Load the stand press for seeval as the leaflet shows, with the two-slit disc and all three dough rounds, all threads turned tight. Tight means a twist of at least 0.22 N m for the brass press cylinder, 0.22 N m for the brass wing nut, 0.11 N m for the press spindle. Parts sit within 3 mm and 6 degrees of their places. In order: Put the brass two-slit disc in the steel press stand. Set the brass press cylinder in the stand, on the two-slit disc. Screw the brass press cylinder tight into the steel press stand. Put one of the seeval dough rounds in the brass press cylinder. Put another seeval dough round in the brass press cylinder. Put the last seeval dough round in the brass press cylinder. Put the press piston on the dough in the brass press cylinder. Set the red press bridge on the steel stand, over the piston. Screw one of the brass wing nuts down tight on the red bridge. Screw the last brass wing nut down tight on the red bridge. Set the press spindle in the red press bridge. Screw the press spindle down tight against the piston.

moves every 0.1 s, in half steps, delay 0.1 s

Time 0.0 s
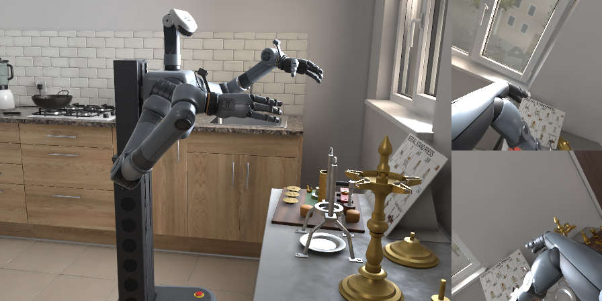C513 R528540554570529565570488430096t517487622i529606624m506607625r482607621e426595573 L586521692515543411401503485096t517513622i529394624m506393625r482393621e500551782

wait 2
Lr501511502
Lr504542495
Lr505563468
Lr504552450
Lr501524457
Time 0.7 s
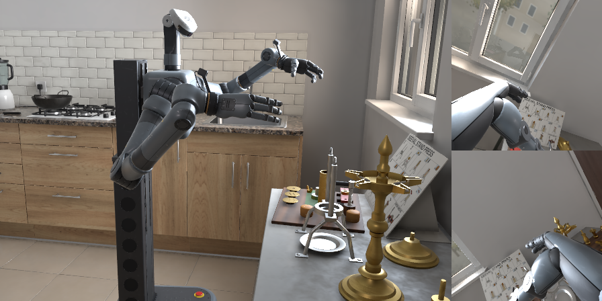C513 R528540554570529565570488430096t517487622i529606624m506607625r482607621e426595573 L586521692515543411401503485096t517513622i529394624m506393625r486437614e500551782

hold
Lr500501493
Lr500500495
L498498499r500499496
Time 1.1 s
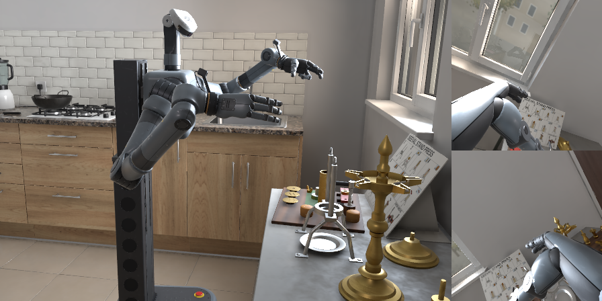C513 R528540554570529565570488430096t517487622i529606624m506607625r482607621e426595573 L585521692515543411401503485096t517513622i529394624m506393625r487461571e500551782

L497494493494502501500
L493484483486504502500e504496498
L488474472477504506500e502492501
L479460464468506507500e502490501
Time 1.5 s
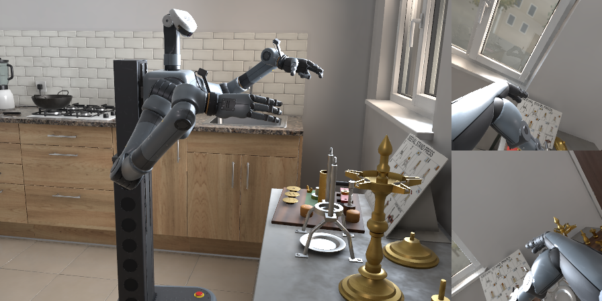C513 R528540554570529565570488430096t517487622i529606624m506607625r482607621e426595573 L585520690513539409401501486096t517513622i529394624m506393625r487460567e500551782

L474450457459510510500e503492500
L472438453450512516500e506492499
L470430455441512522500e511490495
L471424461433514529500e511488495
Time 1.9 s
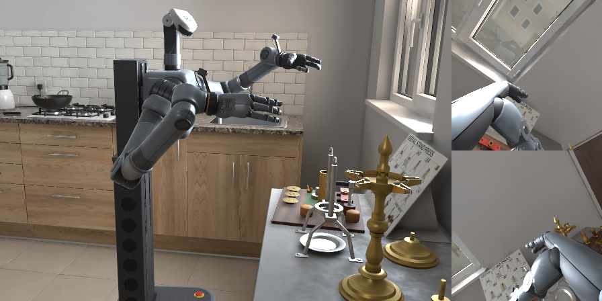C513 R528540554570529565570488430096t517487622i529606624m506607625r482607621e426594573 L579508681505512401401490494096t517513622i529394623m506393625r487460567e501549782

L473418469426516536500e507484497
L479414481420516544500e507482497
L492418494415516553500e511484495
L509426509410516562500e511484495
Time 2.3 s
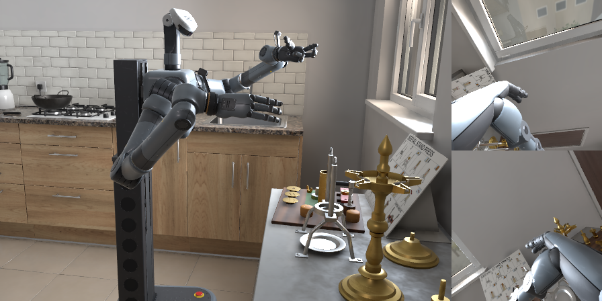C513 R528540554570529565570488430096t517487622i529606624m506607625r482607621e426594574 L573489675498460408407466516096t517513622i529394623m506393625r487460567e503545781

L524438524404516572500
L541454539395516580500
L553480549391520587500
L558506553388522590500e516510487
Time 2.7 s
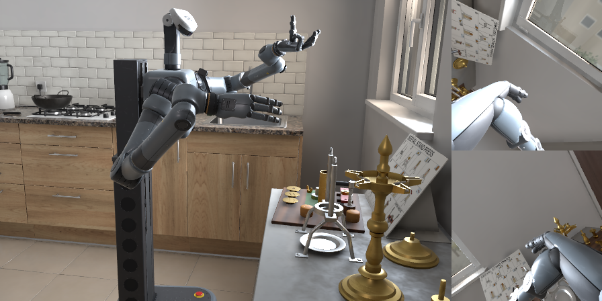C513 R528540554570529565570488430096t517487622i529606624m506607625r482607621e426594574 L579474681524414455435451558096t517513622i529394623m506393625r487460567e506542780

L559532548388520590500e512510489
L555554541389518589500e514510488
L547572530389516586500e515514486
L538594519393512584500e516516484
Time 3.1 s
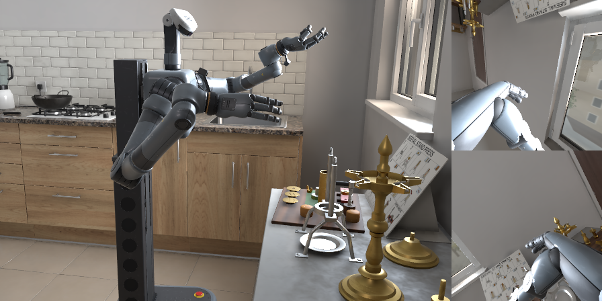C513 R528540554570529565570488430096t517487622i529606624m506607625r482607621e426594573 L593480693576436513472486595096t517513622i529394623m506393625r487460567e509544777

L529602508397506582500e513516485
L516612499402500581500e513516485
L501616491407494577500e513512485
L490616483416488575500e513514485
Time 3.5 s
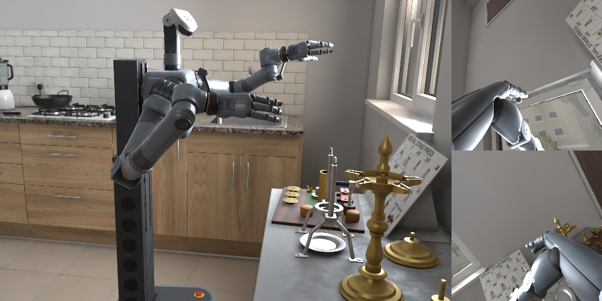C513 R528540554570529565570488430096t517487622i529606624m506607625r482607621e426594573 L601504696595511530468542585096t517513622i529394623m506393625r487460567e512548774

L479608478425484569500e513514482
L469602478435478565500e510512485
L462592481443476560500e510510485
L459582481452474554500e510504490
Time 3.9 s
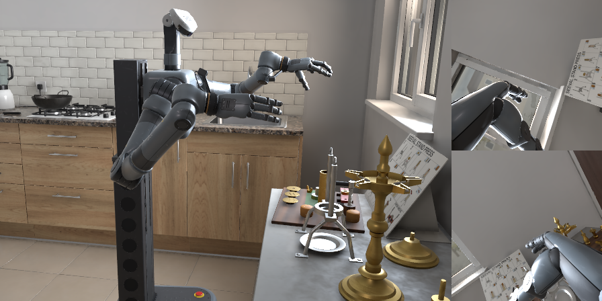C513 R528540554570529565570488430096t517487622i529606624m506607625r482607621e426594573 L596530691570569516433556550096t517513622i529394623m506393625r487460567e514551770

L458572483461474549500e509508487
L459560486470476543500e508506489
L462550488478478536500e507506490
L467540492482482529500e505504493
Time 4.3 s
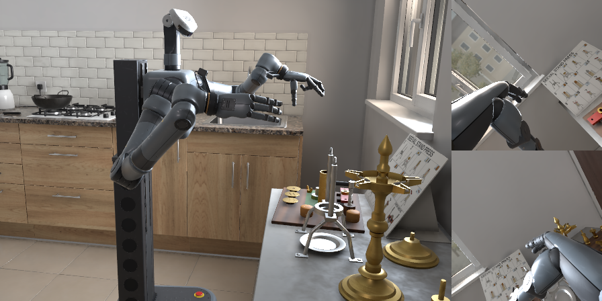C513 R528540554570529565570488430096t517487622i529606624m506607625r482607621e426594573 L586547687538592501409537520096t517513622i529394623m506393625r487460567e515553768

L475530494487484522500e503502495
L481522496491488516500e503502495
L488512496496494509500e502502497
L494504498499498504500
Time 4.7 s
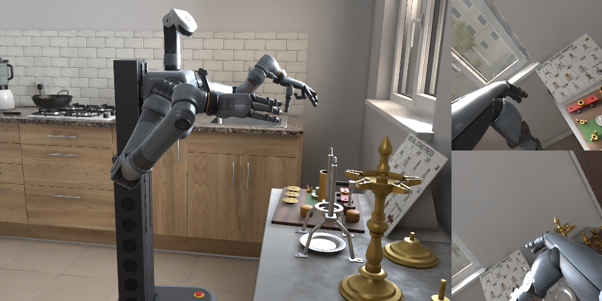C513 R528540554570529565570488430096t517487622i529606624m506607625r482607621e426595573 L579555686522597495403522505096t517513622i529394623m506393625r487460567e516554767

hold
hold
hold
R500498503
R505494506504496498500
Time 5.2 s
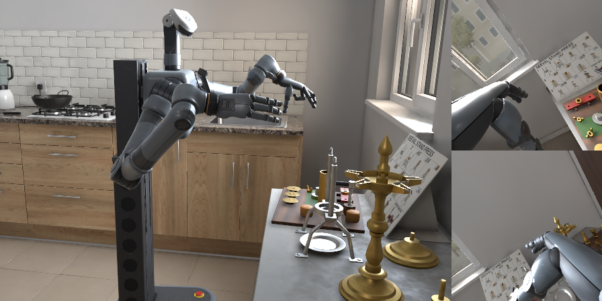C513 R528540554570529565570488430096t517487622i529606624m506607625r482607621e426595573 L578555685520598495402520504096t517513622i529394623m506393625r487460567e516554767

R511488512509492494500
R517480521514488490500e516504494
R524470532522484486500e520502489
R530462538527480485500e528504488
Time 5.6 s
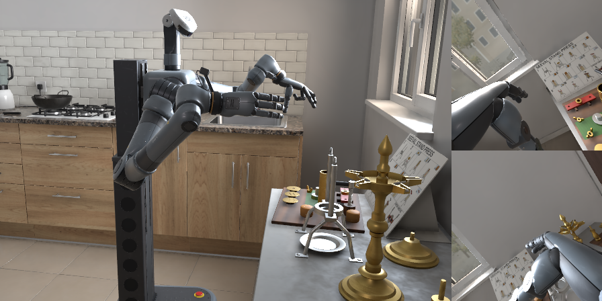C513 R530536558567520572574490434096t517487622i529606624m506607625r482607621e428595572 L578555685520598495402520505096t517513622i529394623m506393625r487460567e517554767

R531454543534476482500e538504487
R533446547540470481500e544504486
R535440548546466483500e550504484
R536434550552462485500e557502484
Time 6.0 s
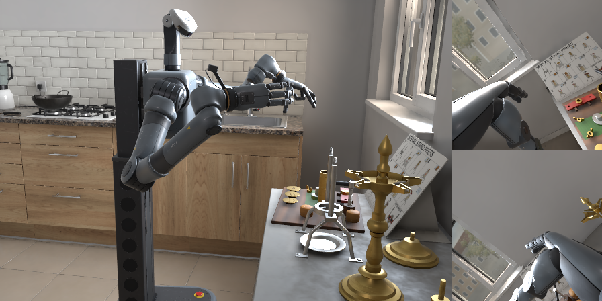C513 R536525568552491585585496448096t517487622i529606623m506607625r482607621e436596569 L578555685520598495402520504096t517513622i529394623m506393625r487460567e517554767

R537430548560458488500e563500483
R540426545563452493500e566494483
R544424538569448499500e570488480
R549424527573446507500e570484480
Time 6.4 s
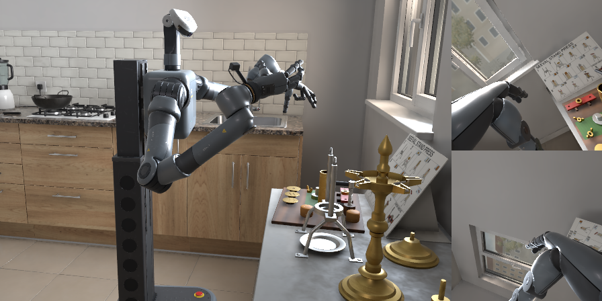C513 R543508578521450584598506480096t517487622i529606623m506607625r482607621e449595565 L579555685520598495402520504096t517513622i529394623m506393625r487460567e517554767

R552428512574448513500e564478479
R554432496574450520500e553472476
R556438478572452526500e544466472 L500500500
R557444464570456532500e535462471
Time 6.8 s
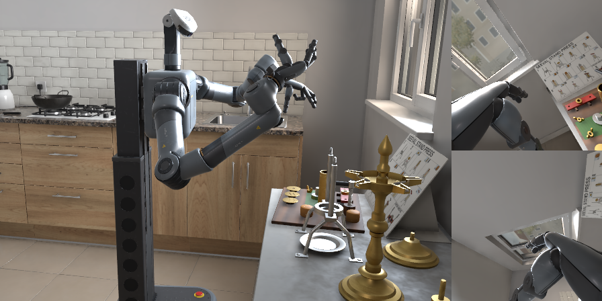C513 R554492578502413549595516525096t517487622i529606623m506607625r482607621e463590561 L579555685520598495402520504096t517513622i529394623m506393625r487460567e516554767

R559454451570460536500e525460471
R562464446569462541500e516456470
R565476445568462542500e511452466
R567488449567464547500e507450469
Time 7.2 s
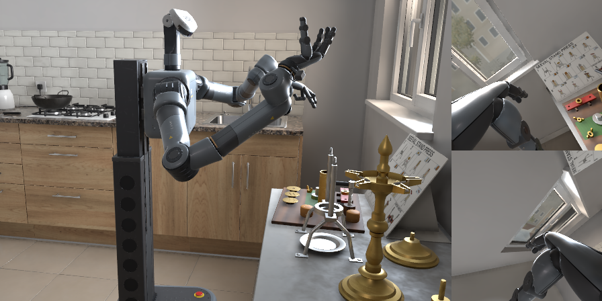C513 R569482566520402504577518562096t517487622i529606623m506607625r482607621e470581554 L579555685520598495402520504096t517513622i529394623m506393625r487460567e517554767

R571500457565464550500e506448470
R571512469564464552500e505446472
R570522483562464555500
R567528498560466557500
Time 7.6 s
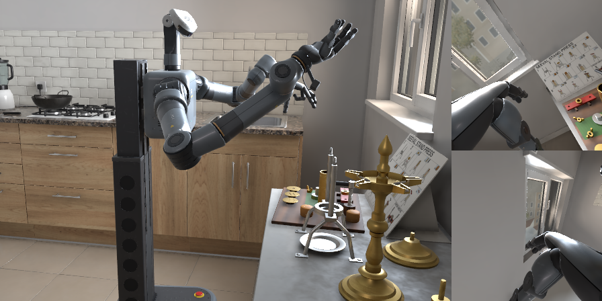C513 R586484557557423472551507586096t517487622i529606623m506607625r482607621e472571548 L579555685520598495402520505096t517513622i529394623m506393625r487460567e517554767

R560528512558466557500e509438480
R549526524556466556500
R538518536553468557500
R527512538550472554500
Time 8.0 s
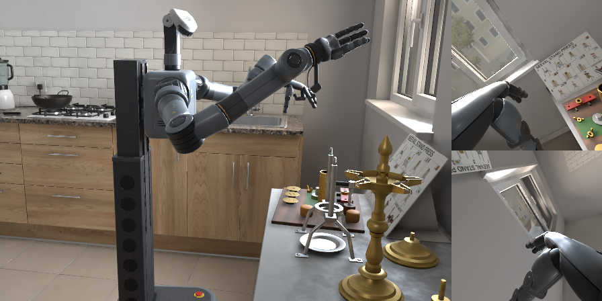C513 R599492561589468467530485594096t517487622i529606623m506607625r482607621e474558544 L579555685520598495402520504096t517513622i529394623m506393625r487460567e517554767

R517508539545474551500
R508508537542478549500e502432494
R500512532535484548500e501436496
R494520523527486545500e496438499 Le501500498
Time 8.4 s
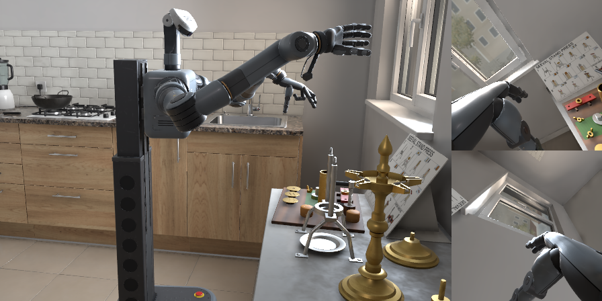C513 R603497569597513480524465590096t517487622i529606623m506607625r482607621e475542541 L579555685520598495402520504096t517513622i529394623m506393625r487460567e516553767

R491532513521488544500e493444500
R488542506515490542500e492454501
R486552500509492540500e489460502
R482558495504492537500e489468502
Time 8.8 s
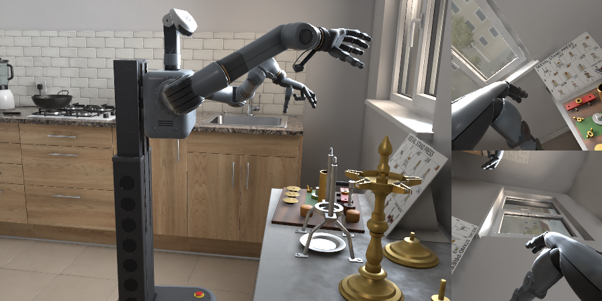C513 R601506572589545490529461587096t517487622i529606623m506607625r482607621e473530541 L579555685520598495402520504096t517513622i529394623m506393625r487460567e516553767

R480558491500492534500e489476502
R478556490499490529500e489478502
R478548490500490524500e492484501
R480540491500492522500e496484502
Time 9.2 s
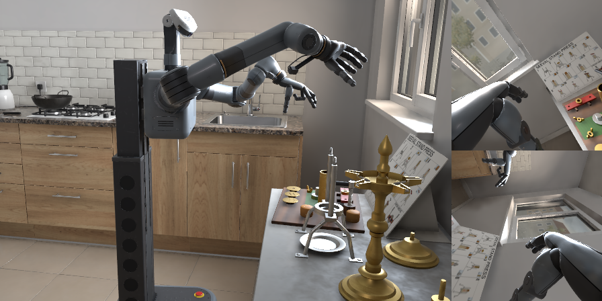C513 R596519570576565496532468589096t517487622i529606623m506607625r482607621e471524542 L579555685520598495402520504096t517513622i529394623m506393625r487460567e517554767

R483532493499494516500e492488501
R486524495499494512500e494494501
R490514498500496507500
R496506499
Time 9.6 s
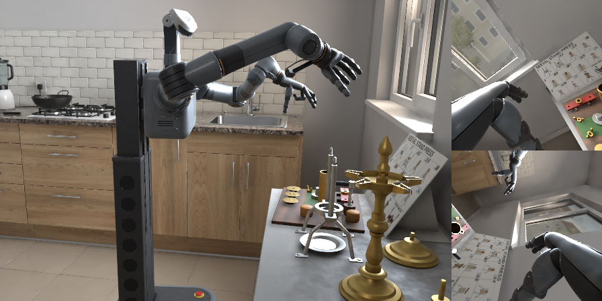C513 R592525568569572499531472591096t517487622i529606623m506607625r482607621e470521542 L579555685520598495402520505096t517513622i529394623m506393625r487460567e517554767

hold
R500500500
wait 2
B500500499
B500500495
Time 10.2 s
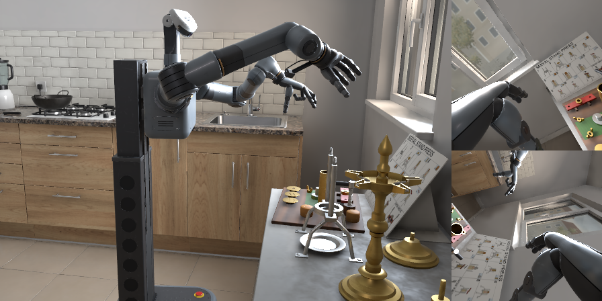C513 R592526568569573499531472591096t517487622i529606623m506607625r482607621e469521542 L579555685520598495402520505096t517513622i529394623m506393625r487460567e517554767

B500500488
B500500480
R497500498 B500500473
B500500467
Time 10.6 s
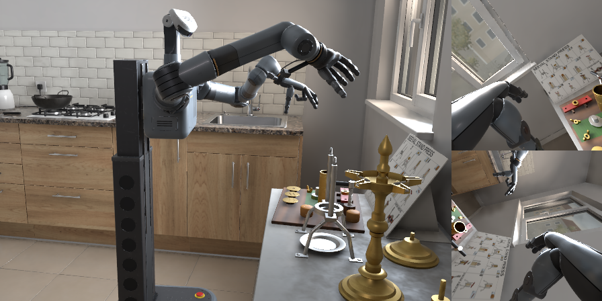C513 R588526563568573496534472590096t517487622i529606623m506607625r482607621e466521541 L579555680520598494402520508096t517513622i529394623m506393625r487460567e519554764

R498500496 B500500461
L500500497 B500500456
B500500451
B500500446
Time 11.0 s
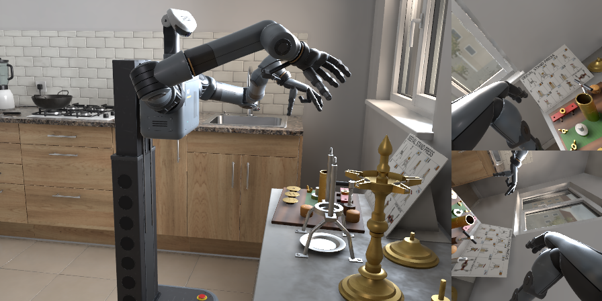C513 R574526545567573488545472585096t517487622i529606623m506607625r482607621e451521539 L580555663519598492404520520096t517513622i529394623m506393625r487460567e530554755

B500500440
B500500435
L498498499 B500500431
R497500500 B500500427
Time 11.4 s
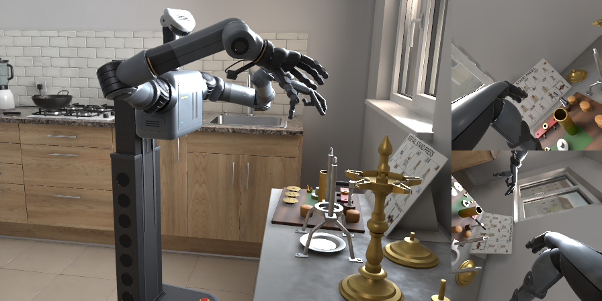C513 R550526522564573476559472575096t517487622i529606623m506607625r482607621e429521538 L577555637517598489409520537096t517513622i529394623m506393625r487460567e543554737

R497500500 B500500423
B500500420
R498498499 B500500418
B500500416
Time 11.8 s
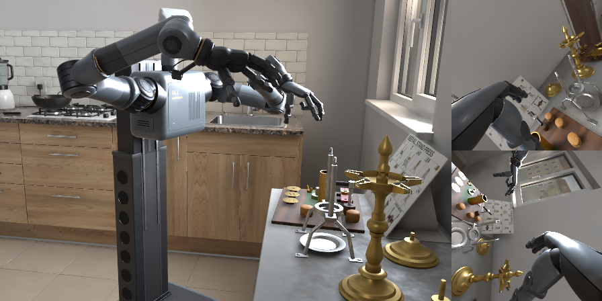C513 R514526501557573462575472560096t517487622i529606623m506607625r482607621e400521544 L566555606514598485420520556096t517513622i529394623m506393625r487460567e556554712

B500500414
B500500413
B500500412
B500500413
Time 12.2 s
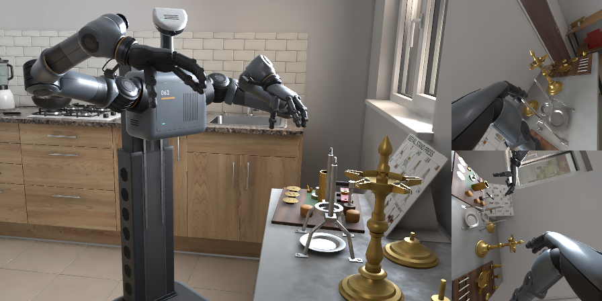C513 R469526487546573449588472539096t517487622i529606623m506607625r482607621e371521557 L547555576510598482437520575096t517513622i529394623m506393625r487460567e564554681

B500500413
B500500414
B500500416
B500500418
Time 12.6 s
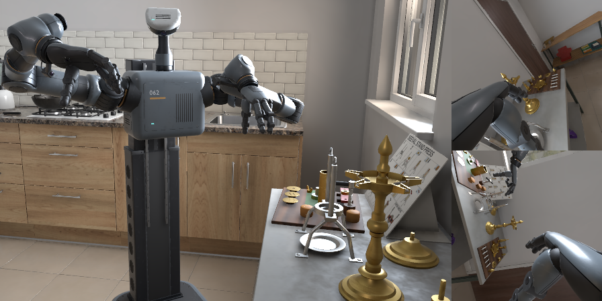C513 R422526485531573439595472516096t517487622i529606623m506607625r482607621e345521578 L520555552505598480458520588096t517513622i529394623m506393625r487460567e563554649

B500500421
B500500424
B500500428
B500500431
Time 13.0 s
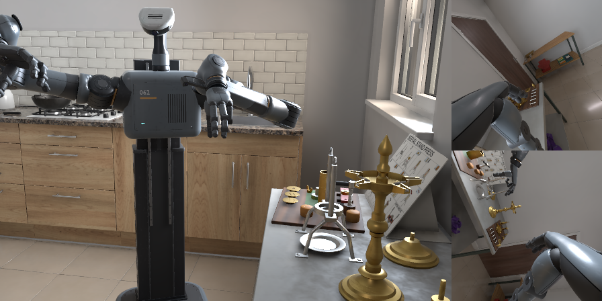C513 R381526494517573434596472494096t517487622i529606623m506607625r482607621e326521603 L491555536500598479479520596096t517513622i529394623m506393625r487460567e555554620

B500500436
B500500441
L502500501 B500500447
B500500452
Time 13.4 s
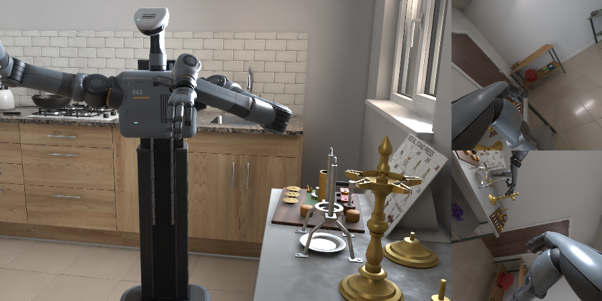C513 R349526507504573432593472476096t517487622i529606623m506607625r482607621e316521625 L465555529497598480497520598096t517513622i529394623m506393625r487460567e544554598

R504500501 B500500458
B500500463
L503500500 B500500470
R501498498 B500500476
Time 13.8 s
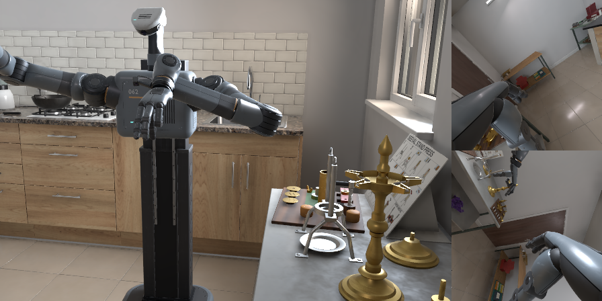C513 R331526520496573432589472465096t517487622i529606623m506607625r482607621e311521642 L448555526494598480509520597096t517513622i529394623m506393625r487460567e534554585

B500500483
R504500498 L504500501 B500500489
hold
B505500500
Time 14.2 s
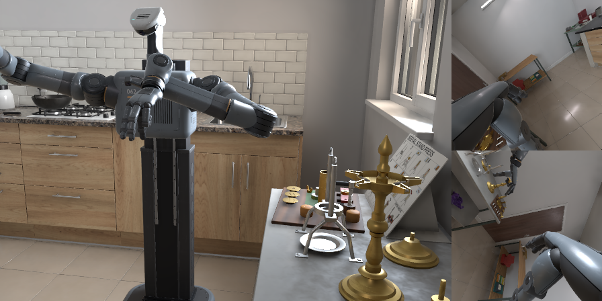C513 R324526524492573432588472460096t517487622i529606623m506607625r482607621e310521649 L442555526493598480514520597096t517513622i529394623m506393625r487460567e529554580

B515500501
B526500501
R498506489503500500500 B536500500
B545500500
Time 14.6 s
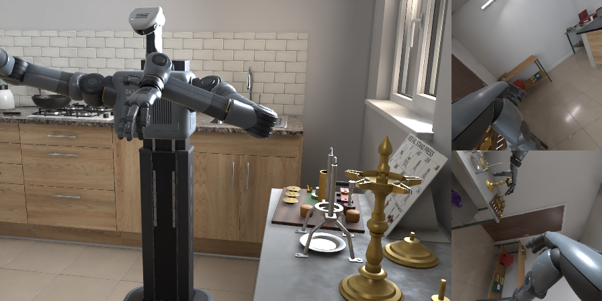C513 R324525518492573432588472461096t517487622i529606623m506607625r482607621e309521643 L442555520493598480514521597096t517513622i529394623m506393625r487460567e529554575

B553500500
B559500500
B563500500
B566500500
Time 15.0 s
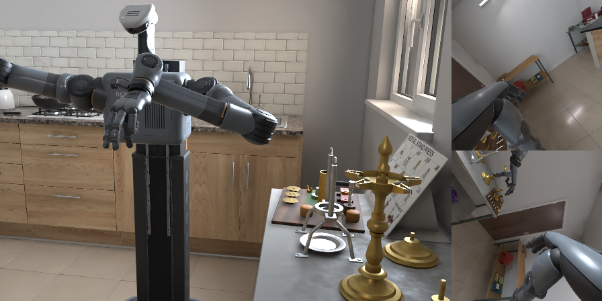C513 R321526494493573432588472460096t517487622i529606623m506607625r482607621e307521621 L439555496493598480514521597096t517513622i529394623m506393625r487460567e526554553

B567500500
B567500500
B564500500
B560500500
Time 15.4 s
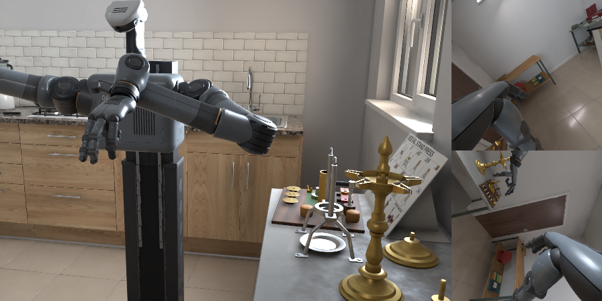C513 R317526465493573432588472460096t517487622i529606623m506607625r482607621e303521593 L435555467493598481514520597096t517513622i529394623m506393625r487460567e522554525

B554500500
B547500500
B538500500
B528500500
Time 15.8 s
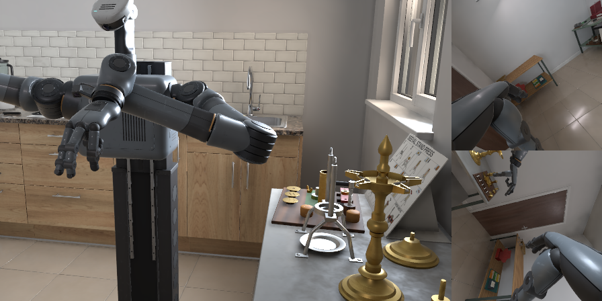C513 R314526442493573433588472460096t517487622i529606623m506607625r482607621e300521569 L432556445493598481514520597096t517513622i529394623m506393625r487460567e519554501

B518500500
hold
B501500504
B499500509
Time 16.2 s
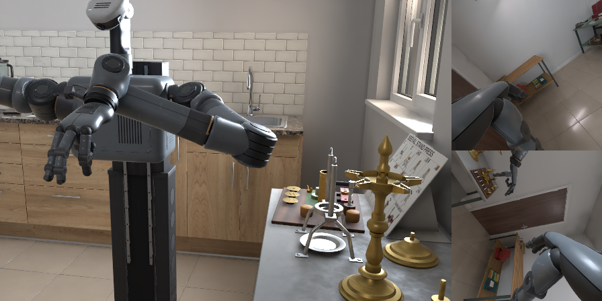C513 R313526436493574433588472460096t517487622i529606623m506607625r482607621e299521561 L431556438493598481514520597096t517513622i529394623m506393625r487460567e518554493

L500498503 B500500517
B500500525
B500500532
R504500498 B500500537
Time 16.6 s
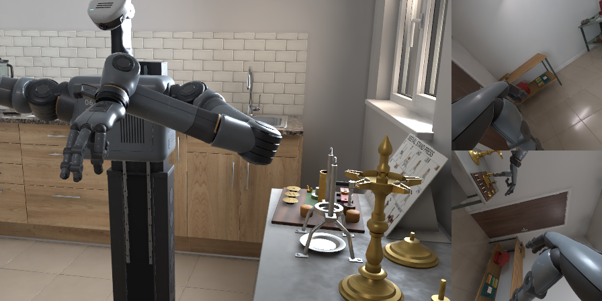C513 R321526431496573432590472465096t517487622i529606623m506607625r482607621e300521556 L439555439494598480509520598096t517513622i529394623m506393625r487460567e522554497

L503498502 B500500542
R503498502 B500500548
L502500501 B500500554
B500500560
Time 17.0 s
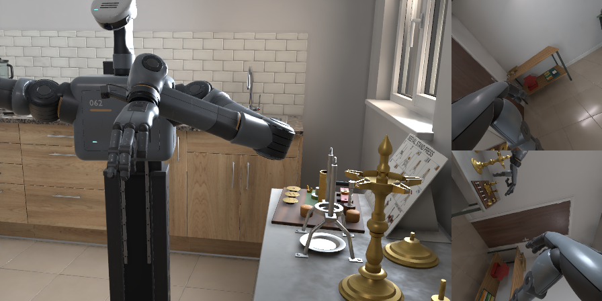C513 R342526419505573432593472477096t517487622i529606623m506607625r482607621e304522540 L458555442497598479496520598096t517513622i529394623m506393625r487460567e531554509

B500500564
R503498500 L503500502 B500500569
B500500573
B500500577
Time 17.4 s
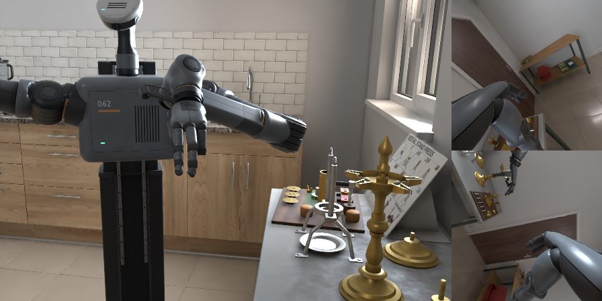C513 R375526405518573434596472496096t517487622i529606623m506607625r482607621e314522518 L484555451501598479477520595096t517513622i529394623m506393625r487460567e543554530

B500500580
B500500582
B500500584
B500500586
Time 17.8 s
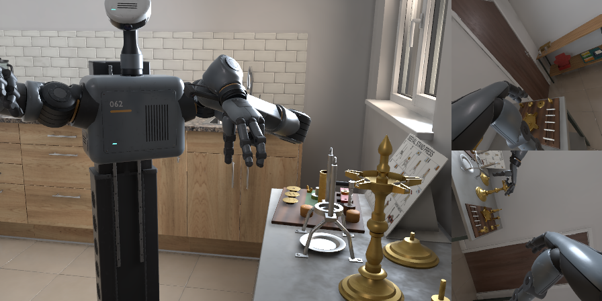C513 R418526397533573441594472518096t517487622i529606623m506607625r482607621e331522493 L513555468506598480455520587096t517513622i529394623m506393625r487460567e552554559

B500500587
B500500588
R502500501 B500500587
L500498500500498500500 B500500587
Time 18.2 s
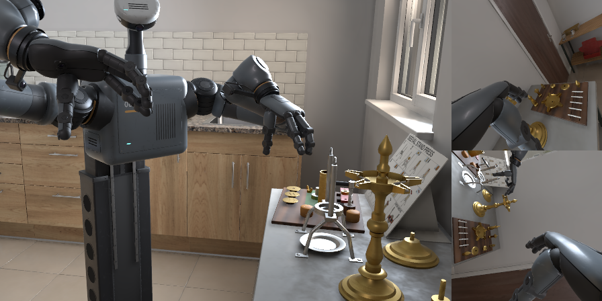C513 R465526401547573451587472542096t517487622i529606623m506607625r482607621e356522471 L539555493510598482434520573096t517513622i529394623m506393625r487460567e553554591

B500500585
R499498502 L499500502 B500500583
B500500581
B500500578
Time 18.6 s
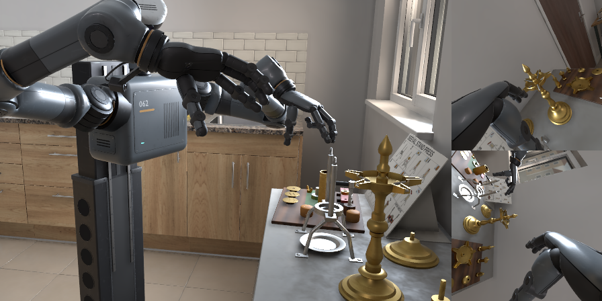C513 R508526416558573464574472562096t517487622i529606623m506607625r482607621e386522457 L557555524515598486418520554096t517513622i529394623m506393625r487460567e546554622

B500500575
B500500570
B500500566
R497500498 B500500561
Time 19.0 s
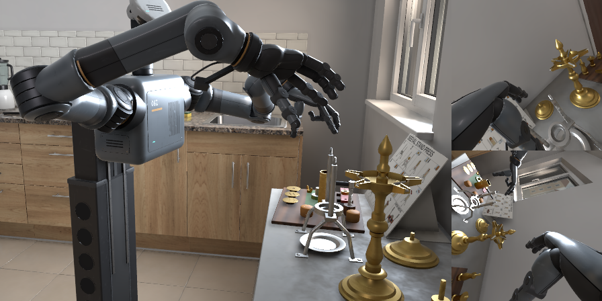C513 R542526438564573478558472576096t517487622i529606623m506607625r482607621e414522451 L566555553517598489408520534096t517513622i529394623m506393625r487460567e534554647

L498498499 B500500556
B500500551
B500500545
B500500539
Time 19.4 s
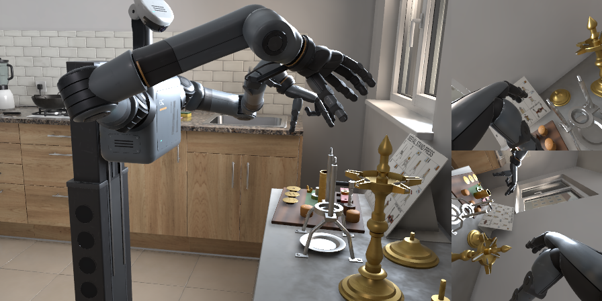C513 R564526458567573488545472585096t517487622i529606623m506607625r482607621e436522451 L568555576519598492404520519096t517513622i529394623m506393625r487460567e521554664

R498500499 L500500497500502500500 B500500532
B500500526
B500500519
R497500498 B500500512
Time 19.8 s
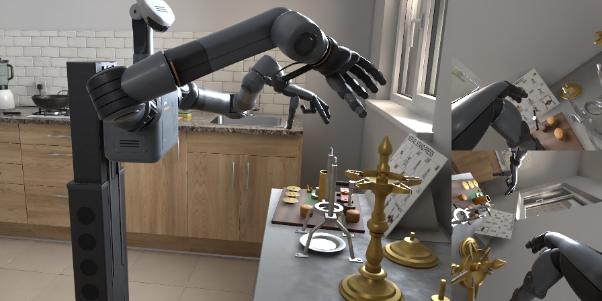C513 R574526471568573494537472589096t517487622i529606623m506607625r482607621e449522453 L568555589520598493403520511096t517513622i529394623m506393625r487460567e512554673

L500500497 B500500505
hold
hold
hold
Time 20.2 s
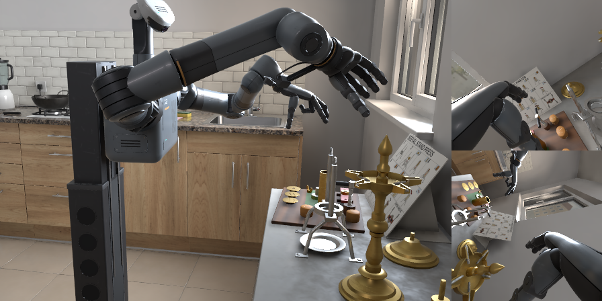C513 R575526473568573496536472589096t517487622i529606623m506607625r482607621e452521453 L568555591520598494403520510096t517513622i529394623m506393625r487460567e510554675

R500498500
hold
hold
hold
L498518513501498498500t500496501i500504501m500504500
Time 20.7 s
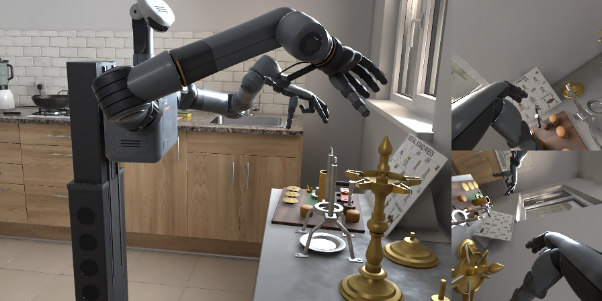C513 R575526473568573496536472589096t517487622i529606623m506607625r482607621e452521453 L568555591520598494403520510096t517513622i529394623m506393625r487460567e510554675

L499538529500496497500t500490502i499509501m500510500
L500558546498494496500t500489501i499511501m500512500
L499570558499494494500t500488501i499512500m500512500
L497580564501494496500t500495500i500502500m500501500r500500499
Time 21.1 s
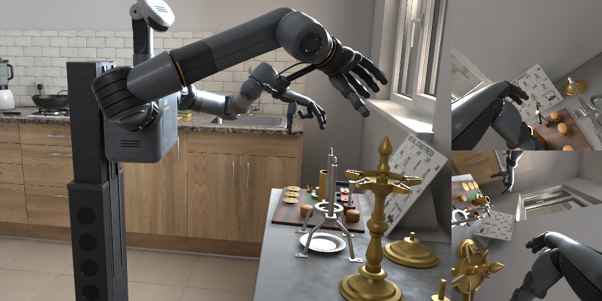C513 R575526473568573496536472589096t517487622i529606623m506607625r482607621e452522453 L568562596522597494403522507085t517504624i528403625m506402625r487460567e505557680

L497584564501492496500t500481501i499508501m500508500r500500497
L500584563500492497500t500497500i500503500m500504500r500500499e432512545
L500584563501492498500t500488500i500507500m500507500e435504540
L500582563500492503500t500506499i500498499m500501500r500500502
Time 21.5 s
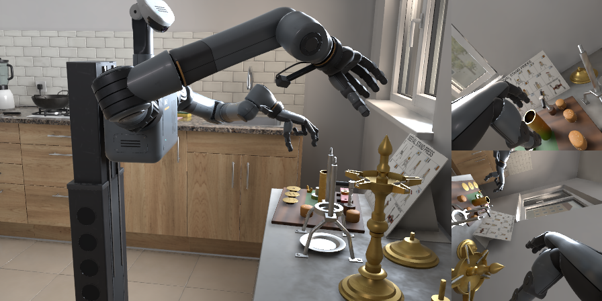C513 R575526473568573496536472589096t517487622i529606623m506607625r482607621e452522453 L568580610525597495403525502062t517490625i527412625m506411625r487460565e490562691

L500582563501492506500i500498500r500500501
L501582564501492508500i500498500m500499500
L501582564502492511500m500499500
L501582564501492516500t500501500
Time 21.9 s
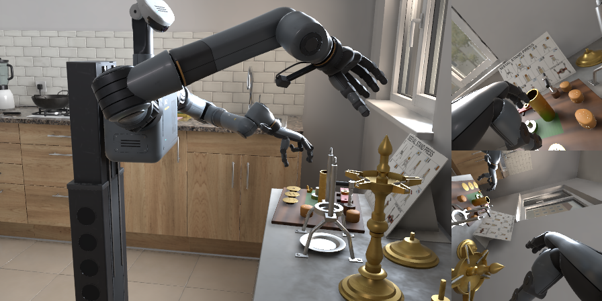C513 R575526473568573496536472589096t517487622i529606623m506607625r482607621e452521453 L568598623522598497402522496067t517495624i527411625m506412625r487460567e479562697

L501582562502492518500e482496509
L501580562502492518500e488496506
L502574557501492516500e491500503
L502558546502494511500
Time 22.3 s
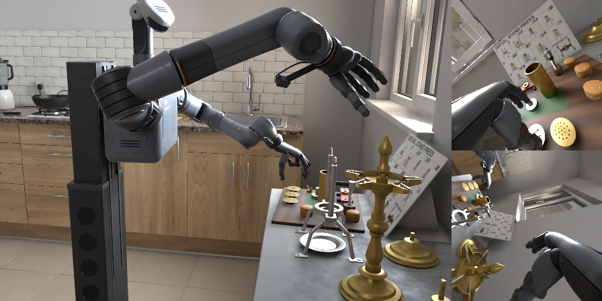C513 R575526473568573496536472589096t517487622i529606623m506607625r482607621e452522453 L568615637510600499401509491068t517496624i527411625m506411625r487460567e474562699

L500540532501496508500
L500520517501498506500
hold
hold
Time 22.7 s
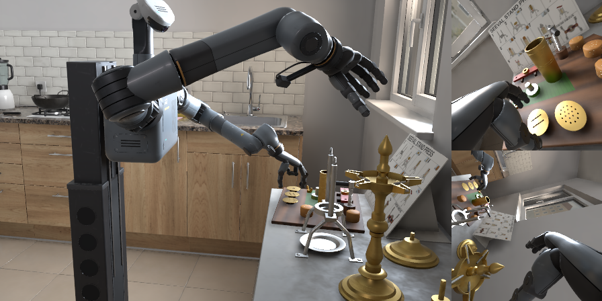C513 R575526473568573496536472589096t517487622i529606623m506607625r482607621e452521453 L568625644503600500401503488068t517496624i527411625m506411625r487460567e473563699

hold
hold
L501516498
L502534497
L500542497
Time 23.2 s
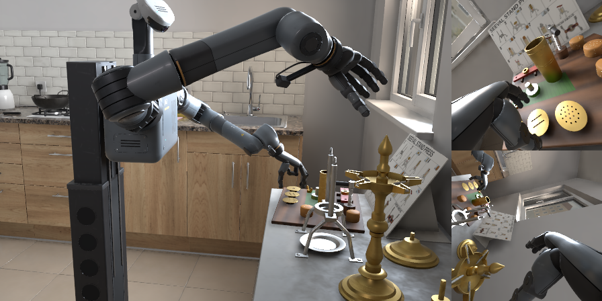C513 R575526473568573495536472589096t517487622i529606623m506607625r482607621e452521453 L568626644503600500401503488068t517496624i527411625m506411625r487460567e473563699

L500538500
L500530500
L500520500
hold
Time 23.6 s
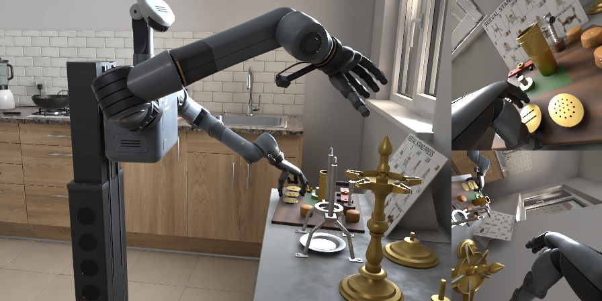C513 R575526473568573495536472589096t517487622i529606623m506607625r482607621e452521453 L568634644502600500401502488068t517496624i527411625m506411625r487460567e473568697

Lt500499500
L500508500
Lt500499500
Lt500499500i500502500m500503500
L499502502i499507500m500508500
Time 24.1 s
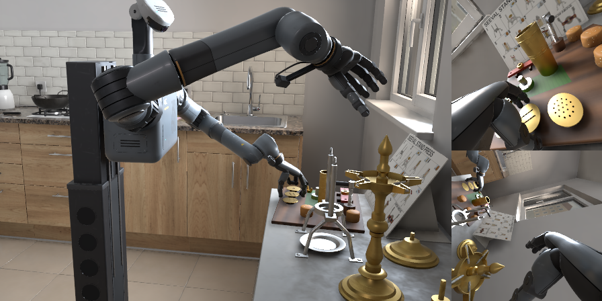C513 R575526473568573496536472589096t517487622i529606623m506607625r482607621e452521453 L569634644503600500401503488069t517496623i527411625m506411624r487460567e473569697

L499496502i499511499m500511500
L500496500t500495500i500499500m500501500
L500496500t500492500i500498500m500499500r500500498
Lt501491500i500498500m500498500r500500497
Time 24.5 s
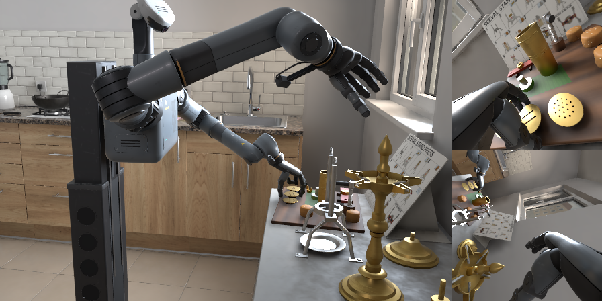C513 R575526473568573495536472589096t517487622i529606623m506607625r482607621e452521453 L568634644502600500401502488062t516495623i527416625m506418624r487460567e473568697

Lt501492500m500501500r500500497
Lr500500497
Lr500499498
Lr500499498
hold
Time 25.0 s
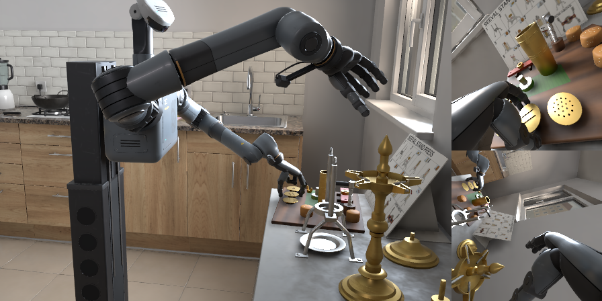C513 R575526473568573496536472589096t517487622i529606623m506607625r482607621e452521453 L568634644502600500401502488060t516494623i527416625m506418624r487459562e473568697

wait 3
L504482498
L503460495
L497448469500502500500t500495500i500502500m500502500
L491448435502506501500t500500501i500501500m500500501r500501503e528496491
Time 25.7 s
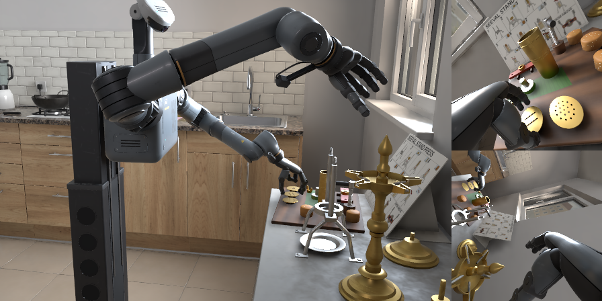C513 R575526473568573495536472589096t517487622i529606623m506607625r482607621e452521453 L569630643503600500401503488054t517488623i527416625m506418624r487459561e473567697

L489454412504508501500t500497500i500505500m500504500r500501505e542512478
L487462400504508501500t500499500i500501500m500501500e547524467
L486470398502508501500t500496499i500502500m500502499r500500501
L487470396502508501500t500499500i500503500m500502500r500500501
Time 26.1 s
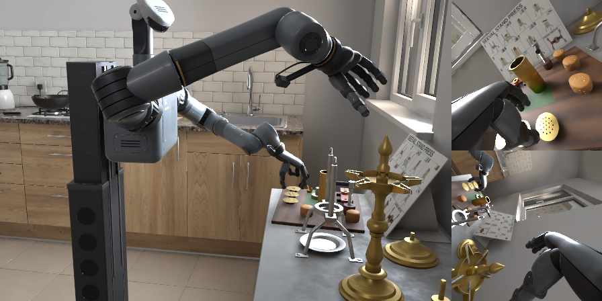C513 R575526473568573495536472589096t517487622i529606623m506607625r482607621e452522453 L566620626502600502400503493049t517486624i527420625m506421625r487460566e481569693

L486472398502508501500t500498500i500502500m500502500
L486470398502508501500t500501500i500501500m500500501
L487470396503508502500i500501500m500500501e560518435
L487472396503510502500t500501500m500501500e561510430
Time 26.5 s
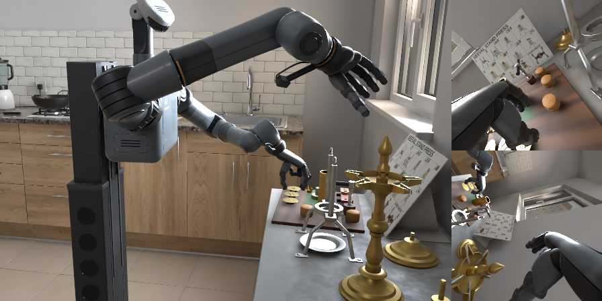C513 R575526473568573495536472589096t517487622i529606623m506607625r482607621e452521453 L563614605502600503400502498045t517484623i526422625m506422625r487460566e492576682

L486472398502510501500e556508427
L486472398502508501500t500499500e552506422
L486470398503508500500
L487470396503508500500
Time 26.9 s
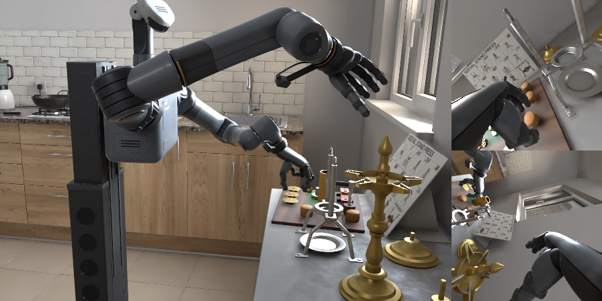C513 R575526473568573495536472589096t517487622i529606623m506607625r482607621e452522453 L560608582501600506400501505045t517485623i526422625m506423625r487460566e504577666

L487472396502508501500
L493472395502510501500
L511476400502508501500e533474411
L532482405502508501500e531466414
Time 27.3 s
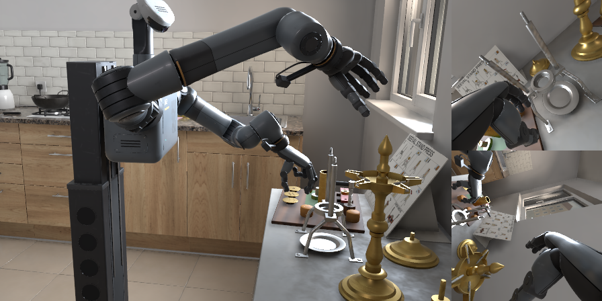C513 R575526473568573495536472589096t517487622i529606623m506607625r482607621e452521453 L558601560501600508401500511045t517484623i526422625m506423625r487460566e513576646

L558494428e522468430
L579506457e514474451
L579510482e509478470
L563510493
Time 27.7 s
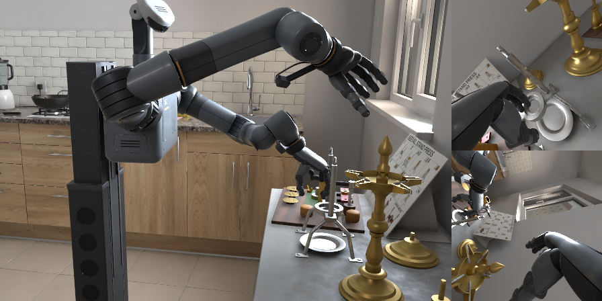C513 R575526473568573495536472589096t517487622i529606623m506607625r482607621e452522453 L569600544500600510401499515045t517484623i526422625m506423625r487460566e518569630

L537506499
L514502500
hold
hold
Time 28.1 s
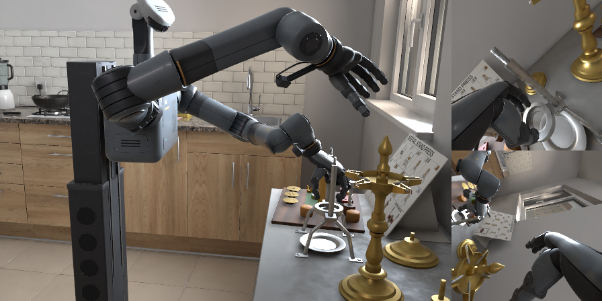C513 R575526473568573495536472589096t517487622i529606623m506607625r482607621e452521453 L577601543501600509401499515045t517484623i526422625m506423625r487460566e519567627

hold
hold
hold
L500500503
hold
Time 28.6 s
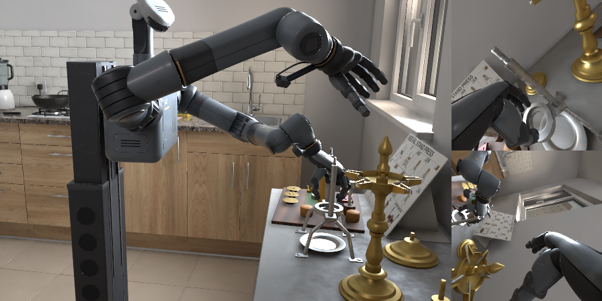C513 R575526473568573496536472589096t517487622i529606623m506607625r482607621e452521453 L578601543501600509401500515045t517484623i526422625m506423625r487460566e519567627

hold
Lt500501500i500499500m500498500
L497496500t500507500i501493500m500493500
L478488507t500512500i501489500m500488500
L455478515t500510500
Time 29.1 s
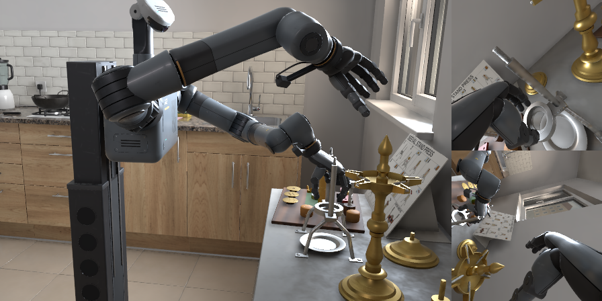C513 R575526473568573496536472589096t517487622i529606623m506607625r482607621e452521453 L577601543501600509401500515052t517487623i527418625m506419625r487460566e519567627

L433470529500500497500
L421466543
L430480568495498494500e482524578
L450500592491494489500e472528603
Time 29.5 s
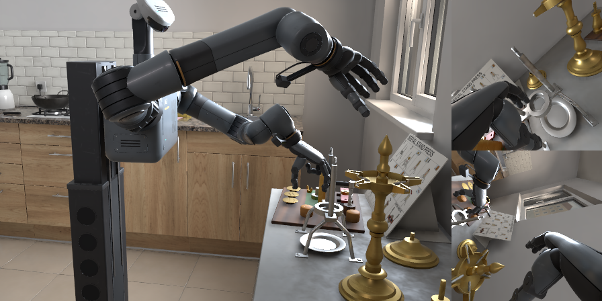C513 R575526473568573496536472589096t517487622i529606623m506607625r482607621e452521453 L563595550503600507401502515067t517495623i527412625m506411625r487460566e518571635

L474520607490492486500
L493532612490492486500
L505536611489492485500
L509538609490492486500e428504611
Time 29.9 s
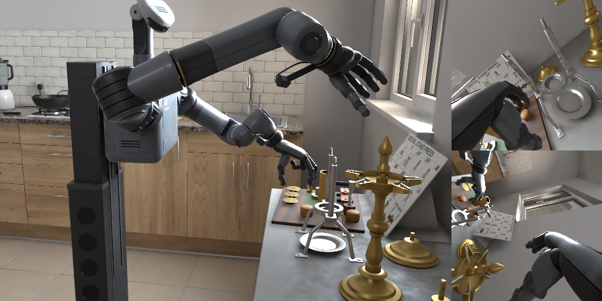C513 R575526473568573496536472589096t517487622i529606623m506607625r482607621e452522453 L559599573514599500401514509067t517495623i527412625m506411625r487460566e509577658

L512540606492492490500e429492602
L512540606493492493500e428484589
L512540606495492497500e431480578
L513538604497492500500e436472567
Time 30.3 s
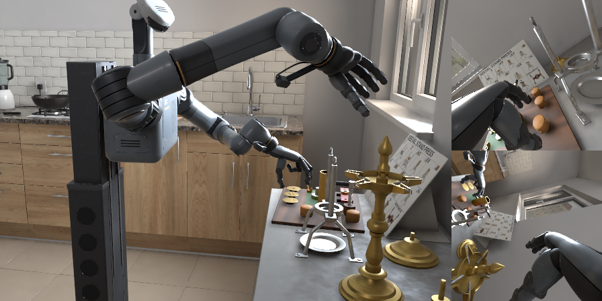C513 R575526473568573496536472589096t517487622i529606623m506607625r482607621e452521453 L562607595521598494402521502067t517495623i527412625m506411625r487460566e493576680

L513538604499492504500e446466557
L514538605501490508500e454460548
L514538605504490512500
L516536604504490515500
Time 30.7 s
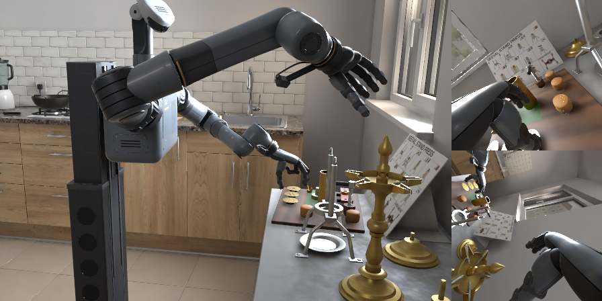C513 R575526473568573496536472589096t517487622i529606623m506607625r482607621e452522453 L564616618517598495402517496067t517495623i527412625m506411625r487460566e481569693

L517536602506490516500
L516534596504492515500
L512528577504494512500
L508518555503494509500e497480508
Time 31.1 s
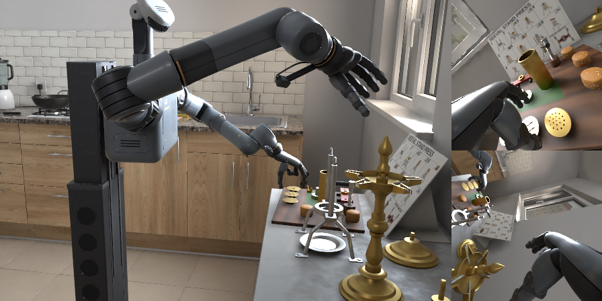C513 R575526473568573496536472589096t517487622i529606623m506607625r482607621e452521453 L567623639506600499401506490067t517495623i527412625m506411625r487460566e475561699

L503508527e502486504
L501502508
hold
hold
hold
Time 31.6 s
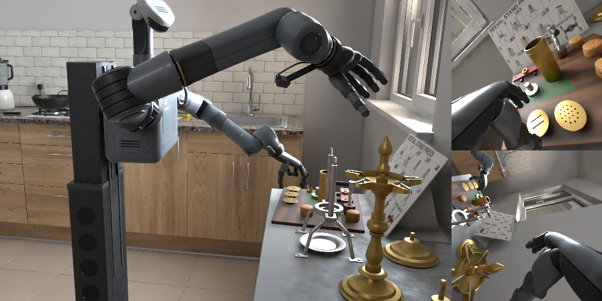C513 R575526473568573495536472589096t517487622i529606623m506607625r482607621e452522453 L568625644503600500401503488067t517495623i527412625m506411625r487460566e475558700

hold
L498500499
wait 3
L500516500
L500532500
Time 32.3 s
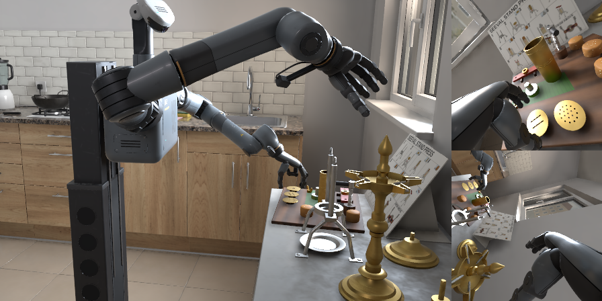C513 R575526473568573496536472589096t517487622i529606623m506607625r482607621e452522453 L568625644503600500401503488067t517495623i527412625m506411625r487460566e475558700

L498538499
L498536499
L500530500
L500520500
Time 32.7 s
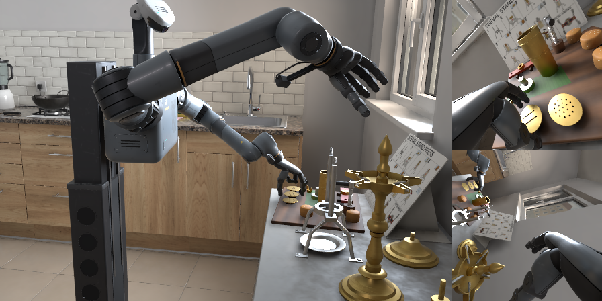C513 R575526473568573495536472589096t517487622i529606623m506607625r482607621e452522453 L568633644503600500401503488067t517495623i527412625m506411625r487460566e475563699

hold
hold
hold
L499502502t500495500i500503500m500503500
L499496502t500493500i499509500m500508500
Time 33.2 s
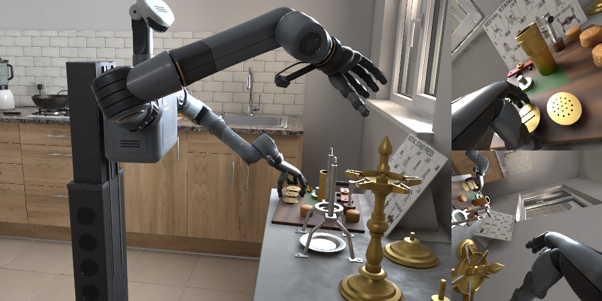C513 R575526473568573496536472589096t517487622i529606623m506607625r482607621e452522453 L568634644503600500401503488068t517496623i527412625m506411624r487460566e475564698

L500494500i499510500m500512500
Lt500499500i500505500m500505500
Li500504500m500504500
Lt501495500i500501500m500499500r500500499
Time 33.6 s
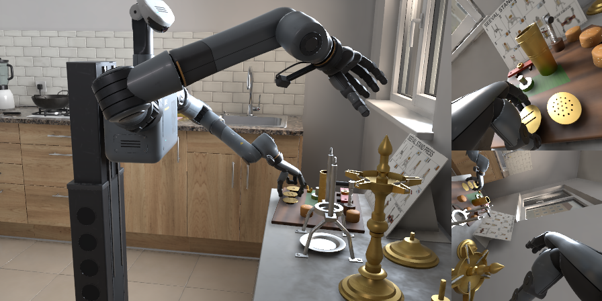C513 R575526473568573495536472589096t517487622i529606623m506607625r482607621e452522453 L568633644503600500401503488056t516493623i527420625m506420625r487460566e475564698

Lt501494500i500501500m500501500r500500498
Lt501494500i500501500m500501500r500500497
Lt500495500i500503500m500502500r500500497
Li500504500
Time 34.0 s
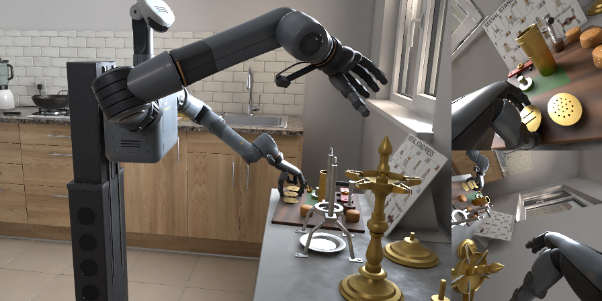C513 R575526473568573495536472589096t517487622i529606623m506607625r482607621e452522453 L568633643503600500401503488053t517490623i527421625m506421625r487460564e475564698

Lr500499498
hold
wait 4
L498478499
L499456492
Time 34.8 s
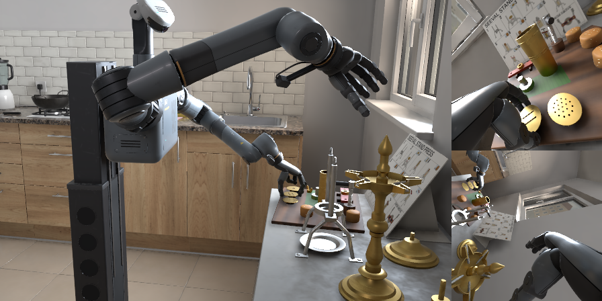C513 R575526473568573495536472589096t517487622i529606623m506607625r482607621e452522453 L568633643503600500401503488052t516490623i526421625m506421625r487459562e475564698

L497446459502504501500
L490450427502506501500e532502486
L488456406502508501500e542516475
L488464399503508502500e548528465
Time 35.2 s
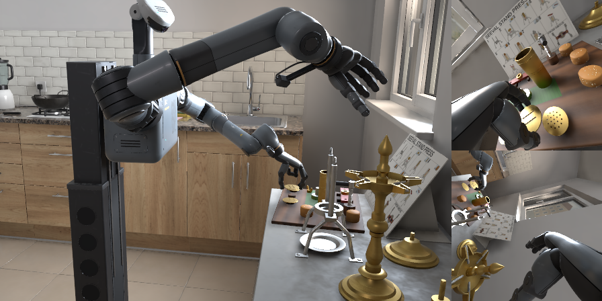C513 R575526473568573495536472589096t517487622i529606623m506607625r482607621e452522453 L566622633503600501400503491052t516490623i526421625m506421625r487459562e478562698

L487468396503508502500e553536456
L487470396503508500500e554534450
L487472396502510501500e556530444
L487470396502510501500e558526438
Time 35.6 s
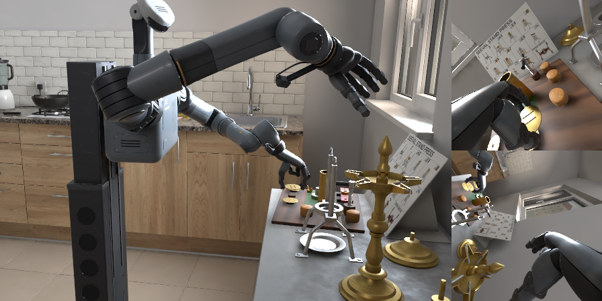C513 R575526473568573495536472589096t517487622i529606623m506607625r482607621e452521453 L564615611502600503400503497052t516490623i526421625m506421625r487459562e489568689

L487470396502508501500e559522434
L486470398502508501500e558516428
L486470398502508501500e555512421
L486472398503508500500e551506416
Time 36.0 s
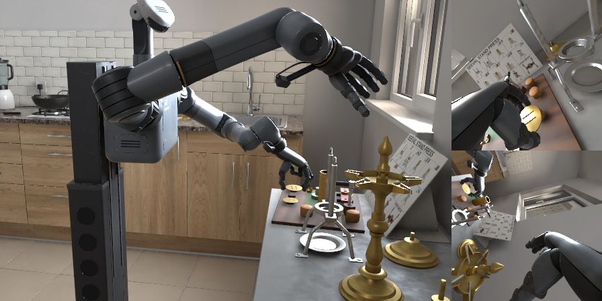C513 R575526473568573495536472589096t517487622i529606623m506607625r482607621e452522453 L561609589502600505400502504052t516490623i526421625m506421625r487459562e501573675

L487472396503510500500e548502414
L487470396502510501500e545496412
L490472395502508501500e540492408
L499472397502508501500e535486405
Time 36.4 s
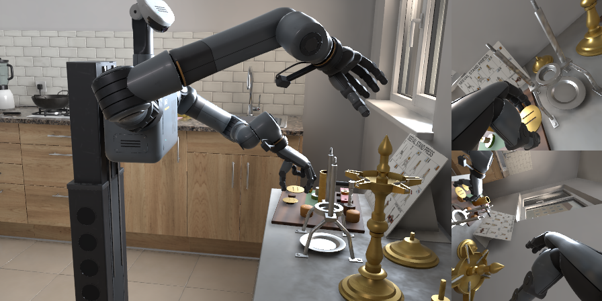C513 R575526473568573495536472589096t517487622i529606623m506607625r482607621e452521453 L558603567502600507401501510052t516490623i526421625m506421625r487459562e512574656

L515478401502508501500e531478407
L536484410500508500500
L563496437
L583506465
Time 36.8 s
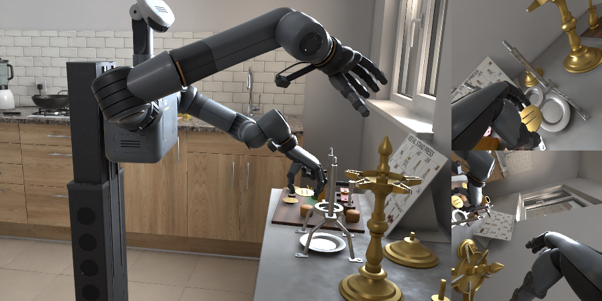C513 R575526473568573495536472589096t517487622i529606623m506607625r482607621e452522453 L563599546501600508401500516052t516490623i526421625m506421625r487459562e518569636

L576510485498500499500
L557508496
L530504502
hold
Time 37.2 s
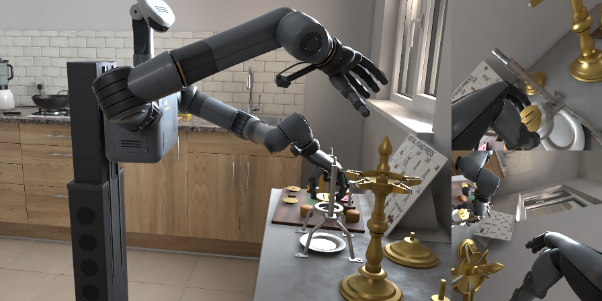C513 R575526473568573495536472589096t517487622i529606623m506607625r482607621e452522453 L577601543501600508401500516052t516490623i526421625m506421625r487459562e520566628

L502500501
hold
L502502501
L503512500
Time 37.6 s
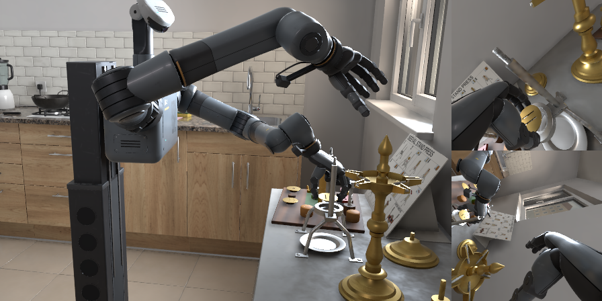C513 R575526473568573496536472589096t517487622i529606623m506607625r482607621e452522453 L578601543502600508401500516052t516490623i526421625m506421625r487459562e520565628

L506522499
L504524498
L503520500
hold
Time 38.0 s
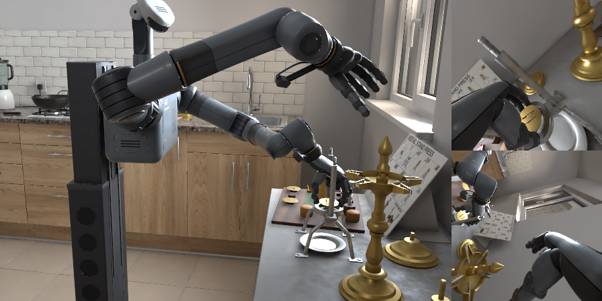C513 R575526473568573496536472589096t517487622i529606623m506607625r482607621e452522453 L579605543502600508401500516052t516490623i526421625m506421625r487459562e520567628

L500506500
L502506501502500501500
hold
Lt501496500i500502500
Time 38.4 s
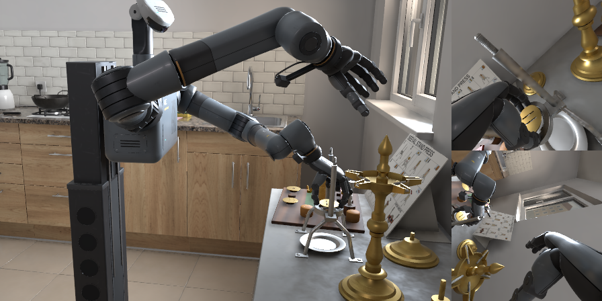C513 R575526473568573496536472589096t517487622i529606623m506607625r482607621e452522453 L579606542502600508401501516052t516490623i526422625m506421625r487459562e519567627

L499504502t500499500i500501500
Lt500501500i500499500m500499500
L502502501t500501500i500498500m500498500
L497500500t500502500m500497500
L478494504t500502500i500496500m500497500e502498511
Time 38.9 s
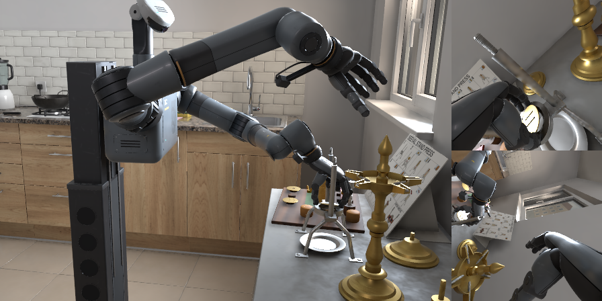C513 R575526473568573495536472589096t517487622i529606623m506607625r482607621e452522453 L579606542502600508401501516054t516492623i526421625m506420625r487459562e519567627

L453486508t500505500i501492500m500493500r500500501e500502522
L425476513t500507500i501489500m500490500r500501503e495510531
L407472521500500500500t500504500i501492500r500501504e492518536
L416470544496498495500e487522557
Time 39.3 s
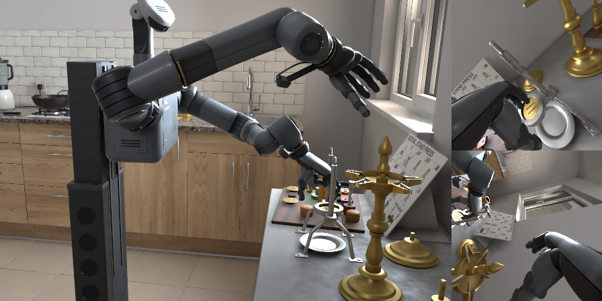C513 R575526473568573496536472589096t517487622i529606623m506607625r482607621e452521453 L567602544502600508401501516069t516497623i527411625m506411625r487460564e519568631

L439472570492496490500t501500500r500500502e481522580
L483482591488494486500e475516599
L522492601485492482500e468510609
L547498604485492482500e463504606
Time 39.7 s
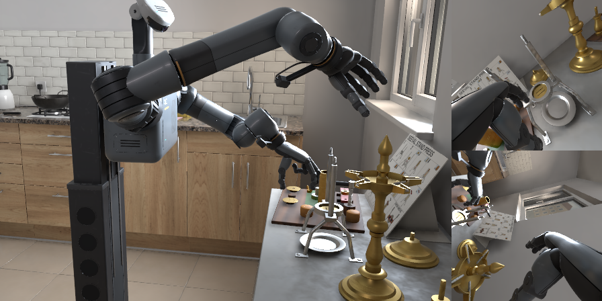C513 R575526473568573496536472589096t517487622i529606623m506607625r482607621e452521453 L558597559511599501401511512072t517498623i528409625m506409625r487460566e515572647

L555500599488492486500e460498596
L560500596490492490500e460490582
L561502594493492495500e465484568
L561502594497492500500e473480557
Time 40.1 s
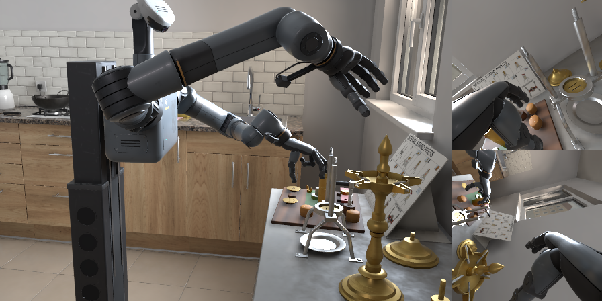C513 R575526473568573496536472589096t517487622i529606623m506607625r482607621e452521453 L571597580520598493402521505072t517498623i528409625m506409625r487460566e507572668

L563502595500492507500e481474545
L564500593504492512500e489470534
L562500592506490516500e498468523
L562500590506490519500e505468513
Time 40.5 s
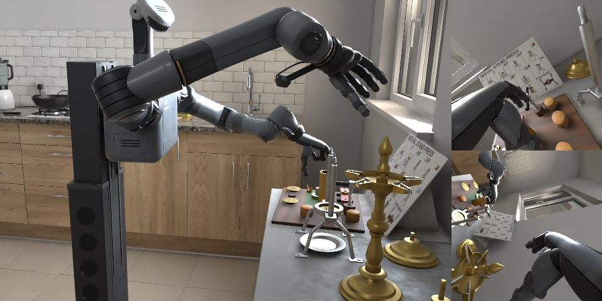C513 R575526473568573496536472589096t517487622i529606623m506607625r482607621e452521453 L584598600514599495401514499072t517498623i528409625m506409625r487460566e502567678

L558500584506492519500
L548498568505494513500
L533500547505496511500
L517498524
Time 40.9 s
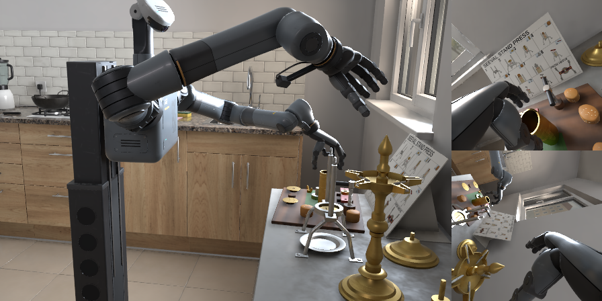C513 R575526473568573495536472589096t517487622i529606623m506607625r482607621e452521453 L595598617502600499400502494072t517498623i528409625m506409625r487460566e504561680

L504498508502498501500
hold
hold
L497514500
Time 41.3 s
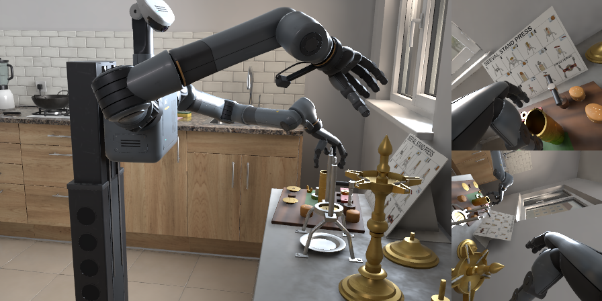C513 R575526473568573495536472589096t517487622i529606623m506607625r482607621e452521453 L596598619500600500400500493072t517498623i528409625m506409625r487460566e505560680

L497530500
L497538500
L497536500
L497532500
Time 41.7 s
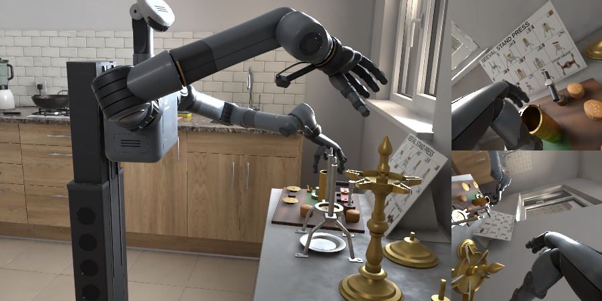C513 R575526473568573495536472589096t517487622i529606623m506607625r482607621e452521453 L596604619500600500400500493072t517498623i528409625m506409625r487460566e504562679

L500526500
L500516500
L500506500
hold
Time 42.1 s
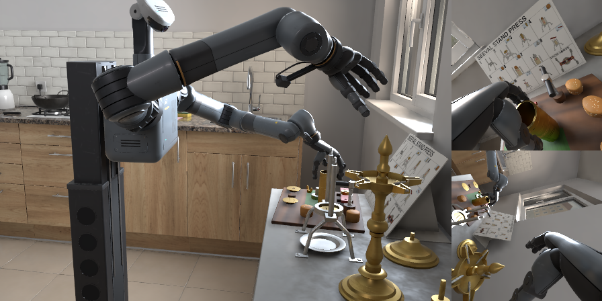C513 R575526473568573496536472589096t517487622i529606623m506607625r482607621e452521453 L596608619500600500400500493072t517498623i528409625m506409625r487460566e503564679

hold
Lt500496500i500502500m500503500
Lt500490500i499508500m500508500
Lt500487500i499512500m500512500
Lt500488500i499512500m500512500
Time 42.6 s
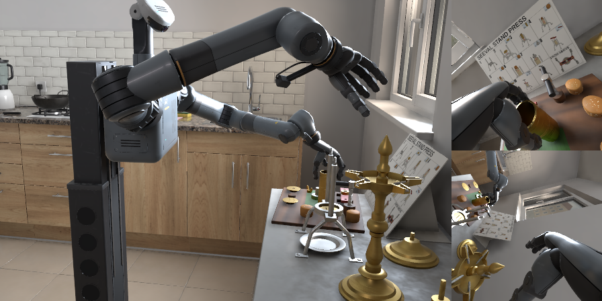C513 R575526473568573496536472589096t517487622i529606623m506607625r482607621e452521453 L595608619500600500400500493061t517492623i527414625m506414625r487460566e503564679

Lt500498500i500501500m500501500
Lt500491499i500503499m500501499r500500499
Lt501482498i500507499m500505498r500500497
Lt501478497i499510499m500509498
L500496500t502480497r500500497
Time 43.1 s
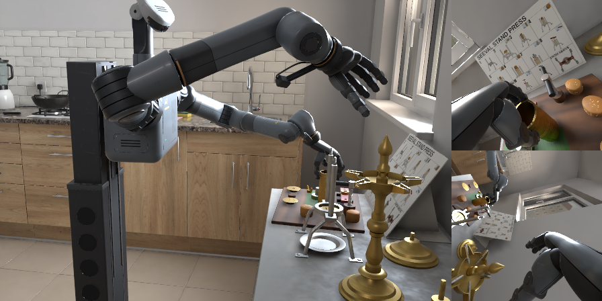C513 R575526473568573496536472589096t517487622i529606623m506607625r482607621e452521453 L595608619500600500400500493051t517486623i527418624m506419624r487460565e503564679

L500476500t502478496i499514499m500512498r500500497
L497456493500498500500
L482440466500490497500r500500497e518482491
L465438439502480497500
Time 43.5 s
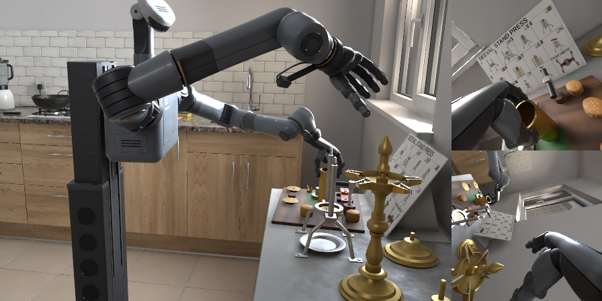C513 R576526473568573495536472589096t517487622i529606623m506607625r482607621e452521453 L595605618500600500400500493050t516486624i527419625m506420624r487460561e503563679

L454444419502474497500t503477496r500499497
L452454411502472497500
L451464410502472497500
L450464411502472497500r500499499
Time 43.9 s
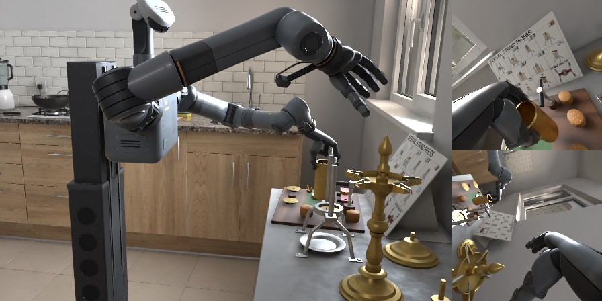C513 R575526473568573495536472589096t517487622i529606623m506607625r482607621e452522453 L587594603502600501403502476050t517486624i527419625m506420625r487459558e510563671

L448464410502472497500e538502417
L449464409502472497500e536496410
L449464409502472497500e539468413
L449466409501472498500e549402427
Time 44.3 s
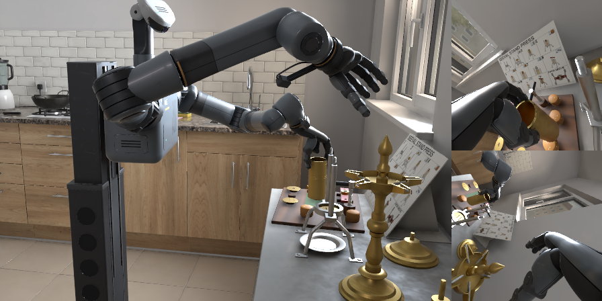C513 R575526473568573495536472589096t517487622i529606623m506607625r482607621e452522453 L577588585504600503410506456050t517486624i527419625m506420625r487458557e518564654

L451466410501470498500e548354428
L453464416502470497500e531352417
L453464414502470497500e511374400
L460462411501470496500e494400386
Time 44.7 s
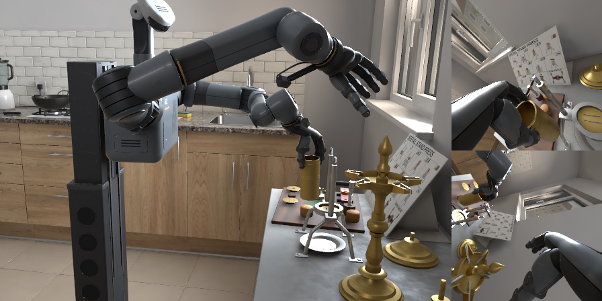C513 R576526473568573495536472589096t517487622i529606623m506607625r482607621e452521453 L566582565506600506422508438050t517486624i527419625m506420625r487458557e527540636

L480466406501470496500e479428380
L507474410500474497500e466446377
L545490436501484498500e462458398
L572500467e465470427
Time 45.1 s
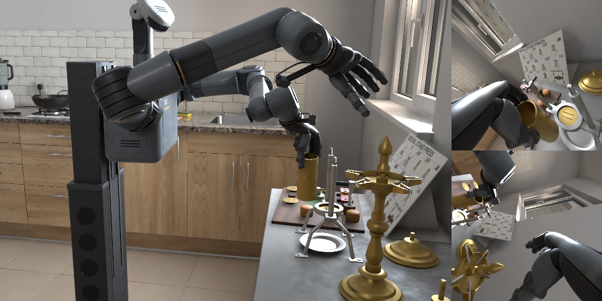C513 R575526473568573495536472589096t517487622i529606623m506607625r482607621e452522453 L562576546506599509437511423050t517486624i527419625m506420625r487458557e523523611

L571502489498498499500e477492452
L554500496e486510471
L529500501e495512487
Le499502502
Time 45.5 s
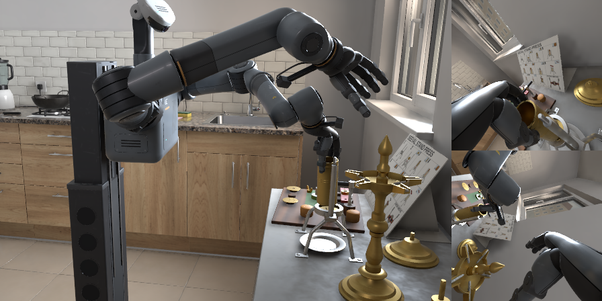C513 R576526473568573495536472589096t517487622i529606623m506607625r482607621e452521453 L575577541506599509440511420050t517486624i527419625m506420625r487458557e517521598

hold
hold
hold
hold
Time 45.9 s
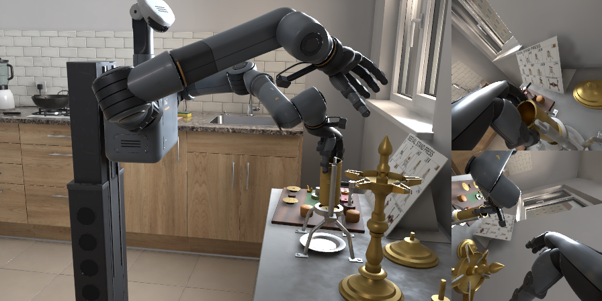C513 R575526473568573496536472589096t517487622i529606623m506607625r482607621e452522453 L577578541506599509440511421050t517486624i527419625m506420625r487458557e517521598

L498502499
L500508497
L498510499
L499506502
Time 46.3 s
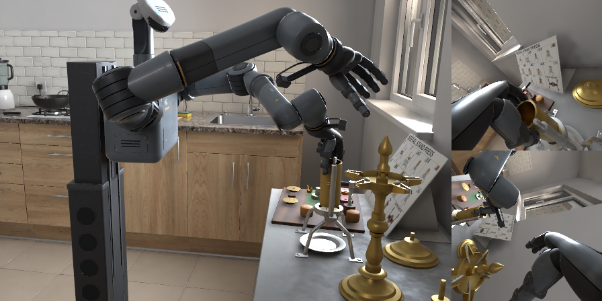C513 R575526473568573496536472589096t517487622i529606623m506607625r482607621e452522453 L577579541506599509440511421050t517486624i527419625m506420625r487458557e517522597

L499502502
L498498499
L495496497
L493496495
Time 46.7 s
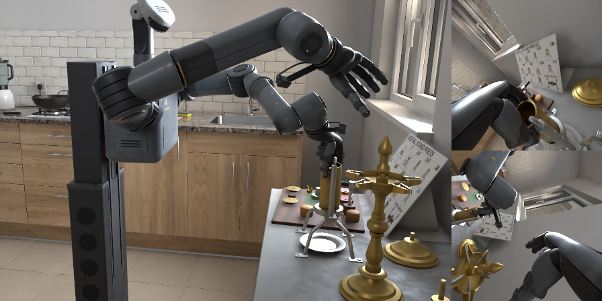C513 R576526473568573496536472589096t517487622i529606623m506607625r482607621e452522453 L577581541506599509440511421050t517486624i527419625m506420625r487458557e517523597

L496496502494502501500
L502498511489500502500
L507502517487500505500
L507504517487500508500
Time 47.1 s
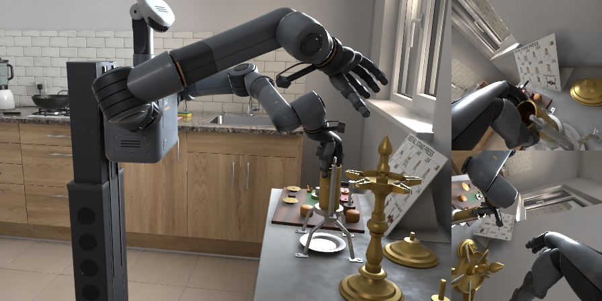C513 R575526473568573496536472589096t517487622i529606623m506607625r482607621e452522453 L577581541506600505440508421050t517486624i527419625m506420625r487458557e518523600

L505500511493500507500
hold
hold
hold
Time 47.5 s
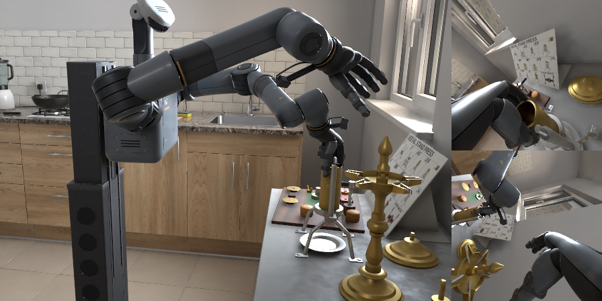C513 R575526473568573496536472589096t517487622i529606623m506607625r482607621e452522453 L578582543501600500439501421050t517485624i527418625m506420625r487458557e520523604

L500500503498538499500
L500500503498576499500e523468582
L499498502500592500500
L500498500500594500500
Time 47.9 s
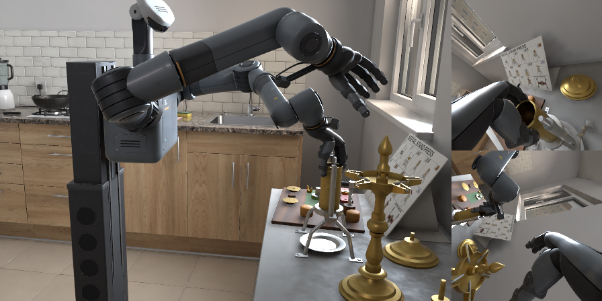C513 R575526473568573496536472589096t517487622i529606623m506607625r482607621e452522453 L578582543502600500420501439050t517486624i527419625m506420625r487458557e522520612

L500500500500594500500e510486590
L498498499501594498500
L498498499501594498500e500498580
L498498499500594500500
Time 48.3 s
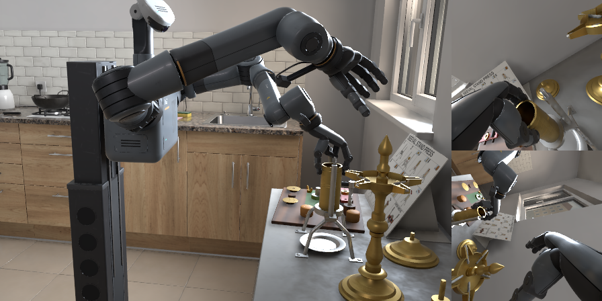C513 R575526473568573496536472589096t517487622i529606623m506607625r482607621e452521453 L578582543502600500400502504050t517486624i527418625m506420625r487458557e525516631

L498498499500594500500e497504554
L497498498500592500500
L497498498500586497500
L497498498500582497500
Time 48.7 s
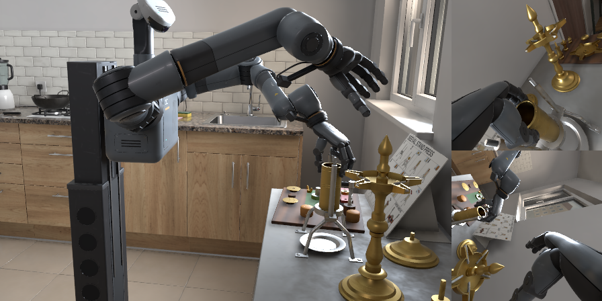C513 R576526473568573496536472589096t517487622i529606623m506607625r482607621e452522453 L578582543501600500425501566050t516485624i527418625m506419625r487458557e524517642

L497498498498560499500
L495498497500528500500
hold
hold
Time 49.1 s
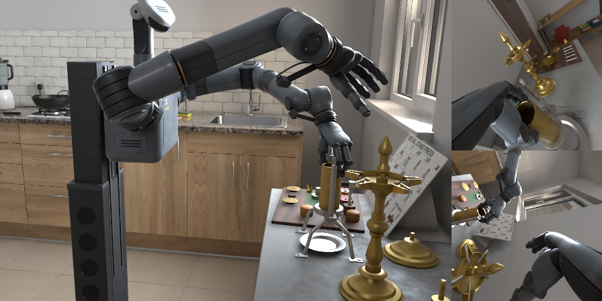C513 R576526473568573495536472589096t517487622i529606623m506607625r482607621e452522453 L578582543501600498459502591050t516486624i527419625m506420625r487458557e525521644

L494500498500498500500t503484498i499509499m500508498r500499499
L496500499500496500500t501495500i500503500m500502500r500499500
Lt500501500i500499500m500499500r500501500
L496500499501492498500t501501500i500498500m500499500r500501501e497488500
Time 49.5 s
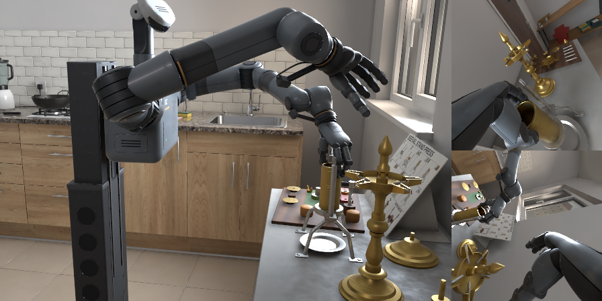C513 R576526473568573495536472589096t517487622i529606623m506607625r482607621e452522453 L578582543501600498458502591051t515486624i527419625m506419625r486457557e525521644

L496502499500466500500t501501500i500498500m500498500e497478498
L497502500502438501500t501502500i500497500m500498500e497484498
L497500500499416502500t500503500i500497500m500497500e502500490
L500502500499402502500i500499500m500497500
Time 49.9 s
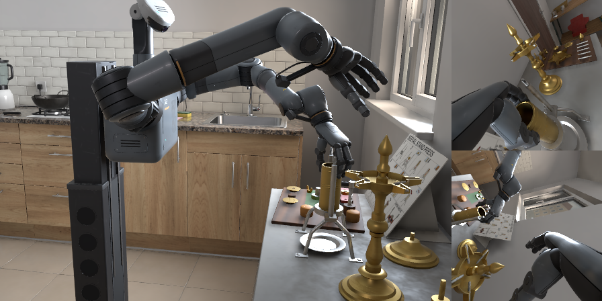C513 R575526473568573495536472589096t517487622i529606623m506607625r482607621e452522453 L578582543501600499438501579056t516488624i527416625m506416625r487458558e524518644

L500502500499394502500i500501500
L500500500500390500500t500502500m500500499r500501502e503494426
R500500500 L501498498500388500500t501501500m500501500r500501505
R498500499 L501498498500388500500e493502398
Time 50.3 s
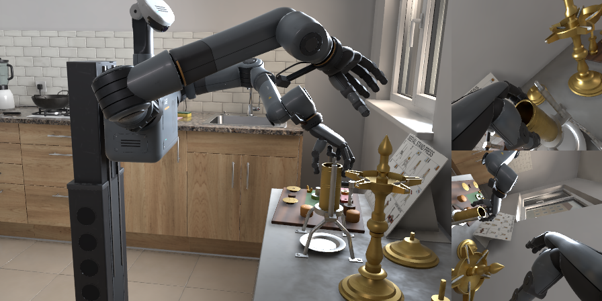C513 R575526473568573495536472589096t517487622i529606623m506607625r482607621e452521453 L578582543501600499401501515060t516491624i527415625m506414625r487458558e525518634

L498500499500388500500m500501500r500500504
L497500500502390501500r500500503e475512385
L497500500502422501500r500501503
L497498500502464501500r500501503
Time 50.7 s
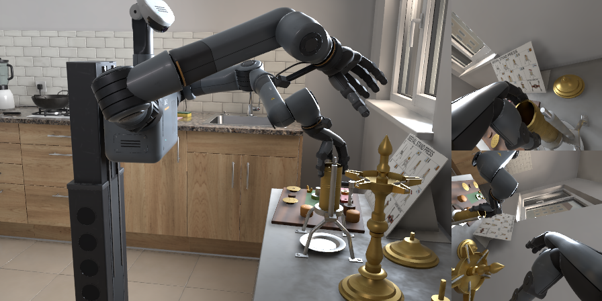C513 R575526473568573495536472589096t517487622i529606623m506607625r482607621e452522453 L578582543502600499422501438059t517492624i527416625m506415625r487459563e523520612

Lr500500502
hold
hold
hold
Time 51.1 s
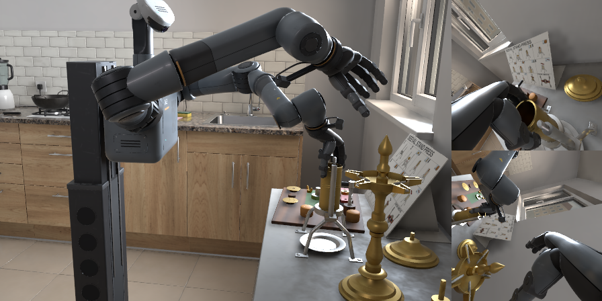C513 R575526473568573495536472589096t517487622i529606623m506607625r482607621e452521453 L578582543501600499432501426059t517492624i527416625m506415625r487460566e521521607

L503502500500502500500t500496500i500503500m500504500
L505504503500504500500t500495500i500504500m500505500
L504502505500508500500i500504500m500505500
L502500504500516500500t500494500
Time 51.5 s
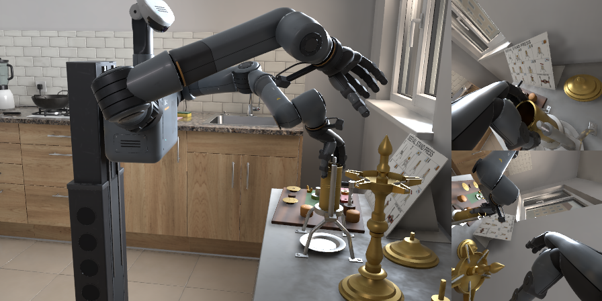C513 R575526473568573496536472589096t517487622i529606623m506607625r482607621e452522453 L578583543501600500431501427055t517489624i527418625m506418625r487460566e521522607

L500500503500540500500t501477497i499509499m500509498r500500498
L502500501501564498500t503462491i499516497m500515495r500500497e514480568
L502500504501588498500t503462490i499518497m500517495
L502498504500604500500t503466492r500500497e511480600
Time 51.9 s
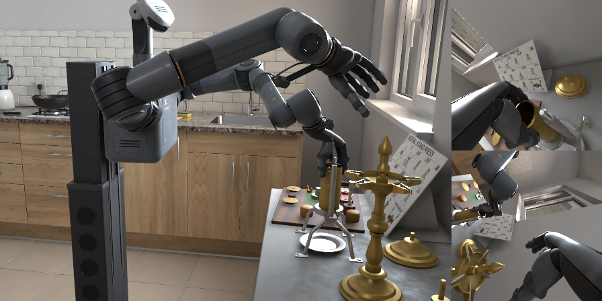C513 R575526473568573496536472589096t517487622i529606623m506607625r482607621e452522453 L578583543502600500414501449050t516487624i527420625m506421624r487460565e523519615

L502498504500610500500t503473494i499514498m500513497r500500497
L502498504501610498500t502480497i499510499m500510498e501498593
L500498503500610497500t502485498i499507499m500507499r500500497
L500498503500606497500t501491499i500505499m500505499e495502560
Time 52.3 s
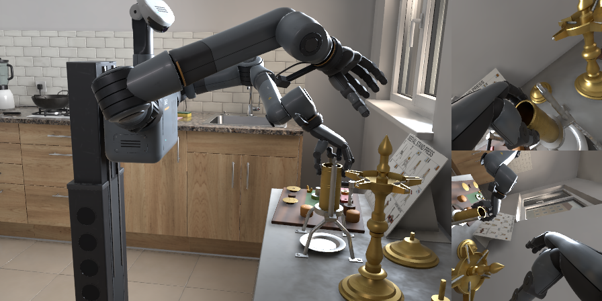C513 R575526473568573496536472589096t517487622i529606623m506607625r482607621e452522453 L578583543501600500403501524050t517487624i527420625m506421624r487460561e525517635

L500498503500596497500t500493500i500504500m500504500r500499497e494494533
L502498501500584497500t499495500
L500498503498572499500t499492500i499507500m500506499r500499499
L500498503498546499500t500486498i499510499m500509498
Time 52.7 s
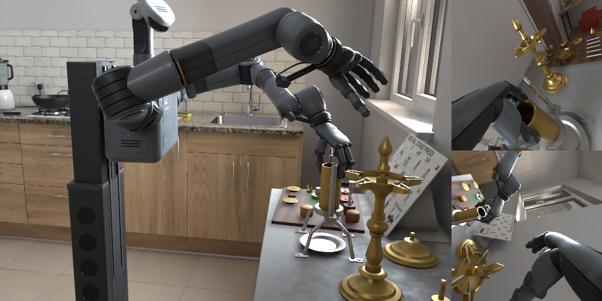C513 R575526473568573496536472589096t517487622i529606623m506607625r482607621e452521453 L578583543502600499442501581052t517487624i527418625m506419625r487459558e524517643

Lt501481497i499512498m500511497r500499499
L499498502500504500500
Lt500483498i499511499
Lt500485498i499509499m500509498
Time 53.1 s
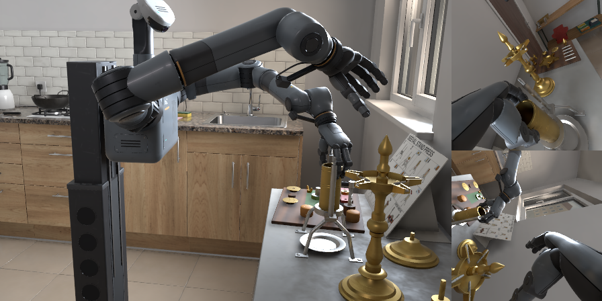C513 R575526473568573496536472589096t517487622i529606623m506607625r482607621e452521453 L578583543502600499460502592050t517486624i527419625m506420625r487458557e525520643

Lt500489499i500507500m500506499
L500498503500498500500t500496500i500502500m500502500
L500498503500492500500t501500500i500499500m500499500
L500498503500468500500t500501500i500499500
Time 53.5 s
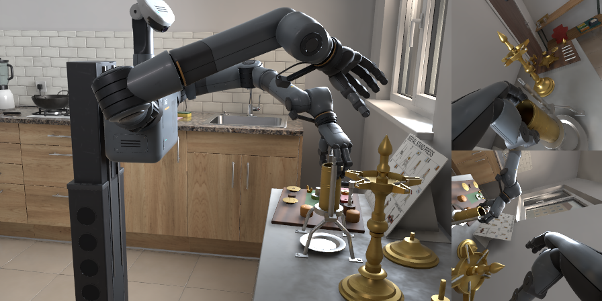C513 R575526473568573496536472589096t517487622i529606623m506607625r482607621e452521453 L578583543501600499460502591051t517487624i527418625m506419625r486458557e525520643

L499498502499440502500t500502500i500499500m500499500
L497500500499422502500t500503500i500499500m500498500
L498500499499414502500i500498500m500497500
L498500499497406500500
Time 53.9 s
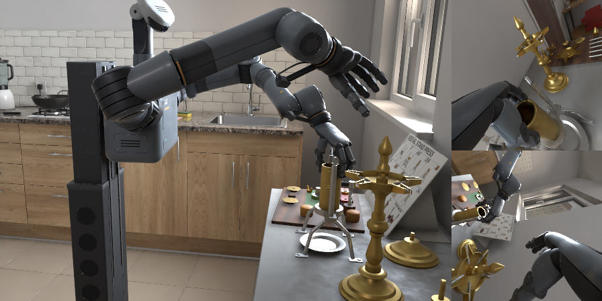C513 R575526473568573496536472589096t517487622i529606623m506607625r482607621e452521453 L578583544501600500428501570056t517489624i527416625m506417625r486458557e524515642

L501500498497396500500
L500500497499390502500t500501500i500501500r500501504e501500418
L500498497500388500500r500501505
L498500499500388500500r500501505e489508393
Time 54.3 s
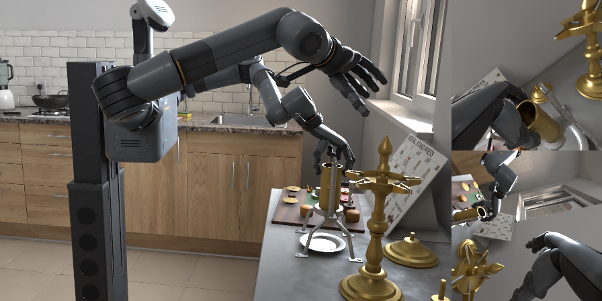C513 R575526473568573495536472589096t517487622i529606623m506607625r482607621e452521453 L579583544501600499400501503059t517490624i527414625m506415625r487458558e524515631

L498500499499388502500r500501504
L498500499499404502500
L496502499500446503500
L497502500t501499500
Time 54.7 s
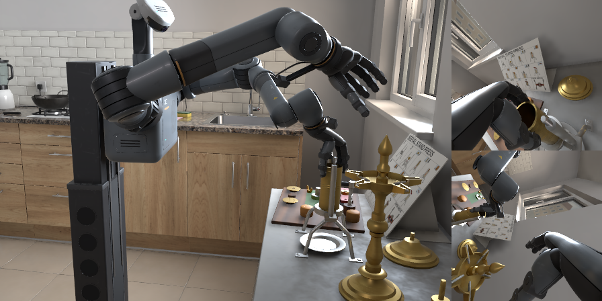C513 R575526473568573495536472589096t517487622i529606623m506607625r482607621e452521453 L579582543502600499427501432060t516492624i527415625m506415625r487459564e522519609

Lr500500501
Lr500500502
hold
Lt499500500i500501500m500502500r500500502
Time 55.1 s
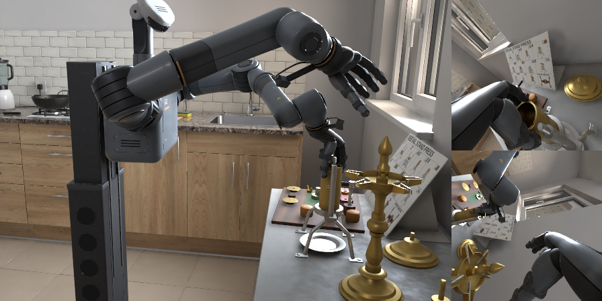C513 R575526473568573495536472589096t517487622i529606623m506607625r482607621e452521453 L578582544501600499432500427060t517492624i527415625m506415625r487460565e521520607

Li500505500m500505500
L500500500500502500500t500501500m500505500
L500500500500508500500t500499500i500501500m500501500
L499500502500514500500t501485499i500505500m500506499r500500499
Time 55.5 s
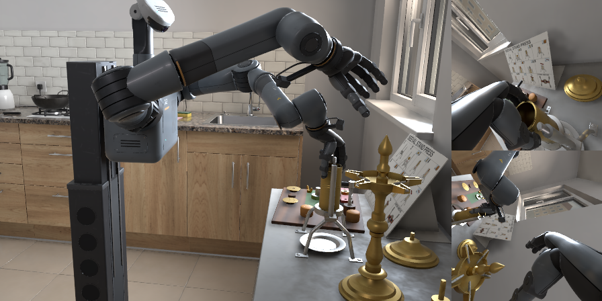C513 R575526473568573496536472589096t517487622i529606623m506607625r482607621e452521453 L578583543501600500432501427056t517492624i527419625m506419625r487460567e521520607

L499500502500534500500t502470495i499513498m500513496r500500497
L502500501501558498500t503457488i498520496m500520494e511476561
L503498502501584498500t503463491i499518497m500517495r500500497
L503498502500600500500t503468493i499517497m500516496r500500497
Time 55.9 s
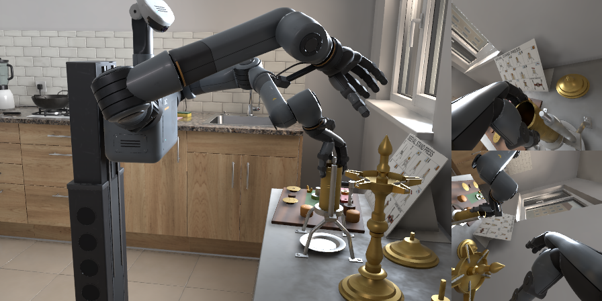C513 R575526473568573496536472589096t517487622i529606623m506607625r482607621e452521453 L578583543502600500415501447049t516487623i527421625m506421624r487460564e523518614

L502498504500608500500t503475495i499513498m500512497r500500497e507486602
L500498503501610498500t502482497i499509499m500509498r500500497
L499498502501612498500t501488499i499507500m500506499r500500497
L499498502501612498500t500491499i500505499m500505499e495498560
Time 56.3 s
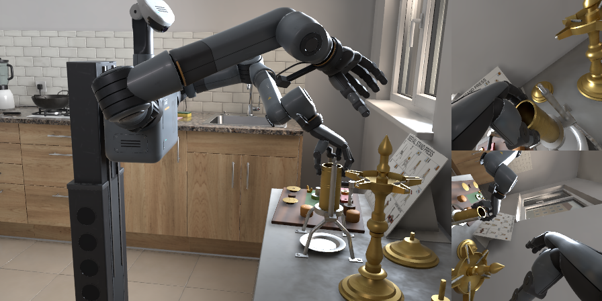C513 R575526473568573496536472589096t517487622i529606623m506607625r482607621e452522453 L578583543501600500402501520050t517487624i527420625m506421624r487459561e524515634

L499498502498600499500t500494500i500505500m500505500r500499498
L499498502498584499500
L499496502498572499500t500492499i499508499m500508498r500499499
L499498502498548499500t500487499i499511499m500510498r500499499e504516501
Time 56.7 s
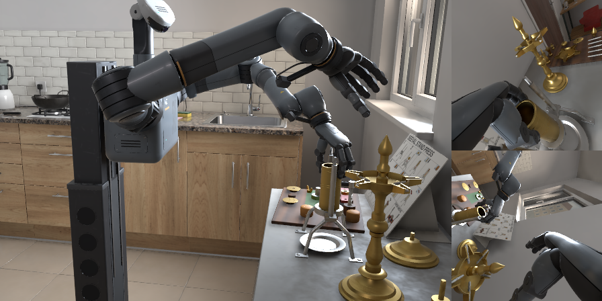C513 R575526473568573496536472589096t517487622i529606623m506607625r482607621e452522453 L578583543501600499441501580052t517487624i527418625m506419625r487459558e524516643

R499498502 L499498502500522500500t500484498i499512499m500511497r500499499
hold
Lt501485498i499511499m500510498
Lt501488499i499509499m500508498
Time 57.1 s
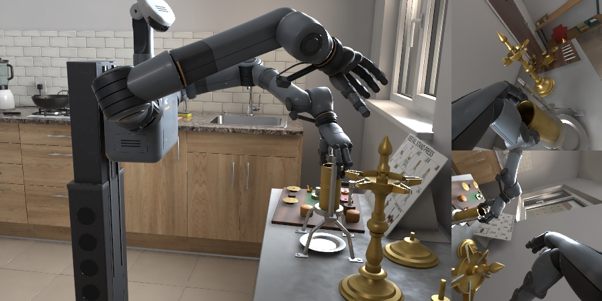C513 R575526473568573496536472589096t517487622i529606623m506607625r482607621e452521453 L578583543502600499460502592050t517487624i527419625m506420625r486458557e524519643

L499496502499498502500t501495500i500504500m500503500
L499498502499494502500t500501500i500499500m500499500
L498498503500472500500t500501500m500499500
L498498503500444500500t500501500i500498500m500498500e493472500
L499498502499426502500t500502500i500498500m500498500
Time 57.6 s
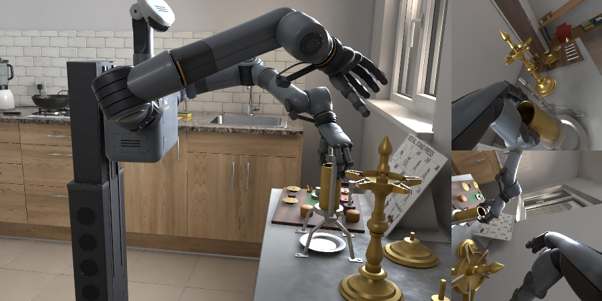C513 R575526473568573496536472589096t517487622i529606623m506607625r482607621e452521453 L578583543501600499452501588054t516488624i527417625m506418625r486457557e524517643

L500500500499416502500t500503500i500498500m500498500
L500500500499410502500
L500500497497402500500
L500500497500394500500i500501500r500501504e501494422
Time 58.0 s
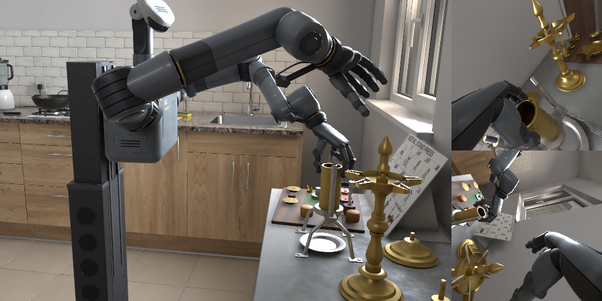C513 R575526473568573496536472589096t517487622i529606623m506607625r482607621e452522453 L578583544501600499411501546058t516490624i527415625m506416625r486457557e524513639

L500498497500388500500r500502506
L500498497499388502500r500502507e491508394
L498500499499388502500r500501505
L498500499499394502500t501499500
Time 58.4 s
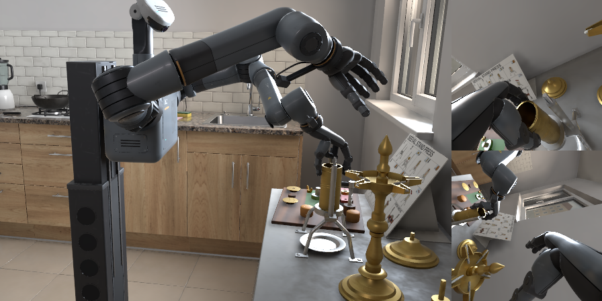C513 R575526473568573495536472589096t517487622i529606623m506607625r482607621e452522453 L579583544502600499405501469059t516492624i527415625m506416625r487459563e523514621

L496502499502432501500
hold
hold
L499500502499500502500
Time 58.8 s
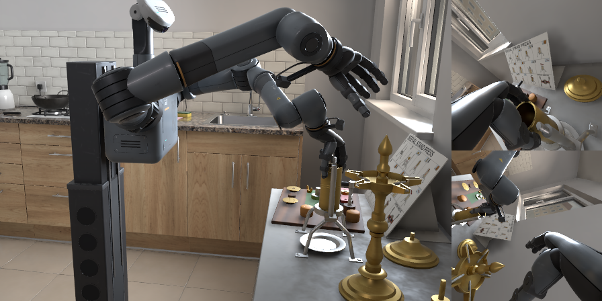C513 R575526473568573496536472589096t517487622i529606623m506607625r482607621e452522453 L578582543502600500432501427059t517491624i527416625m506416625r487460565e520519606

hold
L500500500500500500500
Li500502500m500503500r500500501
L500500500500502500500i500504500m500505500
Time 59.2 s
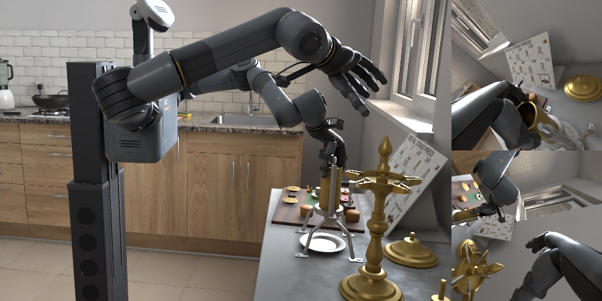C513 R575526473568573496536472589096t517487622i529606623m506607625r482607621e452522453 L578582543501600499432501427059t517491624i527416625m506416625r487460565e520519606

L500500500500504500500i500504500r500500501
L499500502500508500500t500496500i500501500m500502499
L499500502500516500500t501482498i500507499m500508498r500500499
L502500501500538500500t502467494i499514498m500515496r500500497e508478537
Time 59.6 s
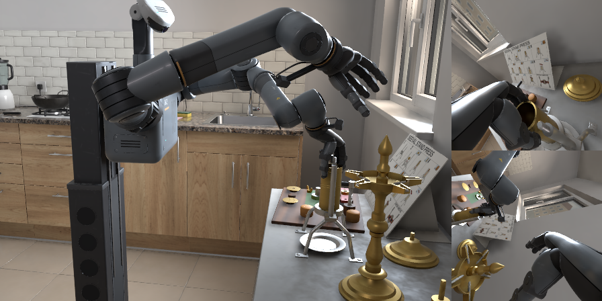C513 R575526473568573496536472589096t517487622i529606623m506607625r482607621e452522453 L578583543501600500430501429054t517491624i527419625m506420625r487460566e521519607

L502500501500564500500t503459489i498520496m500519494
L502498501501588498500t503466492i499516497m500515495r500500497
L503498502501604498500t503471494i499514498m500514496r500500497e510478597
L500498503500610500500t502479497i499510499m500510498
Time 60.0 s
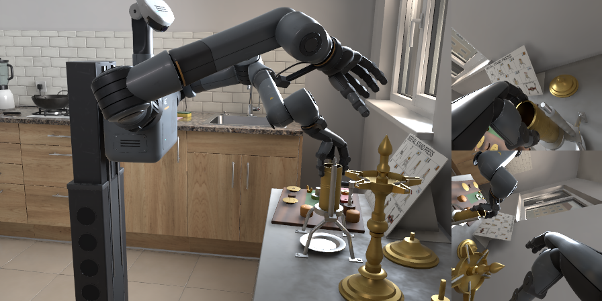C513 R575526473568573496536472589096t517487622i529606623m506607625r482607621e452521453 L578583543501600500406501465049t516487623i527420625m506422624r487460563e523514619

L500498503500610500500t502485498i499507499m500508498r500500497
L499498502501610498500t501489499i500506500m500506499e498506579
L499498502500608497500t500492499i500505499m500505499r500499497e495496553
L499498502498596499500t499495500i500504500m500504500
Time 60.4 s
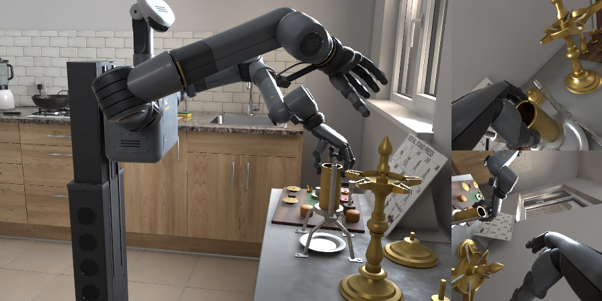C513 R575526473568573496536472589096t517487622i529606623m506607625r482607621e452522453 L578583543501600500410501544050t518487624i527419625m506421625r487460560e524513638

L499498502498582499500t499494500i499506500m500506499r500499499
L499498502498570499500t499491499i499508499m500508498r500499499
L499498502498544499500t500487499i499510499m500510498
L499498502500518500500t501484498i499511499m500511497r500499499
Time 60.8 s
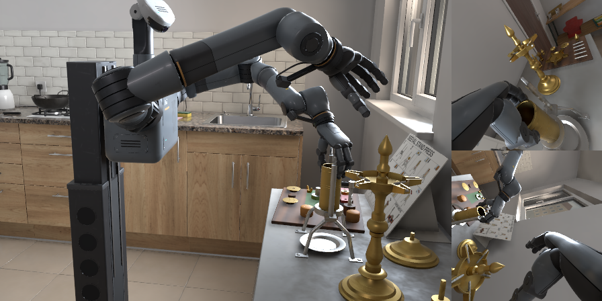C513 R575526473568573496536472589096t517487622i529606623m506607625r482607621e452522453 L578583543502600499453502588051t517487624i527418625m506420625r487458558e524516643

Lt501485498
Lt501486498i499510499m500510498
Lt501490499i499507499m500507498
L499498502499498502500t500497500i500502500m500502500
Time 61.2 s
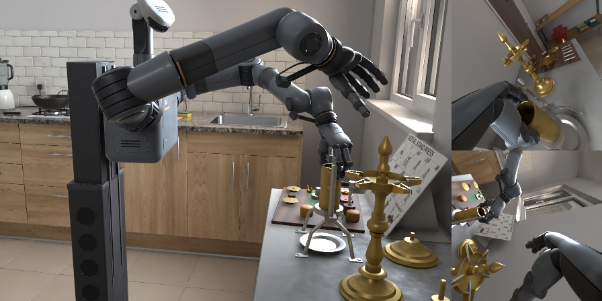C513 R575526473568573496536472589096t517487622i529606623m506607625r482607621e452522453 L579583543502600499460502592050t517487624i527419625m506421625r486457557e524518643

L499498502499490502500t500501500i500499500m500499500e497486498
L499498502500466500500t500501500i500499500m500499500
L499498502500442500500t500502500i500498500m500499500e494474498
L497500500499422502500t500502500i500498500m500498500e503512502
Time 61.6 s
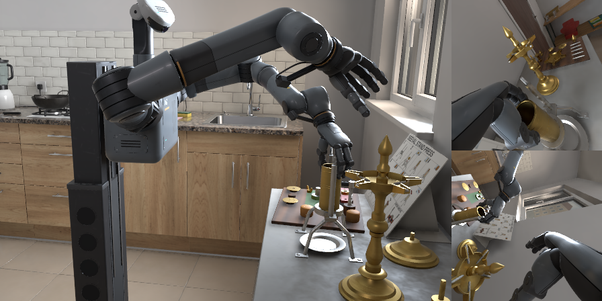C513 R575526473568573496536472589096t517487622i529606623m506607625r482607621e452522453 L579583543502600499446501584054t517488624i527417625m506418625r486457557e524515642

L497500500499410502500t500503500i500498500m500498500
L500500500497400500500i500498500m500498500
L501498498497394500500i500499500
L500500497499390502500i500501500r500501504
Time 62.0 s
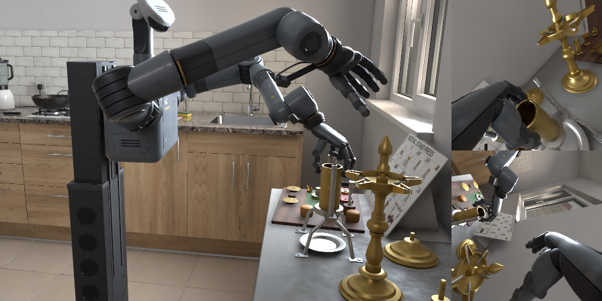C513 R575526473568573495536472589096t517487622i529606623m506607625r482607621e452521453 L578583544501600499405501531059t517491624i527414625m506416625r486457557e524516639

L500498497500388500500r500501505e497504400
L500500497500386500500r500501505
L498500499500386503500r500501505e479514380
L497500500500408503500r500501504
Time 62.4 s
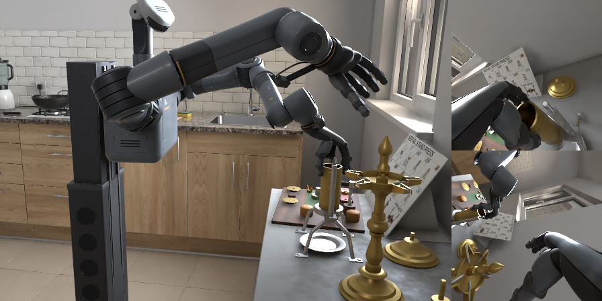C513 R575526473568573495536472589096t517487622i529606623m506607625r482607621e452522453 L579583543502600499413501451060t516492624i527415625m506416625r487459562e524518620

L498498499500452500500
hold
Lr500500501
hold
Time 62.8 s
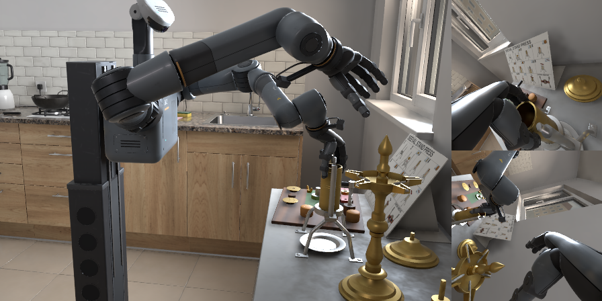C513 R575526473568573496536472589096t517487622i529606623m506607625r482607621e452522453 L578583543502600499432501426060t516492624i527415625m506416625r487460565e521520607

hold
L498500499502502501500i500502500m500503500r500500501
L500500500502504501500i500505500m500505500
L500500500500508500500
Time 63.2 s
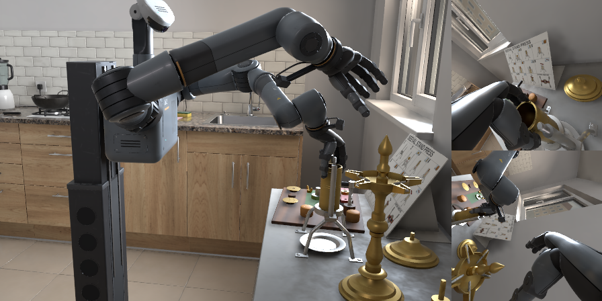C513 R575526473568573496536472589096t517487622i529606623m506607625r482607621e452522453 L578583543501600500431501427058t517492624i527416625m506417625r487460566e521520607

L499500502500516500500t500494500i500502500m500502499e502486518
L499500502500538500500t501480498i499507499m500507498r500500498
L500498500500564500500t502466494i499515498m500514496r500500497
L502498501501588498500t503460490i498519497m500518495e514478588
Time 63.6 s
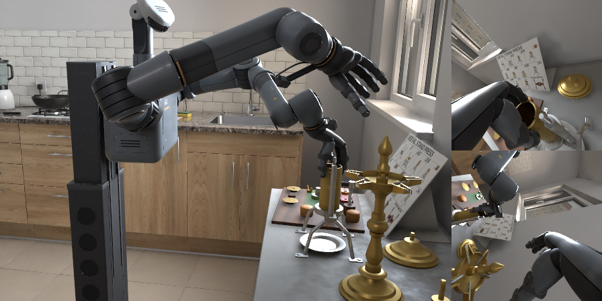C513 R575526473568573496536472589096t517487622i529606623m506607625r482607621e452522453 L578583543501600500418501443050t517487624i527420625m506421624r487460566e522518611

L502498504500604497500t503467493i499516498m500515496r500500497
L502498504500610500500t503471494i499515498m500514497r500500497e506488604
L500498503500612500500t502479497i499511499m500511498r500500497
L500498503501612498500t501485498i499508499m500508499r500500497e498502577
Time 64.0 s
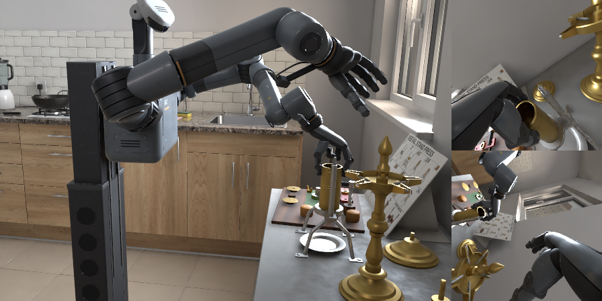C513 R575526473568573496536472589096t517487622i529606623m506607625r482607621e452522453 L578583543501600499401501515049t517486624i527420625m506421624r487459562e524515630

L500498503500608497500t501489499i499506500m500506499r500500497e494498557
L500498503500596497500t500492499i500505499m500505499
L500498503500582497500t500495499m500504499r500499498
L500498503498570499500i500505499
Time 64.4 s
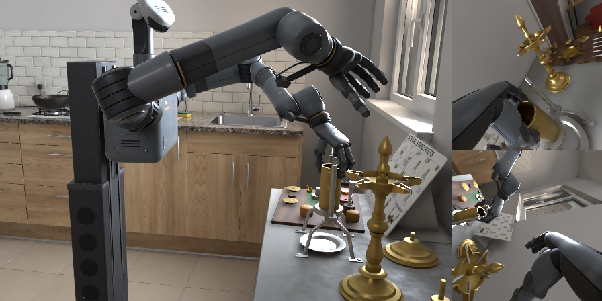C513 R575526473568573496536472589096t517487622i529606623m506607625r482607621e452522453 L578583543501600499437501578051t517487624i527418625m506420625r487459559e524515642

L499496502498544499500t500492500i499508500m500507499r500498499e504516501
L499496502500518500500t500487499i499510500m500509498
Lt500485498i499511499m500510498
Lt500485498r500500499
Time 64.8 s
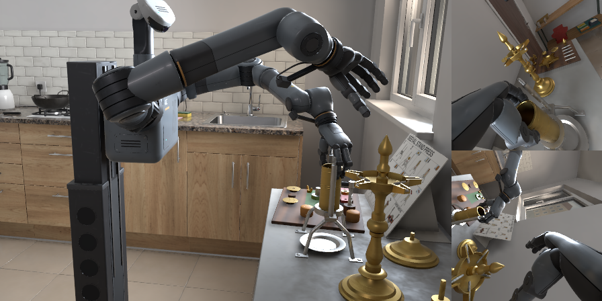C513 R575526473568573496536472589096t517487622i529606623m506607625r482607621e452522453 L578583543502600499460502592050t517487624i527419625m506420625r486457557e524518643

Lt500489499i499508499m500507498
L499496504500498500500t500496500i500502500m500502500r500500499
L499496504500492500500t500501500i500499500m500499500r500500501
L500498503499466502500t500502500i500499500m500499500r500500501
L499498502499440502500t501502500i500499500m500499500e494474498
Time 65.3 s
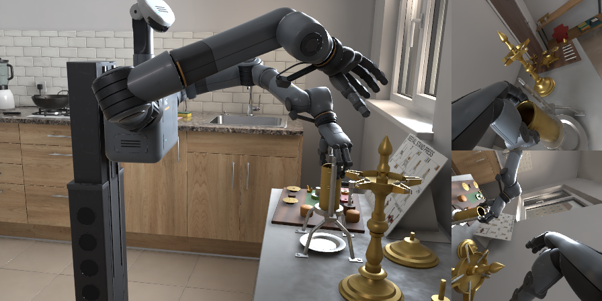C513 R575526473568573496536472589096t517487622i529606623m506607625r482607621e452522453 L578583543501600499458501591052t517487624i527418625m506419625r486457557e524518643

L499498502499424502500t501503500i500498500m500498500
L499500502500416500500i500498500m500498500
L498500499500408500500t500502500i500498500m500498500
L500500497497398500500m500499500e501492440
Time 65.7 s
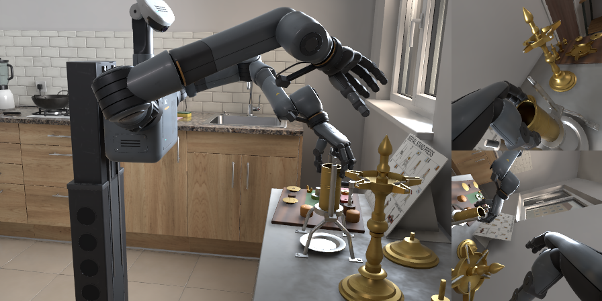C513 R575526473568573496536472589096t517487622i529606623m506607625r482607621e452521453 L578583544501600500419501558058t517490624i527415625m506417625r486457557e523513640

L500500497497392500500i500501500m500499500r500501504
L501498498499388502500r500501505e496502404
L500500497499388502500r500501505
L498500499499388502500r500501505
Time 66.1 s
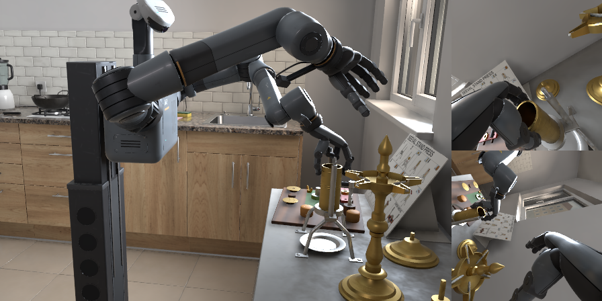C513 R575526473568573495536472589096t517487622i529606623m506607625r482607621e452522453 L579582544501600499401501484059t517491624i527415625m506415625r487458561e523513625

L497502500500402503500t500499500r500501503e480530396
L497502500502442501500
L498500499502480501500
L499500502
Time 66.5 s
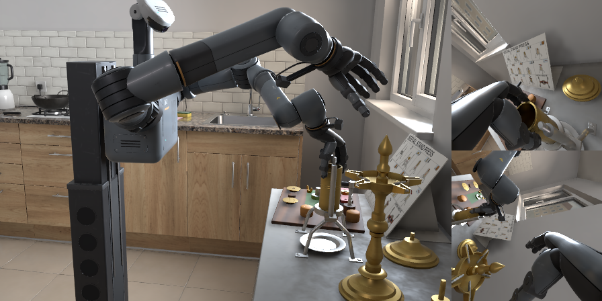C513 R575526473568573495536472589096t517487622i529606623m506607625r482607621e452522453 L578583543502600499431501428060t517492624i527415625m506415625r487460565e520518607

hold
hold
L498500499500502500500m500502500r500500502
L500500500500504500500i500505500m500505500
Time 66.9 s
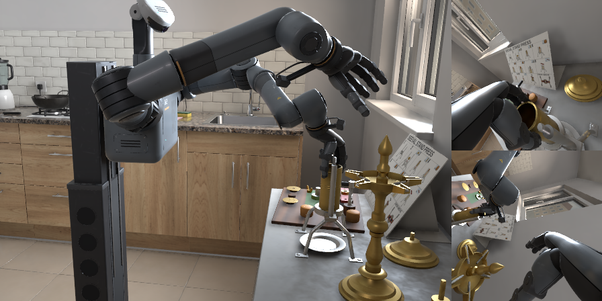C513 R575526473568573495536472589096t517487622i529606623m506607625r482607621e452522453 L578582543501600500432501427060t517492624i527415625m506415625r487460565e520518606

L500500500500508500500
L499500502500516500500i500505500
L500500503500540500500t500489500i500503500m500505499r500500499
L502498501500564500500t501473496i499510499m500512497r500500497
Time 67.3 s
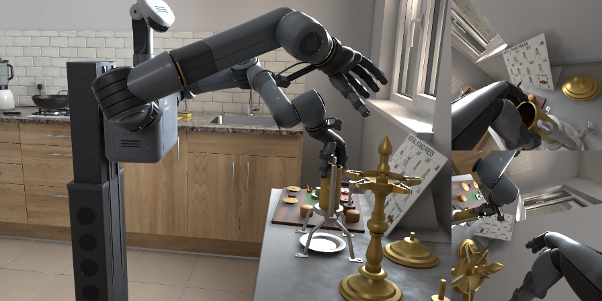C513 R575526473568573496536472589096t517487622i529606623m506607625r482607621e452522453 L578583543501600500427501431055t517491624i527420625m506420625r487460567e520517608

L500498500500586500500t503459490i499518497m500518494e514476585
L500498503500602497500t503463491r500500497
L500498503500610497500t503468493i499516497m500516496r500500497e507486602
L500498503500612500500t502476496i499512498m500512497r500500497
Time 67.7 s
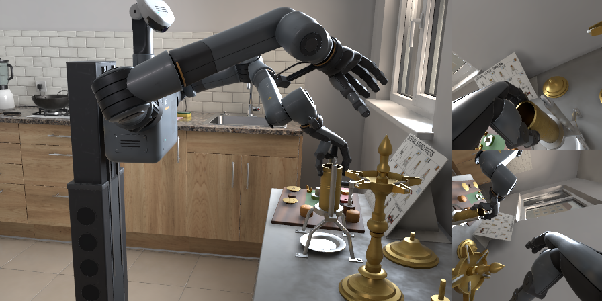C513 R575526473568573496536472589096t517487622i529606623m506607625r482607621e452522453 L578583543502600500401501484049t517487624i527420625m506422624r487460564e523513624

L500498503501612498500t501483498i499509499m500509498r500500497e499504578
L500498503501608498500t500488499i499507500m500507499r500500497e496500555
L500498503500594497500t500492499i500506499m500506499e495498531
L500498503498580499500t500494499i500505499m500505499r500499498
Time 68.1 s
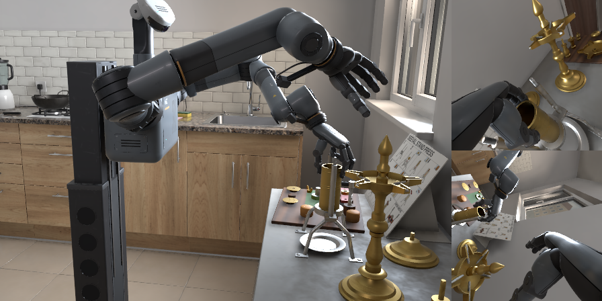C513 R575526473568573496536472589096t517487622i529606623m506607625r482607621e452521453 L578583543501600500421501561050t517487624i527419625m506421625r487459560e523513640

L500498503498570499500t500496500i500504500m500504499
L499498502498546499500t500494500i499507500m500506499r500499499
Lt500489499i499509499m500508498
Lt500484498i499512499m500511498r500499499
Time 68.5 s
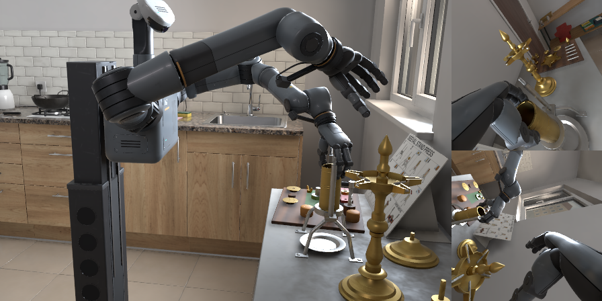C513 R575526473568573496536472589096t517487622i529606623m506607625r482607621e452522453 L578583543502600498459502591051t517488624i527419625m506420625r487458558e524517642

Lt500483498
Lt501487499i499509499m500509498
Lt501495500i500503500m500503500
L499498504500494500500t501500500i500499500m500499500r500501501
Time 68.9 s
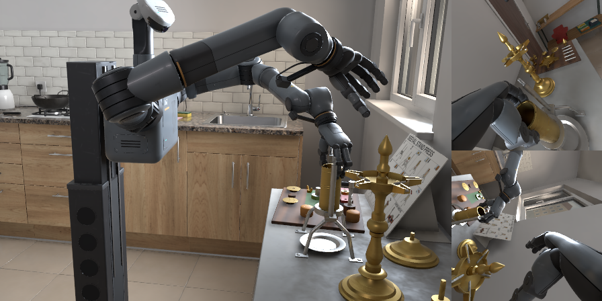C513 R575526473568573496536472589096t517487622i529606623m506607625r482607621e452522453 L578583543502600498460502592050t517487624i527419625m506421625r486458557e524517642

L499498504500470503500t500501500i500498500m500498500
L499498502500444503500t500502500i500498500e493472495
L499500502499426502500t500503500i500498500m500499500e501500498
L500500500499414502500t500503500i500498500m500498500e506518492
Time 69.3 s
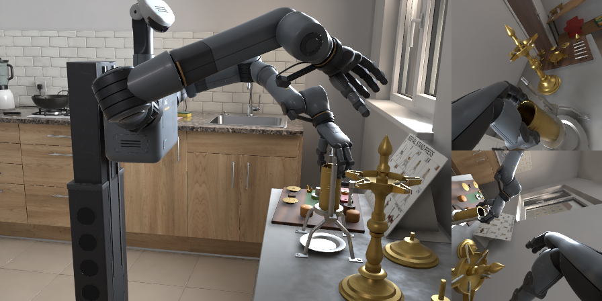C513 R575526473568573496536472589096t517487622i529606623m506607625r482607621e452522453 L578583543501600499442501581055t517488624i527416625m506418625r487458558e523514642

L500502500497402500500
L501500498498394499500m500499499
L500498497500390500500i500501500m500499499r500501504e500494420
L500498497499388502500r500501505
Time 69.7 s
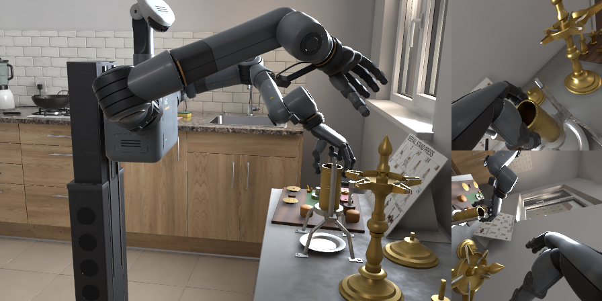C513 R575526473568573495536472589096t517487622i529606623m506607625r482607621e452521453 L579583544501600499403502525059t517491624i527415625m506416625r487459558e525516636

L500500497499388502500r500501506e491510394
L498502499500388503500e481512384
L497500500502402501500
L497498500502442501500r500500501
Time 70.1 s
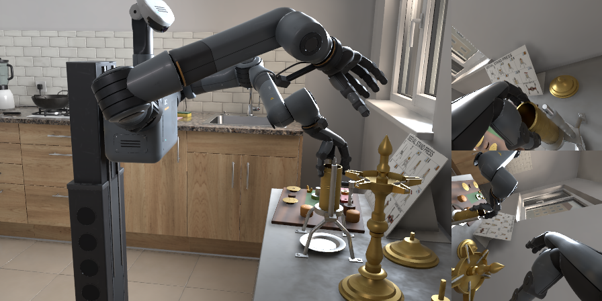C513 R575526473568573495536472589096t517487622i529606623m506607625r482607621e452522453 L579583543501600498416500446060t517492624i527415625m506415625r487460564e523518615

L497500500t500499500
L499500502r500500501
L499500502500500500500r500500501
Lr500500501
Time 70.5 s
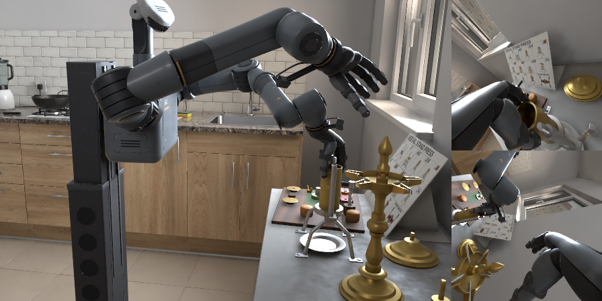C513 R575526473568573495536472589096t517487622i529606623m506607625r482607621e452522453 L578583543501600499432500427059t517491624i527415625m506415625r487460565e521520607

Li500503500m500504500r500500501
L500500500500502500500t500501500i499508500m500509500
L500500500500512500500t500498500i500500499m500501500e501490508
L502500501500534500500t501484499i500505499m500505499r500500499
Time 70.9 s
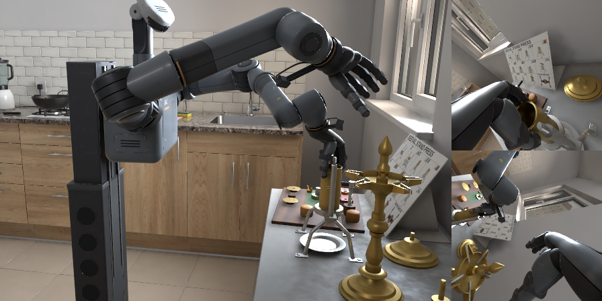C513 R575526473568573496536472589096t517487622i529606623m506607625r482607621e452522453 L578583543502600499432501427056t517491624i527419625m506419625r487460566e521520607

L499498502500558500500t502470495i499511498m500510497r500500497
L500498503501574498500t503457488i498520497m500519495e513472572
L502498504501580498500r500500497
L502498504501584498500t503458487i498522496m500521494r500500497
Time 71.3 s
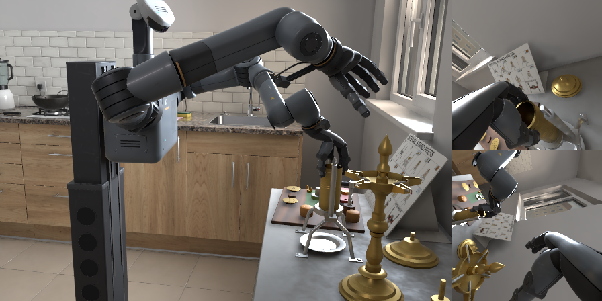C513 R575526473568573496536472589096t517487622i529606623m506607625r482607621e452522453 L578583543501600500410501457049t517486624i527420624m506420624r487460564e523516617

L502498504500584500500r500500497
L502498504500584500500t504459487m500522494r500500497e502498574
L502498504501582498500r500500497
L502498504500572497500
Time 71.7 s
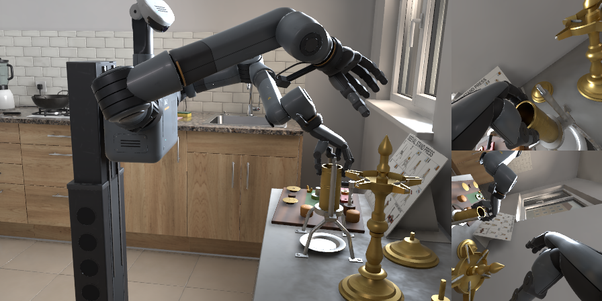C513 R575526473568573496536472589096t517487622i529606623m506607625r482607621e452522453 L578583543501600499401501517049t516486624i527420624m506420624r487460561e524514633

L502498504498560499500t504461489i498521497m500521494r500499498
L502498504500550500500t504463489i498520496m500520494e497500525
L502498504501542498500t504464490r500499499
L502498504500536497500t503465490i498520496m500519494r500499499
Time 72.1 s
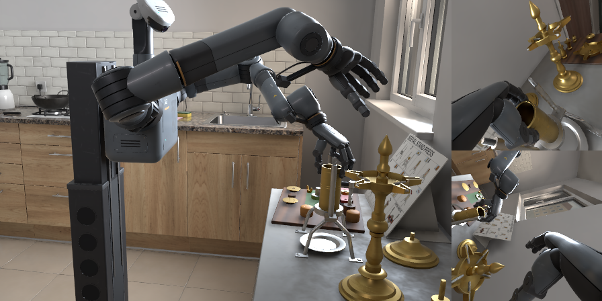C513 R575526473568573496536472589096t517487622i529606623m506607625r482607621e452522453 L578583543501600499420501559049t517485624i527420625m506420625r487459558e524515641

L500496503498528499500i498519497r500499499
L500496503500516500500r500499499
Lt500463489i498521496m500519494
hold
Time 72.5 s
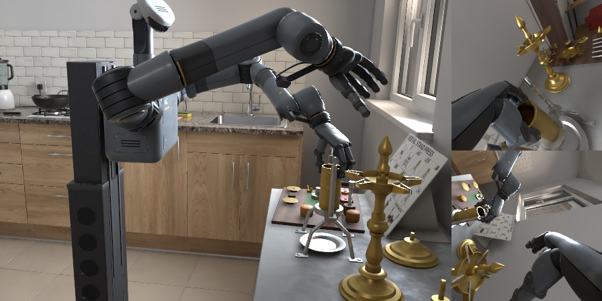C513 R575526473568573496536472589096t517487622i529606623m506607625r482607621e452522453 L578583543501600499432501574049t520485624i527419625m506420625r487458557e524516643

hold
L500498503498524499500
L499498502498544499500
L500496500498536499500t498463489m500520494
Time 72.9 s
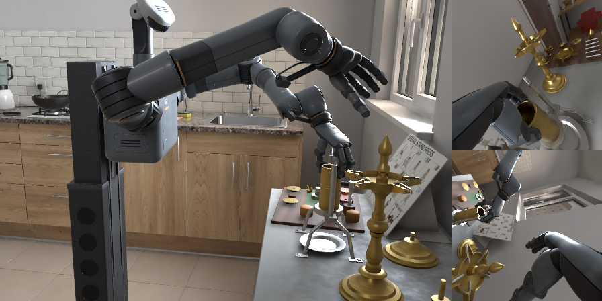C513 R575526473568573496536472589096t517487622i529606623m506607625r482607621e452521453 L578583543501600499441502580049t521485624i527419625m506421625r486458556e524516643

hold
hold
Lt495463489
hold
hold
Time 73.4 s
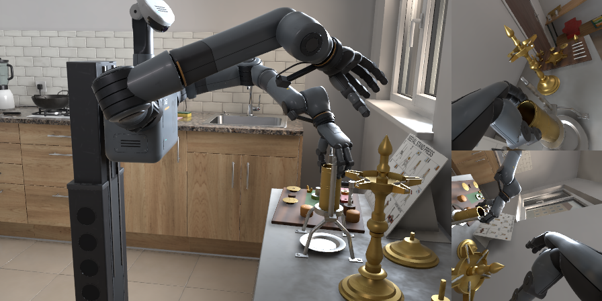C513 R575526473568573496536472589096t517487622i529606623m506607625r482607621e452521453 L579583543501600499449502586049t521485624i527419625m506421625r486458556e524518643

L499496502
L498494503501504498500
hold
Lt495464489i499521496
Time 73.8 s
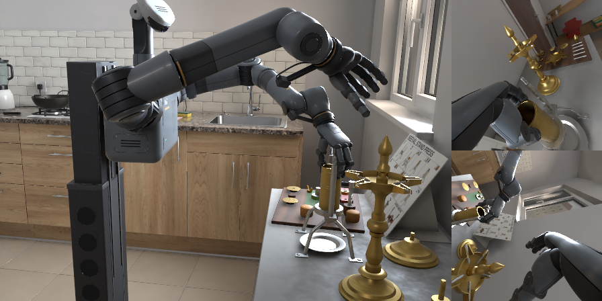C513 R575526473568573496536472589096t517487622i529606623m506607625r482607621e452522453 L578583543501600499449501586049t520485624i527419625m506421625r486458556e524518643

hold
hold
L499494502498516499500
L499494502498526499500e502510501
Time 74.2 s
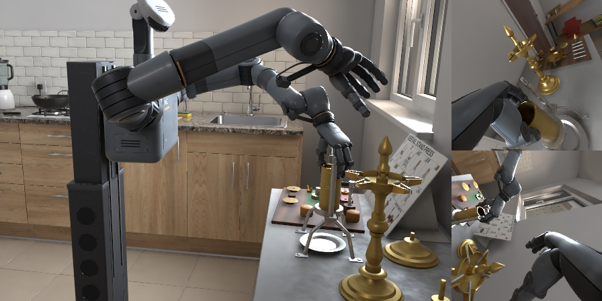C513 R575526473568573496536472589096t517487622i529606623m506607625r482607621e452522453 L578583543501600499449501586049t519485624i527419625m506421625r486458556e524518643

L499494502500522500500t494463489i499521496m500519494
L500494503500510500500
hold
Lt499464490i499520497
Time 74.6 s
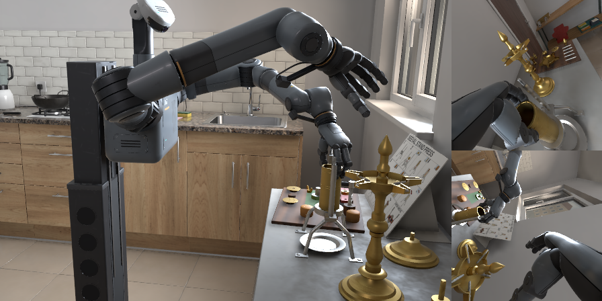C513 R575526473568573496536472589096t517487622i529606623m506607625r482607621e452522453 L578583543501600499459501591049t515485623i527420625m506420625r486458556e525519643

Lt499473494i499515498m500515496
Lt499491499i500505500m500505499
L502494504500500500500t500501500i500499500m500499500
L502494504500498500500t500501500i500499500m500499500
L500496503500492500500t500501500i500498500m500498500
L498500503500468500500t500501500i500498500m500498500
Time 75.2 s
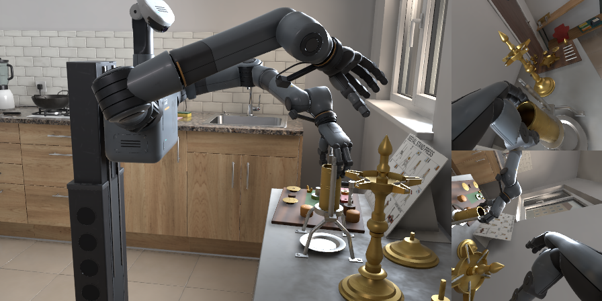C513 R575526473568573496536472589096t517487622i529606623m506607625r482607621e452522453 L578582543501600499458501591053t516488624i527417625m506418625r486458556e524519643

L498502503500442500500t500506500i500495500m500495500r500501502
L497500500499424502500i500495500r500501505e497482491
L497500498499414502500t501503500r500501505
L500502497497406500500t501500500i500501500m500501500r500501506
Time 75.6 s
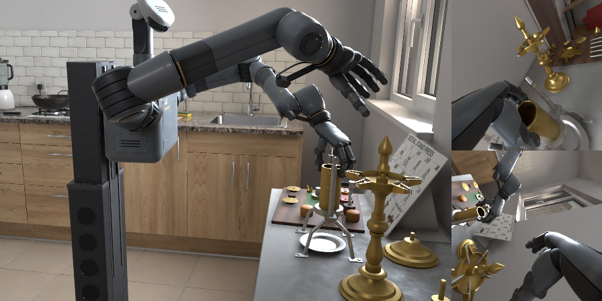C513 R575526473568573496536472589096t517487622i529606623m506607625r482607621e452522453 L578582544501600499428501569062t515492624i527413625m506414625r487458559e523514642

L501500498497398500500t501499500i500503500m500502500r500501505e502492438
L501500498499390502500t501499500i500504500r500501504
L498500499500388500500
L498500499500388500500t500499500r500500501e491514394
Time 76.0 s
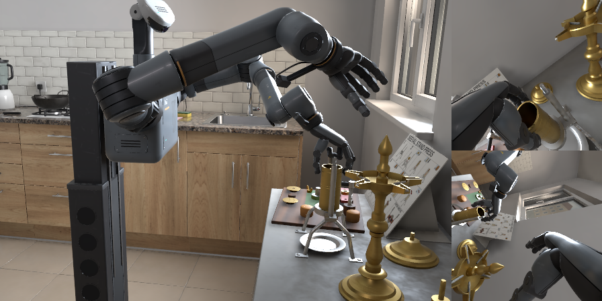C513 R575526473568573495536472589096t517487622i529606623m506607625r482607621e452522453 L579582544501600498400501502061t516492624i527414625m506415625r487460565e524514630

L498502499500388503500t500499500r500500501
L497500500500406503500
L494502501500448503500e484514445
hold
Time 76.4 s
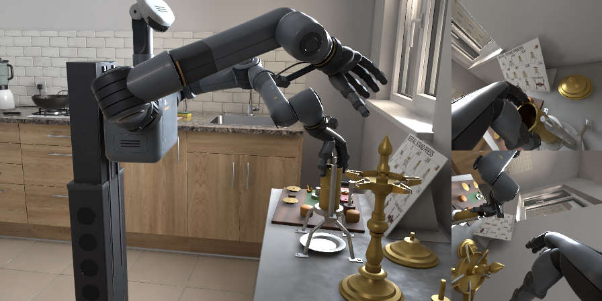C513 R575526473568573495536472589096t517487622i529606623m506607625r482607621e452522453 L578582543502600499427501432060t517492624i527415625m506415625r487460567e521519609

hold
hold
hold
hold
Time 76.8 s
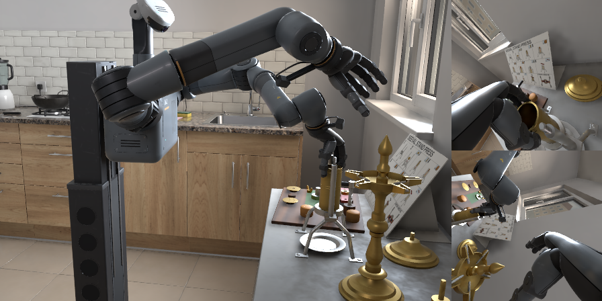C513 R575526473568573495536472589096t517487622i529606623m506607625r482607621e452522453 L578582544501600499432500427060t517491624i527415625m506415625r487460567e520519607

L503504500
L503504500
hold
hold
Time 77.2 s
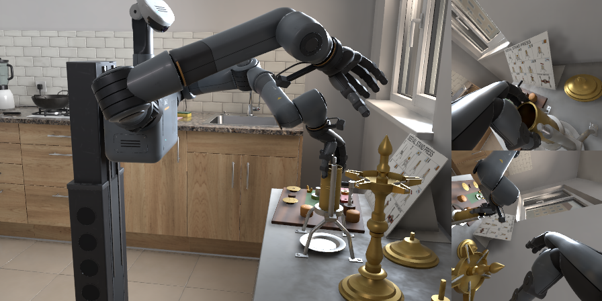C513 R575526473568573496536472589096t517487622i529606623m506607625r482607621e452522453 L578583543501600500432500427060t517492624i527415625m506415625r487460567e520519606

Lm500501500
Li499506500m500507500
L500500500500502500500i499511500m500511500
L500500500500504500500t500489500i500504500m500504499r500500499
L499500502500504500500t502473496i499509499m500509497r500500497
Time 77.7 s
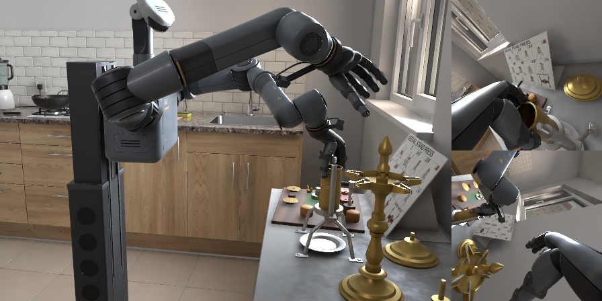C513 R575526473568573496536472589096t517487622i529606623m506607625r482607621e452522453 L579583543501600500431500427053t517491624i526421625m506422625r487460567e520519606

L499500502500504500500t503459490i499515497m500515495
L502498501501508498500t503458488i499519496m500518494r500500497
L503498502501528498500t503457487i498523495m500521493r500500497
L503498502498546499500t503458487r500500497
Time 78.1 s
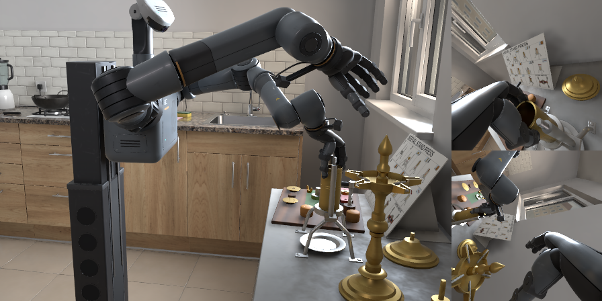C513 R575526473568573496536472589096t517487622i529606623m506607625r482607621e452522453 L578583543501600500427501432049t518486624i527420625m506421624r487460563e521519607

L503498502498548499500t502458487r500500497
L504498501501540498500t500458487m500520494r500500497
L504498498501524498500
L504498498t494459488i498522496m500517495r500499498
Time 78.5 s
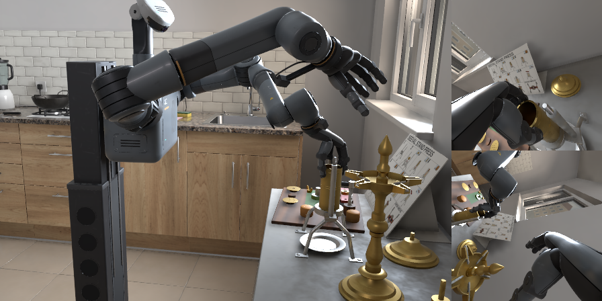C513 R575526473568573496536472589096t517487622i529606623m506607625r482607621e452522453 L578583544501600499411501454048t524487624i527421625m506423624r487460559e523516616

Lt492460488i499521496r500499498
Lt492461489m500516495
Lt497471494i499515498m500512497r500499499
Lt498490499i500505499m500504499r500500501
L504496498t501500500i500499500m500499500
Lt500501500i500499500
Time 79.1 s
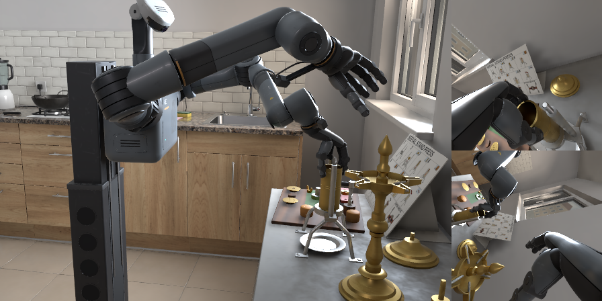C513 R575526473568573496536472589096t517487622i529606623m506607625r482607621e452522453 L578583544501600499411501455050t524488624i527420625m506423624r487458557e523516617

L501496498t500501500i500498500m500499500
L500494500500504500500t500501500i500497500m500498500
L500490500t499505500i501494500m500494500r500501501
L499472502t495506499i501494500m500492500r500501505e496482502
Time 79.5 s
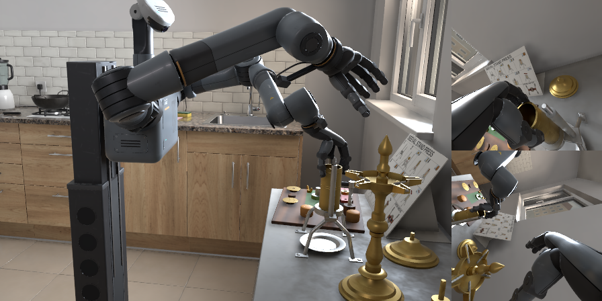C513 R575526473568573495536472589096t517487622i529606623m506607625r482607621e452522453 L579582543502600499410501457055t524491624i527418625m506420625r487459558e523516618

L500454507t494503500i500497500m500495500r500501506e494472513
L496452537496506495500t495499500i500501500r500500506e497464557
L491464572492512490500t497498500i500501500e500466602
L491490601488516486500r500500502e495478633
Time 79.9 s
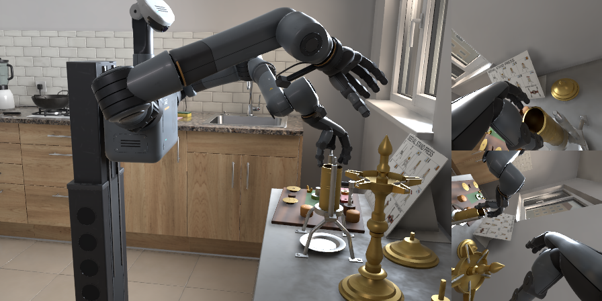C513 R575526472568573496536472589096t517487622i529606623m506607625r482607621e452521453 L578574546503600498409502459064t519495624i527413625m506414625r487460564e522511622

L490516612488518486500t499499500e487494642
L487530613488518486500r500500501e475506641
L486536607488518486500e464516636
L486544605488518486500e455524624
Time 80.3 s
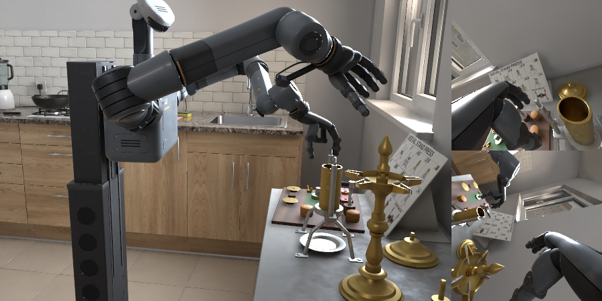C513 R575526474568573496536472589096t517487622i529606623m506607625r482607621e452522453 L577575568513598488405509471062t517493624i527414625m506414625r487460566e519508651

L486552600489516488500
L489568590491514489500
L493584573491512491500
L496598548495508494500
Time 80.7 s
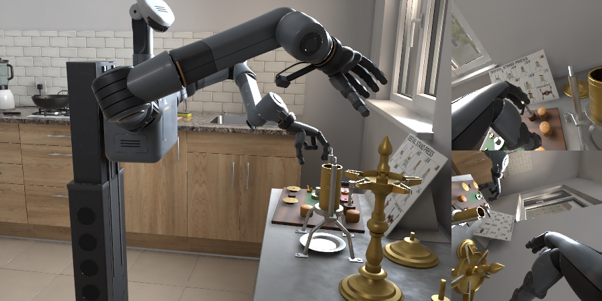C513 R575526473568573496536472589096t517487622i529606623m506607625r482607621e452522453 L574586589520595478403516481062t517493624i527414625m506414625r487460567e510515676

L497606525498504496500e504556512
L499610509e517556493
L500604503e520558485
L500582500e516550487
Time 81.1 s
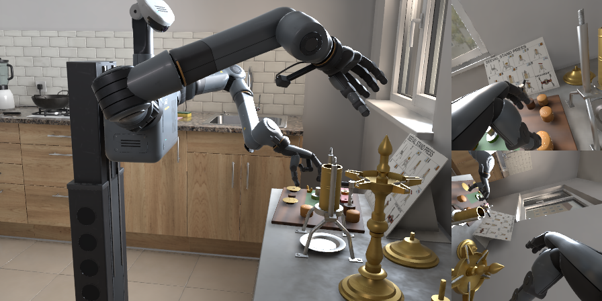C513 R575526473568573496536472589096t517487622i529606623m506607625r482607621e452521453 L573608596522594475403519485062t517493624i527414625m506414625r487460567e509528680

L500556500e512536489
L499530502e506518495
hold
hold
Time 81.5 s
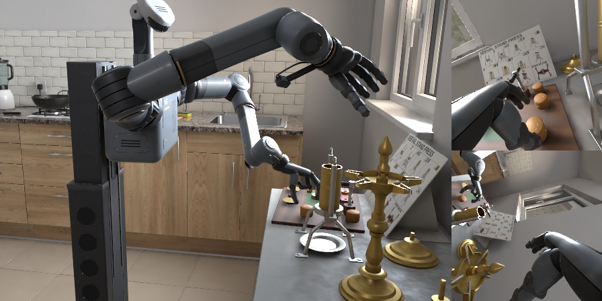C513 R575526473568573495536472589096t517487622i529606623m506607625r482607621e452522453 L573622596522594474403519485062t517493624i527414625m506414625r487460567e512536677

hold
hold
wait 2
L500498500
hold
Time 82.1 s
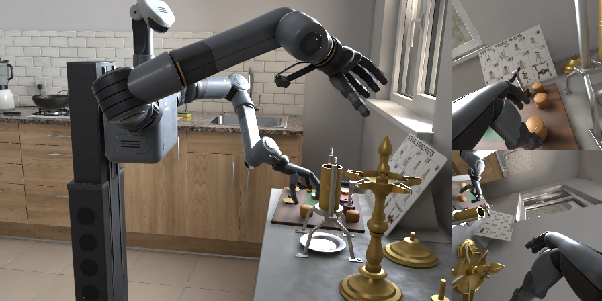C513 R575526473568573496536472589096t517487622i529606623m506607625r482607621e452522453 L573622596522594475403519485062t517493624i527414625m506414625r487460567e512536677

hold
hold
L500514500t500495500i500505500m500506500
L501528498t500489500i499511500m500511500
L500536497t500489500i499512500m500512500
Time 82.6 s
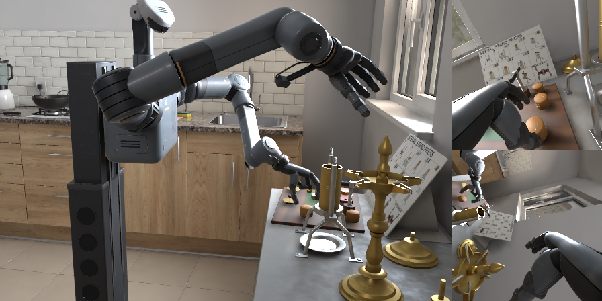C513 R575526473568573496536472589096t517487622i529606623m506607625r482607621e452522453 L573623596522594475403519484060t517492624i527415625m506415625r487460567e512537677

L500536497t500490500i499506500m500505500
L500532500t500502500i500505500m500505500
L499526502t500500499i500501500m500501500r500500499
L497518500r500500498
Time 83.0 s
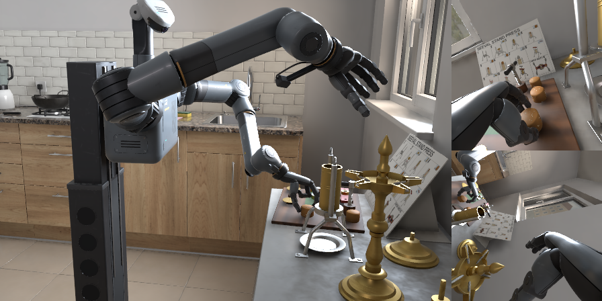C513 R575526473568573495536472589096t517487622i529606623m506607625r482607621e452522453 L574630595523594475403519484041t517483624i526425625m506425625r487460567e513542675

Lt500496500i500502500m500501500
Lr500499498
hold
L502496501e502494497
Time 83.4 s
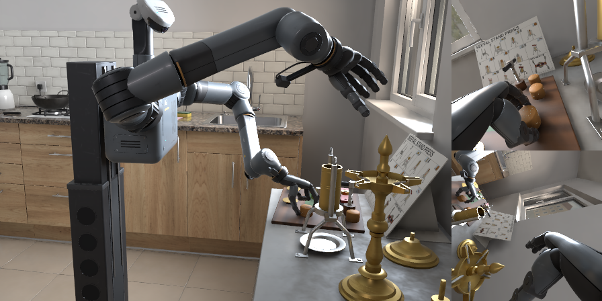C513 R575526473568573495536472589096t517487622i529606623m506607625r482607621e452522453 L573632595522594474403519485040t517483624i526426625m506427625r487459564e513543675

L501476498r500500499e499476504
L500450493498502499500e496468509
L492426477500506500500e498454506
L485410458500508500500e502446497
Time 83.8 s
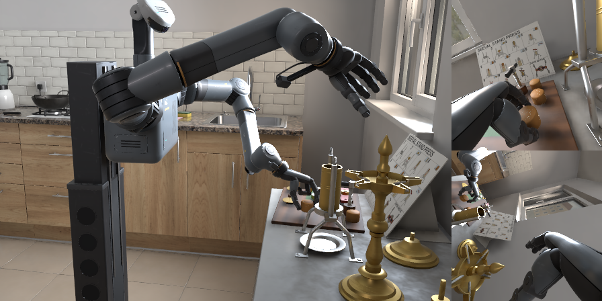C513 R575526473568573496536472589096t517487622i529606623m506607625r482607621e452522453 L573625594522594474403519485040t517483624i526426625m506427625r487459563e512540676

L481404443500510500500t500496499i500503499m500503499e506450487
L479406436500510500500e508450486
L480406435500512500500e509448477
L480408435500512500500
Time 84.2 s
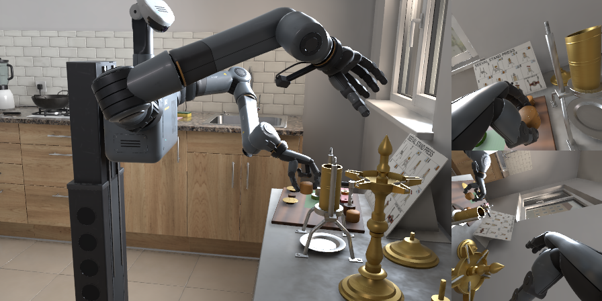C513 R575526473568573496536472589096t517487622i529606623m506607625r482607621e452522453 L569605582520594472402519492038t517483623i526427625m506428624r487459563e513529674

L479406436500512500500
L479408436502512501500
L481408433502512501500e507446466
L485410431500512500500e506446460
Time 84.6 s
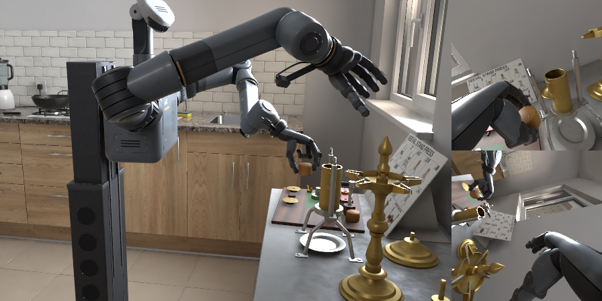C513 R575526473568573495536472589096t517487622i529606623m506607625r482607621e452522453 L564585568517594471402519502038t517482623i526427624m506428624r487459563e515519669

L495416426500512500500e507450451
L515428423500510500500
L546460427498506499500
L570496439498504499500
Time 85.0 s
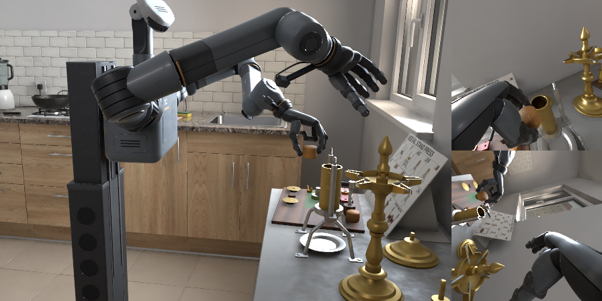C513 R575526473568573495536472589096t517487622i529606623m506607625r482607621e452522453 L565569552515594470402519509038t517482623i526427624m506428624r487459563e517508659

L567516456e522516447
L551516472
L528508488
hold
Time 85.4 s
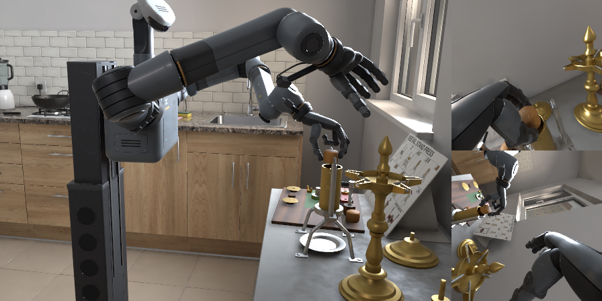C513 R576526473568573495536472589096t517487622i529606623m506607625r482607621e452521453 L578571543514594470402518511037t517482623i526427624m506428624r487459563e521511647

Lt502497500i500502500m500501500
hold
hold
hold
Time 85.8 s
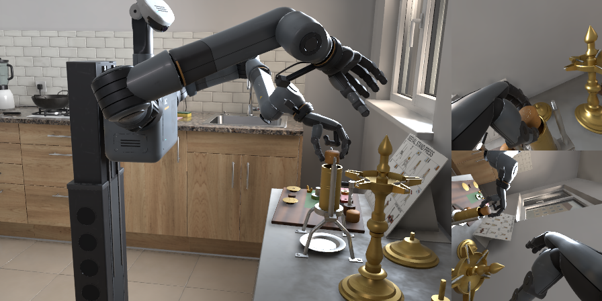C513 R575526473568573495536472589096t517487622i529606623m506607625r482607621e452521453 L578571543515594470402519510037t518482623i526427625m506429624r487459563e522511647

hold
L500500500
Lt499497500
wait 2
L500506500
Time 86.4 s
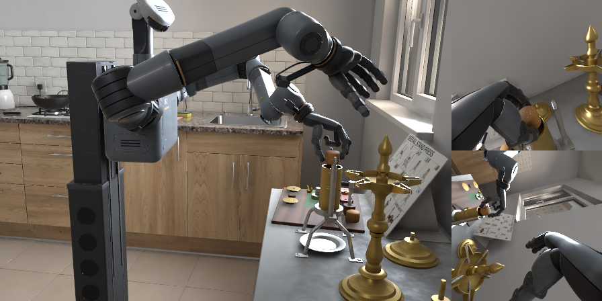C513 R575526473568573496536472589096t517487622i529606623m506607625r482607621e452521453 L578572543515594470402519510037t517482624i526428625m506429624r487459563e522511647

L500512500499500502500
L500516500
L500514500
L499508502
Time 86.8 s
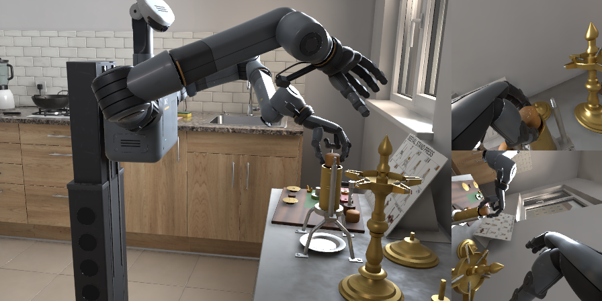C513 R575526473568573496536472589096t517487622i529606623m506607625r482607621e452521453 L578574543514594469402518510037t517482624i526428625m506429624r487459563e522513647

hold
hold
Lt500499500
Li500501500
L500504500t500501500i500499500m500499500
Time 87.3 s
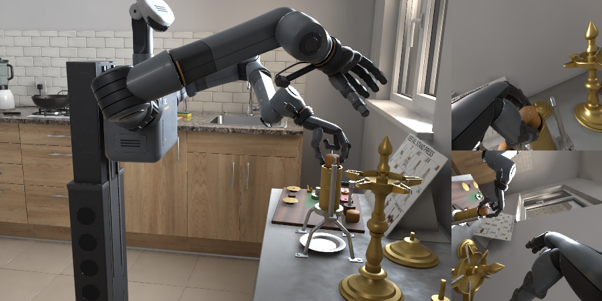C513 R575526473568573496536472589096t517487622i529606623m506607625r482607621e452521453 L578574543514594469402518510037t517481624i526427625m506429624r487459563e522513647

L500500503t500502500i500498500m500498500
L505488518t500503500i500498500m500497500
L507476539t499504500i500498500m500497500
L511472564498496499500t499506500i501494500m500493500r500500501e479480551
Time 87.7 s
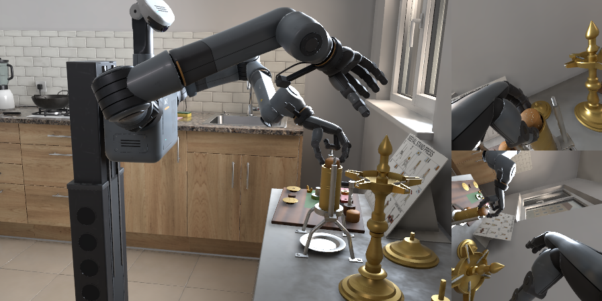C513 R575526473568573496536472589096t517487622i529606623m506607625r482607621e452521453 L579573545514594469402518510040t518483624i526426625m506427625r487459563e522513648

L514482581498490499500t499507500i501492500m500491500r500500502e476484556
L519520581500482500500t500505500r500501503e485508546
L520562570500476500500e499532526
L522590556500472500500e508544513
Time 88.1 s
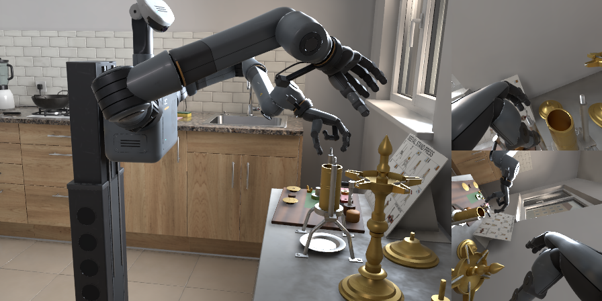C513 R575526473568573496536472589096t517487622i529606623m506607625r482607621e452522453 L582571560517594469402519503055t517489624i527418625m506418625r487459565e518511659

L520596548500472500500i500499500r500500501e512550504
L520596545501474498500e513550495
L518596544501474498500
L515596545500472500500
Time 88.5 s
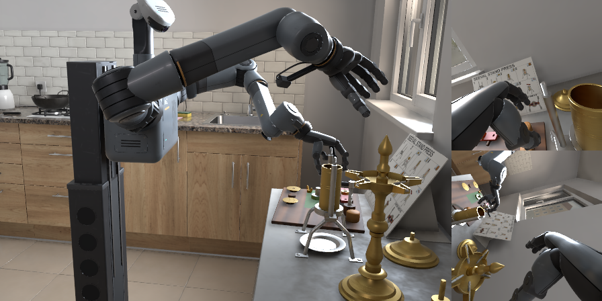C513 R575526473568573496536472589096t517487622i529606623m506607625r482607621e452522453 L587591571523594474403519483057t517490624i527417625m506417625r487460567e520521661

L517596546500472500500e510558490
L519594543500474500500e509552487
L519586540500476500500e507548483
L512568532501480498500
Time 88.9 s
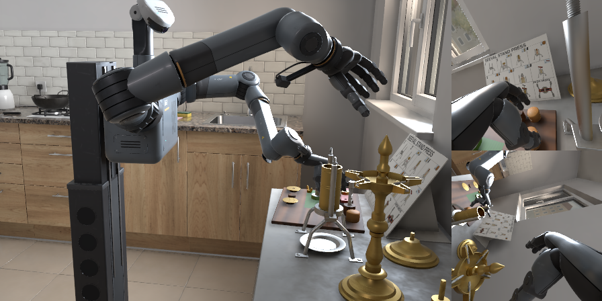C513 R575526473568573495536472589096t517487622i529606623m506607625r482607621e452522453 L591611581528594479409519464057t517490624i527417625m506417625r487460567e522533658

L507548522501486498500
L504524512500492500500
hold
L500500500
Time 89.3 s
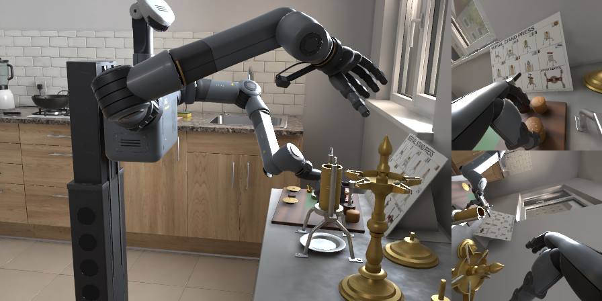C513 R575526473568573495536472589096t517487622i529606623m506607625r482607621e452521453 L593622586530594482413520454057t517490624i527417625m506417625r487460567e523540656

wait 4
L498498499
hold
L500498500
hold
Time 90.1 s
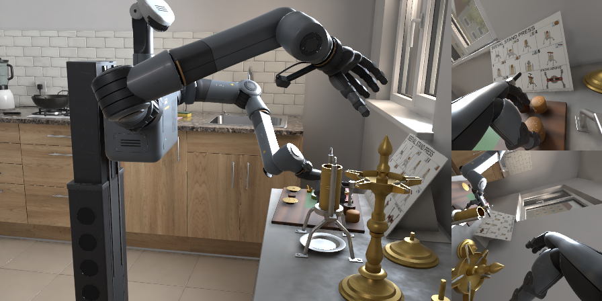C513 R575526473568573496536472589096t517487622i529606623m506607625r482607621e452521453 L593622586530594482413519454057t517490624i527417625m506417625r487460567e523540656

hold
L499520502t500494500i499505500m500506500
L496540502t500488500i499511500m500511500
L497548500t500497500i500501500m500501500e502526487
L500540500t500497500i500501500m500501500r500500498e502520487
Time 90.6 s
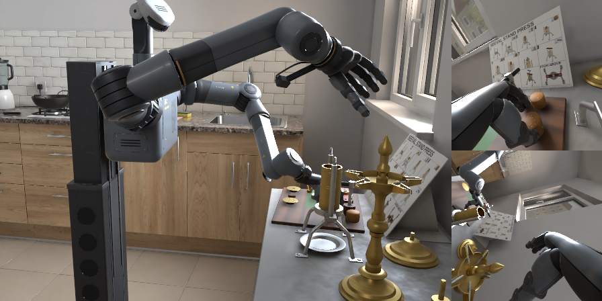C513 R575526473568573496536472589096t517487622i529606623m506607625r482607621e452521453 L592628586530594482413519454043t517483624i526424625m506424625r487460567e523543656

L499526502t500498500i500501500m500501500
Lr500500497
Lr500499498
L500500500t500497500
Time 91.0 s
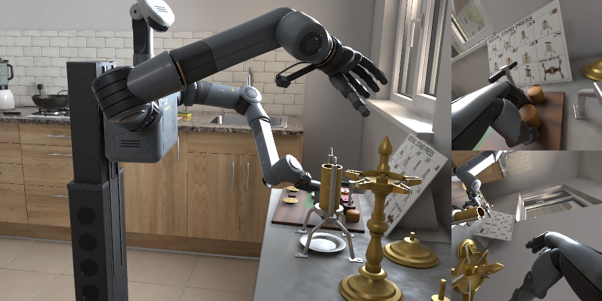C513 R575526473568573496536472589096t517487622i529606623m506607625r482607621e452522453 L592632586530594482413519454042t517482624i526423625m506424625r487460564e523546654

L500496500i500502500m500501500
L498476499
L496450495500502500500t500497499i500503499m500502499
L481428482500508500500e500452514
Re499494502 L463418469500516500500e499444516
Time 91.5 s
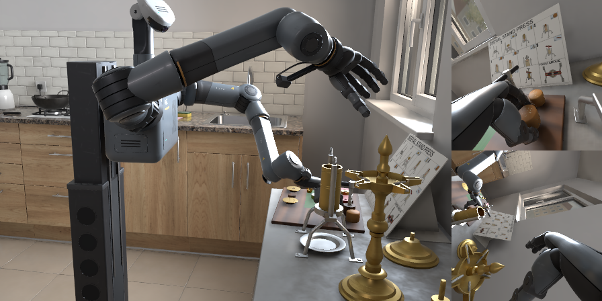C513 R575526473568573496536472589096t517487622i529606623m506607625r482607621e452522453 L592627586530594482413519455041t517482624i526424625m506425625r487459563e523543655

L451412458501520498500e496444519
Re503506500 L447416453500522500500e494452515
L447416451500522500500e494448508
L444418451502522501500
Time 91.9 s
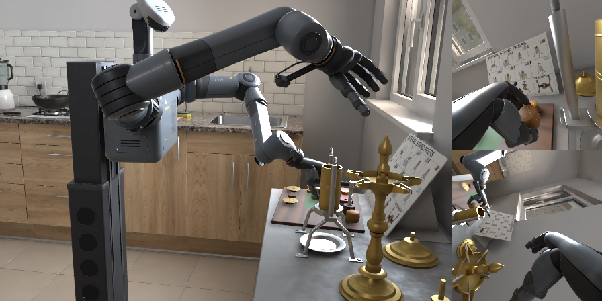C513 R575526473568573495536472589096t517487622i529606623m506607625r482607621e452521453 L582609578528593478408520467040t517482623i526425624m506426624r487459563e522532659

L444418451502524501500
L444418451500524500500
L444418451500524500500e491454499
L447418451499524502500e490450498
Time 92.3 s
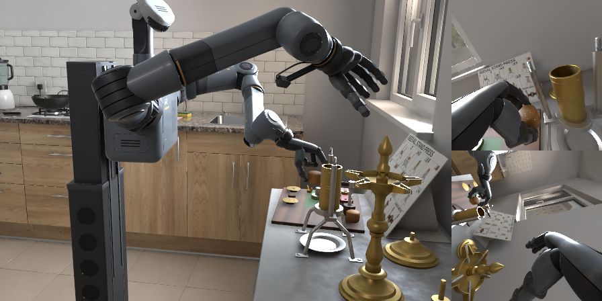C513 R575526473568573496536472589096t517487622i529606623m506607625r482607621e452521453 L570592567524594474403520483040t517482623i526425624m506426624r487459563e520522660

L449418447499524502500e490452493
L458420444500524500500e492456487
L491432440500522500500
L528450439500520500500
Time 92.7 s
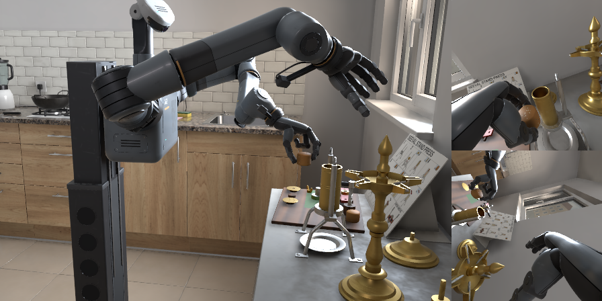C513 R575526473568573496536472589096t517487622i529606623m506607625r482607621e452521453 L559574556519594470402520501039t517481623i526425624m506426624r487459563e518512659

L566482451500512500500
L586512467e517514461
L579522482
L556516490
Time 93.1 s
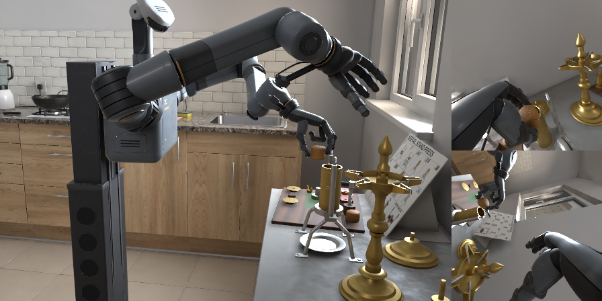C513 R575526473568573495536472589096t517487622i529606623m506607625r482607621e452521453 L570569545515594469402519510039t517481623i526425624m506426624r487459563e521511651

L529510496
hold
hold
hold
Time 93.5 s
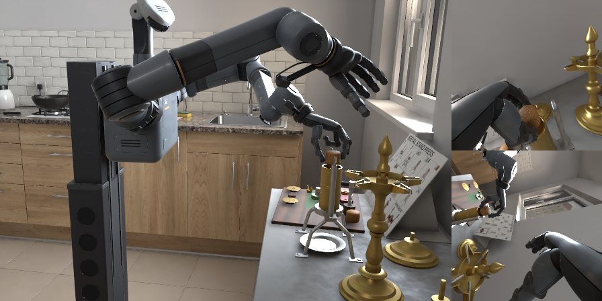C513 R575526473568573495536472589096t517487622i529606623m506607625r482607621e452521453 L578572543516594469402520510039t517481623i526425624m506426624r487459563e522514648

hold
hold
L499504502
L499510502
L499514502
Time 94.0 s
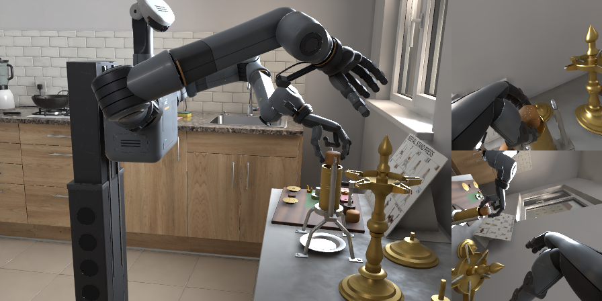C513 R575526473568573496536472589096t517487622i529606623m506607625r482607621e452521453 L578572544516594469402520510039t517481623i526425624m506426624r487459563e522514648

L500516500
hold
hold
Lt500498500i500501500
Lt500499500
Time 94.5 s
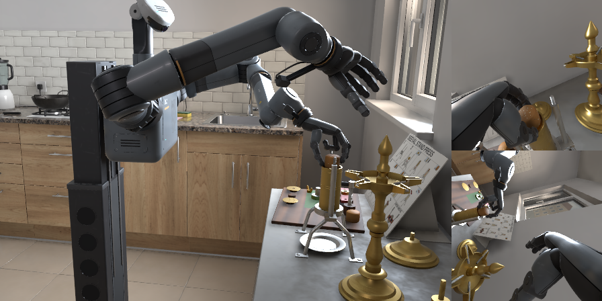C513 R575526473568573496536472589096t517487622i529606623m506607625r482607621e452521453 L578575544516594469402520510039t517481623i526425624m506426624r487459563e523516648

L500500500t500501500i500499500m500499500
L500496503t500502500i500499500m500498500
L503486517t500503500i500498500m500497500
L506472536t500504500i500497500m500497500e485480531
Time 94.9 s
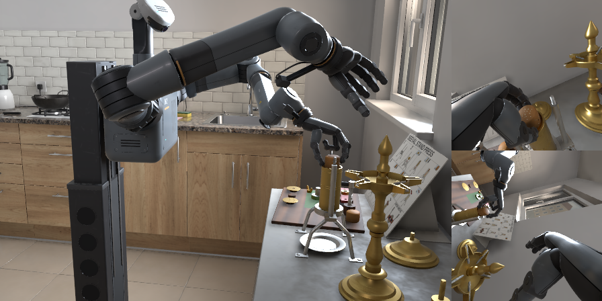C513 R575526473568573496536472589096t517487622i529606623m506607625r482607621e452521453 L578575544516594469402520510041t517482623i526424624m506425624r487459563e523516648

L515464559503502500500t500507500i501493500m500493500r500500502e478472546
L525464573508504499500r500501502e475472551
L539484576518506495500r500501503e479480537
L553510571527508492500e487486518
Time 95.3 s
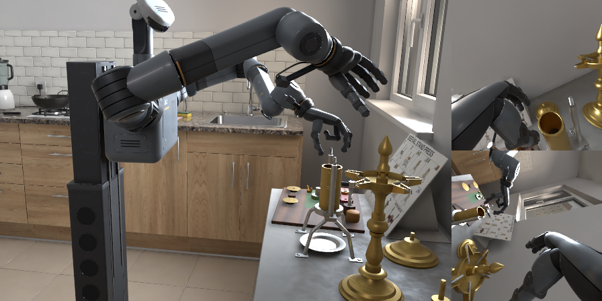C513 R575526473568573496536472589096t517487622i529606623m506607625r482607621e452521453 L581568555516594471403520512053t517488623i527418624m506418624r487459565e519511657

L560528561532510493500
L560534554533510491500m500499501
L558542550533510491500
L556548549533510491500
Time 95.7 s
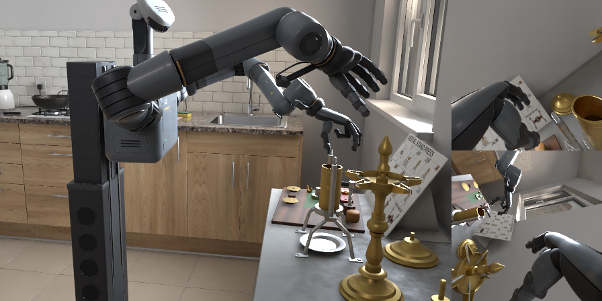C513 R575526473568573496536472589096t517487622i529606623m506607625r482607621e452521453 L593573569520598491405522523056t517489623i527417624m506417624r487460567e518510658

L554558545531510490500
L551570543528510491500e517530480
L544582535525508493500e518538478
L532592527519506494500e518546478
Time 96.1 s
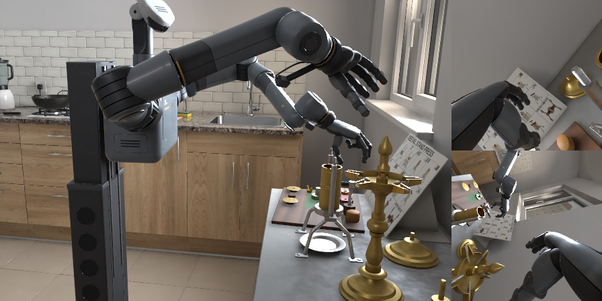C513 R575526473568573495536472589096t517487622i529606623m506607625r482607621e452521453 L605585580526596512409521535056t517490623i527417624m506416625r487460567e521514654

L519598518512504496500e517554480
L509600509507502497500e514562483
L502598504e510566490
L499592502e507564490
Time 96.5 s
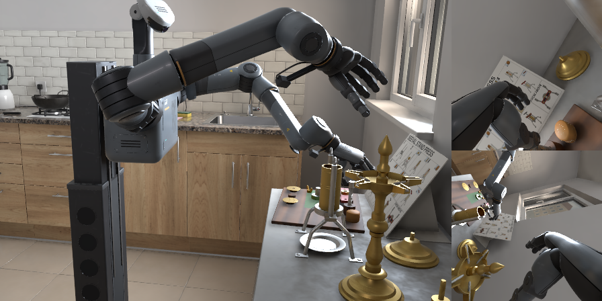C513 R575526473568573495536472589096t517487622i529606623m506607625r482607621e452521453 L610605584529593521410519540056t517490623i527417624m506416625r487460567e524526650

Re503506500 L498574499e504552491
L498550499e501536491
L500524500
hold
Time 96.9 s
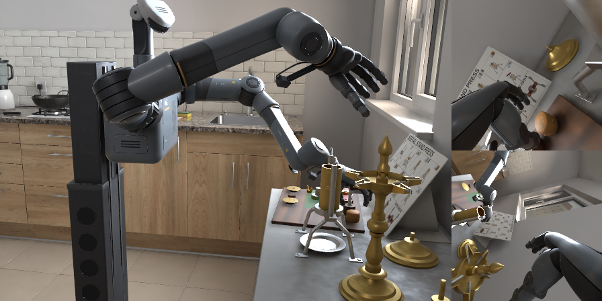C513 R575526473568573496536472589096t517487622i529606623m506607625r482607621e452522453 L610621584530593521410519540056t517490623i527417624m506416625r487460567e525537647

hold
hold
hold
L500500500
L499510502t500493501i499506501m500506500
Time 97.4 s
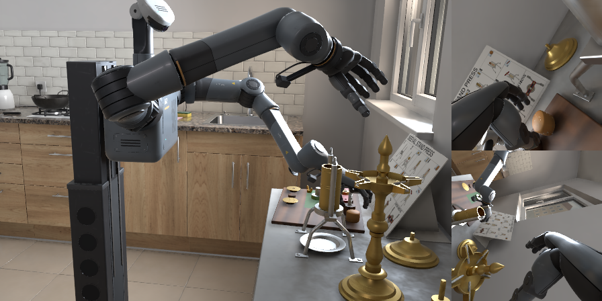C513 R575526473568573496536472589096t517487622i529606623m506607625r482607621e452521453 L610622584530593521411520540056t517490623i527417624m506416625r487460567e525538647

L500530503t500488501i499511501m500511500
L502544504t500497500i500501500m500501499
L502546501t500497499i500501499m500501499r500500498
L500534500t500502500i500502500m500505500r500499500
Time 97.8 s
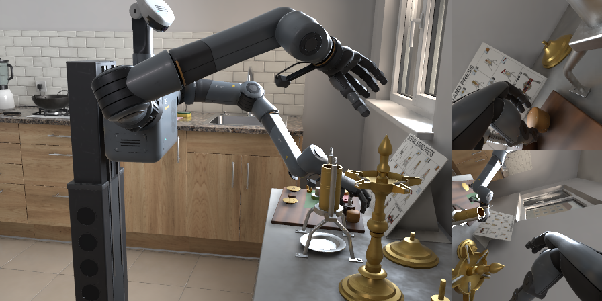C513 R575526473568573496536472589096t517487622i529606623m506607625r482607621e452521453 L611628585530593521410520540041t517482624i526424625m506424625r487460567e525542646

L500516500t500498500i500504500m500503500
L500502500r500500499
Lt501497500i500503500m500499500r500500498
hold
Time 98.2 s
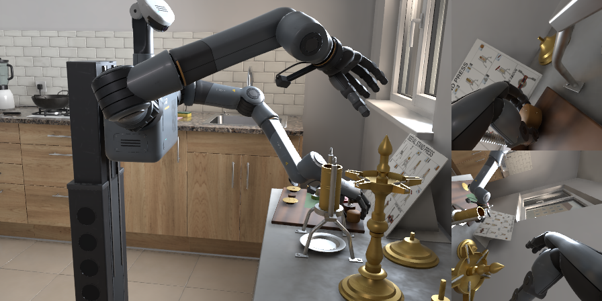C513 R575526473568573496536472589096t517487622i529606623m506607625r482607621e452521453 L611632585530593521411520540041t516483624i526424625m506425624r487459566e525546645

Lm500501500r500500498
L500496500
L500476500e502476504
L500450500t500497500m500501500e503458509
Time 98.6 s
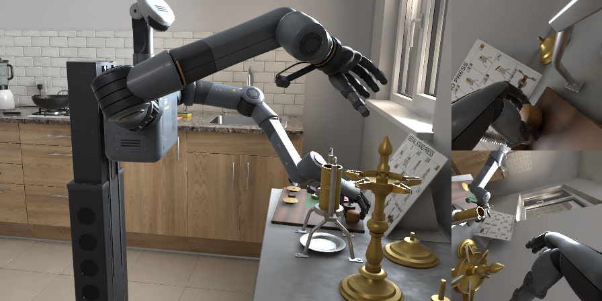C513 R575526473568573496536472589096t517487622i529606623m506607625r482607621e452521453 L611632585530593521411520540040t517482624i526425625m506425624r487459563e525545645

L500418500e499438519
Re500500500 L500398500e498428520
L500388500e493422520
L498388499e490426518
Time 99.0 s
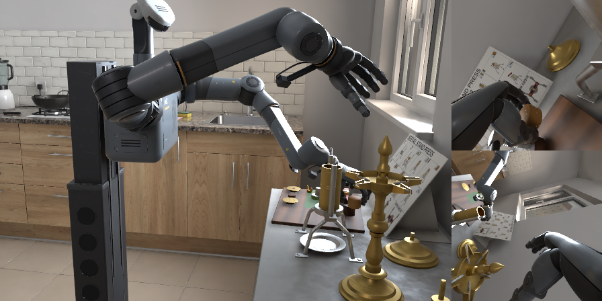C513 R575526473568573496536472589096t517487622i529606623m506607625r482607621e452521453 L611617585530593520411520540039t517482624i526425625m506426624r487459563e525534648

L498388496e488426511
L494390491t500497499i500504499m500501500e485430507
L487392481500496500500e484432499
L474398467500494500500e485438490
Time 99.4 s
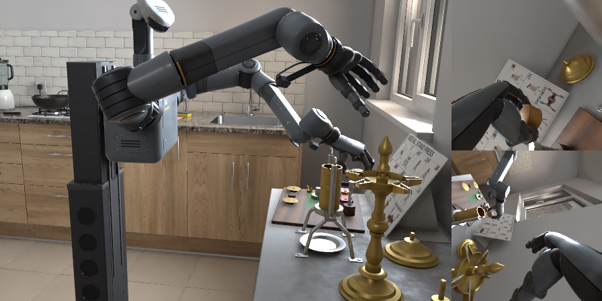C513 R575526473568573496536472589096t517487622i529606623m506607625r482607621e452522453 L610593584530593521411520540039t517481624i526425625m506426624r487459563e522518651

L463408452500492500500e489446478
L455420439500490500500e491454467
L445436428502488501500e494462457
L440446422502486501500e496468443
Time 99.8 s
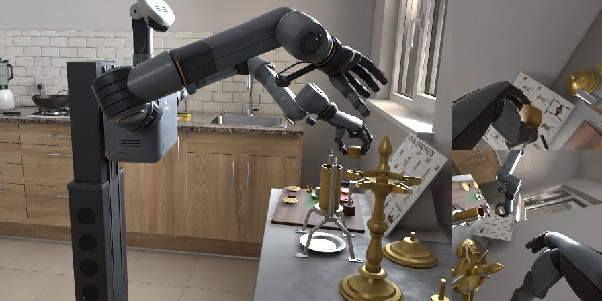C513 R575526473568573495536472589096t517487622i529606623m506607625r482607621e452522453 L603573575529593522409520535038t516481623i526426624m506427624r487459563e520506647

L438452418500484500500e496470436
L438456418500486500500e494474432
L436462417500486500500e491478425
L437478419502486501500e491488423
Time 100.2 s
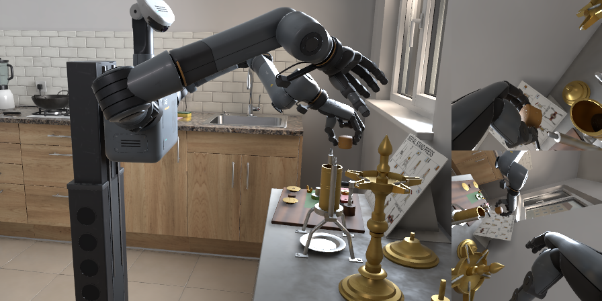C513 R575526473568573495536472589096t517487622i529606623m506607625r482607621e452522453 L590563558526593525405520525038t516481623i526427624m506427624r487459563e519500635

L448514435502488501500e496504432
L464550453500492500500
L483562479
L496554495
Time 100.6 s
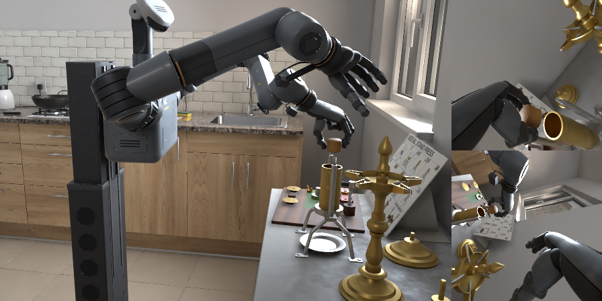C513 R575526473568573496536472589096t517487622i529606623m506607625r482607621e452522453 L578565543524593528403520517038t516481623i526427624m506427624r487459563e518500620

L500530503500500500500
hold
hold
hold
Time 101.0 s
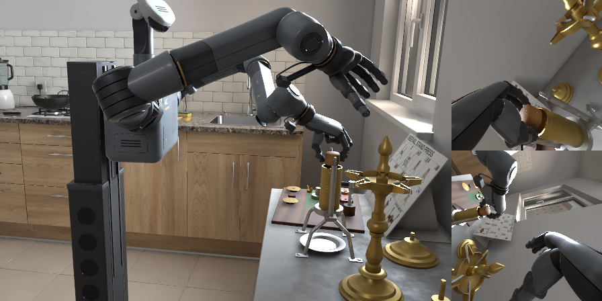C513 R575526473568573495536472589096t517487622i529606623m506607625r482607621e452522453 L578572543524593528403520516038t516481623i526427624m506427624r487459563e519504619

L500500500498500499500
L502504504
L502510504497500500500
L499514502
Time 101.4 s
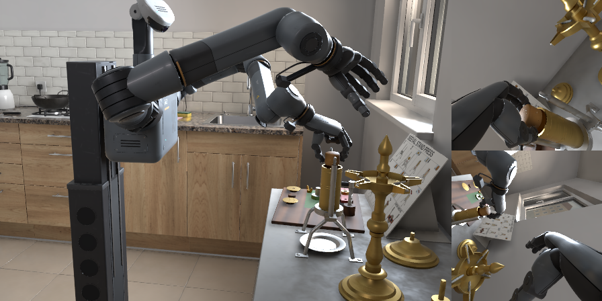C513 R575526473568573496536472589096t517487622i529606623m506607625r482607621e452522453 L578572543524593527403520516038t516481623i526427624m506427624r487459563e520504619

hold
hold
L500500500
hold
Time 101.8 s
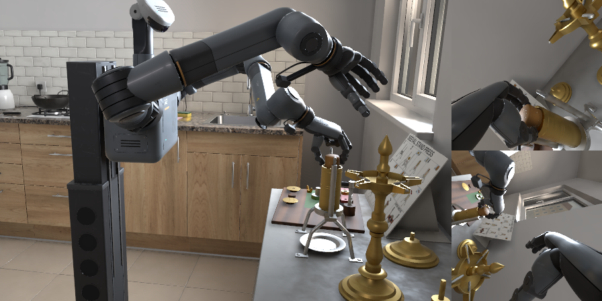C513 R575526473568573496536472589096t517487622i529606623m506607625r482607621e452522453 L578574543524593526403520516038t516481623i526427624m506427624r487459563e520505619

Li500501500
Lt500499500
L500498500t500501500i500499500m500499500
L500496500t500502500i500499500m500498500
L499492504t500502500i500498500m500497500
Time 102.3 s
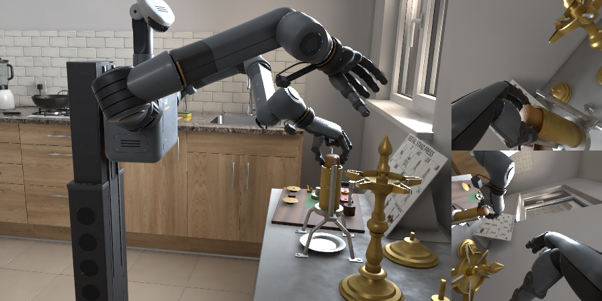C513 R575526473568573496536472589096t517487622i529606623m506607625r482607621e452522453 L578574543524593527403520516039t516482623i526426625m506427624r487459563e520505619

L502482521t500503500i500496500m500495500e496482517
L506472541t500505500i501494500m500494500r500500502
L510466566498498499500r500500503
L513472587494498498500
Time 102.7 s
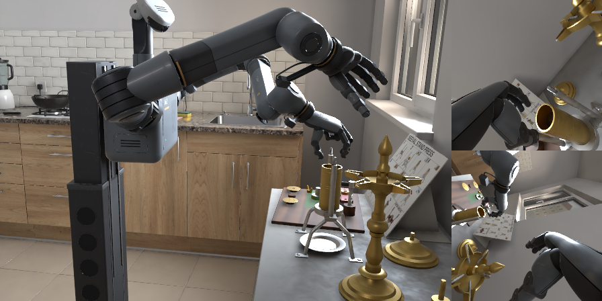C513 R575526473568573496536472589096t517487622i529606623m506607625r482607621e452522453 L579570549524593526403520516048t516486623i526421625m506421624r487460564e519502623

L515496601487496498500m500499500e492490602
L516524604481496499500r500500501e490504605
L515546601480494498500e490520602
L515556598478494497500e489532597
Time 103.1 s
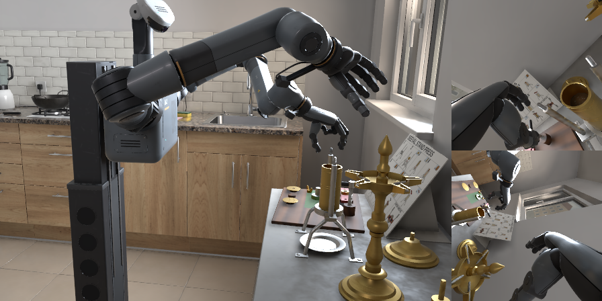C513 R575526473568573496536472589096t517487622i529606623m506607625r482607621e452522453 L582571569525595517403524511051t516487623i527419625m506419624r487460566e518500644

L512562594477494498500e485538592
L514562592478492500500e481540584
L514562592483492500500e477540574
L514562592486492502500e474536565
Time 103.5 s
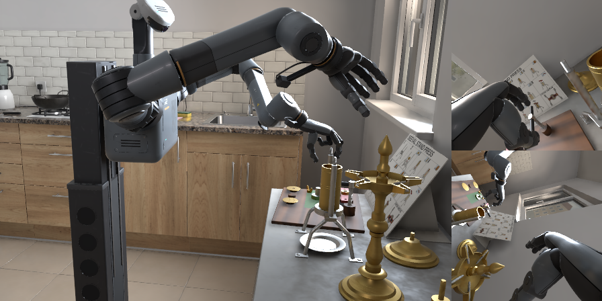C513 R575526473568573496536472589096t517487622i529606623m506607625r482607621e452522453 L585584589526597503403526502051t516488623i527419625m506419624r487460567e514508664

L515562591488490506500e474534558
L516562589491490509500e478530546
L516560589495490511500e480522535
L516562589498488513500e484518526
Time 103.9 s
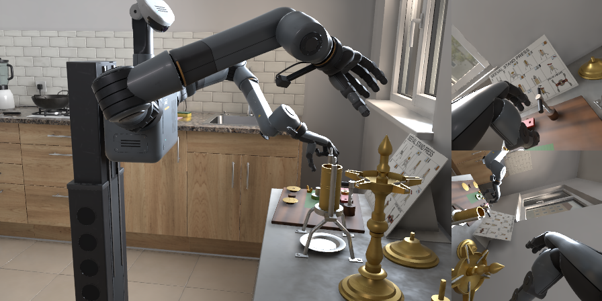C513 R575526473568573496536472589096t517487622i529606623m506607625r482607621e452522453 L588597608521598497402521494051t516488623i527419625m506419624r487460567e509515676

L516560589500488517500e490518518
L516560589502488518500e495514511
L517558585503488517500e499512504
L516556579503488517500e503510500
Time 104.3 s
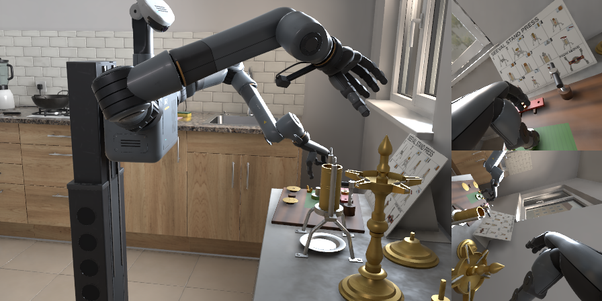C513 R575526473568573496536472589096t517487622i529606623m506607625r482607621e452521453 L591611627509600498402509485051t516488623i527419625m506419624r487460567e507519680

L511544564502490514500
L508530545501494508500
L503514524
L500504507502498501500
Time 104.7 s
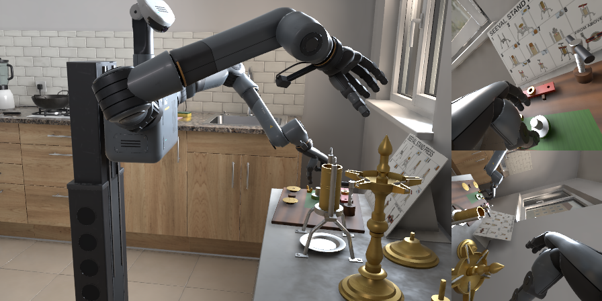C513 R575526473568573495536472589096t517487622i529606623m506607625r482607621e452522453 L593619640500600500402500479051t516488623i527419625m506419624r487460567e507521680

L500498500
hold
L501502498t501497500i500503500m500503500
L498518499t501495500i500505500m500505500
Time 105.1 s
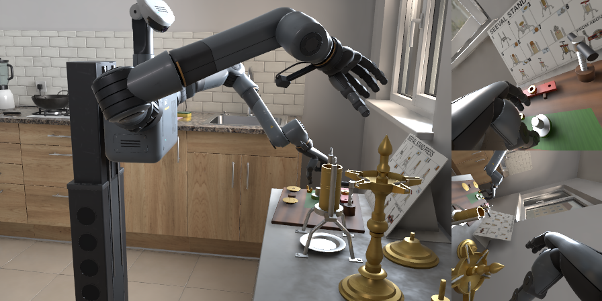C513 R575526473568573496536472589096t517487622i529606623m506607625r482607621e452522453 L593619640500600500402500478051t516487623i527419625m506419624r487460567e508521680

L496536499
L497544500t500495500i500504500m500504500
L500540500t500496500i500502500m500502500
L499524502t501483497i499508499m500508498r500500498
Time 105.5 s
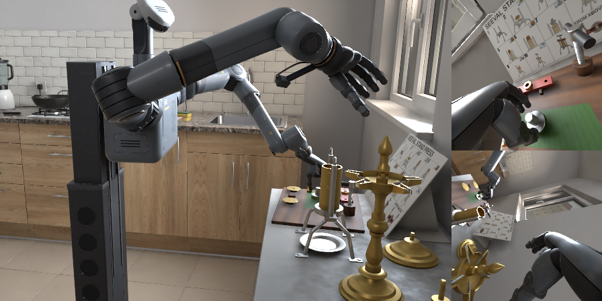C513 R575526473568573495536472589096t517487622i529606623m506607625r482607621e452522453 L593627640500600500402500479040t517482623i526425625m506425624r487460567e509525679

Lt500499500i500501500m500501500r500501500
Lr500500501
Lr500500501
Lt500500501i500502500m500502500
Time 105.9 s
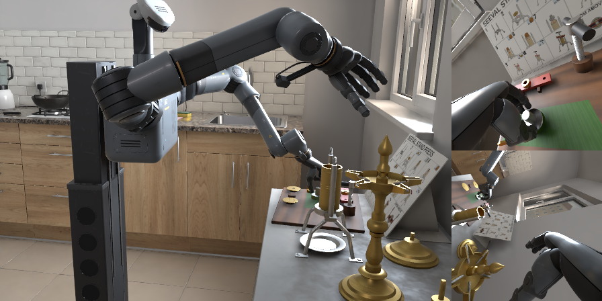C513 R575526473568573495536472589096t517487622i529606623m506607625r482607621e452522453 L593629640500600500402500478035t517478623i526427624m506427624r487460567e510527679

Lt500492500i499509500m500509500
Lt500488500i499511500m500511500
Lt500488500i499512500m500511500
Lt500499500i500501500m500501500
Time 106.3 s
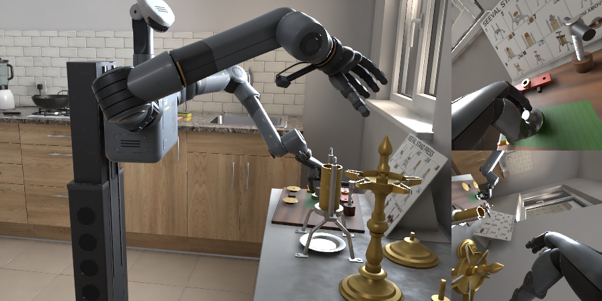C513 R575526473568573495536472589096t517487622i529606623m506607625r482607621e452522453 L593629640500600500402500478018t517471623i525436625m506436624r487460567e510527679

Lt500496499i500502499m500501499r500500499
Lt501491497i500504498m500502498r500500497
Lt501489496i500506498m500504498
L500496500t501491497r500500497
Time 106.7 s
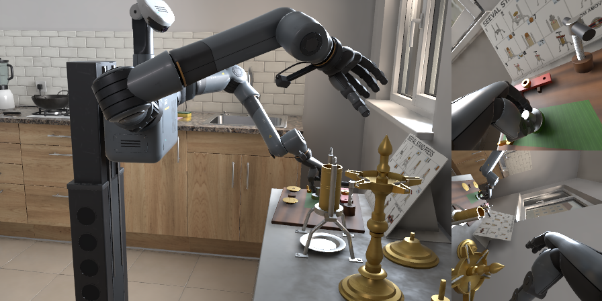C513 R575526473568573496536472589096t517487622i529606623m506607625r482607621e452522453 L593629640500600500402500478013t516467623i525437624m506439623r487460565e510527679

L500474497t502491497i499508498m500504499r500500497e498482499
L497450491t502491498r500500497e489464505
L486432464500504497500r500500497e487458505
L475428438500506497500r500500497e490460500
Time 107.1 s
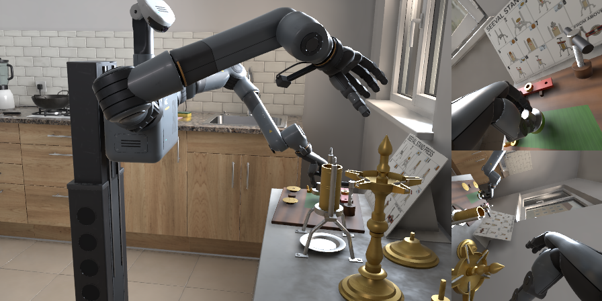C513 R575526473568573495536472589096t517487622i529606623m506607625r482607621e452522453 L592622638501600500402501479012t516467623i525437625m506441623r487460561e509524679

L468428419500508497500e496462492
L466434413501508498500t502490497r500499498
L465438410501510498500
L465440410500510497500
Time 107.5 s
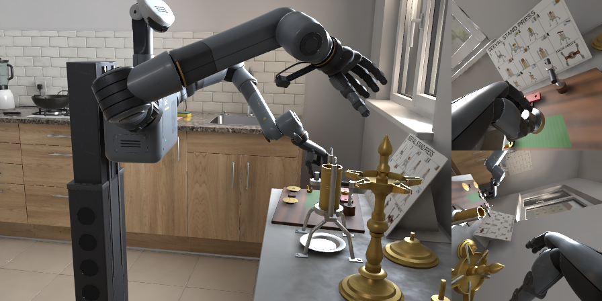C513 R575526473568573495536472589096t517487622i529606623m506607625r482607621e452522453 L585607621503600500401503485011t516467623i525437625m506441623r487459558e507516678

L465440410501508496500r500499499e511472474
L464440409501508496500e513468468
L464438409500510497500e513466460
L465440410500510497500e512470462
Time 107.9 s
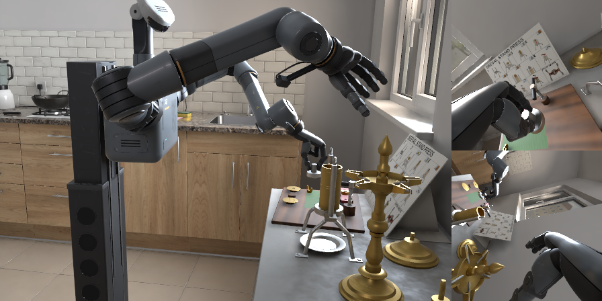C513 R575526473568573495536472589096t517487622i529606623m506607625r482607621e452522453 L578594602506600500401506491011t516467623i525437625m506441623r487458557e509510673

L465440410500508497500e513468458
L465440410500508497500e512468452
L465438410502510497500e511468449
L464438412502510497500e509468445
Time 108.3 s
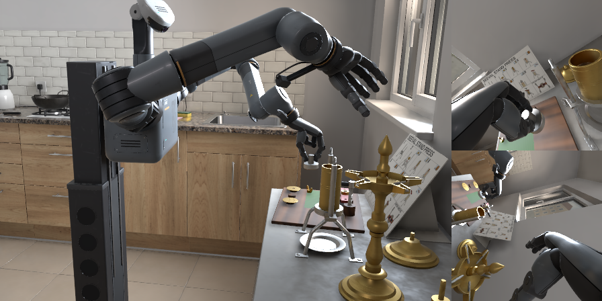C513 R575526473568573495536472589096t517487622i529606623m506607625r482607621e452522453 L571582583509600500400509498011t516467623i525437625m506441623r487458557e512503664

L466438408500508497500e508468442
L470442406500508497500e507472437
L484448404500508497500e510480429
L504458403500508497500e512490423
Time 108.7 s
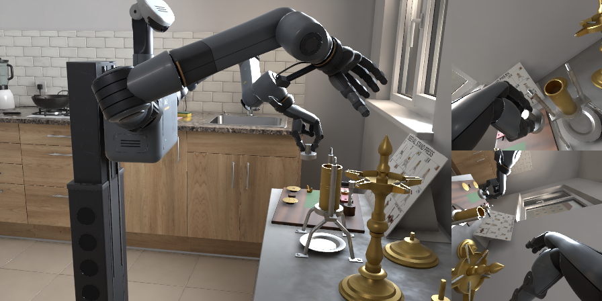C513 R575526473568573495536472589096t517487622i529606623m506607625r482607621e452522453 L564569563511599500401511505011t516467623i525437625m506441623r487458557e514496651

L538482414500506497500e517506424
L564508433e521524432
L565518455e519530448
L550516474e512524465
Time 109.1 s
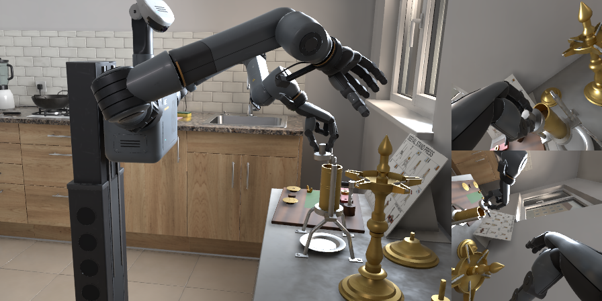C513 R575526473568573495536472589096t517487622i529606623m506607625r482607621e452522453 L573567545512599500401512508011t516467623i525437625m506441623r487458557e517497635

L527508489
L508502499
hold
hold
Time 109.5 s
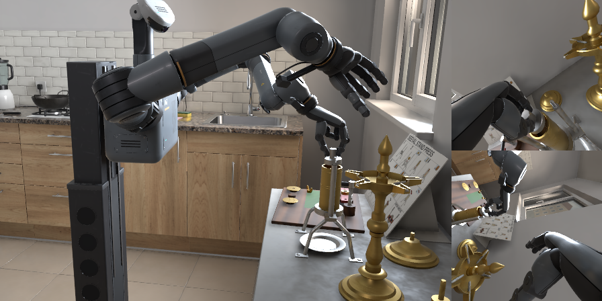C513 R575526473568573495536472589096t517487622i529606623m506607625r482607621e452522453 L578568543512599500401512508011t516467623i525437625m506441623r487458557e519501630

hold
hold
L502500501
hold
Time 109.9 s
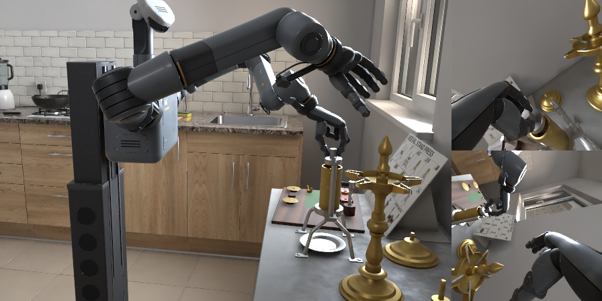C513 R575526473568573496536472589096t517487622i529606623m506607625r482607621e452522453 L578569543512599499401512508011t516467623i525437625m506441623r487458557e519501630

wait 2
L500502500
L500506500
L499508502
L499508502
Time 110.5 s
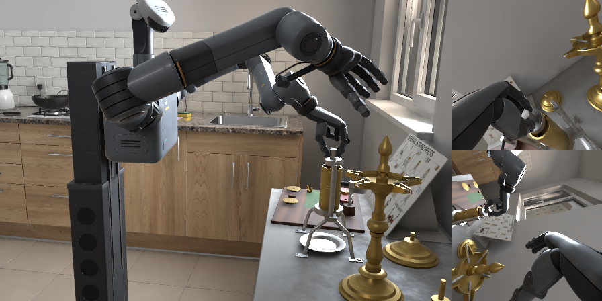C513 R575526473568573496536472589096t517487622i529606623m506607625r482607621e452522453 L578569543512599500401512508011t516467623i525437625m506441623r487458557e519501630

hold
L497502500
L493500500
L492500501
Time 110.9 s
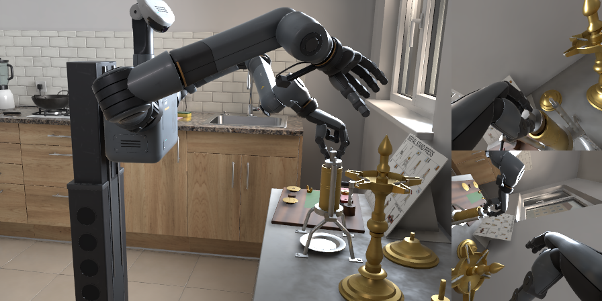C513 R575526473568573496536472589096t517487622i529606623m506607625r482607621e452522453 L578571543512599499401512508011t516467623i525437625m506441623r487458557e520502630

L497500500499500504500
L502504501499500509500
L507506500499500512500
L509506501500500514500
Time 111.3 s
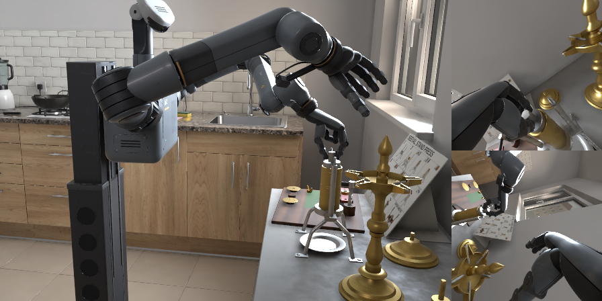C513 R575526473568573496536472589096t517487622i529606623m506607625r482607621e452522453 L577571543509600499401509508011t516467623i525437625m506441623r487458557e520502631

L506502499
hold
hold
hold
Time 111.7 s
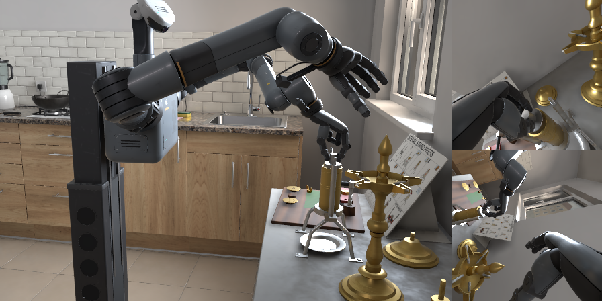C513 R575526473568573495536472589096t517487622i529606623m506607625r482607621e452522453 L578572543502600499400503508011t517467623i525437625m506441623r487458557e520504630

hold
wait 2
L497498500
Lt503491498i499508498m500504499r500499499
hold
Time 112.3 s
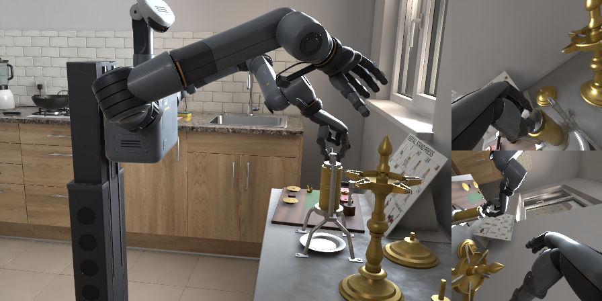C513 R575526473568573496536472589096t517487622i529606623m506607625r482607621e452522453 L578572543503600499400503508011t517467623i525437625m506441623r487458557e520503630

hold
L500506500
L500514500
L500518500t501490497
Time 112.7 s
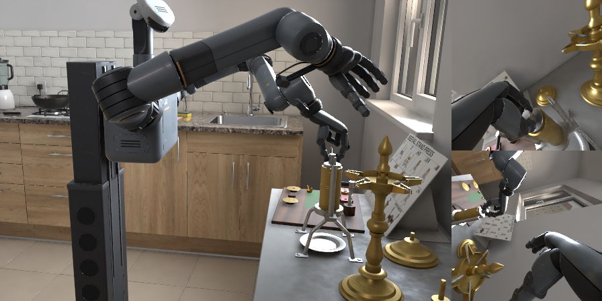C513 R575526473568573496536472589096t517487622i529606623m506607625r482607621e452522453 L578573543503600499400503508011t518468623i525438625m506442623r486457556e520504630

L499516502
hold
hold
L500498500
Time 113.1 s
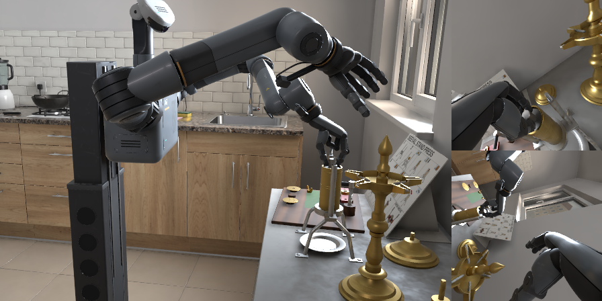C513 R575526473568573496536472589096t517487622i529606623m506607625r482607621e452522453 L578576543503600499400503508011t517468623i525438625m506442623r486457556e521505630

hold
Lt501492498i500506498m500502499
Lt500497499i500502499m500501499
L500498500t500501500i500499500m500499500
L500496500t500501500i500499500m500499500
L499492504t500502500i500498500m500498500
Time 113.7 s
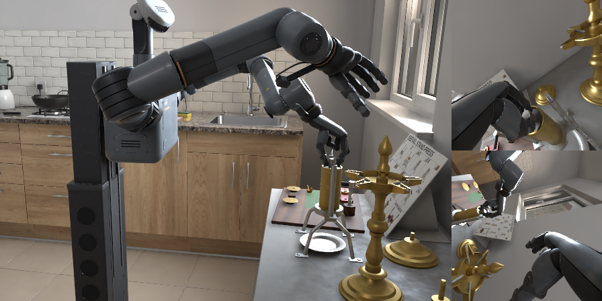C513 R575526473568573496536472589096t517487622i529606623m506607625r482607621e452522453 L578576543503600499400503508013t517469623i525437625m506441623r486457556e521505630

L502482518t500502500i500498500m500497500e494484515
L505472538t500506500i500495500m500493500r500501502e492478533
L511466564500502500500t500511500i501490500m500487501r500501505e487478557
L519468584500502497500t500514500i501487500m500484501r500501505e485482575
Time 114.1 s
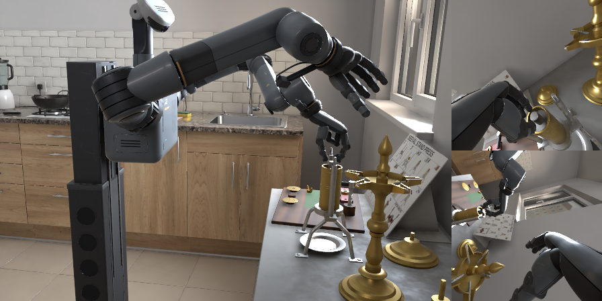C513 R575526473568573496536472589096t517487622i529606623m506607625r482607621e452522453 L579572547503600499400503508019t517472623i525434625m506437623r486457557e520502633

L527490594499502492500m500488501r500501505e486494580
L533518596498504489500r500501505e487510581
L535538593498504486500r500501505e489522575
L538546590499504484500e490532571
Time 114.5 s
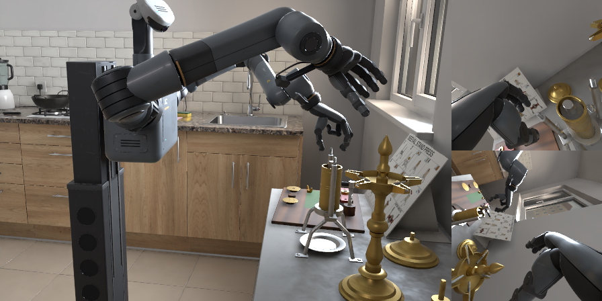C513 R575526473568573496536472589096t517487622i529606623m506607625r482607621e452522453 L584570566508600498401509510047t517485623i526421625m506422624r487459563e517501650

L537552587498506486500e489536565
L537554587498506489500e488538560
L538554585498504489500e487538554
L538554585499504492500
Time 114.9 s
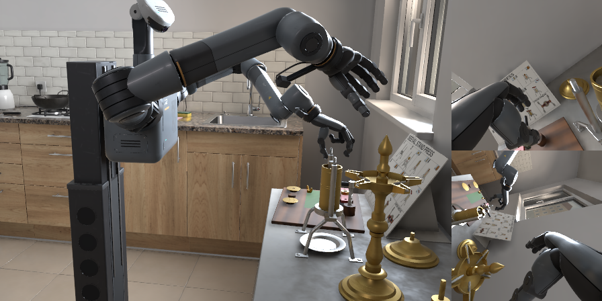C513 R575526473568573496536472589096t517487622i529606623m506607625r482607621e452522453 L593580584518598496403519513048t517486623i526421625m506421624r487459566e514508664

L538554585500506497500
L541552585502506501500
L541552585502504504500e493522520
L541552585503504507500e499516509
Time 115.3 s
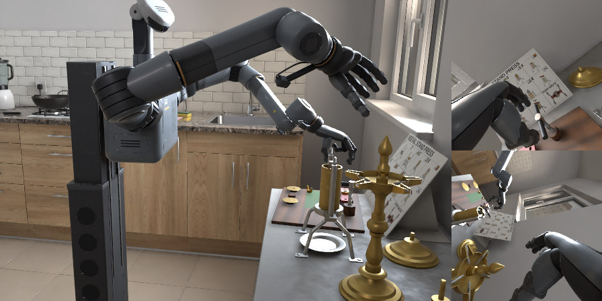C513 R575526473568573496536472589096t517487622i529606623m506607625r482607621e452522453 L601592602521598495404521517048t517486623i526421625m506421624r487459566e512516673

L542552583502504511500e504510498
L540554582504504515500e513502482
L543552581506506516500e519504472
L543550581504506515500e525514468
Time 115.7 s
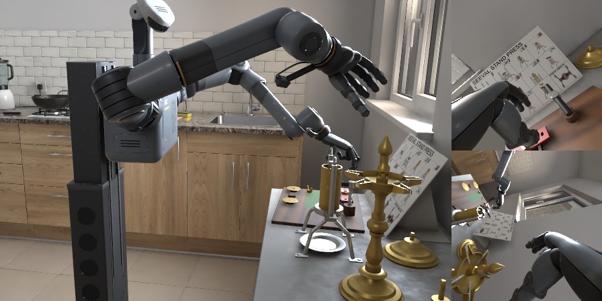C513 R575526473568573495536472589096t517487622i529606623m506607625r482607621e452522453 L610604621512599496403513521048t517486623i526421625m506421624r487459566e513518672

L539556576505504513500e525534471
L533558564506502512500e524552476
L519556540504502508500e517550483
L507548517
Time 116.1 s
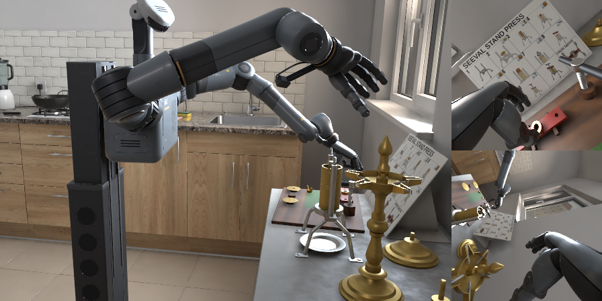C513 R575526473568573495536472589096t517487622i529606623m506607625r482607621e452522453 L618615636502600499403502524048t517486623i526421625m506421624r487459566e518525666

L502526504
L498508499500500500500
hold
hold
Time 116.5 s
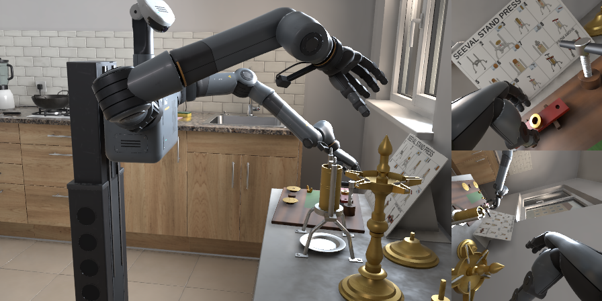C513 R575526473568573495536472589096t517487622i529606623m506607625r482607621e452522453 L619622638500600500403500525048t517486623i526421625m506421624r487459566e519530665

L500514503
L502528501
L500538500
L500536497
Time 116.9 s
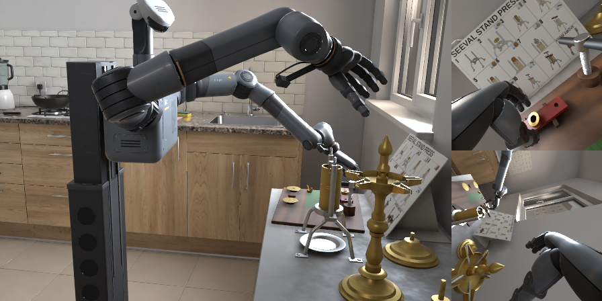C513 R575526473568573496536472589096t517487622i529606623m506607625r482607621e452522453 L618625639500600500403500525048t517486623i526421625m506421624r487459566e519532664

L500534500
L500528500
L499516502
L500504500
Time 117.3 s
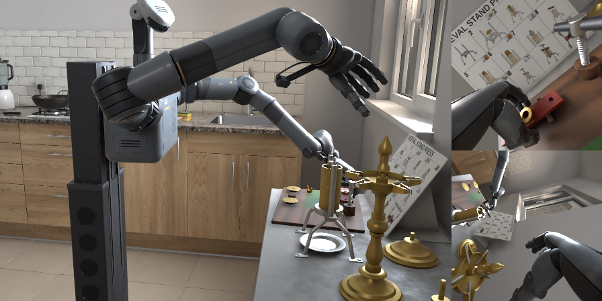C513 R575526473568573496536472589096t517487622i529606623m506607625r482607621e452522453 L618632638500600500403500525048t517486623i526421625m506421624r487459566e520537662

hold
hold
Lt500494500i499506500m500505500
Lt500488500i499511500m500511500
Lt500488500i499512500m500512500
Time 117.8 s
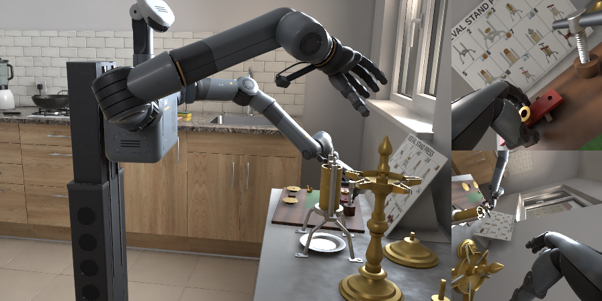C513 R575526473568573496536472589096t517487622i529606623m506607625r482607621e452522453 L618633638500600500403500525046t517485623i526422625m506422624r487459566e520538662

Lt500489500i499511500m500511500
Lt500501500i500501500m500500499
Lt501496499i500502499m500500499r500500499
Lt501490497i500503498m500502498r500500497
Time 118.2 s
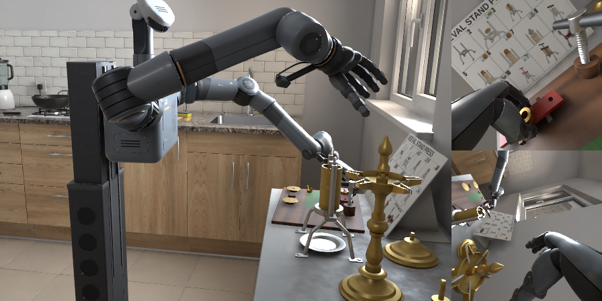C513 R575526473568573496536472589096t517487622i529606623m506607625r482607621e452522453 L619633638500600500403500525030t517477624i525431625m506431625r487459566e520538662

Lt501488497i500505498m500504498
L500486500t501487497i499508498m500507498r500500497
Re500500500 L500462500r500500497e498470506
L499430494e495446511
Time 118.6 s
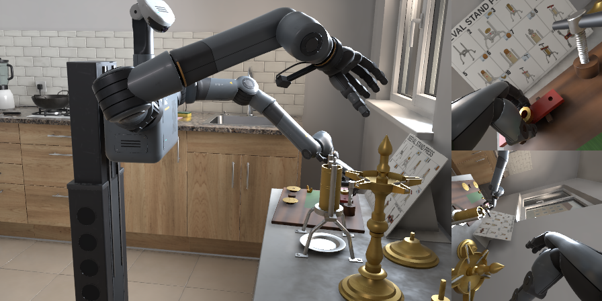C513 R576526473568573495536472589096t517487622i529606623m506607625r482607621e452522453 L618632639500600500403500525027t517475623i526431625m506431624r487459563e520537663

L491404484r500500497
L480396469500498500500
L470402452r500499497
L462412439500498500500
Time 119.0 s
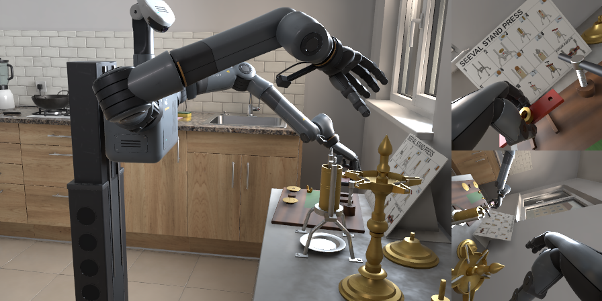C513 R575526473568573496536472589096t517487622i529606623m506607625r482607621e452522453 L616613634500600500403501524027t517475623i525432625m506432624r487459560e518524666

L459416433500498500500
L459420430r500499498e482444502
L458420427499498502500e485448494
L455422428500496503500e486454492
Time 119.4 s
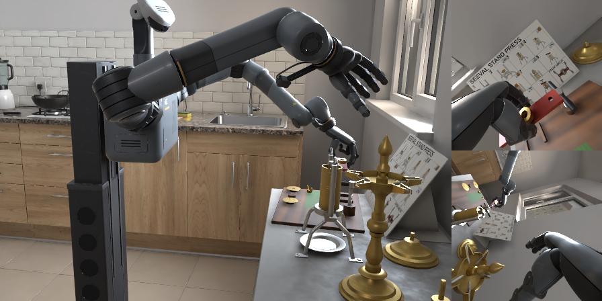C513 R575526473568573496536472589096t517487622i529606623m506607625r482607621e452522453 L608595620501600500403501523027t517475623i525432625m506432624r487458557e513512669

L455424428e484458491
L455422428500498500500e486458488
L455422428500498500500e487458484
L457422429500498500500e489460480
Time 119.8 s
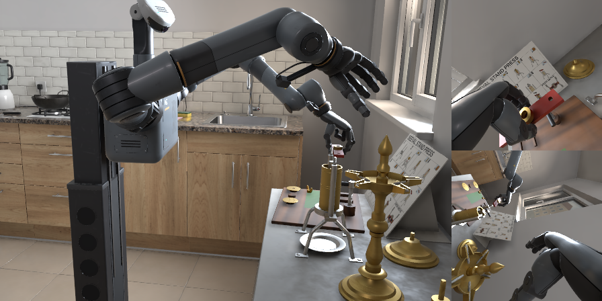C513 R575526473568573495536472589096t517487622i529606623m506607625r482607621e452522453 L598579604501600500402500520027t517475623i525432625m506432624r486458556e510502667

L458424427500498500500e490462476
L457428421500496500500e493464468
L457436414e499466460
L461450409e504470449
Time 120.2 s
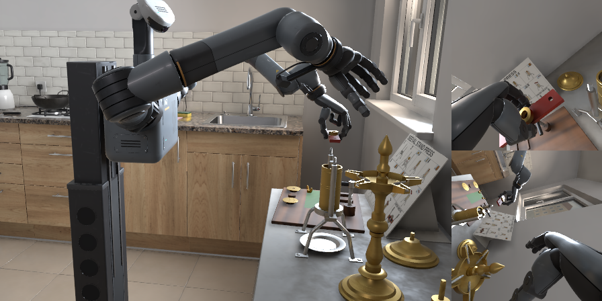C513 R575526473568573495536472589096t517487622i529606623m506607625r482607621e452522453 L589564588501600501402501518027t517475623i525432625m506432624r486458556e508494662

L464466402499498502500e511478439
L470486396e518488429
L475504392500500500500e522498420
L480518396e522506416
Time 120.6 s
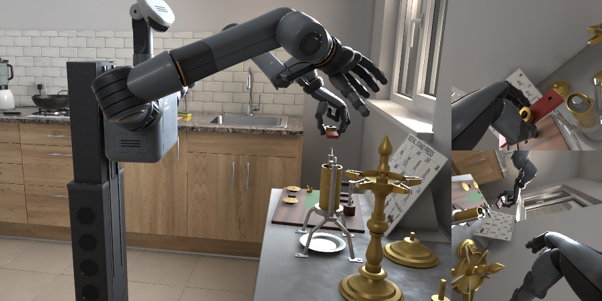C513 R575526473568573495536472589096t517487622i529606623m506607625r482607621e452522453 L582559567500600500401500517027t517475623i525432625m506432624r486458556e510489649

L482524397e521514417
L485524414e517516427
L487518435e510514444
L493510461
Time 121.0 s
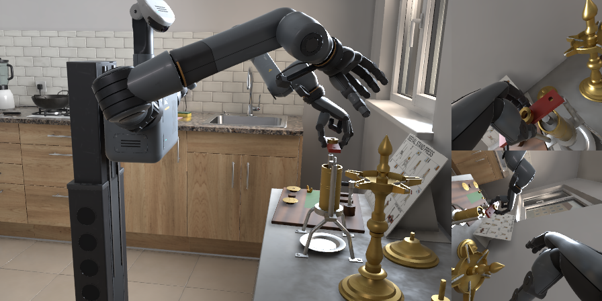C513 R575526473568573495536472589096t517487622i529606623m506607625r482607621e452522453 L579564547500600501401500517027t517475623i525432625m506432624r486458556e514491632

L496502485
hold
hold
hold
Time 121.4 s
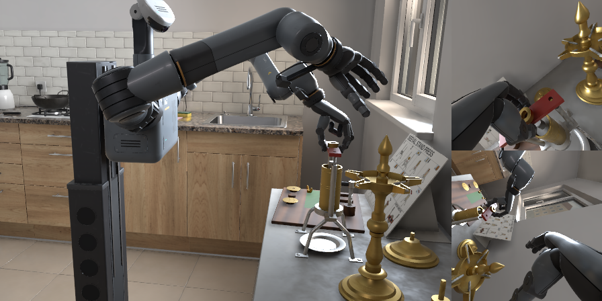C513 R575526473568573495536472589096t517487622i529606623m506607625r482607621e452522453 L578566543500600501401500517027t517475623i525432625m506432624r486458556e515493627

hold
L502500501
L504504501498500499500
L502506501
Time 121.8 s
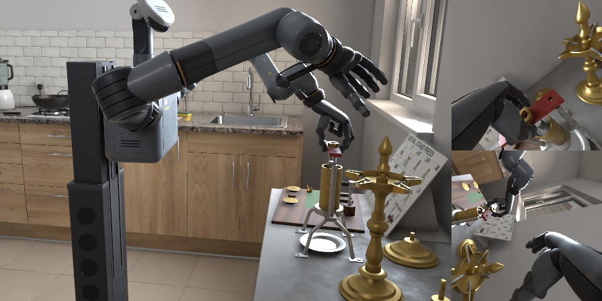C513 R575526473568573496536472589096t517487622i529606623m506607625r482607621e452522453 L578566543501600501401500517027t517475623i525432625m506432624r486458556e515493628

L500506500
L497506500
L497506500
hold
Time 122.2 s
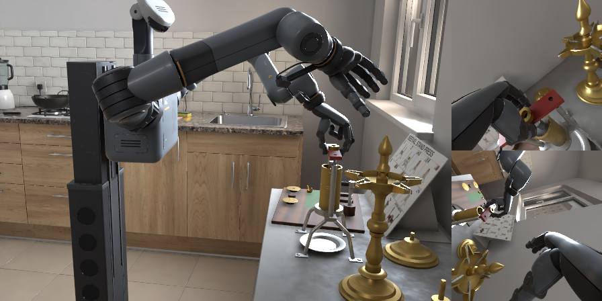C513 R575526473568573496536472589096t517487622i529606623m506607625r482607621e452522453 L579568543501600500401501517027t517475623i525432625m506432624r486458556e515494628

L500500500
hold
hold
L499504502
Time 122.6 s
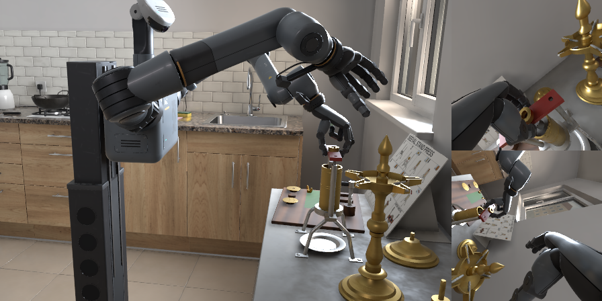C513 R575526473568573496536472589096t517487622i529606623m506607625r482607621e452522453 L579569543501600500401501517027t517475623i525432625m506432624r486458556e516494627

L499512502
L499518502
L497518500
L497510500
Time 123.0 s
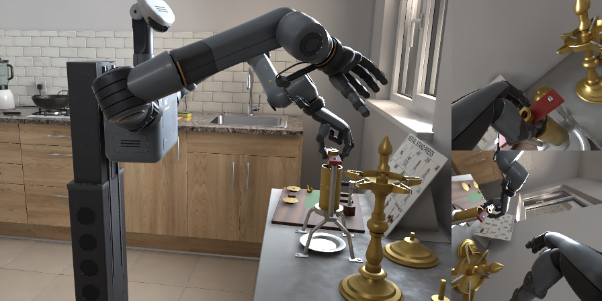C513 R575526473568573496536472589096t517487622i529606623m506607625r482607621e452522453 L579572543501600500401501517027t517475623i525432625m506432624r486458556e516495627

hold
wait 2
L500500500t501490498i500505499m500504499
L500498500t500497500i500502500m500501500
Lt500501500i500499500m500499500
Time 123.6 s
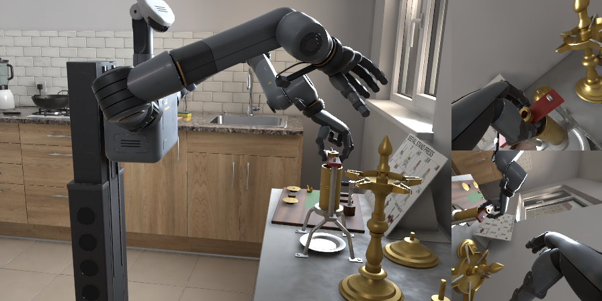C513 R575526473568573496536472589096t517487622i529606623m506607625r482607621e452522453 L579573543501600500401501517027t517475623i525431625m506431624r486458556e517496627

L499494504t500501500i500499500m500499500
L502484518t500502500i500498500m500498500
L505472538t500502500i500498500m500498500e488480531
L509466565t500505500i501494500m500495500r500501502e483474552
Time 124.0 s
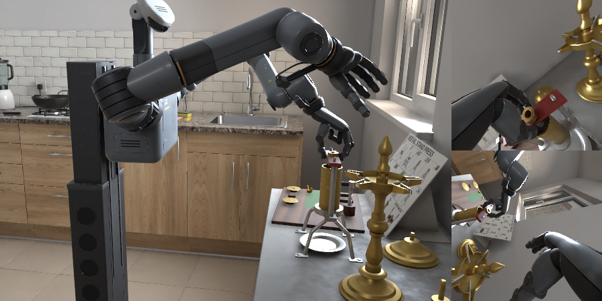C513 R575526473568573496536472589096t517487622i529606623m506607625r482607621e452522453 L579570546501600500402501517032t517478624i526429625m506429625r486458556e516495629

L509468585500498497500m500495500r500501505e481476570
L509490596497494493500r500501505e482486578
L508520601497492491500r500501506e484498579
L507540598496490488500r500501505
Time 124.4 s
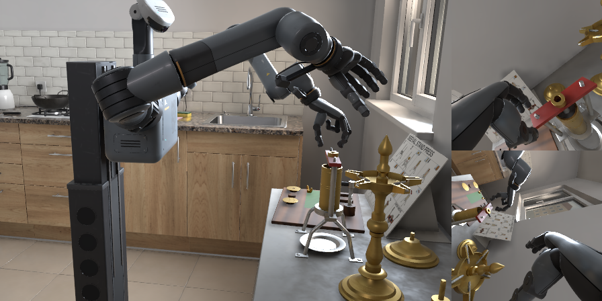C513 R575526473568573496536472589096t517487622i529606623m506607625r482607621e452522453 L581566564505600499401505514041t517482624i526424625m506424625r487459561e512491642

L507550595498488486500r500501504
L505556591496488488500
L503558590496488488500r500500501e491534565
L505558591495488489500r500500501e489536561
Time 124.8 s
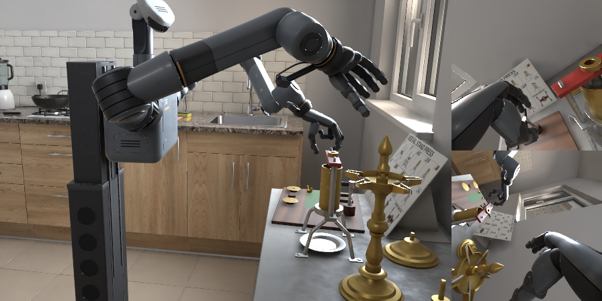C513 R575526473568573496536472589096t517487622i529606623m506607625r482607621e452522453 L583577584515599497401515506042t517482624i526424625m506424625r487460566e510495658

L506558589497490491500e489548565
L506558589497490493500e488558567
L506558589498488496500
L506556589498488499500e480546550
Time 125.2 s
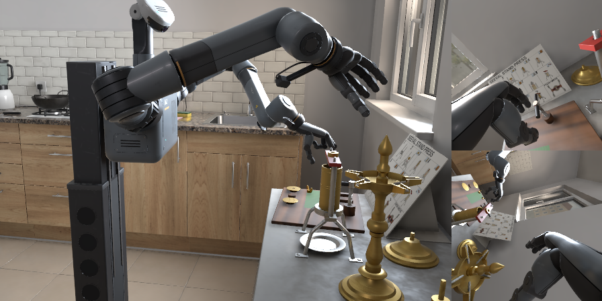C513 R575526473568573496536472589096t517487622i529606623m506607625r482607621e452522453 L584589603521598496402521497042t517482624i526424625m506424625r487460567e508505672

L508556591499488502500e477546547
L508556591500488507500
L509556589500488510500
L509556589500488510500
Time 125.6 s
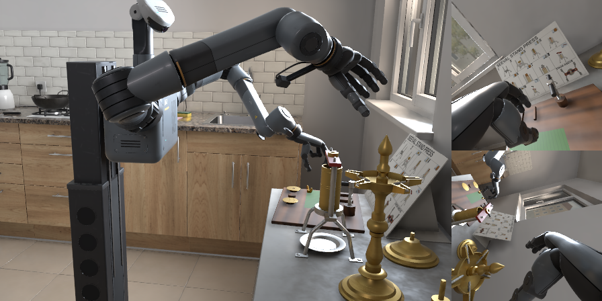C513 R575526473568573496536472589096t517487622i529606623m506607625r482607621e452522453 L586601622519598497402518488042t517482624i526424625m506424625r487460567e503514682

L509556589501490513500e484526523
L509556589501490516500
L509554589501488516500
L508552586501488516500
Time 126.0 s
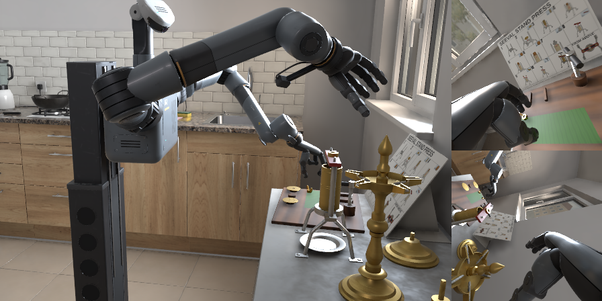C513 R575526473568573496536472589096t517487622i529606623m506607625r482607621e452522453 L587614641509600498402508481042t517482624i526424625m506424625r487460567e500519687

L508550579501490516500e501522506
L507540563501492513500
L505528545500494507500
L501514523
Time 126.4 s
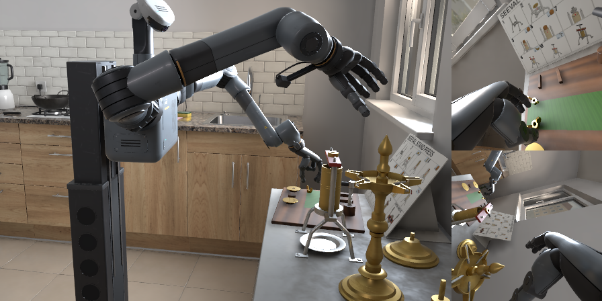C513 R575526473568573496536472589096t517487622i529606623m506607625r482607621e452521453 L589623657499600499403498474042t517482624i526424625m506424625r487460567e500523688

L500504507502498501500
hold
hold
L498516499500498500500t500497500i500503500m500503500
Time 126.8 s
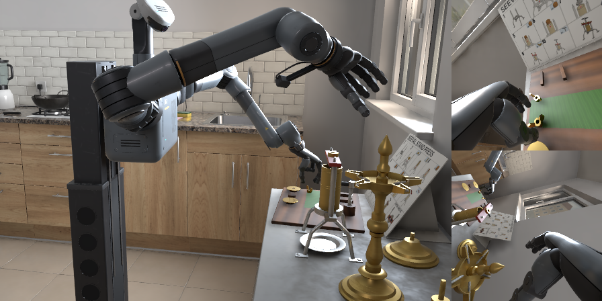C513 R575526473568573496536472589096t517487622i529606623m506607625r482607621e452521453 L589625658498600499404497473042t517482624i526424625m506424625r487460567e500524688

L498532496500496500500t500495500i499506500m500505500
L498540496t500495500m500505500
L501538498t500499500i500501500m500501500
L500530500t501490498i500505499m500505499r500500499
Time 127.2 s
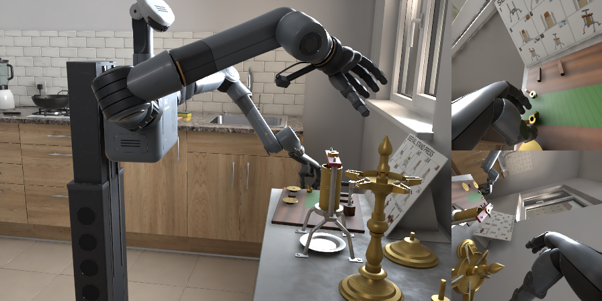C513 R575526473568573495536472589096t517487622i529606623m506607625r482607621e452521453 L588631658497600499404497471032t517478624i526429625m506429625r487460567e502527687

L498520499t500499500i500501500m500502500r500499500
L498510499t501493499i500505499m500504499r500500499
Lt500503501i500500501m500499501r500500501
Lm500499500
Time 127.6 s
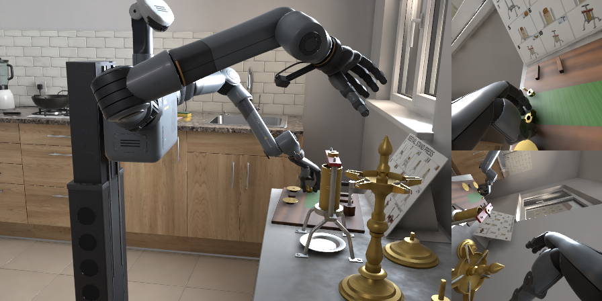C513 R575526473568573496536472589096t517487622i529606623m506607625r482607621e452521453 L589634658499600499404498471025t517473623i526431624m506432624r487460566e503530686

hold
Lt500498500i500503500m500503500
L497504500t500495500i499506500m500505500
L497500500t500495500
L497500500t500496500i499507499m500505500
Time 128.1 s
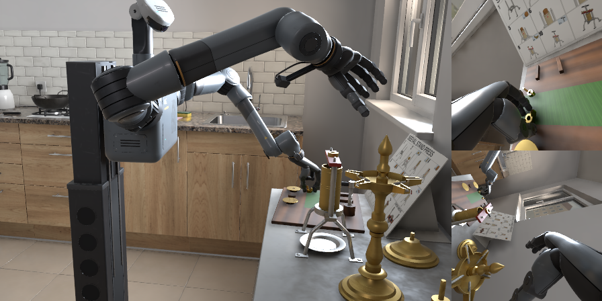C513 R575526473568573496536472589096t517487622i529606623m506607625r482607621e452521453 L589634658498600499404498471022t517473624i525434625m506434624r487460567e503530686

Lt500496500i499507499m500505500
Lt500496500i499506500m500505500
Lt499500500i500501500m500505500
Lt500501500i500499500m500505500
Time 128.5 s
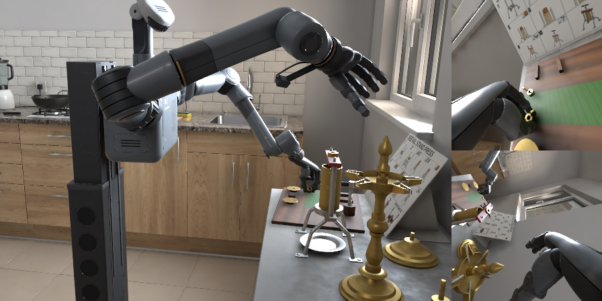C513 R575526473568573495536472589096t517487622i529606623m506607625r482607621e452521453 L588633658498600499404498471013t517470624i525440625m506440625r487460567e503530686

Lm500503500
Lt501493498i500505499m500500499r500500499
Lt500492498r500500497
hold
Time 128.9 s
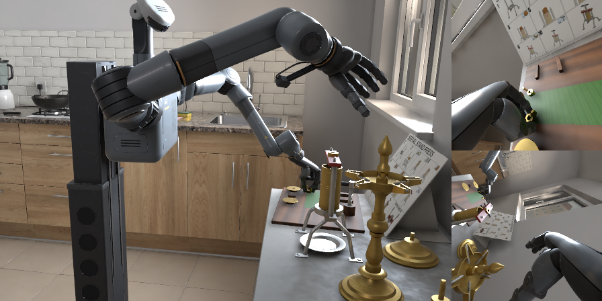C513 R575526473568573495536472589096t517487622i529606623m506607625r482607621e452521453 L588634658498600499404497471012t517470624i525440625m506442625r487460567e503530686

Lt500495499m500501499r500500497
Lt501495499m500502499r500500497
Lt502495499
hold
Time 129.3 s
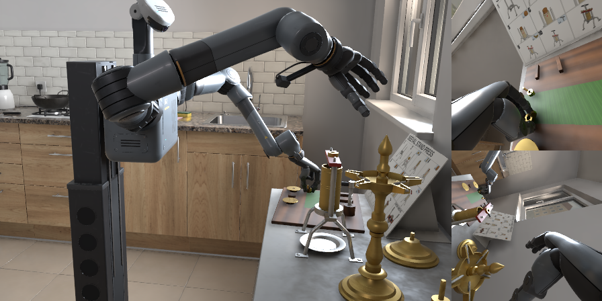C513 R575526473568573496536472589096t517487622i529606623m506607625r482607621e452521453 L588634658498600499404497471012t516469623i525440625m506441624r487460562e503530686

hold
L500496500
L500474497
L500450490e491468503
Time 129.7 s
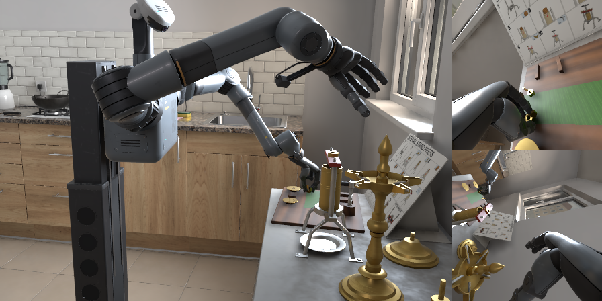C513 R575526473568573495536472589096t517487622i529606623m506607625r482607621e452521453 L588633658497600499404497471012t517469623i525440625m506441624r487460562e503529686

L498430467500502500500e494460498
L497420442500504500500e496458495
L496418422500506500500e500458490
L495424416500506500500
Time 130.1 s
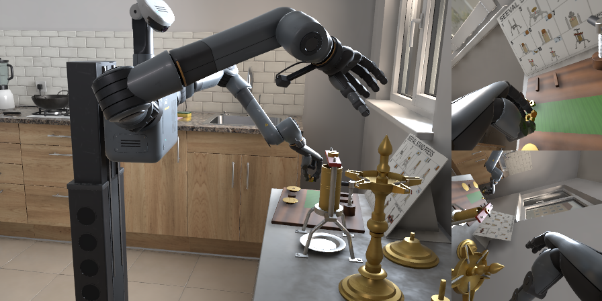C513 R575526473568573495536472589096t517487622i529606623m506607625r482607621e452522453 L588618649498600499404498473012t517469623i525440625m506441624r487460562e501522687

L495428413500506500500
L495426413500506500500
L495426413502506501500e515464471
L495426413502506501500e518464467
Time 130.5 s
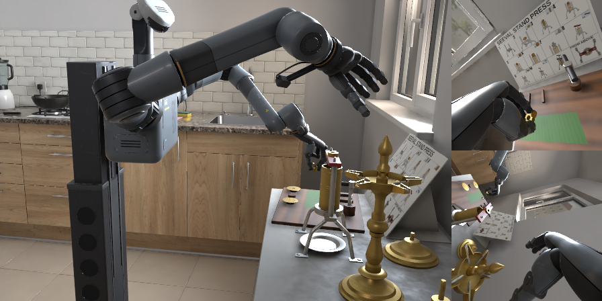C513 R575526473568573495536472589096t517487622i529606623m506607625r482607621e452522453 L587602631498600500403498477012t517469623i525440625m506441624r487460562e502515683

L494426411500506500500e518464464
L495428413499506502500
L495428413499506502500
L495428413500506500500
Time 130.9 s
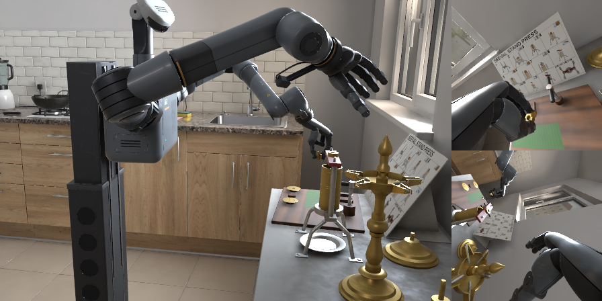C513 R575526473568573495536472589096t517487622i529606623m506607625r482607621e452522453 L585586612498600500402498482012t517469623i525440625m506441624r487460562e506508676

L496426412500506500500
L496426412500508500500e517468448
L494428411500508500500e514466444
L494432411500506500500e515470440
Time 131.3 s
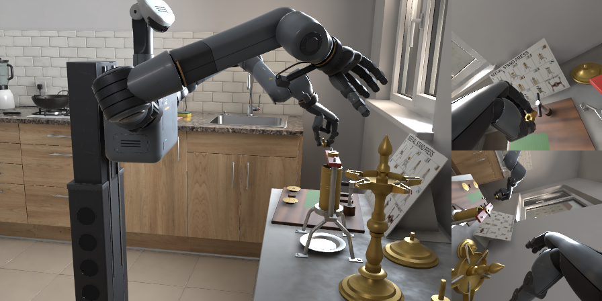C513 R575526473568573495536472589096t517487622i529606623m506607625r482607621e452522453 L584571593498600500401498487012t517469623i525440625m506441624r487460562e510501666

L492440407500506500500e516476435
L491452401e518482429
L489478400500504500500m500501500r500499499e519492423
L487504403
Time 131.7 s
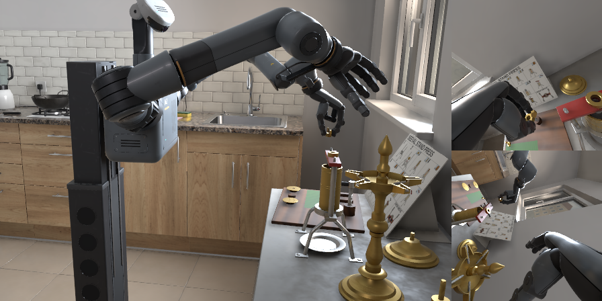C513 R575526473568573495536472589096t517487622i529606623m506607625r482607621e452522453 L583559573497600500401498490012t517469623i525440625m506441624r487460562e513496652

L489518422
L492518445
L496512475
L497504493
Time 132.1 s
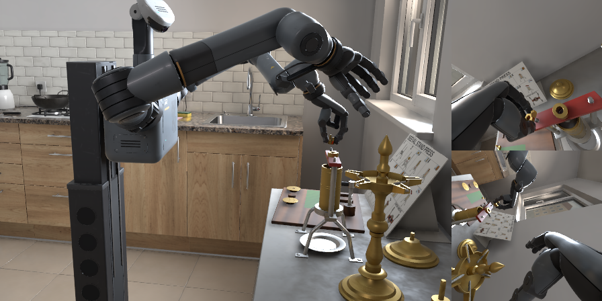C513 R575526473568573495536472589096t517487622i529606623m506607625r482607621e452522453 L580563558497600501400497491012t517469623i525440625m506441624r487459561e517498638

L499500502
hold
hold
L500502500501496498500
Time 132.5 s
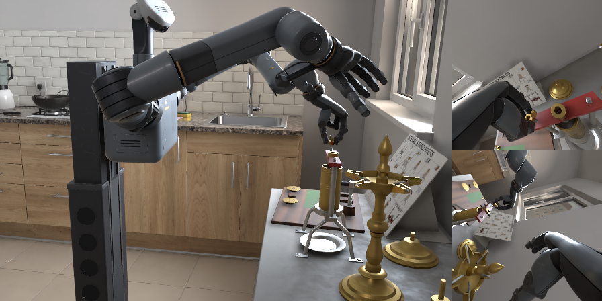C513 R575526473568573495536472589096t517487622i529606623m506607625r482607621e452522453 L580563558498600500400498491012t517469623i525440625m506441624r487459561e517498638

L502504501501492498500
L502504501501490498500
L502504501501488498500
L502504501504490498500
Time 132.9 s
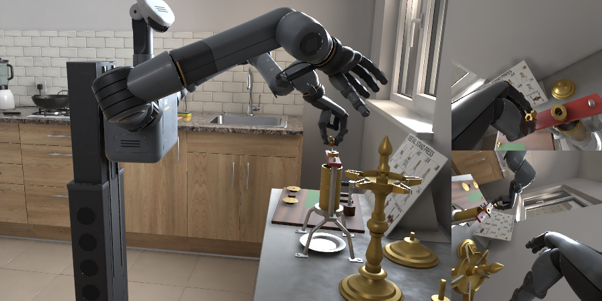C513 R575526473568573496536472589096t517487622i529606623m506607625r482607621e452522453 L581564558499600501401499485012t517469623i525440625m506441624r487459561e518498636

L502504501503492500500
L502506501
L500510500500498500500
L500510500
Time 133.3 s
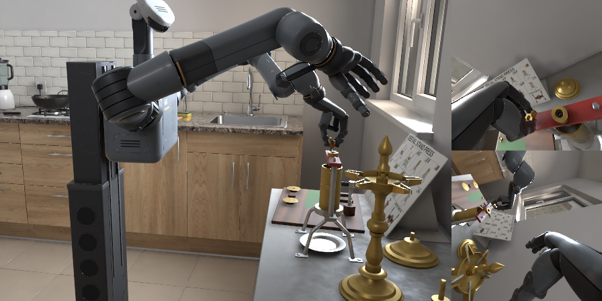C513 R575526473568573496536472589096t517487622i529606623m506607625r482607621e452522453 L581565558499600502402499480012t517469623i525440625m506441624r487459561e518499634

L499508502
L499508502
Li500505498
Lt501494499r500500499
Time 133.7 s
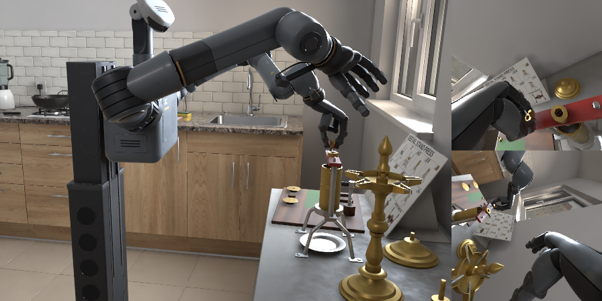C513 R575526473568573496536472589096t517487622i529606623m506607625r482607621e452522453 L581566558499600502402500480011t517469623i525441625m506441624r487459561e518499634

Lt500495499i500504499
L500500500
hold
L500496500t501495499r500500501
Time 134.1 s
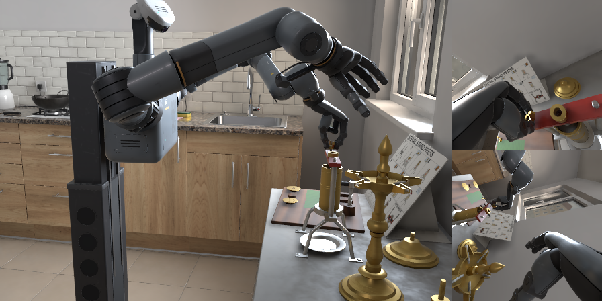C513 R575526473568573495536472589096t517487622i529606623m506607625r482607621e452522453 L581566558499600502402500480011t516469624i525441625m506441624r487459560e518499634

L500488500e494490498
L499484502
L499490502
hold
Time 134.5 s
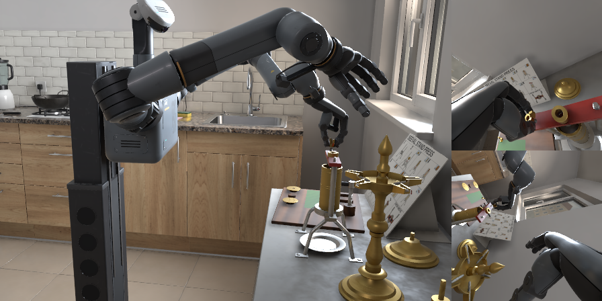C513 R575526473568573496536472589096t517487622i529606623m506607625r482607621e452522453 L581564558499600502402500480011t516469624i525441625m506441624r487459561e518498634

hold
hold
L501502498504496501500
L501502496509492501500
L502502494509490501500
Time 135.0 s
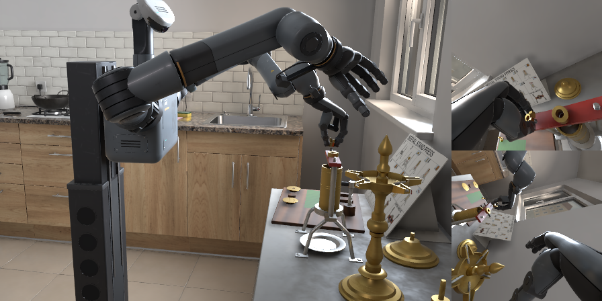C513 R575526473568573495536472589096t517487622i529606623m506607625r482607621e452522453 L581565558499600504402500479011t516469624i525441625m506441624r487459561e518498633

L502504494509490501500
L501506498507494500500
L500508500
L499510502
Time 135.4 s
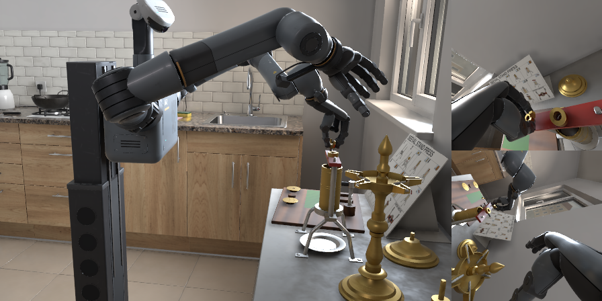C513 R575526473568573496536472589096t517487622i529606623m506607625r482607621e452522453 L581565557498599510404500473011t516469624i525441625m506441624r487459561e518499627

L499512502
Lt502495499
Li500503499
hold
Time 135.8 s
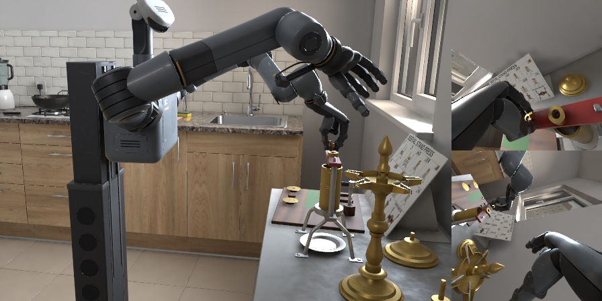C513 R575526473568573495536472589096t517487622i529606623m506607625r482607621e452522453 L581567557498599510404500473011t516470624i524442625m506441624r487459561e518500627

Lt501493498
Lr500500499
hold
L503502500
Lr500499499
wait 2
L500500500t501495499
Lt500498500i500501500
L498500499t500501500i500499500m500499500
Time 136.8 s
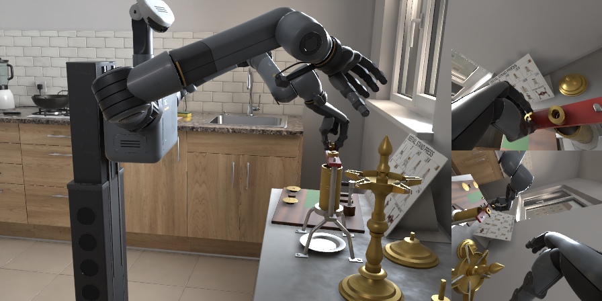C513 R575526473568573496536472589096t517487622i529606623m506607625r482607621e452522453 L581567557498599510404501473011t516470624i524442624m506441624r487458559e518500627

Lt500501500i500499500m500498500
L500500503496500499500t500502500i500498500m500497500
L505498506490500498500t500503500i500497500m500497500
L508496510485500497500t500505500i501493500m500493500r500501501
L510494514486500495500t500510499i501487500m500489500r500501504
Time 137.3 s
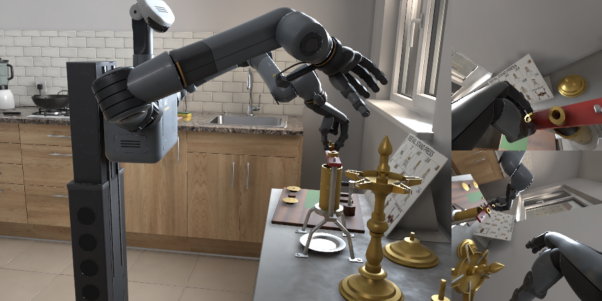C513 R575526473568573496536472589096t517487622i529606623m506607625r482607621e452522453 L582567557499600507404500473017t516473624i525440625m506438624r487458559e518500629

L511496527492500497500t501515499i502484500m500485500r500501505
L511500537t501514499r500501505e495492531
L521500536t500507500
L532500527t500498500r500501502
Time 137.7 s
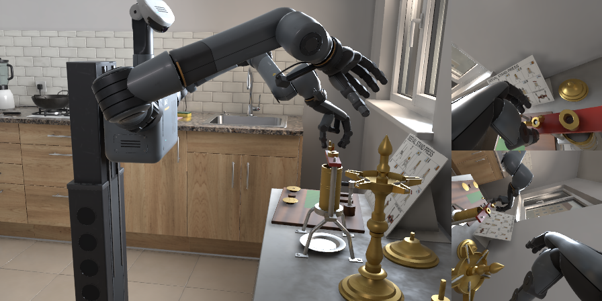C513 R575526473568573496536472589096t517487622i529606623m506607625r482607621e452522453 L584567562501600500404501473046t517487623i526424625m506424624r487459564e518499636

L539500507
L541500490t500495500r500500501
L534500472t500494500
L519502462t501494500
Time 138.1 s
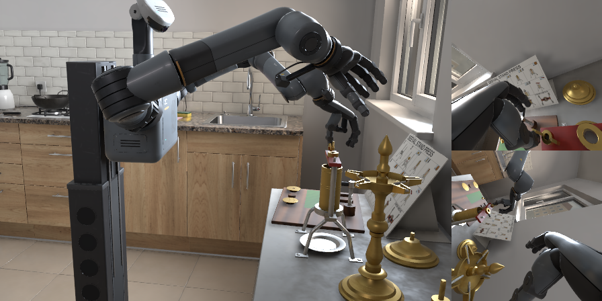C513 R575526473568573495536472589096t517487622i529606623m506607625r482607621e452522453 L591566565500600500404500473050t516489623i526422625m506422624r487460566e519501635

L500502458t502495500
L481500460t503496501
L466500469e493488485
L455502484t503501501e492482501
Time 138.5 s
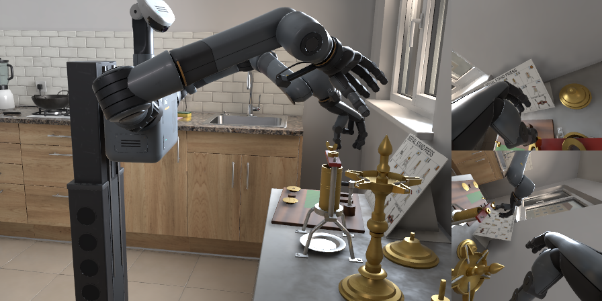C513 R575526473568573495536472589096t517487622i529606623m506607625r482607621e452522453 L593566557500600500404500473043t515481623i526422625m506422624r487460567e520503628

L455502505t502504500e492480519
L462500523t501506500
L478500538t499506500
L495500545t498505500
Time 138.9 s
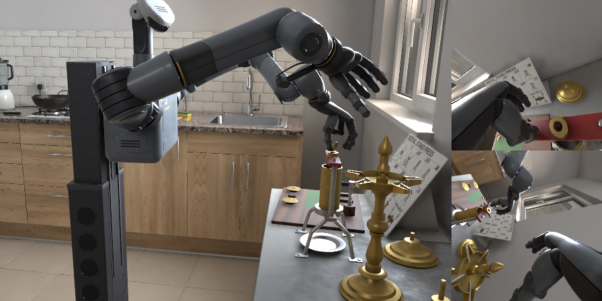C513 R575526473568573496536472589096t517487622i529606623m506607625r482607621e452522453 L584567557501600500404501473042t519481624i526422625m506422624r487460567e519500631

L515500542t497504500
R500500503 L532502535t497502500
L542502517t497500500
L543500498t497497500
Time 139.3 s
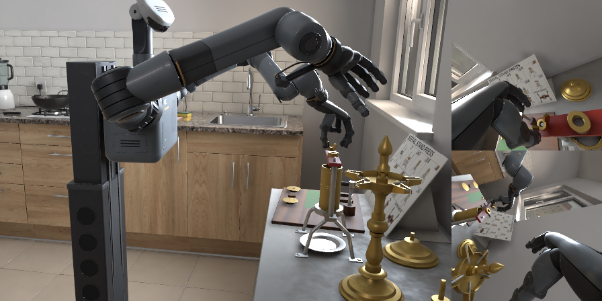C513 R575526473568573496536472589096t517487622i529606623m506607625r482607621e452522453 L586567565501600500404501473050t518489624i526422625m506422624r487460567e518500637

L534500475
L522500462t500494499e505510455
R500500497 L504500456
L488500458t503495500
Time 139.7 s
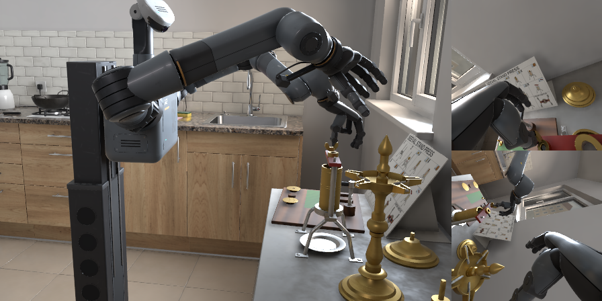C513 R575526474568573495536472589096t517487622i529606623m506607625r482607621e452522453 L593567562500600500404500473049t513488624i526422625m506422624r487460567e520503631

L472500466t504497500
L460502480t505499501
L455502498t505503501
L457502516t503505501
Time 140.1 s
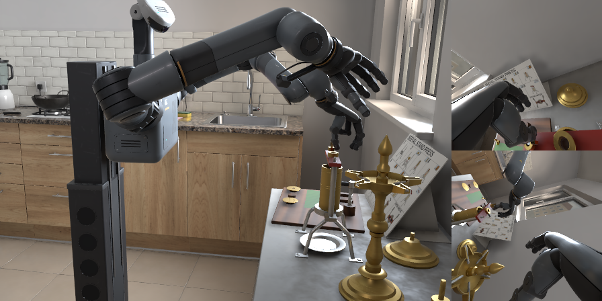C513 R576526473568573496536472589096t517487622i529606623m506607625r482607621e452522453 L589567556500600500404500473040t516478623i526422625m506422624r487460567e520502628

L472500534t500507500e492482536
L489500544t498506500e493486539
L509500543t497505500e497496532
R502500504 L527500538t496503500e500502522
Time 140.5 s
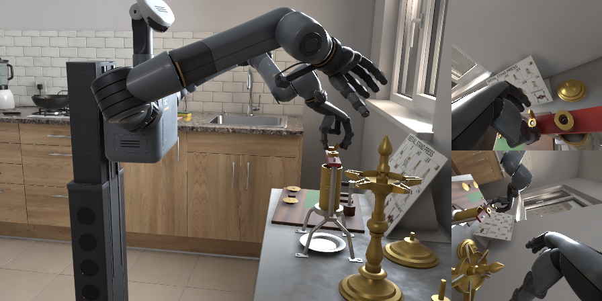C513 R575526473568573496536472589096t517487622i529606623m506607625r482607621e452522453 L583567560501600500404501473046t521484624i526422625m506422624r487460567e518499634

L538500522
R502500501 L544502504t497498500
L539502483t498496500
R500500497 L527500465t499494500
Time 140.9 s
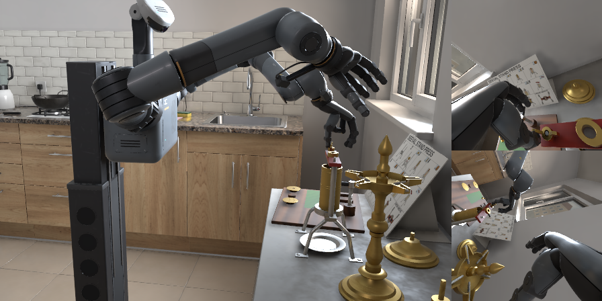C513 R575526473568573495536472589096t517487622i529606623m506607625r482607621e452522453 L590567565500600500404500473051t516490624i526422625m506422624r487460567e519501636

L510500458t501493500
L492500455
L475500463t504495500
L462500474t505498500e493486493
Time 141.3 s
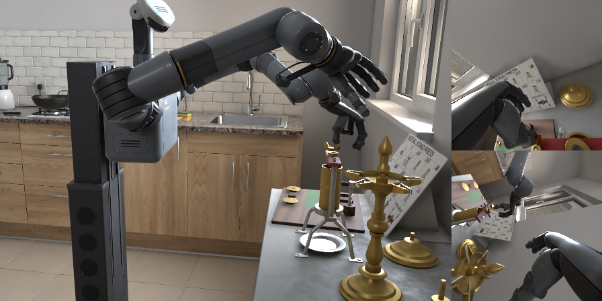C513 R575526473568573496536472589096t517487622i529606623m506607625r482607621e452522453 L593567558500600501404500473045t513484623i526422625m506422624r487460567e520504628

L456502494e490478510
L455502512t503505500
L467500530t501506500
L485500543t499506500
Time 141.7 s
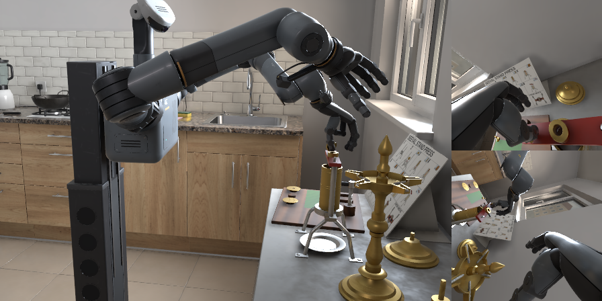C513 R575526473568573496536472589096t517487622i529606623m506607625r482607621e452522453 L585567556501600500404501473041t519479623i526422625m506422624r487460567e519500630

L505500545t497505501
R502500504 L523502540t496504501
L536502525t496501500
R502500501 L543500508t497498500
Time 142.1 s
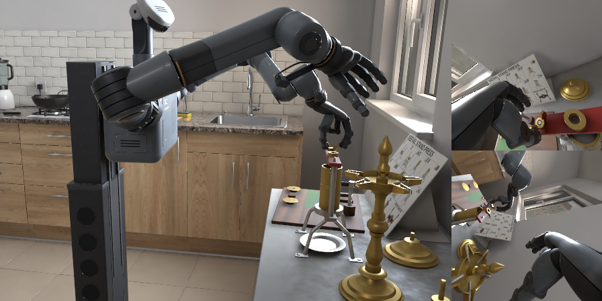C513 R575526473568573495536472589096t517487622i529606623m506607625r482607621e452522453 L585567564501600500404501473050t519488624i526422625m506422624r487460567e518499637

L541500487t498496500
R500500497 L532500468t499495500
L514500459t501494500e504508456
L498500454498502499500t502494500e499502463
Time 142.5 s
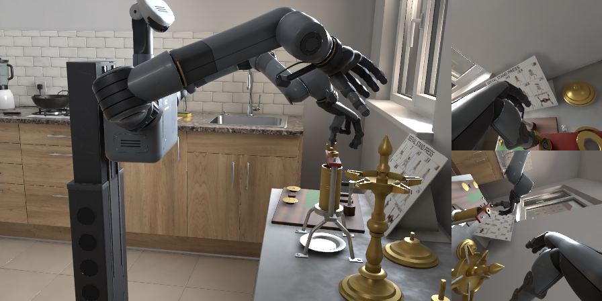C513 R575526473568573495536472589096t517487622i529606623m506607625r482607621e452522453 L593568563500600500404500473050t514488624i526422625m506422624r487460567e520503633

L481500457498514499500t504495500e498496486
R500500500 L466500464500528500500t505497500
L458502480500534500500t505500500
L457502499500534500500t503503500
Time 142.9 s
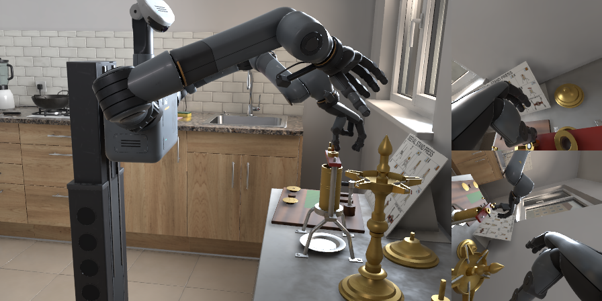C513 R576526473568573496536472589096t517487622i529606623m506607625r482607621e452522453 L591567555500600500401500483041t515479623i526422625m506422624r487460567e520502629

L464500516500534500500t502505500
L479500530500534500500t500506500
L499500536500534500500t499506500
L513500534500532500500t497505500e494502544
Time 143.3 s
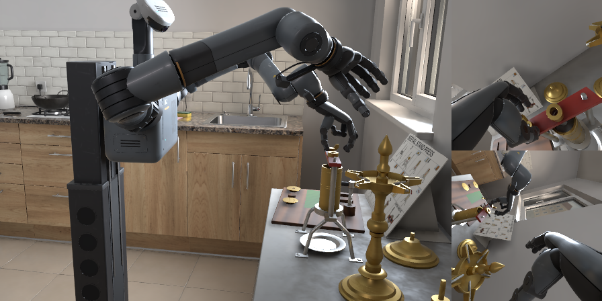C513 R575526473568573496536472589096t517487622i529606623m506607625r482607621e452522453 L584568556500600500400500508043t520482623i526422625m506422624r487460567e519501640

R502500504 L514500522t496504500
L508500510500506500500t496501500
R500500500 Lt497499500
Lt497498500
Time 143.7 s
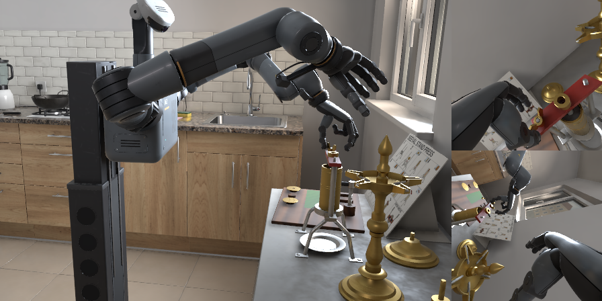C513 R575526473568573495536472589096t517487622i529606623m506607625r482607621e452522453 L585568561500600500403500523050t518488623i526422625m506422624r487460567e518501646

R498500499 L500500500t499499500i500503500m500503500
L496498499t500499500i499508500m500508500
L491498496i499512500m500512500
L487496494i499511500m500512500
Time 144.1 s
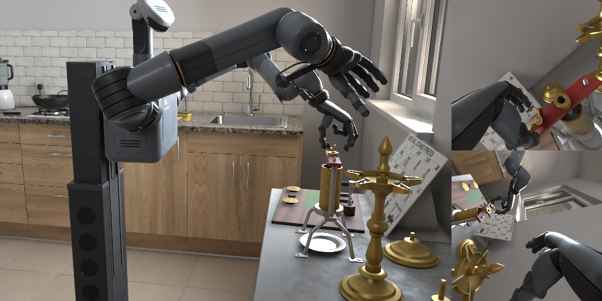C513 R575526473568573496536472589096t517487622i529606623m506607625r482607621e452522453 L585568561500600500403500523047t516488624i526425625m506425624r487460567e518501646

L486498492t501487499i500503499m500503499r500500499
L487498494t501497500i500502500m500501500r500500501
L489498495500500503500t500494500i500502500m500502500r500500501
L492498497t500493500
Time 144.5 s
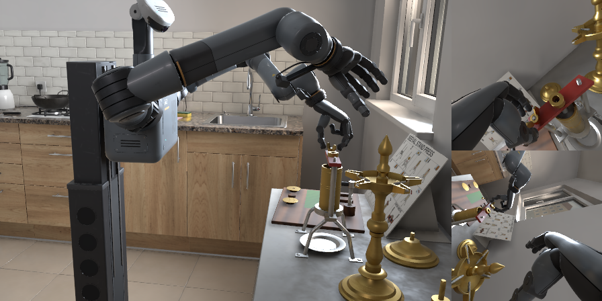C513 R575526473568573496536472589096t517487622i529606623m506607625r482607621e452522453 L582567560500600500403500523030t517481623i525434624m506434624r487460566e518501646

L494498498500504500500i500501500m500501500
L498498499500516500500t501481496i499509498m500508497r500500498
L500498500500530500500t500499500i500501500m500500501r500500499
L502500501498536499500t500498501i500499501m500499501
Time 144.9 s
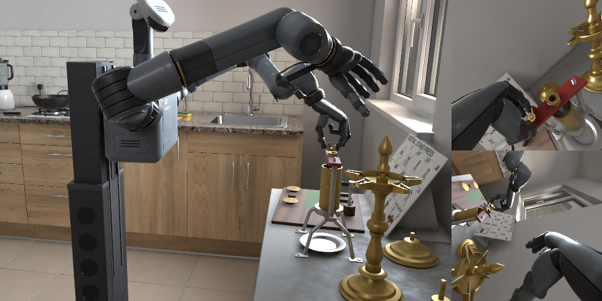C513 R575526473568573496536472589096t517487622i529606623m506607625r482607621e452522453 L581567559499600501404499528018t517472623i525438624m506437624r487460567e518501647

L502502501498538499500t500496500i500502500m500501500r500500499
L502500501500538500500t501484495i499508497m500507496r500500497e500508514
L502500501500536500500t501484495i499509497m500508497
L503500500500536500500t500490497r500500497
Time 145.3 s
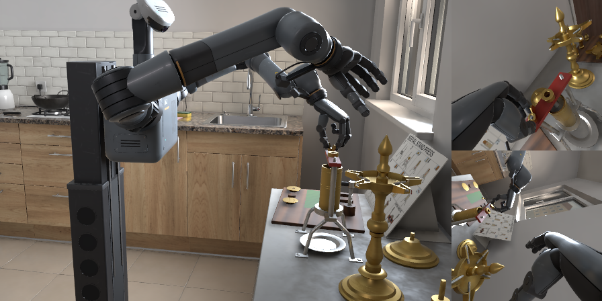C513 R575526473568573495536472589096t517487622i529606623m506607625r482607621e452522453 L581567559500600500415500553012t518468623i525438625m506441623r487460565e517503651

L503500500499538502500t499497499i500505499m500500501r500500497
R502500501 L503500500499538502500t499499500i500504499m500497502
L503500500500538500500t498501501i500503500r500500497
L500500500501538498500t498501500m500497501r500499498e506516502
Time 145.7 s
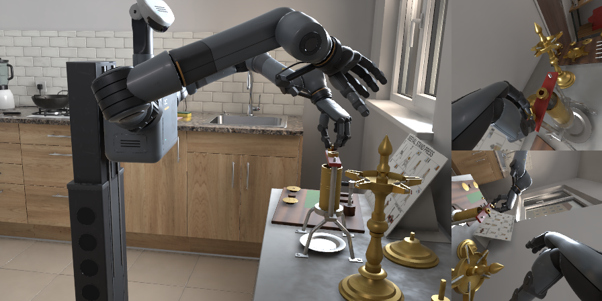C513 R575526473568573496536472589096t517487622i529606623m506607625r482607621e452522453 L582567558499600500433500574009t519467622i525439624m506444622r487460561e518506653

L500502500502538497500t497501500i500502500m500498501
L500502500501538496500t497501500m500498501r500499501
L500502500501538496500r500500502
L499502502501538496500t497501500i500502499r500500503
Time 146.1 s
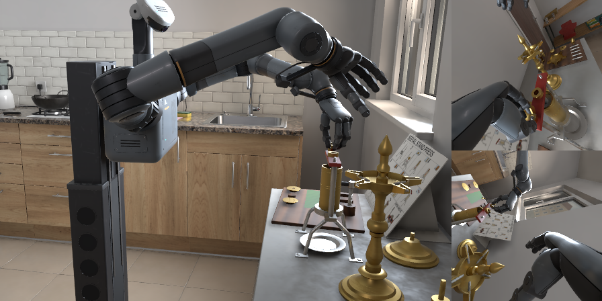C513 R575526473568573496536472589096t517487622i529606623m506607625r482607621e452522453 L582567558502600500455500589013t519470623i525439625m506441624r487459559e520511653

L497502500501538496500m500499500r500501503
L497502500501540496500i500502499
L497502500501540496500r500500502
L497502500501540496500e507516483
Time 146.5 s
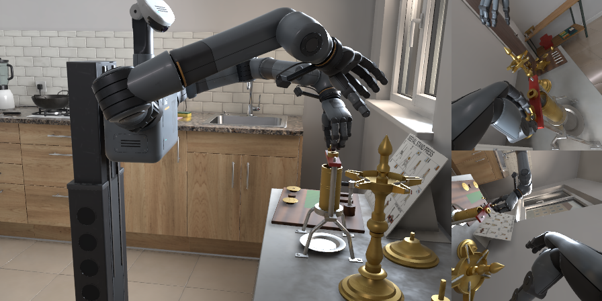C513 R575526473568573496536472589096t517487622i529606623m506607625r482607621e452522453 L582567558505600500481501598016t521471623i525437625m506440624r487460563e522516652

L497502500499540494500
L496502499499540494500r500500501
L494502501498538496500t495500500
L494502501498540496500
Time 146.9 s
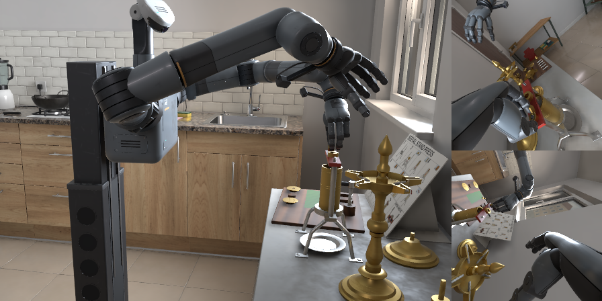C513 R575526473568573495536472589096t517487622i529606623m506607625r482607621e452522453 L582566557509600497509502600016t522471623i525437625m506440624r487459564e524520649

L494502501498540496500
L493504503500540497500i500500499m500498500
L493504503500540497500
L495502504498540496500t496499500i500503500m500501500
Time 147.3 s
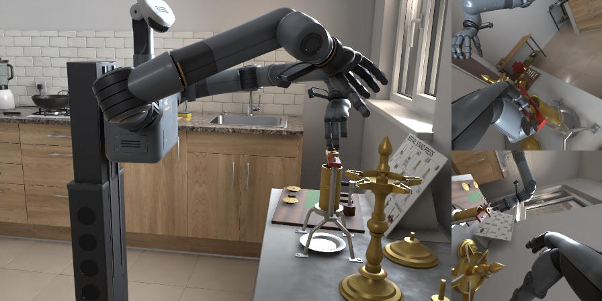C513 R575526473568573496536472589096t517487622i529606623m506607625r482607621e452522453 L582566557510599492536504593017t522471623i525437625m506439624r487459565e525524643

L495502504498540496500t497496499i500505499m500503499r500500499e505506462
L495502504498540496500t498491498i499508499m500505499r500500497
L495502504498538499500m500504499
L495502504500526500500t497493499i499506499m500501500r500500497
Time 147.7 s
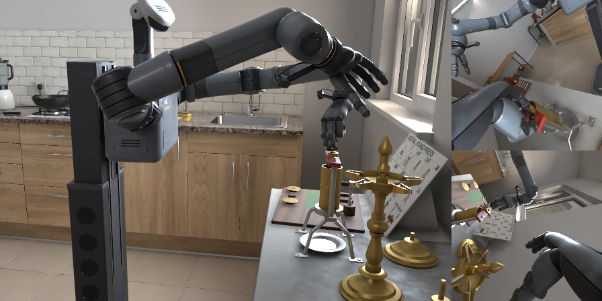C513 R575526473568573496536472589096t517487622i529606623m506607625r482607621e452521453 L582566557510599487560505580015t521471623i525437625m506441623r487459564e526526636

Lt496495499i500505499r500500497
Lt495495499i500503499m500496501r500499498
Lt495496499i500501499m500495501
L497504505503504500500t495497499i500500499r500500501
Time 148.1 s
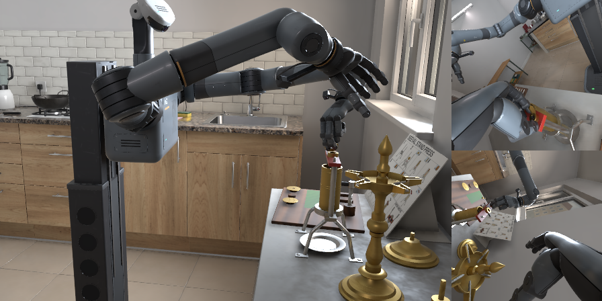C513 R575526473568573496536472589096t517487622i529606623m506607625r482607621e452521453 L581566556508599485568506573015t522472624i525437625m506442624r487459560e526527631

L497504505503516500500i500505499m500501500r500501503
L495502504500526500500i500501499m500499500
L495502504500520500500r500500503
hold
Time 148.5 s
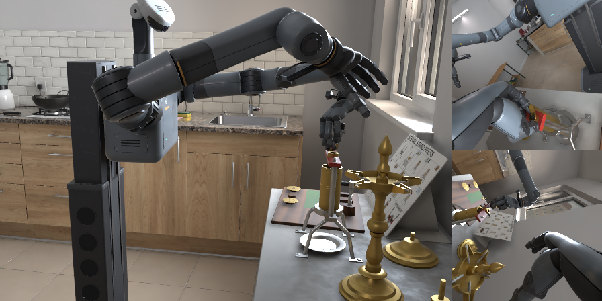C513 R575526473568573496536472589096t517487622i529606623m506607625r482607621e452521453 L582566556507598484574506567017t522472624i525437625m506439624r487459562e526526626

L495502507503504500500t495495499i500502500m500500499r500500501
Lt495491498i500504499m500503499r500500499
Lt496489498i500506499m500504499r500500498
L494502505t495493498i500502499m500500499r500500499
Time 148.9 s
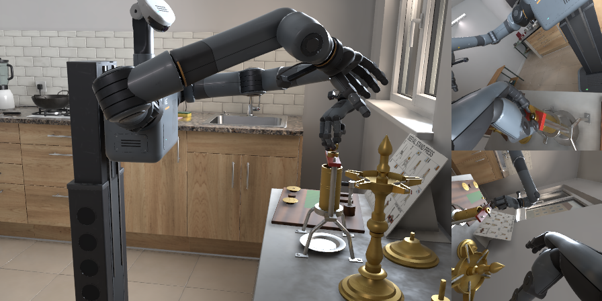C513 R576526473568573496536472589096t517487622i529606623m506607625r482607621e452521453 L582566556506598484576506565017t523471624i525436625m506438623r487459564e526526624

L494500505t494501500i500496500m500492501r500501502
Lt494507500i501492500m500488502r500501504
L494496508t494508500i501492500
L498482523t493508500i501493500r500500502
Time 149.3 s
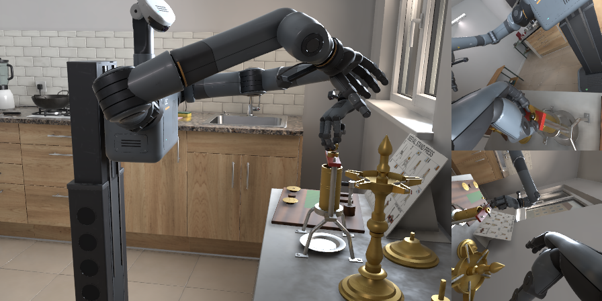C513 R576526473568573496536472589096t517487622i529606623m506607625r482607621e452521453 L581566557506599484576505564023t522472624i525433625m506433624r487460564e526526624

L505470545t494506500m500498500
L513466572500494497500t498502500e503484563
L519474591500484497500t501499500i500503499e496484590
L519500596500474497500i500502500
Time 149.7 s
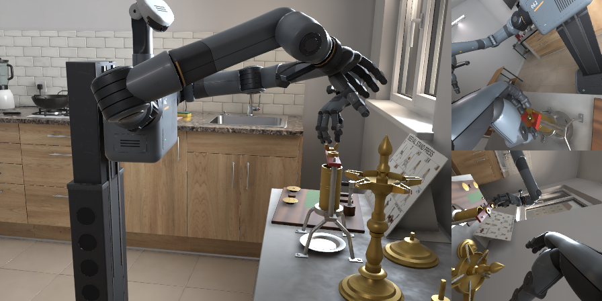C513 R575526473568573496536472589096t517487622i529606623m506607625r482607621e452522453 L582562565507598484576505565037t515481624i526425625m506428625r487460566e526524632

L518526590499466494500i500502500
L516544582499464494500
L516550572499462494500
L515554566497462493500e468516585
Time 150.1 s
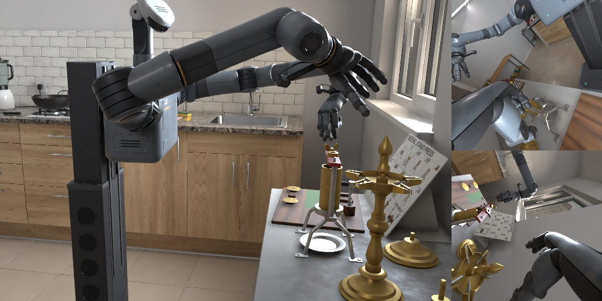C513 R575526473568573496536472589096t517487622i529606623m506607625r482607621e452522453 L586565584514598486560503580034t516479624i526428625m506428625r487460566e523526654

L515554566496462495500e463512577
L515554566498462496500e464510565
L515554566500462497500
L515554566498462499500
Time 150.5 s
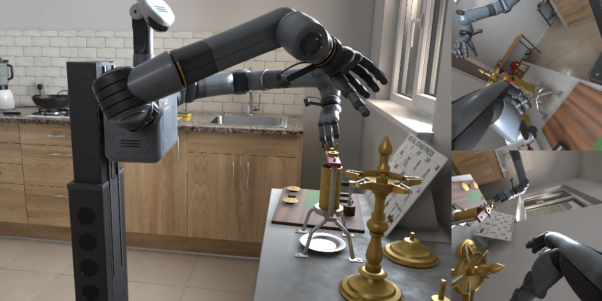C513 R575526473568573496536472589096t517487622i529606623m506607625r482607621e452522453 L590577598521597490534503594034t516479624i526428625m506428625r487460566e516529670

L515556566497462500500
L516556567499462502500
L517556566500462503500
L517556566499462504500e480502522
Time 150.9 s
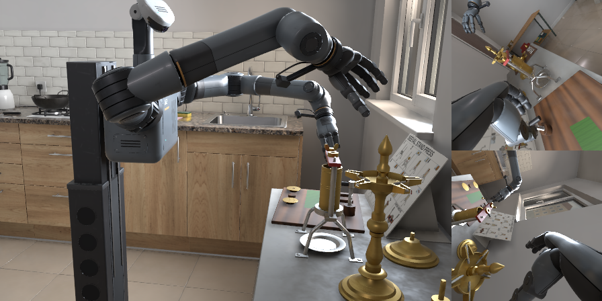C513 R575526473568573496536472589096t517487622i529606623m506607625r482607621e452522453 L593589613523597495507504600034t516479624i526428625m506428625r487460566e509533680

L516556565498464506500
L516554565499464509500
L516554565498464510500
L517552566498464510500
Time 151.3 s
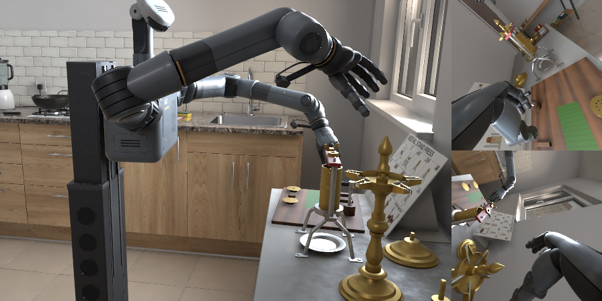C513 R575526473568573496536472589096t517487622i529606623m506607625r482607621e452522453 L597601627519598500479504598034t516479624i526428625m506428625r487460566e506534684

L517554566499464512500
L519554564498464513500
L517552563498464513500
L517550560499464512500e509514491
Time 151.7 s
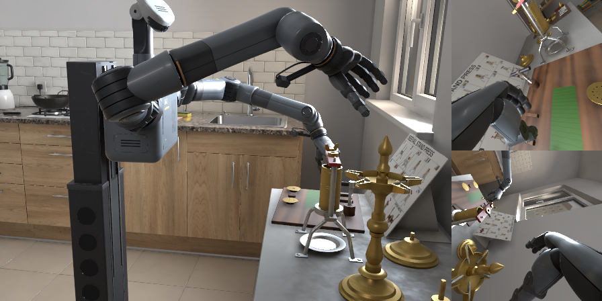C513 R575526473568573495536472589096t517487622i529606623m506607625r482607621e452522453 L600613641509600502453502588034t516479624i526428625m506428625r487460566e505539684

L515548559499468512500e508514489
L513538548499474509500e511516488
L509528533498482506500
L506514516500490503500
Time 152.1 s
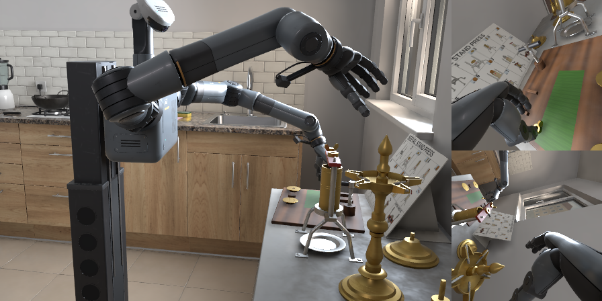C513 R575526473568573495536472589096t517487622i529606623m506607625r482607621e452522453 L603623653500600502434498575034t516479624i526428625m506428625r487460566e507542682

L501504506
hold
hold
L500516500t500497500i500503500m500502500
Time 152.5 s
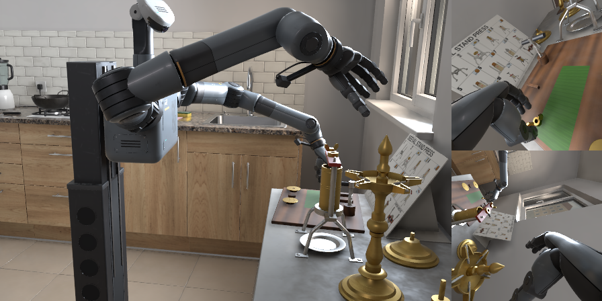C513 R575526473568573495536472589096t517487622i529606623m506607625r482607621e452522453 L604625655498600502430497572034t516479624i526428625m506428625r487460566e508543681

L501532498500498500500t501492499m500504499
L501540498t500498500i500502500m500502500
L500538500t501492498i500504499m500504499r500500499
L500530500t500502500i500500501m500499500r500500501
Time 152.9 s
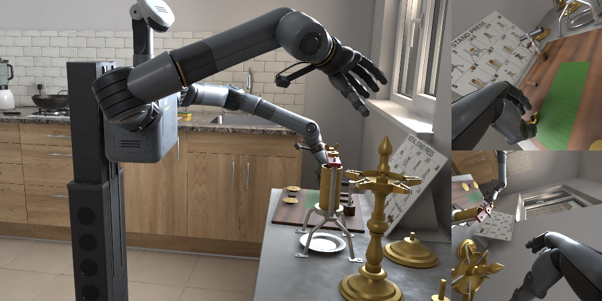C513 R575526473568573495536472589096t517487622i529606623m506607625r482607621e452522453 L604630655498600502430497571027t517474623i526430625m506431624r487460566e509546680

L500520500i500499500m500499500
L499510502r500500501
hold
Li500498501
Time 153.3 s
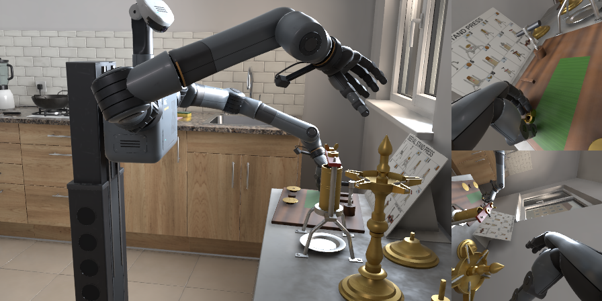C513 R575526473568573496536472589096t517487622i529606623m506607625r482607621e452522453 L604634655499600501430498571027t517475623i525432624m506431624r487460567e509549678

Li500497501
Lt500498501i500499501m500502501
L499504502t500496500i500503500m500504500
L499500502t500495500m500505500
Lt500495500i500504500m500505500
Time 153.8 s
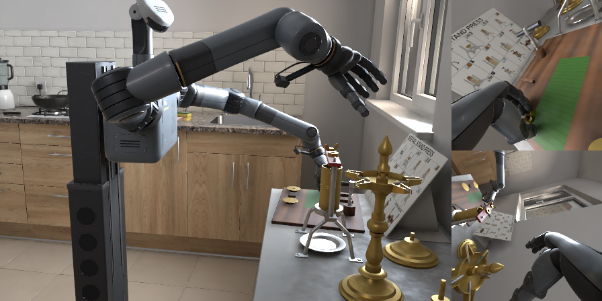C513 R575526473568573496536472589096t517487622i529606623m506607625r482607621e452522453 L604634655499600501430498571025t517474624i525432624m506432625r487460567e509549678

L499500502t500496500i500504500m500505500
Lt500496500i500504500m500505500
Lt500496500i500505500m500505500
L500500500t500496500i500504500m500505500
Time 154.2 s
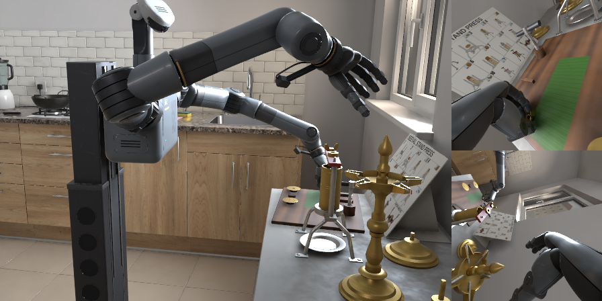C513 R575526473568573495536472589096t517487622i529606623m506607625r482607621e452522453 L604634655498600502430498571015t517469624i525437624m506439625r487460567e509549679

Lt500499500i500501500m500501500
Lt500495498i500501499m500501499r500500498
Lt501493498i500502499m500502498r500500497
Lt501492498i500504499m500504498r500500497
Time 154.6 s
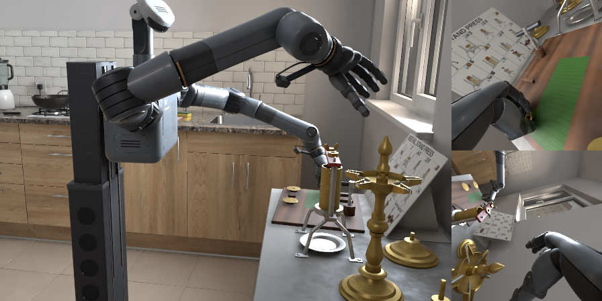C513 R575526473568573496536472589096t517487622i529606623m506607625r482607621e452522453 L604634655498600502430497571013t517468624i525438625m506440625r487460567e509549679

Lt501494499m500504499r500500497
Lr500500497
Lm500503499r500500497
hold
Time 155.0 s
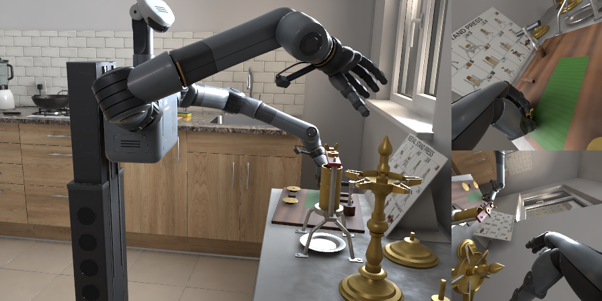C513 R575526473568573496536472589096t517487622i529606623m506607625r482607621e452522453 L604634655498600502430497571011t517468624i525438625m506441625r487460563e509549679

Lt500493498r500499498
hold
hold
Lr500499499
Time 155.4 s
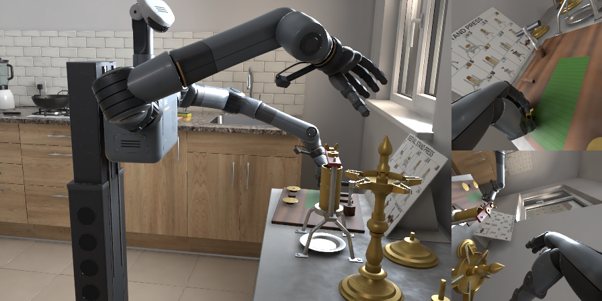C513 R575526473568573496536472589096t517487622i529606623m506607625r482607621e452522453 L604634655498600502430497571011t517467624i525438625m506441625r487459560e509549679

hold
hold
L500496500
L500476497
L499454492500498500500e495462514
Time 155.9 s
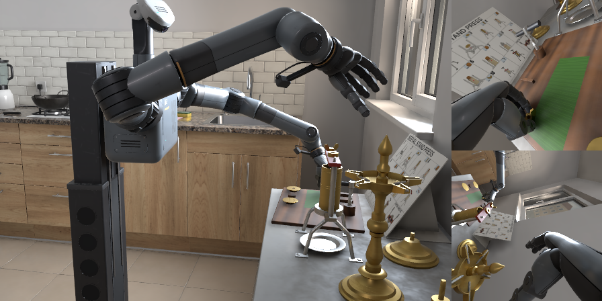C513 R575526473568573495536472589096t517487622i529606623m506607625r482607621e452522453 L604633655498600502430497571011t517467624i525438625m506441625r487458559e509549679

L495434469500492500500e488442521
L487424445500484500500
L481424426500480500500
L478426419498478499500
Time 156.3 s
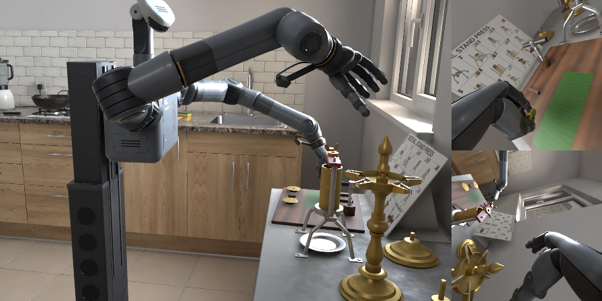C513 R575526473568573495536472589096t517487622i529606623m506607625r482607621e452522453 L603621649498600502426497567011t516467624i525438625m506441625r487458559e507538683

L478430416497478500500
L478432416499476502500
L481434416499476502500
L481432416499476502500
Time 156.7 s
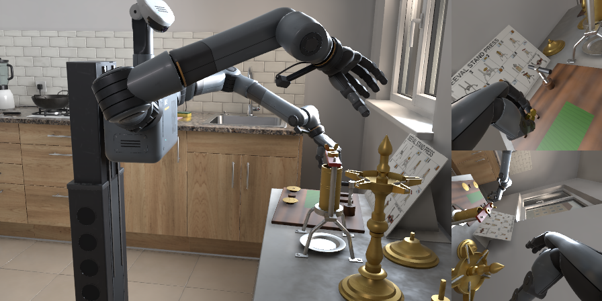C513 R575526473568573495536472589096t517487622i529606623m506607625r482607621e452522453 L598606632498600502416497554011t516467624i525438625m506441625r487458559e505526684

L479432415499476502500e509470484
L478432416500476500500e513468478
L480432417500476500500
L481434416499476502500
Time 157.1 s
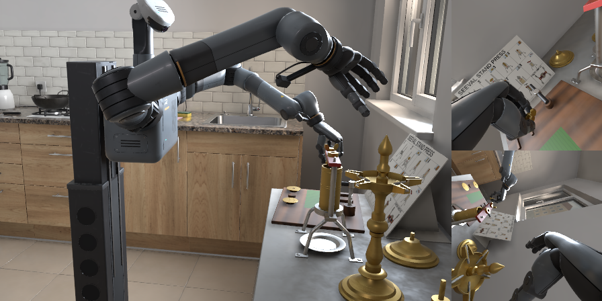C513 R575526473568573495536472589096t517487622i529606623m506607625r482607621e452522453 L594591614498600501408497538011t516467624i525438625m506441625r487458559e506520681

L481432416499476502500t502494498
L478432416500478500500
L478432416500478500500
L478434416500476500500e525462439
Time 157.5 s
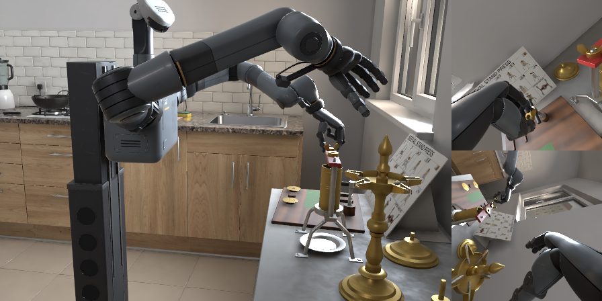C513 R575526473568573495536472589096t517487622i529606623m506607625r482607621e452522453 L589577596497600501402497521011t517467623i525438625m506441625r487458559e511515673

L479434415500476500500
L479436412502478501500
L478444409502480501500
L479456405500482500500
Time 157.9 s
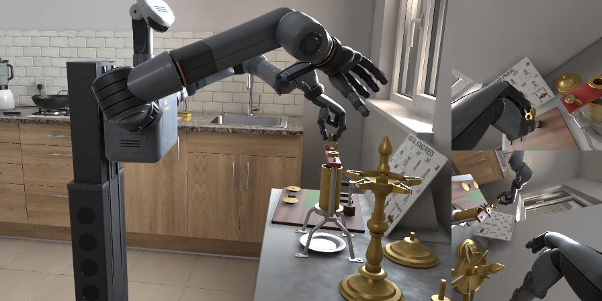C513 R575526473568573495536472589096t517487622i529606623m506607625r482607621e452522453 L585563578497600500400497504011t518467623i525438625m506441624r487458559e516508659

L480472399500486500500e518482405
L480484396500490500500e513488402
L481502394500492500500e510500402
L483518395e507512402
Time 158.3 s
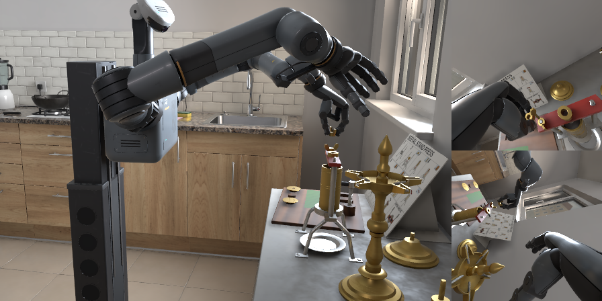C513 R575526473568573495536472589096t517487622i529606623m506607625r482607621e452522453 L580556557497600501400497493011t518467623i525438625m506441624r487458559e520504640

L484526401e502516406
L484528408
L488522426
L491516447t500494499m500502499
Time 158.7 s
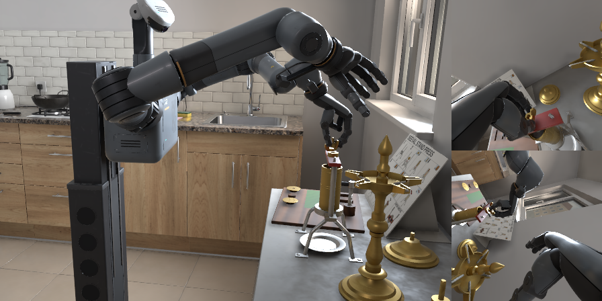C513 R575526473568573495536472589096t517487622i529606623m506607625r482607621e452522453 L577561535496600501400496491011t518467623i525438625m506441624r487458559e521508619

L496506475
L499502494
L500500503498500499500
hold
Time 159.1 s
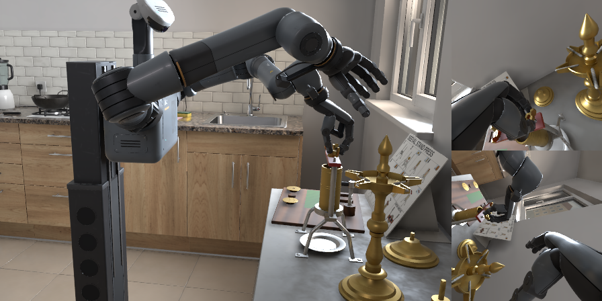C513 R575526473568573496536472589096t517487622i529606623m506607625r482607621e452522453 L576563528497600501400497491011t517467624i525438625m506441624r487458559e520510612

hold
L500502500498500499500
L499504502497498498500
L498504503497498498500
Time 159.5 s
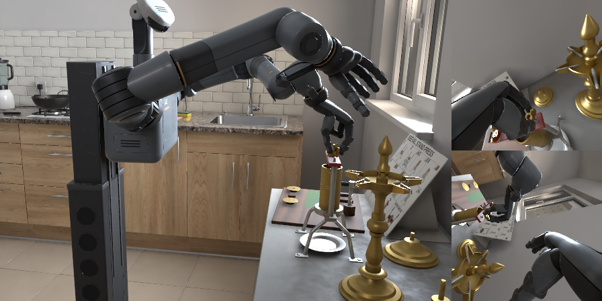C513 R575526473568573496536472589096t517487622i529606623m506607625r482607621e452522453 L576563528497600500400497491011t517467624i525438625m506441624r487458559e520510613

L498504503497500498500
L500506503
L502508501
L500510500
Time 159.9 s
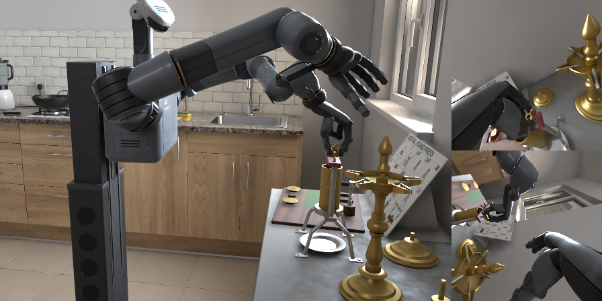C513 R575526473568573496536472589096t517487622i529606623m506607625r482607621e452522453 L576565528499600498400499491011t517467624i525438625m506441624r487458559e521510615

L498508499
hold
L499500502
L499500502
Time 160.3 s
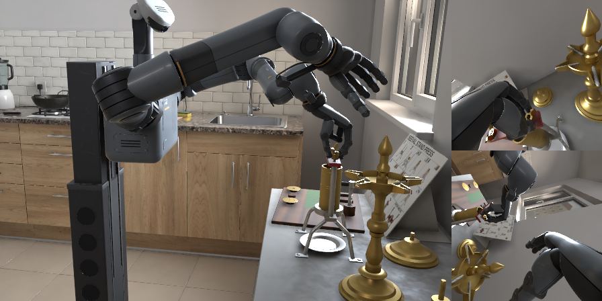C513 R575526473568573496536472589096t517487622i529606623m506607625r482607621e452522453 L575566528499600498400498491011t517467624i525438625m506441624r487458559e521511614

hold
L500500500
L500502500
L500504500
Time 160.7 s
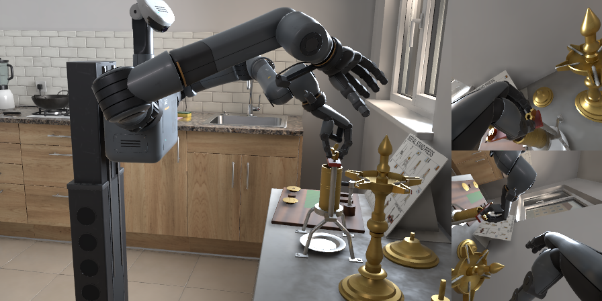C513 R575526473568573496536472589096t517487622i529606623m506607625r482607621e452522453 L575566528499600498400499491011t517467624i525438625m506441624r487458559e521511615

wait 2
Lt500496499m500501500
L497500500t500499500i500501500
Lt500501500i500499500m500499500
Lt500502500i500499500m500499500
L509498501501500498500t500502500i500498500m500498500
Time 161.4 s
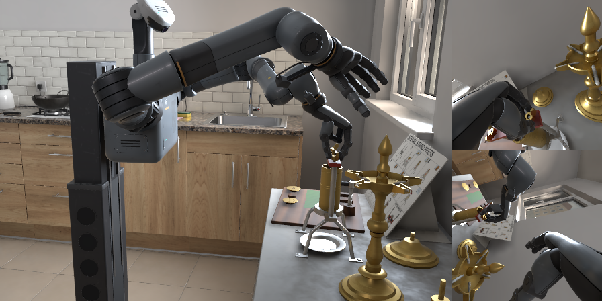C513 R575526473568573496536472589096t517487622i529606623m506607625r482607621e452522453 L575567528499600498400499491013t517468624i525437625m506440625r487458559e521511615

L520496507505500496500t500503500i500498500m500497500
L522496520t500505500i501495500m500493500r500500501
L523498533t500509499i501490500m500488500r500501504e503490519
L532500535500498500500t501513499i501487500m500485500r500501505
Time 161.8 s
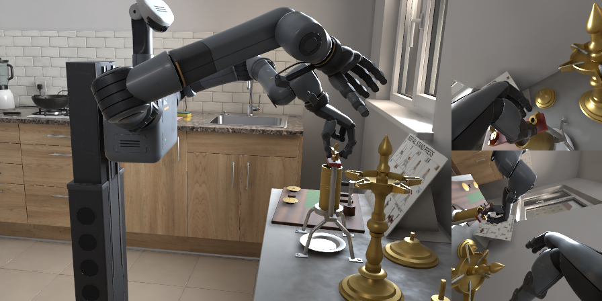C513 R575526473568573496536472589096t517487622i529606623m506607625r482607621e452522453 L578566531500600500400500491026t516476624i525433625m506435625r487458560e521511614

L538500522t501512499i501491500r500501505
L541500504t500507499r500501504
L537500485t500501499
L527500468t500497499
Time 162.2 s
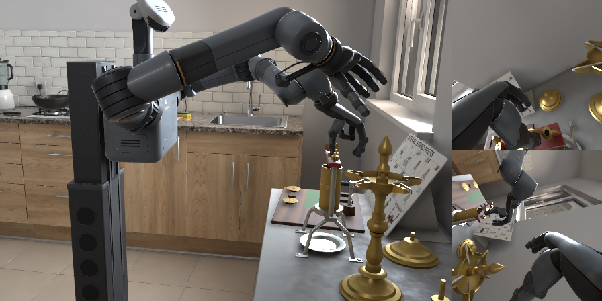C513 R575526473568573495536472589096t517487622i529606623m506607625r482607621e452522453 L586566534500600500401500490053t517492623i526422625m506422625r487460566e522512616

L513500460t501495500
L493500458t503494500
L475502458t505494501
L462502471
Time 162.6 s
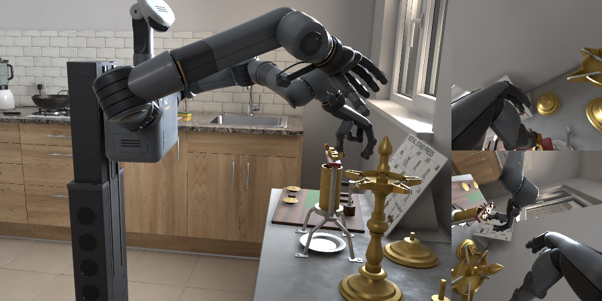C513 R576526474568573495536473589096t517487622i529606623m506607625r482607621e452522453 L588566527500600500400500490046t514485622i526422625m506422625r487460566e520515607

L453502487t505499501
L454502510t504503501e505478531
L463502528t502505501e507476542
L481500541t499505501e510482546
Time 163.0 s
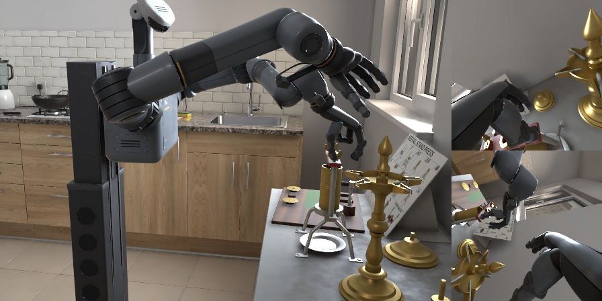C513 R575526473568573496536472589096t517487622i529606623m506607625r482607621e452522453 L580566526501600500401501490042t520481623i526422625m506422625r487460566e520513608

L501500544e509490543
R500500503 L521500539t496504500
R502500501 L535500530t496502500
R502500501 L542500510t496500500
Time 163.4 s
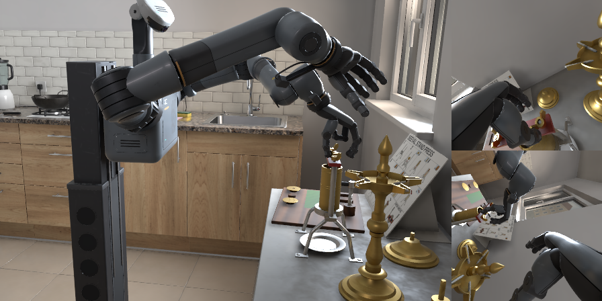C513 R575526473568573495536472589096t517487622i529606623m506607625r482607621e452522453 L581567533500600500401500490049t519488624i526422625m506422625r487460566e521511616

L542500493t497497500
L532500476
R500500497 L519500462t499494499
L499500456t501494499
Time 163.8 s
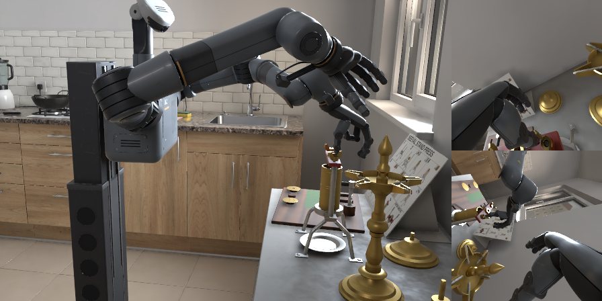C513 R575526474568573495536472589096t517487622i529606623m506607625r482607621e452522453 L589567532500600500401500490050t514489624i526422625m506422625r487460566e521514612

L484500457t502494500
L468500468t504496500
L458502483t505498500e498486503
L454502502t505502501e503478524
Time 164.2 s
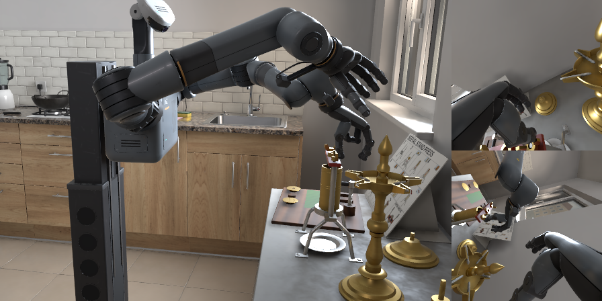C513 R576526473568573496536472589096t517487622i529606623m506607625r482607621e452522453 L585566525500600500401500490040t515478623i526422625m506422625r487460566e519516605

L459502520t503506501e507478539
L475500536t501507501
L491500545t499507500
L512502542t497506500
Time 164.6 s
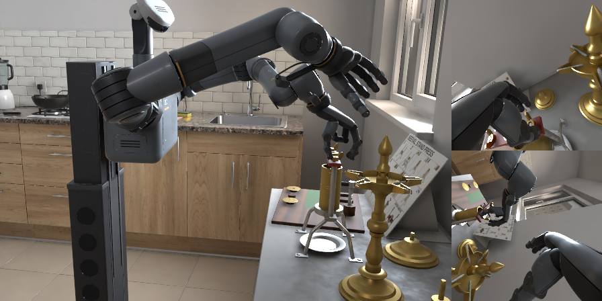C513 R575526473568573496536472589096t517487622i529606623m506607625r482607621e452522453 L579567529501600500401501490043t521482624i526422625m506422625r487460566e520511612

R502500504 L529500535t496504500
L541500519t496501500
L543500501t497499500
L535502481t498497500
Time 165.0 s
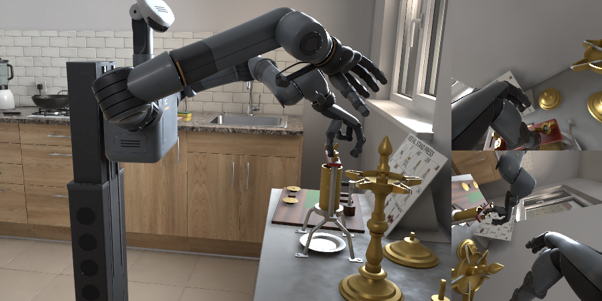C513 R575526473568573495536472589096t517487622i529606623m506607625r482607621e452522453 L585567535500600500401500490051t517490624i526422625m506422625r487460566e522512617

L524500466t499495500
R500500497 L508500457t500494500
L492500455t502494500
L474500464t504495500e488494475
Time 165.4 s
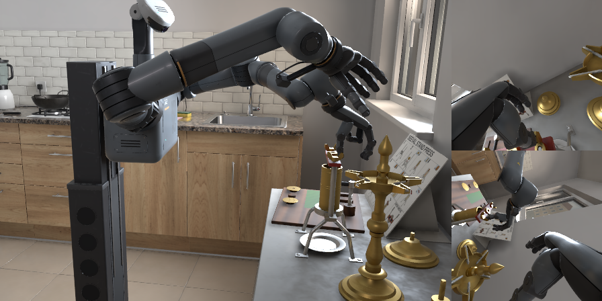C513 R575526473568573495536472589096t517487622i529606623m506607625r482607621e452522453 L589567528500600500401500490047t513486623i526422625m506422625r487460566e520516608

R498500499 L460502477
L455502495t505500500
L455502512t504506501
L467502530t501508501
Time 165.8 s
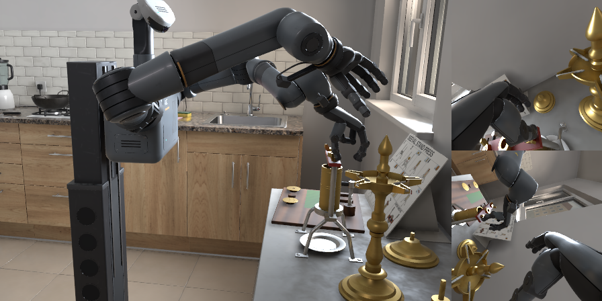C513 R576526473568573496536472589096t517487622i529606623m506607625r482607621e452522453 L582567525500600500401500490038t519477623i526422625m506422625r487460566e519514607

L483500542t499508501
L506500543t498507500
L524500539t497505500
R503500502 L536500525t496502500
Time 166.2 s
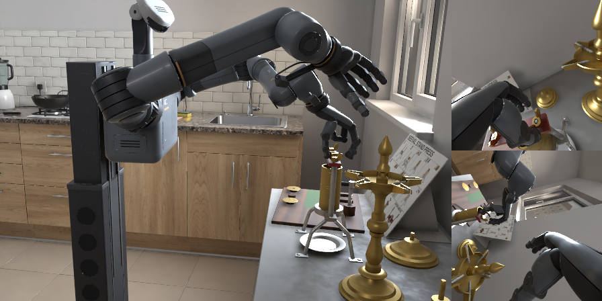C513 R575526473568573495536472589096t517487622i529606623m506607625r482607621e452522453 L580567532501600500401501490048t520487624i526422625m506422625r487460566e521511615

L543500508e500506490
L540502489t497496500e496510468
L529500472t499495499
R497502498 L513500460t500493499
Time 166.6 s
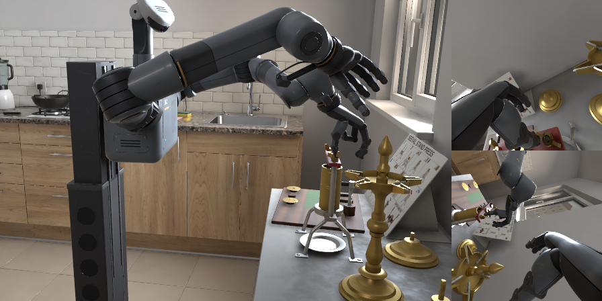C513 R575526473568573495536472589096t517487622i529606623m506607625r482607621e452522453 L588567533500600500401500490052t515490624i526422625m506422625r487460566e521513614

L499500456t502493499
L480500462t503494500
R501498498 L465500470t504496500
L456502486500504500500t505499501
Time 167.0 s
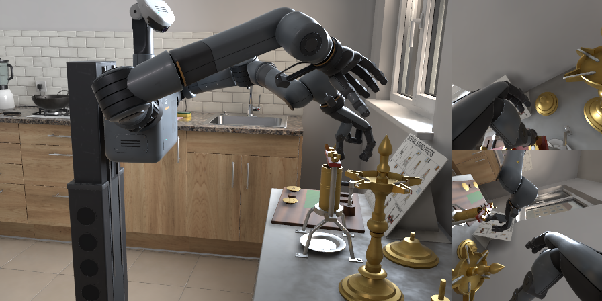C513 R575526473568573496536472589096t517487622i529606623m506607625r482607621e452522453 L587567526500600500401500490042t514481623i526422625m506422625r487460566e519516605

L454504500500510500500
L461504517500520500500t502508502e512478552
L477502530500528500500t500508501
L496498537500532500500t499507500
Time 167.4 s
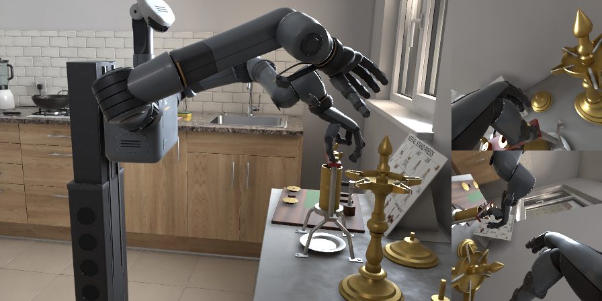C513 R575526472568573496536472589096t517487622i529606623m506607625r482607621e452522453 L579568526501600500400501501042t520481624i526422625m506422625r487460566e521513611

L510500534500532500500t497506500
R502500504 L513500524500520500500
Lt496502500
hold
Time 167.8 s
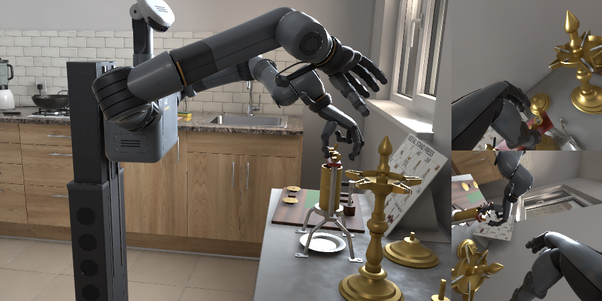C513 R575526473568573495536472589096t517487622i529606623m506607625r482607621e452522453 L580567532501600500402501518050t518488624i526422625m506422625r487460566e523512622

Lt497498500
R498500499 L498500499t499500500i500504500m500503500
L496498499t500499500i499510500m500509500
L491498496t501499500i499513500m500512500
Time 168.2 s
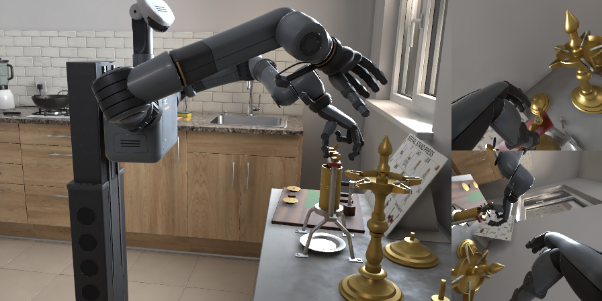C513 R575526473568573496536472589096t517487622i529606623m506607625r482607621e452522453 L580567531501600500402501518048t516489624i526424625m506424625r487460566e523512622

L487498494i499507500m500511500
L486498492i499506500m500505500
L487496494502502501500t501495499i500504499m500501499
L489496495t501481497i499510497m500507497r500499498
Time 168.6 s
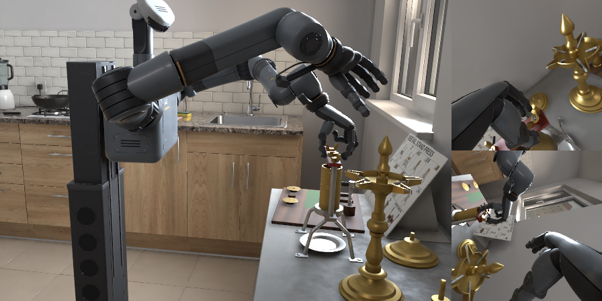C513 R575526473568573496536472589096t517487622i529606623m506607625r482607621e452522453 L578567530501600500402501518036t517488624i525435625m506435625r487460566e523511622

L492498497t500495500i500500499m500501500r500500501
L494498498500502500500t500494501i500498501m500500501r500500501
L497500498500514500500t500498501
L500500500500530500500t500495500i500498500
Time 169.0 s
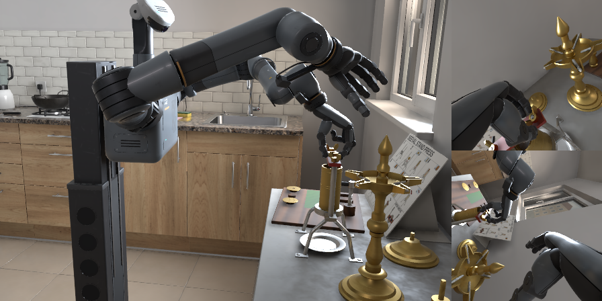C513 R575526473568573496536472589096t517487622i529606623m506607625r482607621e452522453 L576567529500600501402500520024t517478624i525437625m506437624r487460567e522511622

L502500501497536500500t500493500i500499500e504502529
L502500501497538500500t501487497i500506498m500506498r500500499
L502500501500538500500t502476492i499512496m500511495r500500497
L503498500500538500500t502476491i499516495m500512495
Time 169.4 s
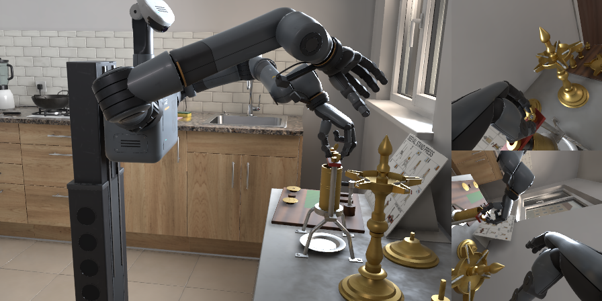C513 R575526473568573496536472589096t517487622i529606623m506607625r482607621e452522453 L576567529500600500411500546013t518468623i525437624m506440623r487460566e523512627

L503500500500536500500t500490496i499510497m500504498r500500497
L504502501500536500500t499501501i500503500m500497502r500500497
L503502502500538500500t500506502i500500501m500494504r500500497
L502502501500538500500t499507502i500499501m500495503r500500497
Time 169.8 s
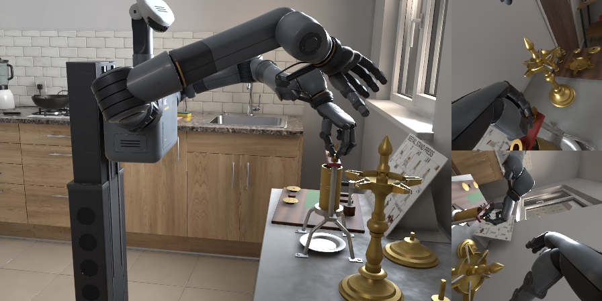C513 R575526473568573496536472589096t517487622i529606623m506607625r482607621e452522453 L576566529500600500427500568000t518461621i524443623m506445621r487460562e524515630

L500502500501536498500t498505502i500501501m500499502r500500497e502510504
L500504500501536498500t498503501r500499499
L498504499502538497500t499502501i500501500r500499501
L497506498503538492500r500499502
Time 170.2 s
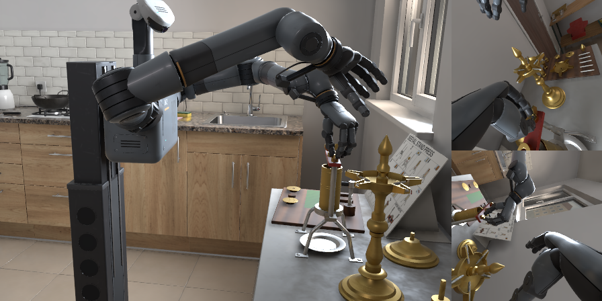C513 R575526473568573495536472589096t517487622i529606623m506607625r482607621e452522453 L577566529502600500448501585008t518467623i524443625m506442624r487459560e525517631

L497506498503538492500r500500503
L496506499503538492500t499500500
L496506499500538493500m500499500r500501502
L496506499500538493500r500500502e502516497
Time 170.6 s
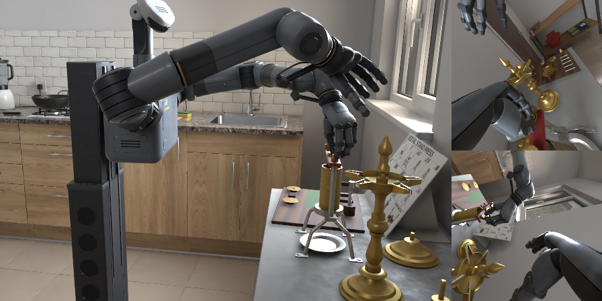C513 R575526473568573496536472589096t517487622i529606623m506607625r482607621e452522453 L577566528508600500474502596009t518469623i524442624m506443624r487459563e526521631

L496506499500538493500t499500500r500500502
L493506500500538493500
L493506500500538493500i500501500
L493506500500540493500
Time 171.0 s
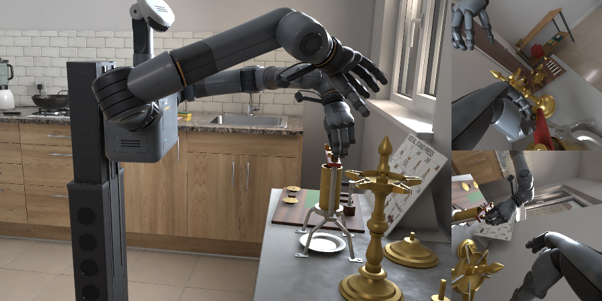C513 R575526473568573496536472589096t517487622i529606623m506607625r482607621e452522453 L577566528514599496501504600011t519469624i525442625m506442624r487459565e526524630

L492506501499540492500
L492506501497540493500
L492506501499540494500
L492506501499540494500
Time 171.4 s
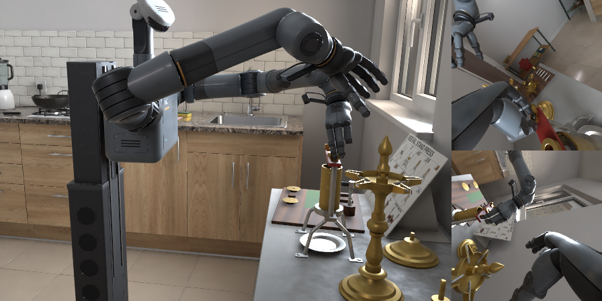C513 R575526473568573496536472589096t517487622i529606623m506607625r482607621e452522453 L577566528518598489529506596012t520470624i525441625m506442624r487459565e526528627

L492508501496540495500
L492508504496540495500e497504473
L492508504496540495500
L492508504496538495500
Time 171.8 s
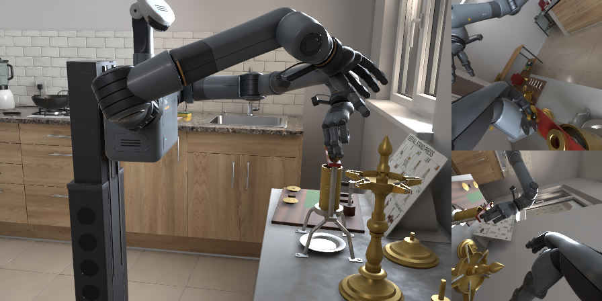C513 R575526473568573496536472589096t517487622i529606623m506607625r482607621e452521453 L577565527518596480554507584014t521471624i525440625m506442624r487459565e526530622

L492508504498524499500
L492508504500512500500
hold
L492508504502504501500
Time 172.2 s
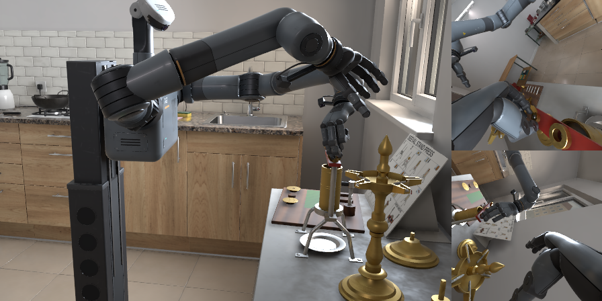C513 R575526473568573496536472589096t517487622i529606623m506607625r482607621e452521453 L577565527517595475565508576014t522472624i525440625m506442624r487459565e525530617

hold
Lt496498499i500503499
L492506504t499499500i500501500
Lt500501500i500499500
L494504505t500501500i500498500m500498500
L493500510t499502500i500498500m500497500
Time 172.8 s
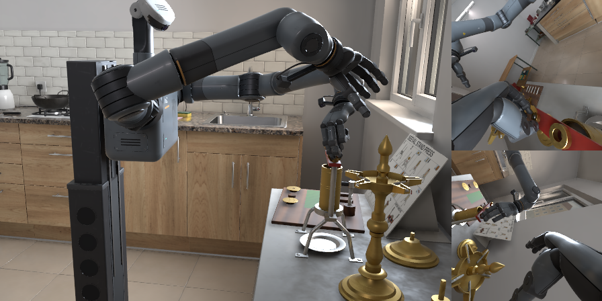C513 R575526473568573496536472589096t517487622i529606623m506607625r482607621e452521453 L577565527517595476565508576015t523472624i525439626m506442624r487459565e525530617

L496486527t499503500i500498500m500496500
L500470546502500501500t498506500i501493499m500493500
L504458568499492502500t497510500i501489498m500487500r500500501
R494492513 L506454589498482503500t496512500i501491497m500485501
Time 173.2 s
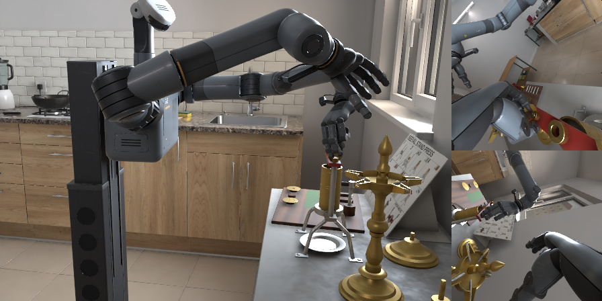C513 R576527471568574496536472589096t517487622i529606623m506607625r482607621e451521453 L578564529517595476565508576027t522476624i526427627m506437624r487459565e526530620

R493490520 L509468589494472505500t497507500i500497497m500489500r500500502
R498494513 L513486562491466506500t498502500i500498500e499502582
L516504536491464506500i500502501
R501506484 L517506521491464506500t499499500
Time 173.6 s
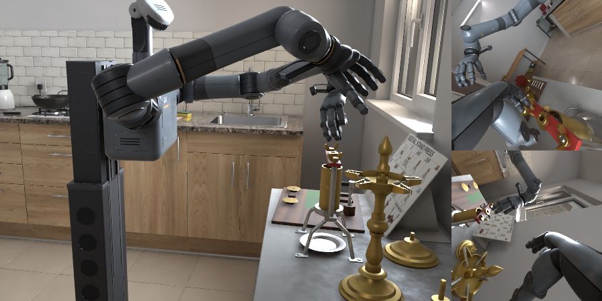C513 R575525475568573495535473589096t517487622i529606623m506607625r482607621e452521453 L580557546520595475548513587048t518485624i527419624m506423624r487459567e526530639

L514506522491464506500
R494496498 L512504528491464503500i500501500
R495496507 L513504534491462503500
L514506532491462503500
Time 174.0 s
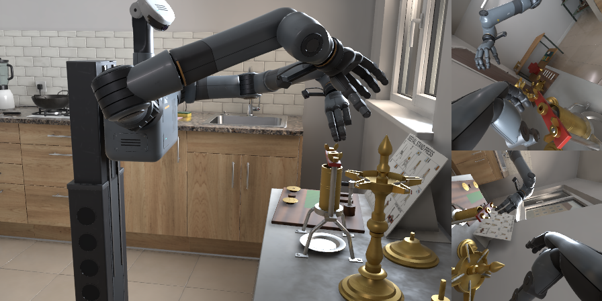C513 R575526472568573496536472589096t517487622i529606623m506607625r482607621e452521453 L584559551523594475523520595046t517485624i526421625m506422624r487459567e524532652

R503502502 L515510527491462506500e480492550
L514510525491462506500
L514508525491462503500
L513508526491462503500
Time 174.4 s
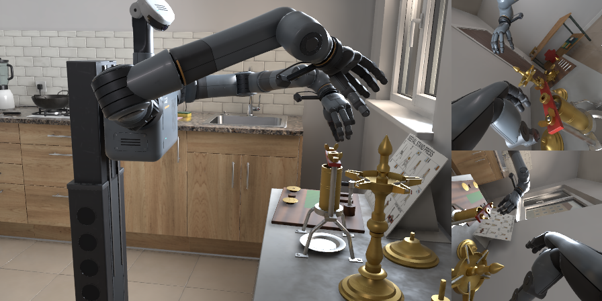C513 R575526473568573496536472589096t517487622i529606623m506607625r482607621e452521453 L587560557527593476494527596046t517485624i526422625m506422624r487459567e520530662

L513508526491464503500
R500500500 L513508526489464505500
L513510524491462506500
L514510522491462506500
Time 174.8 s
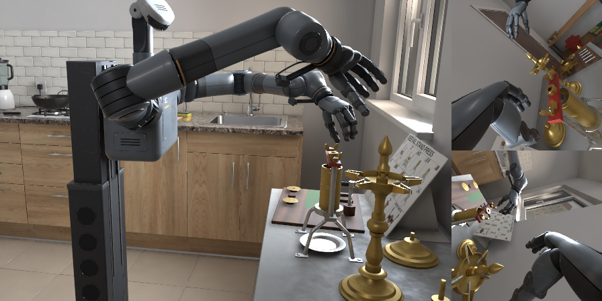C513 R575526473568573496536472589096t517487622i529606623m506607625r482607621e452521453 L590562563531592477468533589046t517485624i526422625m506422624r487459567e517530669

L514510525491462503500
L514510525491462503500
L514510525491462503500
L513510524489462505500
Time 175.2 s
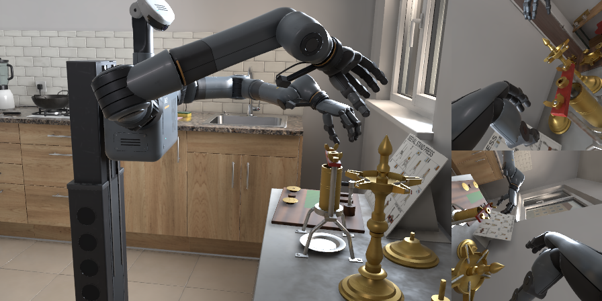C513 R575526473568573496536472589096t517487622i529606623m506607625r482607621e452521453 L593564568534592480444537574046t517485624i526422625m506422624r487459567e515535672

L513510524491462506500
L516508523492462504500
L516508523491462503500e502518494
L514510525491462503500
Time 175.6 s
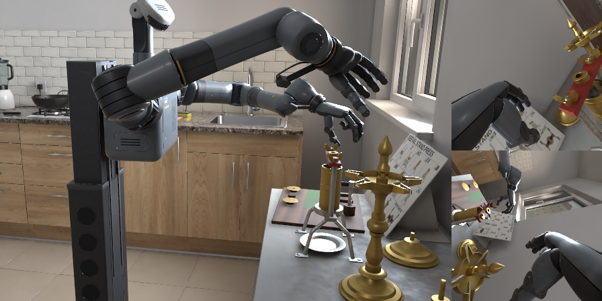C513 R575526473568573496536472589096t517487622i529606623m506607625r482607621e452521453 L596566573536592483424539552046t517485624i526422625m506422624r487459567e515542672

L514510525492462504500
L514510525492462504500
L514510522492462504500
L516508523492462504500
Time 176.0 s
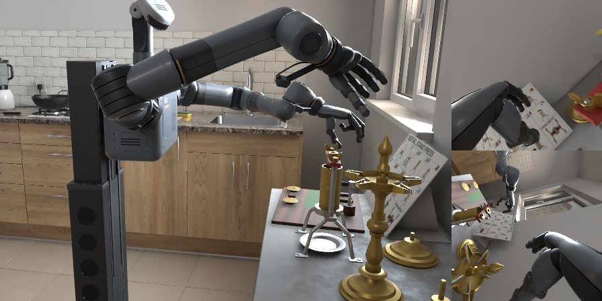C513 R575526473568573496536472589096t517487622i529606623m506607625r482607621e452521453 L600568579537592487412539526046t517485624i526422625m506422624r487459567e515546670

L514510525492462504500
L514510525491462503500e508508481
L513512524491464503500e510506478
L516510523492464504500e509504480
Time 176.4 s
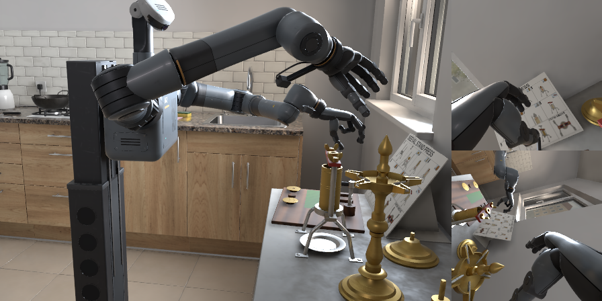C513 R575526473568573495536472589096t517487622i529606623m506607625r482607621e452521453 L603570584537592492407537497046t517485624i526422625m506422624r487459567e517548666

L516512523491462506500
L516514523491462506500
L514516525492462504500
L514518525492462504500
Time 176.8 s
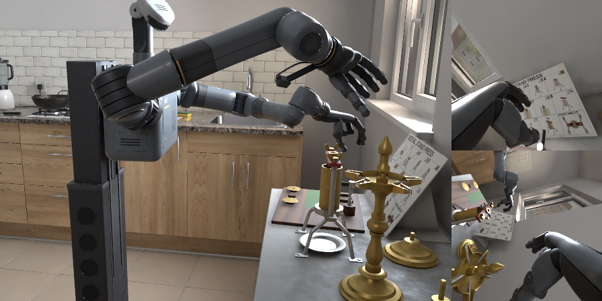C513 R575526473568573495536472589096t517487622i529606623m506607625r482607621e452521453 L606573589535593495410532469046t517485624i526422625m506422624r487459567e519550661

L514522525492462504500
L514526525492462504500
L516536523491462503500
L514550522491464503500e505516469
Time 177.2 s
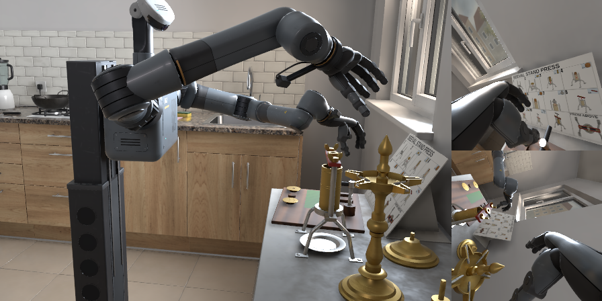C513 R575526473568573495536472589096t517487622i529606623m506607625r482607621e452521453 L609578594533594499422527444046t517485624i526422625m506422624r487459567e521553654

L510574517495476504500e499522477
L506590509499486502500e494528484
L501582506e492532490
L499558502e493524495
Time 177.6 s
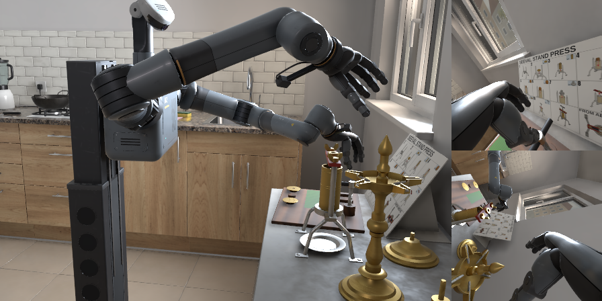C513 R575526473568573495536472589096t517487622i529606623m506607625r482607621e452521453 L612592598531595501434522428046t517485624i526422625m506422624r487459567e521558649

L498530499
L498510499
hold
hold
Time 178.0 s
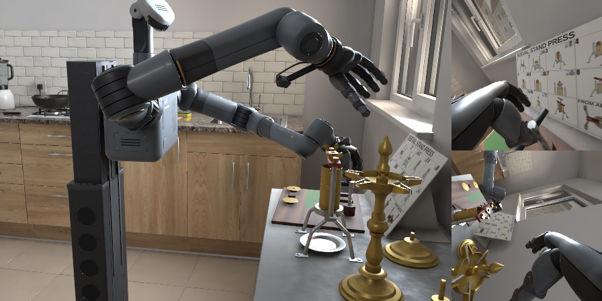C513 R575526473568573495536472589096t517487622i529606623m506607625r482607621e452521453 L612600598531595501434523428046t517485624i526422625m506422624r487459567e520561648

L499518504
L498538506
L498548506
L498542503
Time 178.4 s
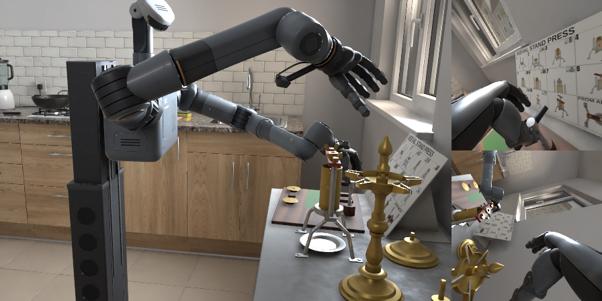C513 R575526473568573496536472589096t517487622i529606623m506607625r482607621e452521453 L611604599531595501434523428046t517485624i526422625m506422624r487459567e519563649

L499524502
hold
L500500500
hold
Lt500497500i500503500m500502500
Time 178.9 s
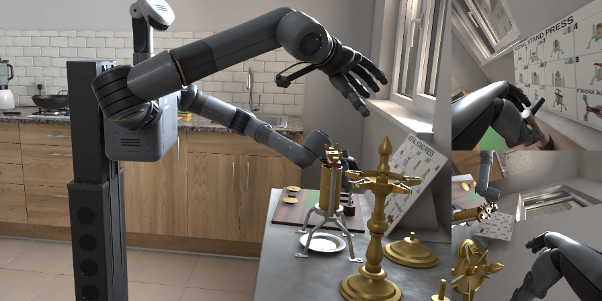C513 R575526473568573496536472589096t517487622i529606623m506607625r482607621e452521453 L611610599531595501434523428046t517485624i526422625m506422624r487459567e518565648

Lt500491500i499508500m500508500
Lt500488500i499512500m500512500
Lt500488500i499512500m500512500
Lt500489500i499513500m500512500
Lt500499500i500501500m500499500
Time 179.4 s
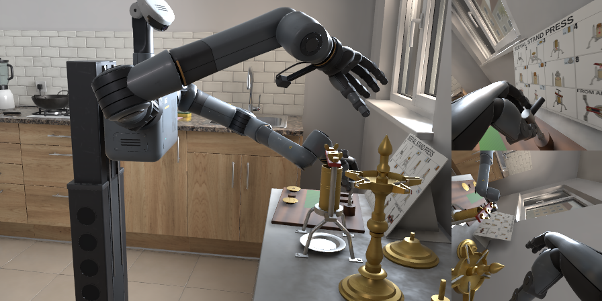C513 R575526473568573496536472589096t517487622i529606623m506607625r482607621e452521453 L611610599531595501434523428024t517474624i525433625m506433624r487459567e518565648

Lt500498498i500500499m500498499r500500499
Lt501494497i500502498m500499499r500500497
L500496500m500502499
L500474500t501492498i500505499m500504499r500500497
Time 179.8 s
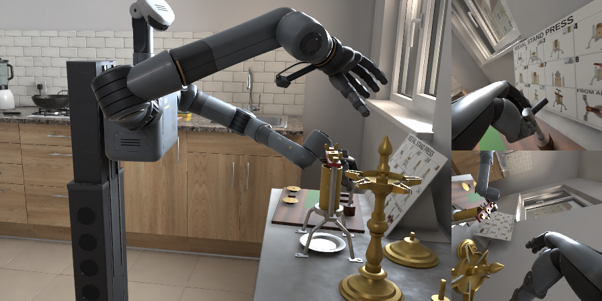C513 R575526473568573496536472589096t517487622i529606623m506607625r482607621e452521453 L611610599531595501434522428019t517471623i525435625m506435624r487459566e518565648

L498446499498502499500i500506499r500500497
L495416494500508500500r500500497e508466520
L486398488500514500500t501492498i499507498m500502500r500500497e508458527
L478394480500526500500t502491498r500500497e505460535
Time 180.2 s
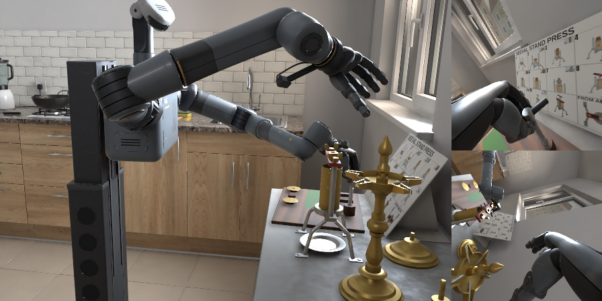C513 R576526473568573496536472589096t517487622i529606623m506607625r482607621e452521453 L611600599531595500432522430015t517469623i525435625m506439623r487459562e519562650

L469404474500534500500i499507498e499466540
L467412470500538500500t502490498i499508498m500502499r500499497
L467420470499538502500i499509498m500503499
L467424470500538500500
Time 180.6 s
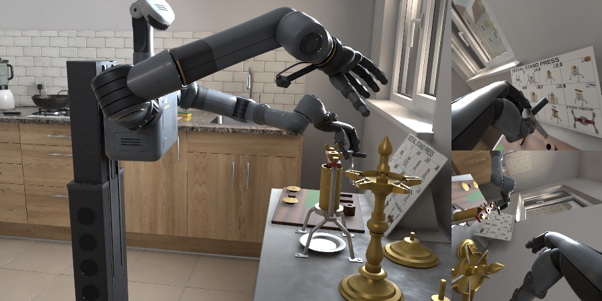C513 R575526473568573496536472589096t517487622i529606623m506607625r482607621e452521453 L605580593531595493418523447014t517468623i525436625m506440623r487459558e519554658

L468426468500540500500t502489497i499510497r500499499
L467426467500540500500e497470522
L467426470500538500500e498466520
L467428470500538500500e497468518
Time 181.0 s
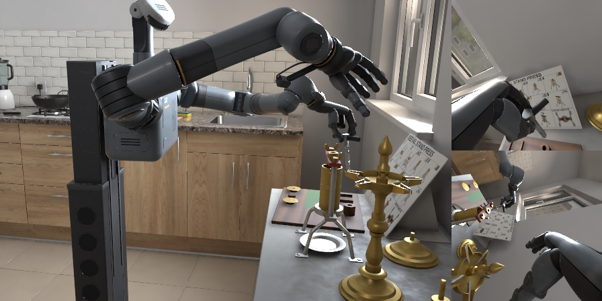C513 R575526473568573496536472589096t517487622i529606623m506607625r482607621e452521453 L598564586527595485406522473013t516469623i525437625m506441623r486457557e518549664

L468428468499540502500e499470512
L467428467499540502500e501472506
L468428465500538500500e503474500
L466430457500538500500e507474490
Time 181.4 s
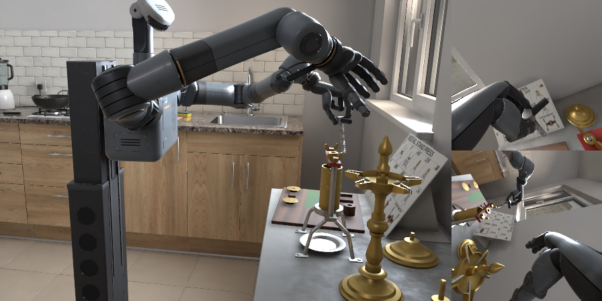C513 R575526473568573496536472589096t517487622i529606623m506607625r482607621e452521453 L591549579521595478402522501013t516469623i525437625m506441623r486457557e518542666

L465436446499538502500e511472484
Re500506500 L464452426497534500500e518476467
L468468409500528500500
L475494400500516500500
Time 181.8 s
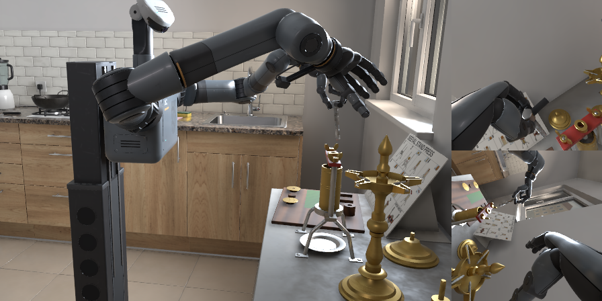C513 R575526473568574495536473589096t517487622i529606623m506607625r482607621e452522453 L583536567514595473406522527013t516469623i525437625m506441623r486457557e520537662

L480520403
L486522419
L490518444498500499500
L494508474t503488497m500502499
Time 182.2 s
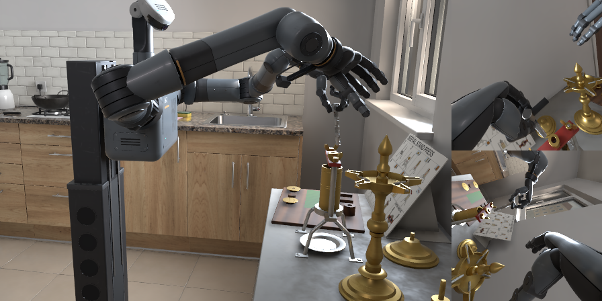C513 R575526473568573496536472589096t517487622i529606623m506607625r482607621e452521453 L579538547512595472408521534013t516469623i525437625m506441623r486457557e525536648

L497500493
hold
hold
L500500503503504500500
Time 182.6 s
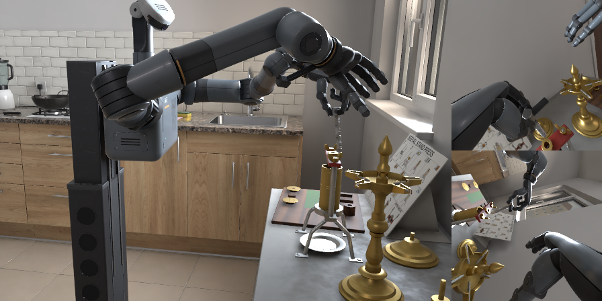C513 R575526473568573495536472589096t517487622i529606623m506607625r482607621e452521453 L578539543512595472408522534013t517469623i525437625m506441623r486457557e526536646

L500502503508506499500
L499502504508506499500
L499500504508506499500
hold
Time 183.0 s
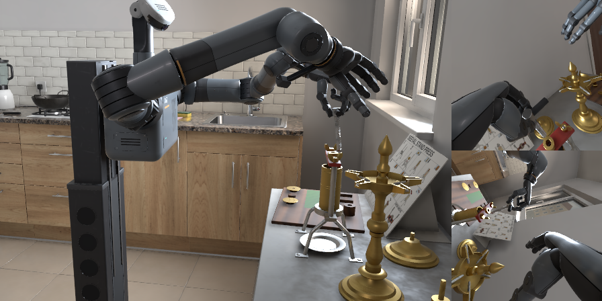C513 R575526473568573496536472589096t517487622i529606623m506607625r482607621e452521453 L578540544512596475410521538013t517469623i525437625m506441623r486457557e526536646

hold
hold
L498498499501500508500
L501498498503500517500
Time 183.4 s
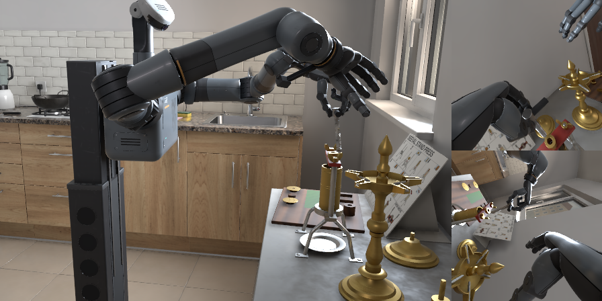C513 R575526473568573496536472589096t517487622i529606623m506607625r482607621e452521453 L579540544512597477410520540013t517469623i525437625m506441623r486457557e526535646

L503498500503500519500
L501498498503500517500
L498498499502500511500
hold
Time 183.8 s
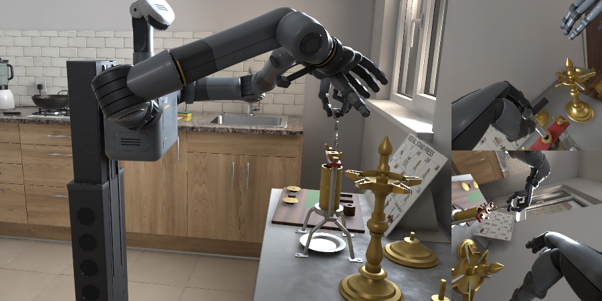C513 R575526473568573496536472589096t517487622i529606623m506607625r482607621e452521453 L578540544500598480409508540013t517469623i525437625m506441623r486457557e526533642

L499498502500500500500
hold
hold
L500500503500502497500
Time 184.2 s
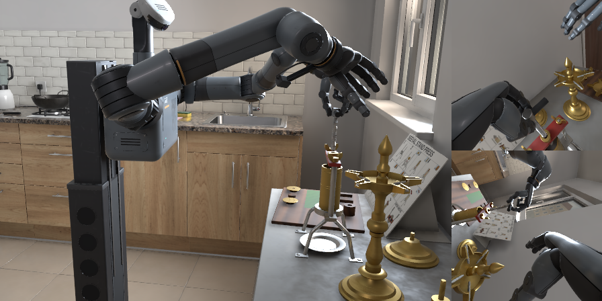C513 R575526473568573495536472589096t517487622i529606623m506607625r482607621e452521453 L578540544498598480409506540013t517469623i525437625m506441623r486457557e526533641

L502502504498502496500
L500506503e499500512
L499510502
L499512502
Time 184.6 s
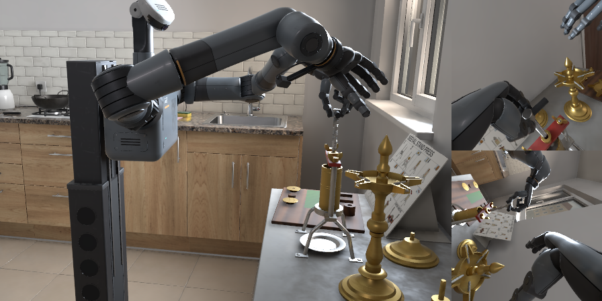C513 R575526473568573496536472589096t517487622i529606623m506607625r482607621e452521453 L579541544499598479409508541013t517469623i525437625m506441623r486457557e526533643

L500512500
L500506500
hold
L500500503
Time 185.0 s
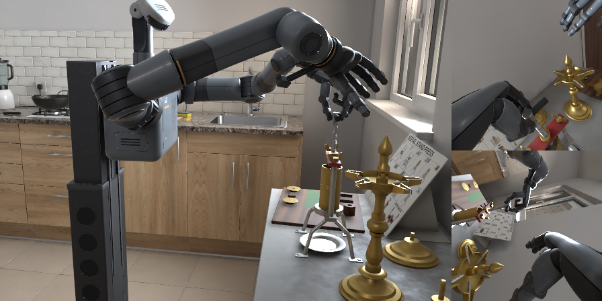C513 R575526473568573496536472589096t517487622i529606623m506607625r482607621e452521453 L578543544499598479409508541013t517469623i525436625m506441622r486457557e526534643

L500500503
Lt502492498i499508498m500501500
Lt501497499i500503499
L498502503t500501500i500499500m500499500
Lt500501500i500499500m500498500
L498500503501500498500t500502500i500499500m500498500
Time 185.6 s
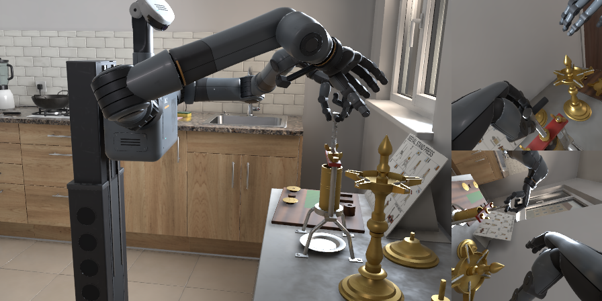C513 R575526473568573496536472589096t517487622i529606623m506607625r482607621e452521453 L578543544500598479409508541015t517469623i525434625m506441623r486457557e526534644

L495496504500496493500t500503500i500498500m500497500
L493494503500492486500t500506500i500495499m500494500r500501502
L493492503502488480500t500511500i501490499m500487501r500501505
L492488501504484473500t500511500i501489499m500487502r500501505
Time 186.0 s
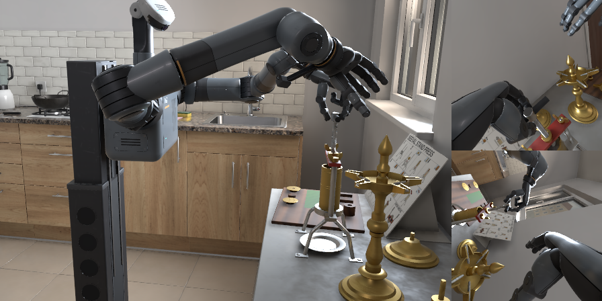C513 R575526473568573496536472589096t517487622i529606623m506607625r482607621e452521453 L578543545507598480408515537024t517474623i526430625m506436623r487458558e526534645

L492488501505482472500i501494500m500490501r500501506
L492488501504484473500i500499500m500495501r500501505
L492490501503486475500r500501504
L498492503502488480500
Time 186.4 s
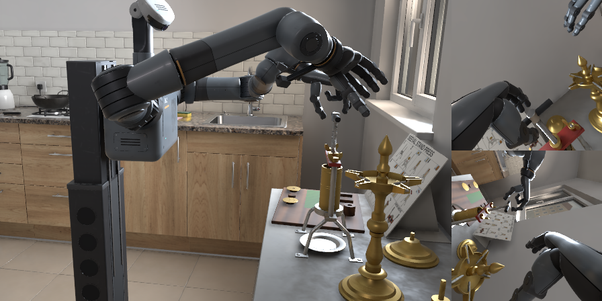C513 R575526473568573496536472589096t517487622i529606623m506607625r482607621e452521453 L577540545529594485409532527043t517483623i526422624m506423624r487459565e526534645

L524496522501492488500r500500501
L552500534r500500501
L571502518500500500500e499492504
L571502486e506488475
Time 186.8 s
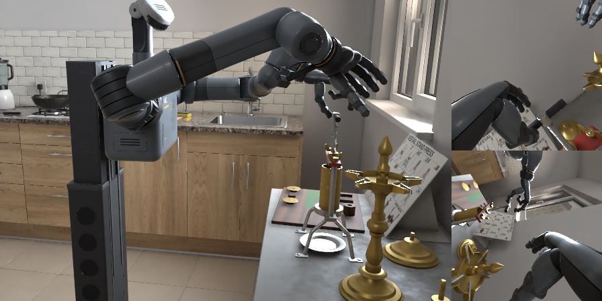C513 R575526473568573496536472589096t517487622i529606623m506607625r482607621e452521453 L584539550537592487411539523045t517485623i526423624m506423625r487460566e525534647

L552502451t499499500
L521502427
L484500425
L452500442t501498500
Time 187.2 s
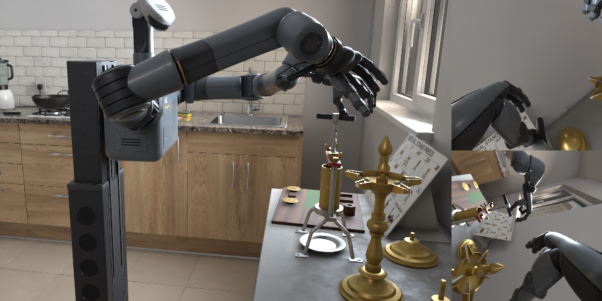C513 R576526473568573495536472589096t517487622i529606623m506607625r482607621e452521453 L593539539536592487410538523044t516484623i526423624m506423625r487460567e527532637

L431502476
L424500511e502506526
L442502545t501502501e499504553
L469502569
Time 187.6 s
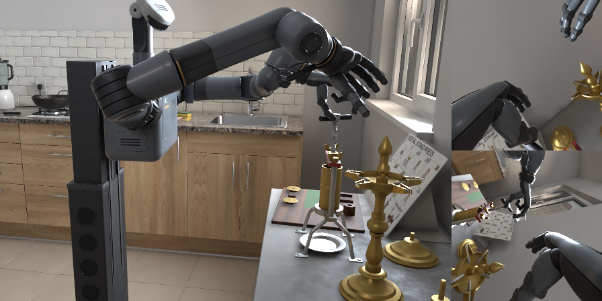C513 R575526473568573496536472589096t517487622i529606623m506607625r482607621e452521453 L579540536537592487411539523042t517481623i526423624m506423625r487460567e527532634

L507502573t500503501
L540502565t499502500
R500500500 L565502533
L573502500
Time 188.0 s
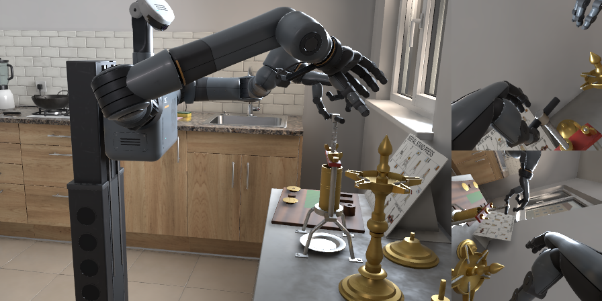C513 R575526473568573496536472589096t517487622i529606623m506607625r482607621e452521453 L582540550537592487411539523045t518485624i526423624m506423625r487460567e525534647

L561502462
L539502437
L501500428t500498499e505484437
L466500433
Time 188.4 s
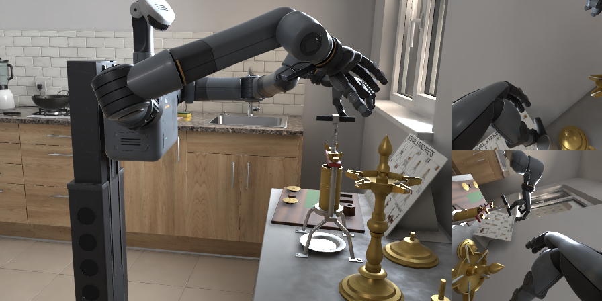C513 R575526473568573495536472589096t517487622i529606623m506607625r482607621e452521453 L593541541536592487410538523046t516485624i526423624m506423625r487460567e527533638

L438500459
L422500490
L432500528
L454502558
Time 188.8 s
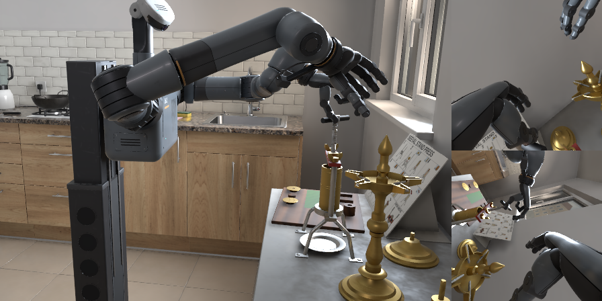C513 R575526473568573496536472589096t517487622i529606623m506607625r482607621e452521453 L580541534537592487411539523042t517482623i526423624m506423625r487460567e527533633

L492502575t500502501e494508569
L525502573t500502501e493500563
L556502549t500502501
L572502516t500501500
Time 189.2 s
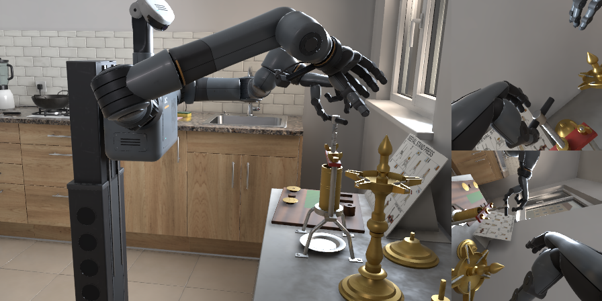C513 R575526473568573496536472589096t517487622i529606623m506607625r482607621e452521453 L580541549537592487411539523045t517484624i526423624m506423625r487460567e526534646

L569504478
L551504448t499499500
L518502429t499498500
L483500427t500497500
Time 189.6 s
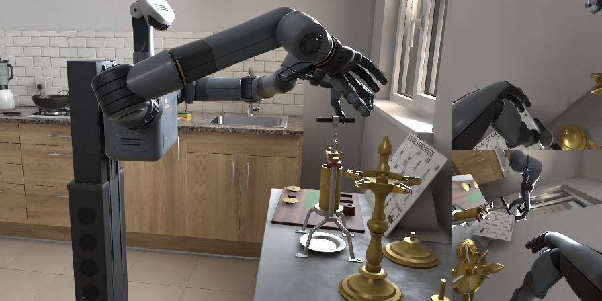C513 R575526473568573495536472589096t517487622i529606623m506607625r482607621e452521453 L593542543536592487410538523046t516486624i526423624m506423625r487460567e526534640

L449498447e500492466
L428500474
L428500513
L441500546
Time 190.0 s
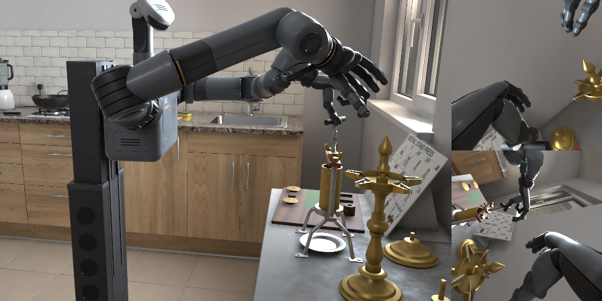C513 R575526473568573496536472589096t517487622i529606623m506607625r482607621e452521453 L582542534537592487411539523042t517482624i526423624m506423625r487460567e527533632

L474502569t501502500
L509502575
L544502560t499503499e494500547
Re500498500 L565502533
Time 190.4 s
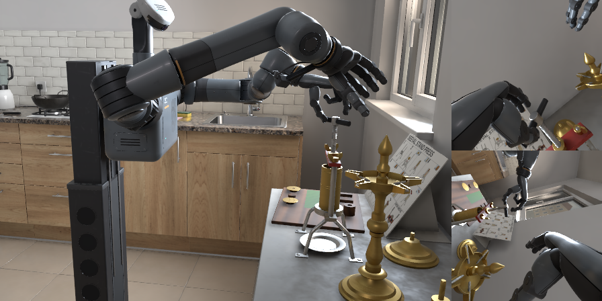C513 R575526473568573496536472589096t517487622i529606623m506607625r482607621e452521453 L579542547537592486411539523044t518483624i526423624m506423625r487460567e526536644

L571502496
L562502460t499499500
L533504435
L501500425
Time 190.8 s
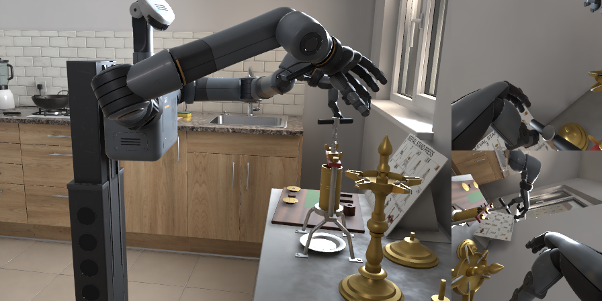C513 R575526473568573495536472589096t517487622i529606623m506607625r482607621e452521453 L593542545536592487410538523046t516486623i526423624m506423625r487460567e526534642

L463500438t500498500
L437502458t501500501
L426502495t502501501
L432500531e500506539
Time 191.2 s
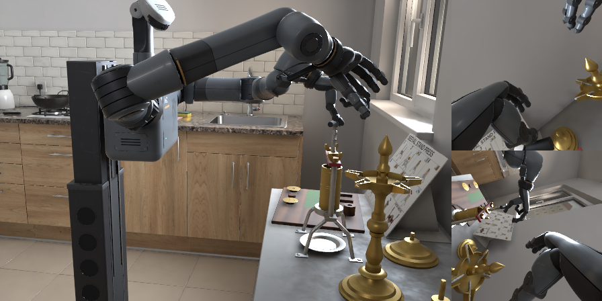C513 R575526473568573496536472589096t517487622i529606623m506607625r482607621e452521453 L584543533536592487411539523043t516482623i526423624m506423625r487460567e527534632

L459500562t501502500e497508561
L486502573500502503500e494506569
L503504548506512512500
L510504514512522518500
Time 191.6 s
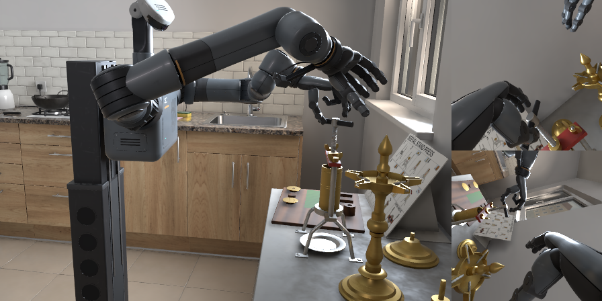C513 R575526473568573496536472589096t517487622i529606623m506607625r482607621e452521453 L577543545535593487411538525044t518483624i526423624m506423625r487460567e526536643

L509504494514526522500t499500500
L509506491514526525500
L507506493514526525500
L509506494513528524500
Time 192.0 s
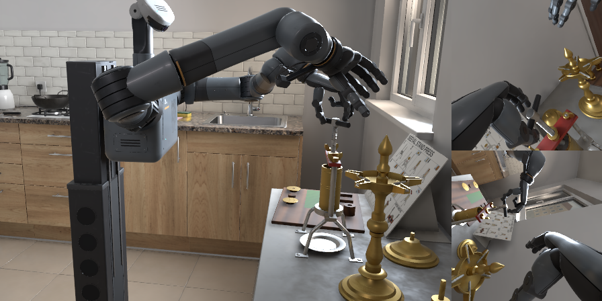C513 R575526473568573496536472589096t517487622i529606623m506607625r482607621e452521453 L578545545517598492412519544045t517485624i526423624m506423625r487460567e526533644

L511508495514528522500
L509506494512528521500t499498500
L505504496508530513500
L504502498502534504500
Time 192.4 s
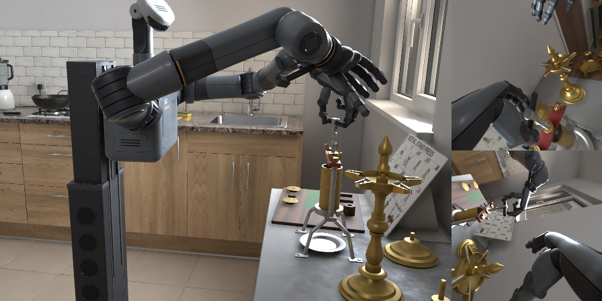C513 R575526473568573495536472589096t517487622i529606623m506607625r482607621e452521453 L579546544500600500422500563046t517485624i526423624m506423625r487460567e526530639

L502500501500536500500
L502500501498538499500t499497499
L503500500500538497500t499496499
L501500498502538494500
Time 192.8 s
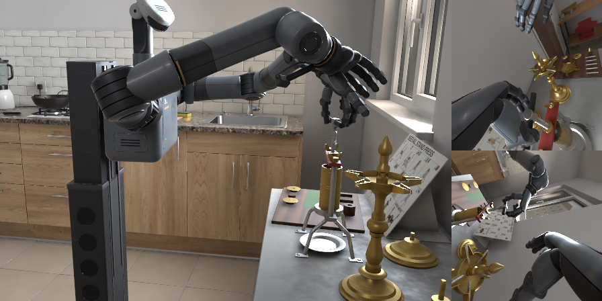C513 R575526473568573495536472589096t517487622i529606623m506607625r482607621e452521453 L579546544500600500442500581045t518485624i526422625m506423625r487460567e527531638

L500500497503538492500i500502501
L500500497502536494500
L500500500501522496500t497496500i500502500
L500500500501508498500i500503500
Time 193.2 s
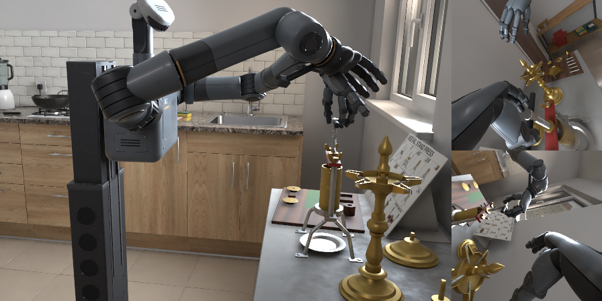C513 R575526473568573495536472589096t517487622i529606623m506607625r482607621e452521453 L579546543504600501464501593046t519485623i526421625m506423625r487460567e527532637

Lt495495500i500503499
Li500504499
Lt494494499
Li500504499
Lt493501499i500498500m500493500
L500498500t492508499i501491500m500488500
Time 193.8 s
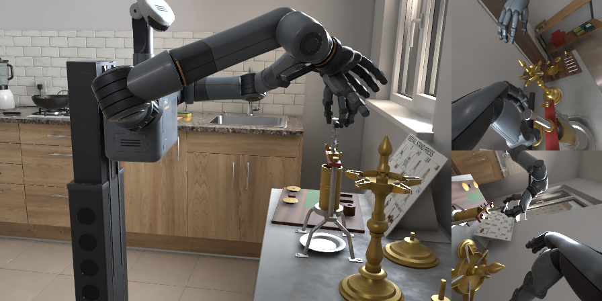C513 R575526473568573496536472589096t517487622i529606623m506607625r482607621e452521453 L579546544505600501464500593046t519485624i526421625m506423625r487460567e527532637

Lt492511499i501488500m500488500
L500496500t492512499i501488499
L502484501t495509499i501492499
L502464504t498506499i500499500
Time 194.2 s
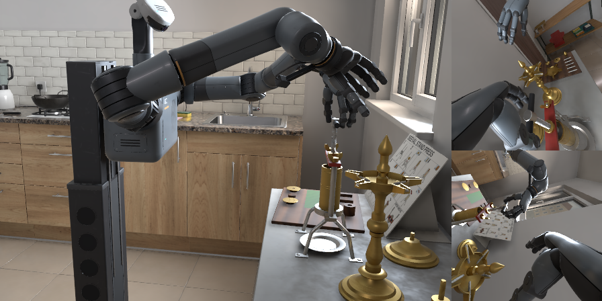C513 R575526473568573496536472589096t517487622i529606623m506607625r482607621e452521453 L579546543505600501465501594068t514495623i528410625m506411625r487460567e527532637

L499452512498494499500t500503500i500502501e498472506
L494456525493482495500t504498501i500503501e496480537
L491466538490470493500t505497501i500502500e495500553
L491484545489466495500e492510560
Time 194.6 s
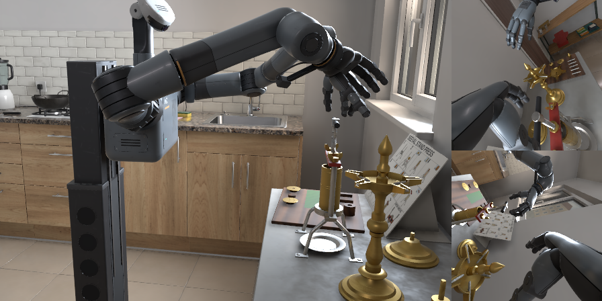C513 R575526473568573496536472589096t517487622i529606623m506607625r482607621e452521453 L579537545506600500460503592074t512500623i528409625m506410625r487460567e526527639

L492494546489466495500t502498500
L494498544490466493500
L492500543490466493500
L490498542489466495500
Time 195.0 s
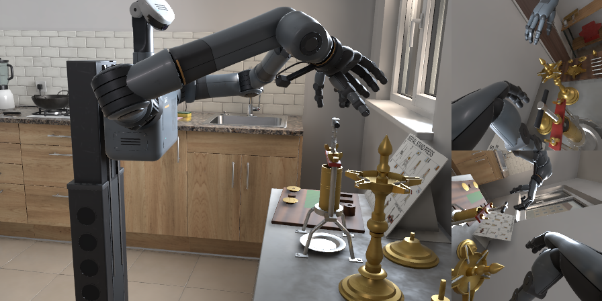C513 R575526473568573496536472589096t517487622i529606623m506607625r482607621e452521453 L578535555512599494438513578070t516497623i528410625m506410625r487460567e524530652

L490496542489466495500
L490498542490466493500
L492500543490466493500
L492500543490466493500
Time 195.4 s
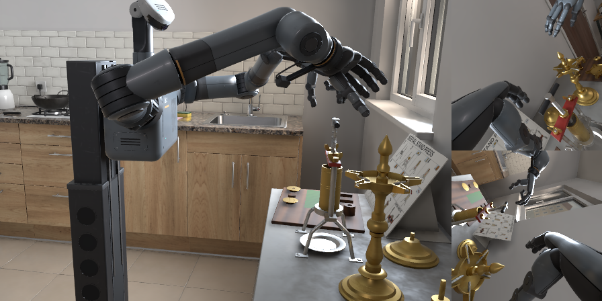C513 R575526473568573496536472589096t517487622i529606623m506607625r482607621e452521453 L576534564519598490422522558070t516496623i528410625m506410625r487460567e521532661

L493498541489466495500
L491498540489466495500
L491498540492466494500
L491500540492466494500
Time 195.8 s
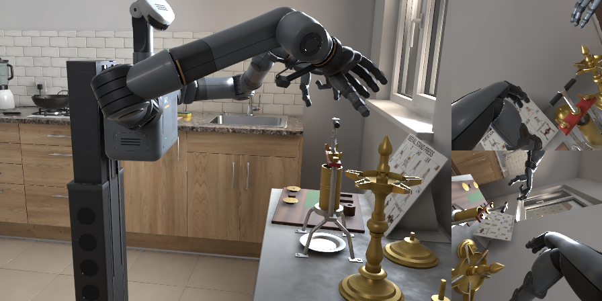C513 R575526473568573496536472589096t517487622i529606623m506607625r482607621e452521453 L575534573527595487411530535070t516496623i528410625m506410625r487460567e518534668

L492500536492472494500e489500519
L493500527493478495500e491494516
L496500517497486498500e497496508
L500498507
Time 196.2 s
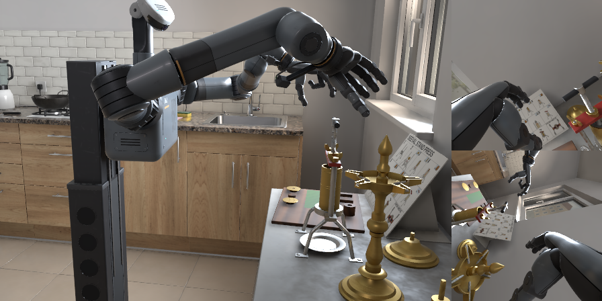C513 R575526473568573496536472589096t517487622i529606623m506607625r482607621e452521453 L573534580534593488407535513070t516496623i528410625m506410625r487460567e515535672

L500500503500498500500
hold
hold
hold
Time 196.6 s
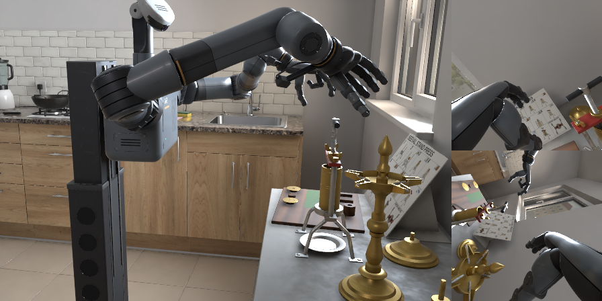C513 R575526473568573496536472589096t517487622i529606623m506607625r482607621e452521453 L573534581535593488407536510070t516496623i528410625m506410625r487460567e515535672

hold
hold
hold
hold
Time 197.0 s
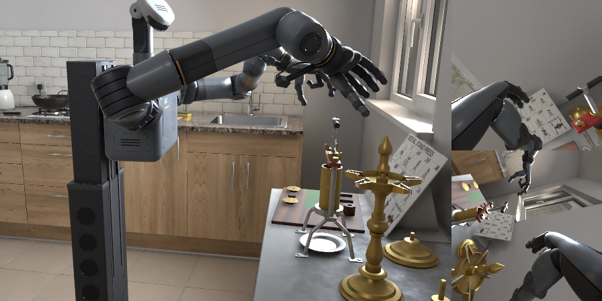C513 R575526473568573496536472589096t517487622i529606623m506607625r482607621e452521453 L573534581535593488407536510070t516496623i528410625m506410625r487460567e515535672

hold
hold
hold
hold
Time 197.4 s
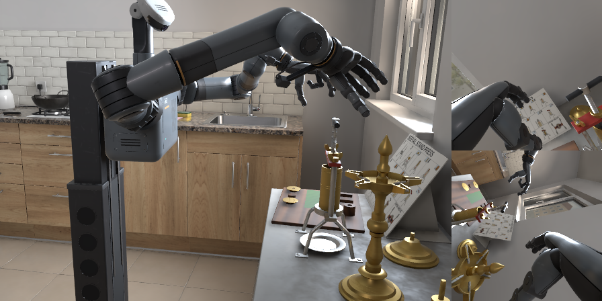C513 R575526473568573496536472589096t517487622i529606623m506607625r482607621e452521453 L573534581535593488407536510070t516496623i528410625m506410625r487460567e515535672

done
